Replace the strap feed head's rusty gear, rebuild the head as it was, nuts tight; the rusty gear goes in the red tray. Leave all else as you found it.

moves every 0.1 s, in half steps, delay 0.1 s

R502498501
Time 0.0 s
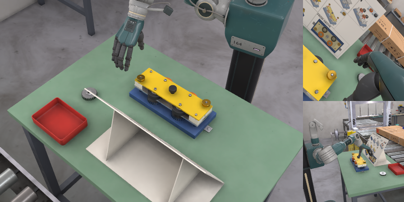C549 R482726498500600500452500412096t515488623i521606624m504606625r487607622l472604602e487685602

hold
hold
R504500499
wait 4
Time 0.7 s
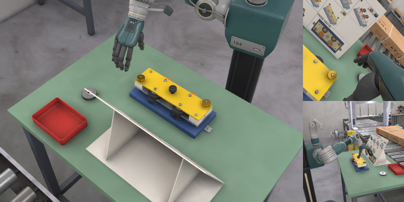C549 R482726498500600500452500412096t515488623i521606624m504606625r487607622l472604602e487685602

hold
hold
hold
hold
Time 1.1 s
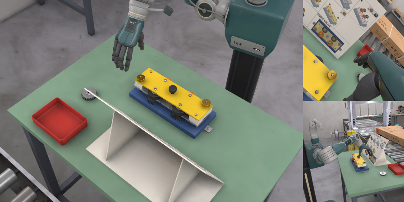C549 R482726498500600500452500412096t515488623i521606624m504606625r487607622l472604602e487685602

hold
hold
hold
hold
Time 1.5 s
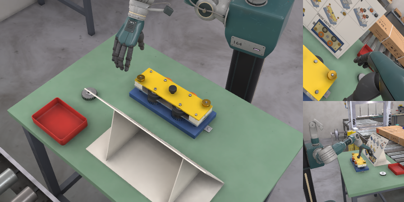C549 R482726498500600500452500412096t515488623i521606624m504606625r487607622l472604602e487685602

hold
hold
hold
hold
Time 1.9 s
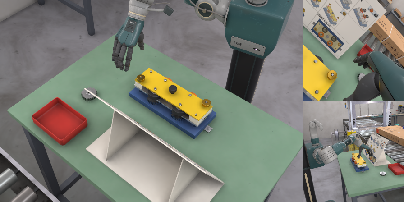C549 R482726498500600500452500412096t515488623i521606624m504606625r487607622l472604602e487685602

hold
hold
hold
hold
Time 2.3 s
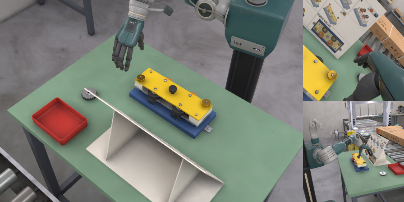C549 R482726498500600500452500412096t515488623i521606624m504606625r487607622l472604602e487685602

hold
hold
hold
hold
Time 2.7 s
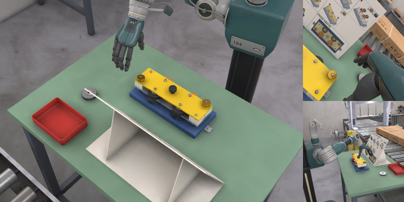C549 R482726498500600500452500412096t515488623i521606624m504606625r487607622l472604602e487685602

hold
hold
hold
hold
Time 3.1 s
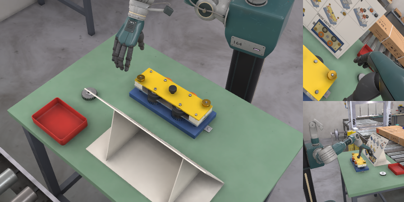C549 R482726498500600500452500412096t515488623i521606624m504606625r487607622l472604602e487685602

hold
hold
hold
hold
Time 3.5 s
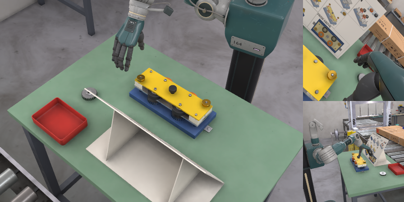C549 R482726498500600500452500412096t515488623i521606624m504606625r487607622l472604602e487685602

hold
hold
hold
hold
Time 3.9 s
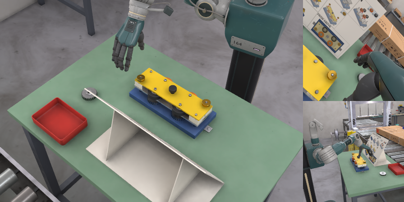C549 R482726498500600500452500412096t515488623i521606624m504606625r487607622l472604602e487685602

hold
hold
hold
hold
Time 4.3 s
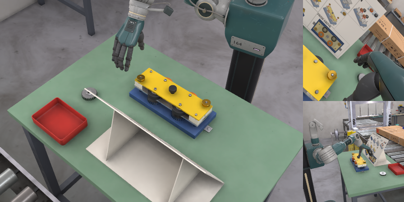C549 R482726498500600500452500412096t515488623i521606624m504606625r487607622l472604602e487685602

hold
hold
hold
hold
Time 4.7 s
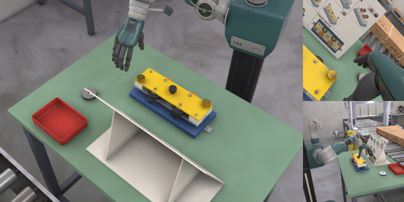C549 R482726498500600500452500412096t515488623i521606624m504606625r487607622l472604602e487685602

hold
hold
hold
hold
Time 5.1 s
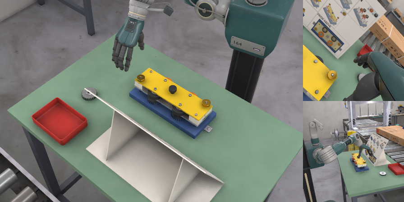C549 R482726498500600500452500412096t515488623i521606624m504606625r487607622l472604602e487685602

hold
hold
hold
hold
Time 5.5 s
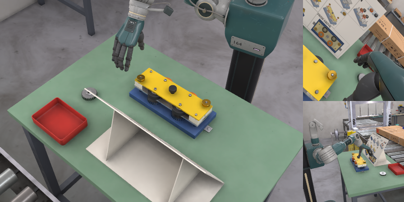C549 R482726498500600500452500412096t515488623i521606624m504606625r487607622l472604602e487685602

hold
hold
hold
hold
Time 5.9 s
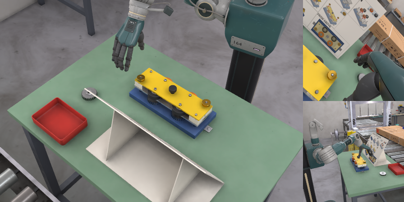C549 R482726498500600500452500412096t515488623i521606624m504606625r487607622l472604602e487685602

hold
hold
hold
hold
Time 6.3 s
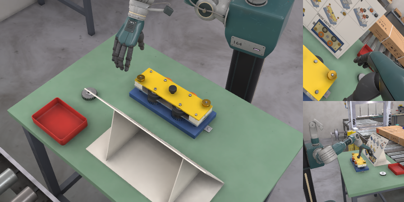C549 R482726498500600500452500412096t515488623i521606624m504606625r487607622l472604602e487685602

hold
hold
hold
hold
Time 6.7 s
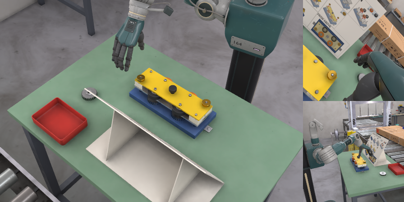C549 R482726498500600500452500412096t515488623i521606624m504606625r487607622l472604602e487685602

hold
hold
hold
hold
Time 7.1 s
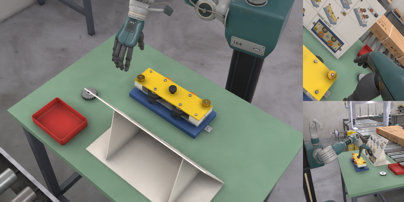C549 R482726498500600500452500412096t515488623i521606624m504606625r487607622l472604602e487685602

hold
hold
hold
hold
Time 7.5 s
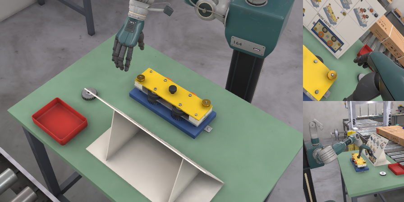C549 R482726498500600500452500412096t515488623i521606624m504606625r487607622l472604602e487685602

hold
hold
hold
hold
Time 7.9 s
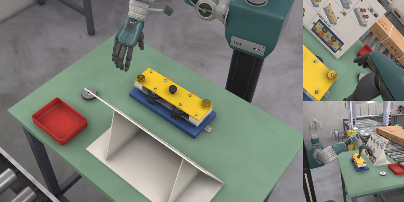C549 R482726498500600500452500412096t515488623i521606624m504606625r487607622l472604602e487685602

hold
hold
hold
hold
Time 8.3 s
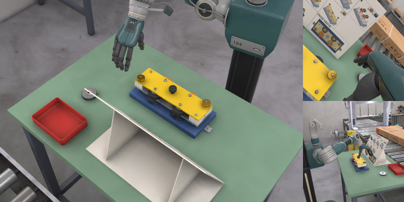C549 R482726498500600500452500412096t515488623i521606624m504606625r487607622l472604602e487685602

hold
hold
hold
hold
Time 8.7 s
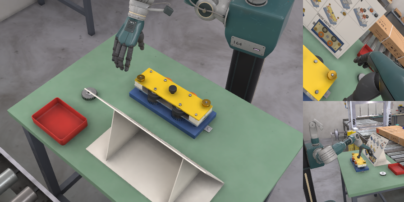C549 R482726498500600500452500412096t515488623i521606624m504606625r487607622l472604602e487685602

hold
hold
hold
hold
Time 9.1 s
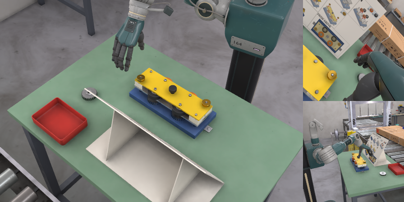C549 R482726498500600500452500412096t515488623i521606624m504606625r487607622l472604602e487685602

hold
hold
hold
hold
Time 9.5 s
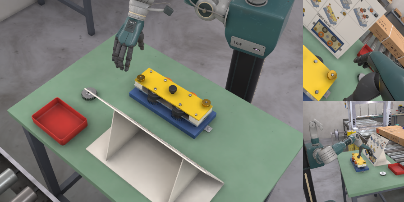C549 R482726498500600500452500412096t515488623i521606624m504606625r487607622l472604602e487685602

hold
hold
hold
hold
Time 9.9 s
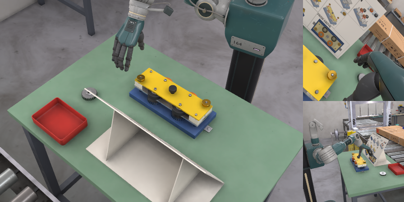C549 R482726498500600500452500412096t515488623i521606624m504606625r487607622l472604602e487685602

hold
hold
hold
hold
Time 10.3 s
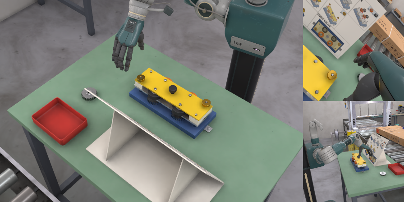C549 R482726498500600500452500412096t515488623i521606624m504606625r487607622l472604602e487685602

hold
hold
hold
hold
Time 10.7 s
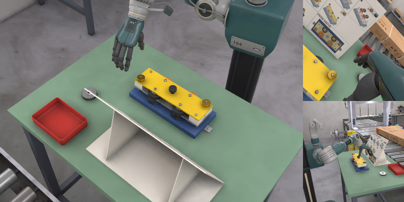C549 R482726498500600500452500412096t515488623i521606624m504606625r487607622l472604602e487685602

hold
hold
hold
hold
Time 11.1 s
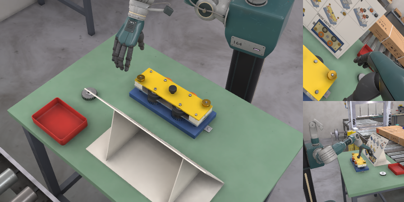C549 R482726498500600500452500412096t515488623i521606624m504606625r487607622l472604602e487685602

hold
hold
hold
hold
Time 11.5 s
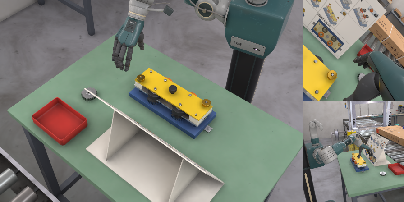C549 R482726498500600500452500412096t515488623i521606624m504606625r487607622l472604602e487685602

hold
hold
hold
hold
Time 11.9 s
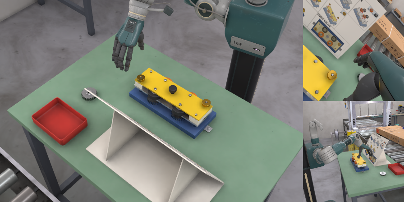C549 R482726498500600500452500412096t515488623i521606624m504606625r487607622l472604602e487685602

hold
hold
hold
hold
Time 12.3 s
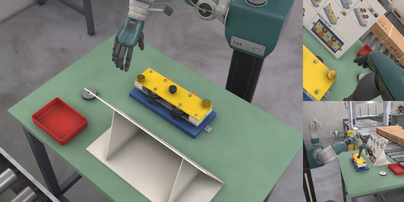C549 R482726498500600500452500412096t515488623i521606624m504606625r487607622l472604602e487685602

hold
hold
hold
hold
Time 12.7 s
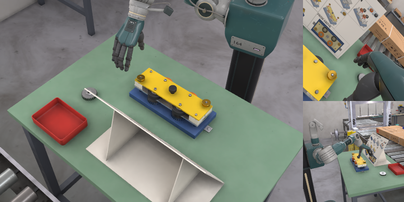C549 R482726498500600500452500412096t515488623i521606624m504606625r487607622l472604602e487685602

hold
hold
hold
hold
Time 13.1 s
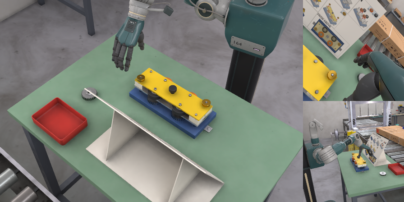C549 R482726498500600500452500412096t515488623i521606624m504606625r487607622l472604602e487685602

hold
hold
hold
hold
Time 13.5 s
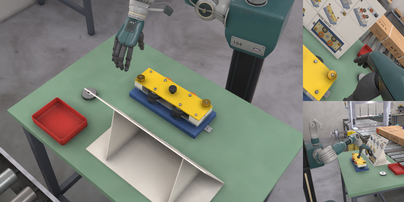C549 R482726498500600500452500412096t515488623i521606624m504606625r487607622l472604602e487685602

hold
hold
hold
hold
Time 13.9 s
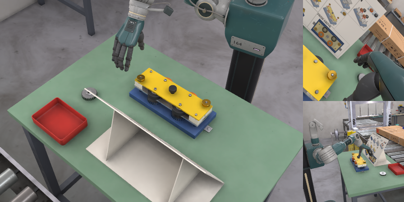C549 R482726498500600500452500412096t515488623i521606624m504606625r487607622l472604602e487685602

hold
hold
hold
hold
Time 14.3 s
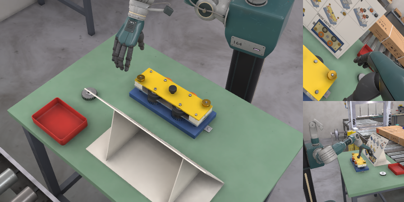C549 R482726498500600500452500412096t515488623i521606624m504606625r487607622l472604602e487685602

hold
hold
hold
hold
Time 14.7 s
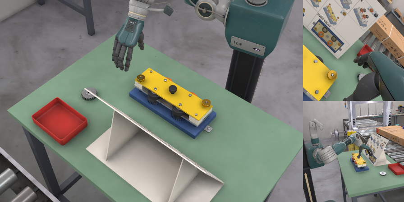C549 R482726498500600500452500412096t515488623i521606624m504606625r487607622l472604602e487685602

hold
hold
hold
hold
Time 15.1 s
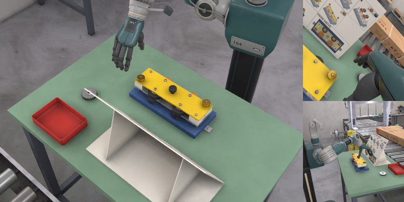C549 R482726498500600500452500412096t515488623i521606624m504606625r487607622l472604602e487685602

hold
hold
hold
hold
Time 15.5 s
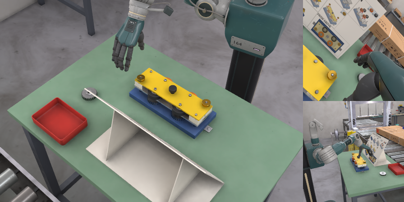C549 R482726498500600500452500412096t515488623i521606624m504606625r487607622l472604602e487685602

hold
hold
hold
hold
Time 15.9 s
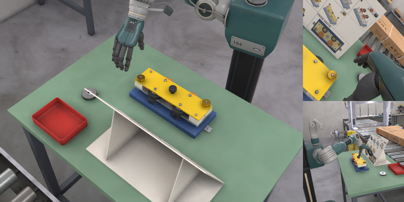C549 R482726498500600500452500412096t515488623i521606624m504606625r487607622l472604602e487685602

hold
hold
hold
hold
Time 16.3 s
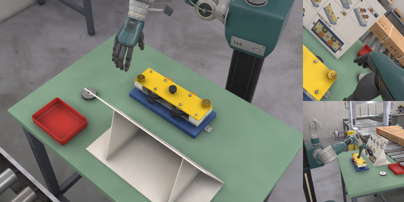C549 R482726498500600500452500412096t515488623i521606624m504606625r487607622l472604602e487685602

hold
hold
hold
hold
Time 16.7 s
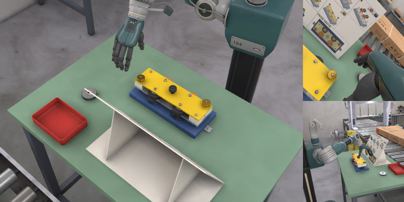C549 R482726498500600500452500412096t515488623i521606624m504606625r487607622l472604602e487685602

hold
hold
hold
hold
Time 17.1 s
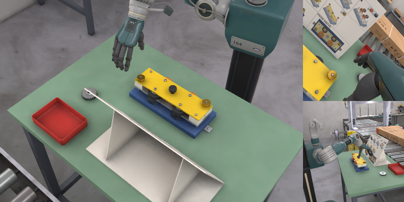C549 R482726498500600500452500412096t515488623i521606624m504606625r487607622l472604602e487685602

hold
hold
hold
hold
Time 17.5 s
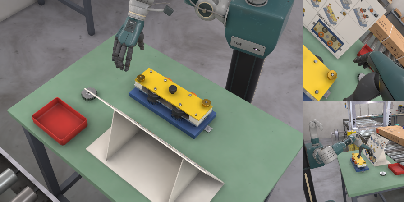C549 R482726498500600500452500412096t515488623i521606624m504606625r487607622l472604602e487685602

hold
hold
hold
hold
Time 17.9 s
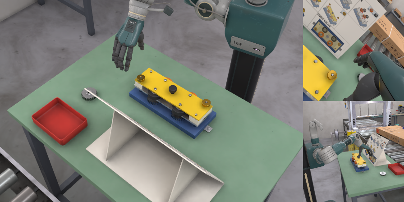C549 R482726498500600500452500412096t515488623i521606624m504606625r487607622l472604602e487685602

hold
hold
hold
hold
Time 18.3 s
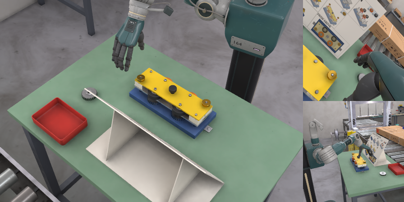C549 R482726498500600500452500412096t515488623i521606624m504606625r487607622l472604602e487685602

hold
hold
hold
hold
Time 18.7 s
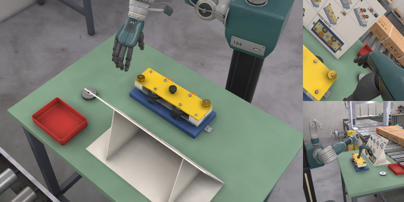C549 R482726498500600500452500412096t515488623i521606624m504606625r487607622l472604602e487685602

hold
hold
hold
hold
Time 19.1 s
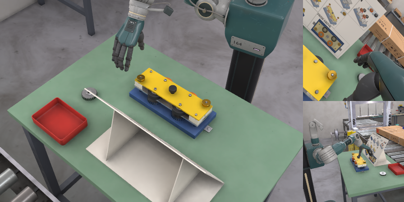C549 R482726498500600500452500412096t515488623i521606624m504606625r487607622l472604602e487685602

hold
hold
hold
hold
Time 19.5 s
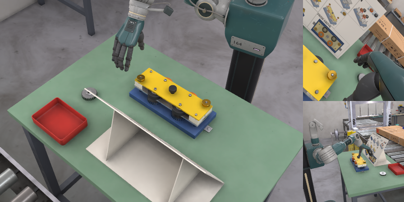C549 R482726498500600500452500412096t515488623i521606624m504606625r487607622l472604602e487685602

hold
hold
hold
hold
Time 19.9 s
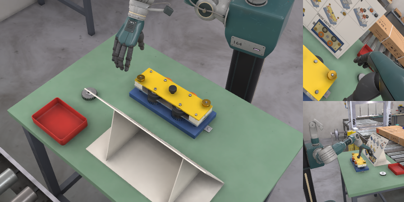C549 R482726498500600500452500412096t515488623i521606624m504606625r487607622l472604602e487685602

hold
hold
hold
hold
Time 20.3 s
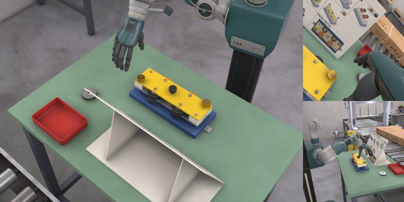C549 R482726498500600500452500412096t515488623i521606624m504606625r487607622l472604602e487685602

hold
hold
hold
hold
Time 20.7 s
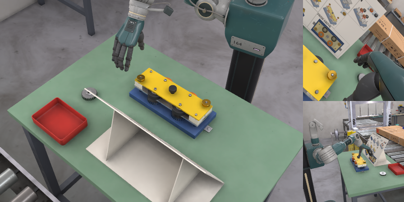C549 R482726498500600500452500412096t515488623i521606624m504606625r487607622l472604602e487685602

hold
hold
hold
hold
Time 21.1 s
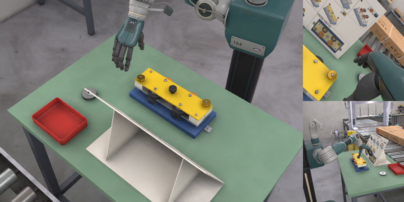C549 R482726498500600500452500412096t515488623i521606624m504606625r487607622l472604602e487685602

hold
hold
Ri501500500r500492501l500499501
Ri502500500m501500500r500462496l502480507
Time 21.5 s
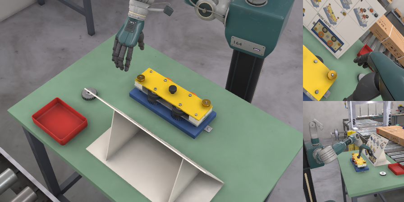C549 R482726498500600500452500412096t515488623i521606624m504606625r487607622l472604602e487685602

Rm502500500r502437471l505448498
Rm502500500r502446450l507437471
Ri501500500r502472451l505457452
Rr501495472l502486460
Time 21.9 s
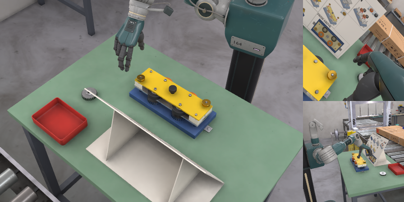C549 R482726498500600500452500412096t515488623i523606624m506606625r489545595l477553601e487685602

Rl500500482
Rr500501497
Rr500500498l501500498
hold
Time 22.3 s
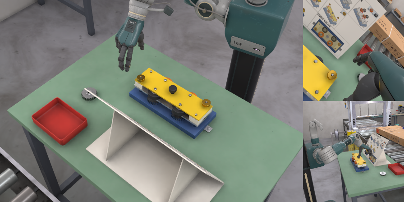C549 R482726498500600500452500412096t515488623i524605624m506606625r490540567l478539561e487685602

hold
hold
hold
hold
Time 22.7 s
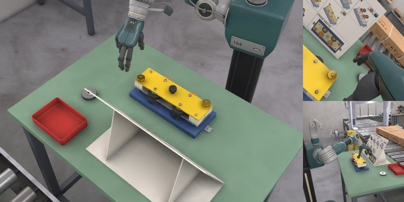C549 R482726498500600500452500412096t515488623i524605624m506606625r490540566l479539560e487685602

R502494501
R502484501e499492504
R504470501e499478504
R504458501e499466502
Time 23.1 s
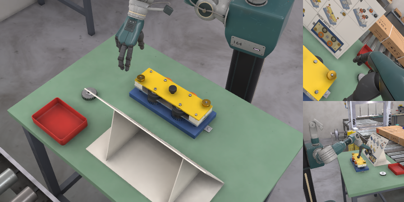C549 R482725498501600500452500412096t515488623i524605624m506606625r490540566l479539560e487684602

R504448501e499460502
R503446499e499458502
R503452499e497460501
R503456499e497462501
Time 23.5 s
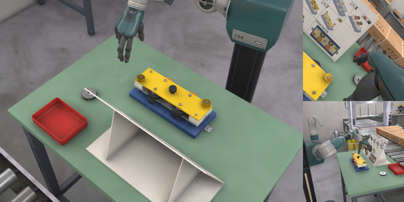C549 R482715498500600500452500412096t515488623i524605624m506606625r490540566l479539560e488675602

R502456501e499462504
R502454501e499462502
R504456501e497464501
R504456499e497462501
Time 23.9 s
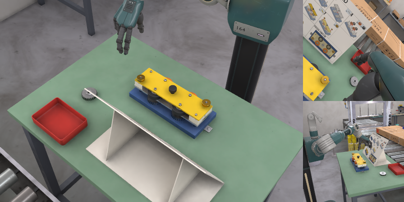C549 R482706498500600500452500412096t515488623i524605624m506606625r490540566l479539560e488666602

R504458499e497464501
R502458501e497466501
R502466501e497470503
R502478501e495478502
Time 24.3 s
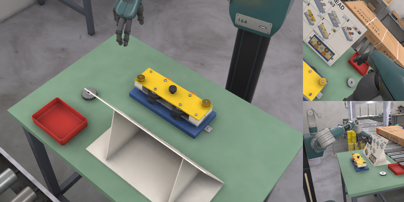C549 R482697498500600500452500412096t515488623i524605624m506606625r490540566l479539560e488657602

hold
R504498501
hold
hold
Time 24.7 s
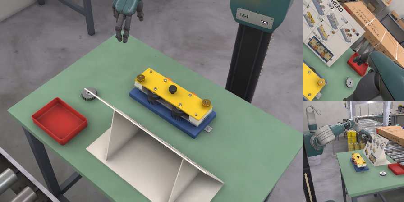C549 R482695498500600500452500412096t515488623i524605624m506606625r490540566l479539560e487654602

hold
hold
B497496497
B489486491
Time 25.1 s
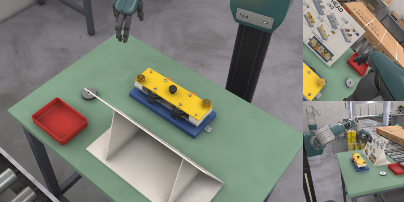C549 R482694498500600500452500412096t515488623i524605624m506606625r490540566l479539560e487654602

B480474483
B473467478
B473467478
B478473483
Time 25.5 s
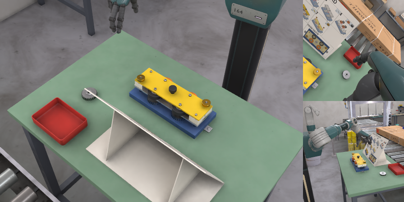C549 R475694513500600500448500414096t515488623i524605624m506606625r490540566l479539560e485655618

B488485490
hold
hold
hold
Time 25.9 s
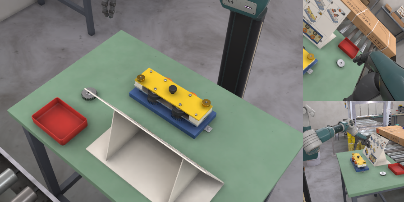C549 R470694528500600499445500416096t515488623i524605624m506606625r490540566l479539560e483653630

hold
hold
hold
hold
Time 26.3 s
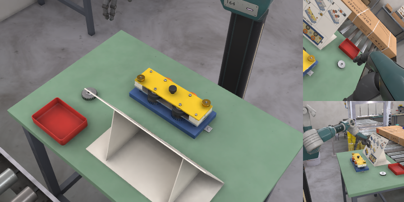C549 R471694526500600500445500416096t515488623i524605624m506606625r490540566l479539560e483654629

hold
hold
hold
hold
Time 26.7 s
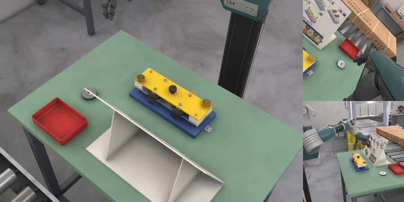C549 R471694526500600500445500416096t515488623i524605624m506606625r490540566l479539560e483654629

R501502503499502497500
R498506506498506495500
R495510509496510492500
R494514511496514488500
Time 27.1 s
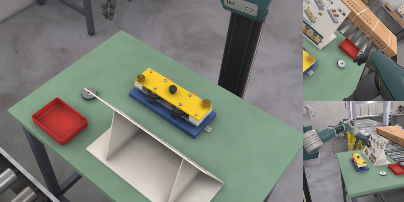C549 R470695527502600499444500417096t515488623i524605624m506606625r490540566l479539560e483655630

R495518509493516485500
R496524507492518480500
R498530506493518478500e484566505
R503536499494518475500e480572502
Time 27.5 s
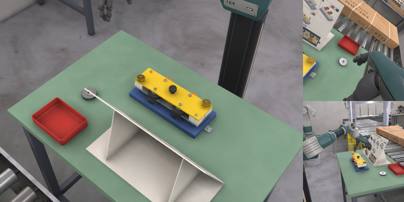C549 R469699528513599493435503424096t515488623i524605624m506606625r490540566l479539560e481663633

R508540490495518473500e477576492
R515544482495518471500e476578483
R525544470495516471500
R535542459498514470500
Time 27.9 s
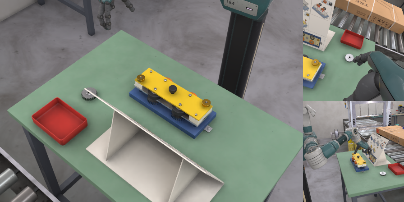C549 R470708527531594486427514433096t515488623i524605624m506606625r490540566l479539560e477679631

R547540450501510471500e471576443
R557538439503508473500e473546436
R567530434505504479500e474530428
R576524433508502482500e474534409
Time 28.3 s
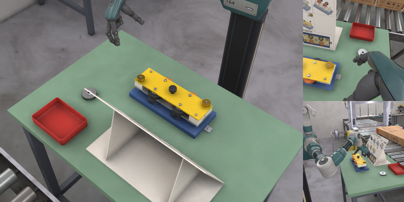C549 R479716516549586483427529439096t515488623i524605624m506606625r490540566l479539560e470695619

R581518430511500487500e476524403
R585512432513498494500e480510392
R587508437513496500500e486492392
R585502442514496507500e492476387
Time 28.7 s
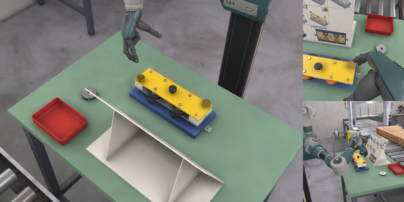C549 R496721502557581489430541441096t515488623i524605624m506606625r490540566l479539560e465700597

R581500449514498515500e497462391
R574498456512500521500e504452396
R565496463511500525500e512442403
R555494470510502527500
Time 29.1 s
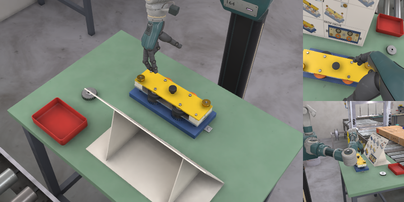C549 R512721491550587498427540444096t515488623i524605624m506606625r490540566l479539560e465693574

R544494475507504530500
R534496480504504531500e526422435
R525492483502506532500e528406448
R517488489500508532500e530422455
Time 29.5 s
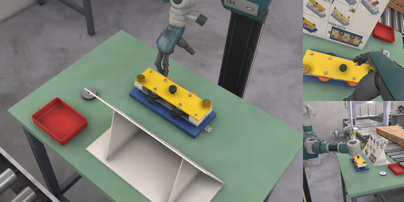C549 R521721485531595502419527448096t515488623i524605624m506606625r490540566l479539560e469681556

R511490491500506530500e529446459
R507490492500504525500e528450467
R504490493499504521500e525458475
R504490495496504518500e520464484
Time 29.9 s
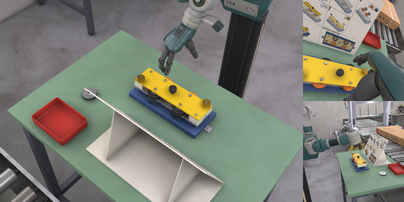C549 R522719483510599502413509452096t515488623i524605624m506606625r490540566l479539560e475667547

R501494498497504514500e515478488
hold
R503498499
hold
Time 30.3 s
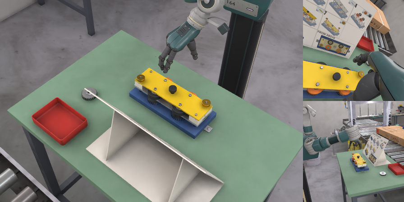C549 R521718482500600500411500454096t515488623i524605624m506606625r490540566l479539560e479662545

hold
hold
hold
hold
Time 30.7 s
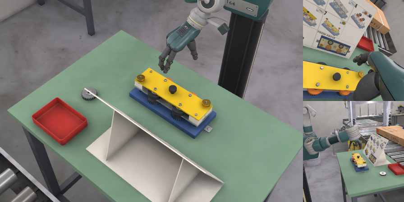C549 R521718482501600500411501454096t515488623i524605624m506606625r490540566l479539560e479662544

R506498502
hold
hold
hold
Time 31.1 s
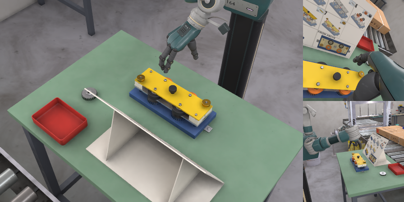C549 R522717482501600500411501454096t515488623i524605624m506606625r490540566l479539560e479662544

hold
hold
hold
R510506495499502502500t500505501i500492501m500495500e508496490
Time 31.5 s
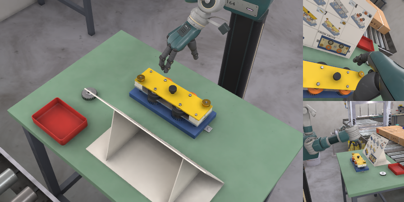C549 R522717482501600500411501454096t515488623i524605624m506606625r490540566l479539560e479662544

R520512486499504502500t500510501i500486501m500489500e520486477
R535524472500508500500t500511501i500486501m500488500e536484457
R549534462500514500500t500513500i500489500m500488500e549492438
R562546449500518500500t500512500i500489500m500488500e569494422
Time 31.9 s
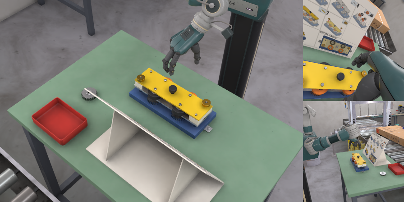C549 R525720479500600500410500457083t515497624i524592626m506597625r490540566l479539560e483659539

R568552443499520502500t500513500i500489500m500488500e579504417
R565548446499518502500t500513500i500490500m500488500e574518426
R557542456500514500500t500505500i500495500m500495500e561528440
R538530471498510499500t500503500i500497500m500495500
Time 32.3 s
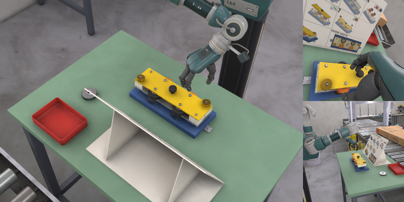C549 R538730468499600500405500469054t515512624i524579626m506582625r490540566l479539560e498660523

R525518483498508499500t500503500m500497500
R511506493t500508499i500495499m500495499r500500499l500500499
R505502498t500501500i500499500m500498500r501500500l500501500
R502500501t500506499i500497499m500496499r500500499
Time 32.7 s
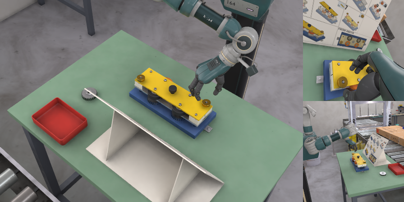C549 R544735463500600500403500475045t515517624i524576625m506577625r490540566l479539560e505664517

Rt500498500i500502500m500501500r500500501
hold
Rt500497501l500499500
hold
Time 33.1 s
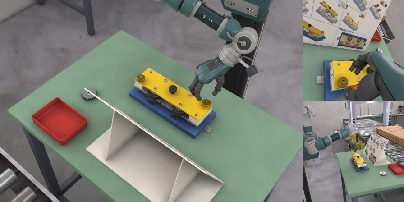C549 R544735463500600500403500475041t515519624i524575625m506575625r490540566l479540560e505664517

hold
hold
hold
hold
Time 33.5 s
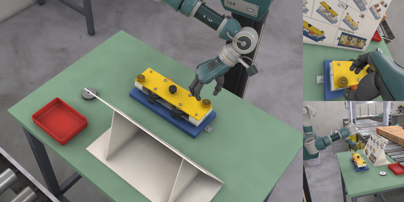C549 R544735463500600500403500475045t515517625i524576625m506577625r490540566l478539560e505664517

hold
hold
hold
hold
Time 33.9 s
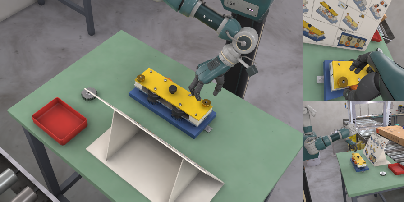C549 R544735463500600500403500475044t515517625i524576625m506577625r490540566l478539560e505664517

hold
hold
hold
hold
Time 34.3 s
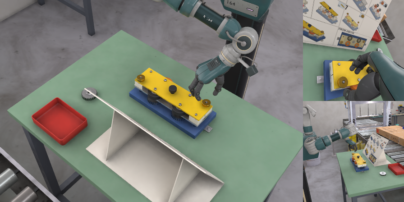C549 R544735463500600500403500475044t515517625i524576625m506577625r490540566l478539560e505664517

hold
hold
hold
hold
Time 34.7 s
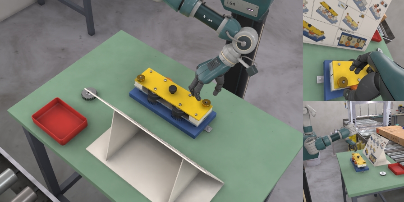C549 R544735463500600500403500475044t515517625i524576625m506577625r490540566l478539560e505664517

hold
hold
hold
hold
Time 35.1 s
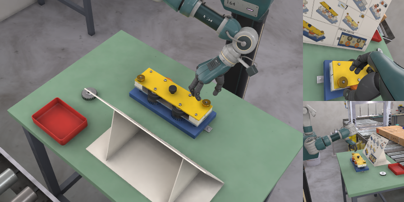C549 R544735463500600500403500475044t515517625i524576625m506577625r490540566l478539560e505664517

hold
R505508498
R506518496
R506530496
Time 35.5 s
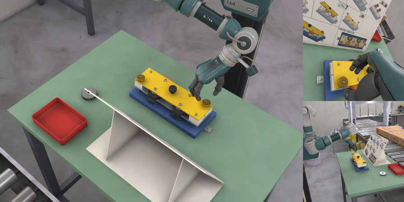C549 R544735463500600500403500475044t515517625i524576625m506577625r490540566l478539560e505664517

R503536497
R503534499
R504524499
R504512501
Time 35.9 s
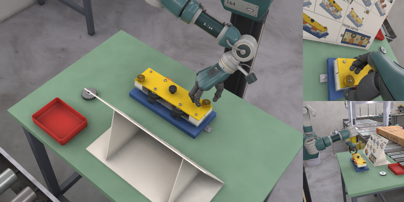C549 R544742462500600500403500475044t515517625i524576625m506577625r490540566l478539560e506669515

hold
hold
hold
hold
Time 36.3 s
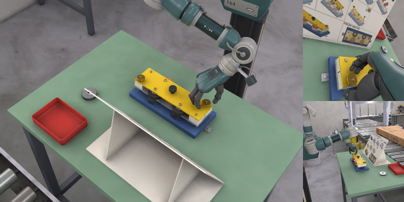C549 R544744462500600500403500475044t515517625i524576625m506577625r490540566l478539560e506670515

hold
R500498500
hold
hold
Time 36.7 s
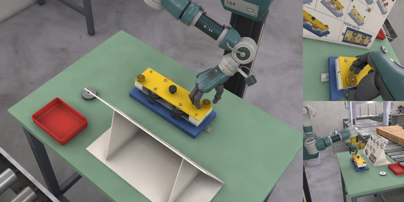C549 R544744462500600500403500475044t515517625i524576625m506577625r490540566l478539560e506670515

hold
hold
hold
hold
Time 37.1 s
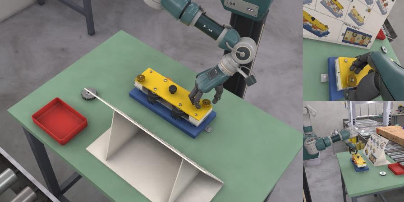C549 R544744462500600500403500475044t515517625i524576625m506577625r490540566l478539560e506670515

hold
hold
hold
R503502503t500505499i500497500m500497500
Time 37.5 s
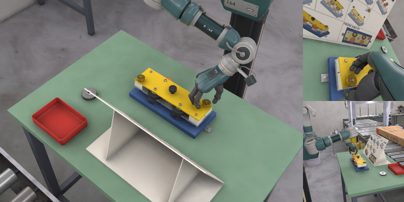C549 R544744462500600500403500475044t515517625i524576625m506577625r490540566l478539560e506670515

R503502503500498500500t500506499i500496500m500496500
Rt500506500
Ri500496500m500496500
Rt500503500i500496500m500496500
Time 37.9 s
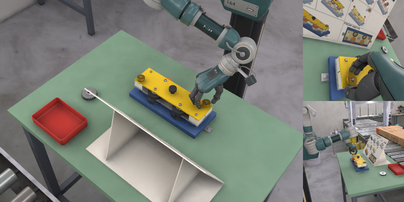C549 R544744462500600500403500474036t515522624i524573625m506573625r490540566l478539560e506670515

Rt500504500i500496500m500496500
Rt500504500i500496500m500496500
R502500501500492500500i500496500m500496500
R502500501500454500500t500498500i500496500m500496500e479482518
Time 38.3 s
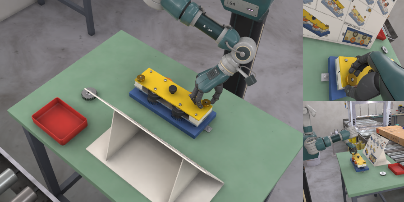C549 R544744462500600500403500474028t515525624i524568625m506568625r490540566l478539560e506670515

R502500501500414500500i500496500m500496500
R501498504500392500500t500506499i500499500m500499500
R501500504500386500500t501517496i499495498m500495498r500500497l501501498e424488567
R504500501500384500500t502527492i498490497m500491496
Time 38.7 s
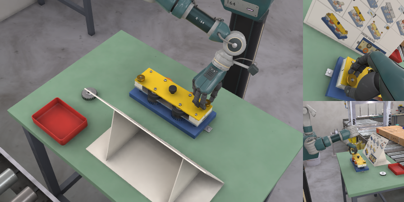C549 R544744462500600500429500430026t515525624i524565625m506565625r490540566l478539560e497666522

R504498501500388500500t502527491i498487496m500489495r500500497l501501497e434498570
R504498499500398500500i498485495m500489495r500500497l501500497
R504500499501410498500m500488495r500500497e473480542
R506500500501426498500r500500497l500500498
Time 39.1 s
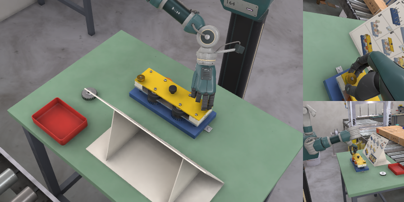C549 R544744462499600500500500400022t516529624i523566625m506565625r490540563l479540557e484665535

R506498502498458499500r500500497l500500498
hold
Rt502526491i499486496r500501497l500501498
hold
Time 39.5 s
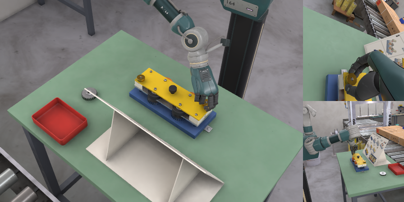C549 R544744462499600500533500406022t515528624i523566625m506564624r490540559l479540554e482662539

hold
Rr500501499l500501498
hold
hold
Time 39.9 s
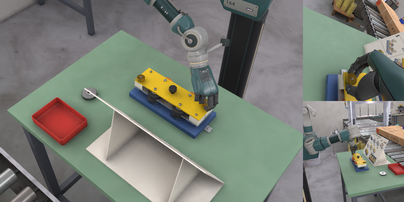C549 R544744462499600500533500406022t514528624i524565625m506565624r490541557l479541552e482662539

Rt504526491r499501499
hold
hold
hold
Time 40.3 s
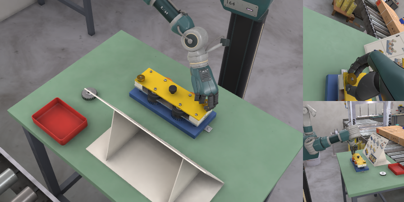C549 R544744462499600500533500406022t514528624i524565625m506565624r490542556l478541551e482662539

hold
hold
Rt503517495i498491497m500493497
Rt501504499i500498499m500498499
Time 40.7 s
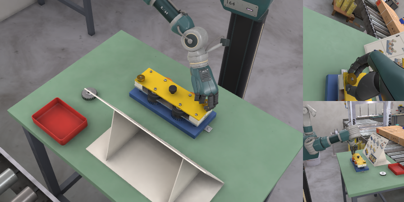C549 R544744462499600500533500406022t514528624i524565625m506565624r490542556l478542551e482662539

Rt500499500i500501500m500501500
Rt500499500i500501500m500501500
Rt500499500i500502500m500501500
R504500501500500500500t500498500i500503500m500502500
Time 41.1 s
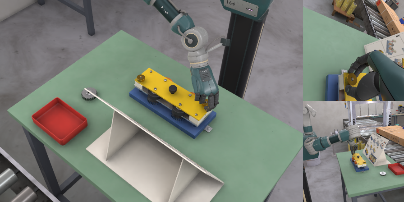C549 R544744462499600500533500406026t514526624i524567625m506567625r490542556l478542551e482662539

Rt501493500i500507500m500507500r500499502l500499501
Rt501487500i500511500m500514500r501497503l501497503
Rt501484500i500515500m500517500r500499506l501498505
Rt500484500i500516500m500516500
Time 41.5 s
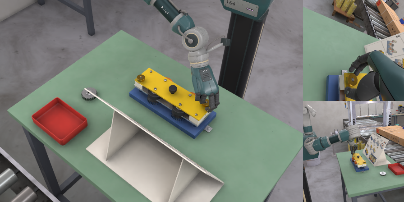C549 R544744462500600500534500406039t515520625i524574625m506574625r490541558l478540552e482662539

Rt500490500m500509500r500500503
Rr500500502l500501503
Rr500500502
Rr500500502l500500503
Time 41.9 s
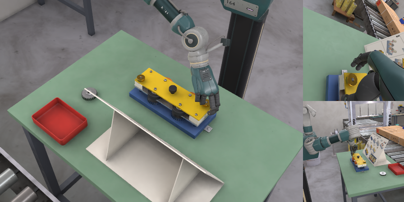C549 R544744462500600500533500406070t515505625i524589625m506589625r490540563l479539556e482662539

R501500503r500500502
R497500508r500500502
R492500516e494494513
R492498531
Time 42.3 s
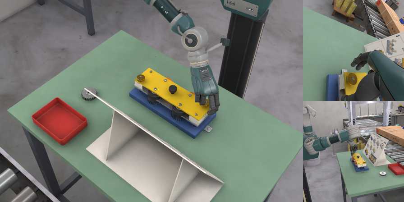C549 R544744463500600500533500406070t515504625i524590625m506589625r490540565l479539559e482662539

R498498537
R516500533
R529500527
R529500533i499498500
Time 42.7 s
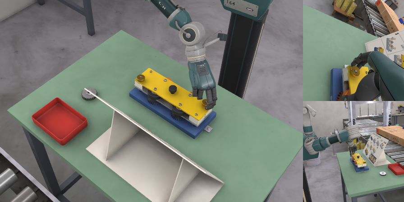C549 R543744469500600499533499406073t515504625i524591625m505593625r490540566l479539559e479662543

R515500541i499499500m501493500
R493500540m501491500
R472502526m500489500e482494534
R459502507m498490500
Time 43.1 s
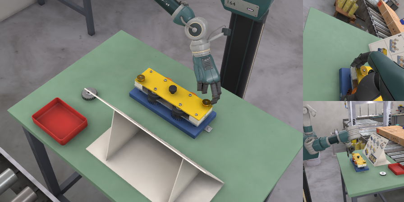C549 R546744475500600499534499406073t515504625i523589625m508594625r490540566l479539559e478662546

R455500491m497493500
R454502480
R465504473m498503501
R478502465m499504500
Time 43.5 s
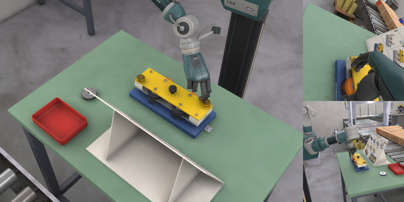C549 R538744476500600499534499406066t515504625i524586625m507583625r490540566l479539559e475661552

R497500459i500507500m500505500
R519500462i500510500
R538500475i502511500
R548500495i502510499m500501500e519496470
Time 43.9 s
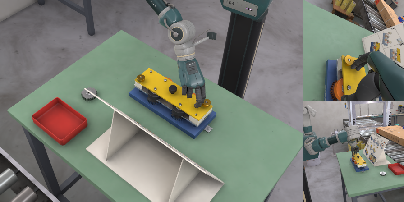C549 R535744469500600499533500406067t515504625i522585626m506588625r490540566l479539559e477661548

R550500513m500501500
R545498522i502500500
R538500526i500497500
R524500536i500495501m502495500
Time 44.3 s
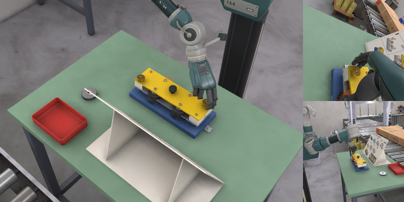C549 R544744469499600499533500406075t515504625i524595625m505594625r490540566l479539559e480661543

R505500540i499496500m501492500
R484500535m501491500
R468502521i500499500m499490500
R457502502m498492500
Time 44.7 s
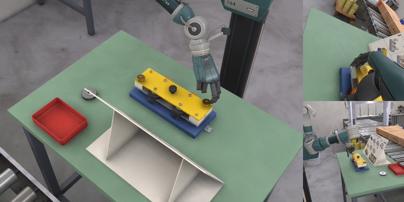C549 R546744476500600499534499406072t515504625i524590625m509593625r490540566l479539559e478661546

R456500487e493490521
R457502477e498488512
R468502470m498503500
R481502462m499504500
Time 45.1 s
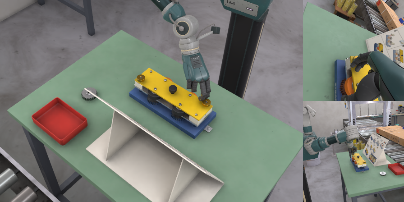C549 R537744476500600499534499406066t515504625i525585626m507584625r490540566l479539559e476660551

R502502458i499508499m500504500
R524502466i500511499
R543500479i501513499m500502500
R551498499i502510499
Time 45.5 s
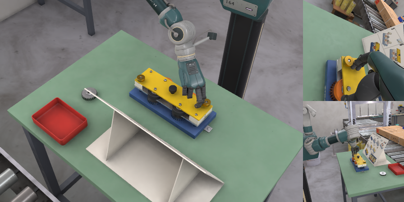C549 R535744468500600499533500406067t515504625i521585625m506588625r490540566l479539559e478660547

R552498516i502505500
R540498524i502500500e508498490
R532500530i501496501
R517500536i500494501m501494500
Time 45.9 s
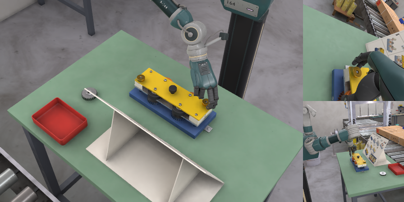C549 R544744469499600499533500406076t515504625i523595625m505594625r490540566l479539559e480660543

R500500538m501492500
R479502531m500491500
R463502517m499490500
R454500499m498493500
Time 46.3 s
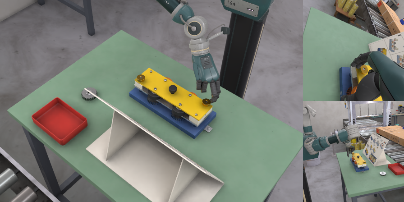C549 R545743476500600499534499406072t515504625i524590626m508591625r490540566l479539559e478661547

R455500484
R460502474e500490506
R473502468m499503500
R488502460m499504500
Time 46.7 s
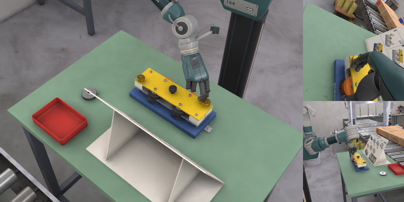C549 R537743475500600499534499406065t515504625i524585626m506584625r490540566l479539559e476660552

R510502459i500509499m500505500
R530500468i501512499
R546500484i502513498
R552498503i503509499
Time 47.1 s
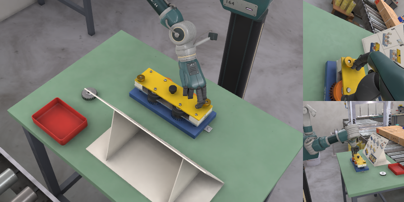C549 R535744468500600500533500405068t515504625i521586626m506589625r490540566l479539559e478659547

R549498519i503503499e512498485
R538498526i501498500
R527500532i500495501
R510500537m501494500
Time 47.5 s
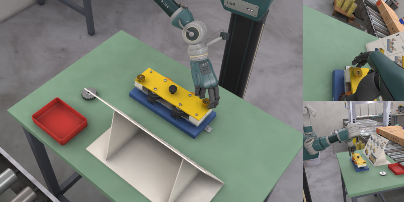C549 R545743470499600499533500406075t515504625i524595624m506594625r490540566l479539559e481659543

R493500538i500497501m501492500
R474500527m500491500
R460502512i500499500m498491500
R453502495m497494500
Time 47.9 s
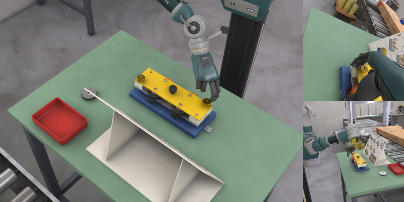C549 R545743477500600499534499406071t515504625i524590625m509590625r490540566l479539559e478660547

R451502481m497498500e494492517
R462504470m497503501e504488501
R476502464i499502500m498504501e508492490
R495502458i499507500m500504500
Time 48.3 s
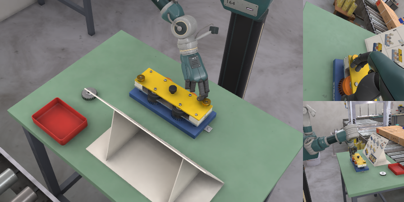C549 R536743475500600499534499406065t515504625i525583626m506585625r490540566l479539559e476658551

R514502460i499511500
R534502474i501514499m501502500
R547500493i502510499
R548498508i502503499m500501500
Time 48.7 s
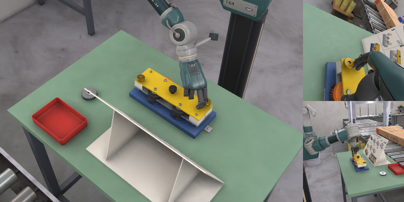C549 R537744467500600500533500406071t515504625i522592626m506589625r490540566l479539559e479659546

R542498519
R533500526i500496501
R523500533i500495501m500496500e499496504
R504500537m500494500
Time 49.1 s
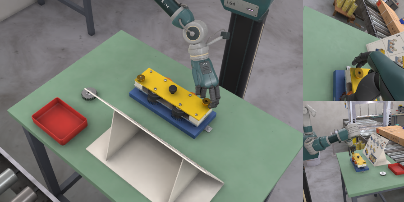C549 R546743470500600499534500406075t515504625i524594625m507594625r490540566l479539559e481659543

R484500535m499494500
R468500521m499495500
R458500505
R455500489m498500500
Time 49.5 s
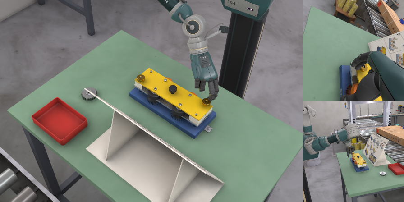C549 R544743477500600499534499406070t515504625i524590626m508587625r490540566l479539559e478659548

R458502479
R470502471m498504500
R479500468m500503500
R491500476i500507499
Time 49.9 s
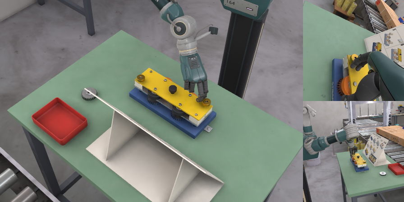C549 R535743474500600499534499406066t515504625i524583626m506587625r490540566l479539559e476658551

Ri501509499
hold
Ri501505499
hold
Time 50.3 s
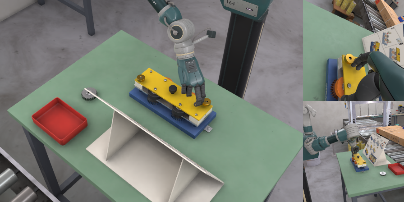C549 R534743471500600500533500406070t515504625i523589625m506589625r490540566l479539559e477658550

Ri502502500
R514500490e512494485
R523500476
R535500478i502500500
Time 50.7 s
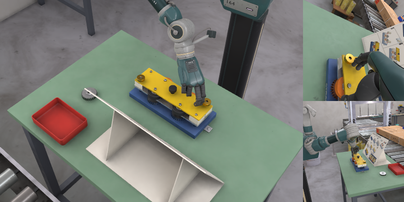C549 R534743470500600499533500405071t515504625i523591625m506589625r490540566l479539559e478658549

R544498494i503499500
R545498509i502497501
R544498515i501495501
R537500523i499496501
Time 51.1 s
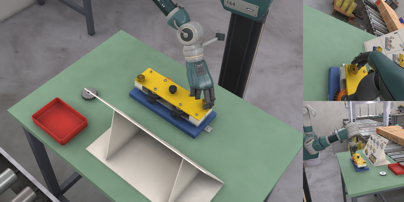C549 R540743468499600500533500406073t515504625i525594625m506589625r490540566l479539559e481658544

R527502532i498498500m501496500
R520502511m500494500
R512500477e519496477
R496500456m499496500
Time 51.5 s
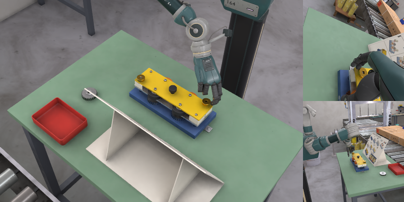C549 R547743472500600499533500406071t515504625i524589626m507591625r490540566l479539559e481659543

R474500457m500499500
R472500476m500501500
R486498491m500502500
hold
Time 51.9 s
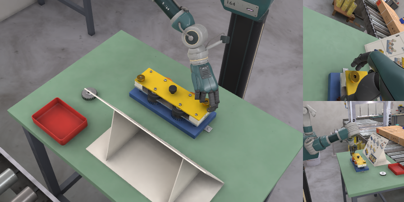C549 R543743464500600500533500406069t515504625i524589626m506588625r490540566l479539559e483658540

hold
hold
hold
R504500501
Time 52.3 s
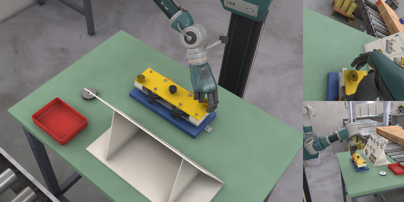C549 R543743464500600500533500406070t515504625i524589626m506589625r490540566l479539559e483658540

hold
hold
R504500501
hold
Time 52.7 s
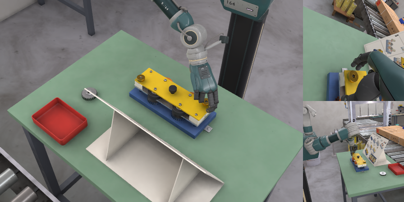C549 R543743464500600500533500406070t515504625i524589626m506589625r490540566l479539559e483658540

hold
hold
hold
hold
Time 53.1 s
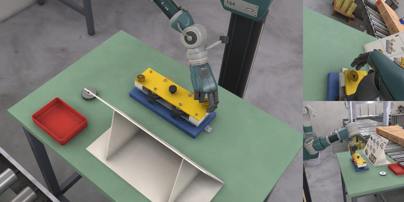C549 R543743464500600500533500406070t515504625i524589626m506589625r490540566l479539559e483658540

hold
hold
hold
hold
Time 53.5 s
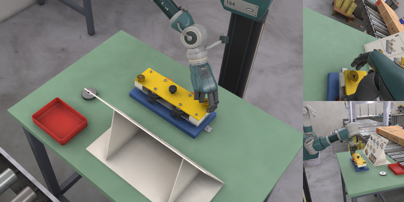C549 R543743464500600500533500406070t515504625i524589626m506589625r490540566l479539559e483658540

hold
hold
hold
hold
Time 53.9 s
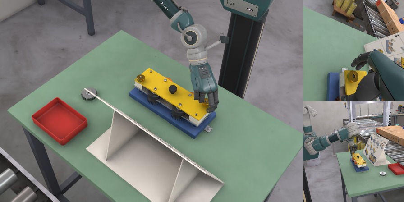C549 R543743464500600500533500406070t515504625i524589626m506589625r490540566l479539559e483658540

hold
hold
hold
hold
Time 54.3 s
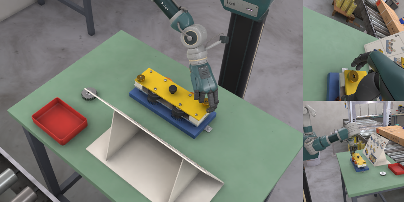C549 R543743464500600500533500406070t515504625i524589626m506589625r490540566l479539559e483658540

hold
hold
hold
hold
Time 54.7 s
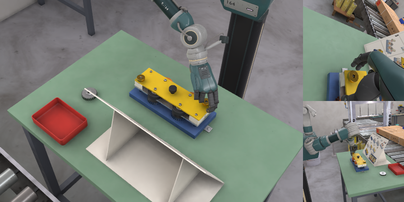C549 R543743464500600500533500406070t515504625i524589626m506589625r490540566l479539559e483658540

hold
hold
hold
hold
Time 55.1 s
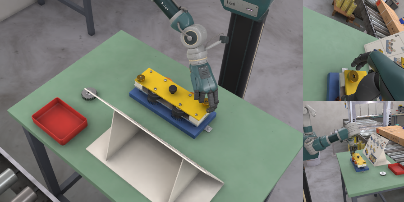C549 R543743464500600500533500406070t515504625i524589626m506589625r490540566l479539559e483658540

hold
hold
hold
hold
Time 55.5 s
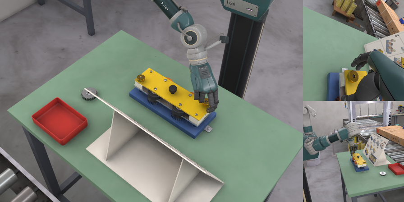C549 R543743464500600500533500406070t515504625i524589626m506589625r490540566l479539559e483658540

hold
hold
hold
hold
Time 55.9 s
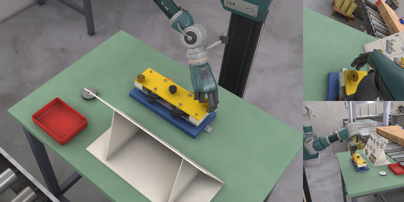C549 R543743464500600500533500406070t515504625i524589626m506589625r490540566l479539559e483658540

hold
hold
R507500492t500501500i500499500m500498500
R510500484t500504500i500496500m500495500
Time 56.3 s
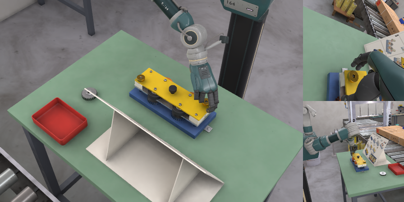C549 R543743464500600500533500406070t515504625i524589626m506589625r490540566l479539559e483658540

R509500486
Rt500504500i500496500m500495500
Rt500504500i500496500m500495500
Ri500496500m500495500
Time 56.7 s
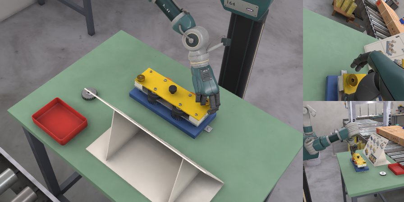C549 R544743462500600500533500406062t515508625i524585626m506584625r490540566l479539559e485658538

Rt500504500i500496500m500495500
Rt500504500i500495500m500495500
Rt500504500i500495500m500495500
Rt500504500i500495500m500495500
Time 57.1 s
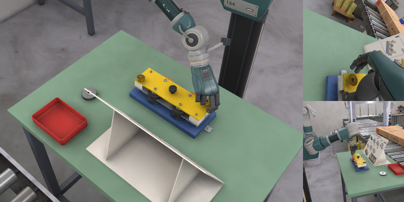C549 R544743462500600500533500406052t515512625i524580626m506578625r490540566l479539559e484658538

Rt500504500i500495500m500495500
Rt500504500i500495500m500495500
Rt500504500i500494500m500495500
Rt500505500i500494500m500495500
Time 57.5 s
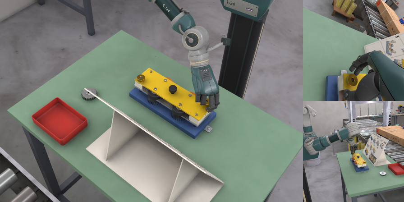C549 R544743462500600500533500406041t515517625i524574626m506572625r490540566l479539559e484658538

Rt500505500i500494500m500495500
R504498501t500505500i500494500m500495500
Rt500505500i500494500m500495500
R504496501t500505500i500494500m500497500
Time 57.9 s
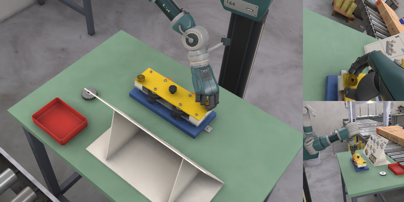C549 R544743462500600500533500406029t515522625i524567626m506566626r490540566l479539559e484658538

Rt500506500m500500499
R503498503500496500500t500504499i500497499m500497499e504492499
R501498503502478501500t501509498i499495498m500494498r500500498l500500499e509482499
R502498501502458501500t501510497i499494497m500492497r500500497l501500497
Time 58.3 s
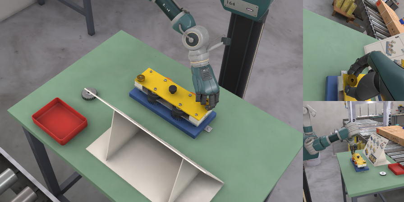C549 R545743462500600500534500406025t515525625i524564626m506566626r490540566l479539559e485657538

R503498499500448500500t501510497i499493498e477542507
R502498501498448499500t501513497i499493498m499492497r500500497e461584510
R499492502498466499500t502515496r500500497l501500498
R502484501500486500500t501510498i499496499m500495499l500500498
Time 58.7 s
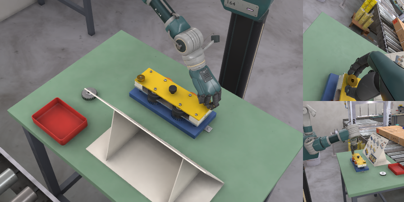C549 R545742462500600500563500422023t515525624i524562625m506564625r490540563l479539557e481664540

R504478501t501511497i499494498m500493497r500500497l500500498
R504476501t501509498m500494498l500500498
R510470497500504500500r500501497l500501498
R520464490500510500500t501512498m500494498l500501498
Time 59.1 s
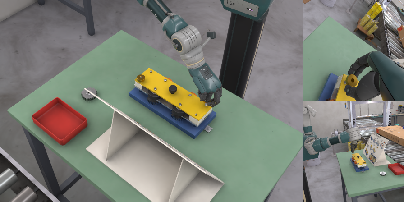C549 R544739462500600500567500426023t515525624i524563625m506564625r490540560l479540554e480666541

R539480479499520502500t501510498i499496499m500495498r500501498l500501498
R555506470499530502500r500501498
R560530466500534500500t501511497i499495499l500501499
R560544466500536500500t501513497m500494498r499501499e563488439
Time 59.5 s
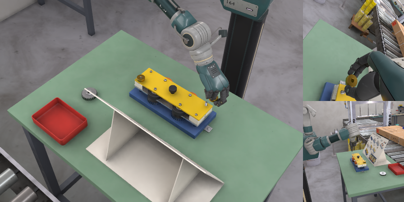C549 R551735458499600500557500418023t516525625i524563625m506564625r490541557l478541552e486658536

R558558467500534500500t501514496i499493498m500493497r499502499e545542437
R555570468498534499500t501514496e531582439
R546576471498530499500
R537570477497522501500
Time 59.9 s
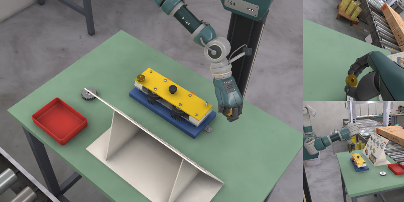C549 R563747451500600501535501406023t516526624i524563625m507564625r490543556l478542551e497664523

R525560489497512501500
R511552498500506500500
R502538501500502500500t500512497i499494498m499494498
R499524502t500510498i499495498m499495498
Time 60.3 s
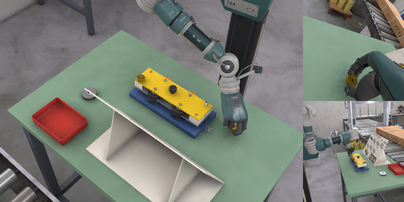C549 R568760447500600500525500403023t516526624i524563625m507564625r490543556l478542551e501676516

R501512503
Ri499495499
R502502501t501511498
Rt501512498i499494499m500494498
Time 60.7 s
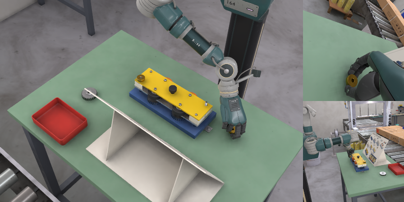C549 R568763447500600500525500403023t515525624i524563625m506564625r490543556l478542551e501679516

Rt501514496i499494498m500493497
Rt501515496
hold
hold
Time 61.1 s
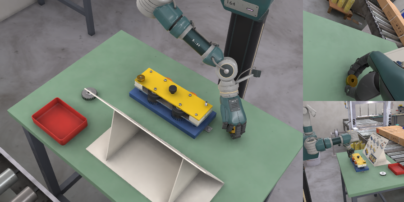C549 R568763447500600500525500403023t515525624i524562625m506564625r490543556l478542551e501679516

hold
hold
Rt501507499i499497499m500497499
Rt500501500i500500501m500499500
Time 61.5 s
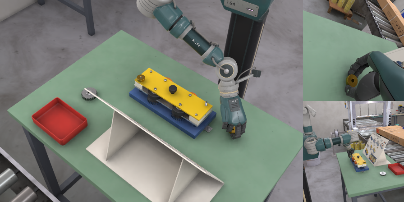C549 R568763447500600500525500403023t515525624i524562625m506564625r490543556l478542551e501679516

Rt500499500i500501500m500501500
Rt500498500i500502500m500502500
Rt500498500i500503500m500503500
Rt500497500i500503500m500503500
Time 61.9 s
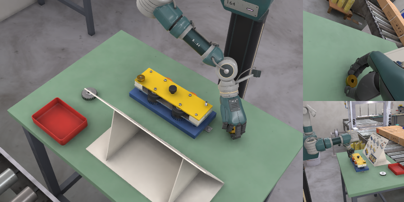C549 R568763447500600500525500403026t515523624i524563625m506565625r490543556l478542551e501679516

Rt500491500i500513500m500510500r500498504l500499501
Rt500489500i500515500r500499504l501498505
Rt500490500i500515500m500509500r500498507l500499504
Rt500493500i500510500m500505500l500499503
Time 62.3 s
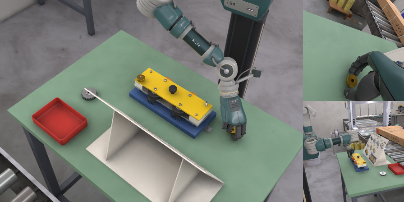C549 R568763447500600500525500403042t515517624i524573625m506573625r490542559l478540553e501679516

Rt501500500i500506499m501504500r500500503l500500502
Rt500505500i500502500m501502500r500499504l501499504
Rt500507500i500498500m500499500
Rt500512499i500494500m500495499r500499500l501500501
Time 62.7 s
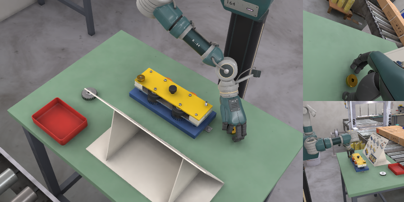C549 R568763447500600500525500403053t515512624i524583625m506578625r490541564l478539557e501679516

Rt501516498i500492500m500493499r500500497l501500497
Rt501515498i500493500m500493499l501500497
R502496501i500493500m500496500r500500497l501500497
R501488503t499490501i500500501m500505501r500500502l500500503
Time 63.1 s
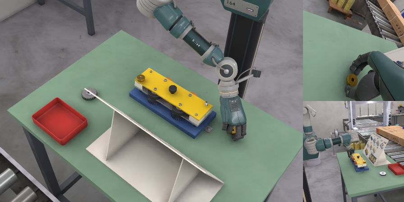C549 R568763447500600500525500403032t516527623i524576625m506571624r490540563l479539556e501679516

R501472503t499486502m500507502r500500502e501476503
R501454503m500506501e500462506
R494440506500502500500t500495501r500500502e490452516
R478432516500504500500t500499500m500500499
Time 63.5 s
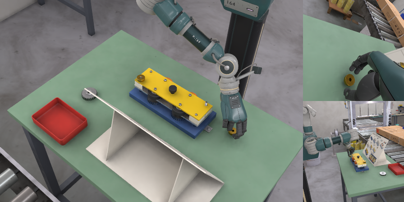C549 R568758447500600500525500403044t515517624i524576626m506577626r490540565l479539559e501674517

R460426524500506500500t500501500m500499500
R447424531500508500500
R435434537500512500500e454452560
R423456546502512501500e447464569
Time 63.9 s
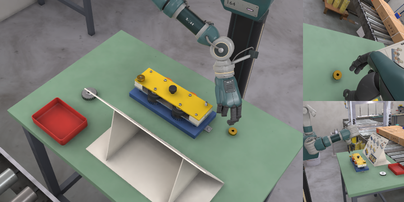C549 R560743452500600499521499402045t515517625i524576626m506576625r490540566l479539559e495664525

R415478551502514501500e443480574
R410488552500514500500e442492577
R409494551500516500500e445496581
R409494551502516501500
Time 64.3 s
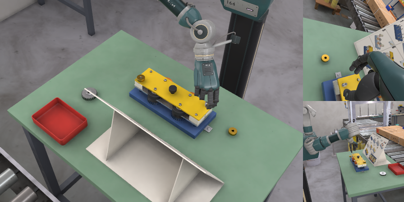C549 R542737462500600499511499401044t515517625i524576626m506576626r490540566l479539559e483659540

R410494552501514503500
R410496552501514503500
R410496552500514500500e464508593
R410496552500516500500e473504592
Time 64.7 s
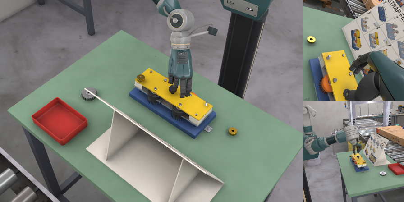C549 R522736473500600499500499400044t515517625i524576626m506576626r490540566l479539559e473659558

R410496552502516501500
R410496552502514501500
R413498551500514500500e478544596
R418502548500514500500
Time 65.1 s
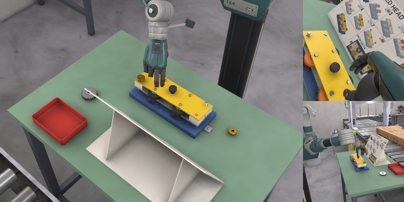C549 R503735484500600500489500401044t515517625i524576626m506576626r490540566l479539559e468662578

R435518537501510503500
R466538520501506503500
R490548505
R500538500
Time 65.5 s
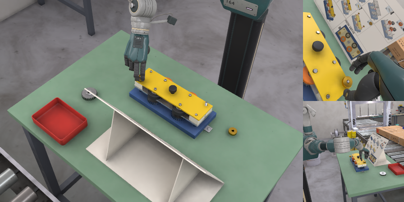C549 R489739492500600500482500402044t515517625i524576626m506576626r490540566l479539559e465670591

R502520501
R504508501
hold
hold
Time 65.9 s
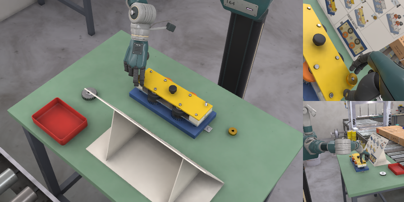C549 R489744491499600500481500402044t515517625i524576626m506576626r490540566l479539559e465672590

hold
hold
Rt501500500
hold
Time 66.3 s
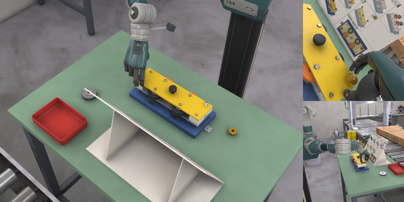C549 R489744491499600500481500402044t515517625i524576626m506576626r490540566l479539559e465672590

hold
hold
hold
hold
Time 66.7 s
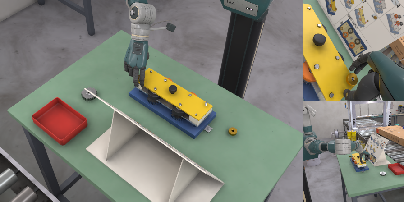C549 R489744491499600500481500402044t515517624i524576626m506576626r490540566l479539559e465672590

Rt501501500
hold
hold
hold
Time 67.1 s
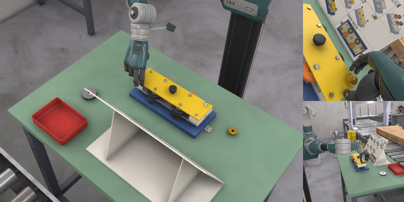C549 R489744491499600500481500402044t515517624i524576626m506576626r490540566l479539559e465672590

hold
hold
R503498499t501502500i500496500m500498500
R501498496t501505500i500493500m500495500
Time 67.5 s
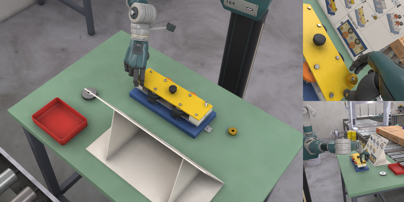C549 R489744491499600500481500402044t515517624i524576626m506576626r490540566l479539559e465672590

Rt500505500m500495500
Rt500505500i500493500m500495500
Rt500504500i500493500m500494500
Rt500504500i500493500m500495500
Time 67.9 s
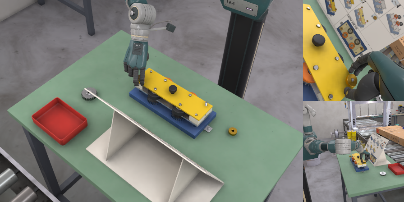C549 R489744491499600500481500402033t515522625i524569626m506571626r490540566l479539559e465672589

Rt500505500i500498499m500494500
R504500501500496500500t500505500m500494500
R505500504500474500500t499500500m500494500
R503500503500450500500t500510497i499491498m500495497r500501499l500500499
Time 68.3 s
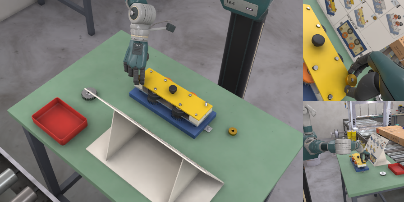C549 R489744491499600500482500402026t515525625i524566626m506565626r490540566l479539559e465672589

R502500501500436500500t501519494i498486497m499490495r500500497l500500497
R504500501500432500500t502527490i498483495m499487493l501500497e497520501
R504498501500432500500t502526491r500500497e494542498
R502498501500432500500t501519495i498489497m500492497r500500497l501501498e493554489
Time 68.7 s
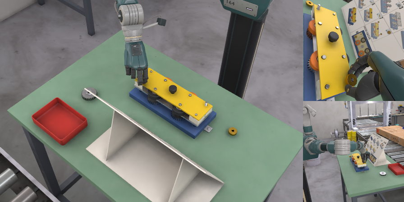C549 R489744491499600500523500403022t515527624i524563626m506564625r490540564l479539557e465673591

R504498499500426500500t501517495l501500498e494556475
R504498499500412500500t501518495r500500497l500500498
R502498501500400500500r500500497l500500498
R503498499500390500500t501521494i498487496m500491496l500500498
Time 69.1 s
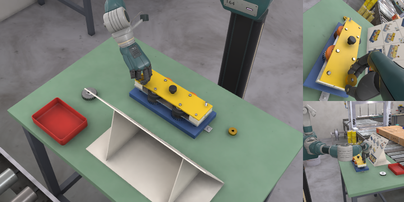C549 R489744491499600500570501428022t516527624i524564626m505564625r490540561l479539555e464683586

R503498499500394500500t501523492i498486495m500490495r500501498l500501498
R503498499500430500500t501526491i498485495m500489495r500501498l500501498
R502498501499472502500
Rr500501499l500501499
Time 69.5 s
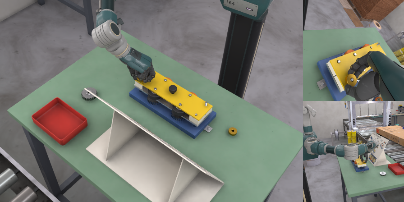C549 R489744491501600500599499488021t517527624i524563626m506563625r490540558l479540552e465687570

hold
R503498499t500523492i498486495m500491496r499501499l500501499
Rt500518494i498489496m500493497r499501499
Rt500519494r499501499
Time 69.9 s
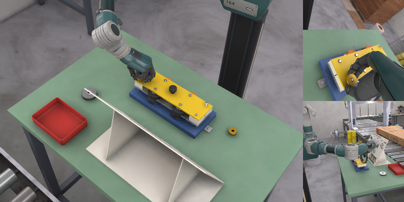C549 R489744491500600500599500490021t516527624i525563626m506563625r490541557l478541551e465687570

Rt500522493i497487496m500491497r500502499
Rt500525492i497486495m500490496
Rt501526491i497485495m500489495
hold
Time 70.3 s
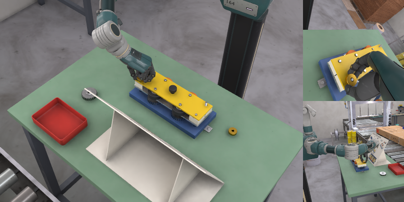C549 R489744491500600500599500490022t516527624i524563626m506563625r490543556l478542551e465687570

hold
hold
hold
hold
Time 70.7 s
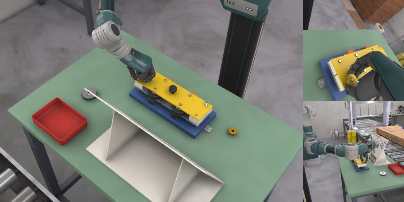C549 R489744491500600500599500490021t516527624i524563626m506563625r490543556l478542551e465687570

hold
Rt500513497i499492498m500495498
Rt500501500i500499500m500499500
Rt500499500i500501500m500501500
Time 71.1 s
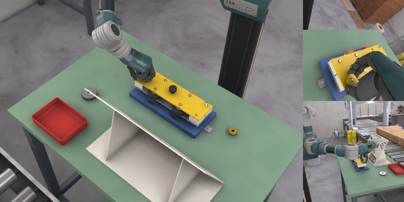C549 R489744491500600500599500490022t516527624i524563626m506563625r490543556l478542551e465687570

Rt500499500i499502500m500502500
Rt499499500i499502500m500502500
Rt499498500i500502500m500503500
Rt499492499i500510499m500508500r500498504l500499503
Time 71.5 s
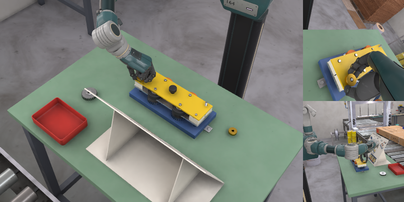C549 R489744491500600500599500490027t516525625i524566626m506565625r490543556l478542551e465687570

Rt499488500i500515499m500513500
Rt499484500i499517499m500517500r500498507l501498506
Rt500485500i499515500m500517500r500500504l500499503
Rt500491500i500509500r500500503
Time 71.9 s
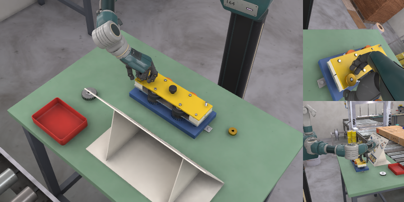C549 R489744491500600500599500490051t515513624i524580625m506578625r490541560l478540554e465687570

Rr500500502l500500502
Rr500500502
Rr500500502
R499500502r500500502l501500502
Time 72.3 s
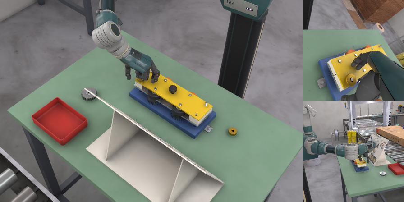C549 R489744491500600500599500490070t515504624i524589625m506589625r490541564l478540557e465687570

R492500499
R478500501r500499501
R466500505l500499501
R469500517e496498511
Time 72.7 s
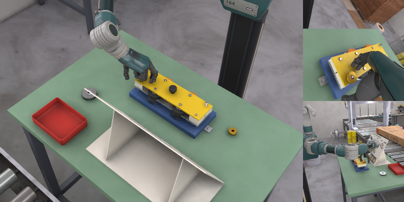C549 R486744491500600500599500490070t515504624i524589625m506589625r490541566l479540559e465687570

R485500531e495494528
R491498537
R479498535m502496500
R468500521m502493500
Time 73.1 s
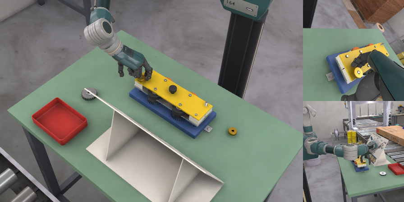C549 R482744495500600500599500490073t515504624i524590625m505594625r490540566l478539560e464687574

R463500498m501491500
R470500477m499490500
R482498460m498491499
R495498454
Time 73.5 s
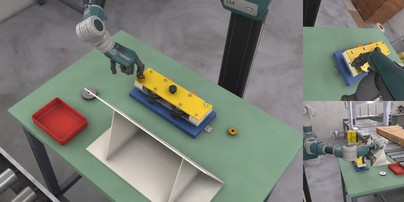C549 R474744497500600500600500490070t515504624i524589625m509588625r490540566l478539560e464687574

R504500451m498501500
R516500459m498504501e508496458
R530500468i498504500m499504501
R541500485i498508500m499504501
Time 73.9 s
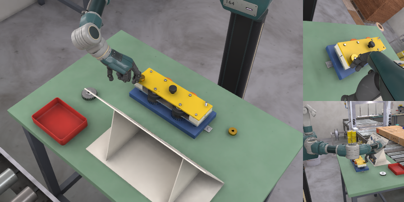C549 R473744488500600500600500490065t515504624i525583626m507585625r490540566l478539560e466687565

R547500505i500511500m500503500
R539500528i501512499
R524500542i502509499
R509500548
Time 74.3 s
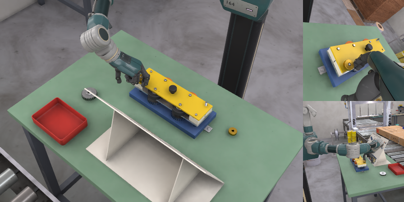C549 R481744487500600500599500490071t515504624i521592625m506589625r490540566l478539560e466687566

R502500545i502500500
R491500539i501496500
R477500530i500495501m502494500e496496524
R466500512m501492500
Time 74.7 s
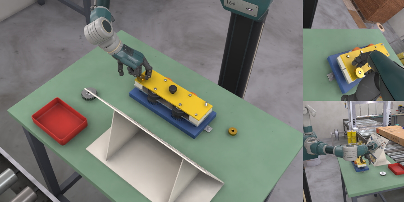C549 R481744496499600499599500490076t515504624i524594625m505595625r490540566l478539560e464687575

R463500491m500490500
R472498471i500499500m499489500
R485498457
R502500452m498499500
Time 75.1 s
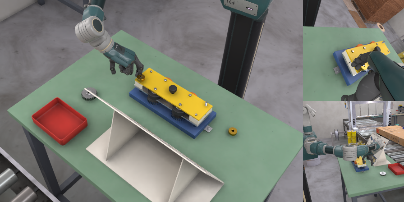C549 R474744497500600500600500490069t515504624i523590626m509586625r490540566l478539560e464687574

R509502455m498503500
R519502462m497505501
R535500472i499506499m499504500
R544500490i499509499m500504500e500496494
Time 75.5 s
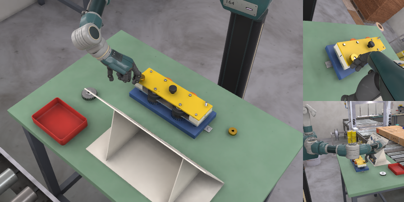C549 R474744488500600500600500490065t515504624i524583626m506586625r490540566l478539560e466688565

R547500512i501512499e497496516
R538498532i503513499e492498531
R521498545i503508499e490500541
R505498546i503503500e494500542
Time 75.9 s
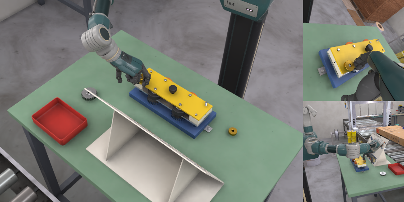C549 R482744488499600500599500490072t515504624i522592625m506589625r490540566l478539560e466687567

R498500542i501498500e494500536
R486500535i500495501m501496500e496500530
R472500526m501494500e497500520
R464500507m501492500
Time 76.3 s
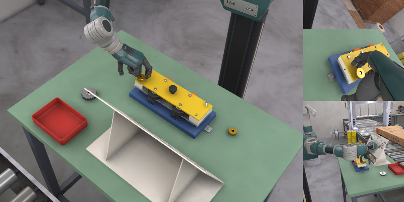C549 R481744497499600500599500490075t515504624i525592625m506595625r490540566l478539560e464686576

R465498484m499491500
R476498466m498491500
R488498456m497494500
R502500450
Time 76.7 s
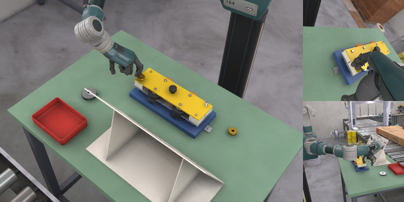C549 R474744497500600500600500490069t515504624i524590625m509586625r490540566l478539560e465687573

R514502454m498502501
R525502464i498503500m499504501
R537502477i498507499m500505500
R546500497i499510499e499496504
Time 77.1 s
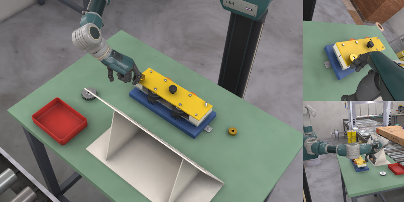C549 R474744487500600500600500490064t515504624i524582626m506585626r490540566l478539560e466687565

R544500519i501513499e494496523
R532500536i502511499e490498535
R516500546i502506499e490500541
R503498546i502502500e493500538
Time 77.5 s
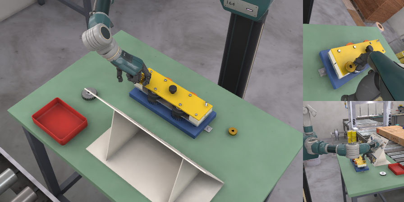C549 R482744489499600500599501490072t515504624i522593625m506589625r490540566l478539560e465687568

R495500540i501497501e495500539
R482500534i501495501m502496500e496500530
R468498521m502494500
R462498500i500497500m501492500
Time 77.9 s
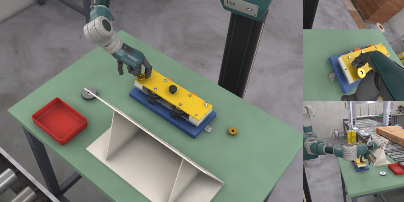C549 R481744497499600500599500490075t515504624i524592625m506595625r490540566l478539560e464686576

R467498478m499491500
R479498461m498491500
R491500452m498496500
R504500451
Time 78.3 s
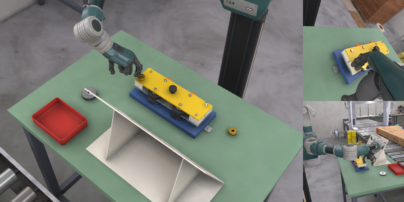C549 R473743496500600500600500490068t515504624i524589625m509585625r490540566l478539560e465687573

R517502457m498504500
R530502468m498504500e505498472
R542502483i499507500m499504500e504496489
R546500503i500510500e497498508
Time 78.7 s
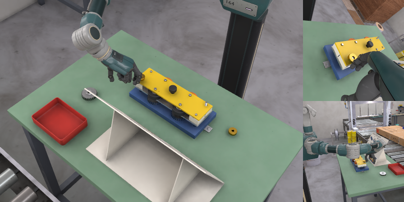C549 R474743487500600500599500490065t515504624i524582626m506587625r490540566l478539560e466687564

R540500526i501511499e493502525
R524498540i501506499e491502539
R512500544e495500540
R501500540i501499500e493498538
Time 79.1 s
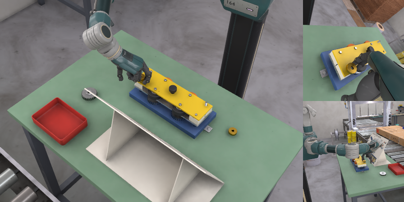C549 R482744490499600500599501490072t515504624i523593625m506589625r490540566l478539560e465687569

R490500537i500496500
R478498528i500496501
R466498512m500494501
R465498492m500493500
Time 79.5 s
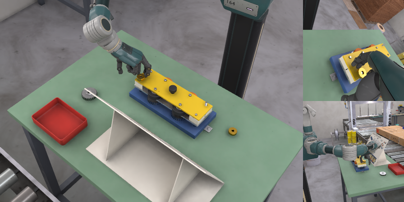C549 R480744498499600500600501490073t515504624i524591625m507594625r490540566l478539560e464686576

R474498472i500499500m499495500
R485498459
R494500449m496499501
R508504452m497504501
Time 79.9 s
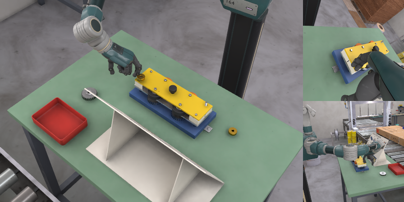C549 R473743495500600499600500490067t515504624i524589626m509583625r490540566l478539560e465687572

R520502460m497505501e509498463
R524500472m499503500e505498472
R520500486i501508500m501502500e503500484
Ri501507499e501502496
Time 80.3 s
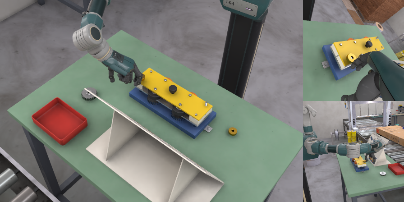C549 R475743486500600500599500490067t515504624i522584626m505588626r490540566l478539560e466687564

Ri502506499
hold
hold
R522500503
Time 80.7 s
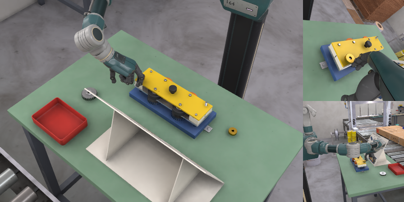C549 R476743486500600500599500489070t515504624i523590625m507589626r490540566l478539560e467687564

R537500509i502502500
R537500523i503502500
R524498536i503499501
R513500542i502496501
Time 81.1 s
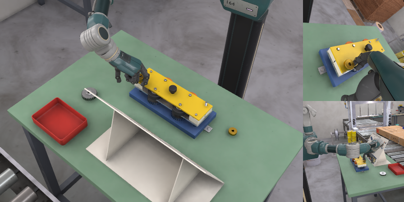C549 R481743487499600500599501489072t515504624i524594625m507589626r490540566l478539560e466687566

R507500542i500495501
R493500540i499497500m500498499
R486500533i498498500m500496499e495496528
R505500516m499494499e497496514
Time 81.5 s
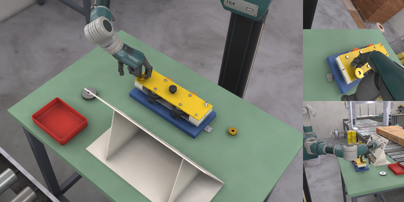C549 R482743496499600500599501490073t515504624i525590626m507594626r490540566l478539560e464687575

R534498495e502498494
R540498469e505496472
R526498454m500500501
R512498466m500501501
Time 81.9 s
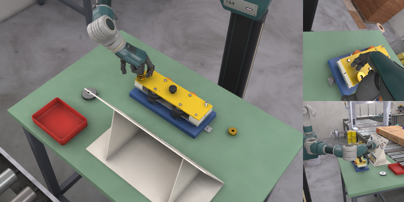C549 R485743496499600500599501490070t515504624i524589626m506588625r490540566l478539560e464686574

R504500489
hold
hold
hold
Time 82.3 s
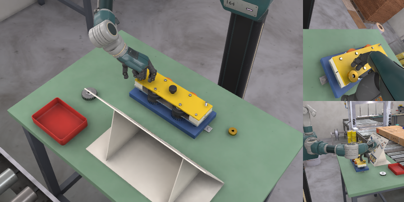C549 R486743491500600500599500490070t515504624i524589626m506589626r490540566l478539560e465686570

hold
hold
hold
hold
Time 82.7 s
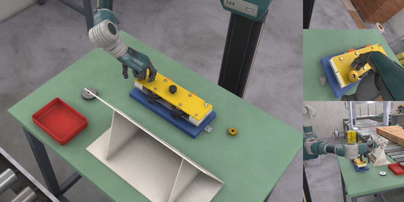C549 R486743491500600500599500490070t515504624i524589626m506589626r490540566l478539560e465686570

hold
hold
hold
hold
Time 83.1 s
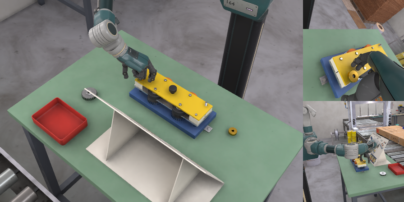C549 R486743491500600500599500490070t515504624i524589626m506589626r490540566l478539560e465686570

hold
hold
hold
hold
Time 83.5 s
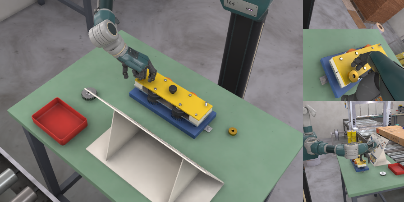C549 R486743491500600500599500490070t515504624i524589626m506589626r490540566l478539560e465686570

hold
hold
hold
hold
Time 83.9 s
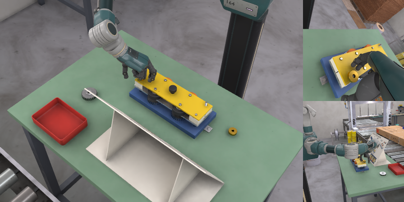C549 R486743491500600500599500490070t515504624i524589626m506589626r490540566l478539560e465686570

hold
hold
hold
hold
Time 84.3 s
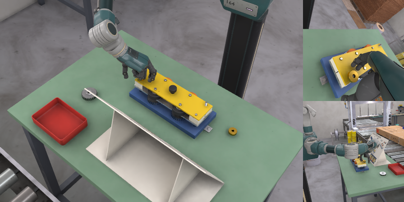C549 R486743491500600500599500490070t515504624i524589626m506589626r490540566l478539560e465686570

hold
hold
hold
hold
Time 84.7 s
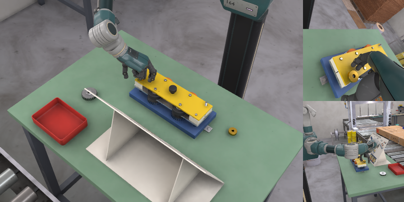C549 R486743491500600500599500490070t515504624i524589626m506589626r490540566l478539560e465686570

hold
hold
hold
hold
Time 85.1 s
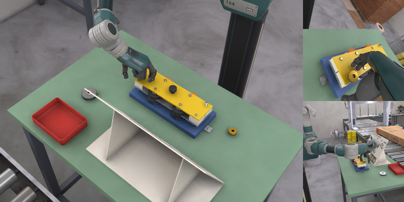C549 R486743491500600500599500490070t515504624i524589626m506589626r490540566l478539560e465686570

hold
hold
hold
hold
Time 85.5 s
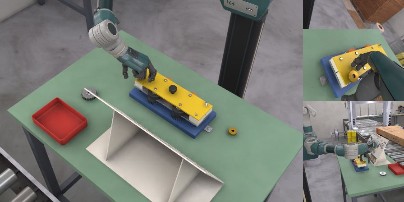C549 R486743491500600500599500490070t515504624i524589626m506589626r490540566l478539560e465686570

hold
hold
hold
hold
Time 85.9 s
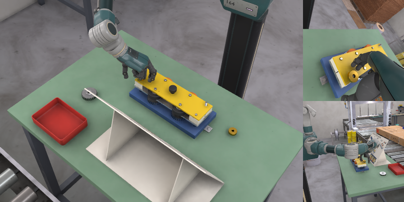C549 R486743491500600500599500490070t515504624i524589626m506589626r490540566l478539560e465686570

hold
hold
R513500498500512500500t500504500i500497500m500496500
R522500497500524500500t500505500i500496500m500495500
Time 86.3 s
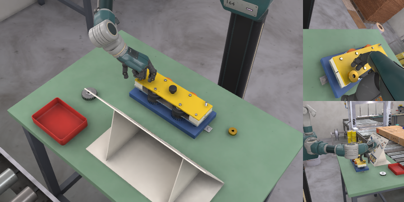C549 R486743491500600500599500490070t515504624i524589626m506589626r490540566l478539560e465686570

R517498500500530500500m500495500
R508498501500532500500t500504500i500496500m500495500
R504498501498532499500t500504500i500496500m500495500
R504500501498530499500t500504500i500496500m500495500
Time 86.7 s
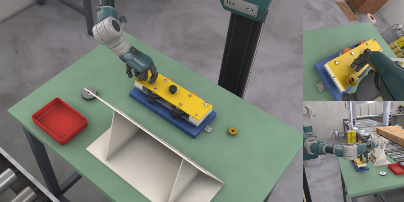C549 R489743491500600500596500471060t515509624i524585626m506583626r490540566l478539560e464686575

R504498501500530500500t500504500i500495500m500495500
R502500501500530500500t500504500i500495500m500494500
R502498501500530500500t500504500i500495500m500494500
R502500501500530500500t500504500i500495500m500494500
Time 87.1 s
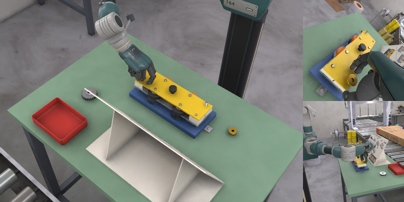C549 R489743491500600500587500450049t515514624i524579626m506577626r490540566l478539560e464686580

R504498501500530500500t500504500i500494500m500494500
R504498501499528502500t500504500i500494500m500494500
R503498499497518501500t500504500i500494500m500494500
R503498499t500504500i500494500m500494500e501490504
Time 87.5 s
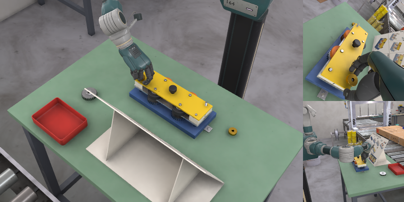C549 R489744491500600500574500433038t515518624i524572626m506569626r490540566l478539560e464685585

Rt500505500i500494500m500494500
Rt500505500i500494500m501494500
R503498503t500505500i500494500m501494500
Rt500501500i500494500m500499499
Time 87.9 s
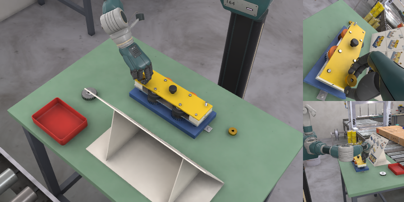C549 R489743491500600499572500431026t515523625i524565626m506563626r490540566l478539560e464684586

R503496503502500501500t500504499i500497499m500496498
R501496503502492501500t501510498i499496498m499493497r500500498l500501498
R501498503502454501500t502515496i499494497m499490496r500500497l501500497
R502496501500420500500t502515497i498493498l501501497
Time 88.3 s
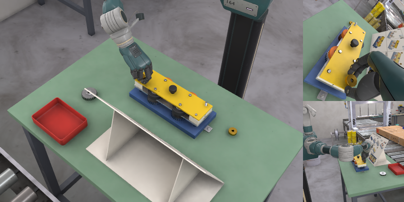C549 R489743491499600500573500432024t515524624i524563626m506563626r490540566l478539559e464684585

R502490501500436500500i499492498r500500497l501501497
R504482501500474500500m500490496r500500497
R503476503t499511497i499493498m500492497l500500498e501486496
R501472503t499510497i499494498m500493497r500500497l500500498
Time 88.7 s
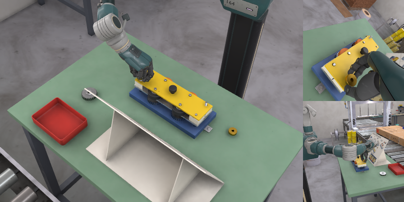C549 R489741491500600500594500465022t516526625i524563626m506562626r490540562l479540556e464685577

R490468505500508500500i499495498l500500498
R475470512500516500500r500501497l500501498
R451494526500526500500t500511498i499496499m500494498l500501498
R435522535500534500500
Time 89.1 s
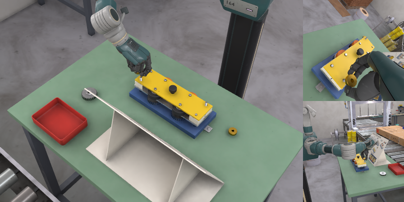C549 R486735492500600500592500460023t515524624i524562625m506561626r490540559l479540553e464683580

R428542539500538500500r500501499l500501498
R428548539500538500500e502510556
R428552537500538500500
R428552537499538502500m500493497r499501499
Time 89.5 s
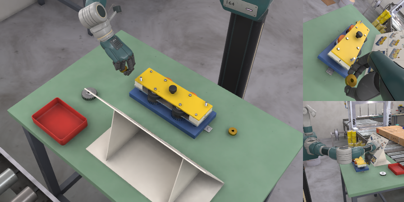C549 R471743500500600500579500438023t516525624i524563625m506562626r490541557l478542551e464686592

R433556536499536502500
R441554531500532500500
R466554520500520500500
R487552508t500512497i499495498r500501499
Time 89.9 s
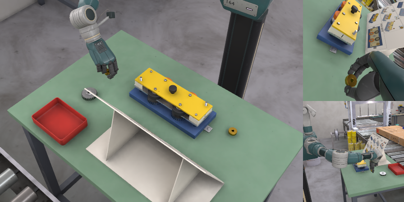C549 R456754507500600500560500420023t516525624i524563625m506561626r490542556l478542551e465689600

R500540500499502502500
R503524499t500511498i499496499
R504510501
hold
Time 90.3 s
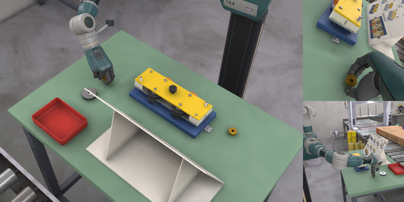C549 R454763508500600500557500418023t516525624i524563625m506561626r490543556l478542550e465691600

Rt499512497i499494498
Rt500513497m500493497
Rt500515496i499493498m500492497
hold
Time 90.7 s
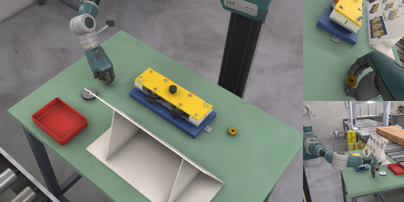C549 R454763508499600500557500418023t515525624i524563625m506561626r490543556l478542550e465692600

hold
hold
hold
Ri499494498
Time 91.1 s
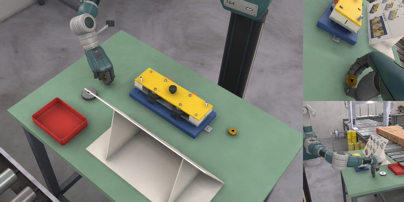C549 R454763508499600500557500418022t515525624i524563625m506561626r490543556l478542550e465692600

Rt500507499i500497500m500496499
Rt500499500i500501500m500500501
Rm500501500
Rt500499500i500502500m500502500
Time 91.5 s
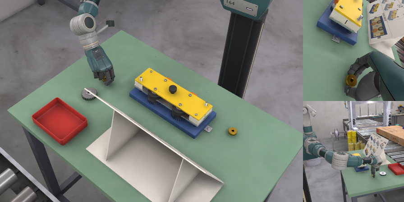C549 R454763508499600499557500418024t516524625i524563626m506561626r490543556l478542550e465692600

Rt500499500i500503500m500503500
Rt500497500i500504500m500504500
Rt500492500i500510500m500513500r500499502l500499501
Rt499492500i500508500m500514499r500498506l501498505
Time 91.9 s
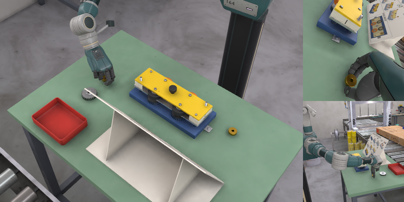C549 R454763508499600500557500418028t516522624i524566625m506564626r490543556l478542550e465692600

Rt499492500i500506500m500513499r500499505l500498504
Ri500503500m500506499r500499503l501499506
R504496501m500499500r500498504
R504486501t500504500i500501500m500496501r500499505l501499505
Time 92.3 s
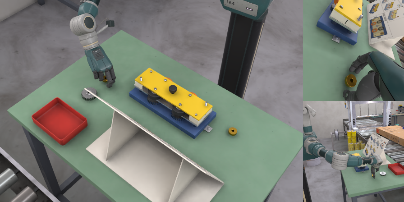C549 R454763508499600500557500418046t515515624i524573625m506579625r490541561l478540555e465692600

R504468501
R504450499t500506500i500498500m501500500l500500501e500484506
R520442492500504500500t501510499i499495500m500498499r500501499l500501498e499478504
R540440482500508500500t500502500i500499500r500500501l500501500
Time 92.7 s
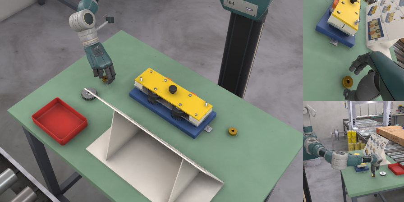C549 R454758508500600500557500418042t515518624i524574625m506575625r490540566l479539560e465690601

R562440473500512500500i500501500m500499500r500500501l500500501
R576440465500514500500
R586444460500516500500t500498500
R588448458500518500500
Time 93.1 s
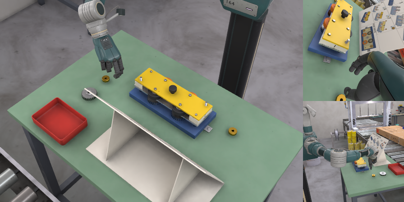C549 R463747504500600499551500414037t515521624i524573625m506574625r490540566l478539560e465686602

R591458457500518500500e497474472
R594472454500518500500
R598482453500520500500
R600486454500520500500
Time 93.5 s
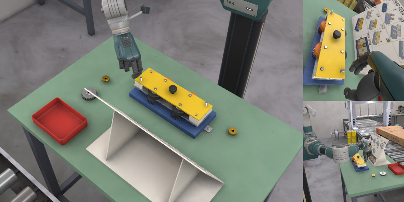C549 R484737493499600500539500408039t515520624i524573625m506574625r490540566l478539560e464681595

R598484453500520500500
R598484453500520500500e505472424
R593490456499518497500e509474423
R586500460498518499500
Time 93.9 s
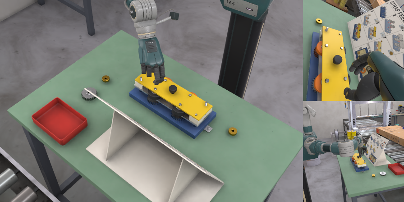C549 R504734483499600500525500403039t515520624i524573625m506574625r490540566l478539560e464676581

R562518473500514500500
R532540488
R510546497
R502538501
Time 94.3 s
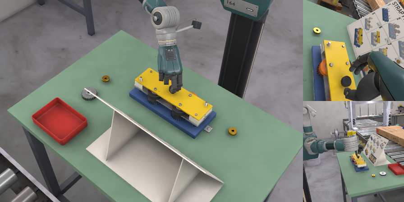C549 R517738477499600500516500401039t515520624i524573625m506574625r490540566l478539560e466675568

R502520501
R504508501
hold
hold
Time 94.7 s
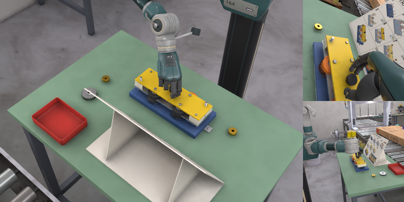C549 R516743477499600500516500401039t515520624i524573625m506574625r490540566l478539560e466678567

hold
hold
hold
hold
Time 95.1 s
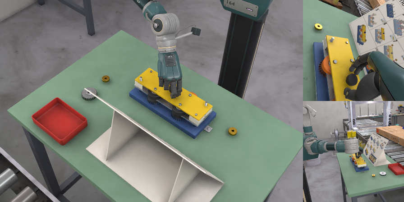C549 R516743477499600500516500401039t515520624i524573625m506574625r490540566l478539560e466678567

hold
hold
hold
hold
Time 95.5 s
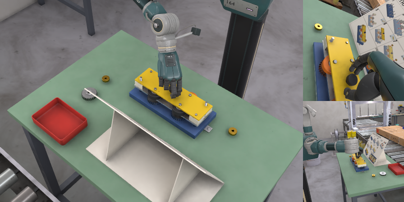C549 R516743477499600500516500401039t515520624i524573625m506574625r490540566l478539560e466678567

hold
hold
hold
hold
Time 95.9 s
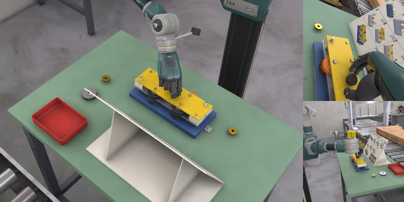C549 R516743477499600500516500401039t515520624i524573625m506574625r490540566l478539560e466678567

hold
hold
Rt500504500i500496500m500497500
Rt500505500i500495500m500496500
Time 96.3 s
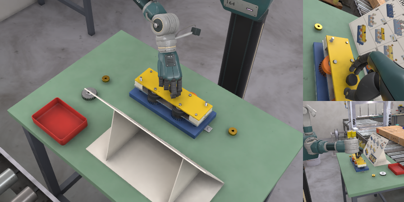C549 R516743477499600500516500401039t515520624i524573625m506574625r490540566l478539560e466678567

Ri500495500m500496500
Rt500504500i500495500m500496500
Rt500504500i500495500m500496500
Ri500495500m500496500
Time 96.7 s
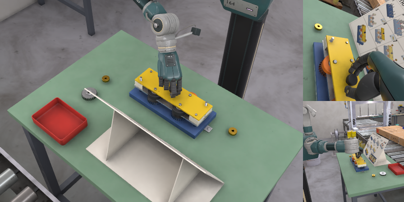C549 R516743477499600500516500401029t515525624i524568625m506570625r490540566l478539560e466678567

Rt500504500i500495500m500496500
Rt500499500i500499500m500496500
Rm500495500
Rt500509498i499494499m500497499r500500499l501500499
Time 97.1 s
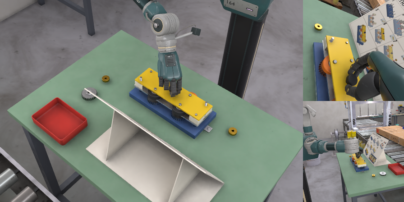C549 R516743477499600500516500401023t515527625i524564626m506565625r490540566l478539560e466678567

Rt502522493i498488496m499493496r500500497l501500497
Rt502526492i498486496m499490495
R502498501m499489495r500500497
R502488501r500500497l501500497
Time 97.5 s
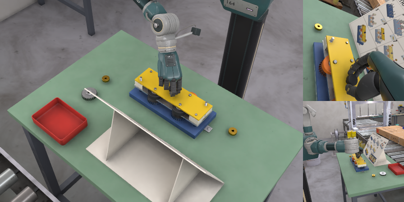C549 R516743477499600500516500401020t515529624i524563626m506564625r490540564l479539558e466678567

R502476501i498487495
R504462501t503526490i497485494m500488495r500500497
R504450501t503529488i497483493m500486494r500500497l500500498e502474507
R504440501t504533486i497482493m500485493l500500498e504468506
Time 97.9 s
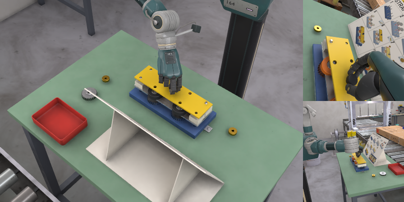C549 R516739477499600500516500401019t515529624i524563625m505564625r490540561l479539555e466676568

R514442503r500501497l500500498e502472505
R543466510l500501498e505480491
R573490516e510486472
R592510521e513494456
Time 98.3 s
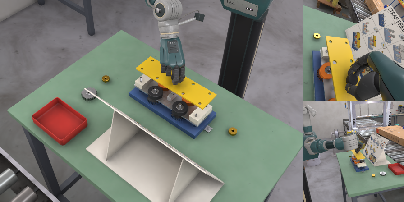C549 R520729478500600500516500401019t515530624i524562625m506564624r490541558l479540552e467670568

R600520524r499501499l500501499e517502444
R599532525e519508439
R592544523e520518435
R578564520r500502499l500501500e523536434
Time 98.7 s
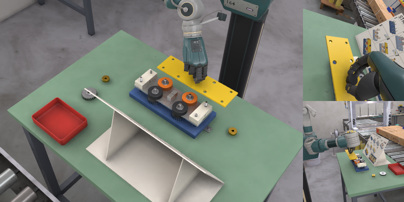C549 R539733482499600500516500401019t515530624i524562625m506564624r490541557l478541551e471670557

R562578515e518552443
R543584510e512560458
R529578508e513558468
R515566505e506552483
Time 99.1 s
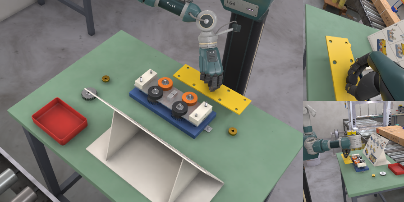C549 R551746485499600500516500401019t515530624i524562625m506564624r490543556l478542551e475680544

R508552503e503538492
R504536501
R502522501
hold
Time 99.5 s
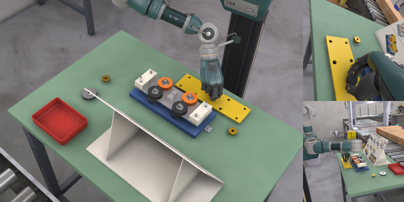C549 R554760486499600500516500401019t515530624i524562625m506564624r490543556l478542551e476688541

hold
R502502501500500500500
hold
hold
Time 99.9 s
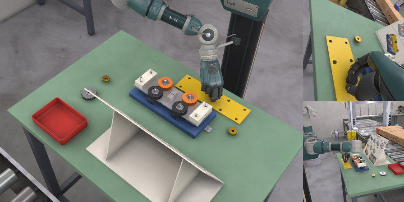C549 R554760486500600500516500401019t515530624i524562625m506564624r490543556l478542551e476689541

hold
hold
hold
hold
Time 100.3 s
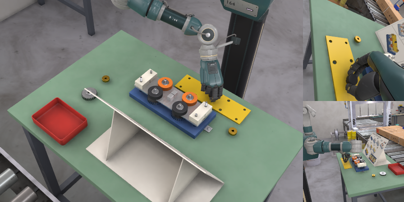C549 R554760486500600500516500401019t515530624i524562625m506564624r490543556l478542551e476689541

hold
hold
hold
Ri496481492m500485494
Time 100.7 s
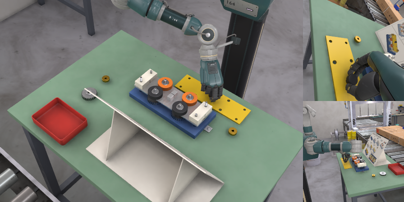C549 R554760486500600500516500401019t515530624i524562625m506564624r490543556l478542551e476689541

hold
hold
hold
hold
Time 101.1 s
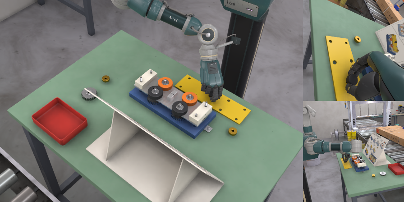C549 R554760486500600500516500401019t515530624i523563625m507564625r490543556l478542551e476689541

hold
hold
hold
hold
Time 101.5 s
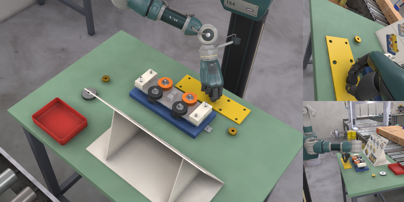C549 R554760486500600500516500401019t515530624i523563625m507564625r490543556l478542551e476689541

hold
hold
hold
hold
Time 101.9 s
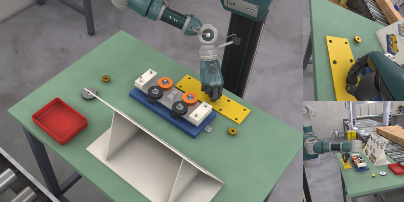C549 R554760486500600500516500401019t515530624i523563625m507564625r490543556l478542551e476689541

hold
hold
hold
hold
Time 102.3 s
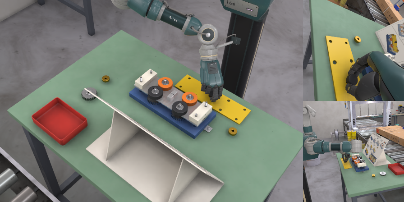C549 R554760486500600500516500401019t515530624i523563625m507564625r490543556l478542551e476689541

hold
hold
hold
hold
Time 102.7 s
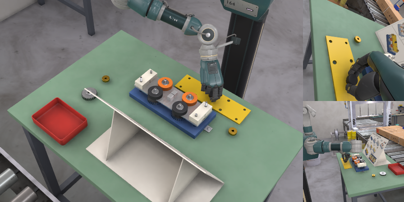C549 R554760486500600500516500401019t515530624i523563625m507564625r490543556l478542551e476689541

hold
R502504501t503529488i498484494m499487495
Rt501513496i499493498m499495498
Rt500499500i500501500m500501500
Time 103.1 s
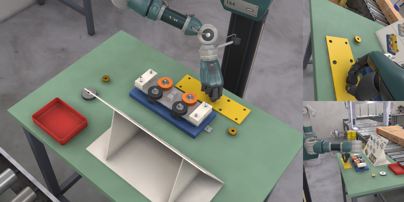C549 R554760486500600500516500401019t515530624i523563625m507564625r490543556l478542551e476689541

Rt500499500
Rt500499500i500502500m501502500
Rt500499500i500502500m500502500
Rt500496500i499505500m500505500
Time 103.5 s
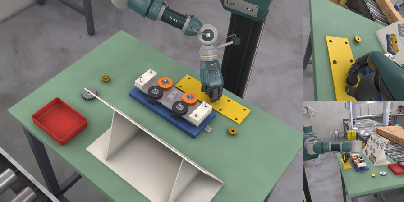C549 R554761486500600500516500401024t515527624i523565626m507566625r490543556l478542551e476689541

Rt500490500i500511500m500511500r500499502l500500503
Rt501490500r500498506l501498505
Rt500493500m500505500r500498504l501497506
Rt500498500r500498506l500499503
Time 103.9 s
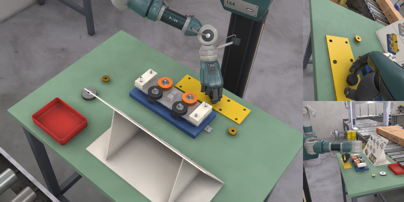C549 R554761486500600500516500401037t515521624i523572626m507574625r490543557l478542552e476689541

Rr500499505l500500502
Rl500500502
R502492501
R502482501r500500501
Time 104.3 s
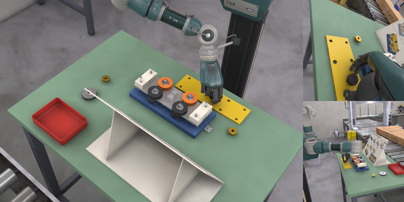C549 R554761486500600500516500401045t515517624i523576626m507576625r490540565l478540558e476689541

R502466501r500500501l501500501
R501454503
R486442504500494500500
R466438507500488500500e472440556
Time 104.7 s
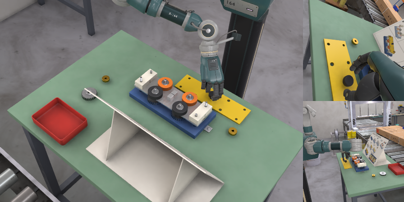C549 R554755486500600500516500401045t515517624i523576626m507576625r490540566l479540559e476685542

R439440511500480500500
R421446515502474501500
R409458518502470501500
R406464516500468500500
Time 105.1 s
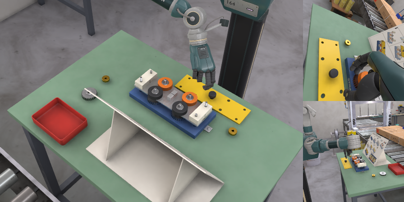C549 R542743488499600500529500404045t515517624i523577626m507576625r490540566l479540559e469674558

R404476516500466500500
R401484517500464500500
R399490518500464500500
R399492518500464500500
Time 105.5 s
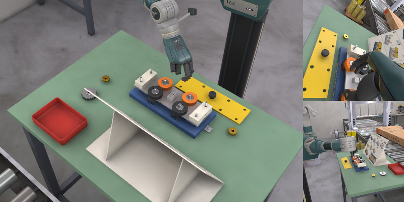C549 R521737492500600500551500414045t515517624i523577626m507576625r490540566l479540559e465672580

R403494518500464500500e497526541
R408498517500466500500e499516529
R428516513501474503500e498520512
R454540510501484503500e498522499
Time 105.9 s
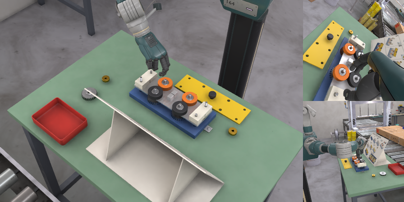C549 R500736495500600499570499429045t515517624i523577626m507576625r490540566l479540559e464677590

R482554504501492503500
R496556501499496502500
R502546501
R502532501500500500500
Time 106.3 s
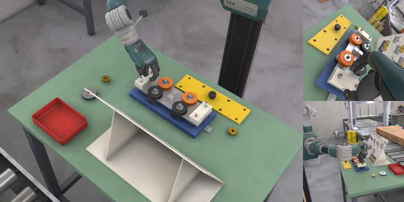C549 R493746496500600500576500435045t515517624i523577626m507576625r490540566l479540559e464682589

R504516501
R504506501
hold
hold
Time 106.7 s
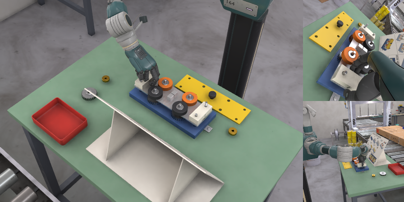C549 R493750497500600500576500435045t515517624i523577626m507576625r490540566l479540559e464684589

hold
hold
R503496499
hold
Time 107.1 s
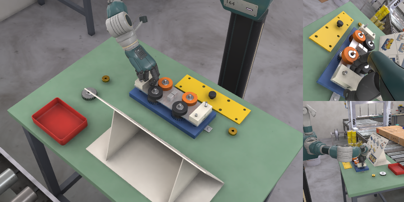C549 R493750497500600500576500435045t515517624i523577626m507576625r490540566l479540559e464684589

hold
hold
hold
hold
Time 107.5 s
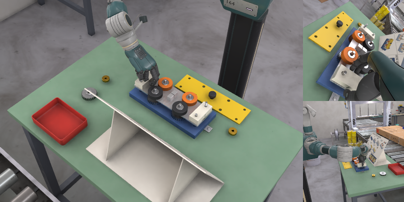C549 R493750496500600500576500435045t515517624i523577626m507576625r490540566l479540559e464684588

hold
hold
hold
hold
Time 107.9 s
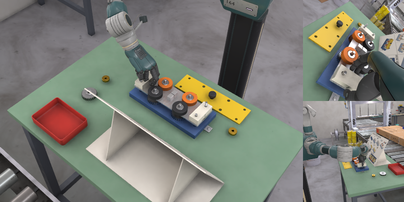C549 R493750496500600500576500435045t515517624i523577626m507576625r490540566l479540559e464684588

hold
hold
hold
hold
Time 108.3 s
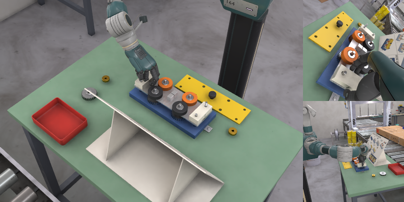C549 R493750496500600500576500435045t515517624i523577626m507576625r490540566l479540559e464684588

hold
hold
hold
hold
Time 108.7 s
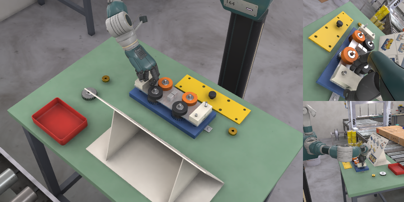C549 R493750496500600500576500435045t515517624i523577626m507576625r490540566l479540559e464684588

Rt500503500i501497500m500498500
Rt500505500i501494500m500496500
Rm500496500
Rt500504500i500494500m500496500
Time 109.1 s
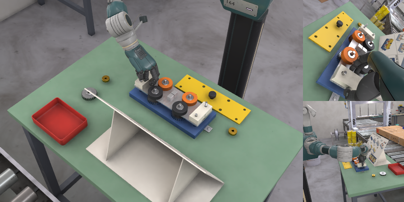C549 R493750496500600500576500435040t515519624i524574626m507574625r490540566l479540559e464684588

Rt500504500i500494500m500496500
Rt500501500i500499500m500496500
Rt500499500m500495500
Rt501505499i499495499m499499500r500500499
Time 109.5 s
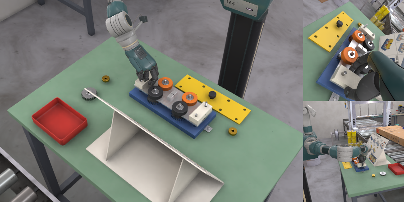C549 R493750496500600500576500435034t515521625i524570626m507570625r490540566l479540559e464684588

Rt501512498i499492499m499497499r500500497l500500498
Rt501517497i499490498m499495498
R502498501r500500497l501500497
R502490501i499490498m500493498r500500497
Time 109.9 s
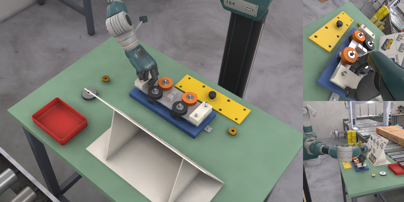C549 R493750496500600500576500435032t515522624i524569626m506569625r490540564l479540558e464684588

R502480501r500500497l501500498
R504466501r500500497l500500498
R504456501
R504448501i498490497r500500497l500500498e501480509
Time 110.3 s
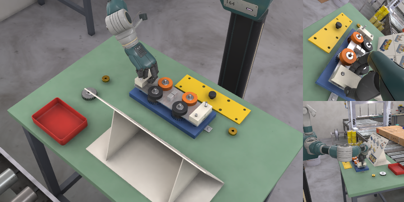C549 R493746496500600500576500435031t515523625i524569626m506569625r490540561l479540555e464683589

R502444501e502476507
R501440503m500494498r500501498l500501498
R500444506
R483468524
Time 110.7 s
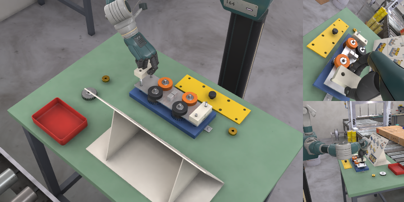C549 R493735497500600500576500435031t515522625i524568626m506569625r490540558l479540553e464678590

R464496543t501516496r500501499l500501499
R448526558
R442542565
R441550567i499491498r499501499
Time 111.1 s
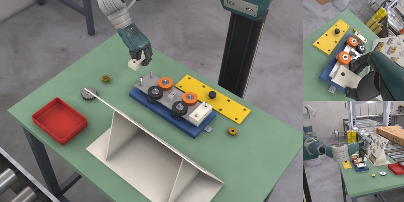C549 R486733504500600500576500435031t514522625i524568626m506569625r490541557l478541552e465680599

R442552565e512516553
R443554563
R445556562
R451558557
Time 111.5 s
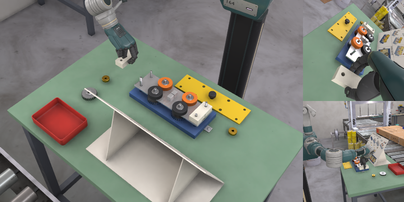C549 R473744518500600500576500435031t514523624i524568626m507569625r490542556l478542551e467684610

R461556546
R478552526
R492548510
R500536500
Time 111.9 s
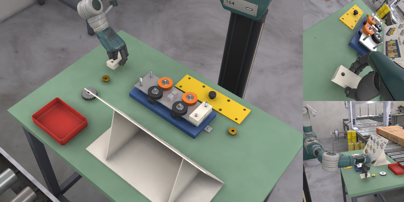C549 R465757528500600500576500435031t514523624i524568626m507569625r490542556l478542551e469687615

R504522501
R504510501
hold
hold
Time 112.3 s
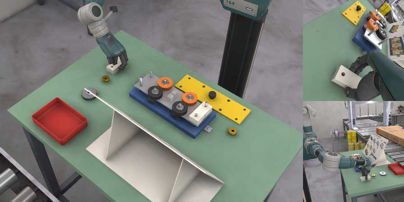C549 R464762528500600500576500435031t514523624i524568626m507569625r490542556l478542551e468688614

Rt503516497r500501499l500500499
hold
hold
hold
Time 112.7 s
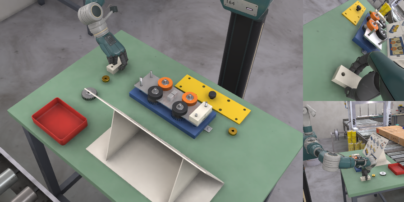C549 R464762528500600500576500435031t514523624i524568626m507569625r490543556l478542551e468688614

hold
hold
hold
hold
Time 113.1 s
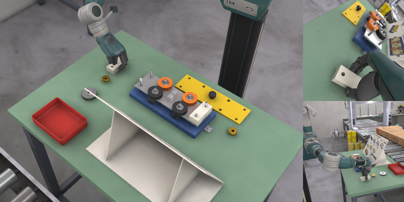C549 R464762528500600500576500435031t514523624i524568626m507569625r490543556l478542551e468688614

hold
hold
hold
Rt502512497i499493498m500495498
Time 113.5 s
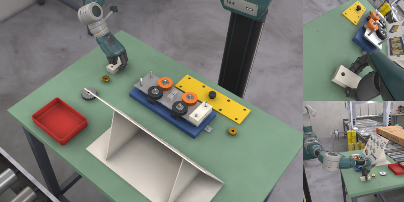C549 R464762528500600500576500435031t514523624i524568626m507569625r490543556l478542551e468688614

Rt501504499i500498499m500498499
Rt500499500i500501500m500501500
Rt500499500i500501500m500501500
Rt500498500i500502500m500502500
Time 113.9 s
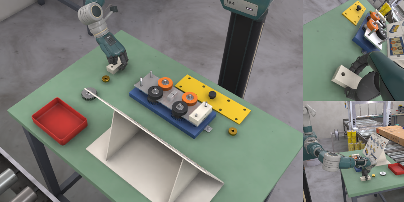C549 R464762528500600500576500435033t514522624i524569626m507570625r490543556l478542551e468688614

Rt500498500i500502500m500503500
Rt500495500i500507500m500506500r500499502l500499501
Rt501497500m500505500
Ri500504500r500500505l500499504
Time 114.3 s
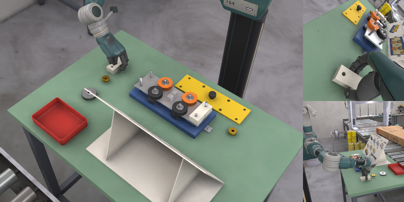C549 R464763528500600500576500435039t514519624i524572626m507573625r490542556l478541551e468688614

Rr500499504
R502496501r500499507l501499506
R502488501
R503478499r500499504l501499504
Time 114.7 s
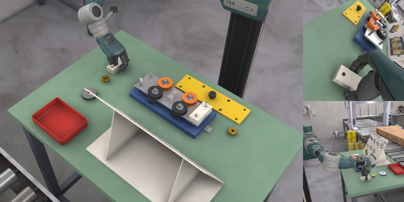C549 R464762528500600500576500435045t515517624i524577626m507577625r490541561l478540555e468688614

R504460499r500500502
R508444494
R526440479r500500501
R548446459
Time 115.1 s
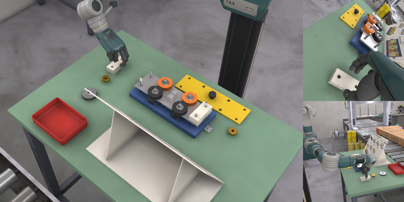C549 R464757528500600500576500435045t515517624i524577626m507577625r490540565l479539559e469687615

R566450442
R573452434
R578456432e488472447
R579462430
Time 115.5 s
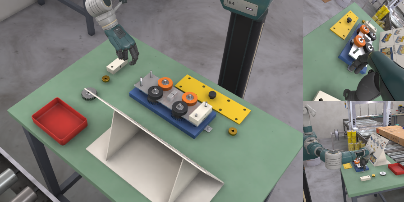C549 R476744516500600500576500435045t515517624i524577626m507577625r490540566l479539559e467685609

R580468428
R582478427
R584488427
R584492427e499480415
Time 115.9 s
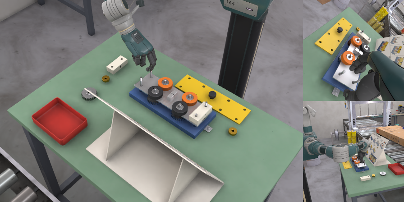C549 R492738501500600500576501435045t515517624i524577626m507577625r490540566l479539559e464680594

R584494427e504476413
R583494425
R585496425
R583494425e522486406
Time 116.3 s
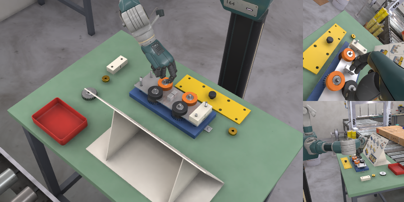C549 R509737485500600500576501435045t515517624i524577626m507577625r490540566l479539559e465676575

R582494427e527486408
R582494427e534488408
R584496427e542486407
R578502432
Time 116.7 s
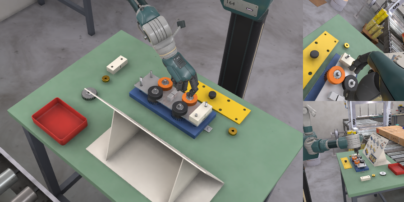C549 R526736469500600500576500435045t515517624i524577626m507577625r490540566l479539559e471673555

R562520447
R541542466
R520556484
R508558496
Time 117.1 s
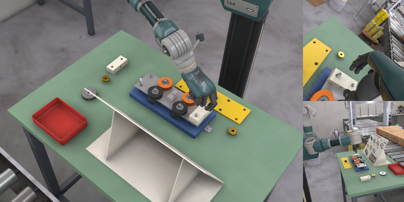C549 R539740457500600500576500435045t515517624i524577626m507577625r490540566l479539559e479673540

R502546501e503520491
R502532501e502512494
R502514501
hold
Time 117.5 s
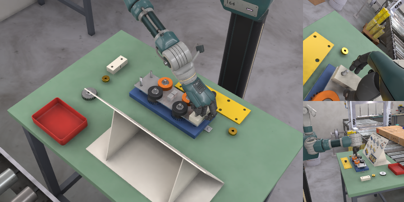C549 R540750457500600500576500435045t515517624i524577626m507577625r490540566l479539559e479678538

hold
hold
hold
hold
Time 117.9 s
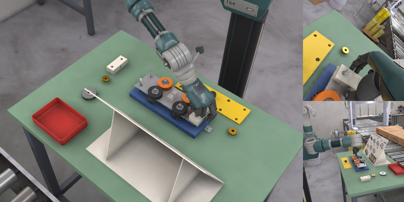C549 R540750457500600500576500435045t515517624i524577626m507577625r490540566l479539559e479678538

hold
hold
hold
hold
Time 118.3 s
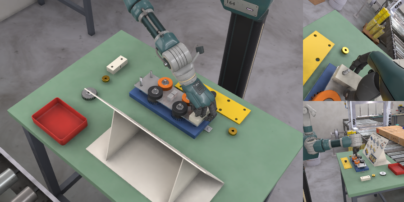C549 R540750457500600500576500435045t515517624i524577626m507577625r490540566l479539559e479678538

hold
hold
hold
hold
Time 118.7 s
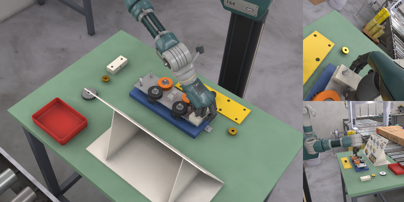C549 R540750457500600500576500435045t515517624i524577626m507577625r490540566l479539559e479678538

hold
Rt500503500i500495500m500497500
Rt500505500i500494500m500495500
Rt500505500i500494500
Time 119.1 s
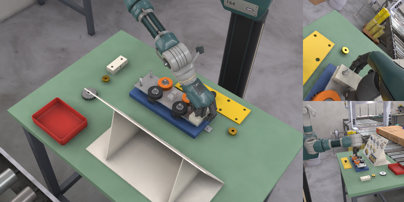C549 R540750457500600500576500435044t515517624i524576626m507576625r490540566l479539559e479678538

Rt500504500i500493500m500495500
Rt500504500i500498499m500495500
Rt500499500m500495500
Rt500502500i499496499m500499500
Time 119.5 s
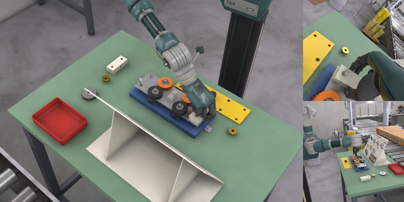C549 R540750457500600500576500435034t515521625i524570626m507570625r490540566l479539559e479678538

Rt501508498i499493499m499498499r500500498l500500499
Rt501514497i499491499m499495498r500500497l501500497
Rt501515496i499491498
R502498501i499490498m500494498r500500497
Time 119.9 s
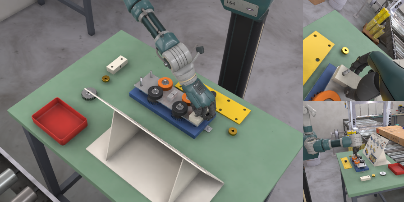C549 R540750457500600500576500435032t515522624i524569626m506570625r490540565l479539558e479678538

R502490501t501514497r500500497l501501498
R504478501m500493498l501501498
R504462501r500500497l500500498
R504452501l500500498
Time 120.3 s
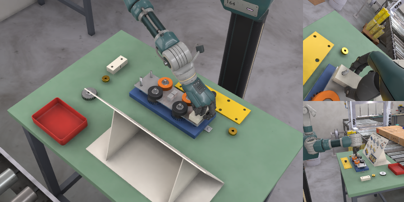C549 R540749457500600500576500435032t515523624i524569626m506570625r490540561l479540555e479677538

R502448501
R502446501m500494498r500501497l500501498
R503440499e502470507
R508444494
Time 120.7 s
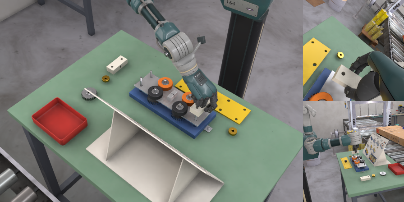C549 R540738457500600500576500435032t515523624i524569626m506569625r490540559l479540553e479673539

R521470469
R534504444r500501499l500501499
R542532426
R544548422e556538430
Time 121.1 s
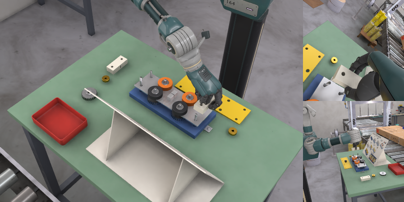C549 R543732451500600500576500435032t515523624i524568626m507569625r490541557l479541552e483671534

R538564431r499501499e556544437
R531574445
R521582465
R513580479
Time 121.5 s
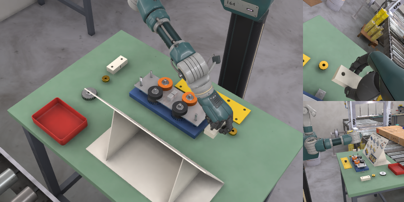C549 R550745436500600501576500435032t515523624i524568626m507569625r490542556l478542551e494680521

R507570492
R503554497e511534491
R502536501e508518494
R502522501
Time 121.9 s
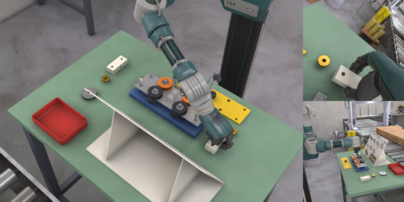C549 R552759433500600500576500435032t515523624i524568626m507569625r490542556l478542551e498689518

hold
R503504503
hold
hold
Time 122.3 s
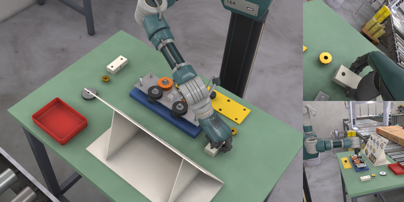C549 R552762433500600500576500435032t515522624i524568626m507569625r490542556l478542551e498691518

R502500501
hold
hold
hold
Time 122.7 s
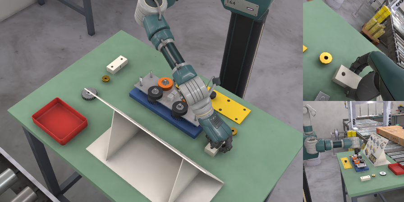C549 R552762433500600500576500435032t515522624i524568626m507569625r490542556l478542551e498691518

hold
hold
hold
hold
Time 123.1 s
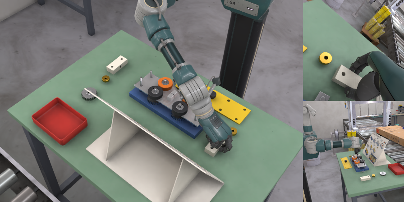C549 R552762433500600500576500435032t515522624i524568626m507569625r490542556l478542551e498691518

Rt502513497i499492498r500501500
Rt501506499i499496499m500498499
Rt500499500i500501500m500501500r500499500
Rt500499500r500499500
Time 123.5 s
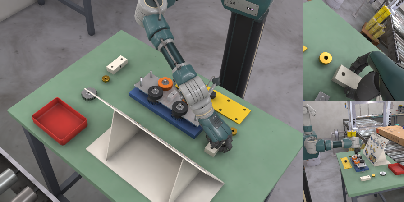C549 R552762433500600500576500435032t515522624i524568626m507569625r490543556l478542551e498691518

Rt500499500i500502500m500502500
Rt500498500i500502500m500502500
Rt500496500i500504500m500504500
Rt500491500i500511500m500509500r500500503l500499504
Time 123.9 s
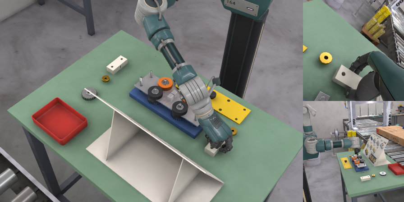C549 R552762433500600500576500435036t514520624i524571626m507571625r490542556l478542551e498691518

Rt500488500i500514500m500513500r500499504l500499503
Rt501492500r500499507l501498506
Rl500499503
Rr500499504l500500503
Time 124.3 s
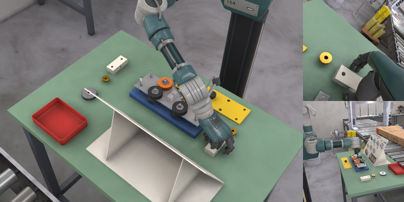C549 R552763433500600500576500435057t514511624i524582626m507582625r490541559l478541554e498691518

Rr500500502l500500502
R502494501r500500502
R502484501r500500502
R501466503l501500501
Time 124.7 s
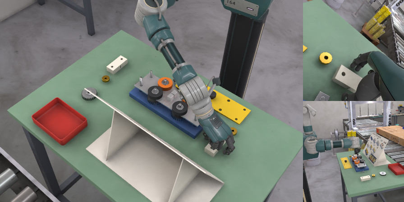C549 R552762433500600500576500435062t515509624i524585626m507585625r490540565l478540558e498690518

R501450503
R495436509500504500500
R485426518500508500500e475448523
R468422531500512500500e465438535
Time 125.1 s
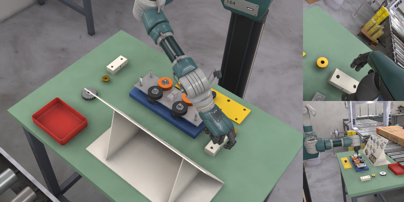C549 R551753434500600500575500434062t515509624i524585626m507585625r490540566l479540559e496685519

R457424545500516500500
R443444556502522501500
R431472567502528501500e445452574
R424490573502530501500e447456581
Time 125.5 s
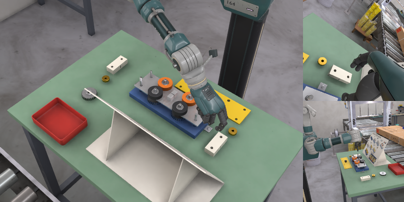C549 R542738442500600499567500426062t515509624i524585626m507585625r490540566l479540559e487672529

R424494573500530500500e453462583
R424494573500530500500e458468585
R424494573502530501500e464470587
R424494573502530501500e470472589
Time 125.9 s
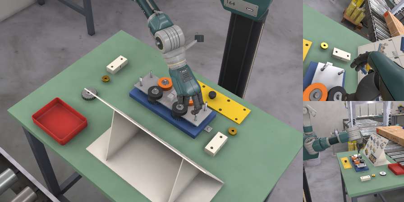C549 R526736457500600499549499413062t515509624i524585626m507585625r490540566l479540559e477663547

R426494574502530501500e471484591
R427498570500530500500e468510595
R431502567500528500500e468528593
R446524551502522501500e475542567
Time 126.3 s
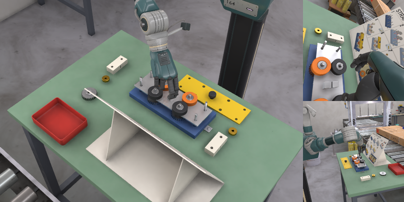C549 R510735473500600499529499404062t515509624i524585626m507585625r490540566l479540559e470660567

R470546532501512503500e482548534
R489560513501506503500
R499558502
R502548501
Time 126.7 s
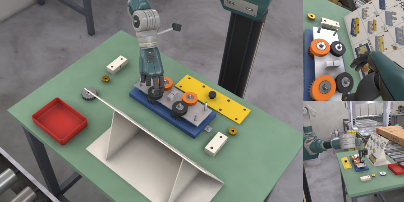C549 R501743480500600500518500402062t515509624i524585626m507585625r490540566l479540559e466668576

R504534501
R502518501
hold
R504500501
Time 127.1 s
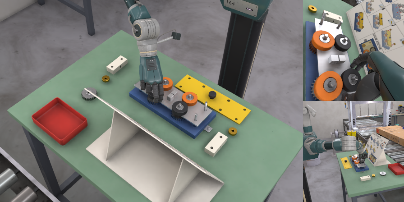C549 R501751480499600500518500402062t515509624i524585626m507585625r490540566l479540559e466672574

R504500501
Ri499500499
hold
hold
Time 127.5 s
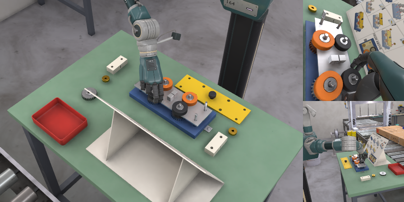C549 R501751480499600500518500402062t515509624i524586626m507585625r490540566l479540559e466672574

hold
hold
hold
Rt499499500
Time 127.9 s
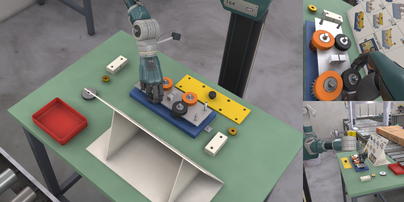C549 R501751480499600500518500402062t515509624i523585625m507585625r490540566l479540559e466672574

hold
hold
hold
hold
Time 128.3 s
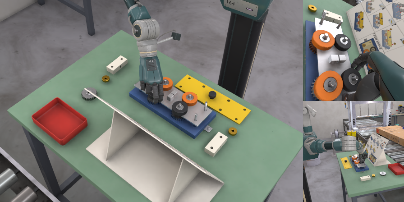C549 R501751480499600500518500402063t515508624i523585625m507585625r490540566l479540559e466672574

hold
hold
hold
Rt500505500i500494500m500496500
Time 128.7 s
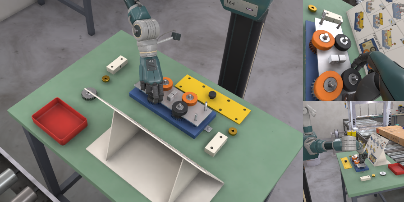C549 R501751480499600500518500402063t515508624i523585625m507585625r490540566l479540559e466672574

Rm500495500
Rt500505500i500494500
Rt500505500i500495500m500495500
Rt500505500i500495500m500495500
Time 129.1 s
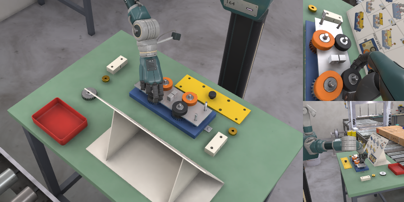C549 R501751480499600500518500402054t515512624i523580625m507581625r490540566l479540559e466672574

Ri500501500m500495500
Rt501500500i500500501m499500500
Rt501506499i500497500m500498499r500500499
Rt501513499i500493500m500494499r500500497l500500498
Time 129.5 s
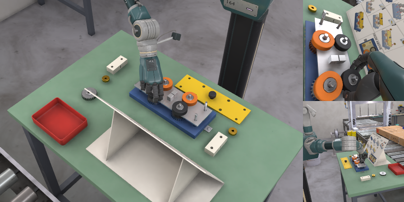C549 R501751480499600500518500402050t515514624i523579625m507578625r490540566l479540559e466672574

Rt501517498i499491499m500491498
R504496501r500500497l501500497
R504488501t500517497i499490499m499489498r500500497
R502476501l501501498
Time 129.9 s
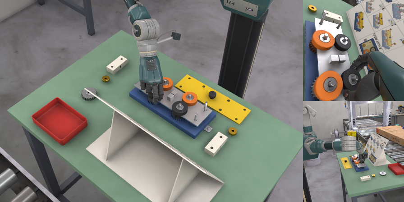C549 R501751480499600500518500402047t515516624i523578625m506578625r490540563l479540557e466672574

R502462501r500500497l500500498
R504452501l500500498
R502442501m500490497r500500497l500500498e504474512
R492442504500502500500e504474518
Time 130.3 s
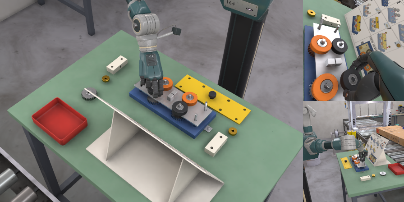C549 R501744480499600500518500402047t515516624i524577626m506578626r490540560l479540554e466670576

R470454513500506500500t501518497r500501498l500501498
R446476522500512500500
R423496528500518500500
R411510533500520500500t500518497r500501499l500501499
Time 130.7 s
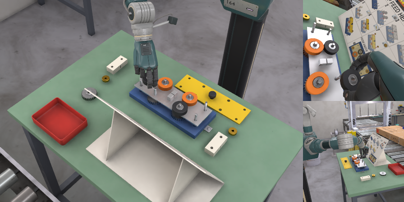C549 R495736483500600499513499401047t515516624i524577626m506577625r490541558l479541552e466667583

R409520532500520500500e496524547
R416534530502518501500e497530541
R430556527502516501500r499501499e496538530
R446572522500512500500
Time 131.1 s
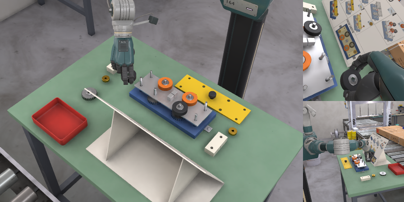C549 R476740489500600500499500400047t514516624i524577626m506577625r490541557l478542551e465672593

R466578512499508502500
R485574506499504502500
R497562501
R502546501
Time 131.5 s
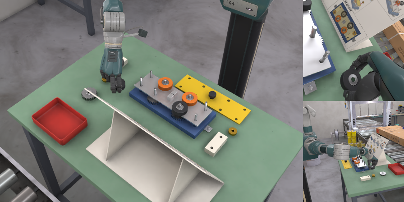C549 R467756493500600500493500400047t514516624i524577626m506577625r490542556l478542551e464679594

R504532501e498520493
R504518501e499522497
R502506501e499512502
hold
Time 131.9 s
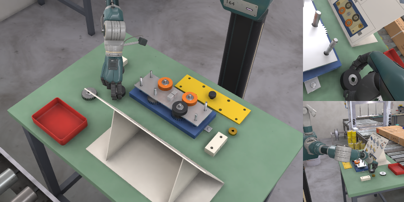C549 R467763493500600500493500400047t514516624i524577626m506577625r490542556l478542551e464683593

hold
hold
hold
hold
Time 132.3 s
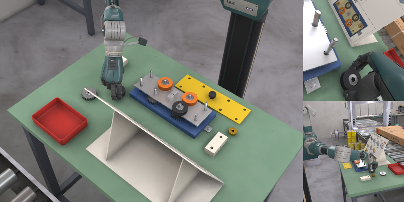C549 R467763493500600500493500400047t514516624i524577626m506577625r490542556l478542551e464683593

hold
hold
hold
hold
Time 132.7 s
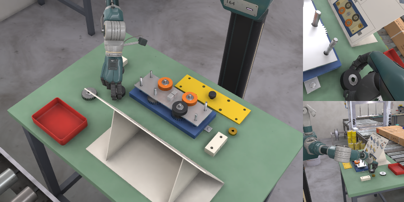C549 R467763493500600500493500400047t514516624i524577626m506577625r490542556l478542551e464683593

hold
hold
hold
hold
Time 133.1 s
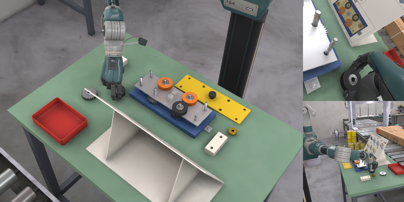C549 R467763493500600500493500400047t514516624i524577626m506577625r490542556l478542551e464683593

hold
Rt501512499i499494499m500494499
Rt500503500i500499500m500499500
R504502501t500499500i500501500m500501500
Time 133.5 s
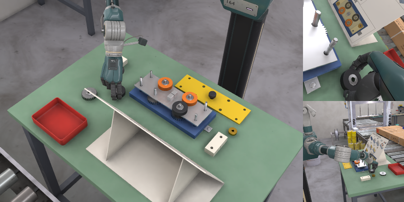C549 R467763493500600500493500400047t514516624i524577626m506577625r490542556l478542551e464683593

Rt500499500i500502500m500502500
Rt500498500i500502500m500502500
Rt500498500i500503500m500502500
Rt500493500i500508500m500507500r500499502l500499501
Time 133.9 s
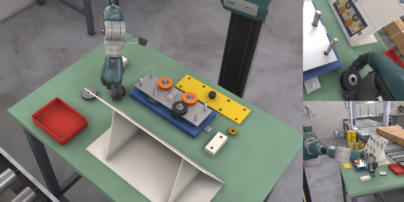C549 R467763493500600500493500400050t514514624i524578626m506579625r490542556l478542551e464683593

Rt501492500i500509500m500508500r501497503l500500503
Ri500508500m500508500r500499506l501498504
Rt501496500l501498506
R502498501i500504500r500500507
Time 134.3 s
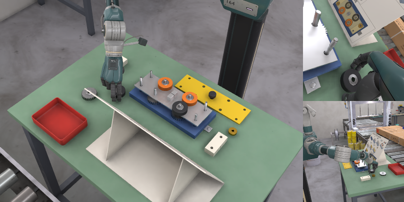C549 R467763493499600500493500400065t515507624i524587626m506586625r490540560l478541554e464683593

R502490501t500504500i500499500m500499500r500500504l500499504
R504478501t500511500i500495500m500494500r500500501l500500501
R506460500t501518499i499491500m500491499r500500497l501500498
R510446501t500499500i500498500m500499500r500500499l501500500
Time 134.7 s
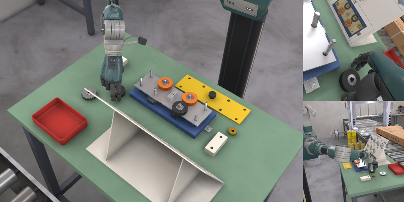C549 R467762493500600500493500400062t515509625i524587626m506586625r490540565l478539559e464683593

R521436501500502500500r500500502l500500502
R538430500r500500502l500500502
R556426498500502500500r500500502e503474503
R571430497500504500500
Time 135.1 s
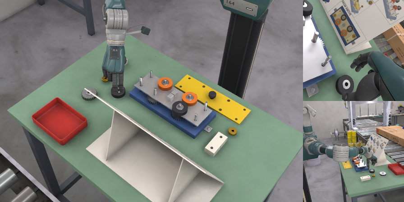C549 R471749493500600500492499400060t515510625i524585626m506585625r490540566l479539559e464680596

R588446496500504500500
R598464498502504501500
R602478497502506501500
R602488497500506500500e501480454
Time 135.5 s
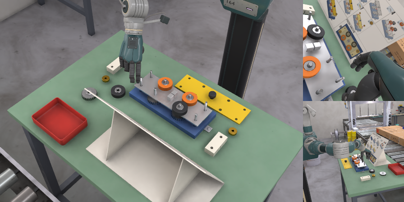C549 R487738492499600500489500401061t515509625i524585626m506585625r490540566l479539559e465675594

R598498498500504500500e504480446
R585512498500504500500
R558534499
R530554500
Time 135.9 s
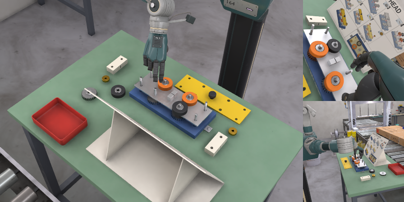C549 R507737491499600500485499401062t515509625i524585626m506585625r490540566l479539559e465672583

R510560501
R504552501
R502538501
R504524501
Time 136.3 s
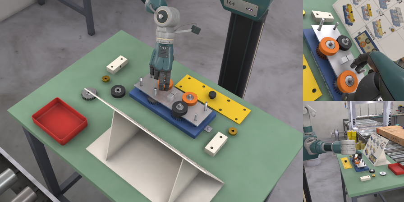C549 R510748491499600500485500401062t515509625i524585626m506585625r490540566l479539559e464677578

R504512501500500500500
hold
hold
Rm500501500
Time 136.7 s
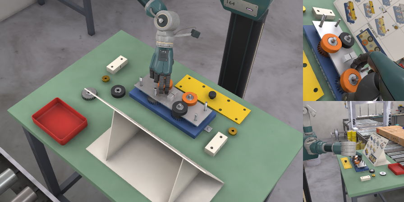C549 R510751491499600499485499401062t515509625i524585626m506585625r490540566l479539559e464679577

hold
hold
hold
Rm501500501
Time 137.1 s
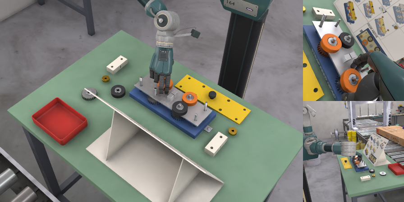C549 R510751491499600499485499401062t515509625i524585626m506585625r490540566l479539559e464679577

hold
hold
hold
R504502501
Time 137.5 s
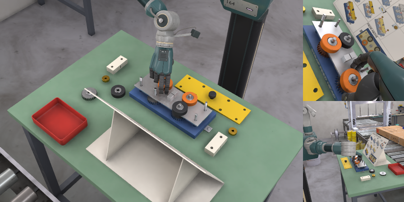C549 R510751491499600499485499401062t515509625i524585626m507585625r490540566l479539559e464679577

Rm500501500
hold
hold
hold
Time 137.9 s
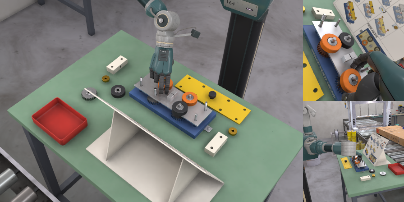C549 R510751491499600499485499401062t515509625i524585626m506585625r490540566l479539559e464679577

Rt500505500i500496500m500495500
hold
Ri500496500
Rt500504500i500495500m500495500
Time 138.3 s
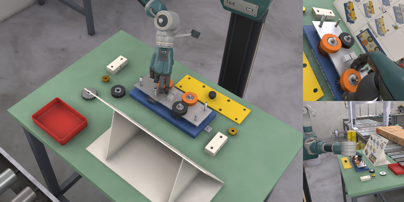C549 R510751491499600499485499401056t515512625i524583626m506582625r490540566l479539559e464679577

Rt500504500m500495500
Rt500499500i500495500m500495500
Ri500495500m499500500
Ri500495500m500501500
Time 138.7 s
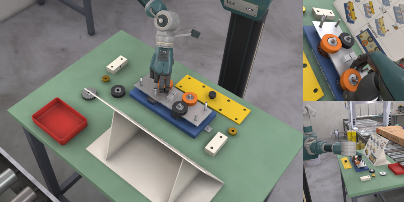C549 R511751491499600499485499401051t515513625i524580626m506578625r490540566l479539559e464679577

Ri500495500m500501500
Ri500494500
hold
Rt500506499i500497499m500497499r500500499
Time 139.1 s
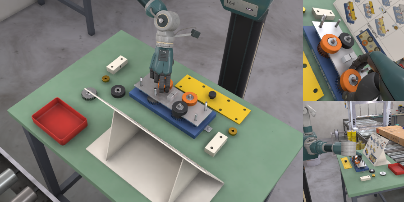C549 R511751490499600499485499401052t515512625i524577626m506579625r490540566l479539559e464679577

Rt501514499i499495499m500494499r500500497l500500498
Rt501519497i499492498m500492498l501500497
R501498503t501517498i499491499r500500497
R502488501t501517497i499488498m500491498r500500497l501501497
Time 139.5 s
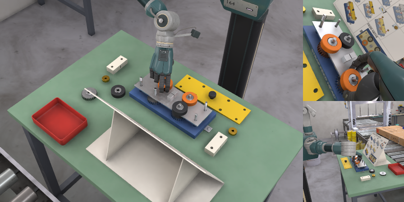C549 R511751491500600499485499401048t515515624i524577625m506577625r490540564l479539558e464679577

R502476501r500500497e500480506
R504460501r500500497l500500498
R504448501r500500497l500500498
R501438503
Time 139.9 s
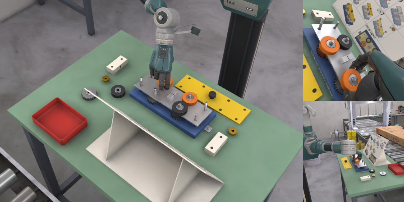C549 R510747491500600500485500401047t515515624i524576625m506577625r490540561l479540555e465676578

R492442512500502500500r500501497l500501498
R471458528500508500500
R452480549500512500500
R434496562500516500500i498490498r500501499l500501499e504518601
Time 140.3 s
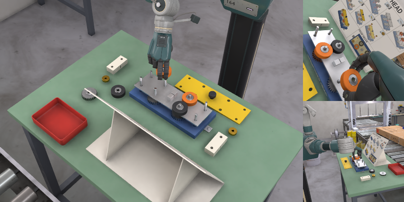C549 R508736493500600500482500402047t515514624i524576625m506576625r490541558l479541552e465672585

R430512569500518500500e510526607
R431526567500518500500
R434542562502516501500r499501499
R441560556502514501500
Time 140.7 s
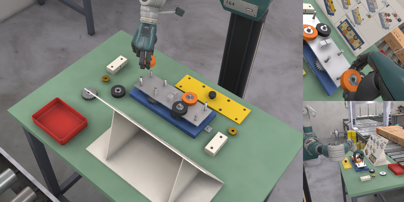C549 R493738507500600499471499404047t515514624i524576625m506576625r490541557l478541551e466678606

R452570547500512500500
R462574538500510500500
R475570525499508502500
R489562513
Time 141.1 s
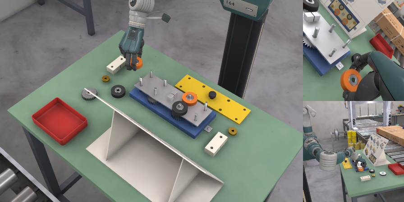C549 R482752517500600500462500407047t515514624i524575625m506576625r490542556l478542551e470686619

R499548504
R502532501
R502516501
R502506501
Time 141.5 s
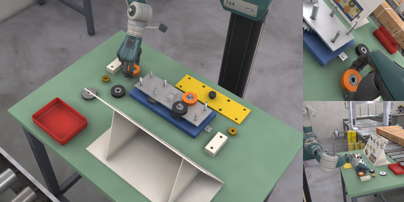C549 R480763519500600500461500408047t515514624i524575625m506576625r490542556l478542551e470687618

hold
hold
hold
hold
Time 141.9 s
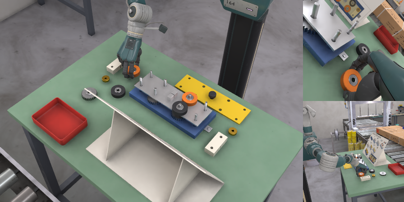C549 R480764519500600500461500408047t515514624i524575625m506576625r490542556l478542551e469687617

hold
hold
hold
hold
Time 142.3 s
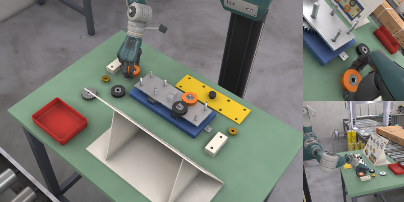C549 R480764519500600500461500408047t515514624i524575625m506576625r490542556l478542551e469687617

hold
hold
hold
hold
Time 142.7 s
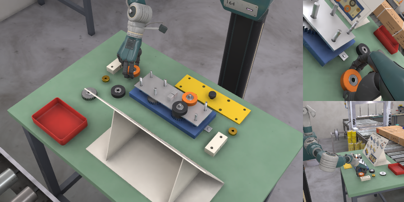C549 R480764519500600500461500408047t515514624i524575625m506576625r490542556l478542551e469687617

hold
hold
Rt501513499i500494500m500494499r500501500
Rt500504500i500498500m500498500r500501500
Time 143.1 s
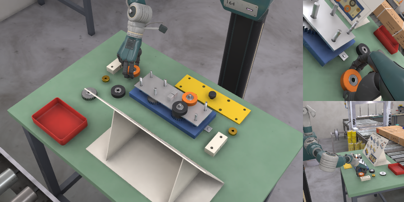C549 R480764519500600500461500408047t515514624i524575625m506576625r490542556l478542551e469687617

Rt500499500i500501500m500501500r500499500
Rt500499500i500502500m500501500r500499500
Rt500498500i500502500m500502500
Rt500497500i500502500m500502500
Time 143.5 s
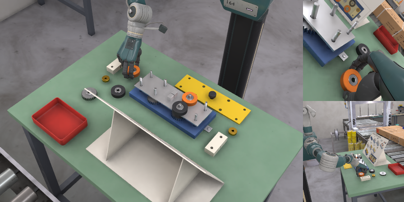C549 R480764519500600499461499408050t515513624i524577625m506578625r490542556l478542551e469687617

Rt500493500i499508500m500507500r500500502l500499501
Rt500492500i499509500m500508500r500499504
Rt500492500i499509500m500508500l501498505
Rt500494500i500506500m500506500r500499506l500500504
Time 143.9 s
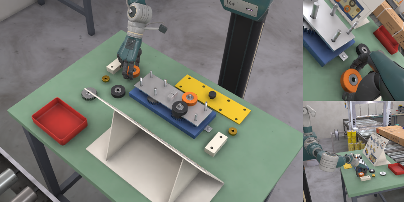C549 R480764519500600499461499408059t515510624i523583625m506583625r490541558l478541552e469687617

R503502503l500499503
R503492503i501499500r500500504l500500502
R504480501t500500501m500500501r500500503l501499504
R504460499t500507500i500498500m500498500l501500503
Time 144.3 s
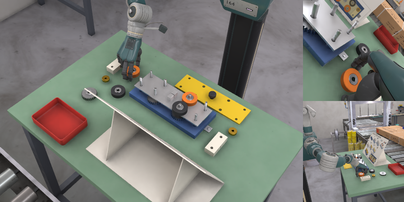C549 R480763519500600500461500408069t515505624i523589625m506589625r490540564l478540556e470688618

R508444496t501514500i499496500m500494500r500500499l501500500
R516432484500496500500t500501500i500498500m500498500r500500501l500500501
R525426470502492501500t500498500m500499500
R537422453502486501500r500500501
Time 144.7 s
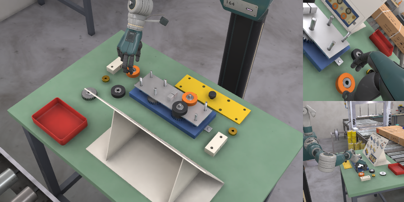C549 R481755519500600499461499408057t515513624i523585625m506585625r490540565l479539558e470686619

R547426442500484500500t500498500
R556444430500480500500
R563464422500478500500e482460403
R567480415500478500500
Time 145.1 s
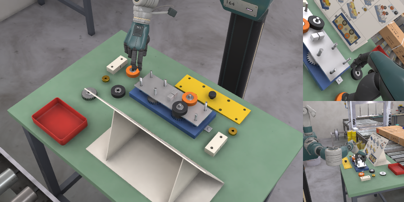C549 R490738506500600500472500404062t515508624i524585625m506585625r490540566l478539560e466680606

R568490413500478500500
R568496413500476500500
R567496415498476499500
R569496416498476499500e517484396
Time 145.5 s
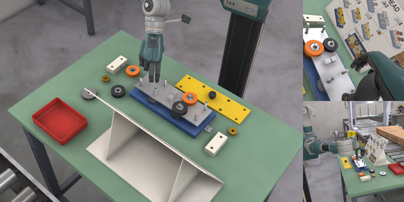C549 R503736488499600501488500401062t515508624i524585625m506585625r490540566l478539560e465674583

R567498415498476499500e522484400
R565502416499478502500
R559510427500480500500
R542532451498486499500
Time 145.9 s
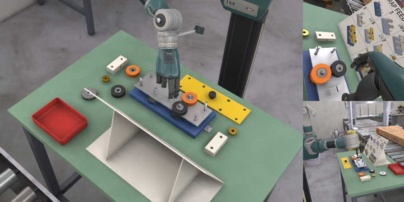C549 R517736470499600500505500400062t515508624i524585625m506585625r490540566l478539560e469671561

R522554474498492499500
R508562490
R503558499e502528488
R504544501
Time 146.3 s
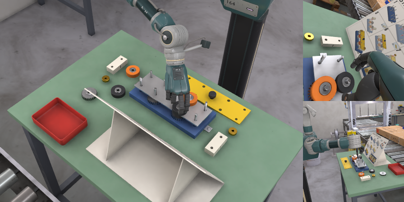C549 R522745462500600500513500401062t515508624i524585625m506585625r490540566l478539560e472676551

R504528501
R502514501
hold
hold
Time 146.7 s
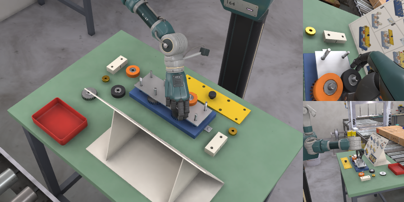C549 R522751462500600500513500401062t515508624i524585625m506585625r490540566l478539560e472679550

hold
hold
hold
hold
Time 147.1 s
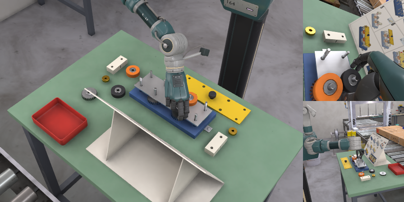C549 R522751462500600500513500401063t515508624i524585625m506585625r490540566l478539560e472679550

hold
hold
hold
hold
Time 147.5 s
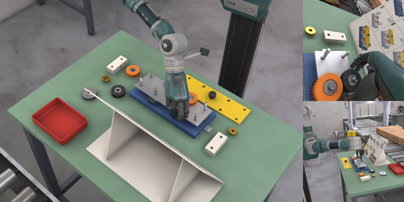C549 R522751462500600500513500401063t515508624i524585625m506585625r490540566l478539560e472679550

Rt499501500
hold
hold
hold
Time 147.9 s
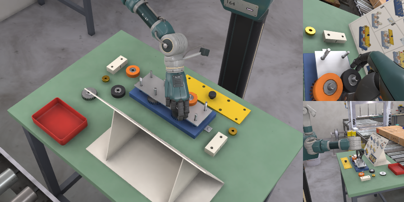C549 R522751462500600500513500401063t515508624i524585625m506585625r490540566l478539560e472679550

hold
hold
hold
Rt500502500i500499500m500499500
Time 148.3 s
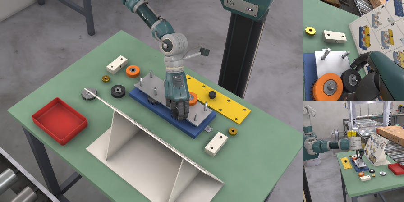C549 R522751462500600500513500401062t515508624i524585625m506585625r490540566l478539560e472679550

Rt500505500i500495500m500495500
hold
Ri500495500m500495500
Rt500505500i499500500m500495500
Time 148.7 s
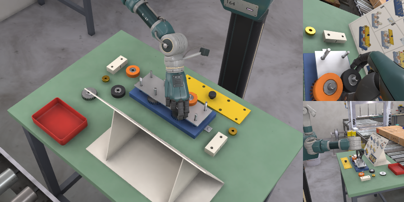C549 R522751462500600500513500401059t515509624i524583625m506582625r490540566l478539560e472679550

R503502503i500501500m500495500
Rt500505500i500501500m500495500
Rt500505500m500501500
Rt500505500
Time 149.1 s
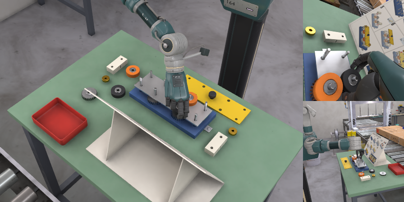C549 R522751462500600500513500401055t515511624i523583625m506578625r490540566l478539560e472679550

Rt500505500m500501500
Rt500505500
Rt500505500
hold
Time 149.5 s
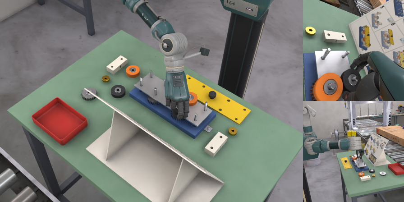C549 R522751462500600500513500401054t515512624i524584625m506579626r490540566l478539560e472679550

Rt500505500
hold
Rt500501500
Rt501507499i500496500m500496499r500500499l501500499
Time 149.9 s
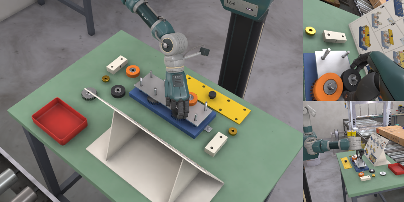C549 R522751462500600500513500401053t515513625i524584625m506579626r490540566l478539560e472679550

Rt501514498i500493499m500493498r500500497l501500497
Rt501519497i500491499m500491498
R504496501t501517497r500500497l501500497
R504484501t500518497i500491499m500490498r500500497l501500497
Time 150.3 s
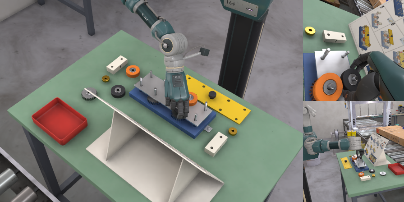C549 R522751462500600500512500401050t515516624i523582625m506578625r490540564l479539558e472679550

R502468501i499495500m500488497r500500497
R504452501r500500497l500500498
R504440499r500500497l500500498
R507434498e505462504
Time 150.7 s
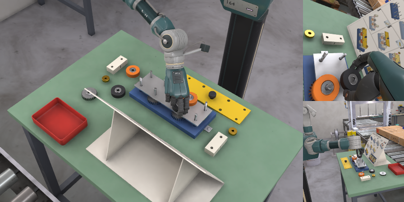C549 R522747462500600500512500401047t515516624i524578625m506578625r490540561l479539555e472677551

R524446481r500501498l500501498
R547470455
R568494432
R577508423r500501499l500501499e556504411
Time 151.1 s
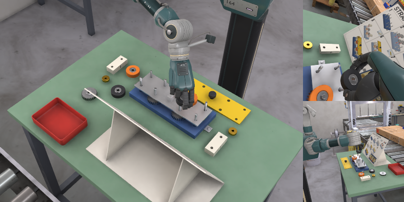C549 R527736458500600500513500401047t515517624i523578625m506578625r490540558l479540552e475671547

R580514420e565508410
R580520422e570516414
R577528423r499501499l500501499e571526421
R575536424e576534425
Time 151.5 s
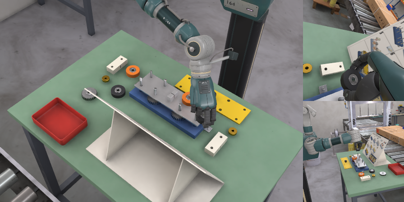C549 R542739441500600501513501401047t515517624i523578625m506578625r490541557l478541552e488672528

R574546426e578542434
R573552430497498501500r500502499e582546439
R568554432e581566448
R562552437
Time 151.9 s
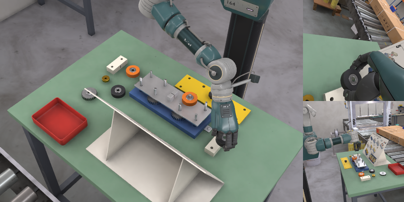C549 R558748425500600501513501401047t515517624i523578625m506578625r490542556l478542551e505680514

R543556455e559596476
R522556480e531600496
R501552496e513578506
R497534501e507544504
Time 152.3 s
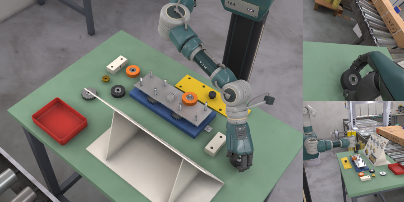C549 R567759416499600501514501401047t515517624i523578625m506578625r490543556l478542551e517698508

R499516502e503524503
Re501512503
hold
R499504502
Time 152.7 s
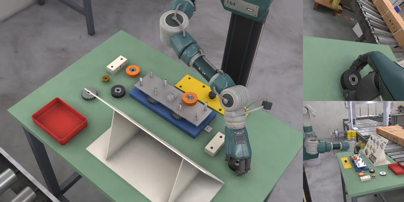C549 R567763416499600500514500401047t515516624i523578625m506578625r490543556l478542551e518704509

hold
hold
hold
hold
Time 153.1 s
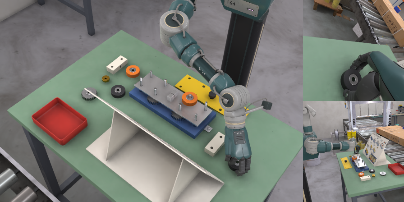C549 R567763416499600500514500401047t515516624i523578625m506578625r490543556l478542551e518704509

hold
hold
R501504503500500500500t499516498i500497500m500490498
Rt499508499i500498500m500495499
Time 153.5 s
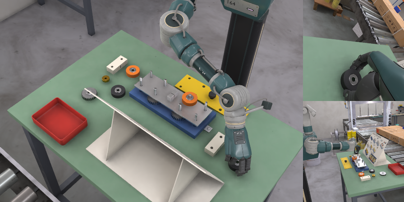C549 R567763416499600500514500401047t515516624i523578625m506578625r490543556l478542551e518704509

Rt501500500i500501500m500499500
Rt500499500m500501500
Rt500498500i500502500m500502500
Rt500498500i500502500m500502500
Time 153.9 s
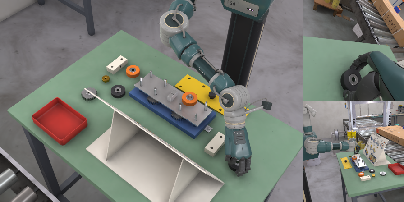C549 R567764415500600499514499401049t515515624i523579625m506579625r490543556l478542551e518704509

Rt500496500i500504500m500503500
Rt500492500i500507500m500506500r500499502l500499501
R499504502t500491500i500508500m500507500r500498506l501498505
Rt500491500i500507500m500506500r500498504l500498504
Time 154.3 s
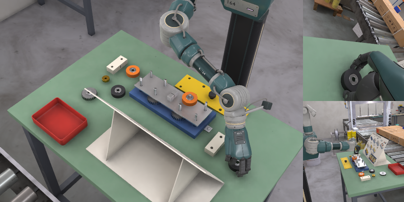C549 R567764415500600500514500401055t515513624i523583625m506582625r490543556l478542551e518704509

Rm500504500r500498506l501498506
R501498503r500499505
R501488503i500499500r500499505l501500504
R499468502t500503500i500499500m500500501
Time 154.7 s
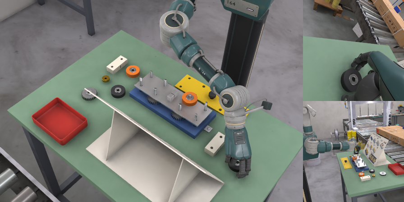C549 R567764415499600500514500401069t515505624i523589625m506587625r490540563l479539557e518704509

R498448506t500511500i500496500m500495500r499500500l500501500
R490442524500502500500t500504500m500497500r500500501l500500501
R473444548500506500500t500506500i500496500m500497499r500501500e442466522
R458448568500510500500t500497500i500499500m500501500r500500501e422464537
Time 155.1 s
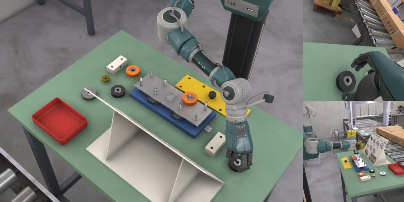C549 R566755417499600500513500401059t515511624i523586625m506585625r490540565l479540559e514699509

R449450582500510500500e417468546
R446454589502510501500e419474552
R446456591502510501500e424476556
R447462592503512499500e429478560
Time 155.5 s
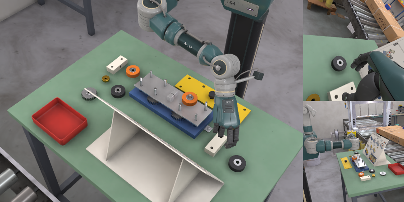C549 R556744433499600499506499400061t515509624i523585625m506586625r490540566l479539560e497693519

R445470593503512499500e434480564
R444476595502512501500e436484571
R444484595502512501500e441490575
R444490595502512501500e442496582
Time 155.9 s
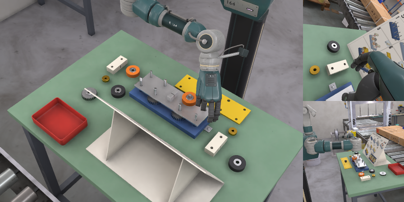C549 R544737452500600499497499400062t515509624i523585625m506586625r490540566l479539560e482688533

R446496591502512501500e449494582
R458516574502508501500
R472542550502506501500
R487560525
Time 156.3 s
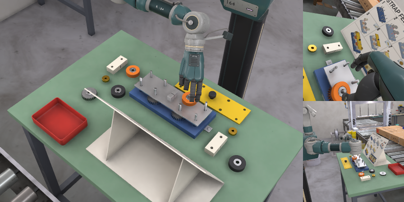C549 R533737470499600498489498401062t515509624i523585625m506586625r490540566l479539560e472688549

R497564508
R501554503
R504540501
R502522501
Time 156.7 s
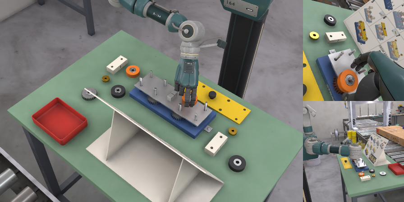C549 R531749473499600500488500401062t515509624i523585625m506586625r490540566l479539560e471695552

hold
hold
hold
hold
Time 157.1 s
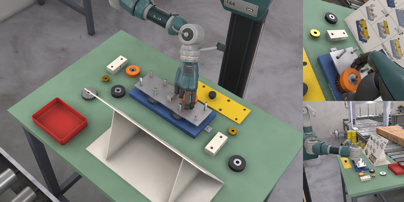C549 R531752473499600499488499401062t515509624i523585625m506585625r490540566l479539560e471697552

Ri501501500
Rm500500501
hold
hold
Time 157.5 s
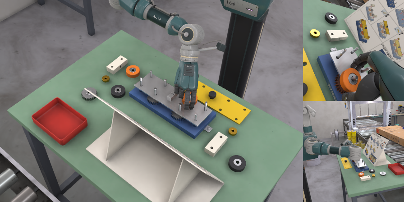C549 R531752473499600499488499401062t515509624i524585625m506585625r490540566l479539560e471697552

hold
R503504503503500499500
Ri499500500m500501501
hold
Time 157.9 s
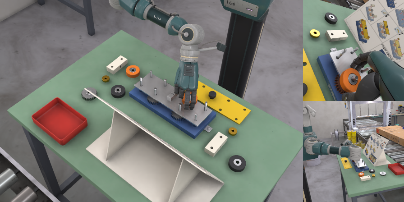C549 R531752473499600499488499401062t515509624i524585625m506585625r490540566l479539560e471697552

hold
hold
Rt500505500i500496500m500496500
Rt500506500i500494500m500495500
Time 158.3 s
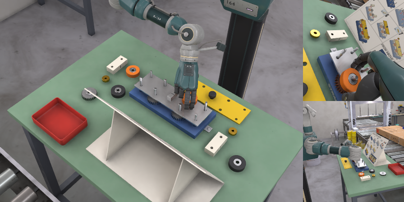C549 R531752473500600499488499401062t515509624i523585625m506585625r490540566l479539560e471697552

hold
Rt500504500i500495500m500495500
Rt500504500i500495500m500495500
Rt500504500m500495500
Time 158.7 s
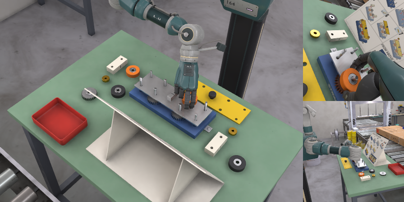C549 R531752473500600499488499401053t515514624i523580625m506582625r490540566l479539560e471697552

Rt500499500i501500500m500495500
Rm500495500
Rt500502500i500499500m500499500
Rt501509500i499496500m500497500r500500498l500500498
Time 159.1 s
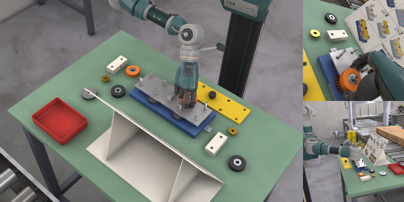C549 R531752473500600499488499401051t515514624i524579625m506579625r490540566l479539560e471697552

Rt501516498i499493499m500494499r500500497
Rt501518497i499491499m500492498l501500497
R502502501t501517497i499490499m500490498r500500497
R502492501i499490499r500500497l501501497
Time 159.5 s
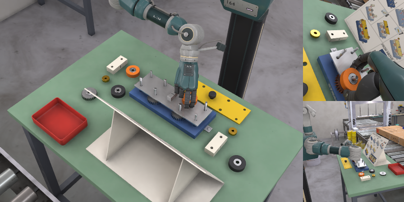C549 R531752473500600499488499401047t515517624i524579625m506579625r490540564l479539558e471697552

R502480501
R504460501t501517497r500500497l500500498
R504446501r500501497l500500498e498466499
R504436501e498460499
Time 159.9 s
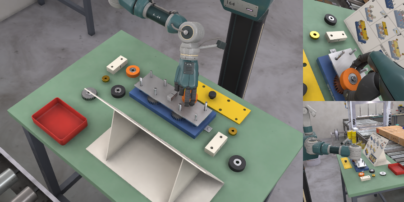C549 R531748473500600500488500401047t515516624i524578625m506577625r490540561l479540555e471695552

R513440494r500501497l500501498e505462487
R539460479
R566480461
R587500449r500501499l500501498
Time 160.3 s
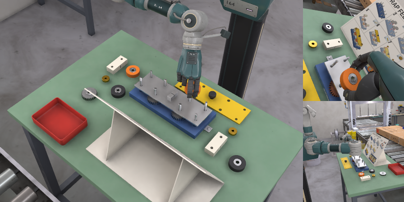C549 R532737472500600499488499401047t515516624i524578625m506577625r490541558l478541553e472688549

R595512444
R595522444e570510412
R593528445r500501499e574510420
R590536446
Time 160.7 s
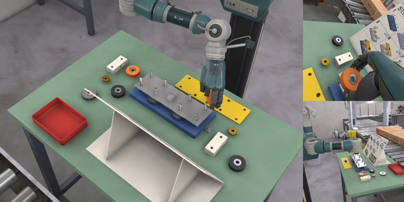C549 R550738461500600500488500401047t515516624i524578625m506577625r490542557l478542551e485689530

R590544448
R587548449
R585550451
R578550453497498501500e578552463
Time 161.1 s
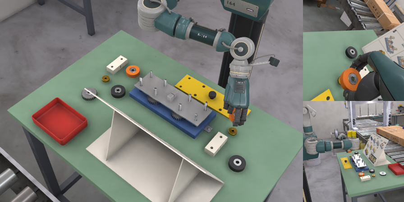C549 R571747449500600501488500401047t515516624i524578625m506577625r490543556l478542550e502694516

R566552461e570560475
R539556478e544566494
R515552493e519558506
R500540500e505542510
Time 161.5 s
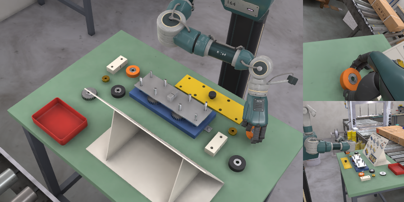C549 R584758440499600500489500401047t515516624i524578625m506577625r490543556l478542550e516706510

R497524501
R499510502
hold
hold
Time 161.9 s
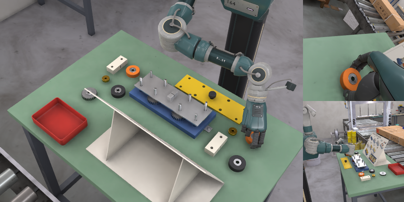C549 R584763440499600500489500401046t515516624i524578625m506577625r490543556l478542550e517711511

hold
hold
hold
hold
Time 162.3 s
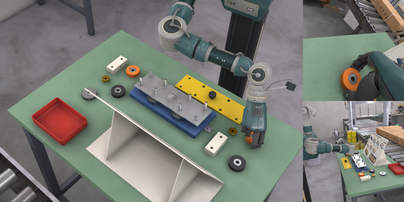C549 R584764440500600500489500401047t515516624i524578625m506577625r490543556l478542550e517711511

hold
hold
hold
hold
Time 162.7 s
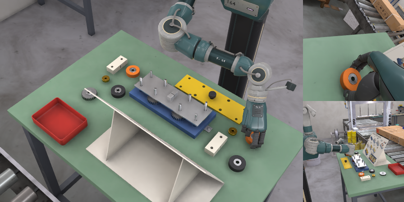C549 R584764440500600500489500401047t515516624i524578625m506577625r490543556l478542550e517711511

R499508502t501516497i500492499m500492498
Rt500507499i500496499m500497499
Rt500499500i500501500m500501500
R499508504500500500500
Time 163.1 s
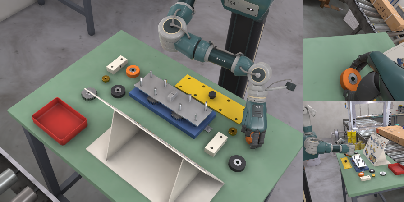C549 R584764440500600500489500401047t515516624i524578625m506577625r490543556l478542550e517711511

Rt500498500i500502500m500502500
Rt500497500i500502500m500502500
Rt500495500i500504500m500504500
Rt500492500i499506500m500506500r500500503l500499504
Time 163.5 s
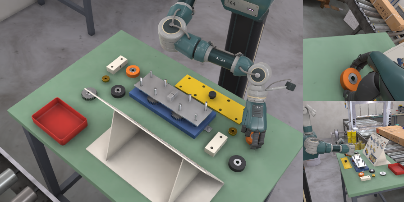C549 R584764440500600500489500401050t515515624i524580625m506580625r490543556l478542550e517711511

Rt500491500i499506500m500506500r500499504l500499503
Rt500491500i499505500m500505500r500498507l501498506
Rt500493501m500504501r500499504l500499503
R501500503i500502500r500500504
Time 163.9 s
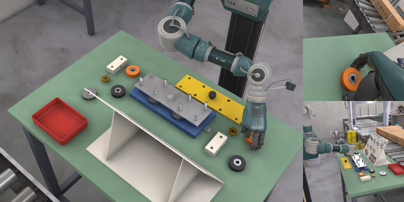C549 R584764440500600500489500401061t515509624i523586625m506585625r490541560l478540554e517711511

R501490503m500502501r500500502l500500502
R499474502i501500500r500499503l501499503
R499454504t501508500i500496501m500496500
R483446511500494500500t500499500i500499501m500499500
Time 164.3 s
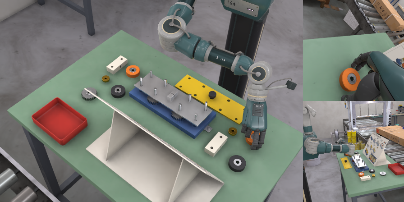C549 R584761440500600500489500401068t515505625i523587625m506588626r490541564l478539558e517710511

R463446523500484500500t500503500i500498500m500497500l500500501
R438450534500476500500t500503500i500497500m500497500e418468535
R424452544500470500500t500498500i500502500m500499500
R417454546500466500500t500499500i500501500
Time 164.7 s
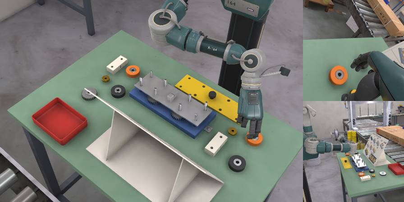C549 R577751444500600500499500400062t515508625i523585626m506584626r490540566l479539559e507704514

R416456547502464501500t500505499i500497499m500497499l500500499
R414462547502464501500t500502500i500498500m500500499l501500500
R414468549500462500500t500504500i500499500m500498500e422478581
R412480548500462500500t500498500m500502500e428480585
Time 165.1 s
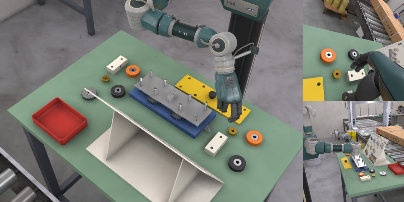C549 R559742454499600500524500403057t515511624i523583625m506582625r490540566l478539559e487699528

R412488548502462501500i500501500e435490590
R412494548502464501500e447498587
R414498549502464501500
R412502548500462500500
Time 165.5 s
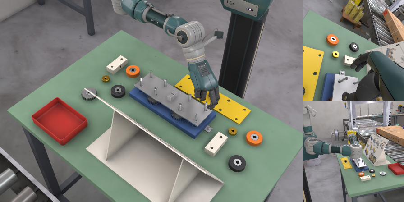C549 R540738464499600499549500413060t515509624i523584626m506584625r490540566l479539559e474697547

R412506548500462500500
R423516541502468501500
R440528532502474501500
R463532521502482501500
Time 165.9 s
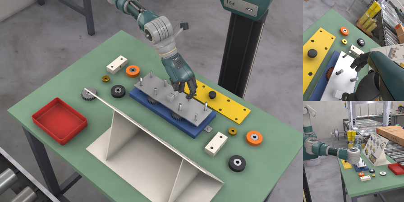C549 R522740474500600499569500428061t515509624i523584626m506584625r490540566l479539559e468699563

R481526512502490501500
R494516504
hold
hold
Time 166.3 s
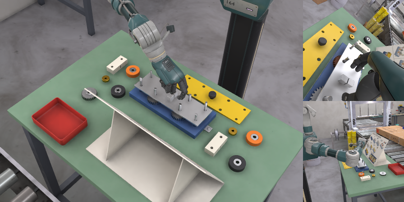C549 R516745477500600500575500434061t515509624i523584626m506584625r490540566l479539559e467701566

hold
hold
hold
hold
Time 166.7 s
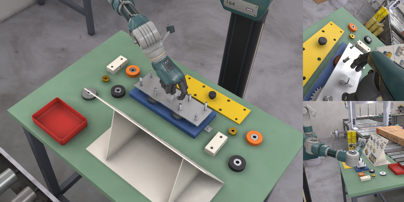C549 R516745477500600500575500434061t515509624i523584626m506584625r490540566l479539559e467701566

hold
hold
hold
R502502501t500503500i500498500m500497500
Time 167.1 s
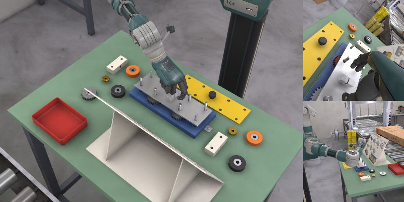C549 R516745477500600500575500434061t515509624i523584626m506584625r490540566l479539559e467701566

R504506501500498500500t500508500i500492500m500492500
R504506499t500512500i500489500m500488500
R504506499t500511500i500489500m500488500
R504512499t500510500i500492500m500490500
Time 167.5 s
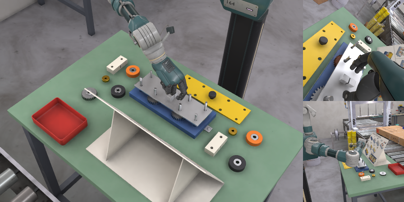C549 R516746477500600500576500435047t515516625i523578626m506577625r490540566l479539559e467702566

R504520501t500503500i500494500m500495500
R502520501t500503500i500496500m500497500
R502514501
R502508501t500507498i500496499m500496499r500500499l500501499
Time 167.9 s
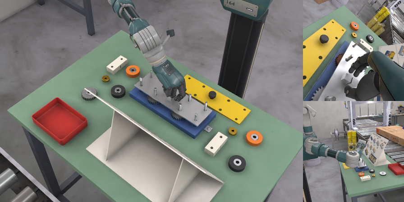C549 R516750477500600500576500435030t515524625i523569626m506568625r490540566l479539559e468704566

Rt500501500i500499500m501500500r500500501l500501500e499496502
Rt500501500m500501500
Rr500500501l500500501
hold
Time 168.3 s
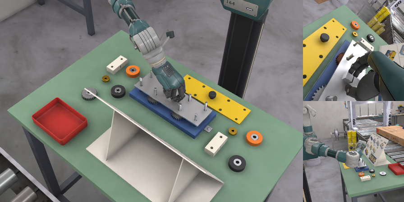C549 R516751477500600500576500435026t515526624i523567626m507567625r490540566l479540559e468703566

hold
Rt500503500i500496500m500498500
Rt500505500i500494500m500496500
Rt500505500
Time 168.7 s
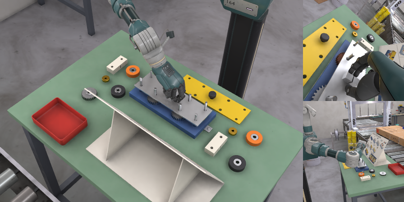C549 R516751477500600500576500435025t515527624i523566626m506567625r490540566l479539560e468703566

Rt500504500i500494499m500496500
Rt500504500i500494499m500496500
Rt500504500i500499499m500496500
Rt500499500m500496500
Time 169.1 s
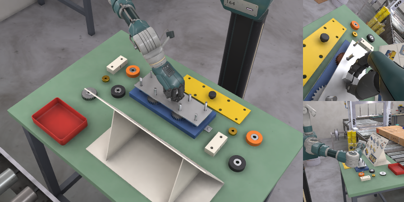C549 R516751477500600500576500435015t515532624i524561626m506562625r490540566l479539560e468703566

Rt500501500i500498500m501500500
Rt501509498i499494499m500497499r500500498l500500499
Rt501517495i499490498m499494497r500500497l500500497
R504498501t502521492i498489496m499491495
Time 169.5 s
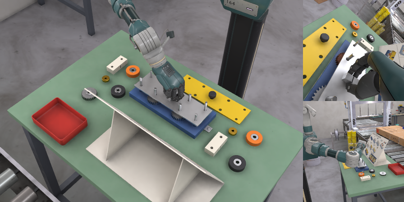C549 R516751477500600500576500435014t515533625i524560626m507561625r490540566l479539560e468703566

R504492501t502519493m499491496r500500497
R504484499t502520493i498488496m500490496r500500497l501501498
R504472499m500491496l501501498
R504462501r500500497l501501498
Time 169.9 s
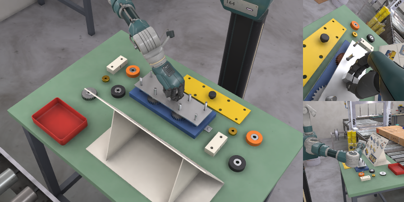C549 R516750477500600500576501435011t515534624i524560626m506560625r490540562l479540557e467703566

R502452501r500500497l500500498
R502448501
R504448501r500501497l500500498
R504452501
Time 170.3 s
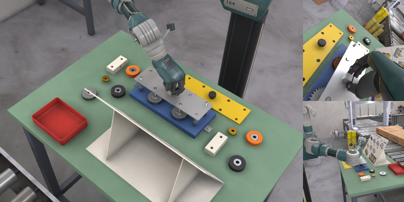C549 R516742477500600500576500435011t515534624i524560626m507560625r491540559l479540554e467700566

R504462501
R502474501r499501499l500501498
hold
hold
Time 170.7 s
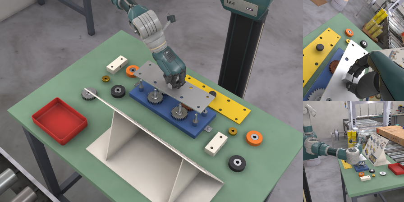C549 R516734477500600500576500435011t515534624i524559626m507560625r490541557l479541552e467697565

Rr500502499
hold
hold
hold
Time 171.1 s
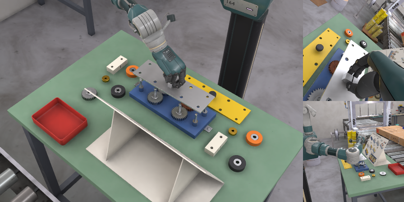C549 R516734477500600500576500435011t515534624i524559626m507560625r490543556l478541551e467697565

hold
R504496501
hold
hold
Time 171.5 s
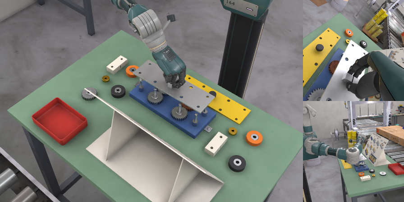C549 R516734477500600500576500435011t515534624i524559626m507560625r490543556l478541551e467697565

hold
hold
Rt503520493
hold
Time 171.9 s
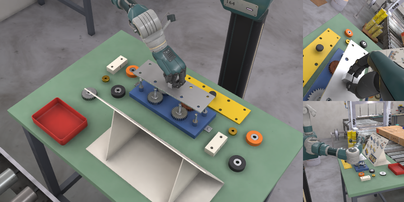C549 R516734477500600500576500435011t515534624i524559626m507560625r490543556l478541551e467697565

R501498509
R497498520
R489498538e490496541
R484498554e487490557
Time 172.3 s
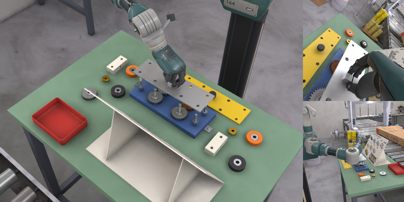C549 R516734479500600500576500435011t515534624i524559626m507560625r490543556l478541551e466697567

R480498571500502500500
R478498581
R475498586500502500500
R474500588
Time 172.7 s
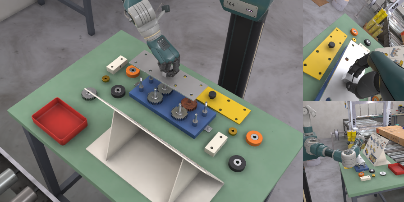C549 R511734492500600500575500434011t515534624i524559626m507560625r490543556l478541551e464695582

R474502588
R475506586502502501500
R475516585
R477524581
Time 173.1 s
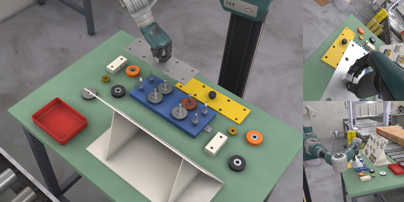C549 R505735511500600500575500433011t515534624i524559626m507560625r490543556l478541551e465694603

R478536577500502500500
R479546573
R480552571t504520492
R481554563
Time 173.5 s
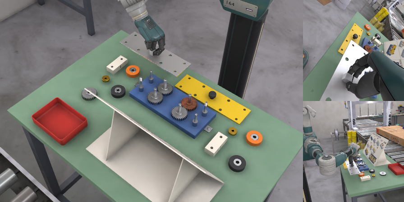C549 R500743527500600499574500432011t515534624i524559626m507560625r490543556l478541551e471691622

R486556548
R492556529
R497546514
R501534504
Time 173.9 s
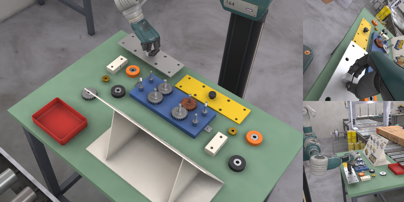C549 R496755538500600500574500432011t516534624i524559626m507560625r490543556l478541551e476688630

R504520501500502500500
R504512499
hold
hold
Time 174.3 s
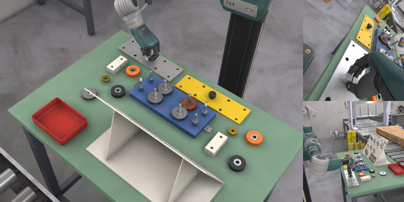C549 R496761538500600500573500432011t516534624i524559626m507560625r490543556l478541551e475689630

hold
hold
hold
hold
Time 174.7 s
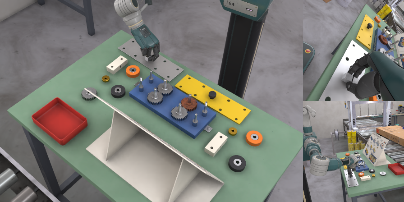C549 R496761538500600500573500432011t516534624i524559626m507560625r490543556l478541551e475689630

hold
R504498501
hold
hold
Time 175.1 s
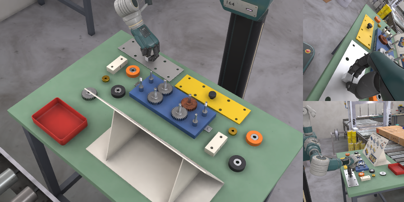C549 R496761538500600500573500432011t516534624i524559626m507560625r490543556l478541551e475689630

hold
hold
hold
hold
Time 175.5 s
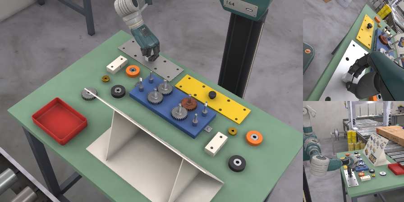C549 R496761538500600500573500432011t516534624i524559626m507560625r490543556l478541551e475689630

hold
hold
hold
hold
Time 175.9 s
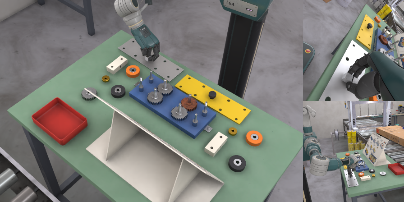C549 R496761538500600500573500432011t516534624i524559626m507560625r490543556l478541551e475689630

hold
hold
R502500501t502515495i498491496m499494497
Rt501505499i499497499m500498499
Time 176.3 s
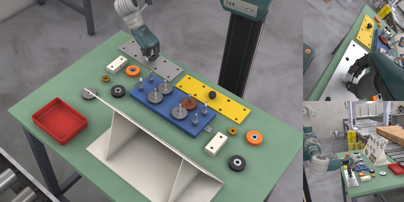C549 R496761538500600500573500432011t516534624i524559626m507560625r490543556l478541551e475689630

Rt500499500i500501500m500501500
Rt500499500i500501500m500501500
Rt500498500i500502500m500502500
Rt500498500i500502500m500502500
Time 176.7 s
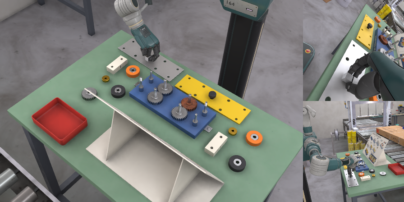C549 R496761538500600500573500432014t516532624i524561626m507561625r490543556l478541551e475689630

Rt500494500i500507500m500506500r500499501l500499501
Rt500490500i500511500m500511500r500499502l501497503
Rt500486500i499515500m500515500r500498506l500498505
Rt500483500i499516500m500517500r500499504
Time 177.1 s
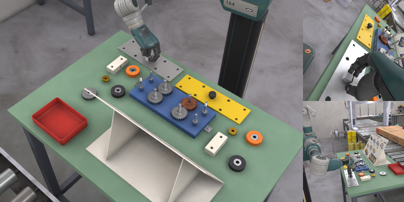C549 R496762538500600500573500432026t516527625i524568626m507567625r490542557l478540552e475689630

Rt499484499i499515499m500515500r500497504l500500503
Rt499489500r500498503l500501503
Rr500499503
Rt500498500r500500502l501500502
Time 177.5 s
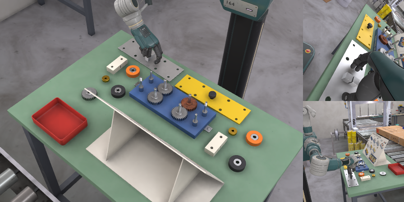C549 R496762538500600500573500432063t515508624i523586625m507586625r490539562l478539556e475689630

Rr500500502
Rr500500502l500500501
R503498499r500501501l500500501
R504488499r500501501
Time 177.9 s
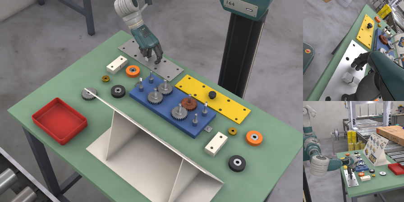C549 R496762538500600500573500432066t515506624i523587625m507587625r490539565l479539559e475689630

R504476501
R504458499
R507446492
R520446467500506500500
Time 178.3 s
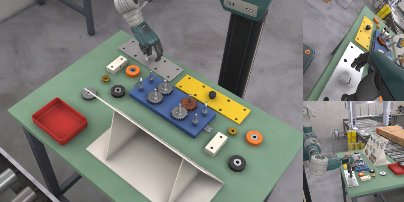C549 R496757538500600500573500432066t515506624i523587625m507587625r490540566l479539559e476688631

R535454440500510500500
R547460419500514500500e464520431
R553462408500516500500
R556462405500516500500
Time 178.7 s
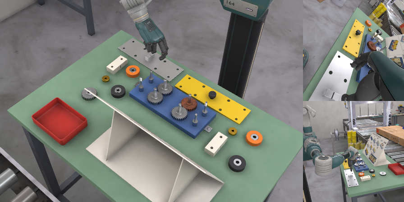C549 R502747527500600500569500427066t515506624i523587625m507587625r490540566l479539559e472691622

R558466406500518500500
R556468405499518502500
R556472405499518502500e486512381
R556478403498518499500e495506380
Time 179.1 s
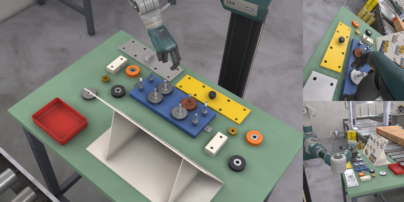C549 R512740509500600500560500420066t515506624i523587625m507587625r490540566l479539559e465696599

R556484403498518499500e503504380
R556488403498518499500
R555492407497518501500
R546512423499514502500
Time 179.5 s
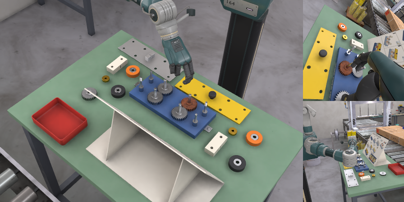C549 R524736486500600500548500413066t515506624i523587625m507587625r490540566l479539559e465697573

R534536444500510500500
R518560472
R507570492
R502572501
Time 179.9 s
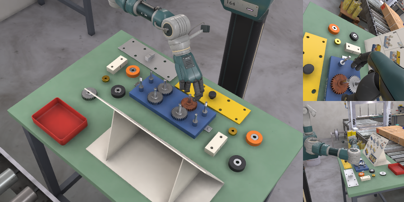C549 R531743473500600501542501409066t515506624i523587625m507587625r490540566l479539559e469701559

R502564501e504528508
R503548499e502518505
R503532499
R504518501
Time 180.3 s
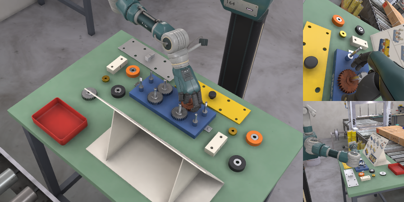C549 R531755473500600500542500409066t515506624i523587625m507587625r490540566l479539559e470707560

hold
Rl500500501
hold
hold
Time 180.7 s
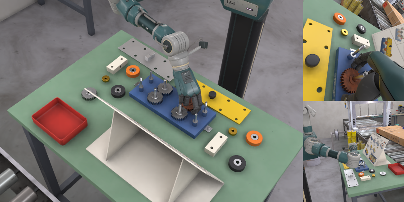C549 R532758474499600500542500409066t515506624i523587625m507587625r490540566l479539559e470708560

hold
hold
Rl500500501
hold
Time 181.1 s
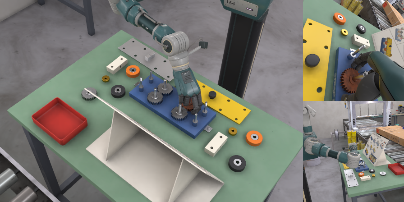C549 R532758474499600500542500409066t515506624i523587625m507587625r490540566l479539559e470708560

hold
hold
hold
hold
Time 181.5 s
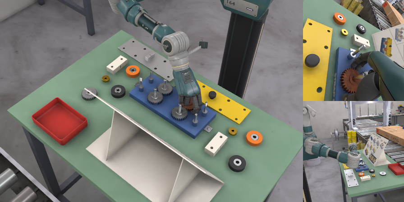C549 R532758474500600499542500409066t515506624i523587625m507587625r490540566l479539560e470708560

hold
Rl500501501
hold
hold
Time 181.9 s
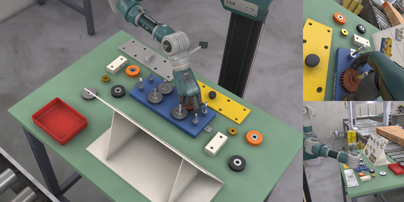C549 R532758474500600499542500409066t515506624i523587625m507587625r490540566l479539560e470708560

hold
hold
Rt500504500i500496500m499497500
Rt500506500i500494500m499495500l499500500
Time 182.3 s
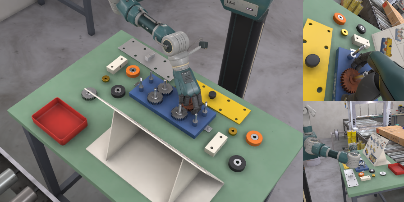C549 R532758474499600499542500409066t515506624i523587625m507587625r490540566l479539560e470709560

Ri500494500
Rt500505500i500494500m500495500
Rt500504500i500495500m500495500
Rt500504500i500495500m500495500
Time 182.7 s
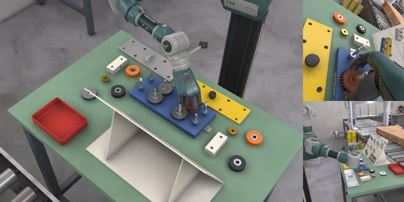C549 R531758474500600499541500409055t515512624i523581625m506582625r490540566l479539559e470709560

R500498500500500500500t500504500i500501500m501500500
Rt500504500m500501500
Rt500506499i500497500m500497499
Rt501515498i500491499m500491498r500500497l500501498
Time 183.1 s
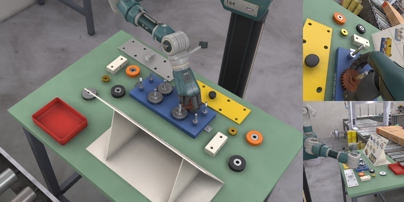C549 R531758473500600499541499409052t515514624i523581625m506581625r490540566l479539559e470709561

Rt502524496i499486499m500486497l501501497
Rt502525495i499487498m500486497r500500497
R503496499t501526495i499486498m499486497r500500497l501501498
R502488501t501526494l500500498
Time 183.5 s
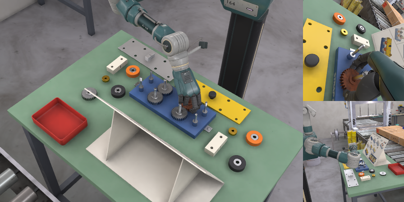C549 R531758473500600499541500409048t516516624i524578625m507579625r490540563l479540557e470708560

R502476501r500500497l500500498
R502462501i498487498r500500497l500500498
R502450501
R502444501r500501497l500501498
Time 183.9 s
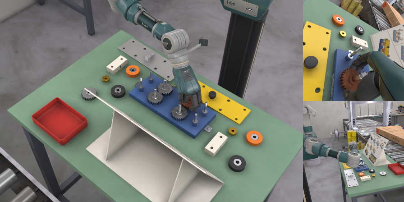C549 R531754473500600500541500409048t516516624i524578625m506579625r491540560l479540554e470707560

R502442501
R502438501
R496436501500504500500i499486498r499501499l500501498
R472448503502512501500
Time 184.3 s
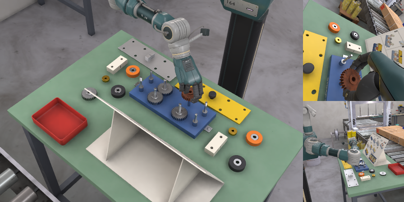C549 R531742473500600499541500409048t516516624i524578625m506579625r491541557l479541552e469701559

R442466503500522500500e487472532
R416484505500530500500r500501499e483482551
R401498506500536500500
R397506505500538500500
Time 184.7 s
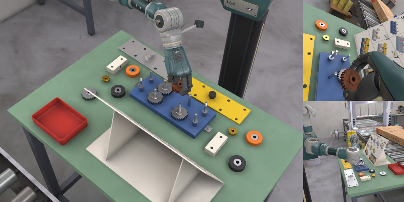C549 R520735474500600500528500404048t515516624i524578625m506579625r490542557l478542551e467696565

R397506505500538500500
R397504505499538502500
R397504505499538502500
R397504505499538502500
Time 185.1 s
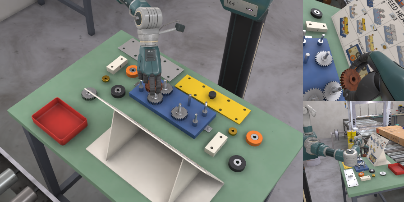C549 R500736475500600500504500400048t515516624i524578625m506579625r490542556l478542551e465697575

R395508504500540500500e497496527
R396512500500540500500e498496518
R398514495499538502500e500502506
R399516487499538502500e501506490
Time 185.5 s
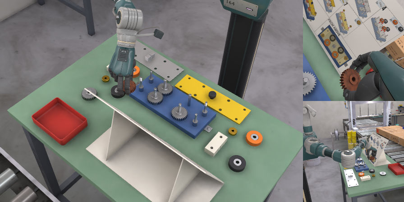C549 R475738476500600500473500404048t515516624i524578625m506579625r490542556l478542551e464696581

R398516478499538502500e502502475
R399516474499538502500
R400514472499538502500
R401516475499538502500
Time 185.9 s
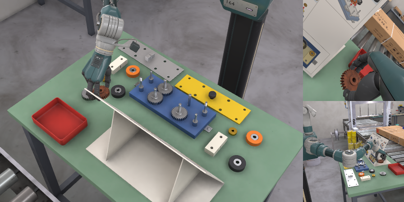C549 R453742472500600500447500415047t515516624i524577625m505579625r490542556l478542551e465697577

R401516475499540502500
R399516474499540502500
R403514473499538502500
R414512475499532502500
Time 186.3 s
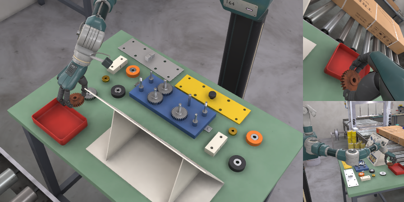C549 R434746468500600500428500431047t515516624i524577625m505579625r490542556l478542551e467699566

R429508478499526502500
R452504486499520502500
R473500493499512502500
hold
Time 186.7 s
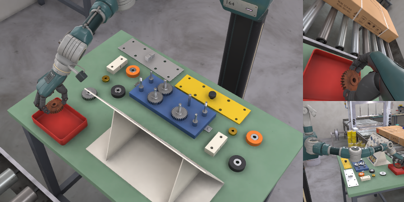C549 R416750463501600500415501448047t515516624i524577625m505579625r490542556l478542551e472699552

hold
R504496499499500502500
hold
hold
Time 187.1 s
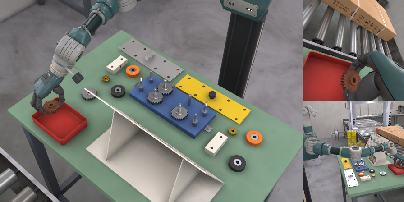C549 R413750462500600500413500451047t515516624i524577625m505579625r490542556l478542551e472699550

hold
hold
hold
hold
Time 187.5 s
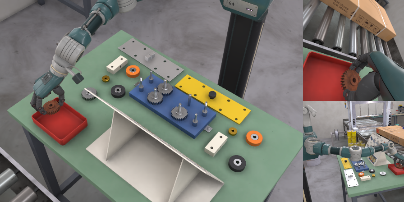C549 R413750462500600500413500451047t515516624i524577625m505579625r490542556l478542551e472699550

hold
hold
R505504504
R505514504
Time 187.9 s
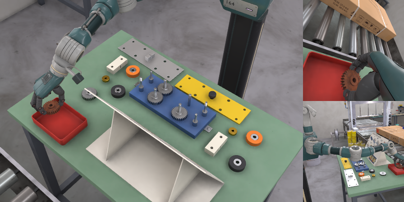C549 R413750462500600500413500451047t515516624i524577625m505579625r490542556l478542551e472699550

R507530504t500525495i498488498m501486497r500501500
R506540502
R506540500
R504534501e508508490
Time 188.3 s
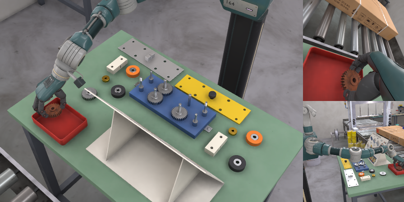C549 R414756463500600500413500451047t514516624i524577625m506579626r490543556l478542551e473702550

R504524501t503526494i498488498e506508487
R504514501e507508492
R506506502
hold
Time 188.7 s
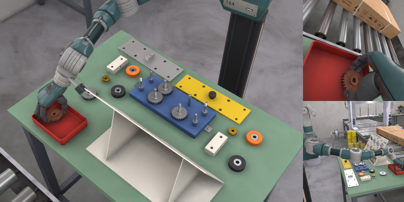C549 R414762462500600499413499451047t514516624i524577625m506579625r490543556l478542551e474704549

hold
R504502501
hold
Rt503523495i498489498m500487497
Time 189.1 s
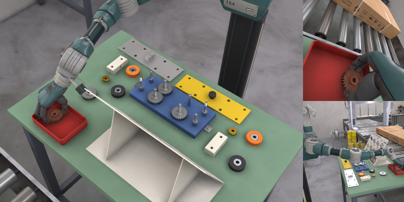C549 R414762463499600500413499451047t514516624i524577625m506579625r490543556l478542551e474704549

Rt501511499i499495500m500494499
Rt500499500i500501500m500500501
Rm500501500
Rt500499500i500502500m500502500
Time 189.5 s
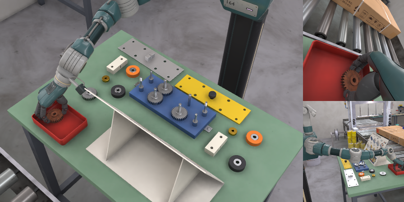C549 R414762462499600500413499451049t514515624i524577626m506580626r490543556l478542551e474704549

Rt500498500i500502500m500502500
R503500503t500497500i500504500m500504500
Rt501495500m500505500r500498503l500498504
Rt501497500r500497504l500499503
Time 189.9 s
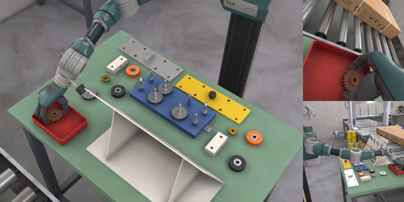C549 R414762463500600500413499451054t514513624i524580626m506582626r490543556l478542551e474704549

Rm500504500r500498506l501498506
Rl500499503
R504492501r500500503l500500503
R504482501m500501500r500500502l500500502
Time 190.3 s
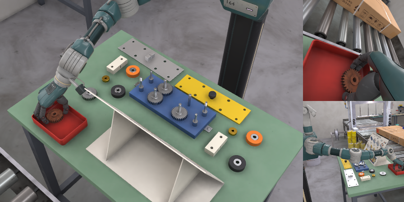C549 R414763463500600500413499451059t515510624i524582625m506586625r490540562l479540556e474704549

R504464501m500499500r500500502
R506450502t500501500m500496500r500500502l500500502
R514444509500498500500r500500502l500500501
R524450523500492500500m500497500
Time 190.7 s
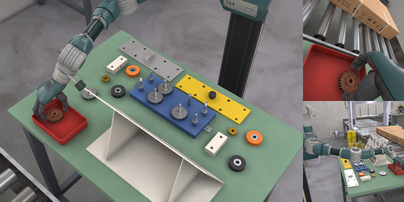C549 R414757463500600500413499451059t515510624i524582625m506586625r490540564l478540558e473701550

R542470544500484500500l501499501
R562494566500476500500e467498603
R577510579500472500500
R582518583501472498500
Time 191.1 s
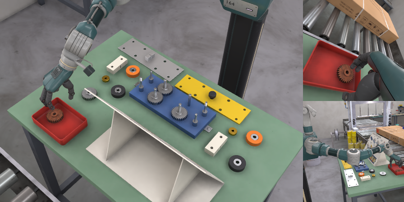C549 R422750471499600499418499442057t515511624i524582625m506583625r490540566l479539559e467700566

R576520575501474498500
R565522562501476498500
R550518547501482498500
R532514530501488498500
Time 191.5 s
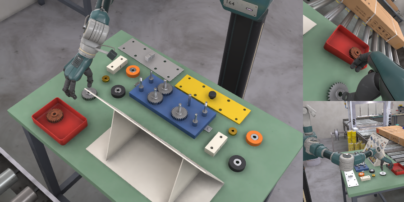C549 R436754486499600499430499428057t515511624i524582625m506583625r490540566l479539560e465700587

R518508515
hold
hold
hold
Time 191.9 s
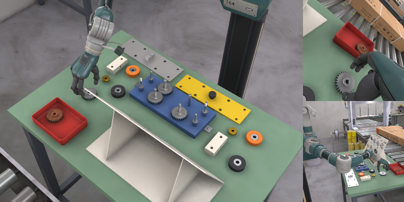C549 R441756490499600499434499425057t515511624i524582625m506583625r490540566l479539560e465700592

hold
R504498501
hold
hold
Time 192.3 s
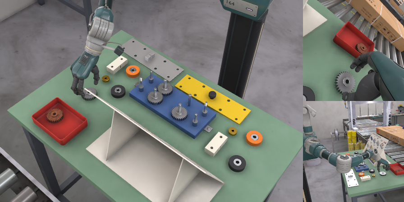C549 R441756490500600500434499425057t515511624i524582625m506583625r490540566l479539560e465700592

R502500501t500499500i500501500
R502502501500498500500t500495500i500505500m500504500
R502506501
R502508501
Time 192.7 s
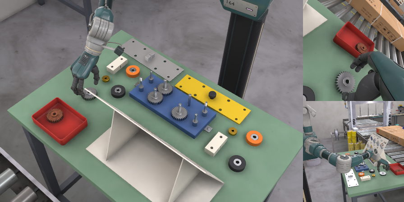C549 R441756490500600500435499424059t515510624i524584625m506584625r490540566l479539560e465700592

R502510501t500499500
R502516501
R502524501
R502524501
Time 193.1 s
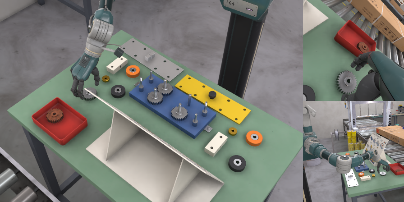C549 R440759490500600500435500424066t515506624i524587625m506587625r490540566l479539560e465701592

R504518501
R504508501
hold
R502498501
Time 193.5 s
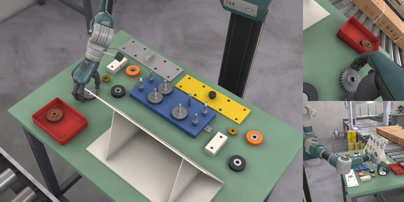C549 R440763490500600500435500424066t515506624i524587625m506587625r490540566l479539560e465703591

hold
hold
hold
hold
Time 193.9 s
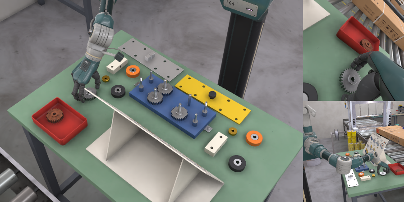C549 R440763490500600500435500424066t515506624i524587625m506587625r490540566l479539560e465703591

hold
hold
Rt500501500i500499500m500499500
Rt500505500i500495500m500495500
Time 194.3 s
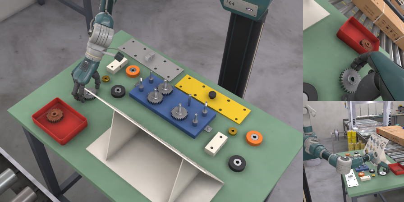C549 R440763490500600500435500424066t515506624i524587625m506587625r490540566l479539560e465703591

hold
Rt500505500i500495500m500495500
Rt500504500i500495500m500495500
Rt500504500i500495500m500495500
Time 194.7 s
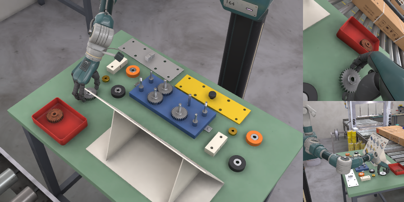C549 R440763490500600500435500424057t515511624i524582625m506582626r490540566l479539560e465703591

Rt500504500i500495500m500495500
Rt500501500i500499500m500499500
Rt501511499i499495500m500495499r500500499l500500499
Rt501521496i499491498m500491497r500500497l500500497
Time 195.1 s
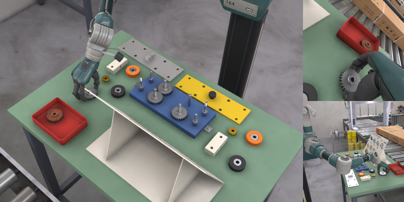C549 R440763490500600500435499424051t515512625i524578626m506579626r490540566l479539560e465703591

Rt502527495i499488498m500487496l501500497
R503492499i499488498r500500497
R503480499t502527495i499486498m500486497r500500497l501501497e498488499
R509460499500496500500
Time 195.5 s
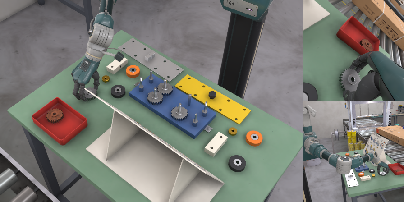C549 R440763490500600500435500424048t515515624i524578625m506578625r490540563l479539557e465703591

R520444498500494500500r500500497
R546440495500486500500t502527494r500500497l500500498
R574444487500476500500
R592446485500468500500r500501498l500500498
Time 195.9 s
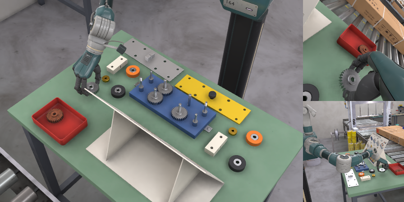C549 R444754489500600500439500421048t515515625i525577625m506578626r491540560l479540554e465699592

R596448484502466501500
R597450482500466500500
R599454481500464500500r499501499l500501499e498486482
R603460482500464500500e498484476
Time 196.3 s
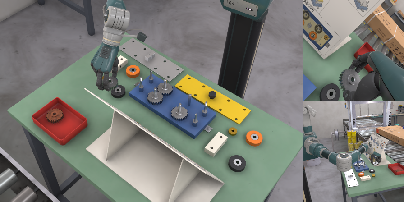C549 R463743486500600500459500409048t515515624i525577625m506578626r491541558l479540552e464697591

R605468483500464500500
R605478483500464500500r500501499l500501499
R608484482500462500500
R608490480500462500500
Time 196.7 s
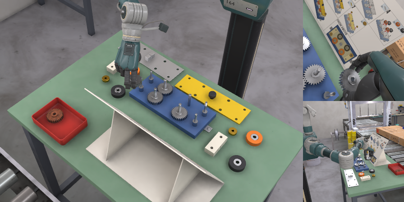C549 R485737482499600500484500401048t515515624i525577625m506578626r490542557l479541551e464695585

R610492481501462498500
R610492483501462498500
R608492482500462500500e510500440
R608492482500462500500e514500435
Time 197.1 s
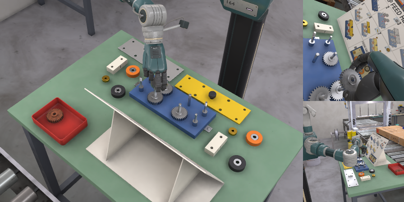C549 R504736478500600500508500400048t515515624i525577625m506578626r490542556l478542551e465697574

R606494481500462500500e517498432
R586508485500470500500
R558528490500480500500
R530536498501490498500
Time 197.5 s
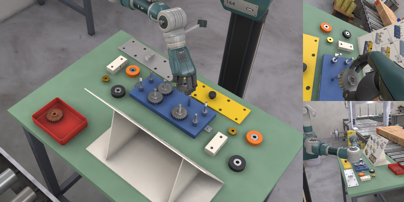C549 R528735473499600500537500407048t515515624i525577625m506578626r490542556l478542551e468697560

R513530500
R504516501498500499500
R502506501
R502500501
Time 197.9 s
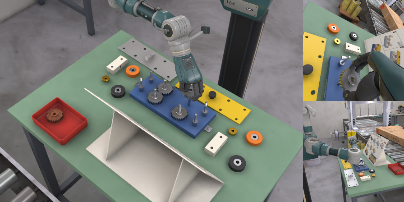C549 R531742473500600500541500409048t515515624i525577625m506578626r490542556l478542551e469700559

hold
hold
hold
hold
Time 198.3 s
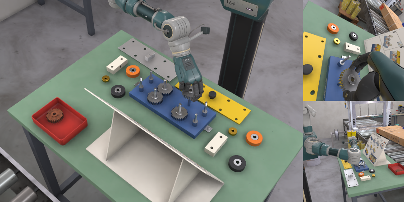C549 R531742473500600499541500409048t515515624i525577625m506578626r490542556l478542551e469700559

hold
hold
hold
hold
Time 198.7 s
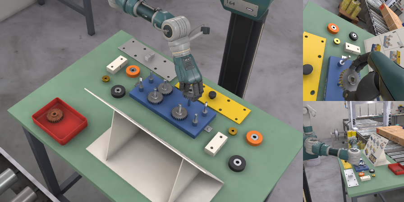C549 R531742473500600499541500409048t515515624i525577625m506578626r490542556l478542551e469700559

R504500501
R504504501500502500500
R504506501
R502506501
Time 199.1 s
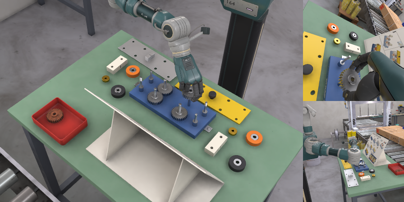C549 R531742473500600500541500409048t515515624i525577625m506578626r490542556l478542551e469701559

R502506501
hold
hold
hold
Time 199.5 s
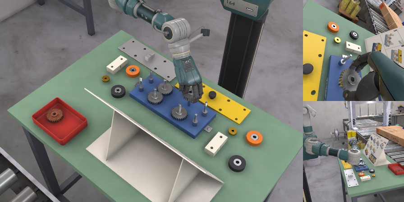C549 R531744473500600500540500408048t515515624i525577625m506578626r490542556l478542551e469702559

hold
hold
hold
hold
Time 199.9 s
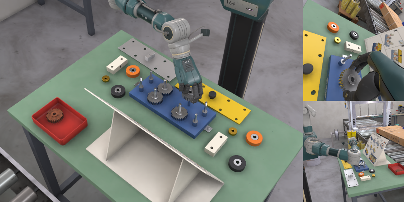C549 R531744473500600500540500408048t515515624i525577625m506578626r490542556l478542551e469702559

R504504501
R504510501
R502520501
R502528501
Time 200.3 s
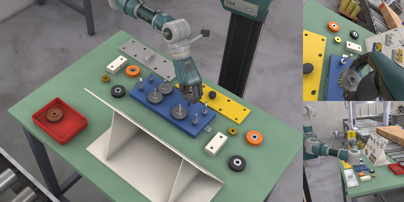C549 R531745473500600499540500408048t515515624i525577625m506578626r490542556l478542551e469702559

R502532501
R504532501
R504532501
R502532501
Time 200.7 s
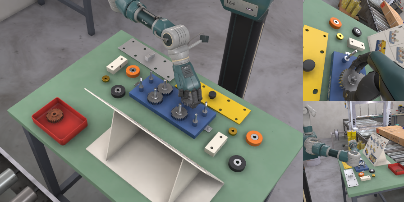C549 R531752473500600500540500408048t515515624i525577625m506578626r490542556l478542551e470706560

R502524501
R504516501
R504506501
hold
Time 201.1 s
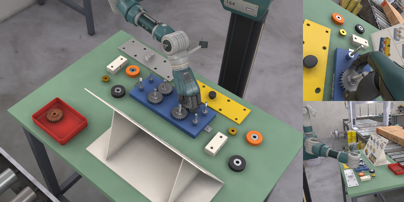C549 R531757473500600500540500408048t515515624i525577625m506578626r490542556l478542551e470708560

hold
hold
hold
hold
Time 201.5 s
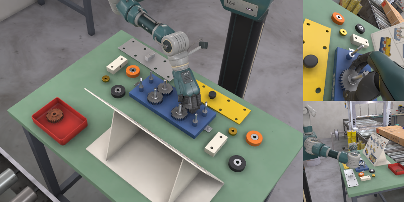C549 R531758473500600500540500408048t515515624i525577625m506578626r490542556l478542551e471709560

hold
hold
R502500501t502523496i498488498m500488497r500501500
Rt501510499i499495500m500495499
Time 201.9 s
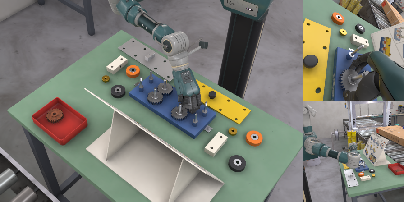C549 R531758473500600500540500408048t515515624i525577625m506578626r490542556l478542551e471709560

Rt500499500i500501500m500501500r500499500
Rt500499500m500501500r500499500
Rt500499500i500502500m500502500
Rt500498500i500502500m500502500
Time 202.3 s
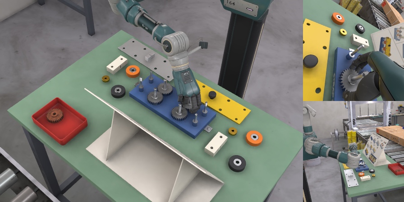C549 R531758473500600499540500408052t515513625i525579626m506580626r490542556l478542551e471709560

Rt500496500i500504500m500504500l500500501
Rt500493500i500506500m500506500r500498503l500499503
Rt500496500i499505500m500504500r500499506
Rr500499505l501498506
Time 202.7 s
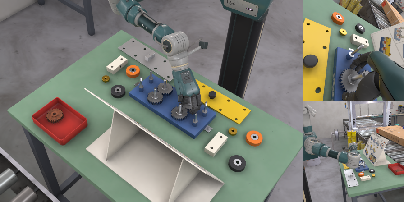C549 R531758473500600500540500408059t515509625i525583626m506584626r490541557l478541552e471709560

Rl500499504
R504492499r500500502l500500503
R504482499r500500502l500500502
R504466499l501500502
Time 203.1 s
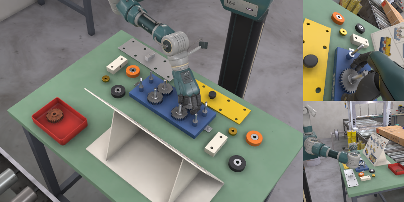C549 R531757473500600500540500408064t515507625i524586626m507586626r490540562l478540557e470709560

R502454501r500500502
R501446503r500500502l500500501e496468494
R503446503l500500501e496466494
R501440503
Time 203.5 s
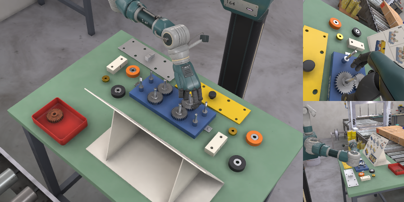C549 R531749473500600499540500408064t515507625i524586626m507586626r490540565l479540559e470704560

R499436508502498501500r500500501
R487448532500494500500
R474472559500490500500
R458492581500486500500
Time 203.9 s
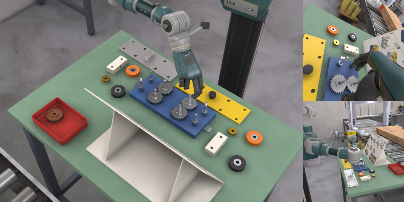C549 R530737476500600500542500409064t515507625i524586626m507586626r490540566l479539559e468698561

R454504590502484501500
R453512594502482501500
R454516592500482500500
R452522591500484500500
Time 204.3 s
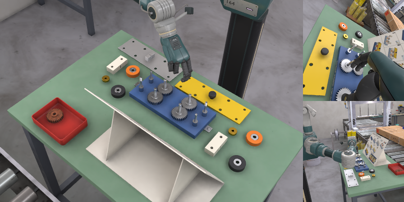C549 R520737494499600500552500414064t515507625i524586626m506586626r490540566l479539559e464697583

R452526591502484501500
R454532590502484501500
R455538588502484501500
R456540586500484500500
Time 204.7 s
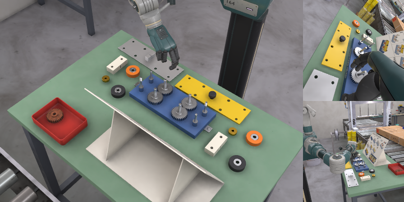C549 R510742513499600499561500421064t515507625i524586626m506586626r490540566l479539559e467695607

R456540586500484500500
R461536577500484500500
R467530567502486501500
R476522547502490501500
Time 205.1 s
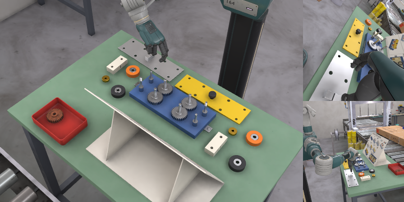C549 R501751531500600499570500429064t515507625i524586626m506586626r490540566l479539559e473689626

R485514531
R495506515500498500500
R500502506
hold
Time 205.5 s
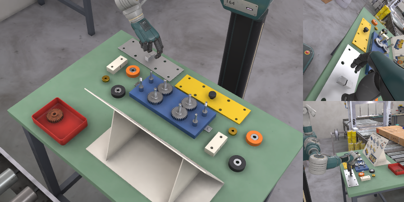C549 R497754538500600499573500432064t515507625i524586626m506586626r490540566l479539559e476686631

hold
hold
hold
hold
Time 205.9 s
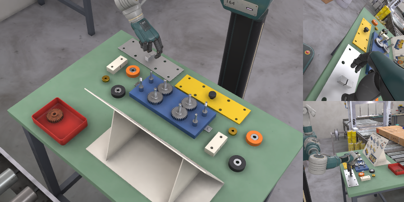C549 R496754538500600499573500432064t515507625i524586626m506586626r490540566l479539559e476686631

hold
hold
hold
hold
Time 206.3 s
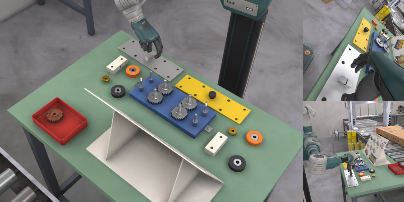C549 R496754538500600499573500432064t515507625i524586626m506586626r490540566l479539559e476686631

hold
R502504501t500503500i500498500m500496500
R502508501t500508500i500492500m500491500
R504508499t500511500i500489500m500488500
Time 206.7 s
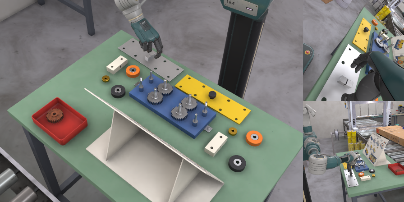C549 R496754538500600499573500432063t515508625i524586626m506585626r490540566l479539559e476686631

R504508499t500511500i500489500m500487500
R504516501t500510500i500488500m500494500
R502526501t500509500i500494500m500494500
R502526501t500503500i500495500
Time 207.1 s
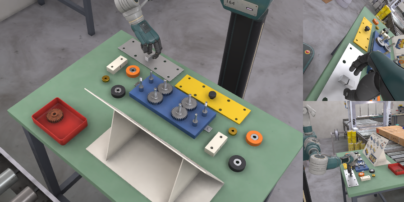C549 R496757538500600499573500432037t515520625i524572626m506571626r490540566l479539559e476687631

R503520499t500504500
Rt500505499i500495499m500496499r500500499
R504502501t500502500i500499500m500499500r499500500
hold
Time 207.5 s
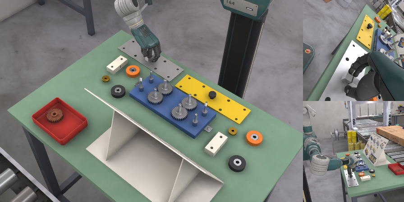C549 R496761538500600500573500432027t515526625i524567626m506567626r490540566l479539559e475688629

Rm500501500
Ri500501500
hold
hold
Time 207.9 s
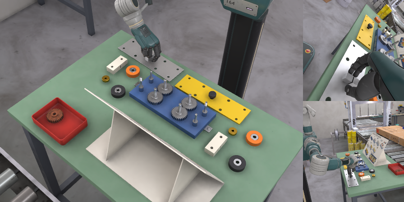C549 R496761538500600499573500432026t515526625i524567626m506567625r490540566l479540559e475688630

hold
hold
hold
hold
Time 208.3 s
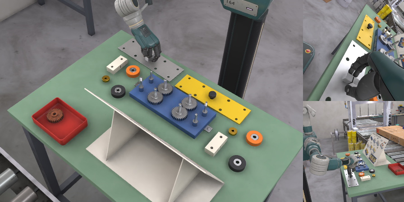C549 R496761538500600499573500432026t515526625i524567626m506567625r490540566l479540559e475688630

hold
hold
hold
hold
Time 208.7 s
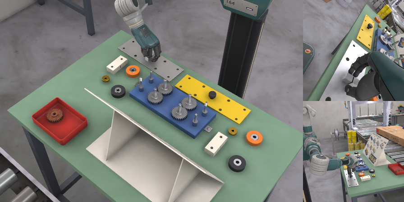C549 R496761538500600499573500432026t515526625i524567626m506567625r490540566l479540559e475688630

Rt500502500i500499500m500499500
Rt500506500i500494500m500495500
Rt500506500
Rt500506500i500494500m500495500
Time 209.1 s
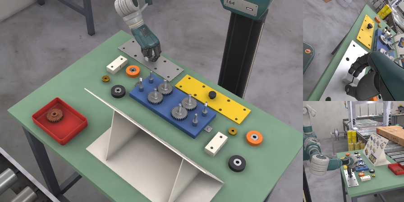C549 R496761538500600499573500432023t515528625i524566626m506566625r490540566l479540559e475688630

Rt500506500i500494500m500495500
Rt500501500i500494500m500495500
Rt500502499i500498499m500499499
Rt501510497i499495498m500496498r501500499l500500499
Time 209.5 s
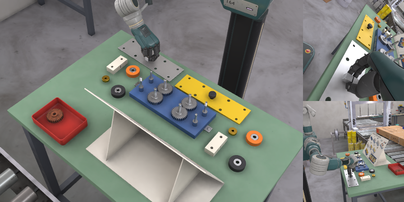C549 R496761538500600499573500432013t515532625i524560626m507561626r490540566l479540559e475688630

Rt502519494i498493497m499494497r501500497l500500497
Rt502523492i498490496m499491496l501500497
Rt502521492r500500497
R503494499t502521492i498489496m500491496r500500497l501501498
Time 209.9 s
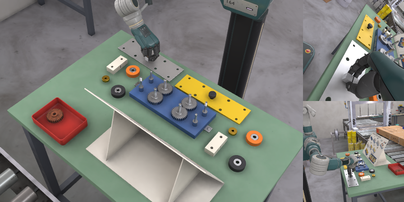C549 R496761539500600499573500432011t515534625i524560626m506560625r490540563l478540557e475688630

R503486499l500500498
R503472497r500500497l500500498
R505456498m499490496r500500497l500500498
R509442486
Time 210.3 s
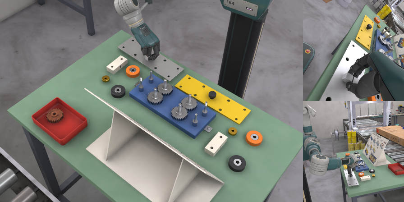C549 R496759538500600499573500432011t515534624i524560625m507560625r491540561l479540555e476687630

R514436467500498500500r499501498l500501498
R519436450
R521440444
R522444442r500501498l500501498
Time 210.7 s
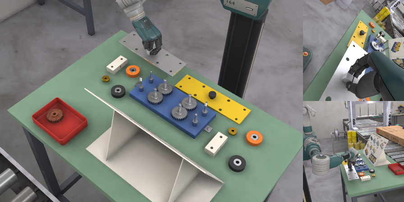C549 R498747532500600499574500433011t515534624i524560625m506560625r490541558l479541552e474689626

R523448438e473512431
R525454433500498500500e472506427
R526462429r500502499e475506418
R527472427e480512417
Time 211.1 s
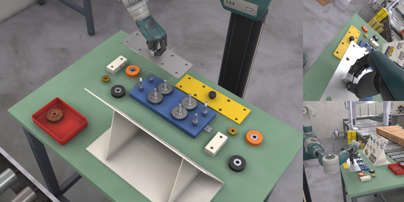C549 R503737519500600500574500433011t515534624i524560626m506560625r490542556l478542551e468692612

R528478425499498502500
R528482425
R530484424
R528486423
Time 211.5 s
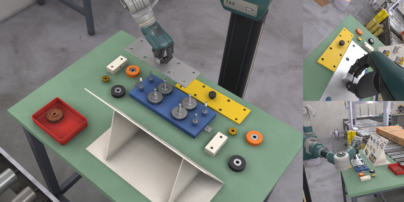C549 R508732503499600500575500434011t515534624i524560626m506560626r490543555l478542551e464694593

R528484423
R528484425500498500500
R528486425
R523498438
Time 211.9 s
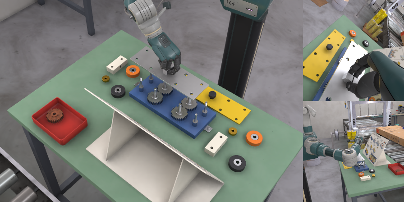C549 R513730487500600500576501434011t515534624i524560626m506560625r490543555l478542551e465695575

R516516459e509504463
R510524482
R504520495
R504512499
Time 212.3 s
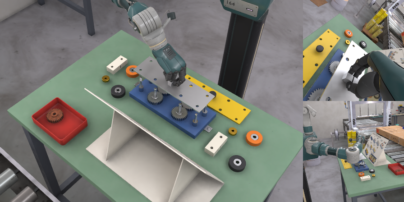C549 R516733477500600501576501435011t515534624i524560626m506560626r490543555l478542551e467696565

hold
R504498501
hold
hold
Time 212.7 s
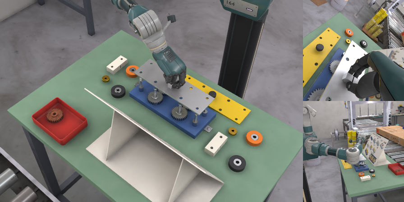C549 R516735477500600500576500435011t515534624i524560626m506560626r490543555l478542551e467697565

Rt502520493m499490495l501499502
hold
hold
Rl501499502
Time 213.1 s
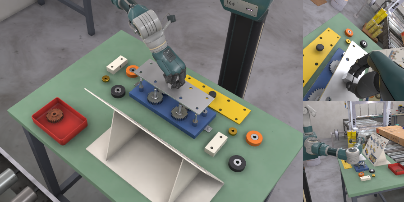C549 R516735477500600500576500435011t515534624i523560625m506560625r490543556l479541552e467697565

hold
Rl501499501
hold
hold
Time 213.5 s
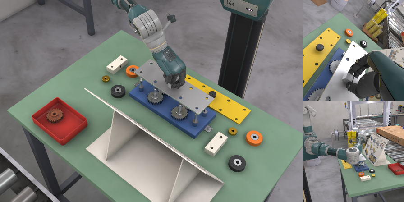C549 R516735477500600500576500435011t515534624i523560625m506560625r490543556l479540553e467697565

hold
hold
hold
hold
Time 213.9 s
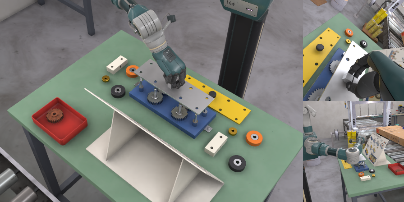C549 R516735477500600500576500435011t515534624i523560625m506560625r490543556l479540553e467697565

hold
hold
hold
hold
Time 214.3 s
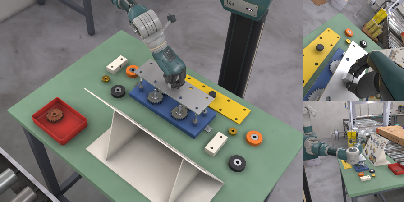C549 R516735477500600500576500435011t515534624i523560625m506560625r490543556l479540553e467697565

hold
R503502499498498499500
R503508499496498499500
R502512501
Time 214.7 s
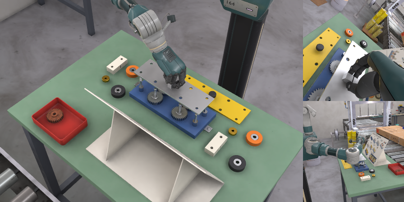C549 R516735477500600500576500435011t515534624i523560625m506560625r490543556l479540553e467697565

R504512501
R504508501
R504506499
R502504501
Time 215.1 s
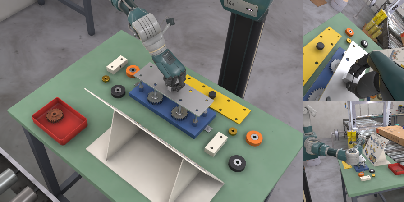C549 R516738477500600499576499435011t515534624i523560625m506560625r490543556l479540553e467699566

R502506501
hold
hold
hold
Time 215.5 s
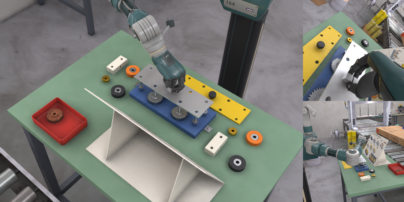C549 R516739477500600499576499435011t515534624i523560625m506560625r490543556l479540553e467699566

hold
hold
hold
hold
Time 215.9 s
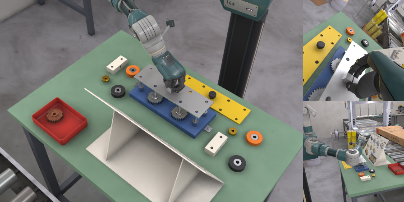C549 R516739477500600499576499435011t515534624i523560625m506560625r490543556l479540553e467699566

hold
hold
hold
R504502501
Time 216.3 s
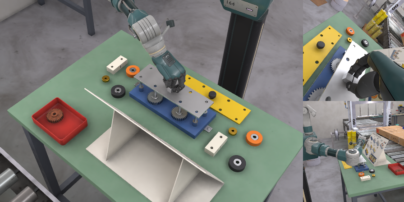C549 R516739477500600499576499435011t515534624i523560625m506560625r490543556l479540553e467699566

R504508501
R504514501
R502516501
R502520501
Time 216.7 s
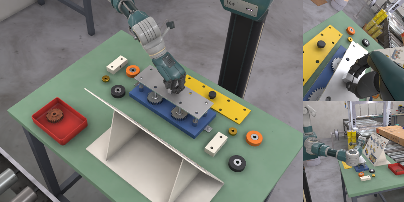C549 R516741477500600499576499435011t515534624i523560625m506560625r490543556l479540553e467700566

R502524501
R504528501
R504528499
R504522501
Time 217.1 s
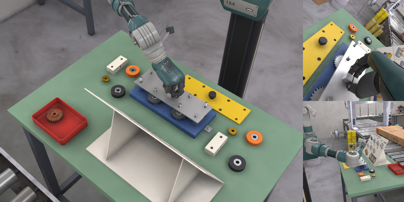C549 R516747477500600499576499435011t515534624i523560625m506560625r490543556l479540553e467703567

R502514501498500499500
R502506501
hold
hold
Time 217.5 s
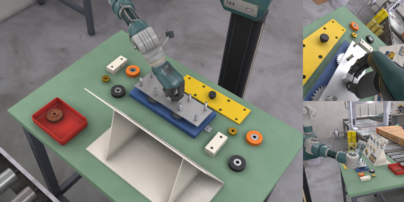C549 R516751477501600498576498435011t515534625i523560625m506560625r490543556l479540553e468705567

hold
hold
hold
hold
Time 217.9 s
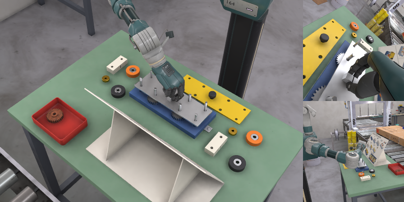C549 R516751477501600498576498435011t515534625i523560625m506560625r490543556l479540553e468705567

hold
hold
hold
hold
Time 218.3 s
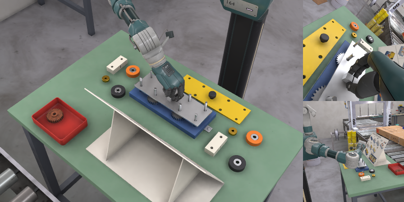C549 R516751477501600498576498435011t515534625i523560625m506560625r490543556l479540553e468705567

hold
hold
hold
hold
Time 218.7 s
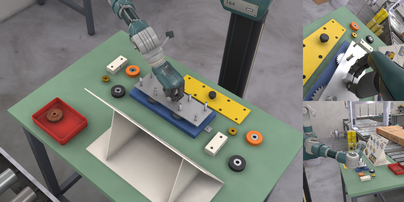C549 R516751477501600498576498435011t515534625i523560625m506560625r490543556l479540553e468705567

hold
hold
hold
hold
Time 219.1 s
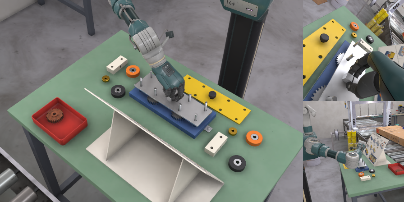C549 R516751477501600498576498435011t515534625i523560625m506560625r490543556l479540553e468705567

hold
hold
hold
hold
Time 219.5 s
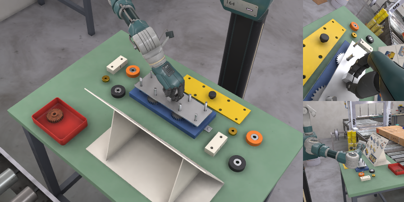C549 R516751477501600498576498435011t515534625i523560625m506560625r490543556l479540553e468705567

hold
hold
hold
hold
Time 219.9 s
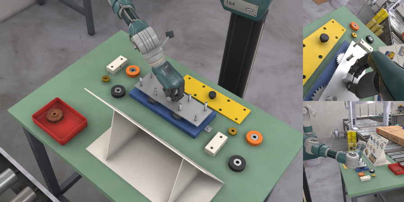C549 R516751477501600498576498435011t515534625i523560625m506560625r490543556l479540553e468705567

hold
hold
R502500501t501513496i499493498m500494497l500499501
Rt500503499i500498499m500498499l500499500
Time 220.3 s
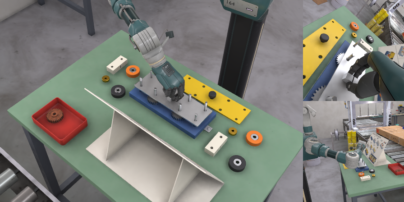C549 R516751477501600498576498435011t515534625i523560625m506560625r490543556l479540553e468705567

Rt500499500i500501500m500501500l500501500
Rt500499500i500501500m500501500l500501500
Rt500498500i500502500m500502500
Rt500498500i500502500m500502500
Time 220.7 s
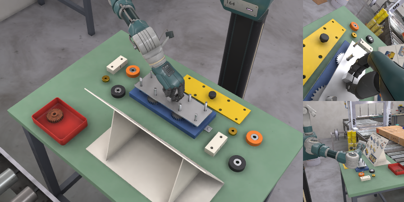C549 R516751477501600498576498435014t515532625i524561626m506561625r490543556l478540553e468705567

Rt500493500i500507500m500507500r500499502l501500501
Rt500489500i500511500m500511500r500496504l500500503
Rt500485500i500515500m500516500r500499505
Rt500483500i500517500m500517500r500499503l500500503
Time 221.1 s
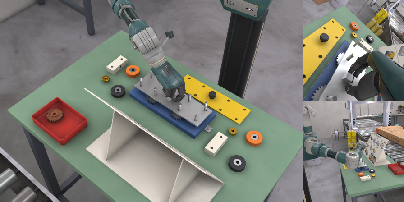C549 R516751477501600498576498435027t515526625i524568626m506568625r490542557l479540554e468705567

Rt500487500r500501505l500500502
hold
Rl501500502
Rm500501500r500500502
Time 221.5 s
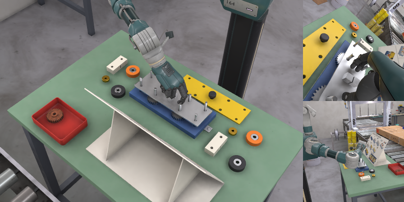C549 R516751477501600498576498435060t515510625i524584626m506584625r490541563l478540557e468705567

R504496501
R504488501r500499501l500499501
R502474501r500499501e497480497
R502456501e497478497
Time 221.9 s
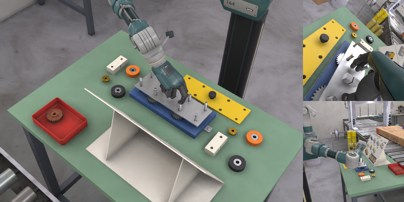C549 R516750477501600498576498435062t515508625i524585626m506585625r490541565l479539559e468705567

R507442498e498476495
R516438495500504500500e500476487
R532444486499512502500e501472477
R558468471501524503500
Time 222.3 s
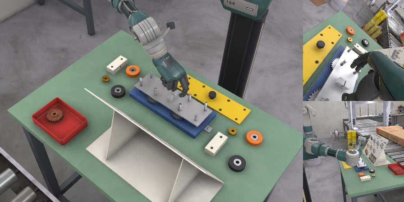C549 R517740476501600498576498435062t515508625i524585626m506585625r490540566l478539560e467699566

R582490458502532501500
R595502452500536500500
R597506451500538500500
R597508453500540500500
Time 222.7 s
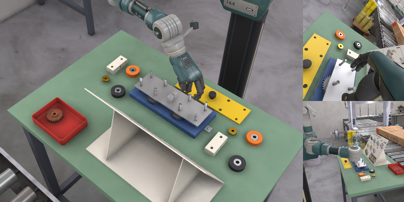C549 R529736469500600499563499423062t515508625i524585626m506585625r490540566l478539560e470696554

R597510451500540500500
R597518451500540500500
R597526451498540499500e570510412
R594536454498540499500e580514415
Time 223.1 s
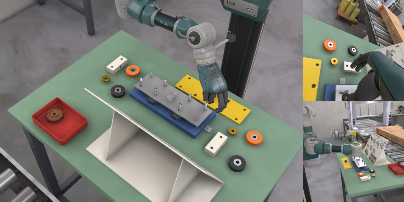C549 R552738458499600500536500407062t515508625i524585626m506585625r490540566l478539560e481697535

R592542453500538500500
R590550455500536500500
R584552457500534500500
R576548463500532500500
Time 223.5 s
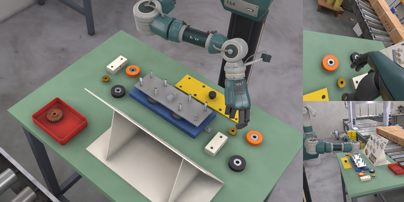C549 R571747447500600500509500400062t515508625i524585626m506585625r490540566l478539560e499701518

R563538471500526500500
R543526481498518499500
R525516489498510499500e532506488
Re513498494
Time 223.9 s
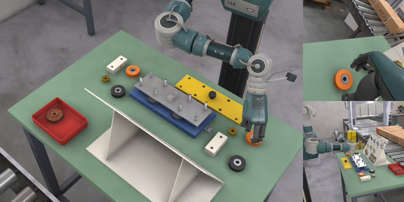C549 R584755441500600500491500400062t515508625i524585626m506585625r490540566l478539560e515707510

hold
R499500502
hold
hold
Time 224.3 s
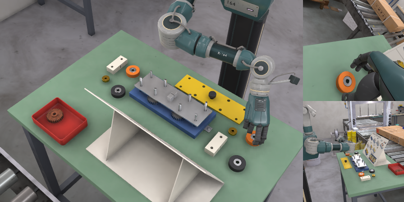C549 R585756440500600500489500401062t515508625i524585626m506585625r490540566l478539560e517706510

hold
R499500502
hold
R499500502
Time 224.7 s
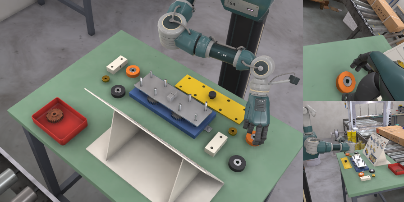C549 R585756440500600500489500401062t515508625i524585626m506585625r490540566l478539560e517706510

hold
hold
R501500503
hold
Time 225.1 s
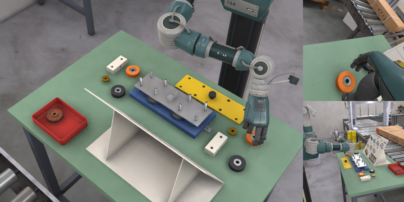C549 R584756440500600500489500401062t515508625i524585626m506585625r490540566l478539560e516707510

hold
hold
hold
hold
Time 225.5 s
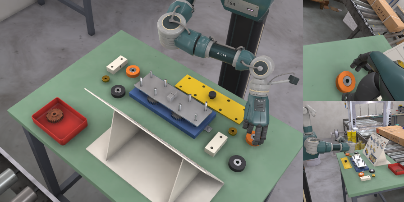C549 R585756440500600500489500401062t515508625i524585626m506585625r490540566l478539560e516707510

R500506500500502500500
R501514498
R503524499
R502528501
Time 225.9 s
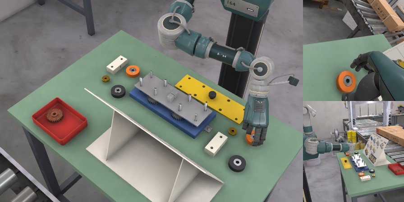C549 R584758440500600500488500401062t515508625i524585626m506585625r490540566l478539560e517707510

R501526503
R499518502
R500510500
hold
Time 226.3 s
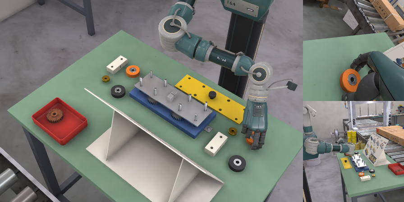C549 R584763440500600500488500401062t515508625i524585626m506585625r490540566l478539560e517710511

hold
R501500503
hold
hold
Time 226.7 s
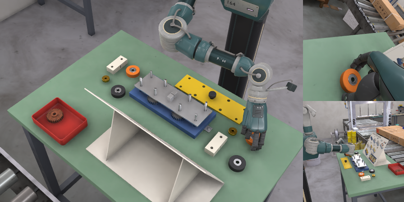C549 R584763440500600500488500401062t515508625i524585626m506585625r490540566l478539560e517711511

hold
hold
hold
hold
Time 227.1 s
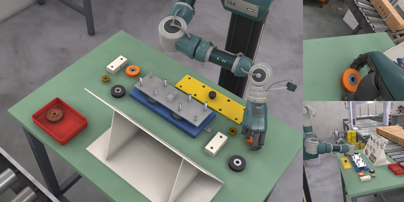C549 R584763440500600500488500401062t515509625i524585626m506585625r490540566l478539560e517711511

Rt500502500i500497500m500497500
Rt500503500i500496500m500495500
hold
Rt500504500i500495500m500495500
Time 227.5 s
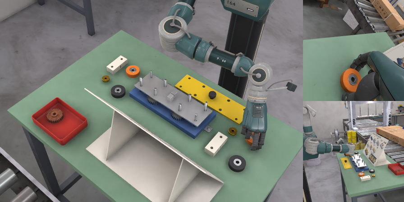C549 R584763440500600500488500401059t515509625i524583626m506583625r490540566l478539560e517711511

Ri500495500m500495500
Rt500504500i500495500m500495500
Rt500504500i500494500m500495500
Rt500499500i500494500m500499500
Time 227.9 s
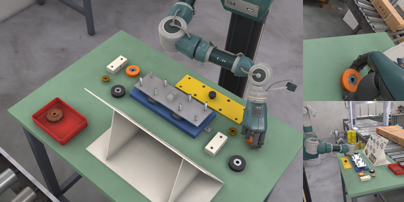C549 R584763440500600500488500401051t515512625i524578626m506577625r490540566l478539560e517711511

Rt500505499i500498499m500498499
Rt501512499i499496499m500496499r500500498l501501498
Rt501520497i499493498m500492498r500500497
Rl501501497
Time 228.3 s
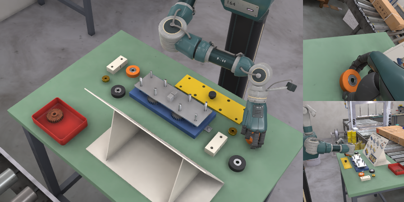C549 R584763440500600500488500401049t515512624i524576625m506576625r490540566l479539559e517711511

R502496501t501519497i499490499m500491498r500500497
R502486501m500490498r500500497l500500498
R499472504l500500498
R490456509i499490498r500500497l500500498
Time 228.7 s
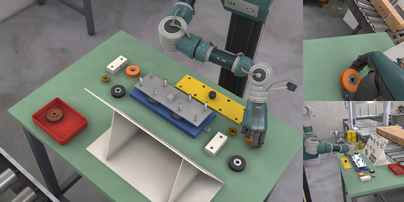C549 R584763440500600500488500401047t515514624i524576626m506576625r490540562l479540556e517710510

R475442519e469466504
R449440533r500501497l500501498e443464519
R429444548e423470535
R416446554e417476546
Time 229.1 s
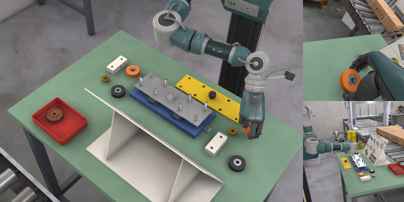C549 R579752443500600499488499401047t515514624i524575625m506575625r491540559l479540554e510704512

R415446556r499501498l500501498e419474551
R415450556e421474558
R414456555e426476563
R411464556e424482575
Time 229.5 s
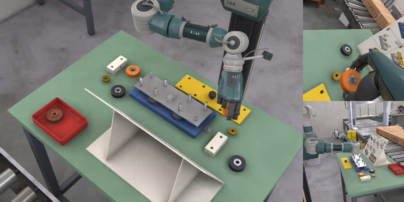C549 R561741454500600499488499401047t515514624i524575625m506575625r490542556l478541552e493699523

R410474560e430486582
R410480560e430490592
R414490555e441494592
R433508542
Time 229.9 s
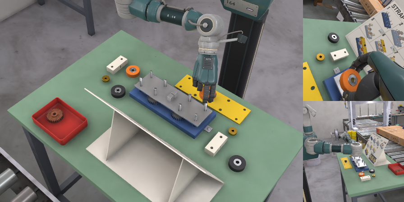C549 R542735467500600499488499401047t515514624i524575625m506575625r490542556l478542551e478696540

R459528528
R483534513
R497528503501500503500
R502514501
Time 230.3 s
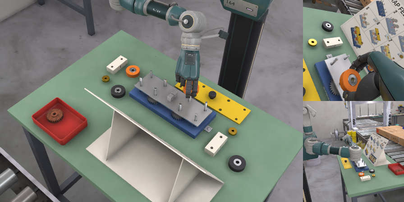C549 R531740473500600500488500401047t515514624i524575625m506575625r490542556l478542551e471698552

hold
hold
hold
hold
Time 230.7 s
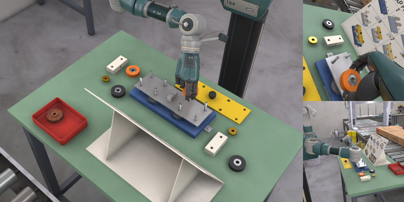C549 R531741473499600500488500401047t515514624i524575625m506575625r490542556l478542551e472699552

hold
R504498499
hold
hold
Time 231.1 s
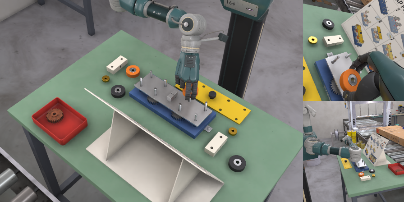C549 R531741473499600500488500401047t515514624i524575625m506575625r490542556l478542551e472699552

hold
hold
hold
hold
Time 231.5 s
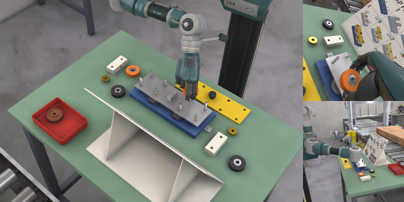C549 R531741473499600500488500401047t515514624i524575625m506575625r490542556l478542551e472699552

hold
hold
R503502499
R503504497
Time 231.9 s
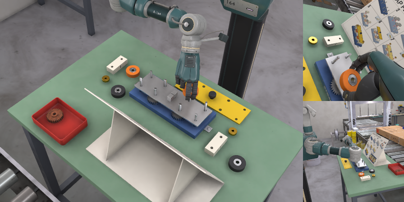C549 R531741473499600500488500401047t515514624i524575625m506575625r490542556l478542551e472699552

R503506497
R503506499
R502506501
R502506501
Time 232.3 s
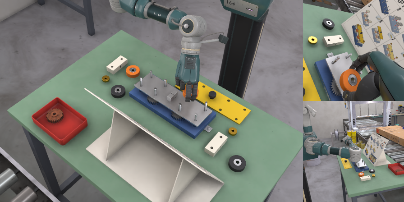C549 R531743472499600500488500401047t515514624i524575625m506575625r490542556l478542551e472700552

R504506501
R504506501
R504504501
hold
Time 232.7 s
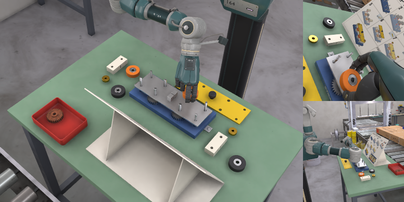C549 R531744473499600500488500401047t515514624i524575625m506575625r490542556l478542551e472701552

hold
hold
hold
hold
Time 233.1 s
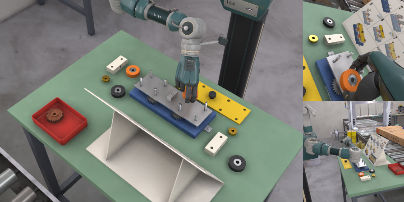C549 R531745473499600500488500401047t515514624i524575625m506575625r490542556l478542551e472701552

hold
R502500501
R502504501
R502512501
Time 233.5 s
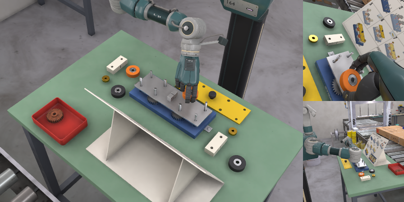C549 R531745473499600500488500401047t515514624i524575625m506575625r490542556l478542551e472701552

R502522501
R502530501
R502528501
R504520501
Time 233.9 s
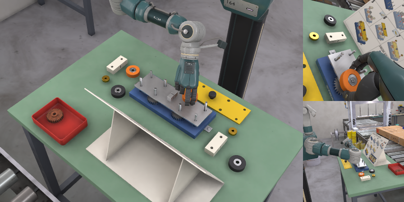C549 R531749473499600500488500401047t515514624i524575625m506575625r490542556l478542551e472704553

hold
R504502499
hold
hold
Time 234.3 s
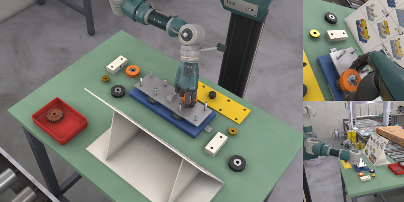C549 R531751473499600500488500401047t515514624i524575625m506575625r490542556l478542551e472705553

hold
hold
hold
hold
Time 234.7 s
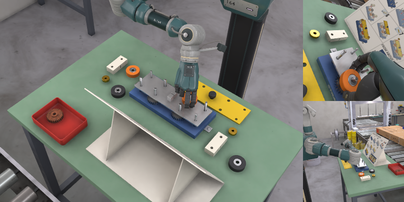C549 R531751472499600500488500401047t515513624i524575625m506575625r490542556l478542551e472705553

hold
hold
hold
hold
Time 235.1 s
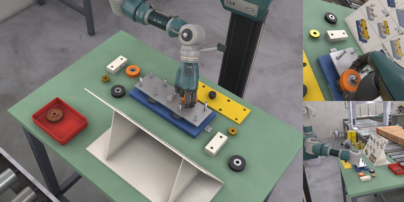C549 R531751472499600500488500401047t515513624i524575625m506575625r490542556l478542551e472705553

Rt501510499i500496499m500495498r500501500
Rt500499500i500499500m500499500r500500499
Ri500501500m500501500r500499500
Rt500499500i500502500m500502500r500499500
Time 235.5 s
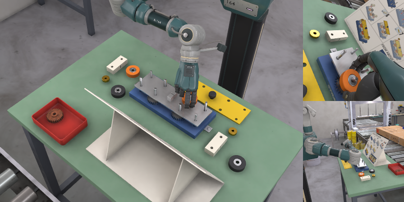C549 R531752472499600500488500401048t515512624i524575625m506575625r490542556l478542551e472705553

Rt500499500i500503500m500503500
Rt500498500i500504500m500503500r500501500
Rt500494500i500510500m500510500r500499502l500499503
Rt500496500i500511500m500511500r500499506
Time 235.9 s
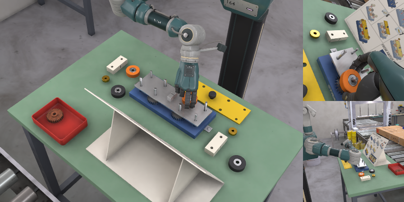C549 R531752472499600500488500401052t515510624i524577625m506577625r490541556l478542551e472705553

Rt500499500i500511500m500511500r500499505l501498506
Rm500507500
R502496501r500501504l500500503
R502486501i500498500r500500504l500500502e496486501
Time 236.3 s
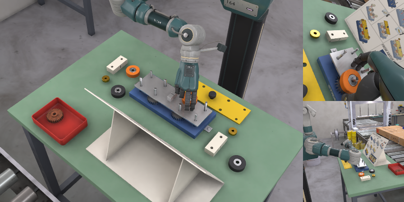C549 R531752472499600500488500401067t515507624i524589625m506588625r490540561l479539557e472705553

R502470501i500496500m500499500l500500502
R504454501m500496500r500500502
R505440498r500500501
R510434491500498500500i500499500m500497500
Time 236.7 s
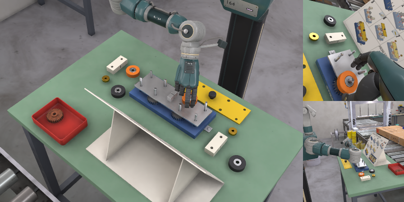C549 R531746472499600500488500401065t515508624i524586625m506589625r490540565l478539559e472702552

R521446469500496500500
R539472441500492500500
R553496419500490500500e542492426
R561508409500488500500
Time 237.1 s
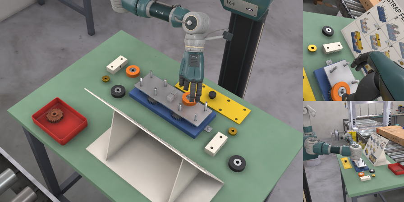C549 R535736466500600500491500400063t515508624i524586625m506586625r490540566l478539559e475697545

R561516407499488502500
R561524409498488499500
R558530410498490499500
R556538411498490499500e569516439
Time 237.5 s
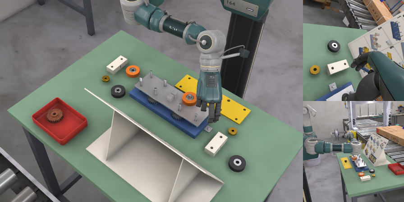C549 R547739447500600501500501400063t515508624i524586625m506586625r490540566l478539559e487698528

R557546414497490501500e575516441
R556552416497490501500e579522447
R552550421497490501500e582524452
R545544429498490499500e577520461
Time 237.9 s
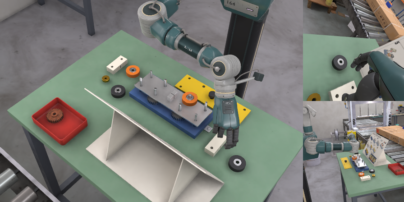C549 R559748428500600501507501400063t515508624i524586625m506586625r490540566l478539559e503701516

R536534445
R523524463498496499500
R510512482
R504504495
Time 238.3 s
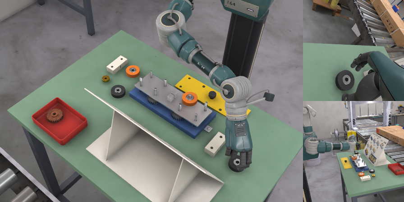C549 R566755416500600501512501401063t515508624i524586625m506586625r490540566l478539559e516704509

R502500501497500501500
hold
hold
R499500502
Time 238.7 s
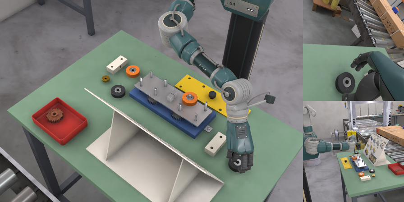C549 R567756415499600500513500401063t515508624i524586625m506586625r490540566l478539559e517704509

hold
hold
R499508502
R499516502
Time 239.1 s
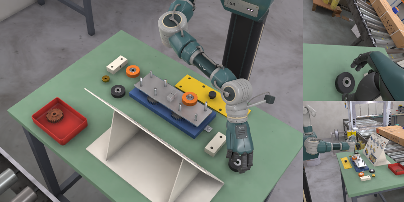C549 R567756415499600500513500401063t515508624i524586625m506586625r490540566l478539559e517704509

R499526502
R502528501
R502526501
R501520503
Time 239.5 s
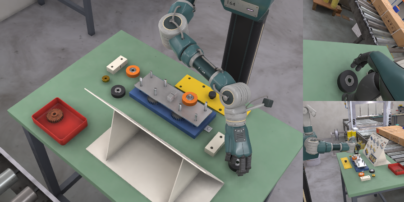C549 R566761415499600500513500401063t515508624i524586625m506586625r490540566l478539559e518707509

R499512502
hold
hold
Rt500501500
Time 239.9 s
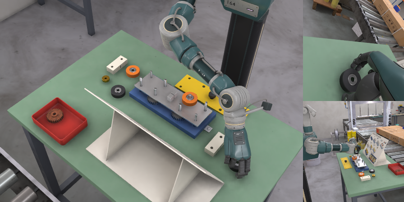C549 R566764415499600500513500401063t515508624i524586625m506586625r490540566l478539559e519708509

hold
hold
hold
R501498504
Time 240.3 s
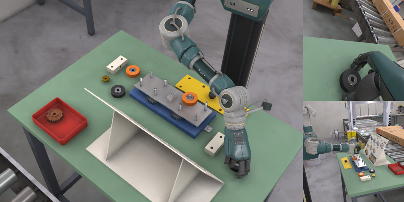C549 R566764415499600500513500401063t515508624i524586625m506586625r490540566l478539559e519708509

hold
hold
hold
hold
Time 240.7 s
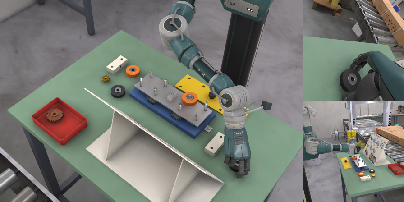C549 R566763415499600500513500401063t515508624i524586625m506586625r490540566l478539559e518708510

hold
hold
hold
hold
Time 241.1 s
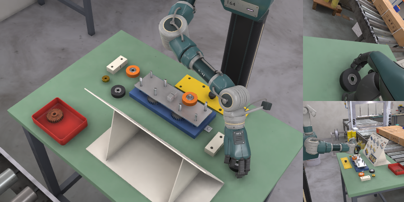C549 R566763415499600500513500401063t515508624i524586625m506586625r490540566l478539559e518708510

hold
Rt500504500i500495500m500496500
Rt500505500i500494500m500495500
Rt500505500
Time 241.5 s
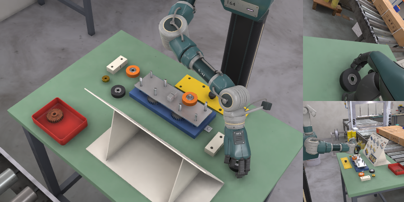C549 R566763415499600500513500401061t515509624i524585625m506585625r490540566l478539559e518708510

Rt500504500i500495500m500495500
Rt500504500i500495500m500496500
Rt500504500i500495500m500495500
Rt500499500i500501500m500496500
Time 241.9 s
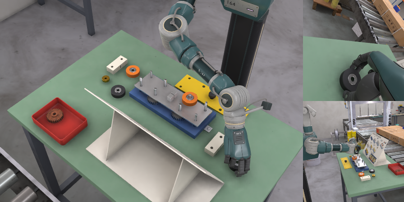C549 R566763415499600500513500401050t515514624i524579625m506579625r490540566l478539559e518708510

Rt500502500i500499500m501500500
Rt501509499i499496500m500498500r500500499l501500499
Rt501517498i499492499m500495499r500500497l501500497
R502498501t501518497i499492499m500493498
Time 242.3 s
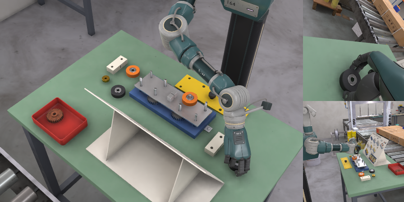C549 R566763415499600500513500401049t515514624i524578625m506578625r490540566l479539559e518708510

R502488501t501518497i499490499m500491498r500500497
R499474502t501518497r500500497l500500498
R495456509l500500498
R485446520m500490498r500500497l500501498
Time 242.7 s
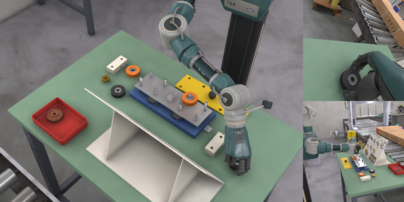C549 R566761415499600500513500401046t515516624i524576625m506578625r490540562l479540556e518707509

R466442539e442470520
R449446557r500501497l500501498e426474532
R439448566e417476544
R439450568e422480547
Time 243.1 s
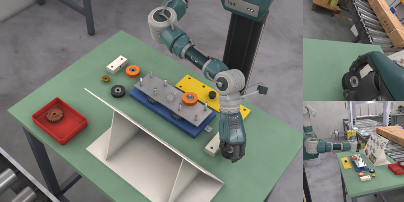C549 R560750422499600499513499401045t515516624i524574625m506578625r490540559l479541554e507702514

R438452570i500495499r500501498l500501498e424482554
R437458572e430482556
R435464573e432486563
R433472572r499501499e434488570
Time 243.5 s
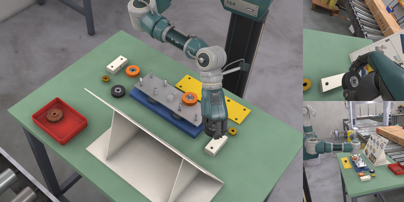C549 R546740436499600499513499401045t515516624i524574625m506578625r490542557l478542551e490698525

R432478574e439492574
R432484576e444494578
R434488577e449496582
R439496568e456496580
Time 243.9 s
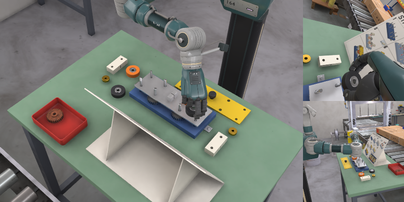C549 R534736450500600499512499401045t515516624i524574625m507578625r490542556l478542551e477696541

R459516547
R478534526
R492536510
R499524504
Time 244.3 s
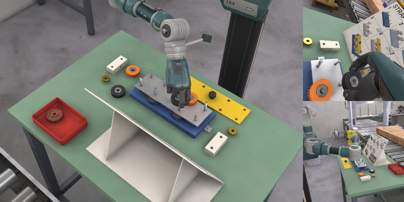C549 R522738462500600499513499401045t515516624i524574625m507578625r490542556l478542551e471697554

R502510501
R504502501
hold
hold
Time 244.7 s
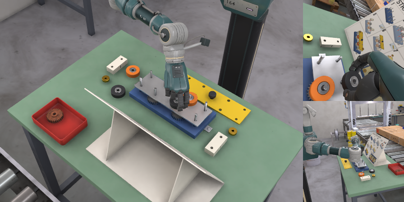C549 R522742463500600500513500401045t515516624i524574625m507578625r490542556l478542551e471699554

hold
hold
hold
R504500499
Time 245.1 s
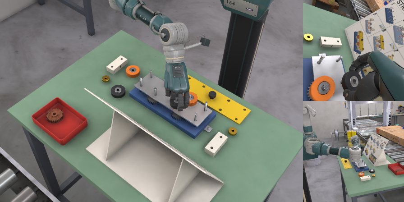C549 R522742463500600500513500401045t515516624i524574625m507578625r490542556l478542551e471699554

hold
hold
hold
hold
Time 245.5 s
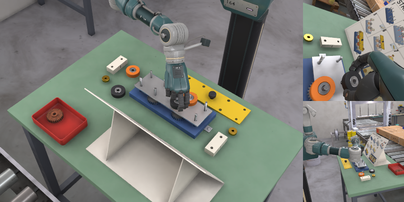C549 R522742462500600500513500401045t515516624i524574625m507578625r490542556l478542551e471699554

hold
Rm499489497r500501500
hold
hold
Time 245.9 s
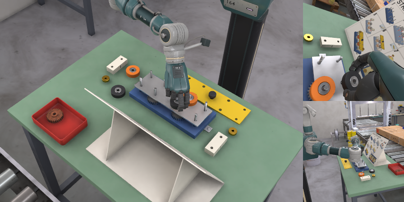C549 R522742462500600500513500401045t515516624i524574625m506578625r490542556l478542551e471699554

hold
R506498500
R509500499
R511500498
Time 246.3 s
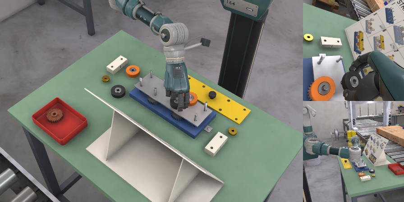C549 R522742462500600500513500401045t515516624i524574625m506578625r490543556l478542551e471699554

R511502498
hold
R504504501
R502504501
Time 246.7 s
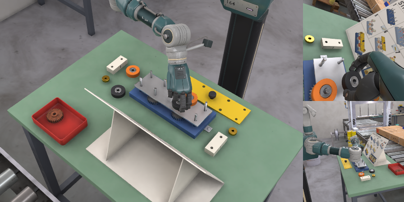C549 R524742462499600500513500401045t515516624i524574625m506578625r490543556l478542551e471699553

R502506501
R502510501
R502512501
R501512503
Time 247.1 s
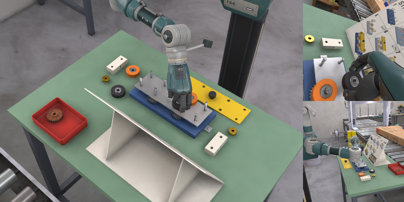C549 R524743462499600499513499401045t515516624i524574625m506577625r490543556l478542551e471700553

hold
hold
hold
hold
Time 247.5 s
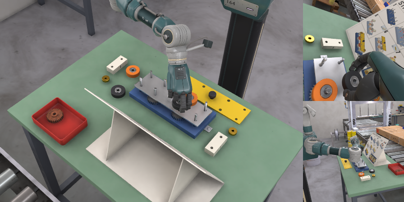C549 R524743462499600499513499401044t515516624i524574625m506578625r490543556l478542551e471700553

hold
R501504503
R503498503
R503500503
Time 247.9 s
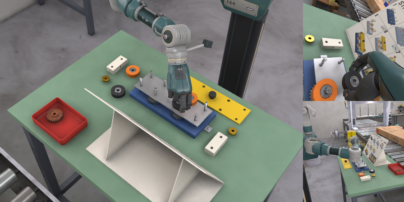C549 R524743462499600499513499401044t515517624i524574625m506578625r490543556l478542551e471700553

R503504503t499517497
R503508503
R503510503
R501512503
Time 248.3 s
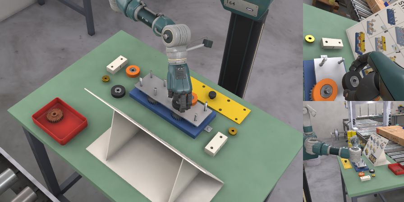C549 R524743462499600499513499401044t515517624i524574625m506578625r490543556l478542551e471700553

hold
hold
hold
hold
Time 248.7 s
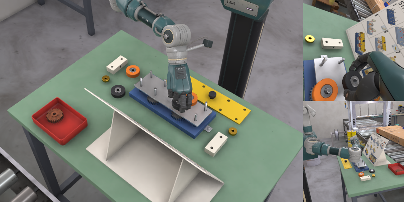C549 R524743462499600499513499401044t514517624i524574625m506578625r490543556l478542551e471700553

hold
hold
R503502503
R503498503
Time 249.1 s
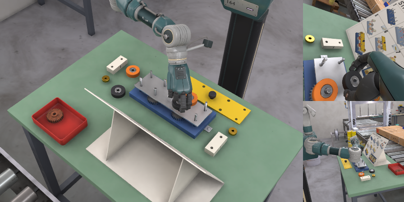C549 R524743462499600499513499401044t514517624i524574625m506578625r490543556l478542551e471700553

R503500503
R503502503
R503506503
R504510501t502516498
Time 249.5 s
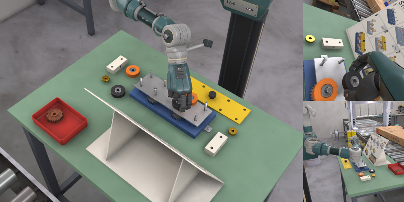C549 R524743462499600499513500401044t514517624i524574625m506578625r490543556l478542551e471700553

hold
hold
hold
hold
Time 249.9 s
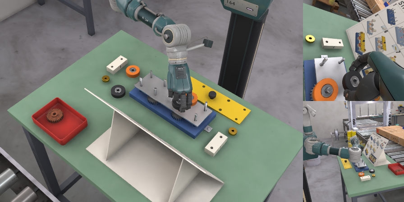C549 R524743462499600499513499401045t514517624i524574625m506578625r490543556l478542551e471700553

hold
hold
R503500503
R503494503
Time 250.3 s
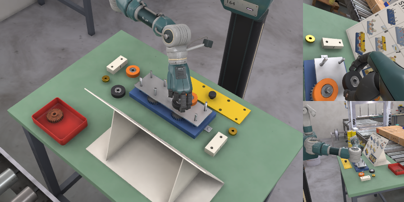C549 R524743462499600499513499401045t514517624i524574625m506578625r490543556l478542551e471700553

R502492501
R502494501
R504502501
R504506501
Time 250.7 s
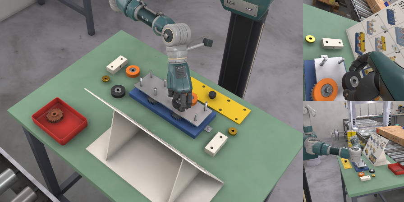C549 R524742462499600500513500401045t515516624i524574625m506578625r490543556l478542551e471700553

R504508499
R503508499
hold
hold
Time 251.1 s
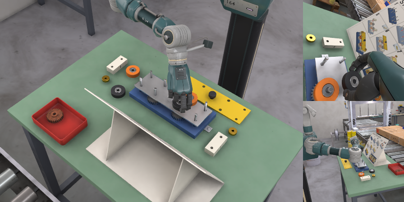C549 R524744462500600500513500401045t515516624i524574625m506578625r490543556l478542551e471701553

hold
hold
hold
Rt500517497i499495499m501489497
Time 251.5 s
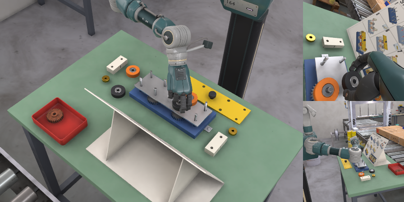C549 R524744462500600500513500401045t515516625i524574625m506578625r490543556l478542551e471701553

hold
R504500501
R504506501
R502514501
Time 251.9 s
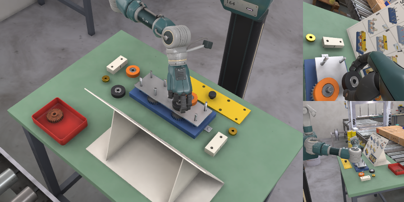C549 R524744462500600500513500401045t515516624i524574625m507578625r490543556l478542551e471701553

R503524499
R503528499
R502524501
R502516501
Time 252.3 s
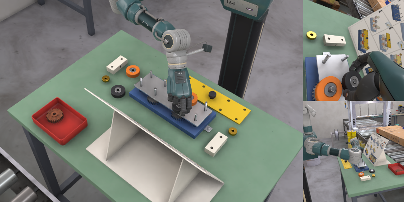C549 R524749462500600500513500401045t515516624i524574625m507578625r490543556l478542551e472703553

hold
hold
hold
hold
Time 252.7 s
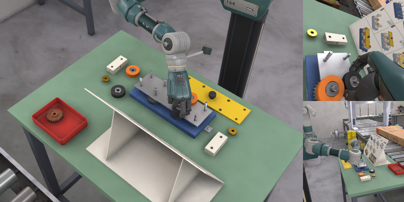C549 R524751462499600500513500401045t515516624i524574625m507578625r490543556l478542551e472704554

hold
hold
hold
Rt500516497
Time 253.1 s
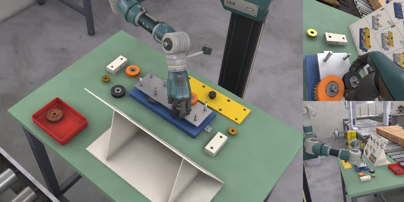C549 R524751462499600500513500401045t515516624i524574625m507578625r490543556l478542551e472704554

Rt500508499i500498500m500495499
Rt500499500i500501500m500500501
Rm500501500
Rt500499500i500502500m500502500
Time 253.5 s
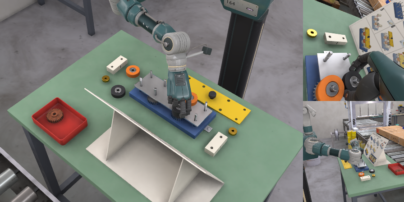C549 R524751462499600500513500401046t515515624i524574625m507578625r490543556l478542551e472704554

Rt500498500i500502500m500502500
Rt500497500i500504500m500503500
Rt500493500i500509500m500507500r500500503l500500502
Rt500495500m500505500r500499504l500499504
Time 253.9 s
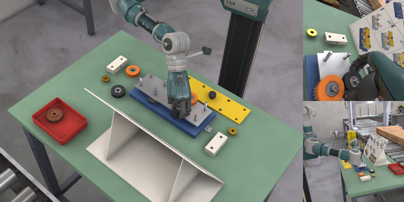C549 R524751462499600500513500401051t515513624i524577625m507581625r490543556l478542551e472704554

Rr500496505l501497505
Rr500498505l501498505
R504494501r500500504l500500503
R504484501r500501503l500500503e499488497
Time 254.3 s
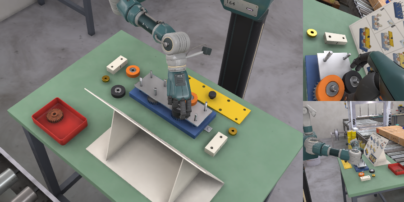C549 R524751462499600500513500401062t515508624i524584625m507586625r490540561l479539556e472704554

R502470501r500500502e497478497
R502456501r500500502
R501444504
R497438509500502500500r500500501
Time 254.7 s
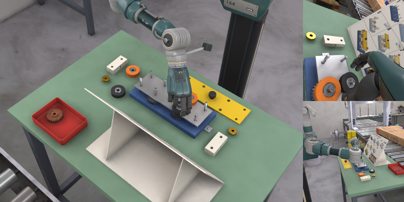C549 R524745462499600499513500401063t515508624i524585625m507586625r490541565l478539559e471701553

R481450530500508500500
R460474554500516500500
R444494576502520501500
R437502584502522501500
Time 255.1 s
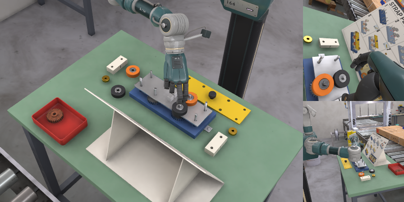C549 R520735468499600499507499400063t515508624i524585625m507586625r490541566l478539559e468696559

R437504584500522500500e478490607
R437506584500524500500
R437506584500524500500
R437506586502524501500
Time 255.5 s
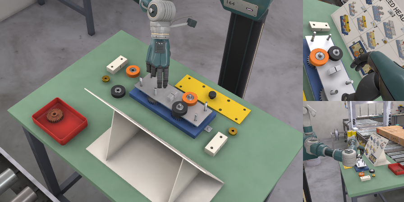C549 R506736486500600499490499400063t515508624i524585625m507586625r490541566l478539559e464695581

R437512584502522501500
R440522583502522501500
R444538576500522500500
R446554570500520500500
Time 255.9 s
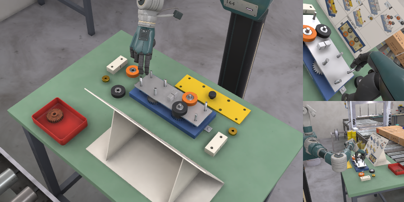C549 R492739504499600500474499403063t515508624i524585625m507586625r490541566l478539559e466693604

R455562558500516500500
R467562546500512500500
R479550531502508501500
R487534521502506501500
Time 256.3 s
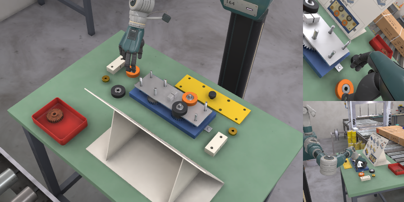C549 R482751517500600499462499407063t515508624i524585625m507586625r490541566l478539559e470692619

R494518511
hold
R502500501
R502498501
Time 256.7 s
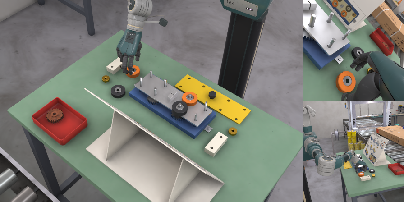C549 R480756519500600500460500408063t515508624i524585625m507586625r490541566l478539559e471692621

hold
hold
hold
hold
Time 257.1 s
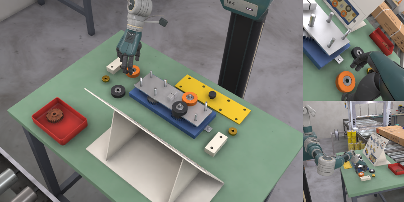C549 R480756519499600500460500408063t515508624i524585625m507586625r490541566l478539559e471692621

hold
hold
hold
hold
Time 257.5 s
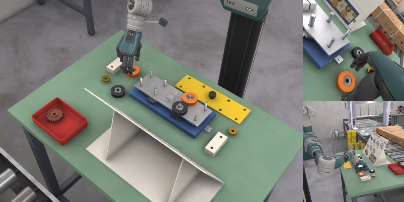C549 R480756519499600500460500408063t515508624i524585625m507586625r490541566l478539559e471692621

R503506499
R501514496
R501524496
R503526499
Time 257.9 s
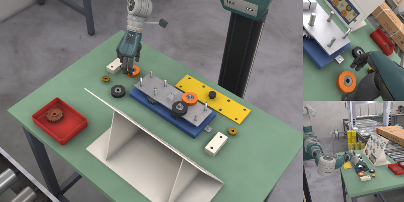C549 R480758519499600500460500408063t515508624i524585625m507586625r490541566l478539559e471692621

R502524501
R502518501
R502510501
hold
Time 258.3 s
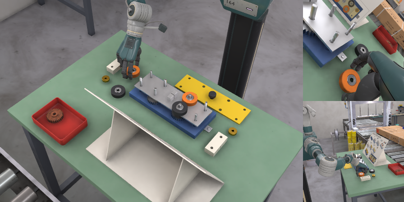C549 R480763519499600500460500408063t515508624i524585625m507586625r490541566l478539559e471694620

hold
hold
hold
hold
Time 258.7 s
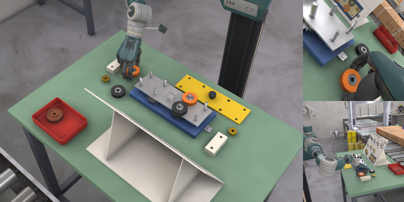C549 R480763519499600500460500408063t515508624i524585625m507586625r490541566l478539559e471694620

hold
hold
R504500501
Rt500503500i499496500m500497500
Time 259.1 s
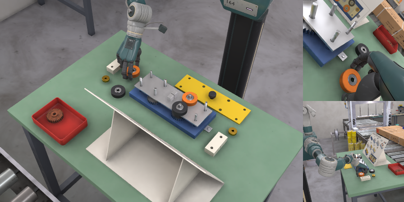C549 R480763519499600500460500408063t515508624i524585625m507586625r490541566l478539559e471694620

Rt500505500i499495500m500495500
Ri500495500
Rt500505500i500495500m500495500
Rt500504500i500495500m500495500
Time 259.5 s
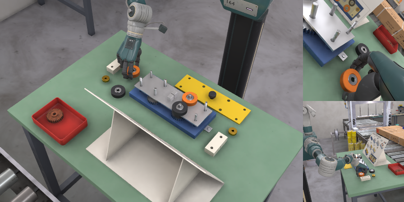C549 R480763519499600500460500408055t515512624i523580625m507581625r490541566l478539559e471694620

Rt500504500i500495500m500495500
Rt500499500i500501500m500495500
Rt500505500i500499500m500499500
Rt501512499i499496500m499496499r500500498l501500498
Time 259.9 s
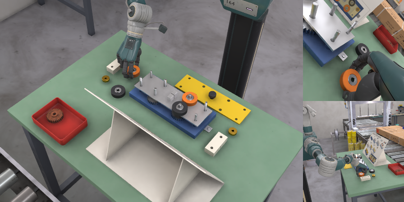C549 R480763519499600500460500408050t515513625i524577625m507578625r490541566l478539559e471694620

Rt501519497i499492499m499494498r500500497
R502496501i499492499m500492498l501501497
R502488501t501518497i499489499m500490498r500500497
R503474499i499489498r500500497l501500498
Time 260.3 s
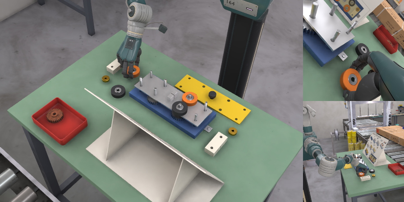C549 R480763519499600500460500408047t515515624i523577625m506577625r490541563l479539557e471694620

R508454496l500500498
R514438490500498500500r500500497l500500498
R529426478500494500500
R541420466500490500500i499491499r500501497l500501498e486492468
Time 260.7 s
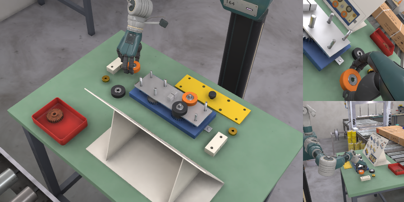C549 R481755518499600500460500408047t515515624i523576625m506576625r490541560l479540554e471692620

R554424453500488500500
R561434445500486500500
R571454440500484500500t500519497r500501498l500501498
R575466435500482500500
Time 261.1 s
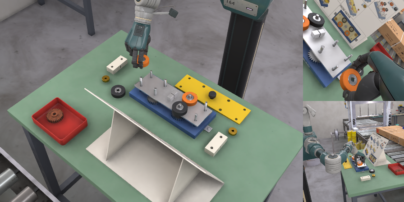C549 R491740509500600500468500405047t515515624i523576626m506576626r490541558l479541552e467692609

R578478432500482500500
R575490435500482500500e494504399
R559512452500486500500
R536528470500492500500
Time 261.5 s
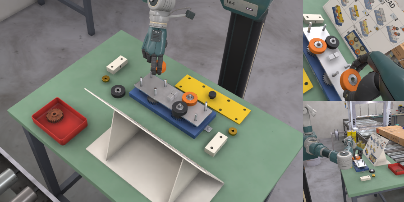C549 R506735495500600500481500402047t515515624i523576626m506577626r490542556l478542551e464694587

R517532489
R507526498
R502514501497500501500
hold
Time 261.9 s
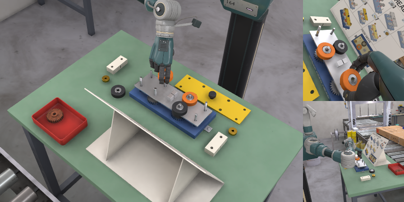C549 R510741491500600500484500401047t515515624i523576626m506577626r490542556l478542551e464697581

hold
hold
hold
hold
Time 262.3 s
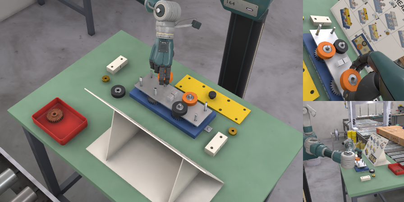C549 R510742491500600500484499401047t515515624i523576626m506577626r490542556l478542551e464697582

hold
hold
hold
hold
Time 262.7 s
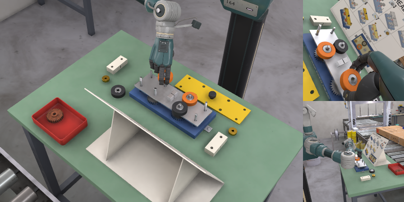C549 R510741491500600500484499401047t515515624i523576626m506577626r490542556l478542551e464697582

hold
R504500501
R504502501
R504504501
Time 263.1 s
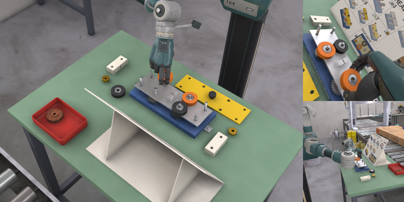C549 R510742491499600499484499401047t515515624i523576626m506577626r490542556l478542551e464697582

R504504499
R504506499
R504506501
R502506501
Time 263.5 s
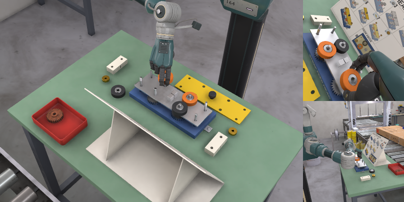C549 R511743491500600500484499401047t515515624i523576626m506577626r490542556l478542551e464698581

R502506501
R502506501
hold
hold
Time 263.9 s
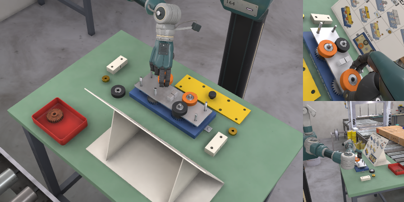C549 R510744491499600500484499401047t515515624i523576626m506577626r490542556l478542551e464699582

hold
hold
hold
hold
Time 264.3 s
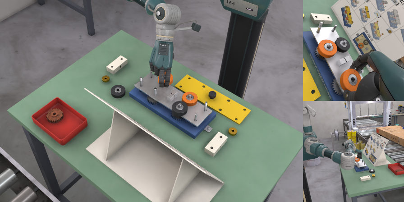C549 R510744491500600500484499401047t515515624i523576626m506577626r490542556l478542551e464699582

R504504501
R504512501
R504522499
R503528499
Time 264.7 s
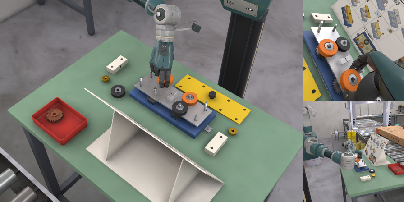C549 R510745491499600500484499401047t515515624i523576626m506577626r490542556l478542551e465699582

R502526501
R502520501
hold
R504502501
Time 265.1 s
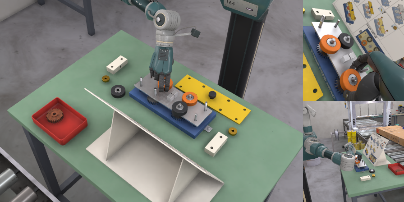C549 R510751491499600500484500401047t514515624i523576626m506577626r490542556l478542551e465702582

hold
hold
hold
hold
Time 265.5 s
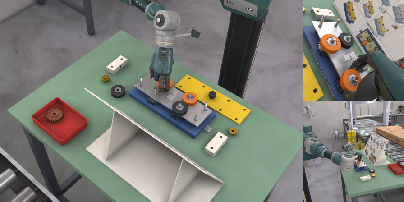C549 R510751491499600499484499401047t514515624i523576626m506577626r490542556l478542551e465702582

hold
hold
Rt502517498m500492498r499501500
Rt501507499i500496499m500496499r500501500
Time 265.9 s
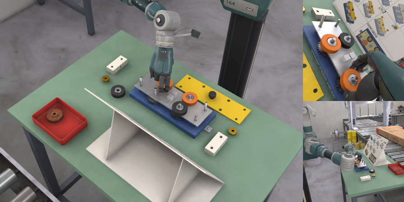C549 R510751491499600499484499401047t514515624i523576626m506577626r490542556l478542551e465702582

Rt500499500i500501500m500501500r500499500
Rr500499500
Rt500499500i500502500m500502500
Rt500498500i500502500m500502500
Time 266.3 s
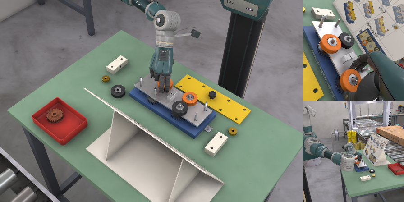C549 R510751491499600500484499401050t514513624i524578626m506578626r490542556l478542551e465702582

Rt500496500i500504500m500504500
R503500499t500494500i500507500m500508500r500500503l500498504
Rt500496500m500508500r500499503l500499503
Rt501499500m500507500r500499507l501498506
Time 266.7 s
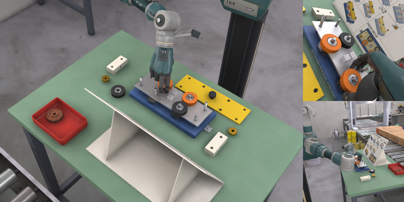C549 R511751491499600500484499401055t514510624i524581626m506581626r490542556l478542551e465702582

Ri500501500
R504494501l500500503
R504484501r500500502l500500502
R502468501m500498500r500500502l500500502
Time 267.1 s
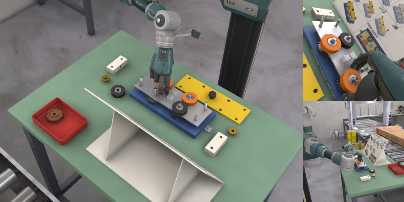C549 R511751491499600500484499401064t515508624i524586626m506588625r490540563l479539557e465702582

R502456501m500497500r500500502
R500446500r500500502
R497438501
R474450502500498500500
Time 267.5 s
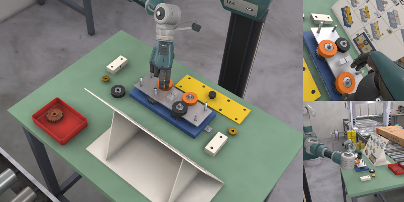C549 R510743491500600499484499401063t515508624i524586626m506586625r490540566l478539559e464699582

R442470503500496500500e498474542
R416492505502496501500
R403502505500496500500
R401514504500494500500
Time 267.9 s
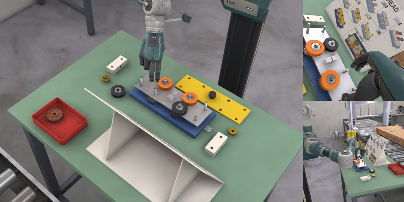C549 R499736491499600500486500401063t515508624i524586626m506586625r490540566l478539559e464694589

R402520502
R412538504500496500500
R423558503500496500500
R440568503
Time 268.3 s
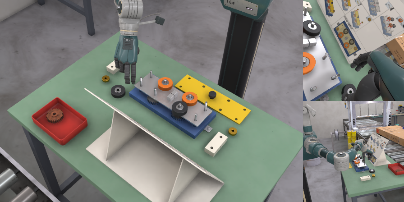C549 R479741492500600500490500401063t515508624i524586626m506586625r490540566l478539559e465694597

R457564502499498502500
R472550501
R485532501
R493514502
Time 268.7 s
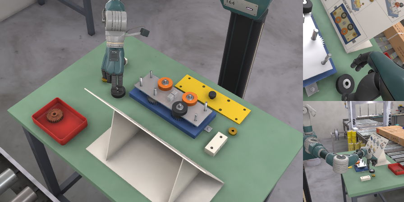C549 R468754492500600500492500400063t515508624i524586626m506586625r490540566l478539559e465698598

R499504502
hold
hold
hold
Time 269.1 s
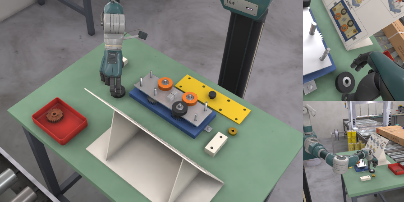C549 R467756493499600500492500400063t515508624i524586626m506586625r490540566l478539559e465698599

hold
hold
hold
hold
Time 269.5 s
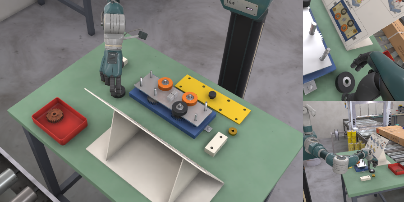C549 R467756493499600500492500400063t515508624i524586626m506586625r490540566l478539559e465698599

hold
hold
hold
hold
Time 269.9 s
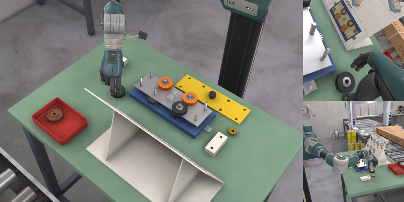C549 R467756493499600500492500400063t515508624i524586626m506586625r490540566l478539559e465698599

hold
R503506499
R503514499
R503524499
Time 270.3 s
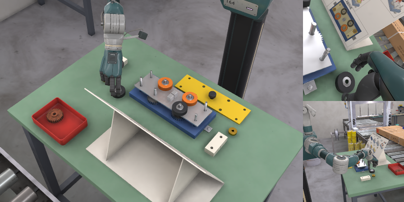C549 R467756493499600500492500400063t515508624i524586626m506586625r490540566l478539559e465699598

R502528501
R504526501
R504518501
R504510501
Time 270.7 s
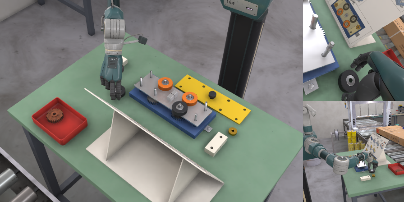C549 R467762492499600500492500400063t515508624i524586626m506586625r490540566l478539559e465700598

hold
hold
hold
hold
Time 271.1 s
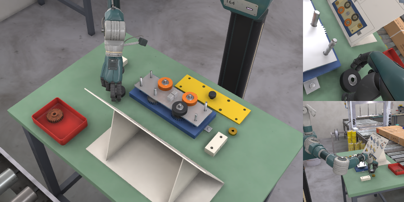C549 R467763493499600500492500400063t515508624i524586626m506586625r490540566l478539559e466701598

hold
hold
hold
hold
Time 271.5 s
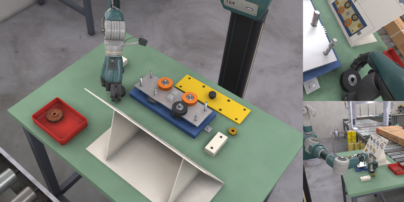C549 R467763493499600500492500400063t515508624i524586626m506586625r490540566l478539559e466701598

Rt500502500i500499500m500498500
Rt500505500i500495500m500495500
hold
Rt500505500i500495500m500495500
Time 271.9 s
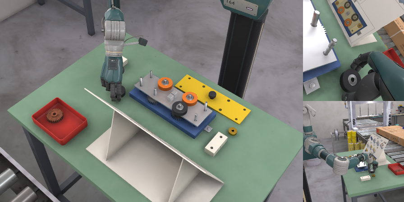C549 R467763493499600500492500400059t515510624i524584626m506584626r490540566l478539559e466701598

Rt500504500i500495500m500495500
Rt500504500i500495500m500495500
Rt500499500i500495500m500495500
Rt500503500i500499500m500499500
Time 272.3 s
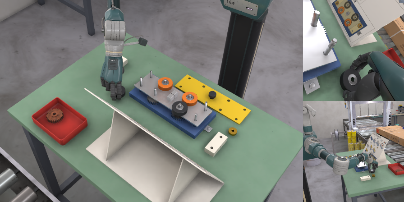C549 R467763493499600500492500400050t515514624i524578626m506578626r490540566l478539559e466701598

Rt500510499i500497500m500497499r500500498l501500499
Rt501518497i499495499m500495498r500500497l501500497
Rt501519497i499493499m500492498
R503492499t501519497i499490498m500490497r500500497e497490501
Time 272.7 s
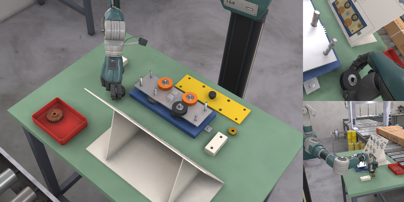C549 R467763493499600500492500400048t515515624i524577626m506578626r490540565l479539558e466701598

R503480499t501517497r500500497l500500498
R504460499l500500498
R506442500500498500500t501518497m500490498r500500497l500501498
R513422498500496500500
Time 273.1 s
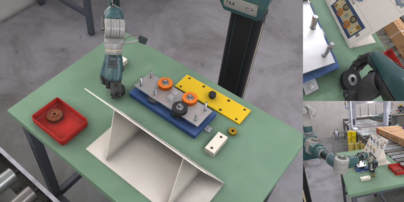C549 R467760492499600500492500400047t515516624i524577625m506577625r490540561l479540555e465699598

R523410493500494500500r500501497l500501498
R545414486500492500500
R565428478500488500500
R584450472500482500500r500501498l500501498
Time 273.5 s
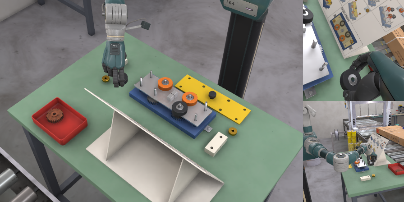C549 R472743491499600500496500400046t515516624i524577625m506577625r490541558l479541553e465695597

R595470469500478500500e497494454
R600484469500478500500e499494442
R598488468500480500500r499501499
R579506474500484500500
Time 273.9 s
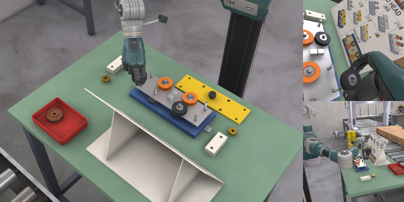C549 R487736485499600500508500400046t515516624i524577625m506577625r490542556l478542551e464693587

R552524484500490500500
R525536494501494498500
R509528499
R504516499500500500500
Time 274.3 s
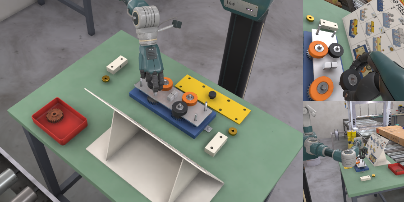C549 R501739480500600500518500402046t515516624i524577625m506577625r490542556l478542551e464696580

hold
hold
R502498501
hold
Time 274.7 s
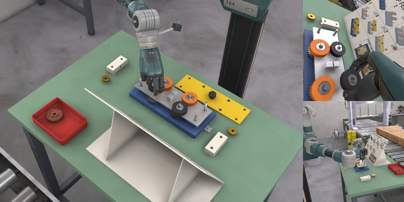C549 R502742480500600500518500402046t515516624i524577625m506577625r490542556l478542551e464697579

hold
hold
hold
hold
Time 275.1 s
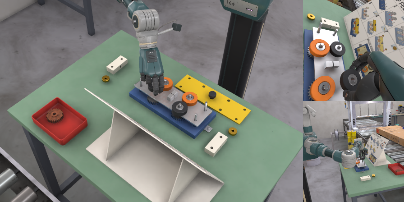C549 R501742480500600500518500402046t515516624i524577625m506577625r490542556l478542551e464697579

hold
hold
hold
hold
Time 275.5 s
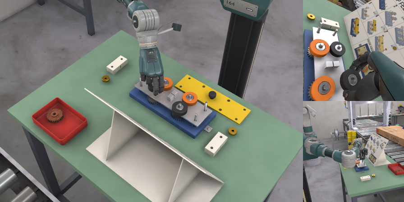C549 R501742480500600500518500402046t515516624i524577625m506577625r490542556l478542551e464697579

R502502501
R502504501
R501504503
R502504501
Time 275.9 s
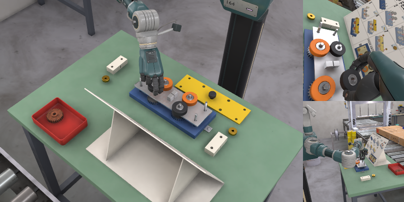C549 R501742480500600500518500402046t515516624i524577625m506577625r490542556l478542551e464697579

R504504501
R504506501
R504506501
R502508501
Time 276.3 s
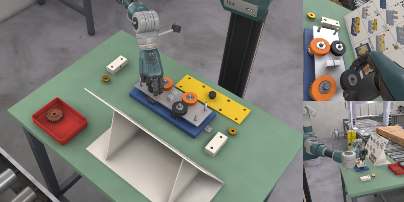C549 R501743480500600500518500402046t515516624i524577625m506577625r490542556l478542551e464698580

hold
hold
hold
hold
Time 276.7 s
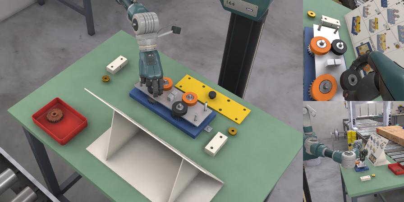C549 R501745480500600500518500402046t515516624i524577625m506577625r490542556l478542551e464698580

hold
hold
hold
R502504501
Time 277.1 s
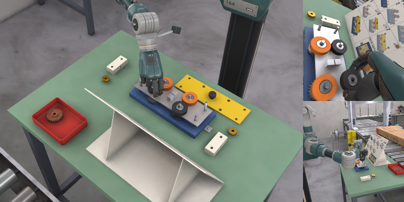C549 R501745480500600500518500402046t515516624i524577625m506577625r490542556l478542551e464698580

R502512501
R502524501
R502528501
R502526501
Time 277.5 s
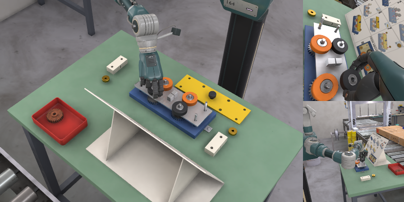C549 R501747480500600500518500402046t516516624i524577625m506577625r490542556l478542551e465699580

R502518501
R504510501
hold
hold
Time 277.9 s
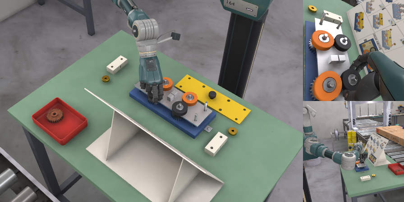C549 R501751480500600500518500402046t516516624i524577625m506577625r490542556l478542551e465701580

hold
hold
hold
hold
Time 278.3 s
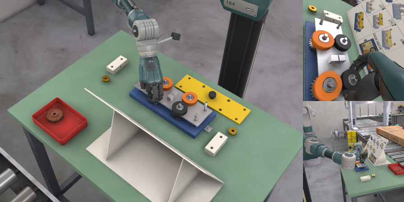C549 R501751480500600500518500402046t516516624i524577625m506577625r490542556l478542551e465701580

hold
R502502501t500509499i499496500m500495499
Rt501500500i500499500m500499500
Rt500499500i500501500m500501500
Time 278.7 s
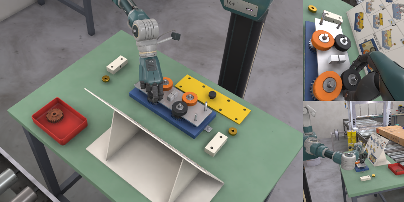C549 R501751480500600500518500402047t516516624i524577625m506577625r490542556l478542551e465701580

Rt500499500i500502500m500502500
Rt500498500i500502500m500502500
Rt500498500i500503500m500503500
Rt500494500i500507500m500505500r500500503l500499503
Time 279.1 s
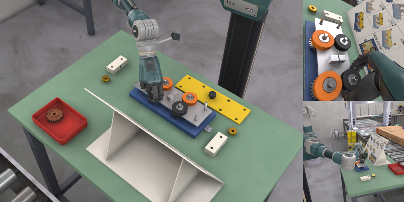C549 R501751480500600500518500402051t516513624i524579625m506579625r490542556l478542551e465701580

Rt499494500i500507500r500499504
Ri500507500r500498507l501498506
Rl500499503
R504494501t499500500r500500504l500500503
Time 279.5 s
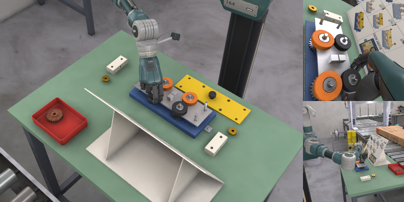C549 R501752480500600500518500402062t515508624i524585625m506584625r490541560l478540554e465701580

R504486501r500500502l500500502
R503470499t500501500i500499500r500500502
R503456499t500502500i500498500r500500502
R505444498i500497500r500500502l501500501
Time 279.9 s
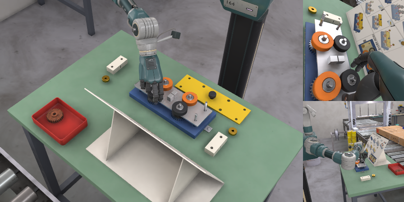C549 R501749480500600500518500402063t515508624i524587625m506584625r490540564l478540558e465700580

R510436497500498500500e498474493
R525444481500492500500e501478471
R548466459499482502500l500499501e507490441
R567490440499474502500e513498420
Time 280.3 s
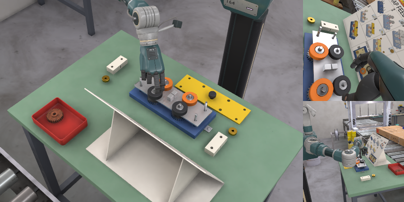C549 R503737479500600500520500402060t515509624i524584625m506584625r490540566l479540559e464695577

R578502432500470500500
R582504429500468500500
R582504429500468500500
R582504429500470500500
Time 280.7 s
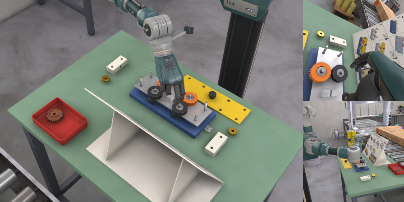C549 R518736465500600500540500408060t515509624i524584625m506584625r490540566l478539560e469696558

R582504429500470500500
R583506429498468499500e556506409
R582506429498468499500e564506412
R576518433497472501500e568514420
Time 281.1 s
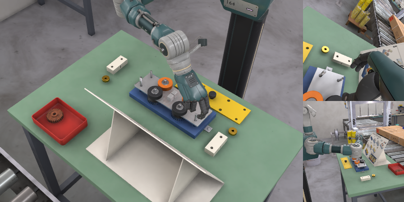C549 R534738449500600501560501420060t515509624i524584625m506584625r490540566l478539560e479698538

R569542441497476501500e565524433
R556562454498480499500
R539568467500486500500
R526558479500490500500
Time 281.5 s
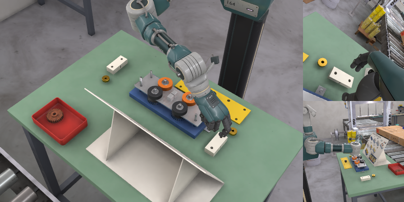C549 R548745437499600500574500433060t515509624i524584625m506584625r490540566l478539560e492702524

R517540489
R508520494498498499500
R504508499
hold
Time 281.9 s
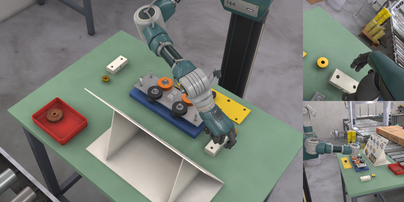C549 R552755433500600500577500436060t515509624i524584625m506584625r490540566l478539560e498707521

R502500501
hold
hold
hold
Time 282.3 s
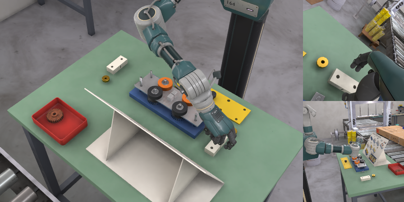C549 R552755433500600500577500436060t515509624i524584625m506584625r490540566l478539560e498707521

hold
hold
hold
hold
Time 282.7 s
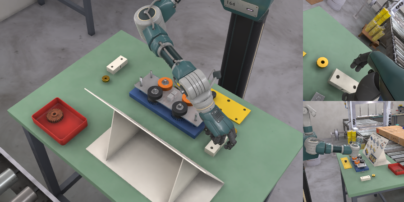C549 R552755433500600500577500436060t515509624i524584625m506584625r490540566l478539560e498707521

hold
hold
R501502503t500504500i500495500m500495500
R501506503t500505500
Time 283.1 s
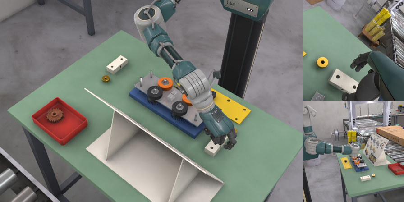C549 R552755433500600500577500436060t515509624i524584625m506584625r490540566l478539560e498707521

R501510503t500505500i500495500m500495500
R504510501t500504500i500496500m500496500
R504518501t500501500i500499500m500499500
R502524501t500505500i500497500m500497500r500500499l501500499
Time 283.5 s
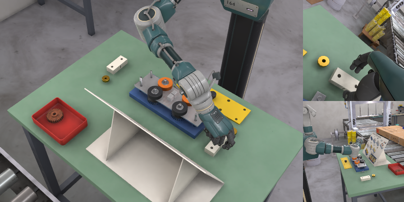C549 R552757433500600500577500436049t515514624i524579625m506579625r490540566l478539560e498708521

R501526503t500501500i500499500m500499500r500500499l501500500
R502520501t500504500i500498500m500497500
Rt501500500m501500500r500500501
R502502501t501500500m501500500
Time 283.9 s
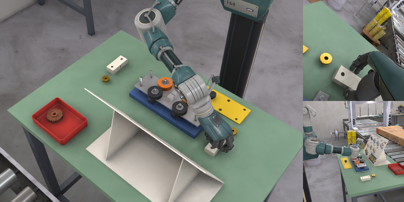C549 R552762433500600500577500436045t515517624i524577625m506576625r490540566l479539559e499711522

Rt500499500m500501500
hold
hold
Rr500500499
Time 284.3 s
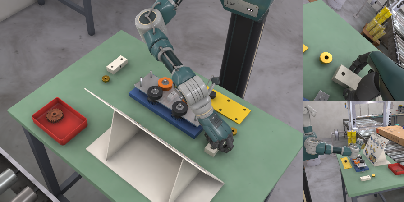C549 R552762433500600500577500436044t515517624i524576625m506576625r490540567l479539560e499711522

hold
hold
hold
hold
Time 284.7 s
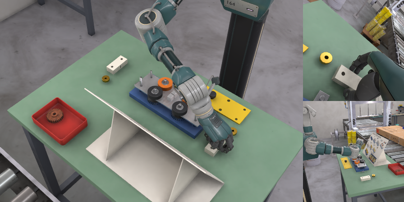C549 R552762433500600500577500436044t515517624i524576625m506577625r490540566l479539560e499711522

Rt500503500i500497500m500497500
Rt500505500i500495500m500495500
Ri500495500m500495500
Rt500505500i500495500m500495500
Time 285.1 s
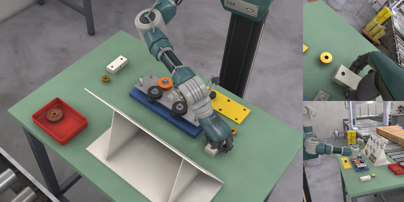C549 R552762433500600500577500436042t515518624i524574625m506575625r490540566l479539560e499711522

Rt500504500i500495500m500495500
Rt500499500i500499500m500495500
Rt500504499i499498499m500498499
Rt501510498i499496499m500497498r500500498l500501498
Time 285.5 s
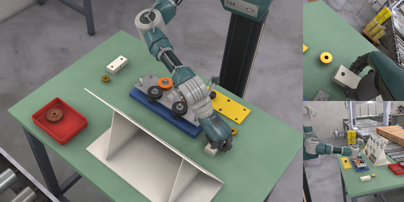C549 R552762433500600500577500436034t515521625i524570626m506570626r490540566l479539560e499711522

Rt501517497i499494499m500496498r500500497l500500497
Ri499493499m500494498
Rt501515497i499492498m500493498r500500497l501500497
R502490501r500500497
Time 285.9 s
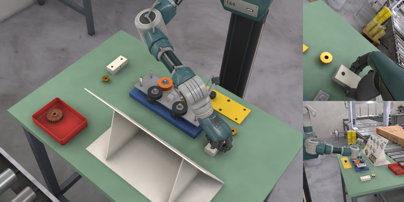C549 R552762433500600500577500436032t515523624i524570626m506570625r490540563l479539557e499711522

R502478501l501501498
R501456503r500500497l500500498e493472496
R502440507
R497422516r500501497l500500498
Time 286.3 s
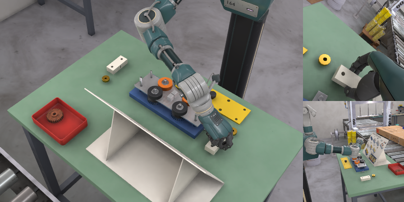C549 R552758433500600500577500436032t515523624i523569625m507570625r490540560l479540554e498708521

R490416528
R477418547
R470432564r500501498l500501499
R463446576500502500500e440474558
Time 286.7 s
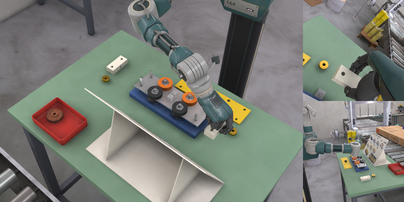C549 R549741439500600500577500436032t515523624i523569625m507570625r490541558l479540552e491701525

R462460580
R469486566502502501500m499493498r499501499l500501499
R480510546
R490524522
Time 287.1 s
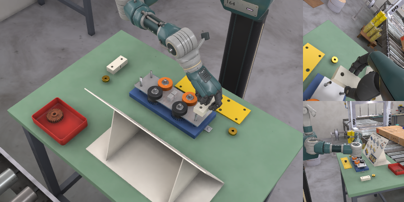C549 R541733454500600499576500435032t515523625i523569625m507570625r490542556l478541551e480697537

R497522508
R504514501
hold
hold
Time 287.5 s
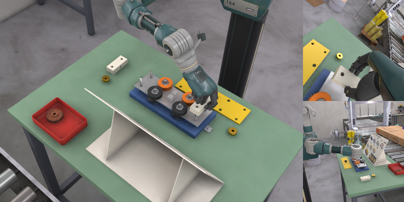C549 R540737457500600500576500435032t515523625i523569625m506570625r490542556l478541551e478699540

hold
hold
hold
hold
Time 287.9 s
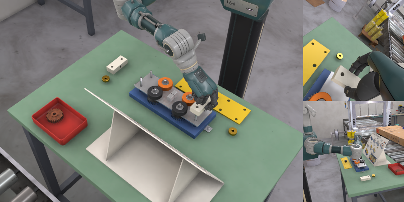C549 R540737457500600500576500435032t515523625i523569625m506570625r490542556l478541551e478699540

hold
hold
hold
R503498499499500497500
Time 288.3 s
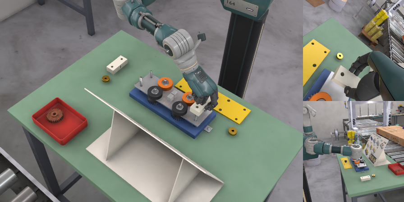C549 R540737457500600500576500435032t515523625i523569625m506570625r490542556l478541551e478699540

R503500497498500495500
R503504497t500515496r500501500
R503506499
R502506501
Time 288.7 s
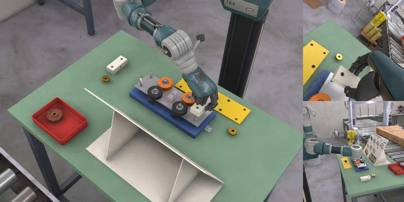C549 R540738456502600499576498435032t515523624i523569625m506570625r490542556l478541551e478701540

R504508501
hold
hold
R502498501
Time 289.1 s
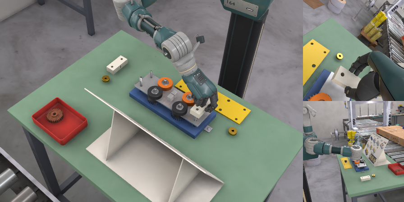C549 R540739456502600499576498435032t515523624i523569625m506570625r490543556l478541551e478701541

hold
hold
hold
hold
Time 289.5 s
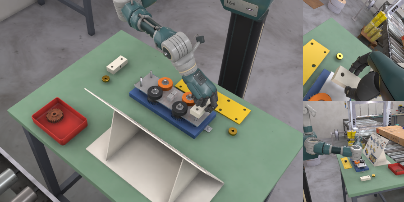C549 R540739456502600499576498435032t515523624i523569625m506570625r490543556l478541551e478701541

hold
R504506501498502499500
R503512503496504501500
R503518503497504501500
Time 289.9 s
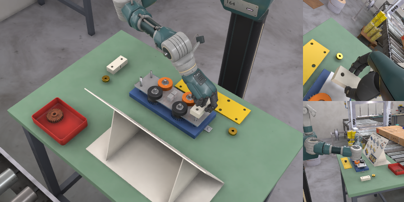C549 R540740456502600498576497435032t514523624i523569625m506570625r490543556l478541551e478702541

R504522501
R504530501
R503536499
R504538501t502515497i500494499
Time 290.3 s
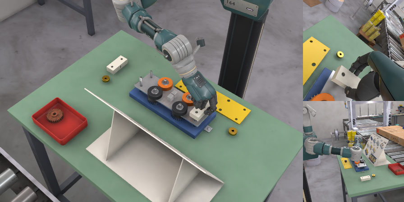C549 R540743456502600497574497433031t514523624i523569625m506569625r490543556l478541551e478704542

R502536501e501512503
Re499504504
hold
R503512503
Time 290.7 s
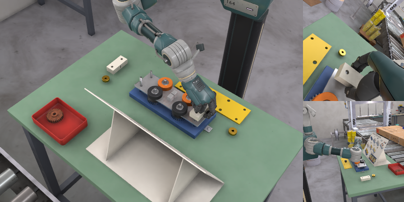C549 R540748456502600497574497433031t514523624i524569625m506569625r490543556l478541551e478705542

hold
hold
hold
hold
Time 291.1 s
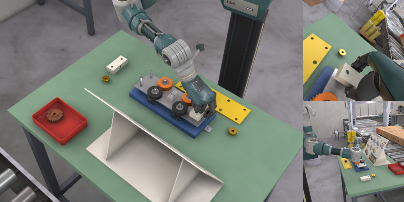C549 R540748456502600497574496433031t514523624i524569625m506569625r490543556l478541551e478705542

hold
hold
hold
hold
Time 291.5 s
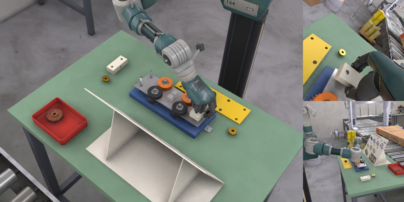C549 R540748456502600497574497433031t514523624i524569625m506569625r490543556l478541551e478705542

hold
Rt503515497
hold
hold
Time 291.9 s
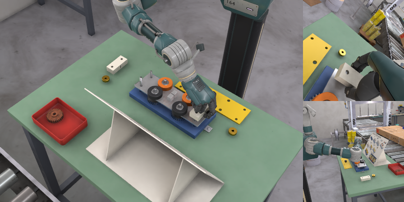C549 R540748456502600497574497433031t514523624i524569625m506569625r490543556l478541551e478705542

hold
hold
hold
hold
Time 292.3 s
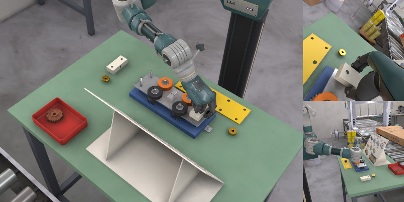C549 R540748456502600497574497433031t515523624i524569625m506569625r490543556l478541551e478705542

hold
hold
hold
hold
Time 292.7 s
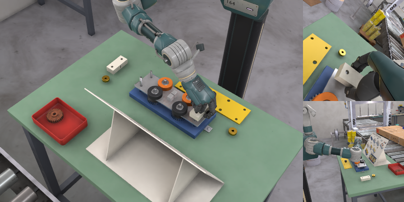C549 R540748456502600497574497433031t515523624i524569625m506569625r490543556l478541551e478705542

hold
hold
hold
hold
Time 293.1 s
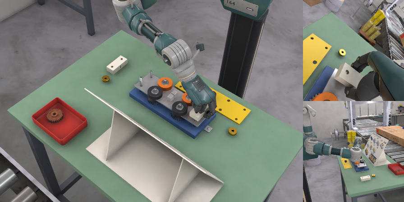C549 R540748456502600497574497433031t515523624i524569625m506569625r490543556l478541551e478705542

hold
Rt504516497
hold
hold
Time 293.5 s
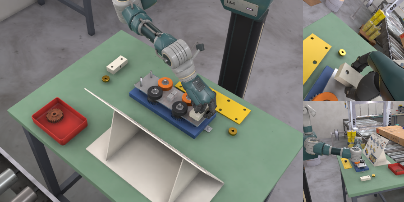C549 R540748456502600497574497433031t515523624i524569625m506569625r490543556l478541551e478705542

hold
hold
hold
hold
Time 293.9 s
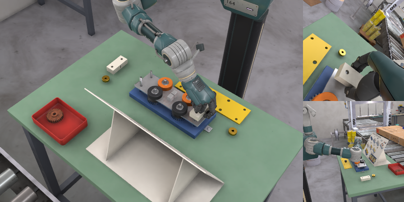C549 R540748456502600497574497433031t515523624i524569625m506569625r490543556l478541551e478705542

hold
hold
hold
hold
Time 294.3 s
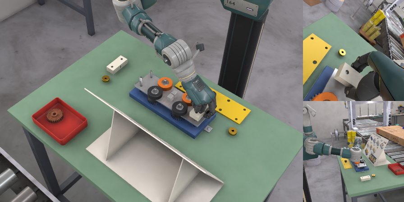C549 R540748456502600497574497433031t515523624i524569625m506569625r490543556l478541551e478705542

hold
hold
hold
hold
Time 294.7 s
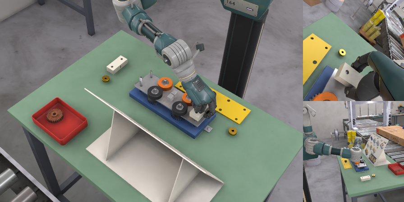C549 R540748456502600497574497433031t515523624i524569625m506569625r490543556l478541551e478705542

hold
hold
hold
hold
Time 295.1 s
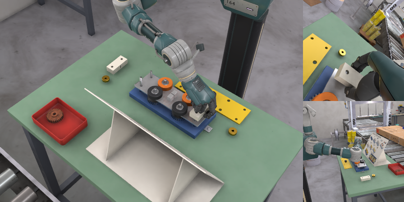C549 R540748456502600497574497433031t515523624i524569625m506569625r490543556l478541551e478705542

hold
hold
hold
hold
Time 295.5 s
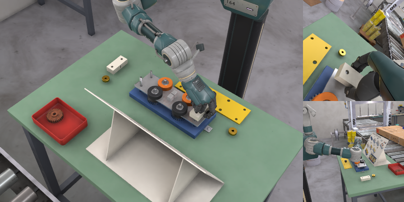C549 R540748456502600497574497433031t515523624i524569625m506569625r490543556l478541551e478705542

hold
hold
hold
hold
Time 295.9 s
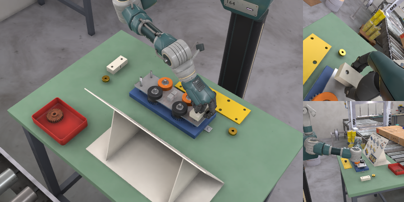C549 R540748456502600497574497433031t515523624i524569625m506569625r490543556l478541551e478705542

hold
hold
hold
hold
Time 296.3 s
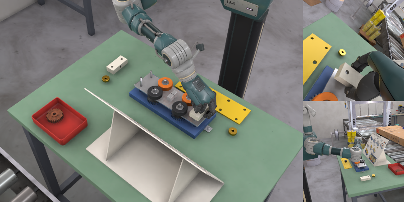C549 R540748456502600497574497433031t515523624i524569625m506569625r490543556l478541551e478705542

hold
hold
hold
hold
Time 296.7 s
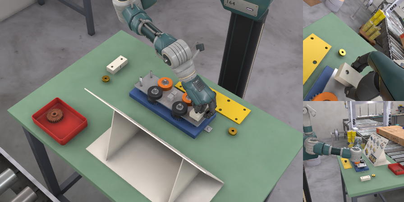C549 R540748456502600497574497433031t515523624i524569625m506569625r490543556l478541551e478705542

hold
hold
Rt505516497i499493499m500495499
hold
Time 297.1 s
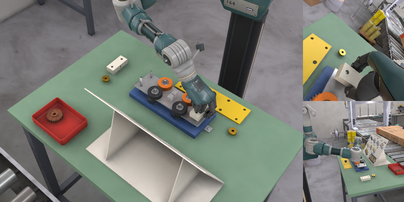C549 R540748456502600497574497433031t515523624i524569625m506569625r490543556l478541551e478705542

hold
hold
hold
hold
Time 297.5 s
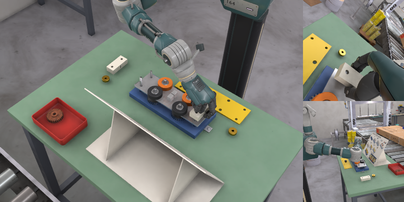C549 R540748456502600497574496433031t515523624i524569625m506569625r490543556l478541551e478705542

hold
hold
hold
hold
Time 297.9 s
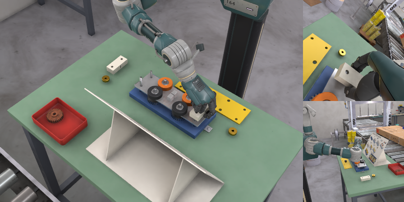C549 R540748456502600497574496433031t515523624i524569625m506569625r490543556l478541551e478705542

hold
R503506503496498505500
R503502503490498509500
hold
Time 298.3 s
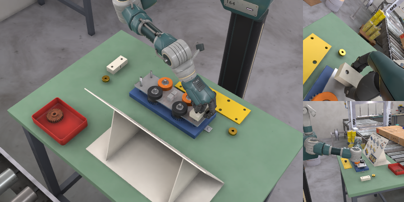C549 R540747456501600496575497434031t515523624i524569625m506569625r490543556l478541551e478705542

R501506503
R502512501500500500500
R502518501
R502522501
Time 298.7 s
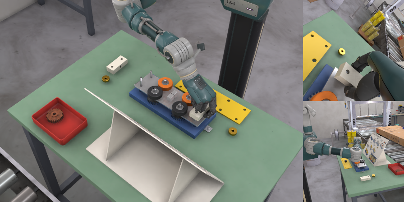C549 R540747456498600492575496434031t516523624i524569626m506569625r490543556l478541551e478705543

R502526501
R504514501t501514496i499493498m499494498
R504506501
hold
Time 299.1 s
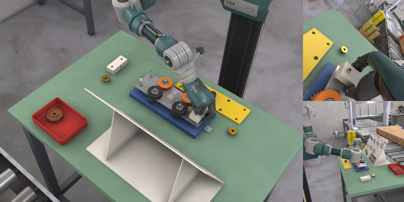C549 R539751457498600492575496434030t518524624i524568625m506569625r490543556l478541551e478707543

hold
hold
hold
Rt500514497m500495499
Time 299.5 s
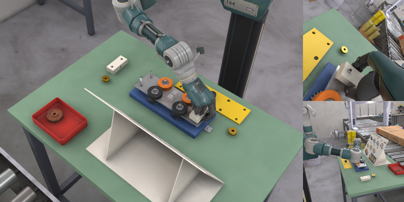C549 R540751457498600492575497434030t517524624i524568625m505569625r490543556l478541551e478707543

hold
hold
hold
Rt500511498i500495499
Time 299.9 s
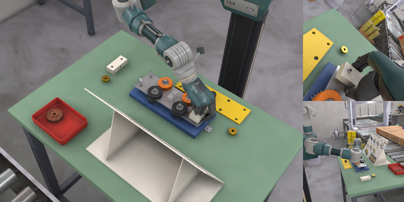C549 R540751457498600492575497434030t517524624i524568625m506569625r490543556l478541551e478707543

Rt500504500i500498500m500498500
Rt500499500i500501500m500501500
Rt500499500
Rt500498500i500502500m500502500
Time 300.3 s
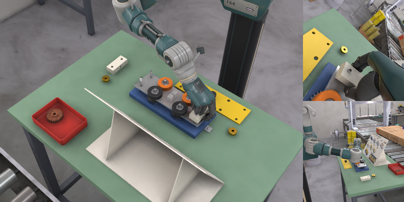C549 R540751457498600492575497434032t517523624i524569625m506569625r490543556l478541551e478707543

Rt500498500i500502500m500503500
Rt500495500i500506500m500505500r500500501l500500501
Rt499493500m500505500r500498503l500500503
Rt498492501r500497504l500499503
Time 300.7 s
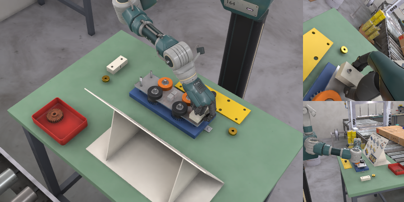C549 R540751456498600492575497434036t517522624i524572625m506573625r490543556l478541551e478707543

Rt498493501i500502500r500498507l501498506
Rt498494501l501499503
R502502501t498495500l500500503
R500500500503498499500m501500500r500500502l500500502
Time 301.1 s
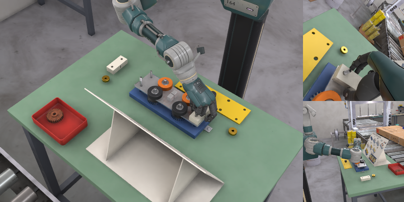C549 R540751456498600492575497434045t515516624i524576625m506576625r490540563l478540557e478707543

R499494502506498500500r500500502
R501490503507500498500
R502486501507500498500t501503500l501500501
R502486501509500499500t501504500
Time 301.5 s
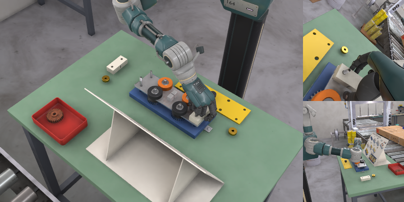C549 R539750457498600496576498435049t514513624i524576625m507576625r490540565l478540558e478706542

Rt501504500
R504496501503500499500l500499501
hold
hold
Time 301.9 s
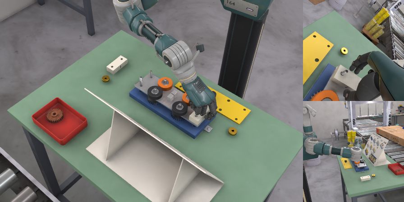C549 R539748457500600500576500435045t515516624i524576625m507576625r490540566l479539559e479705541

hold
hold
hold
R502500501
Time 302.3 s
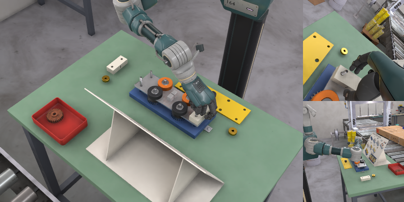C549 R539748457500600500576500435045t515517624i524576625m507576625r490540566l478539560e479705541

hold
hold
hold
hold
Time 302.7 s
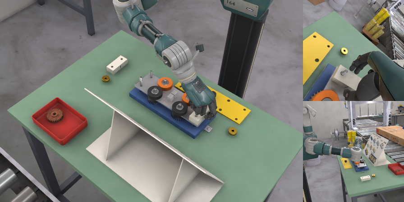C549 R539748457500600500576500435045t515517624i524576625m507576625r490540566l478539560e479705541

hold
hold
hold
hold
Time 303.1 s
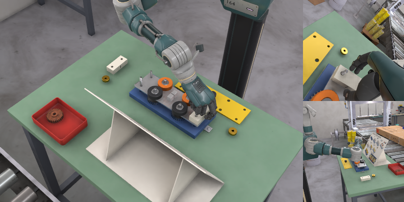C549 R539749457500600500576500435045t515517624i524576625m507576625r490540566l478539560e479705541

hold
hold
hold
hold
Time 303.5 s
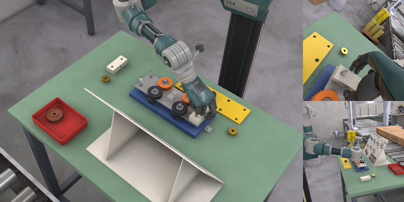C549 R539749457500600500576500435045t515517624i524576625m507576625r490540566l478539560e479705541

hold
hold
hold
hold
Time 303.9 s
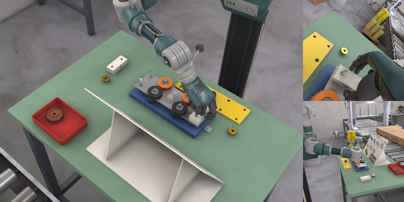C549 R539749457500600500576500435045t515517624i524576625m507576625r490540566l478539560e479705541

hold
hold
hold
hold
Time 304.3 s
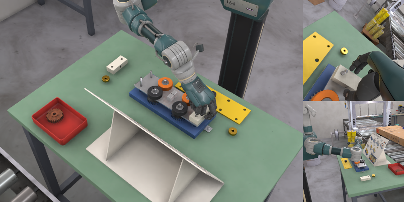C549 R539749457500600500576500435045t515517624i524576625m507576625r490540566l478539560e479705541

hold
hold
hold
hold
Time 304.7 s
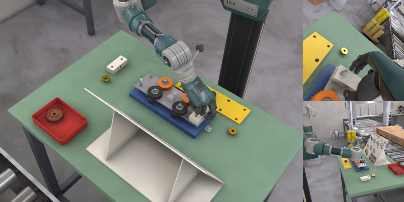C549 R539749457500600500576500435045t515517624i524576625m507576625r490540566l478539560e479705541

hold
hold
hold
hold
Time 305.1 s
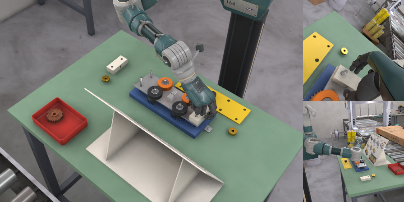C549 R539749457500600500576500435045t515517624i524576625m507576625r490540566l478539560e479705541

hold
hold
hold
hold
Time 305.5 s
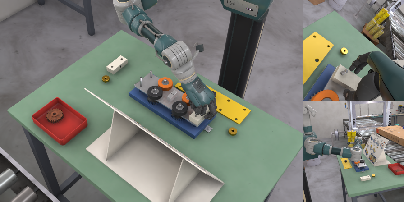C549 R539749457500600500576500435045t515517624i524576625m507576625r490540566l478539560e479705541

hold
hold
hold
hold
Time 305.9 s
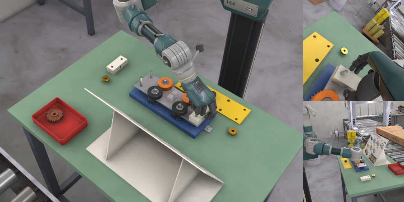C549 R539749457500600500576500435045t515517624i524576625m507576625r490540566l478539560e479705541

hold
hold
hold
hold
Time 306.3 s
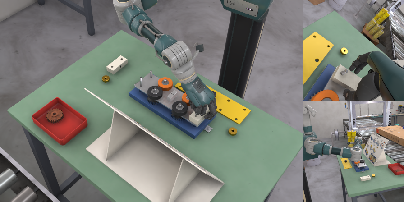C549 R539749457500600500576500435045t515517624i524576625m507576625r490540566l478539560e479705541

hold
hold
hold
hold
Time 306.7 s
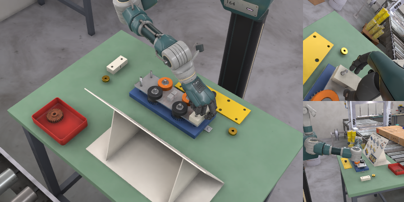C549 R539749457500600500576500435045t515517624i524576625m507576625r490540566l478539560e479705541

hold
hold
R502490501
R502478501
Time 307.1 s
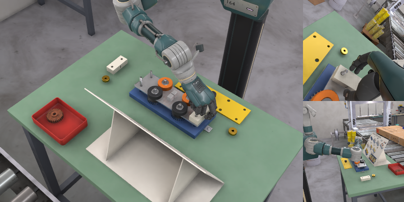C549 R539749457500600500576500435045t515517624i524576625m507576625r490540566l478539560e479705541

R504462501
R501450503
R489444513
R474452527
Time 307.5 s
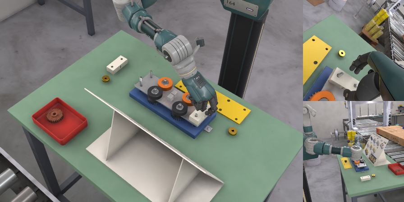C549 R539742457500600500576500435045t515517624i524576625m507576625r490540566l478539560e478702541

R452472549e467484552
R435492567e458492579
R424502575
R422504575500498500500
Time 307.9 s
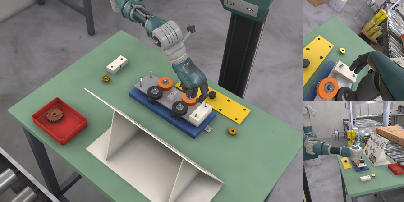C549 R530735466500600499576500435045t515517624i524576625m507576625r490540566l478539560e472698551

R424506573
R424504573502498501500
R424504573
R424504575e488490595
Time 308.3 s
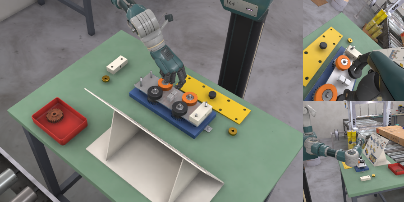C549 R513736482500600499576500435045t515517624i524576625m507576625r490540566l478539560e466699571

R424504575e494488593
R422504575e499488590
R422510573502498501500e503490584
R424516573
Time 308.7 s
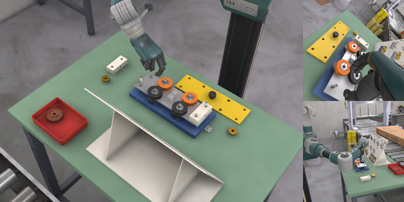C549 R496737498500600499577500436045t515517624i524576625m507576625r490540566l478539560e464697591

R427526570
R427534570
R431544567
R434550564500498500500
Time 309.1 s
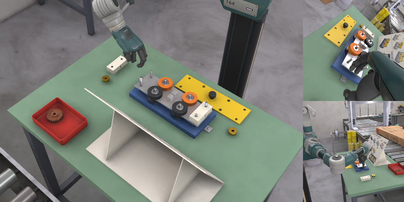C549 R480742513500600500577500436045t515517624i524576625m507576625r490540566l478539560e466696606

R441548556
R450540548
R467528535
R482516521
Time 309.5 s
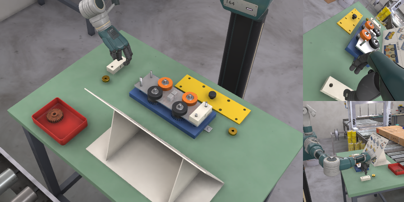C549 R467752525500600499578500437045t515517624i524576625m507576625r490540566l478539560e469695615

R493506508
hold
R502498501
hold
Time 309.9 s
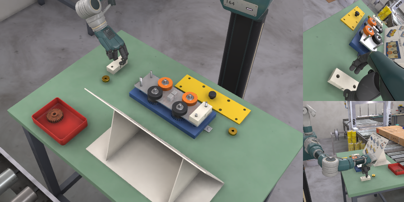C549 R464755528500600500578500437045t515517624i524576625m507576625r490540566l478539560e469695616

hold
hold
hold
hold
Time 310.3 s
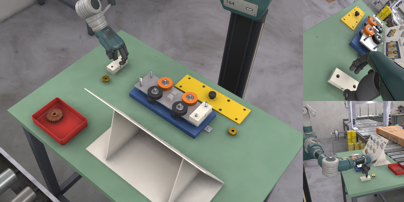C549 R464754528500600500578500437045t515517624i524576625m507576625r490540566l478539560e469695616

hold
hold
hold
hold
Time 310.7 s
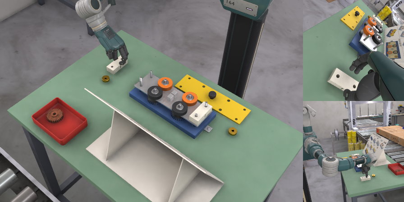C549 R464754528500600500578500437045t515517624i524576625m507576625r490540566l478539560e469695616

hold
hold
R504508501
R504516501
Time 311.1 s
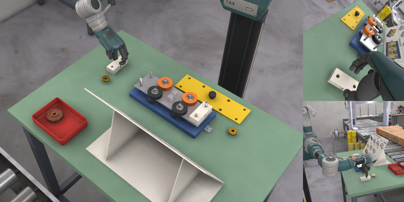C549 R464754528500600500578500437045t515517624i524576625m507576625r490540566l478539560e469695616

R504524499
R503528499
R502526501
R502520501
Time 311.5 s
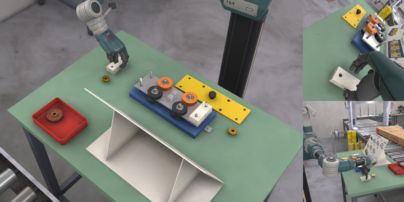C549 R464759528500600500578500437045t515517624i524576625m507576625r490540566l478539560e469696615

R504510501
hold
hold
hold
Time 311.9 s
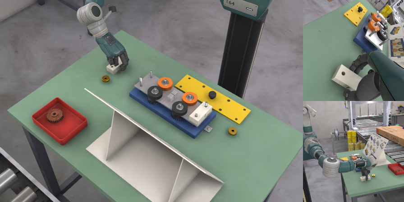C549 R464762528500600500578500437045t515517624i524576625m507576625r490540566l478539560e469697615

hold
hold
hold
hold
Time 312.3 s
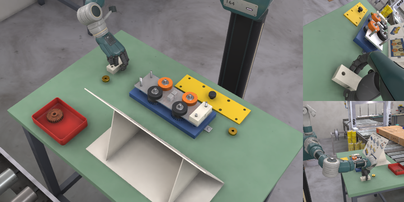C549 R464762528500600500578500437045t515517624i524576625m507576625r490540566l478539560e469697615

hold
hold
hold
Rt500501500i500499500m500499500
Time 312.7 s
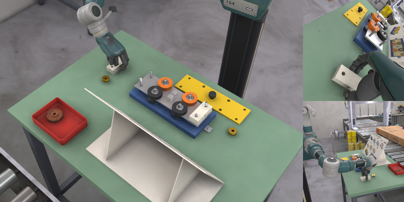C549 R464762528500600500578500437045t515517624i524576625m507576625r490540566l478539560e469697615

Rt500505500i500495500m500495500
hold
Ri500495500m500495500
Rt500504500i500495500m500495500
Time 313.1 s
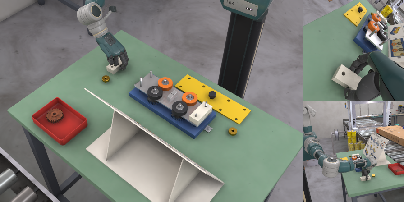C549 R464762528500600500578500437038t515520624i524573625m507572625r490540566l478539560e469697615

Ri500495500m500495500
Rt501500500i500499500m500499500
Rt501506499i499498499m499498499r500500499l501501499
Rt501512498i499496499m499496498r500500497l501500497
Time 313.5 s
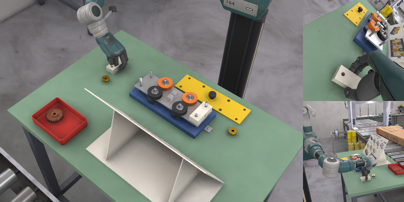C549 R464762528500600500578500437034t515521625i524569626m507569626r490540566l478539560e469697615

Rt501515497i499494499m499494498
Rm500494498r500500497l501500497
R502492501t501515497i499492498m500493498r500500497l501501497
R503482499
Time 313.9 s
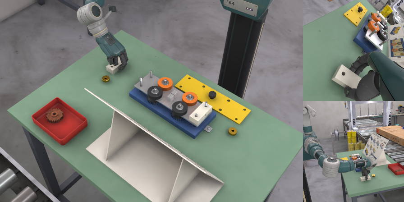C549 R464762528500600500578500437032t515523624i523569626m506569625r490540563l479539557e469697615

R506464496r500500497l500500498
R511448491m500493498r500501497l500500498
R527440477
R546440459500502500500t500515497r500501497l500501498e492492480
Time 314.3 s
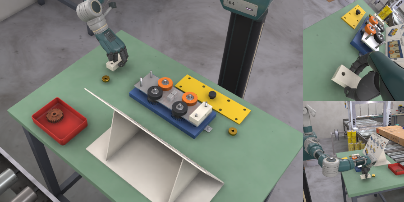C549 R465756527500600500578500437032t515523624i523569625m506569625r490540559l479540554e469695615

R558442442
R559442438
R562444437500502500500r500501499l500501499
R564446437
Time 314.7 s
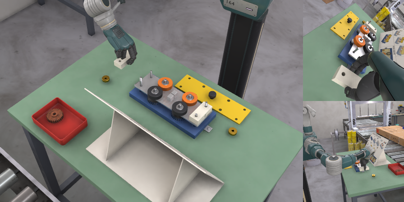C549 R475744516500600500577500436032t514523624i523569625m506569625r490541557l479540552e467695609

R567450434
R567458434500502500500r499501499
R557478444
R541504459
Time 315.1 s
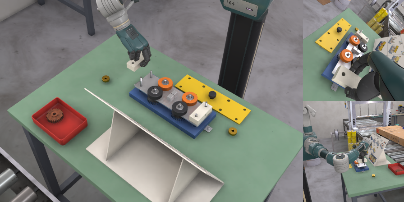C549 R488734502500600500576500435032t514523624i523569625m506569625r490542556l478541551e464696595

R524520479
R511524493
R504516501e500498506
hold
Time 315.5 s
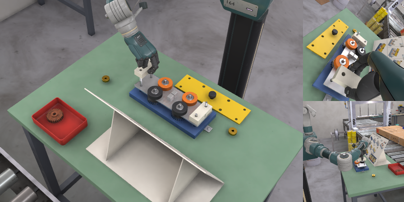C549 R493736496500600500576500435032t514523624i523569625m506569625r489543556l478541551e464698590

hold
hold
hold
hold
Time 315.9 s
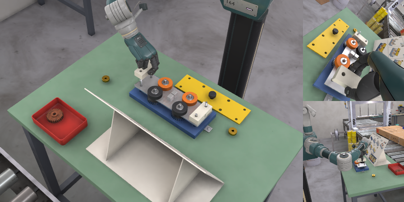C549 R493737497500600500576500435032t514523624i523569625m506569625r489543556l478541551e464697590

hold
hold
hold
hold
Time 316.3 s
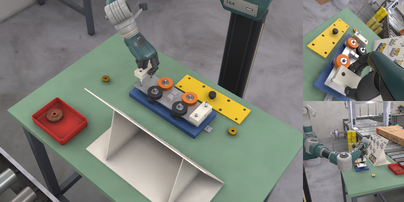C549 R493737497500600500576500435032t514523624i523569625m506569625r489543556l478541551e464697590

hold
hold
hold
hold
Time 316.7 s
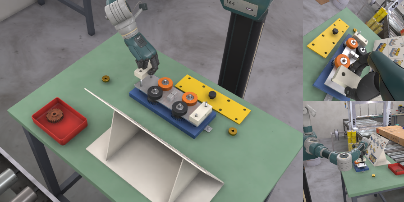C549 R493737497500600500576500435032t514523624i523569625m506569625r489543556l478541551e464697590

hold
R504500499501502503500
R504502499
R504504499
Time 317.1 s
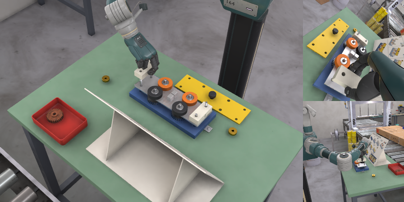C549 R493737497499600500575501434032t514523624i523569625m506569625r489543556l478541551e464697590

R503504499
R502506501
R502506501
R504506501
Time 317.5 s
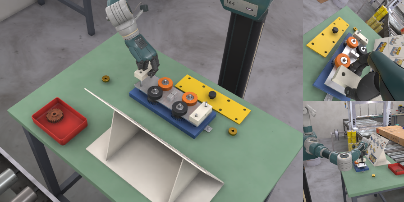C549 R493739496499600500575501434032t514523624i523569625m506569625r489543556l478541551e464698590

R504506501
hold
R502500501
hold
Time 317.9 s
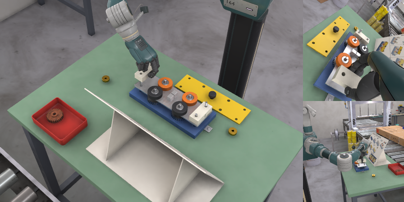C549 R493740496499600500575501434032t514523624i523569625m506569625r489543556l478541551e464698590

hold
hold
hold
hold
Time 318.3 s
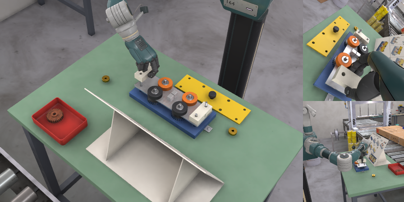C549 R493740496499600500575501434032t514523624i523569625m506569625r489543556l478541551e464698590

hold
hold
hold
hold
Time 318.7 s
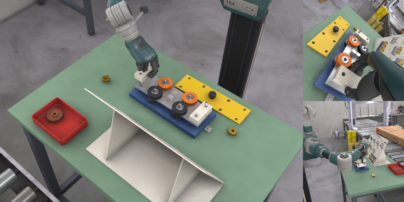C549 R493740496499600500575501434032t514523624i523569625m506569625r489543556l478541551e464698590

hold
hold
hold
hold
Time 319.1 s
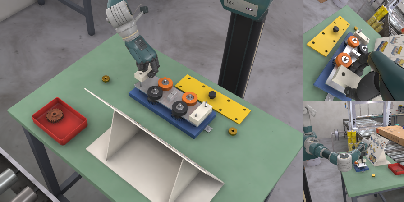C549 R493740496499600500575501434032t514523624i523569625m506569625r489543556l478541551e464698590

hold
Rt502515497i500493499
R502502501
R502508501
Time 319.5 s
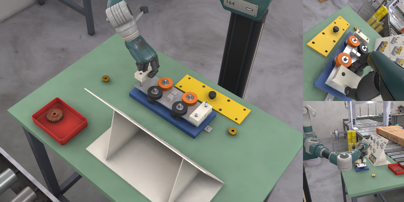C549 R493740496499600500575501434032t514523624i523569625m506569625r489543556l478541551e464698590

R502514501
R504518499
R504522499
R504530501
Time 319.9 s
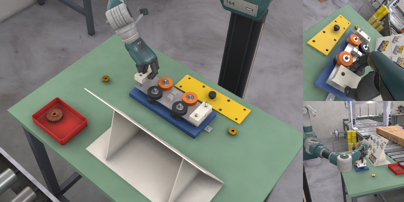C549 R493743496499600500575501434032t515523624i524569626m506569625r489543556l478541551e464699590

R502532501
R502528501
R502518501
hold
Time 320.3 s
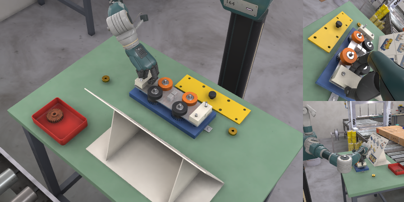C549 R493749496499600500575501434032t515523624i524569626m506569625r489543556l478541551e465701590

hold
hold
hold
hold
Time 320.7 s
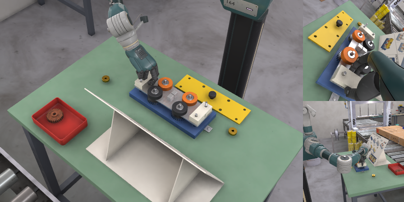C549 R493750496499600500575501434032t515523624i524569626m506569625r489543556l478541551e465702590

hold
hold
hold
hold
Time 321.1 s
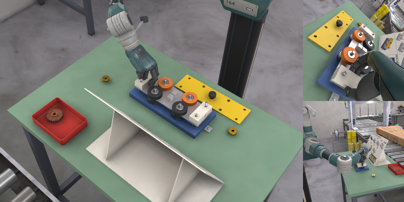C549 R493750496499600500575501434032t515523624i524569626m506569625r489543556l478541551e465702590

hold
hold
hold
hold
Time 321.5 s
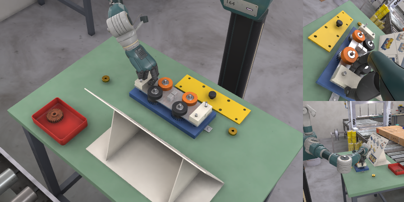C549 R493750496499600500575501434032t515523624i524569626m506569625r489543556l478541551e465702590

hold
hold
hold
hold
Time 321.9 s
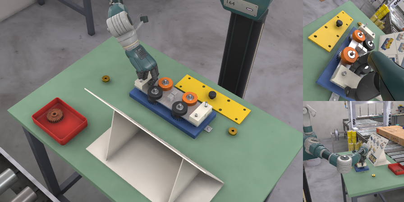C549 R493750496499600500575501434032t515523624i524569626m506569625r489543556l478541551e465702590

hold
hold
hold
hold
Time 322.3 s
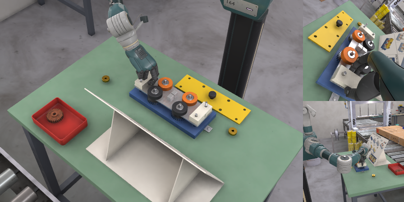C549 R493750496499600500575501434032t515523624i524569626m506569625r489543556l478541551e465702590

hold
hold
hold
hold
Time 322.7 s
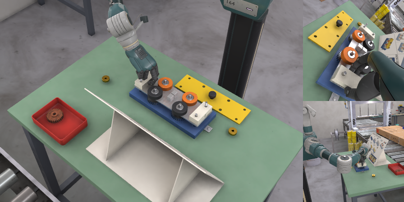C549 R493750496499600500575501434032t515523624i524569626m506569625r489543556l478541551e465702590

hold
Rt501513497i499494498m500494498
Rt501505499i500497499m500497499
Rt500499500i500501500m500501500
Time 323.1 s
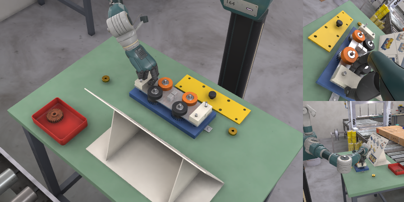C549 R493750496499600500575501434032t515523624i524569626m507569625r489543556l478541551e465702590

Rt500499500
Rt500498500i500502500m500502500
Rt500498500i500502500m500502500
Rt500496500i500505500m500504500
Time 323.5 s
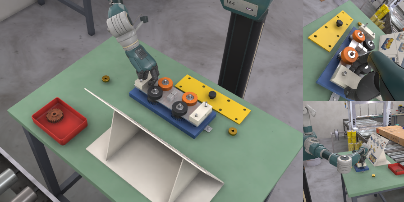C549 R493750496499600500575501434035t515521624i524571626m507571625r489543556l478541551e465702590

Rt500497500i500505500r500499501l500499501
Rt500499500i500503500r501497503l500499504
Rr500498506l500499503
hold
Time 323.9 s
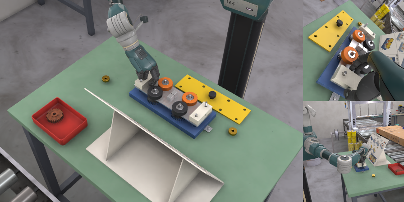C549 R493750496499600500575501434043t515518624i524576626m507574625r490541557l478541552e465702590

R503492499l501500502
R504482499r500500502
R504468501r500500502
R504456501l500500502
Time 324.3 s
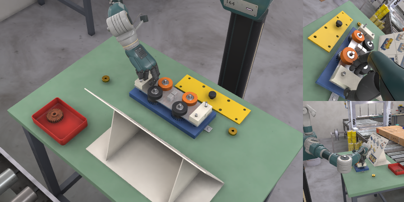C549 R493749496499600500575501434042t515518624i524575626m507575625r490540562l478540556e465701590

R507444498500502500500r500500502
R516438497500504500500t500501500r500500502l500500502
R544454494500514500500r500500502
R575480490500524500500e498486487
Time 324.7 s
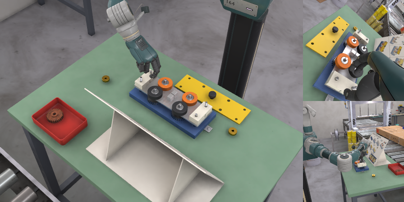C549 R494738496499600500574501433042t515518624i524575626m507575625r490540565l478540558e464698589

R598500485500530500500l500499501
R605506483500532500500
R608508482498534499500
R607510484498534499500l501500501
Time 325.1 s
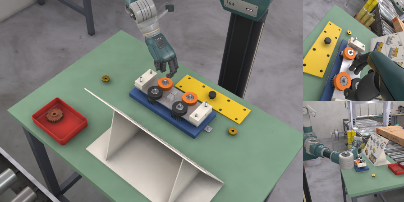C549 R512736493499600501560501420041t515519624i524575626m507575625r490540566l478539559e464697584

R607514484498534499500
R605522483500532500500
R601532484501532498500
R596542486498530499500
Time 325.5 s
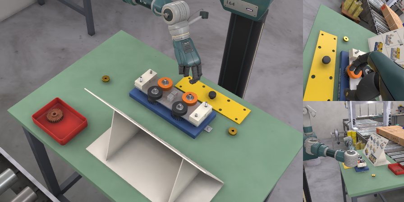C549 R534740489499600500539501408041t515519624i524575626m507575625r490540566l479539560e466700569

R580548487498526499500
R565550490498520499500
R542540493500514500500
R527526496500508500500
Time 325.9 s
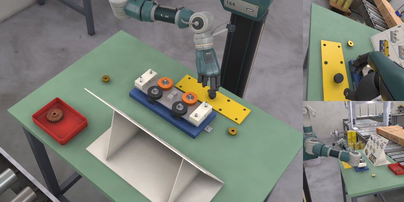C549 R551749486500600500521500402041t515519624i524575626m507575625r490540566l479539560e474710552

R513514498500504500500
hold
hold
hold
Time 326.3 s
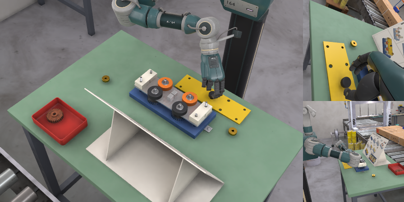C549 R554753485500600500517500402041t515519624i524575626m507575625r490540566l479539560e477713549

hold
hold
hold
hold
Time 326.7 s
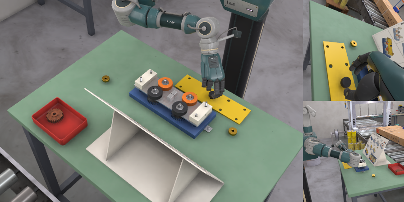C549 R554753485500600500518500402041t515519624i524575626m507575625r490540566l479539560e477713549

hold
hold
hold
hold
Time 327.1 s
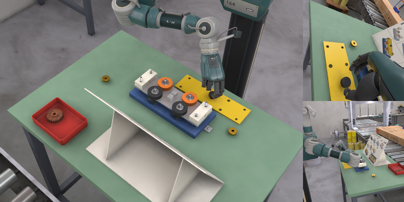C549 R554753485500600500518500402041t515519624i524575626m507575625r490540566l479539560e477713549

R504506501t500502500i499499500m500499500
R502514501t500501500i499498500
R502524501
R502528501i500499500
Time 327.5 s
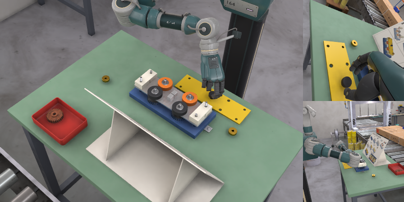C549 R554754485500600500518500402040t515520624i524575626m507574625r490540566l479539560e477714549

R502526501
R502518501
R502510501
R504504501
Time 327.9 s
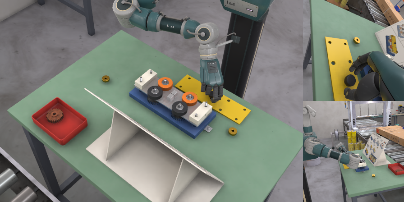C549 R554759485500600500518500402039t515520624i523574626m507574625r490540566l479539560e477717551

hold
hold
hold
hold
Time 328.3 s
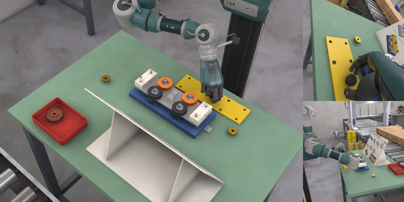C549 R554760486500600500518500402039t515520624i523574626m507574625r490540566l479539560e477717551

hold
hold
hold
hold
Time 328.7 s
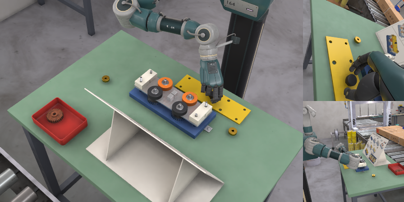C549 R554760486500600500518500402039t515520624i523574626m507574625r490540566l479539560e477717551

hold
hold
hold
hold
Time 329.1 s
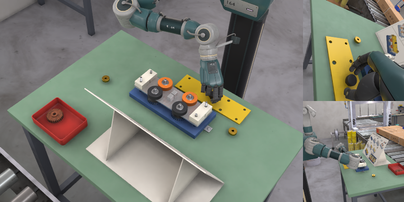C549 R554760486500600500518500402039t515520624i523574626m507574625r490540566l479539560e477717551

hold
hold
Rt500504500i500496500m500496500
Rt500505500i500495500m500495500
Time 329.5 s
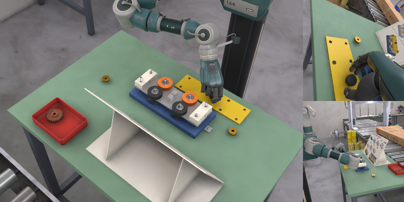C549 R554760486500600500518500402039t515520624i523574626m507574625r490540566l479539560e477717551

Rt500505500i500494500m500495500
Rt500505500i500494500m500495500
Rt500505500i500494500m500495500
Rt500505500i500494500m500495500
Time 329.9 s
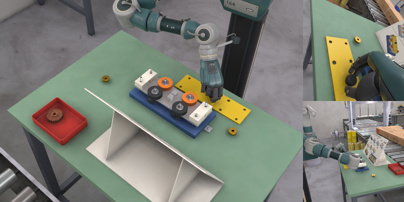C549 R554760486500600500518500402028t515525625i524567626m507568625r490540566l479539560e477717551

Rt500500499i500494500m500495500
Rt500503499i500498499m500499499
Rt501517495i499492497m499493497r500500498l500500498
Rt503531489i498488495m499489494r500500497
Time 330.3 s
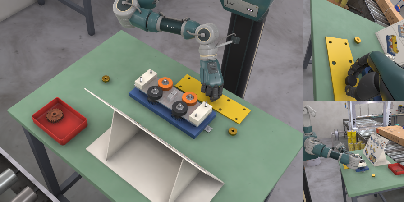C549 R554760485500600500518500402023t515526624i524562626m507564626r490540566l479539560e477717551

R502496501t504536485i497484494m499485493l501500497
R502488501i497483494m499484493r500500497e496486499
R502474501r500500497l501501498
R500454500t504533486i498482493l500500498
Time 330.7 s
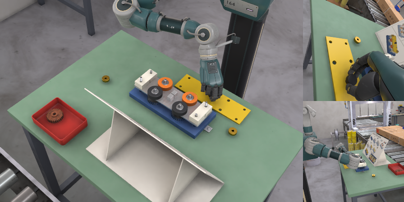C549 R554759486500600500518500402019t515530624i523563625m506564625r490540563l479539557e477716551

R494434498r500500497l500500498
R482418496
R468412493r500501497l500501498
R453412488499502502500
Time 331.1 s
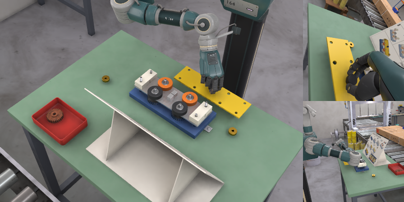C549 R552747485500600500518500402017t515530624i525561625m505564625r490540560l479540554e475709549

R438422483
R422448480m501483492r500501498l500501498e472460550
R408472477
R402482477500502500500
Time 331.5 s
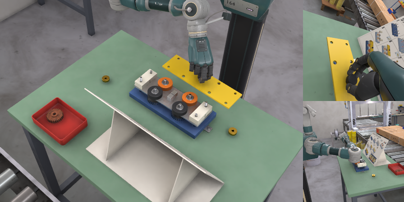C549 R539732482499600500517500401017t515530624i526561625m505564625r490541558l478541553e470699556

R408490477r500501499
R428504482
R451518488
R479522495
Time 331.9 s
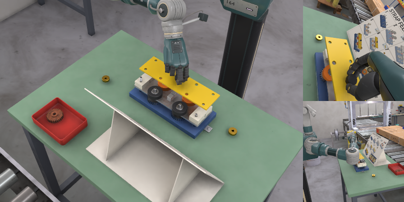C549 R520730477500600500516500401018t515530624i526561625m507564625r490542556l478542551e467697566

R496520499
hold
R504502501
Rt506533486i495483493r499501500
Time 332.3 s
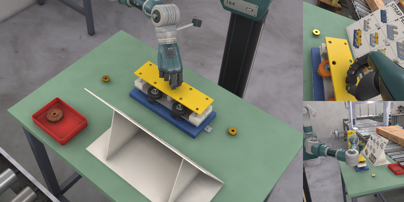C549 R516734477500600500516500401018t515530624i526561625m507564625r490542556l478542551e466699568

hold
hold
Rm499485493l502498502
Ri496485495
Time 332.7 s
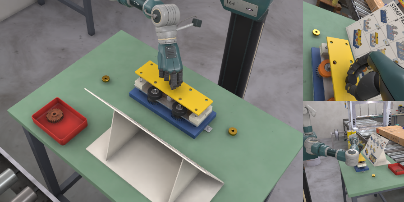C549 R516734477499600500516500401018t516530624i525561625m507564625r489543556l478542551e466699568

Rl502498502
Rt504533486i496485494l501498502
Rt504532486i497483493
Rt503532486m499487494
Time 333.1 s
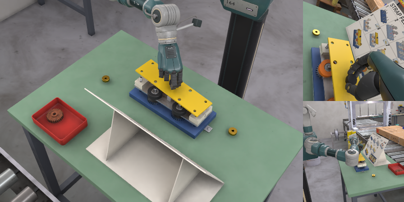C549 R516734477499600500516500401018t516531624i524563626m507564625r489543557l479539553e466699568

hold
hold
hold
hold
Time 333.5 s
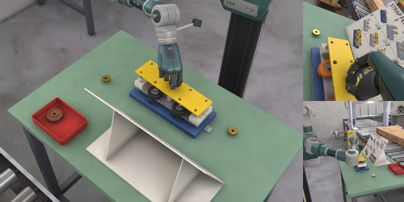C549 R516734477499600500516500401018t515531624i525562625m506564625r489543557l479538554e466699568

hold
hold
hold
hold
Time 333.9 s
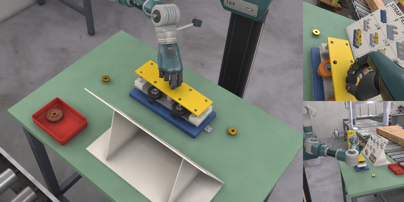C549 R516734477499600500516500401018t515531624i525562625m506564625r489543557l479538554e466699568

hold
hold
hold
R502500501499498497500
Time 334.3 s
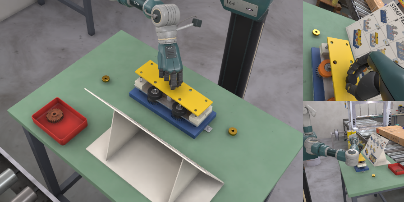C549 R516734477499600500516500401018t515531624i525562625m506564625r489543557l479538554e466699568

R501502503497496497500
R501504503497496497500
R503504503497496497500
R504506501
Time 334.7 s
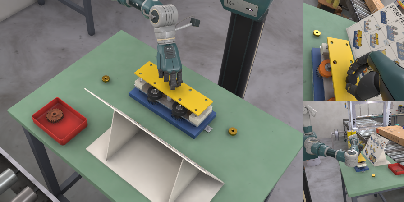C549 R516735477501600498518498402018t515531624i525562625m506564625r489543557l479538554e466700570

R504506501
R504506501
R504506501
R504508501
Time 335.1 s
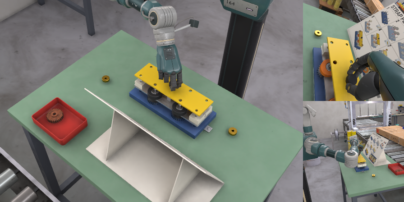C549 R516736477502600497519497402018t515531624i525562625m506564625r489543557l479538554e466701571

R502508501
hold
hold
hold
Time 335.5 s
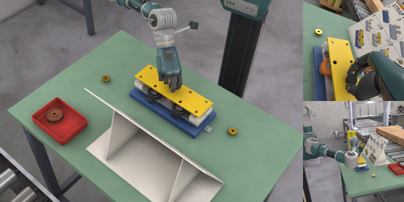C549 R516738477502600498519497402018t515531624i525562625m506564625r489543557l479538554e466702571

hold
hold
hold
hold
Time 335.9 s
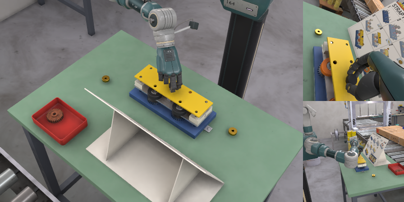C549 R516738477502600497519497402018t515531624i525562625m506564625r489543557l479538554e466702571

hold
R504502501
R504508501
R504514501
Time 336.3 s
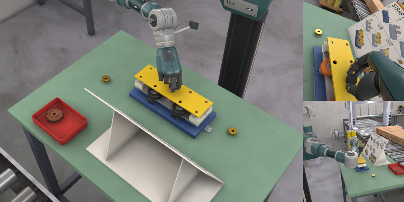C549 R516738477502600497519497402018t515531624i525562625m506564625r489543557l479538554e466702571

R503516499
R503514499
R502512501
hold
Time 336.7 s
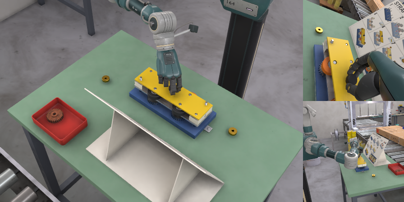C549 R516742477502600498519497402018t515531624i525562625m506564625r489543557l479538554e466704571

R504502501
hold
hold
hold
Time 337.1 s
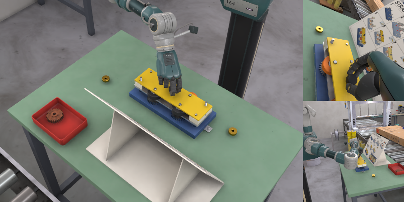C549 R516742477502600497519497402018t515531624i525562625m506564625r489543557l479538554e467704571

hold
hold
hold
hold
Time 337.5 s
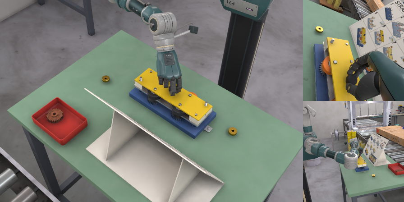C549 R516742477502600497519497402018t515531624i525562625m506564625r489543557l479538554e467704571

hold
hold
hold
hold
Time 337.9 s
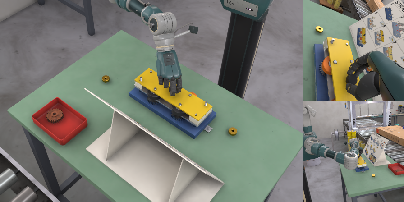C549 R516742477502600497519497402018t515531624i525562625m506564625r489543557l479538554e467704571

hold
hold
hold
hold
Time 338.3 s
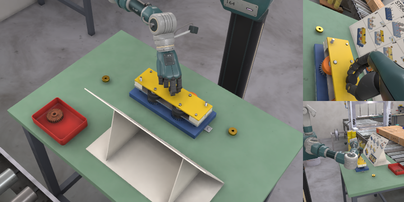C549 R516742477502600497519497402018t515531624i525562625m506564625r489543557l479538554e467704571

hold
hold
R502500501
hold
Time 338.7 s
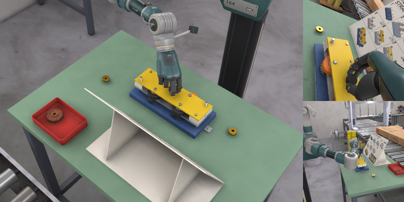C549 R516742477502600497519497402018t515531624i525562625m506564625r489543557l479538554e467704571

hold
hold
hold
hold
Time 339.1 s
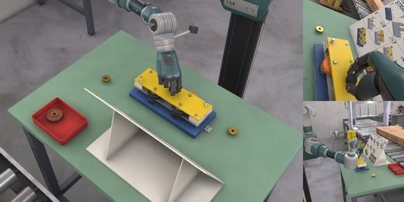C549 R516742477502600497519497402018t515531624i525562625m506564625r489543557l479538554e467704571

hold
hold
hold
hold
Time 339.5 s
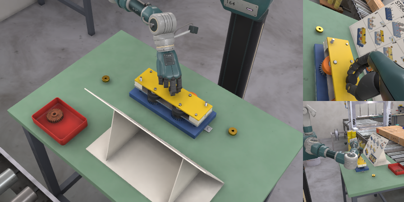C549 R516742477502600497519497402018t515531624i525562625m506564625r489543557l479538554e467704571

hold
Rt502518494i498491497m500492497l500500501
Rt500502500i500499500m500499500l500500501
Rt500499500i500501500m500501500l501500500
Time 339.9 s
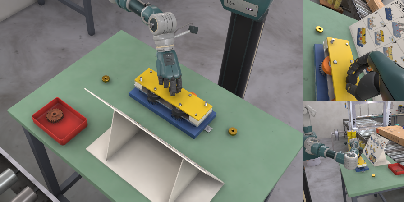C549 R516742477502600497519497402018t515531624i525562625m506564625r489543557l479538554e467704571

R504502501t500499500i500501500m500501500l501500500
Rt500499500i500502500m500502500
Rt500498500i500502500m500502500
Rt500492500i500509500m500508500r500499502l500500501
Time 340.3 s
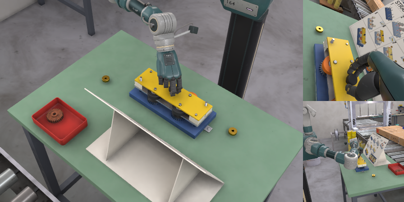C549 R516742477502600497519497402022t515528624i526564625m506566626r489543556l479538554e467704571

Rt500489500i498511500m500512500r501498506l500500503
Rt500492500i498509500m501508500r500499505
Rm501502500r500500502
Rr500500502l501500501
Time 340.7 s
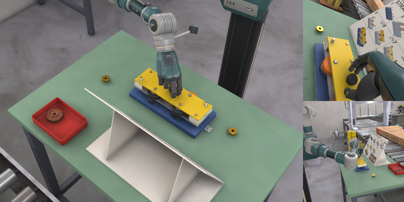C549 R516743477502600498519497402042t515519624i525575626m506577626r490541561l479538557e467704571

Rl501500501
R502494501
R502486501r500500502l500501501
R502472501r500500502
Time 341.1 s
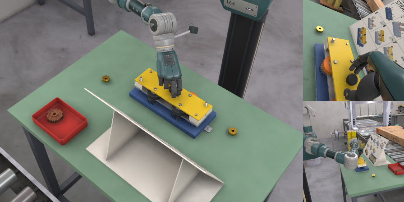C549 R516742477502600498519497402043t515518624i524576625m507576626r490541563l479538558e467704571

R502456501l500501501e498476495
R489452507500494500500r500499501e495472509
R464466519500482500500r500499501l500500501e491480537
R435488535499474502500e491490564
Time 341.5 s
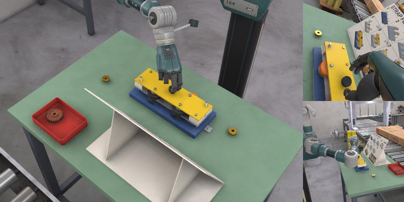C549 R516735477502600498520497402043t515518624i524576625m507576626r490541565l479539559e466700571

R416504543499468502500r500500501e492492571
R408512547502464501500
R406512546502462501500
R406512546501462503500
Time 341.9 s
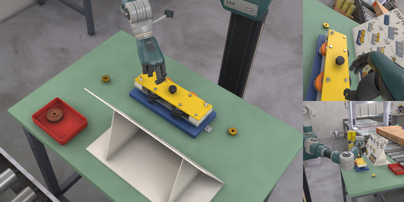C549 R499734486502600498541498409043t515518624i524576625m507576626r490540566l478539560e464698585

R407514549501462503500
R408520547501462503500
R413532544501462503500
R416546541501466503500
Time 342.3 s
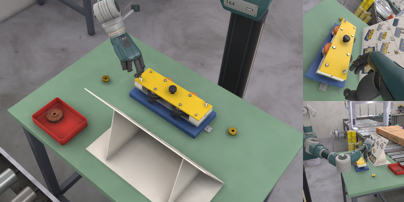C549 R479738496501600499564499423043t515518624i524576625m507576626r490541566l478539560e465699593

R423558539501468503500
R431562536499472502500e501514490
R441556531499474502500e501510485
R453544526501480503500
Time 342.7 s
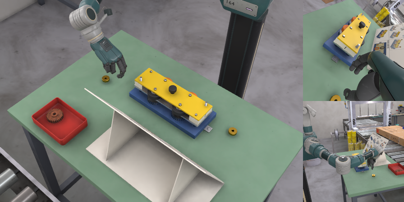C549 R462749504501600500580499440043t515518624i524576625m507576626r490541566l478539560e465702593

R471528517501486503500
R484514509
R495504502499498502500
hold
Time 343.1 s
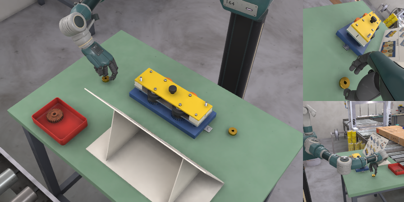C549 R454756508500600500586500449043t515518624i524576625m507576626r490541566l478539560e465703591

hold
R504498501
hold
hold
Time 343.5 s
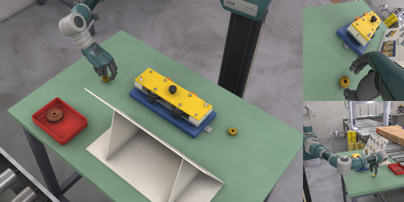C549 R454756508500600500586500449043t515518624i524576625m507576626r490541566l478539560e465703591

hold
hold
hold
hold
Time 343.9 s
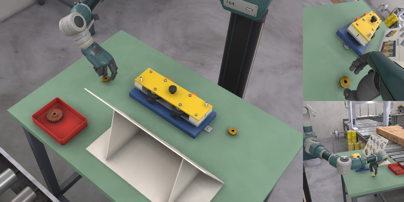C549 R454756508500600500586500449043t515518624i524576625m507576626r490541566l478539560e465703591

R503506503
R502514505
R503524503
R503528503
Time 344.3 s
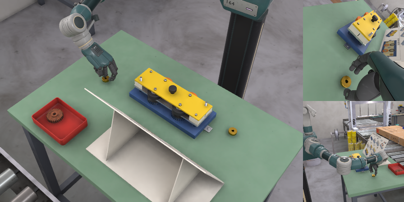C549 R454758509500600500586500449043t515518624i524576625m507576626r490541566l478539560e465704591

R504526501
R504518501
R504510499
hold
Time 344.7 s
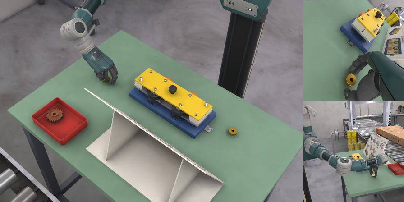C549 R454763509500600500586500449043t515518624i524576625m507576626r490541566l478539560e466706591

hold
hold
hold
hold
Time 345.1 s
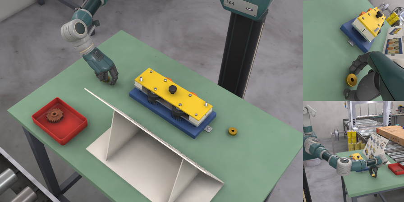C549 R454763509500600500586500449043t515518624i524576625m507575626r490541566l478539560e466706591

Ri499499500m499500500
hold
hold
Rt500503500i500497500m500496500
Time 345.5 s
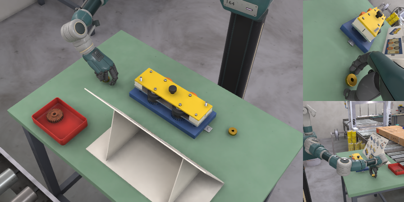C549 R454763509500600500586500449042t515518624i523575625m506575625r490541566l478539560e466706591

Rt500505500i501495500m501495500
Rm501495500
Rt500504500i500495500m500495500
Rt500504500i500495500m500495500
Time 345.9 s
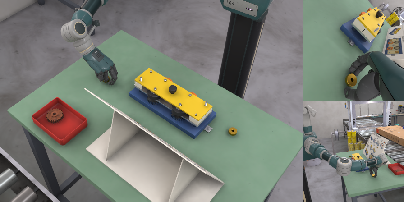C549 R454763509500600500586500449035t515522624i524571625m506571625r490541566l478539560e466706591

Rt500504500i500495500m500495500
Rt500504500i500494500m500494500
Rt500505500i500494500m500494500
Rt500501500i500499500m500499500
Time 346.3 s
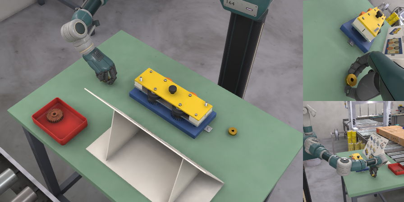C549 R454763509500600500586500449026t515524624i524566626m506565626r490541566l478539560e466706591

Rt500507499i499498499m500498499r500500499
Rt501512497i499496498m500496497r500500497l501501498
Rt501516496i499493498m499493497
R504498501r500500497l501501497
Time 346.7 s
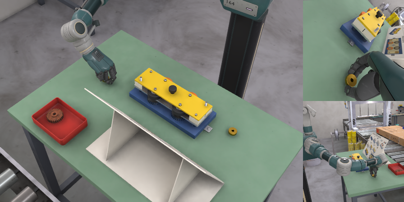C549 R454763509500600500586500449024t515525625i524565625m506564626r490541565l479539559e466706591

R504488501t501515496i499492498m500492497r500500497l501500497
R506472500
R515452494500496500500r500500497l500500498
R527438488500492500500
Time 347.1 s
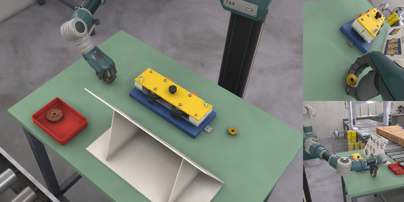C549 R455761509500600500586500449023t515527624i524564625m506564625r490541561l479539556e466705591

R551432475500486500500r500501497l500500498
R573432466500480500500e496484469
R586434460500476500500r500501497l500501498e496482456
R586436460500476500500
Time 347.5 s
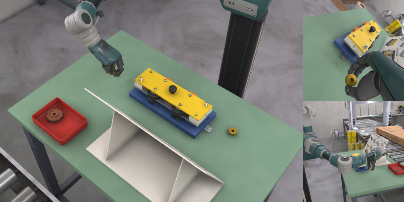C549 R464748504500600500591500458023t515526624i524564625m507564625r490541558l479540553e465702588

R589440456500476500500
R588450458500476500500r499501499l500501499
R576476465500478500500
R557502475500484500500
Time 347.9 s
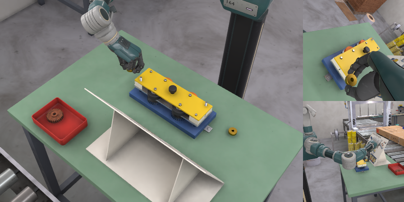C549 R482736495500600500597500474023t515526624i524564625m507564625r490542557l478541552e465700577

R532518488
R511522498
R502514501
hold
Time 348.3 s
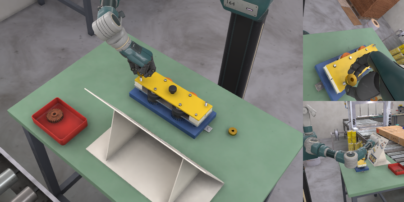C549 R489738491500600500598500481023t515526624i524564625m507564625r490542556l478541551e466702572

hold
hold
R502500501
hold
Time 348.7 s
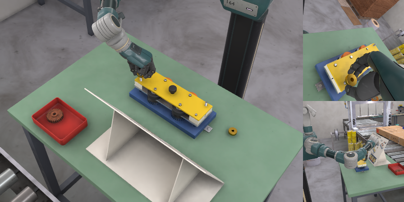C549 R489739491500600500598500481023t515526624i524564625m507564625r490542556l478541551e466702572

hold
hold
hold
hold
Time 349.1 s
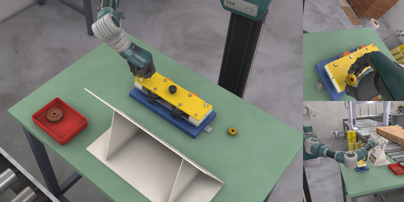C549 R489739491500600500598500481023t515526624i524564625m507564625r490542556l478541551e466702572

hold
R504498501
hold
R502498501
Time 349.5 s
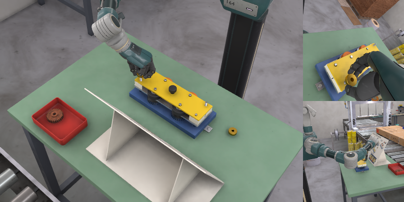C549 R489739491500600500598500481023t515526624i524564625m507564625r490542556l478541551e466702572

R501500498
R503502499
R502504501
R502504501
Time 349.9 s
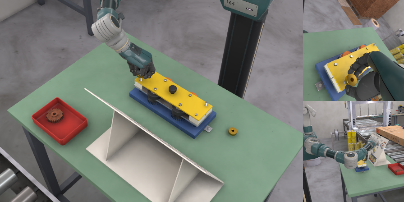C549 R489739491500600500598500481023t515526624i524564625m507564625r490542556l478541551e466702572

R502504501
R504506501e499498502
R504508501e499498502
hold
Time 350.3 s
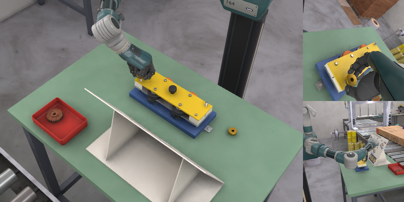C549 R489741491500600500598500481023t515526624i524564625m507564625r490542556l478541551e466702572

Rm499493498r500501500
hold
hold
hold
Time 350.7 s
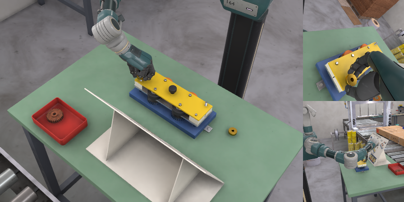C549 R489742491500600500598500481023t515527624i524564625m506564625r490543556l478541551e466702572

hold
hold
hold
hold
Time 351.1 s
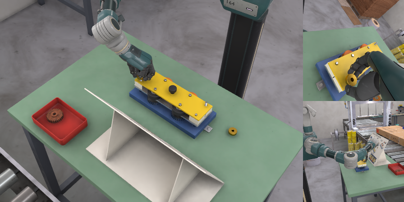C549 R489742491500600500598500481023t515527624i524564625m506564626r490543556l478541551e466702572

hold
hold
hold
hold
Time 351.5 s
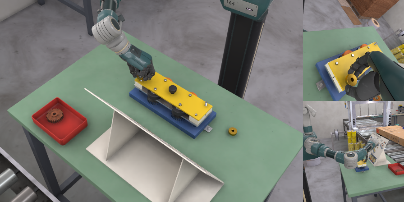C549 R489742491500600500598500481023t515527624i524564625m506564626r490543556l478541551e466702572

hold
hold
hold
R502504501
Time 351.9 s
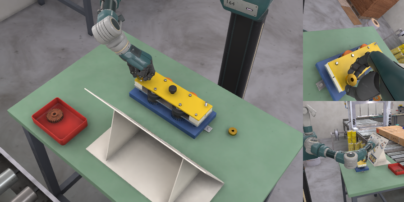C549 R489741491500600500598500481023t515527624i524564625m506564626r490543556l478541551e466702572

R502506501
R504508501
R504508501500504500500
R504506501500532500500
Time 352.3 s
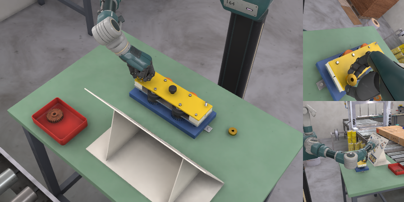C549 R489743491500600500598500481022t515527624i524564625m506564626r490543556l478541551e466703572

R502502501500562500500
R503500503500576500500
R503502503500580500500e494486568
R502502501500582500500
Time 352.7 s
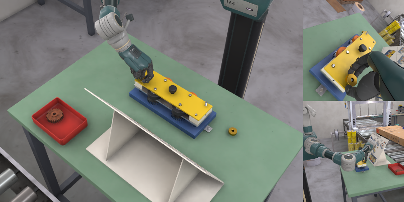C549 R489743491500600500586500448023t514527624i524564625m506564626r490543556l478541551e465703581

R504500501498576499500
R504500501498548499500
hold
R504502501500504500500
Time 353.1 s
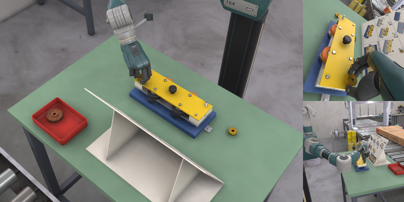C549 R489743491500600499551500414022t514527624i524564625m506564626r490543556l478541551e465700591

hold
hold
hold
hold
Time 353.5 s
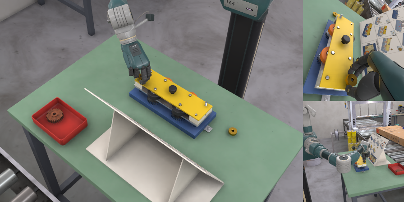C549 R489743491500600499549499413022t514527624i524564625m506564626r490543556l478541551e465700592

hold
hold
hold
Rt502508499i499495499m500496499
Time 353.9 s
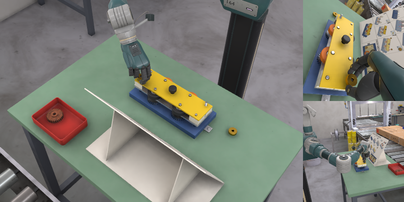C549 R489743491500600499549499413022t514527624i524564625m506564626r490543556l478541551e465700592

Rt500501500i500499500m500499500
Rt500499500i500501500m500501500
Rt500499500i500502500m500502500
Rt500498500i500502500m500502500
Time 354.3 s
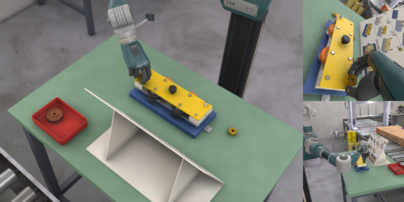C549 R489743491500600499549499413025t514525625i524565626m506565626r490543556l478541551e465700592

Rt500498500i500503500m500503500
Rt501493500i500509500m500510500r500499502l500499502
Rt501488500i500513500m500514499r500500504l500499503
Rt501484500i499517500m500517499r500499504
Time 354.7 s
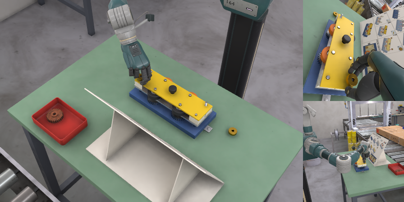C549 R489744491500600499549500413032t514522624i524569626m506569626r490543557l478541552e465700592

Rt501484500i499516500m500515500r500497504l501498503
Rt500491500m500509500r500497504l501498503
Rt500496500r500498504l501499503
Rr500500502
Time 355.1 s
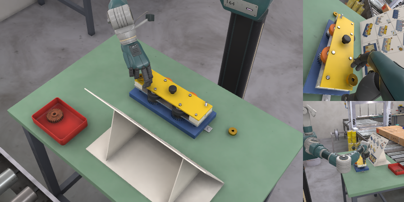C549 R489744491500600499549500413069t515505625i524588626m506588626r490540562l478539556e465700592

Rr500500502l501500502
R501498503l500500502
R497496509r500500502
R489496520r500501501
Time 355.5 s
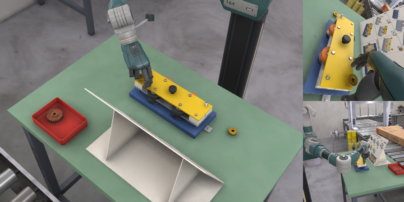C549 R489744491500600499550500413070t515504625i523590626m506589625r490540565l479539559e465700592

R483496530
R476498528502502501500
R470498509
R465500497i500498500
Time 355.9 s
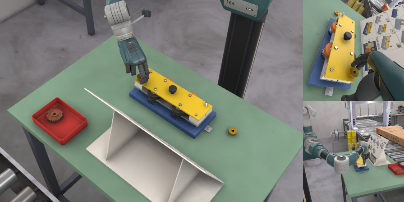C549 R485743496500600500549500413071t515504625i524591626m506589625r490540566l478539559e465699597

R463500504
R469500521i499493500
R483500537i499491500
R505500542i500490501
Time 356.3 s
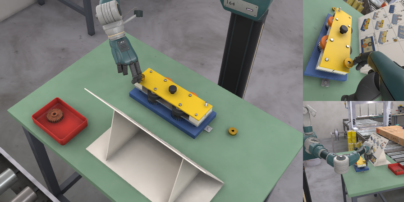C549 R479743496500600500549500413073t515504625i524595625m506589625r490540566l478539559e465699598

R526500536i501492501
R542500527500498500500i502497500
R542502519i502500500
R545502511i501504500m502502500
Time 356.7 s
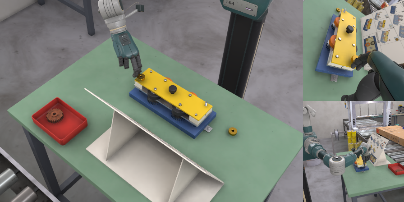C549 R480743504499600500548500412067t515504625i523585626m504587625r490540566l478539559e466697605

R547504497m502507500
R541504478i500504500m503510501
R524506462m502514501
R500504456m501517502e493504459
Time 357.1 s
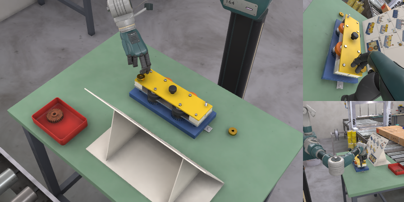C549 R487743506500600499548499412064t515504625i524588626m506579624r490540566l478539559e466697605

R477504463m500514501
R463500473m498507500
R464498481m498498500
R465496490m498494500
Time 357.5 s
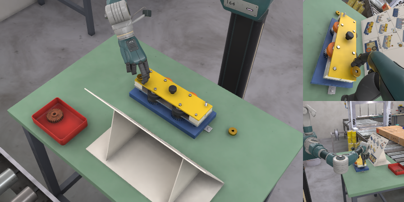C549 R485744497500600500549500413075t515504625i525591625m508597626r490540566l478539559e465699598

R463498504i498495500m499493500
R469500521
R484500535i498491501
R505500542i500491501
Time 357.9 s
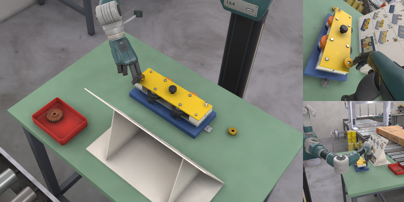C549 R478743497500600500549500413074t515504625i523595625m506590626r490540566l478539559e465699598

R528500537i501492501
R541500529i502496500
R542500519i502500500
R545502511i501503500
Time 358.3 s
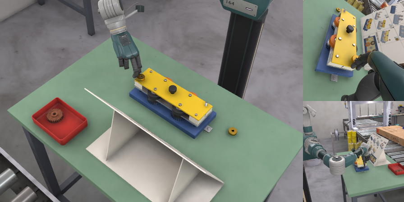C549 R480743504499600499548500412067t515504625i523585626m504588625r490540566l478539559e466697605

R549502498i501505500
R543504481m503510501
R526506462m503514501
R502506456m501517501
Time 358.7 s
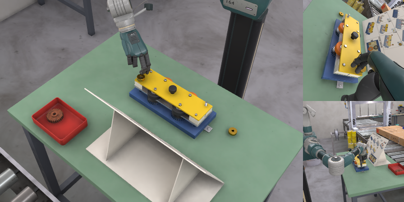C549 R488743505500600499548499412064t515504625i524589626m506578624r490540566l478539559e466697605

R478504461m500515501
R464500471m499508500
R464498481m498502500
R465496492i499499500m498495500
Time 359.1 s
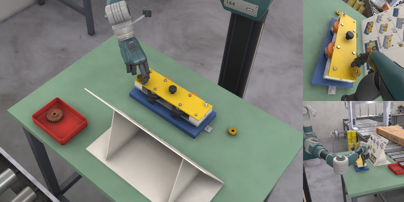C549 R485744497500600500549500413074t515504625i524590626m508597626r490540566l478539559e465700597

R463498504i498496500m498493500
R469498521i498494500m500493500
R485500537i499492501
R505500542i500491501
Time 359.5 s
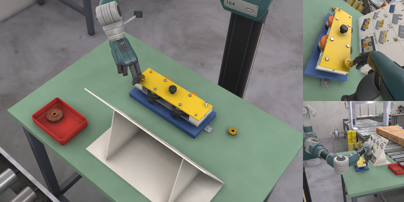C549 R478744497500600500549500413074t515504625i523594625m506591625r490540566l478539559e465700598

R528500537i501492501
R541500529i502496500
R543500521i502500500e504488520
R545502511i501503500m501502500
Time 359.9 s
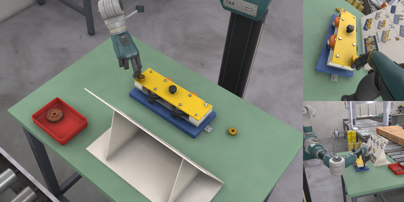C549 R480744504500600499548500412067t515504625i523585626m505587625r490540566l478539559e466698606

R547504497i501504500m502507501
R541504478i500504500m502510501
R526504462m502514501
R500504456m501517501
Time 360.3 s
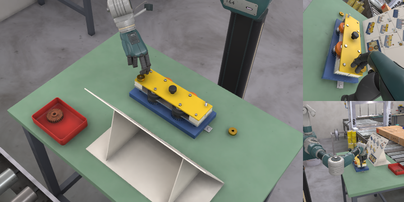C549 R488743505500600499548499412064t515504625i524588626m507579624r490540566l478539559e466697605

R477504463m499513500
R472502469m498507500
R490498473m498499500
R503496478m499494500
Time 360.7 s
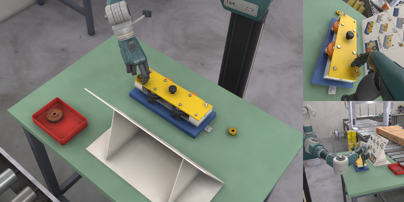C549 R486744497500600500549500413074t515504625i524590626m507596625r490540566l478539559e465699597

Rm499493500
Rm500495500
hold
hold
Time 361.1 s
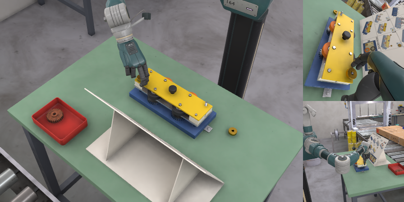C549 R485744494500600500549500413071t515504625i524589626m506590625r490540566l478539559e465700595

hold
hold
hold
hold
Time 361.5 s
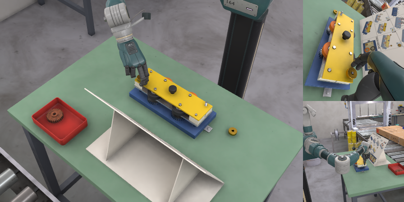C549 R485744494500600500549500413071t515504625i524589626m506590625r490540566l478539559e465700595

hold
hold
hold
hold
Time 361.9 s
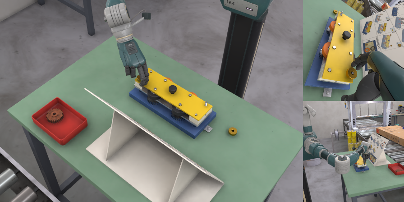C549 R485744494500600500549500413071t515504625i524589626m506590625r490540566l478539559e465700595

hold
hold
hold
R501500511
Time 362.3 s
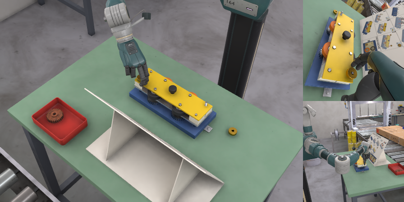C549 R485744494500600500549500413071t515504625i524589626m506590625r490540566l478539559e465700595

R497500520
R485500512
R473500497
R465500498i499496500
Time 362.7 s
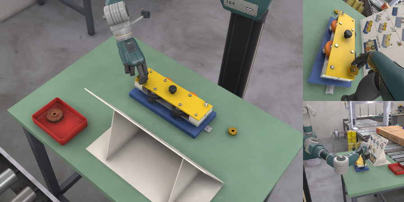C549 R484744496500600500549500413072t515504625i524593625m506590625r490540566l478539559e465700597

R464500513i498494500
R477500530i499493500
R495500540i500491500
R516500539i501491501
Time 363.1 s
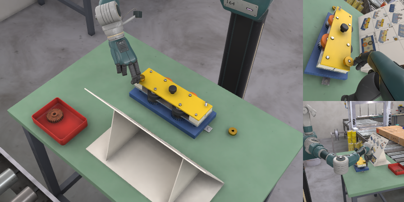C549 R477744498500600499549500413073t515504625i522594625m506590625r490540566l478539559e465699599

R535500533
R544500526i503499501
R543502517i502502500
R549502506i501504500
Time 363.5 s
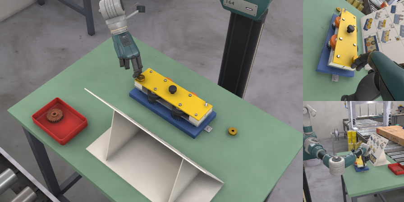C549 R481744505499600499548500412066t515504625i523585626m504586625r490540566l478539559e467698606

R551504494m502509501
R544506490m503512501
R532506492m502514501e498498495
R521502482m501507500
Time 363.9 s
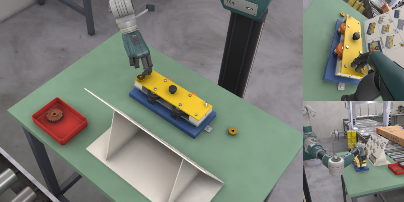C549 R489744505500600499549499413069t515504625i524588626m507587625r490540566l478539559e467698606

R514498467m500501500
R498500455m499498500
R484500454m499496500
R483498458m499497500
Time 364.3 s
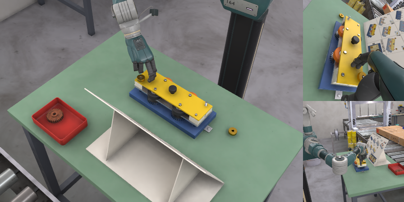C549 R491744498500600500549500413071t515504625i524589626m507592625r490540566l478539559e465699599

R491498463
R500498477
hold
hold
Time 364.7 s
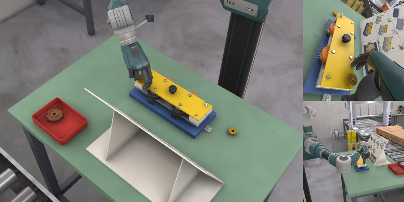C549 R489744491500600500549500413070t515504625i524589626m506589625r490540566l478539559e465701591

hold
R502500501
hold
hold
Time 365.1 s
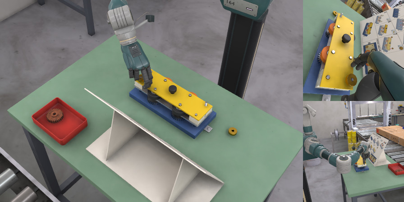C549 R488744491500600500549500413070t515504625i524589626m506589625r490540566l478539559e465701592

hold
R504500501500484500500t500501500i500499500m500498500
R502500501500466500500t500504500i500496500m500495500
R503500499500458500500m500495500
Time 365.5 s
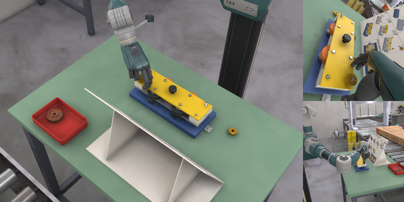C549 R488744491500600500552500415070t515504625i524589626m506589625r490540566l478539559e465701591

R502500501499456502500t500504500i500496500m500495500
R504500501499456502500t500504500i500496500m500495500
R504500501502456501500i500496500m500495500e501502466
R502500501502456501500t500504500i500496500m500495500
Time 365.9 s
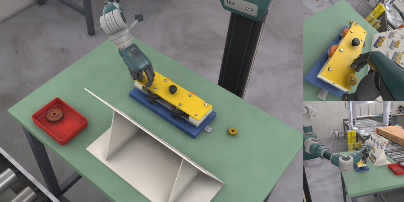C549 R488744491500600499576500435060t515509625i524585626m506583625r490540566l478539559e465703585

R502500501502456501500t500504500i500495500m500495500
R502500501500456500500t500504500i500495500m500495500
R502500501499456502500t500504500i500495500m500495500
R502500501499456502500t500504500i500495500m500495500
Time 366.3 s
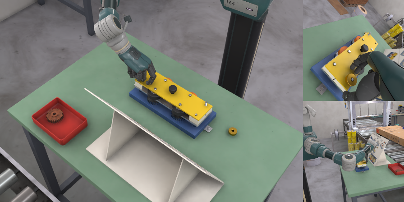C549 R488744491500600500593500462050t515513625i524580626m506576625r490540566l478539559e466704577

R502500501501456503500t500504500i500494500m500495500
R502500501502456501500t500504500i500494500m500495500
R504500501502458501500t500505500i500494500m500495500e507494460
R504500501499474502500t500505500i500494500m500495500
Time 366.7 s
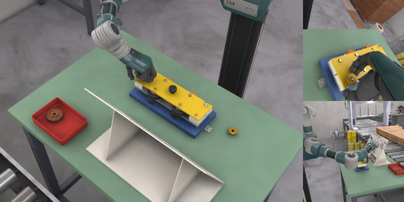C549 R488744491500600500600500494039t515518625i524574626m506570625r490540566l478539559e467704569

R502500501t500505500i500494500m500495500
Rt500505500i500494500m500495500
R500500500502500501500t500505500i500494500m500498500
Rt500506500i500494500m500500499
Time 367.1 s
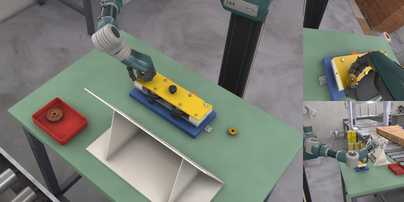C549 R489744491500600499600500505028t515524625i524567626m506565626r490540566l478539559e468703566

R502500501500508500500t500506500i500498500
R502502501499542502500t500505499i499496499m500496499
R502502501499578502500t501512496i498492497m500492498r500500498l501501498
R504502501500598500500t502519493i498488496m500489496r500500497
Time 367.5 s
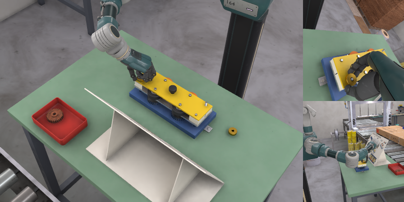C549 R488744491500600500600500494024t515527625i524566626m506566625r490540566l478539559e467704569

R502502501498604499500t503520494m499489496l501501497e489488594
R502500501498606499500r500500497
R502500501497604501500r500500497l500500498
R504500501498598499500t504519494l500500498
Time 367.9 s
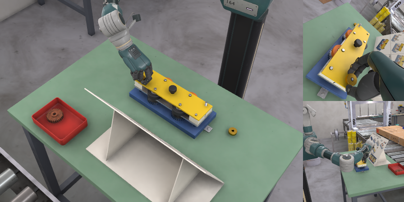C549 R488744491500600501571501430022t514528624i525564625m506564625r490540563l479540556e465702586

R504500501498594499500r500500497l500500498
R504500501498592499500e504510520
R504500501499592502500t505519494r500501497l500501498e506534502
R504500499500596500500
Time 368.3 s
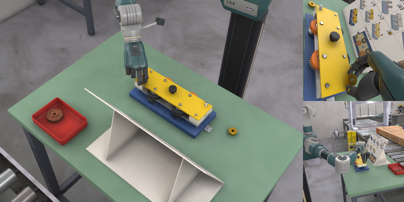C549 R488744491500600500511500401021t513528624i525564625m505564625r490540560l479540554e465701594

R503500499500600500500
R502500501497580501500t507519494r500501498l500501498
R502498501499542502500
hold
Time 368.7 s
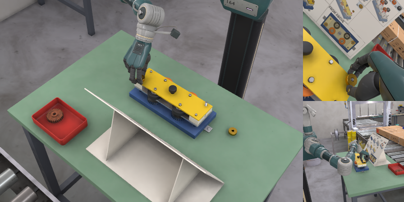C549 R488745491500600499449499414021t512528624i524563625m505564625r490541558l478541552e466707588

Rr499501499
hold
R503500499500502500500
hold
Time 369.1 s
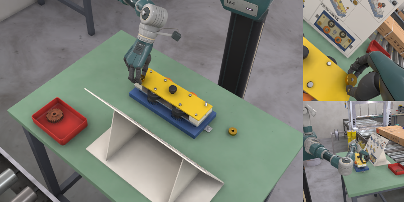C549 R488745491500600500445500417021t513528624i525564625m505564625r490542556l478542551e466708586

hold
Rt508520494r500501500
R504498501
Rt506514497i498493498m500494498
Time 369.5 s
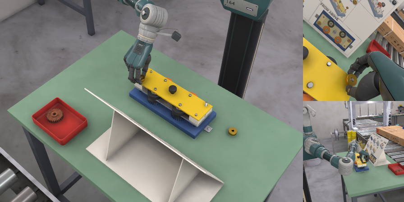C549 R488745491500600500444500417021t513527624i525563625m505563625r490543556l478542551e466708586

Rt501504499i499498499m500498499r500499500
Rt499499500i500501500m500501500
Rt500499500i500501500m500501500
Rt500498500i500502500m500502500
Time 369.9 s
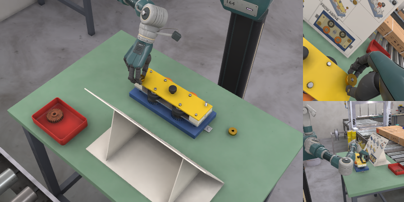C549 R488744491500600500444500417024t513526624i524565625m505565625r490542556l478542551e466708586

Rt501498500i500502500m500502500
Rt501494500i500507500m500507500r500500502l500499501
Rt501493500i500509500m500509500r500500504l500498504
Rt501495500r500499503l500499503
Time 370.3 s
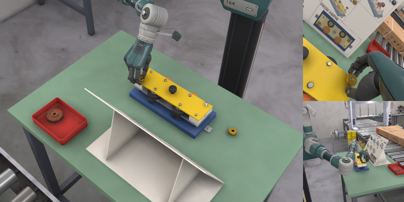C549 R488744491500600500444500417030t513523624i525568625m505568625r490542556l478542551e466708586

Ri499504500m501504500r500499506l501499505
Rt501499500r500499505
Rl500500503
Rr500500502l500500502
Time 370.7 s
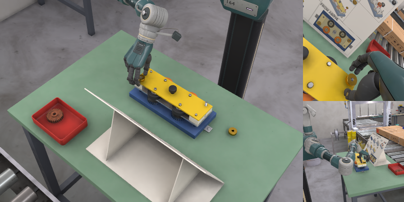C549 R488744491500600500444500417042t514518624i524575625m506575625r490541563l478540556e466708586

R502490501r500500502l500500502
R502478501
R504460499
R512452496500498500500l501499501
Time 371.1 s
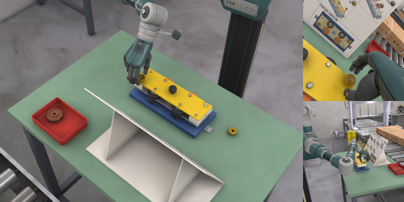C549 R488743491500600500444500417043t515518624i524575625m506575625r490541565l478540559e466707586

R536460483500496500500
R563478469500494500500
R584492457500494500500
R593500451502494501500e517510408
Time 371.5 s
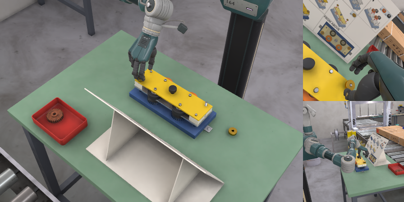C549 R495735488500600499446500416043t515518624i524575625m506575625r490541566l479539560e466706578

R595502450502492501500
R595502450499492502500
R597502451497492501500
R597504451500492500500
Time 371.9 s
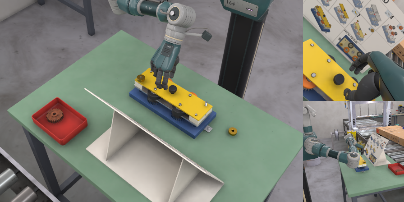C549 R514735477500600500450500413043t515518624i524575625m506575625r490541566l479539560e471709557

R597504451500492500500
R595506450500492500500e553502419
R595506450500492500500e556498422
R595508450498492499500e561500428
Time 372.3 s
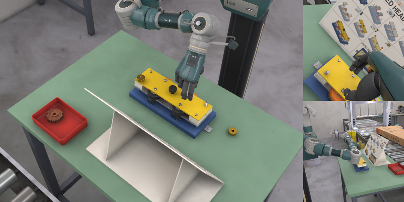C549 R534736466500600500456500410043t515518624i524575625m506575625r490541566l479539560e482710538

R595516452498492499500
R590526455498492499500
R582548458500494500500
R572564463500494500500
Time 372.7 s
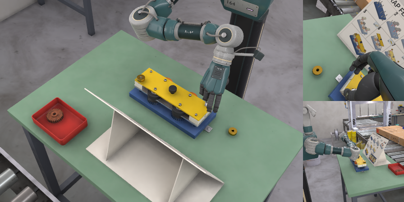C549 R553740456500600500461500408043t515518624i524575625m506575625r490541566l479539560e496711524

R558566471
R545558479498496499500e534522486
R530540485
R518524491
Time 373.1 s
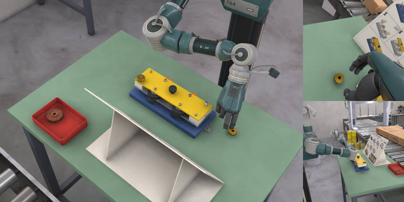C549 R565753449499600500464500407043t515518624i524575625m506575625r490541566l479539560e506717519

R510510497
hold
hold
hold
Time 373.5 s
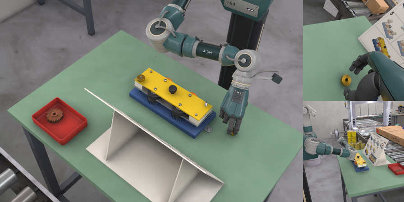C549 R568756448500600500464500407043t515518624i524575625m506575625r490541566l479539560e508718518

hold
hold
hold
hold
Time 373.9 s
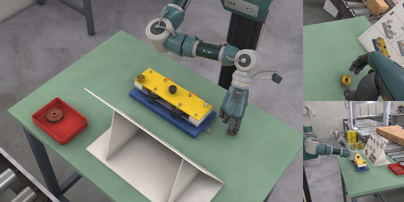C549 R568756448500600500464500407043t515518624i524575625m506575625r490541566l479539560e508718518

hold
hold
R501508498
R500516494500498500500
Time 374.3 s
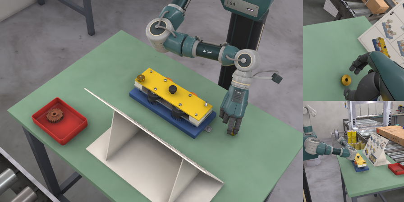C549 R568756448500600500464500407043t515518624i524575625m506575625r490541566l479539560e508718518

R500526494
R499528496
R500528500
R502522501
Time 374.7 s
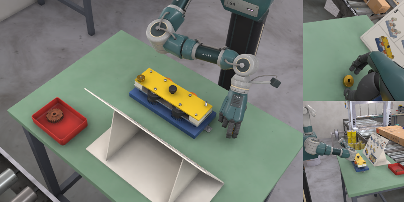C549 R567761446500600500465500406043t515518624i524575625m506575625r490541566l479539560e508720519

R502512501
hold
hold
hold
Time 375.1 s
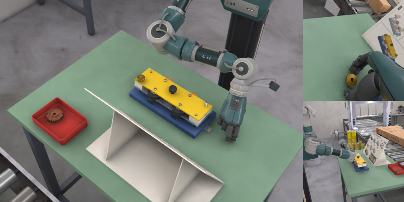C549 R567764446500600500465500406043t515518624i524575625m506575625r490541566l479539560e509722520

hold
R501500503
hold
hold
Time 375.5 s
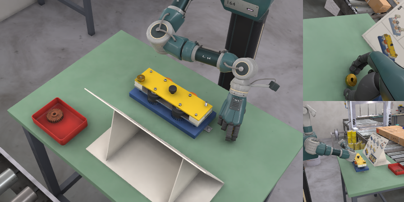C549 R567764447500600500465500406043t515518624i524575625m506575625r490541566l479539560e509722520

hold
hold
hold
hold
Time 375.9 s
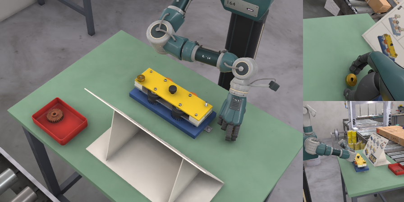C549 R567764447500600500465500406043t515518624i524575625m506576625r490541566l479539560e509722520

hold
hold
Rt500501500i500498500m500498500
Rt500505500i500495500m500495500
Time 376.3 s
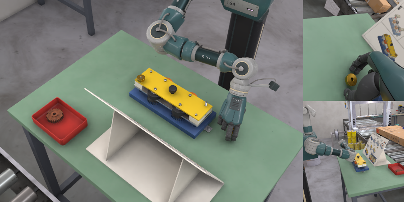C549 R567764447500600500465500406043t515518624i524575625m506576625r490541566l479539560e509722520

hold
Ri500495500m500495500
Rt500504500i500495500m500495500
Ri500495500m500495500
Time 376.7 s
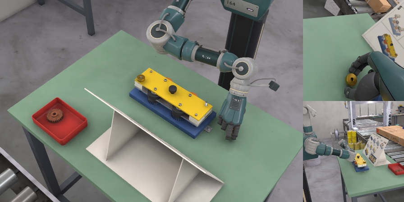C549 R567764447500600500465500406034t515522624i524570625m506571625r490541566l479539560e509722520

Rt500504500i500495500m500495500
Rt500504500i500495500m500495500
Rt500504500i500494500m500495500
Rt500503499i500498499m500499499
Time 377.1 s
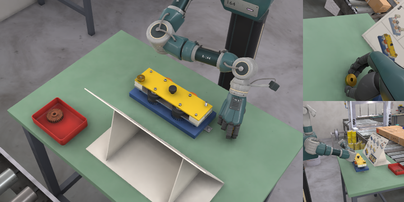C549 R567763447500600500465500406026t515524624i524565626m506565626r490541566l479539560e509722520

Rt501509498i499497498m500497498r500500498l500501498
Rt501514496i499495498m500495497r500500497l501500497
Rt501515496i499494498
R502492501i499493499m499494498r500500497l501500497
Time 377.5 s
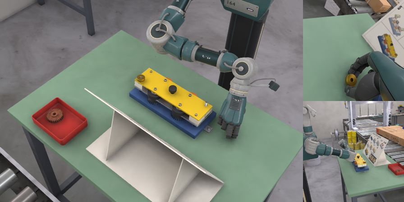C549 R567764447500600500465500406024t515526624i524564625m507564625r490541564l479539558e509722520

R500480500i499493498m499493498r500500497
R497458503500496500500l500500498
R493440508500492500500t502513497r500500497l500500498e480466497
R479428518499482502500
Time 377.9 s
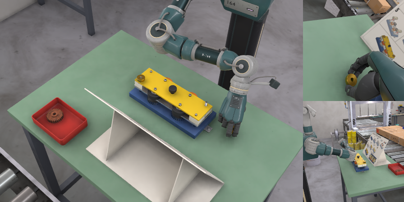C549 R567760447500600500466500406023t515527624i524564625m506564625r490540561l479539555e508720519

R464422526499470502500i499493498r500501497l500501498
R456428529500462500500
R455436531500460500500
R457450532502462501500r500501498l500501498
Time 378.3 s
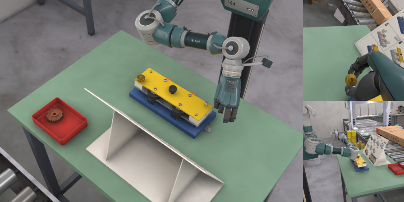C549 R560744451499600499484499401023t515526624i524564625m506564625r490541558l479540553e497712523

R458462530502462501500
R458472530500460500500
R456478529500462500500r499501499l500501500
R461492527500466500500
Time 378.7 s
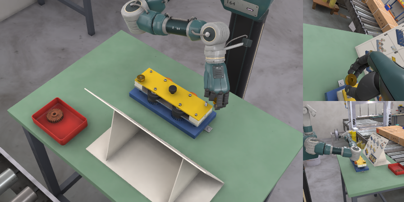C549 R551736457499600499513499401023t515526624i524564625m506564625r490542556l478541551e485708533

R469510521502472501500
R485522514503482499500
R496524505e493508514
R502518501e496504507
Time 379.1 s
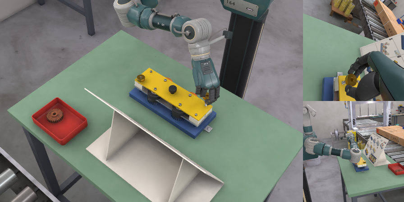C549 R544737462500600500532500405023t515526624i524564625m506564625r490542556l478542551e479709542

hold
hold
hold
hold
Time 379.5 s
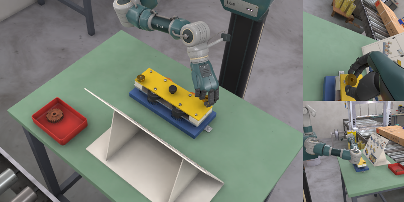C549 R544739462500600500533500406023t515526624i524564625m506564625r490542556l478542551e479709542

R504500501
hold
hold
hold
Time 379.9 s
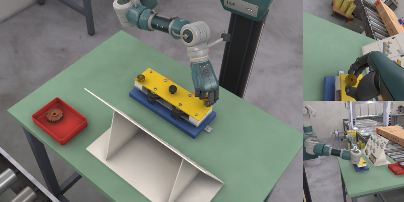C549 R544739462500600500533500406023t515526624i524564625m506564625r490542556l478542551e479709542

hold
hold
hold
R504500501
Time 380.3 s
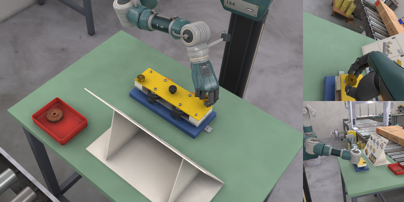C549 R544739462500600500533500406023t515526624i524564625m506564625r490542556l478542551e479709542

R504502499
R504506499
R504508499
R504510501
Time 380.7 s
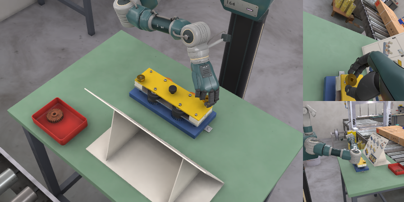C549 R544740462500600500533500406023t515526624i524564625m506564625r490542556l478542551e479709542

R504508501
R502504501
hold
hold
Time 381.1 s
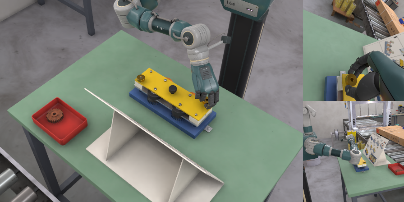C549 R544742462500600500533500406023t515526624i524564625m506564625r490542556l478542551e479710543

hold
hold
hold
Rt500513497r500501500
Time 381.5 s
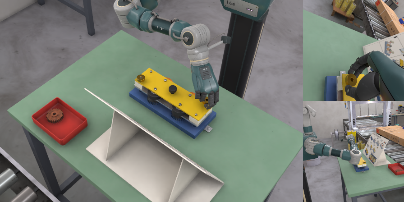C549 R544742462500600500533500406023t515526624i524564625m506564625r490542556l478542551e479710543

hold
hold
hold
hold
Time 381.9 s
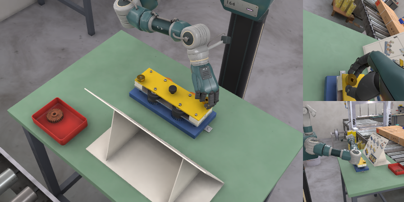C549 R544742462500600500533500406023t514526624i524564625m506564625r490543556l478542551e479710543

hold
hold
hold
hold
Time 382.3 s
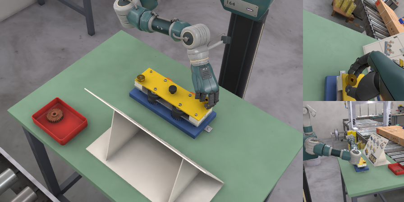C549 R544742462500600500533500406023t514526624i524564625m506564625r490543556l478542551e479710543

hold
R502504501t502514497i498493498
R502508501
R502510501
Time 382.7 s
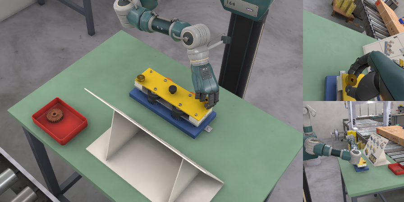C549 R544742462500600500533500406023t514526624i524564625m506564625r490543556l478542551e479710543

R502508501500506500500
R502506501500532500500
R502504501499560502500
R502502501499576502500
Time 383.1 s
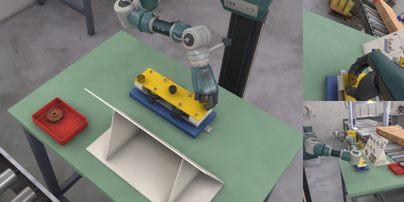C549 R544743462500600500524500403023t515527624i523564625m506564625r490543556l478542551e480712542

R502502501500580500500
R502502501500582500500
R502502501500576500500
R502502501499548502500
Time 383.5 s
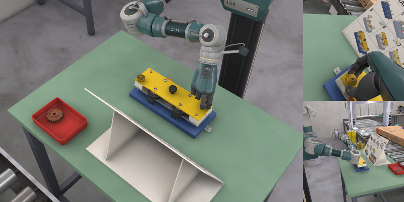C549 R544743462500600500469500405023t514526624i523564625m506564625r490543556l478542551e487715535

R504502501501518503500e511496487
hold
hold
hold
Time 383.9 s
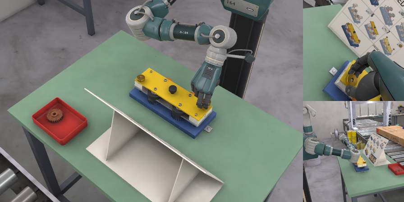C549 R544743462500600499450499414023t514526624i523564625m506564625r490543556l478542551e490715531

hold
R502502501500500500500
hold
hold
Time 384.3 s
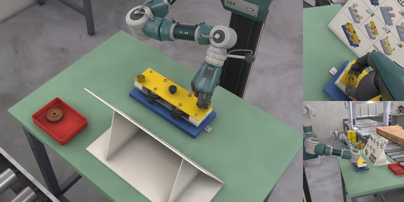C549 R544743462500600500450499414023t514526624i523564625m506563625r490543556l478542551e491715531

Rt503513497
Rt502506499i500497499m500497499
Rt500499500i500501500m500501500
hold
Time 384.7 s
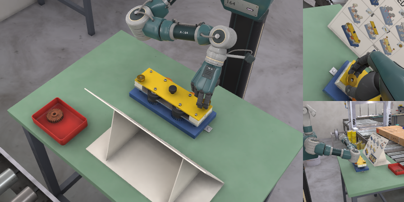C549 R544743462500600499450499414023t514526624i523564625m506564625r490543556l478542551e490715531

Rt500499500i500502500m500502500
Rt500498500i500502500m500502500
Rt500497500i500504500m500504500
Rt500491500i500510500m500510500r500500503l500500502
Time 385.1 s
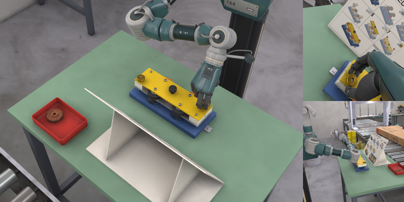C549 R544744462500600500450500414027t514524624i523566625m506566625r490543556l478542551e490715531

Rt501487500i500514500m500515500r500498506l501498505
Rt501484500i500517500m500518500r500499504l500499503
Rt501487500i500515500m500515500r500498506l501498505
Rt501493500i500509500
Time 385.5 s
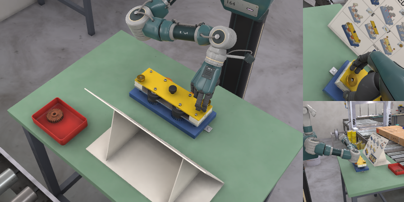C549 R544744462500600500450500414054t514512624i523580625m506581625r490542561l478540555e490715531

Rr500498503
Rr500500502l500500502
hold
R504498506
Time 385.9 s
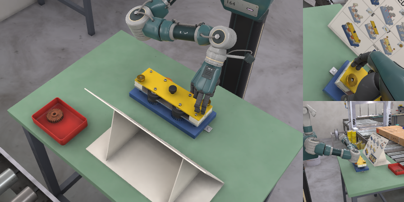C549 R544744462500600500450500414070t515504624i523589625m506589625r490540565l479539558e490715531

R509496511
R515496524500502500500
R522498535
R511500536
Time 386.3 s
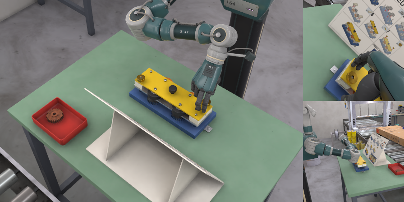C549 R545743464500600499449500414070t515504624i523589625m506589625r490541566l478539559e491715531

R490500530
R481500531
R486500540e475490523
R507500541i499492501e482478509
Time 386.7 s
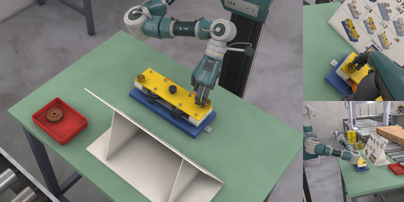C549 R544743471500600499449499414073t515504624i525595625m506590625r490541566l478539559e488717534

R528500531i499491501e495470490
R542502512i500492501e509466474
R546502495e519462464
R544500481e521462463
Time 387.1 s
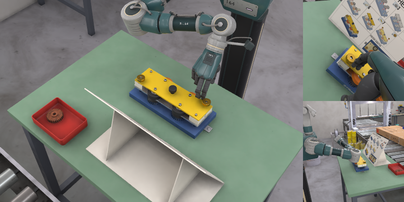C549 R547743477500600499448499415069t515504624i521587626m506590625r490541566l478539559e487711533

R540500476i503502500e523460463
R532502469i502503499m502503500e521460469
R519504456i501504500m505508501e513468479
R496504456i500503500m504512501e499480496
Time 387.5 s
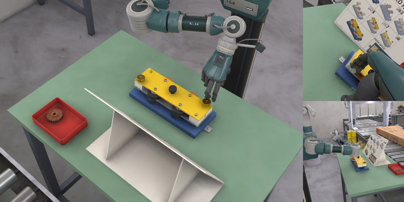C549 R555743473499600499448499415064t515504624i524586626m503580624r490541566l478539559e491703525

R473506468m503515501
R460502488m501512501
R458500507m500508500
R461498521m499503500
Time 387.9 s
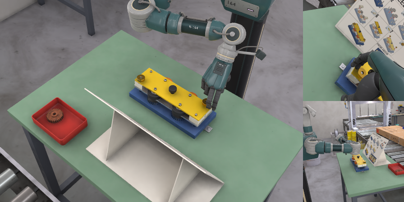C549 R552744466500600500449499414072t515505624i524589626m509593625r490541566l478539559e490700526

R466498524m498499500
R473500529i498498500m498495500
R486500540i497494500m498494500
R507500541i497492500m499495500
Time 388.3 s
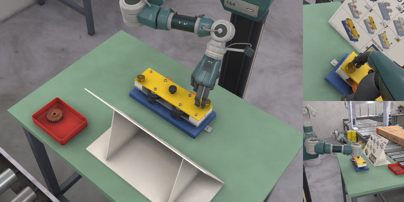C549 R544744470500600499449499414076t515504624i526595625m507595626r490541566l478539559e484701533

R529500531i498491500
R542500512i500494500
R544502494e527500469
R541502480e531494466
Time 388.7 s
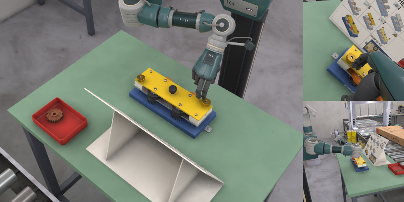C549 R548743477500600499449499414069t515504624i522586625m506590626r490541566l478539559e485702532

R538500475i502503501
R533502467i501504501m502503500
R521504457i501503500m504508500
R498506457i500502500m504513501
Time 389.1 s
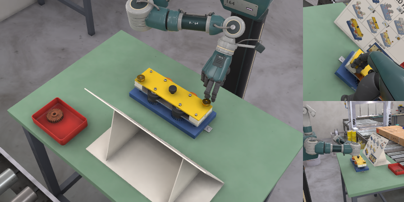C549 R554743473499600499448499415064t515505624i524587626m503579624r490541566l478539559e491701525

R474506466m503516502
R460502486i500501500m501514501
R458498507m500509500
R463498521500500500500m499503500
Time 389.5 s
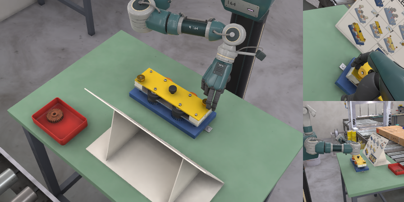C549 R552744466500600500449500414072t515505624i524589626m509593626r490541566l478539559e490701526

R466498524m498497500
R475500530m498494500
R489500538i498494500m499494500e479498525
R508500539i498492501e493494508
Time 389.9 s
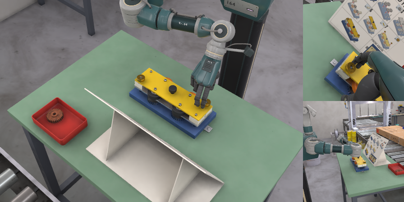C549 R544744471500600499449499414075t515504624i525595625m507593625r490541566l478539559e484701532

R528500531i499491501m500498500e507500492
R542502514i500492501
R546500495i501497500
R546500482
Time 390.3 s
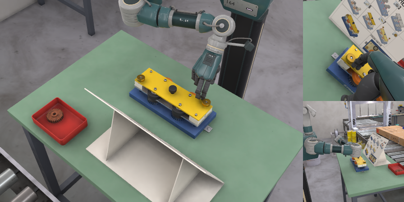C549 R547744477500600499448499414069t515504624i521587626m506590625r490541566l478539559e485701532

R540500476i503503500
R533502467i502504500m502503500
R521504457i501503500
R498506457m503512501
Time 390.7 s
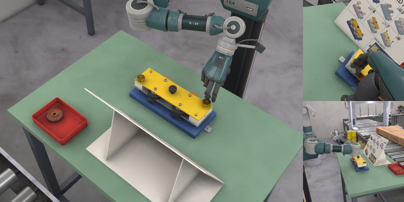C549 R555743473499600499448499415064t515505624i524587626m504580624r490541566l478539559e491702525

R473506468m503515502
R458504486m502514501
R456500506m500510500e469492529
R463500510
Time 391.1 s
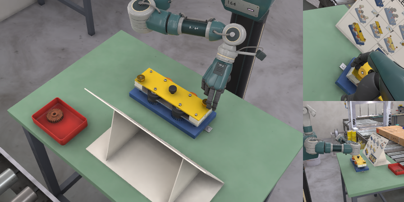C549 R552744466499600500449500414071t515505624i524589626m509593626r490541566l478539559e490701526

R473498497m498499500
R485500488i499499500m498494500
Rm499493500
hold
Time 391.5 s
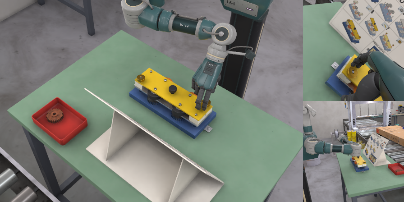C549 R545744466500600500449500414073t515504624i524589626m507595625r490541566l478539559e486700530

Rm500498500
hold
hold
hold
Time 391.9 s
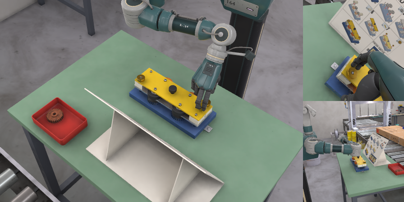C549 R545744466500600500449500414070t515504624i524589626m507590625r490541566l478539559e486700530

hold
hold
hold
hold
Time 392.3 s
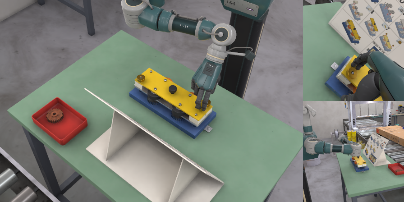C549 R545744466500600500449500414070t515504624i524589626m507590625r490541566l478539559e486700530

hold
hold
hold
hold
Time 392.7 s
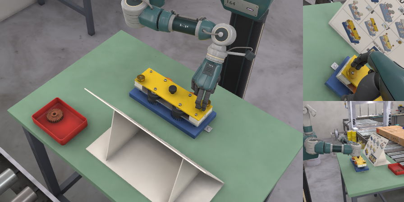C549 R545744466500600500449500414070t515504624i524589626m507590625r490541566l478539559e486700530

hold
hold
hold
hold
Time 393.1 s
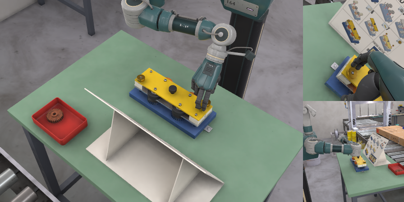C549 R545744466500600500449500414070t515504624i524589626m507590625r490541566l478539559e486700530

hold
hold
hold
hold
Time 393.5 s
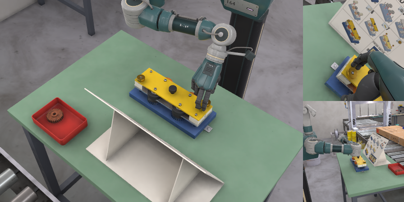C549 R545744466500600500449500414070t515504624i524589626m507590625r490541566l478539559e486700530

R513498506
R520498515
R506498521
R485500526
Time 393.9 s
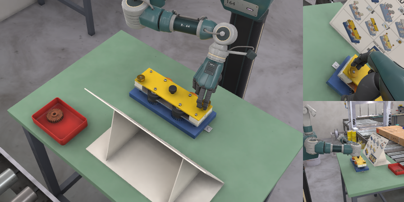C549 R547744467500600500449500414071t515504624i524590625m507590625r490541566l478539559e487701529

R483500537m500499500
R496500543i498494500
R519500538i498491501e500500500
R538500524i500489501e515498482
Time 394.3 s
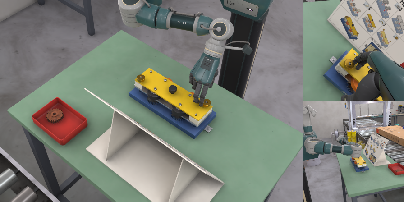C549 R544744473500600499449499414074t515504624i524596625m507590625r490541566l478539559e483701534

R547500504i501490501
R551502486
R546502476i504499500
R538502471i502502500
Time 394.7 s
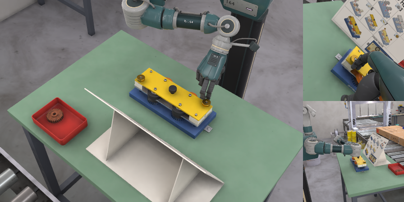C549 R550744476500600499448499415068t515504624i521584626m506590625r490541566l478539559e488701528

R522504461i501504500m502507501
R502506456i500505500m503510501
R478504465m502512501
R462502481m501512501
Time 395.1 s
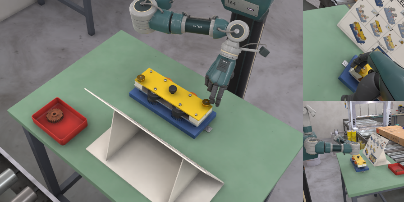C549 R556744469499600500449499414066t515505624i524587626m507583625r490541566l478539559e493702524

R459498503m500507500
R462498519m499502500e466492533
R468500527m499497500
R473500531m499495500
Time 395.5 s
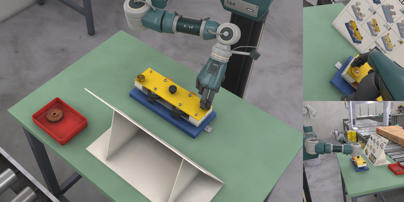C549 R548744468500600500449500414074t515505624i524590625m508595626r490541566l478539559e487701529

R487500538i498495500m499495500
R501500540i498492501
R502500532i498490501
R494500517i500490501
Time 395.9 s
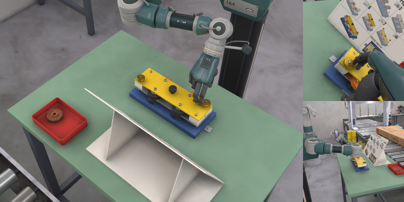C549 R544744474500600499449499414073t515504624i523595625m506590626r490541566l478539559e483701534

R484500486i500497500
R485500459i501502500
R503500448
R523498451e526492467
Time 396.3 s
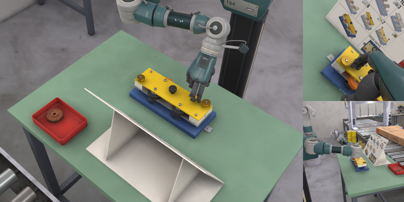C549 R541744473500600500449500414069t515504624i523587626m506590626r490541566l478539559e482701535

R524498455i500501500
R513500462
R505502479
R503500492
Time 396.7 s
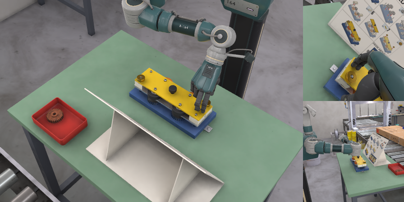C549 R544744463500600500449500414070t515504624i524589626m506590626r490541566l478539559e487700529

hold
hold
hold
hold
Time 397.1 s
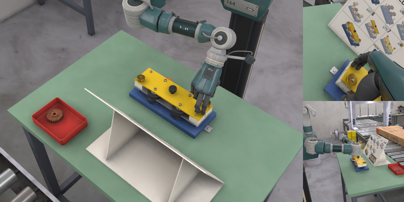C549 R544744462500600500449500414070t515504624i524589626m506589626r490541566l478539559e487700529

hold
hold
R502498501500484500500t500501500i500499500m500498500
R502498501500468500500t500505500i500496500m500495500
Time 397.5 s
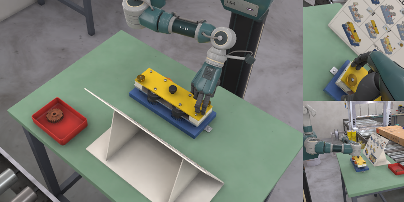C549 R544744462500600500449500414070t515504624i524589626m506589626r490541566l478539559e487700529

R502498501500456500500
R504500501500454500500t500505500i500496500m500495500
R504500501500454500500t500504500i500496500m500495500e475492530
R504500501500454500500t500504500i500496500m500495500
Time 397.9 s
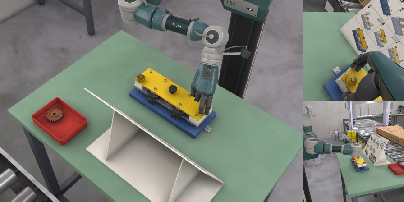C549 R544744462500600500475500403061t515509624i524585626m506585626r490541566l478539559e482700534

R502498501500452500500t500504500i500496500m500495500
R502498501500452500500t500504500i500495500m500495500
R502500501500454500500t500504500i500495500m500495500
R502500501500454500500t500504500i500495500m500494500
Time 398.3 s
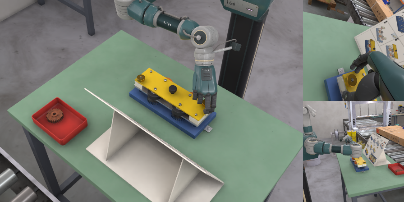C549 R544744462499600500509500400051t515514624i523580626m506578626r490541566l478539559e478698540

R502500501500452500500t500504500i500495500m500494500
R502498501500452500500t499504500i500494500m500494500e488490515
R504498501500454500500t499504500i500494500m500494500
R502498501500456500500t500504500i500494500m500494500
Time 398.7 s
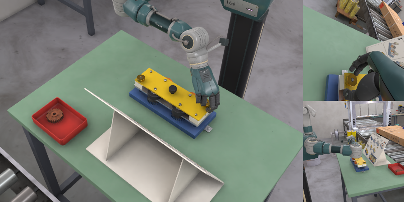C549 R544744462499600500542500409039t515518624i523573626m506571626r490541566l478539559e476697543

R502500501499472497500t500505500i500494500m500494500
Rt500505500i500494500m500494500
R504500501500498500500t500505500i500494500m500497500
R504500501t500505500i500494500m500500499
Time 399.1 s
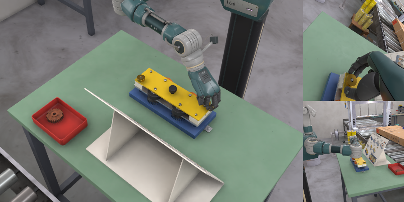C549 R544744462500600499559499420027t515523625i524566626m506565626r490541566l478539559e476697543

Rt500504499i500497499m500496498
R501500503500506500500t501511497i499495498m500493497r500500498l501500498
R502502501502536501500t501515496i499493497m500491497r500500497e503506497
R504500501501570503500l501501497
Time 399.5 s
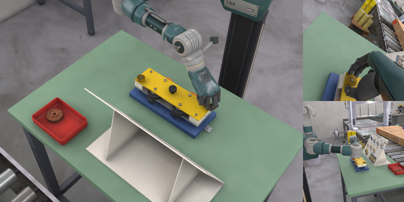C549 R544744462500600499559499419024t515525624i524564626m506564625r490541565l478539559e476697543

R504500501499592502500m499491497r500500497
R504500501498604499500t503516496i498492498m499490497r500500497l501500498
R504500501500608500500t504518495i498491497m499489496l500500498
R504500501500610500500t504519495m500488496r500500497l500500498
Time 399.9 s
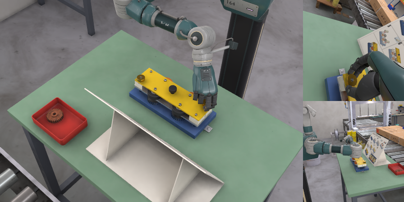C549 R544744462500600500513500401023t513526624i524563625m506564625r490541562l479540556e479699539

R502500501499610502500l500500498
R504500501501610503500r500501497l500501498e570488425
R504500501502610501500e572448425
R504500501501610503500t506519494m499488495r500501498l500501498e572422432
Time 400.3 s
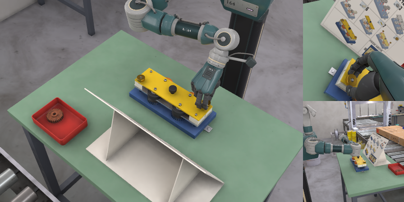C549 R544744462501600499431500427022t512527624i524563625m507564626r490541559l479540553e491700525

R503500503501584503500t508519495r500501498e559440450
R503500503501542503500
Rt510518495r500501499
hold
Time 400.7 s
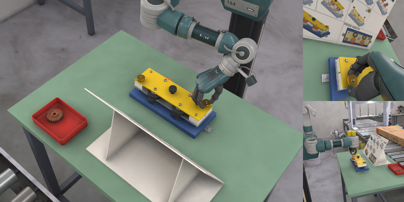C549 R544744462499600499403499476021t511527624i524562625m506565626r490542556l478541551e502689515

hold
hold
hold
hold
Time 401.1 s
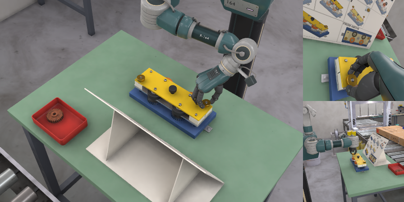C549 R544744462499600499403499476022t513527624i524563625m506564626r490542556l478541551e502689515

Rt509519495r499501500
hold
Rt507514496i498493498m499490496r500501500
Rt502505499i499498499m500497499r501500500
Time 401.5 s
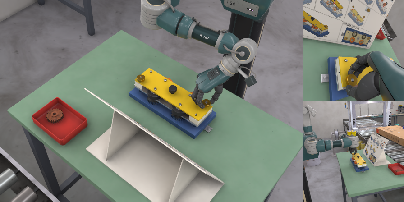C549 R544744462499600499403499476022t513527624i524563625m506564626r490543556l478541551e502689515

Rt499499500i500501500m500501500
Rt499499500i500501500r500499500
Rt500498500i500501500m500502500
Rt500498500i500502500m500502500
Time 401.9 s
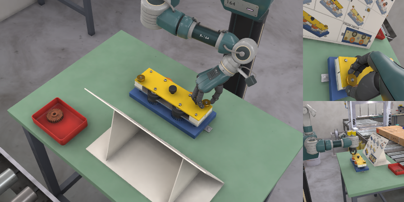C549 R544744462499600500403499476025t513526624i524565625m506566626r491543556l478541551e502689515

Rt500494500i500506500m500507500r500500501l500499501
Rt501490500i500513500m500514499r500500503l500499504
Rt502486500i499517500m500520498r500499503l500499503
Rm500516499r500498507l501499506
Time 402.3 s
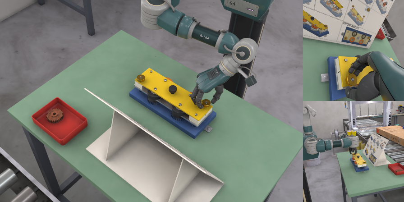C549 R544744462499600500403499476037t513520624i524571625m506573626r490542558l478540553e502689515

Rm500506500
Rm500499501l501499504
Rr500500502l500500502
Rr500500502
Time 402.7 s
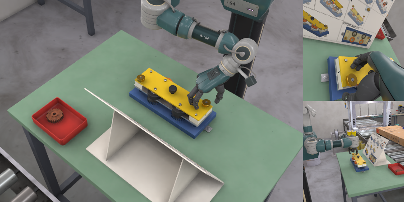C549 R544744462499600500403499476061t515510624i523584625m506586625r490540564l479539558e502689515

R502496501
R502490501e501482498
R502480501e503470499
R504462501500500500500e499452502
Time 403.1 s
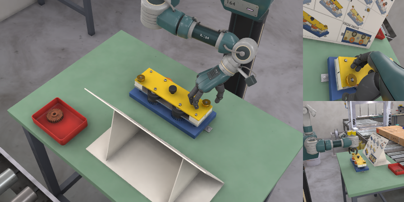C549 R544744462499600500403499476060t515509624i523584625m506585625r490540566l479539559e502688515

R506448506e501434504
R510434520e504416508
R516422535e507394515
R521416545e512378525
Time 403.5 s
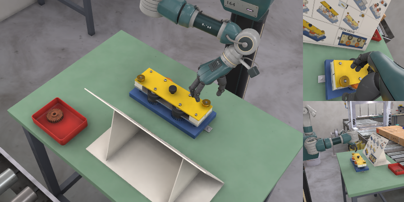C549 R545734463499600500403499476060t515509624i523584625m506585625r490540566l479539559e502675516

R521414549e520376534
R519420544e522388539
R516432539e522406539
R512452527e517436531
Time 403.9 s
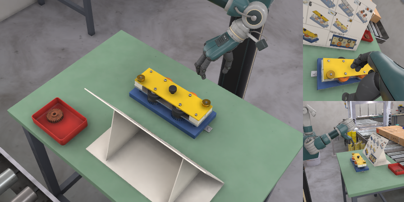C549 R549716473499600499403499476060t515509624i523584625m506585625r490540566l479539559e506650522

R507472515e512462519
R504488506e508484509
hold
hold
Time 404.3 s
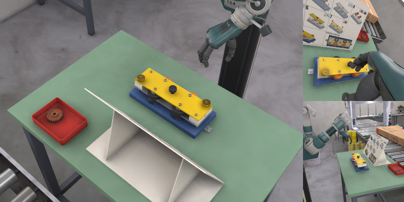C549 R550709477500600499403500476060t515509624i523584625m506585625r490540566l479539559e509640527

hold
hold
hold
hold
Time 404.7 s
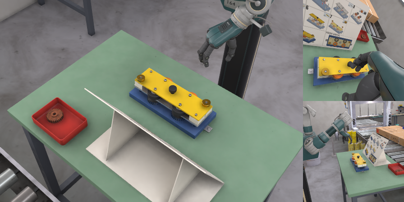C549 R550709477500600500403500476060t515509624i523584625m506585625r490540566l479539559e509640527

hold
hold
hold
hold
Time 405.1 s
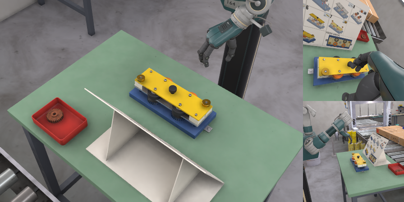C549 R550709477500600500403500476060t515509624i523584625m506585625r490540566l479539559e509640527

hold
hold
hold
hold
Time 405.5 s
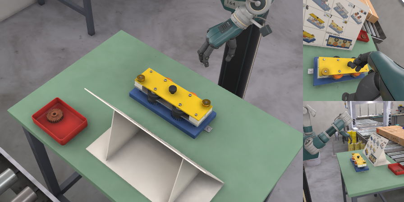C549 R550709477500600500403500476060t515509624i523584625m506585625r490540566l479539559e509640527

hold
hold
hold
hold
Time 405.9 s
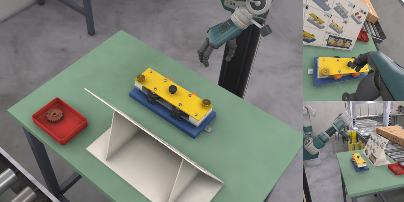C549 R550709477500600500403500476060t515509624i523584625m506585625r490540566l479539559e509640527

hold
hold
hold
hold
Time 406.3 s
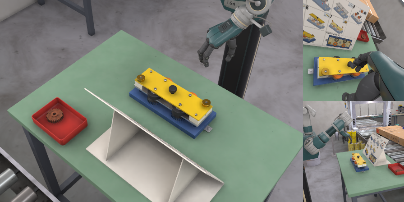C549 R550709477500600500403500476060t515509624i523584625m506585625r490540566l479539559e509640527

done
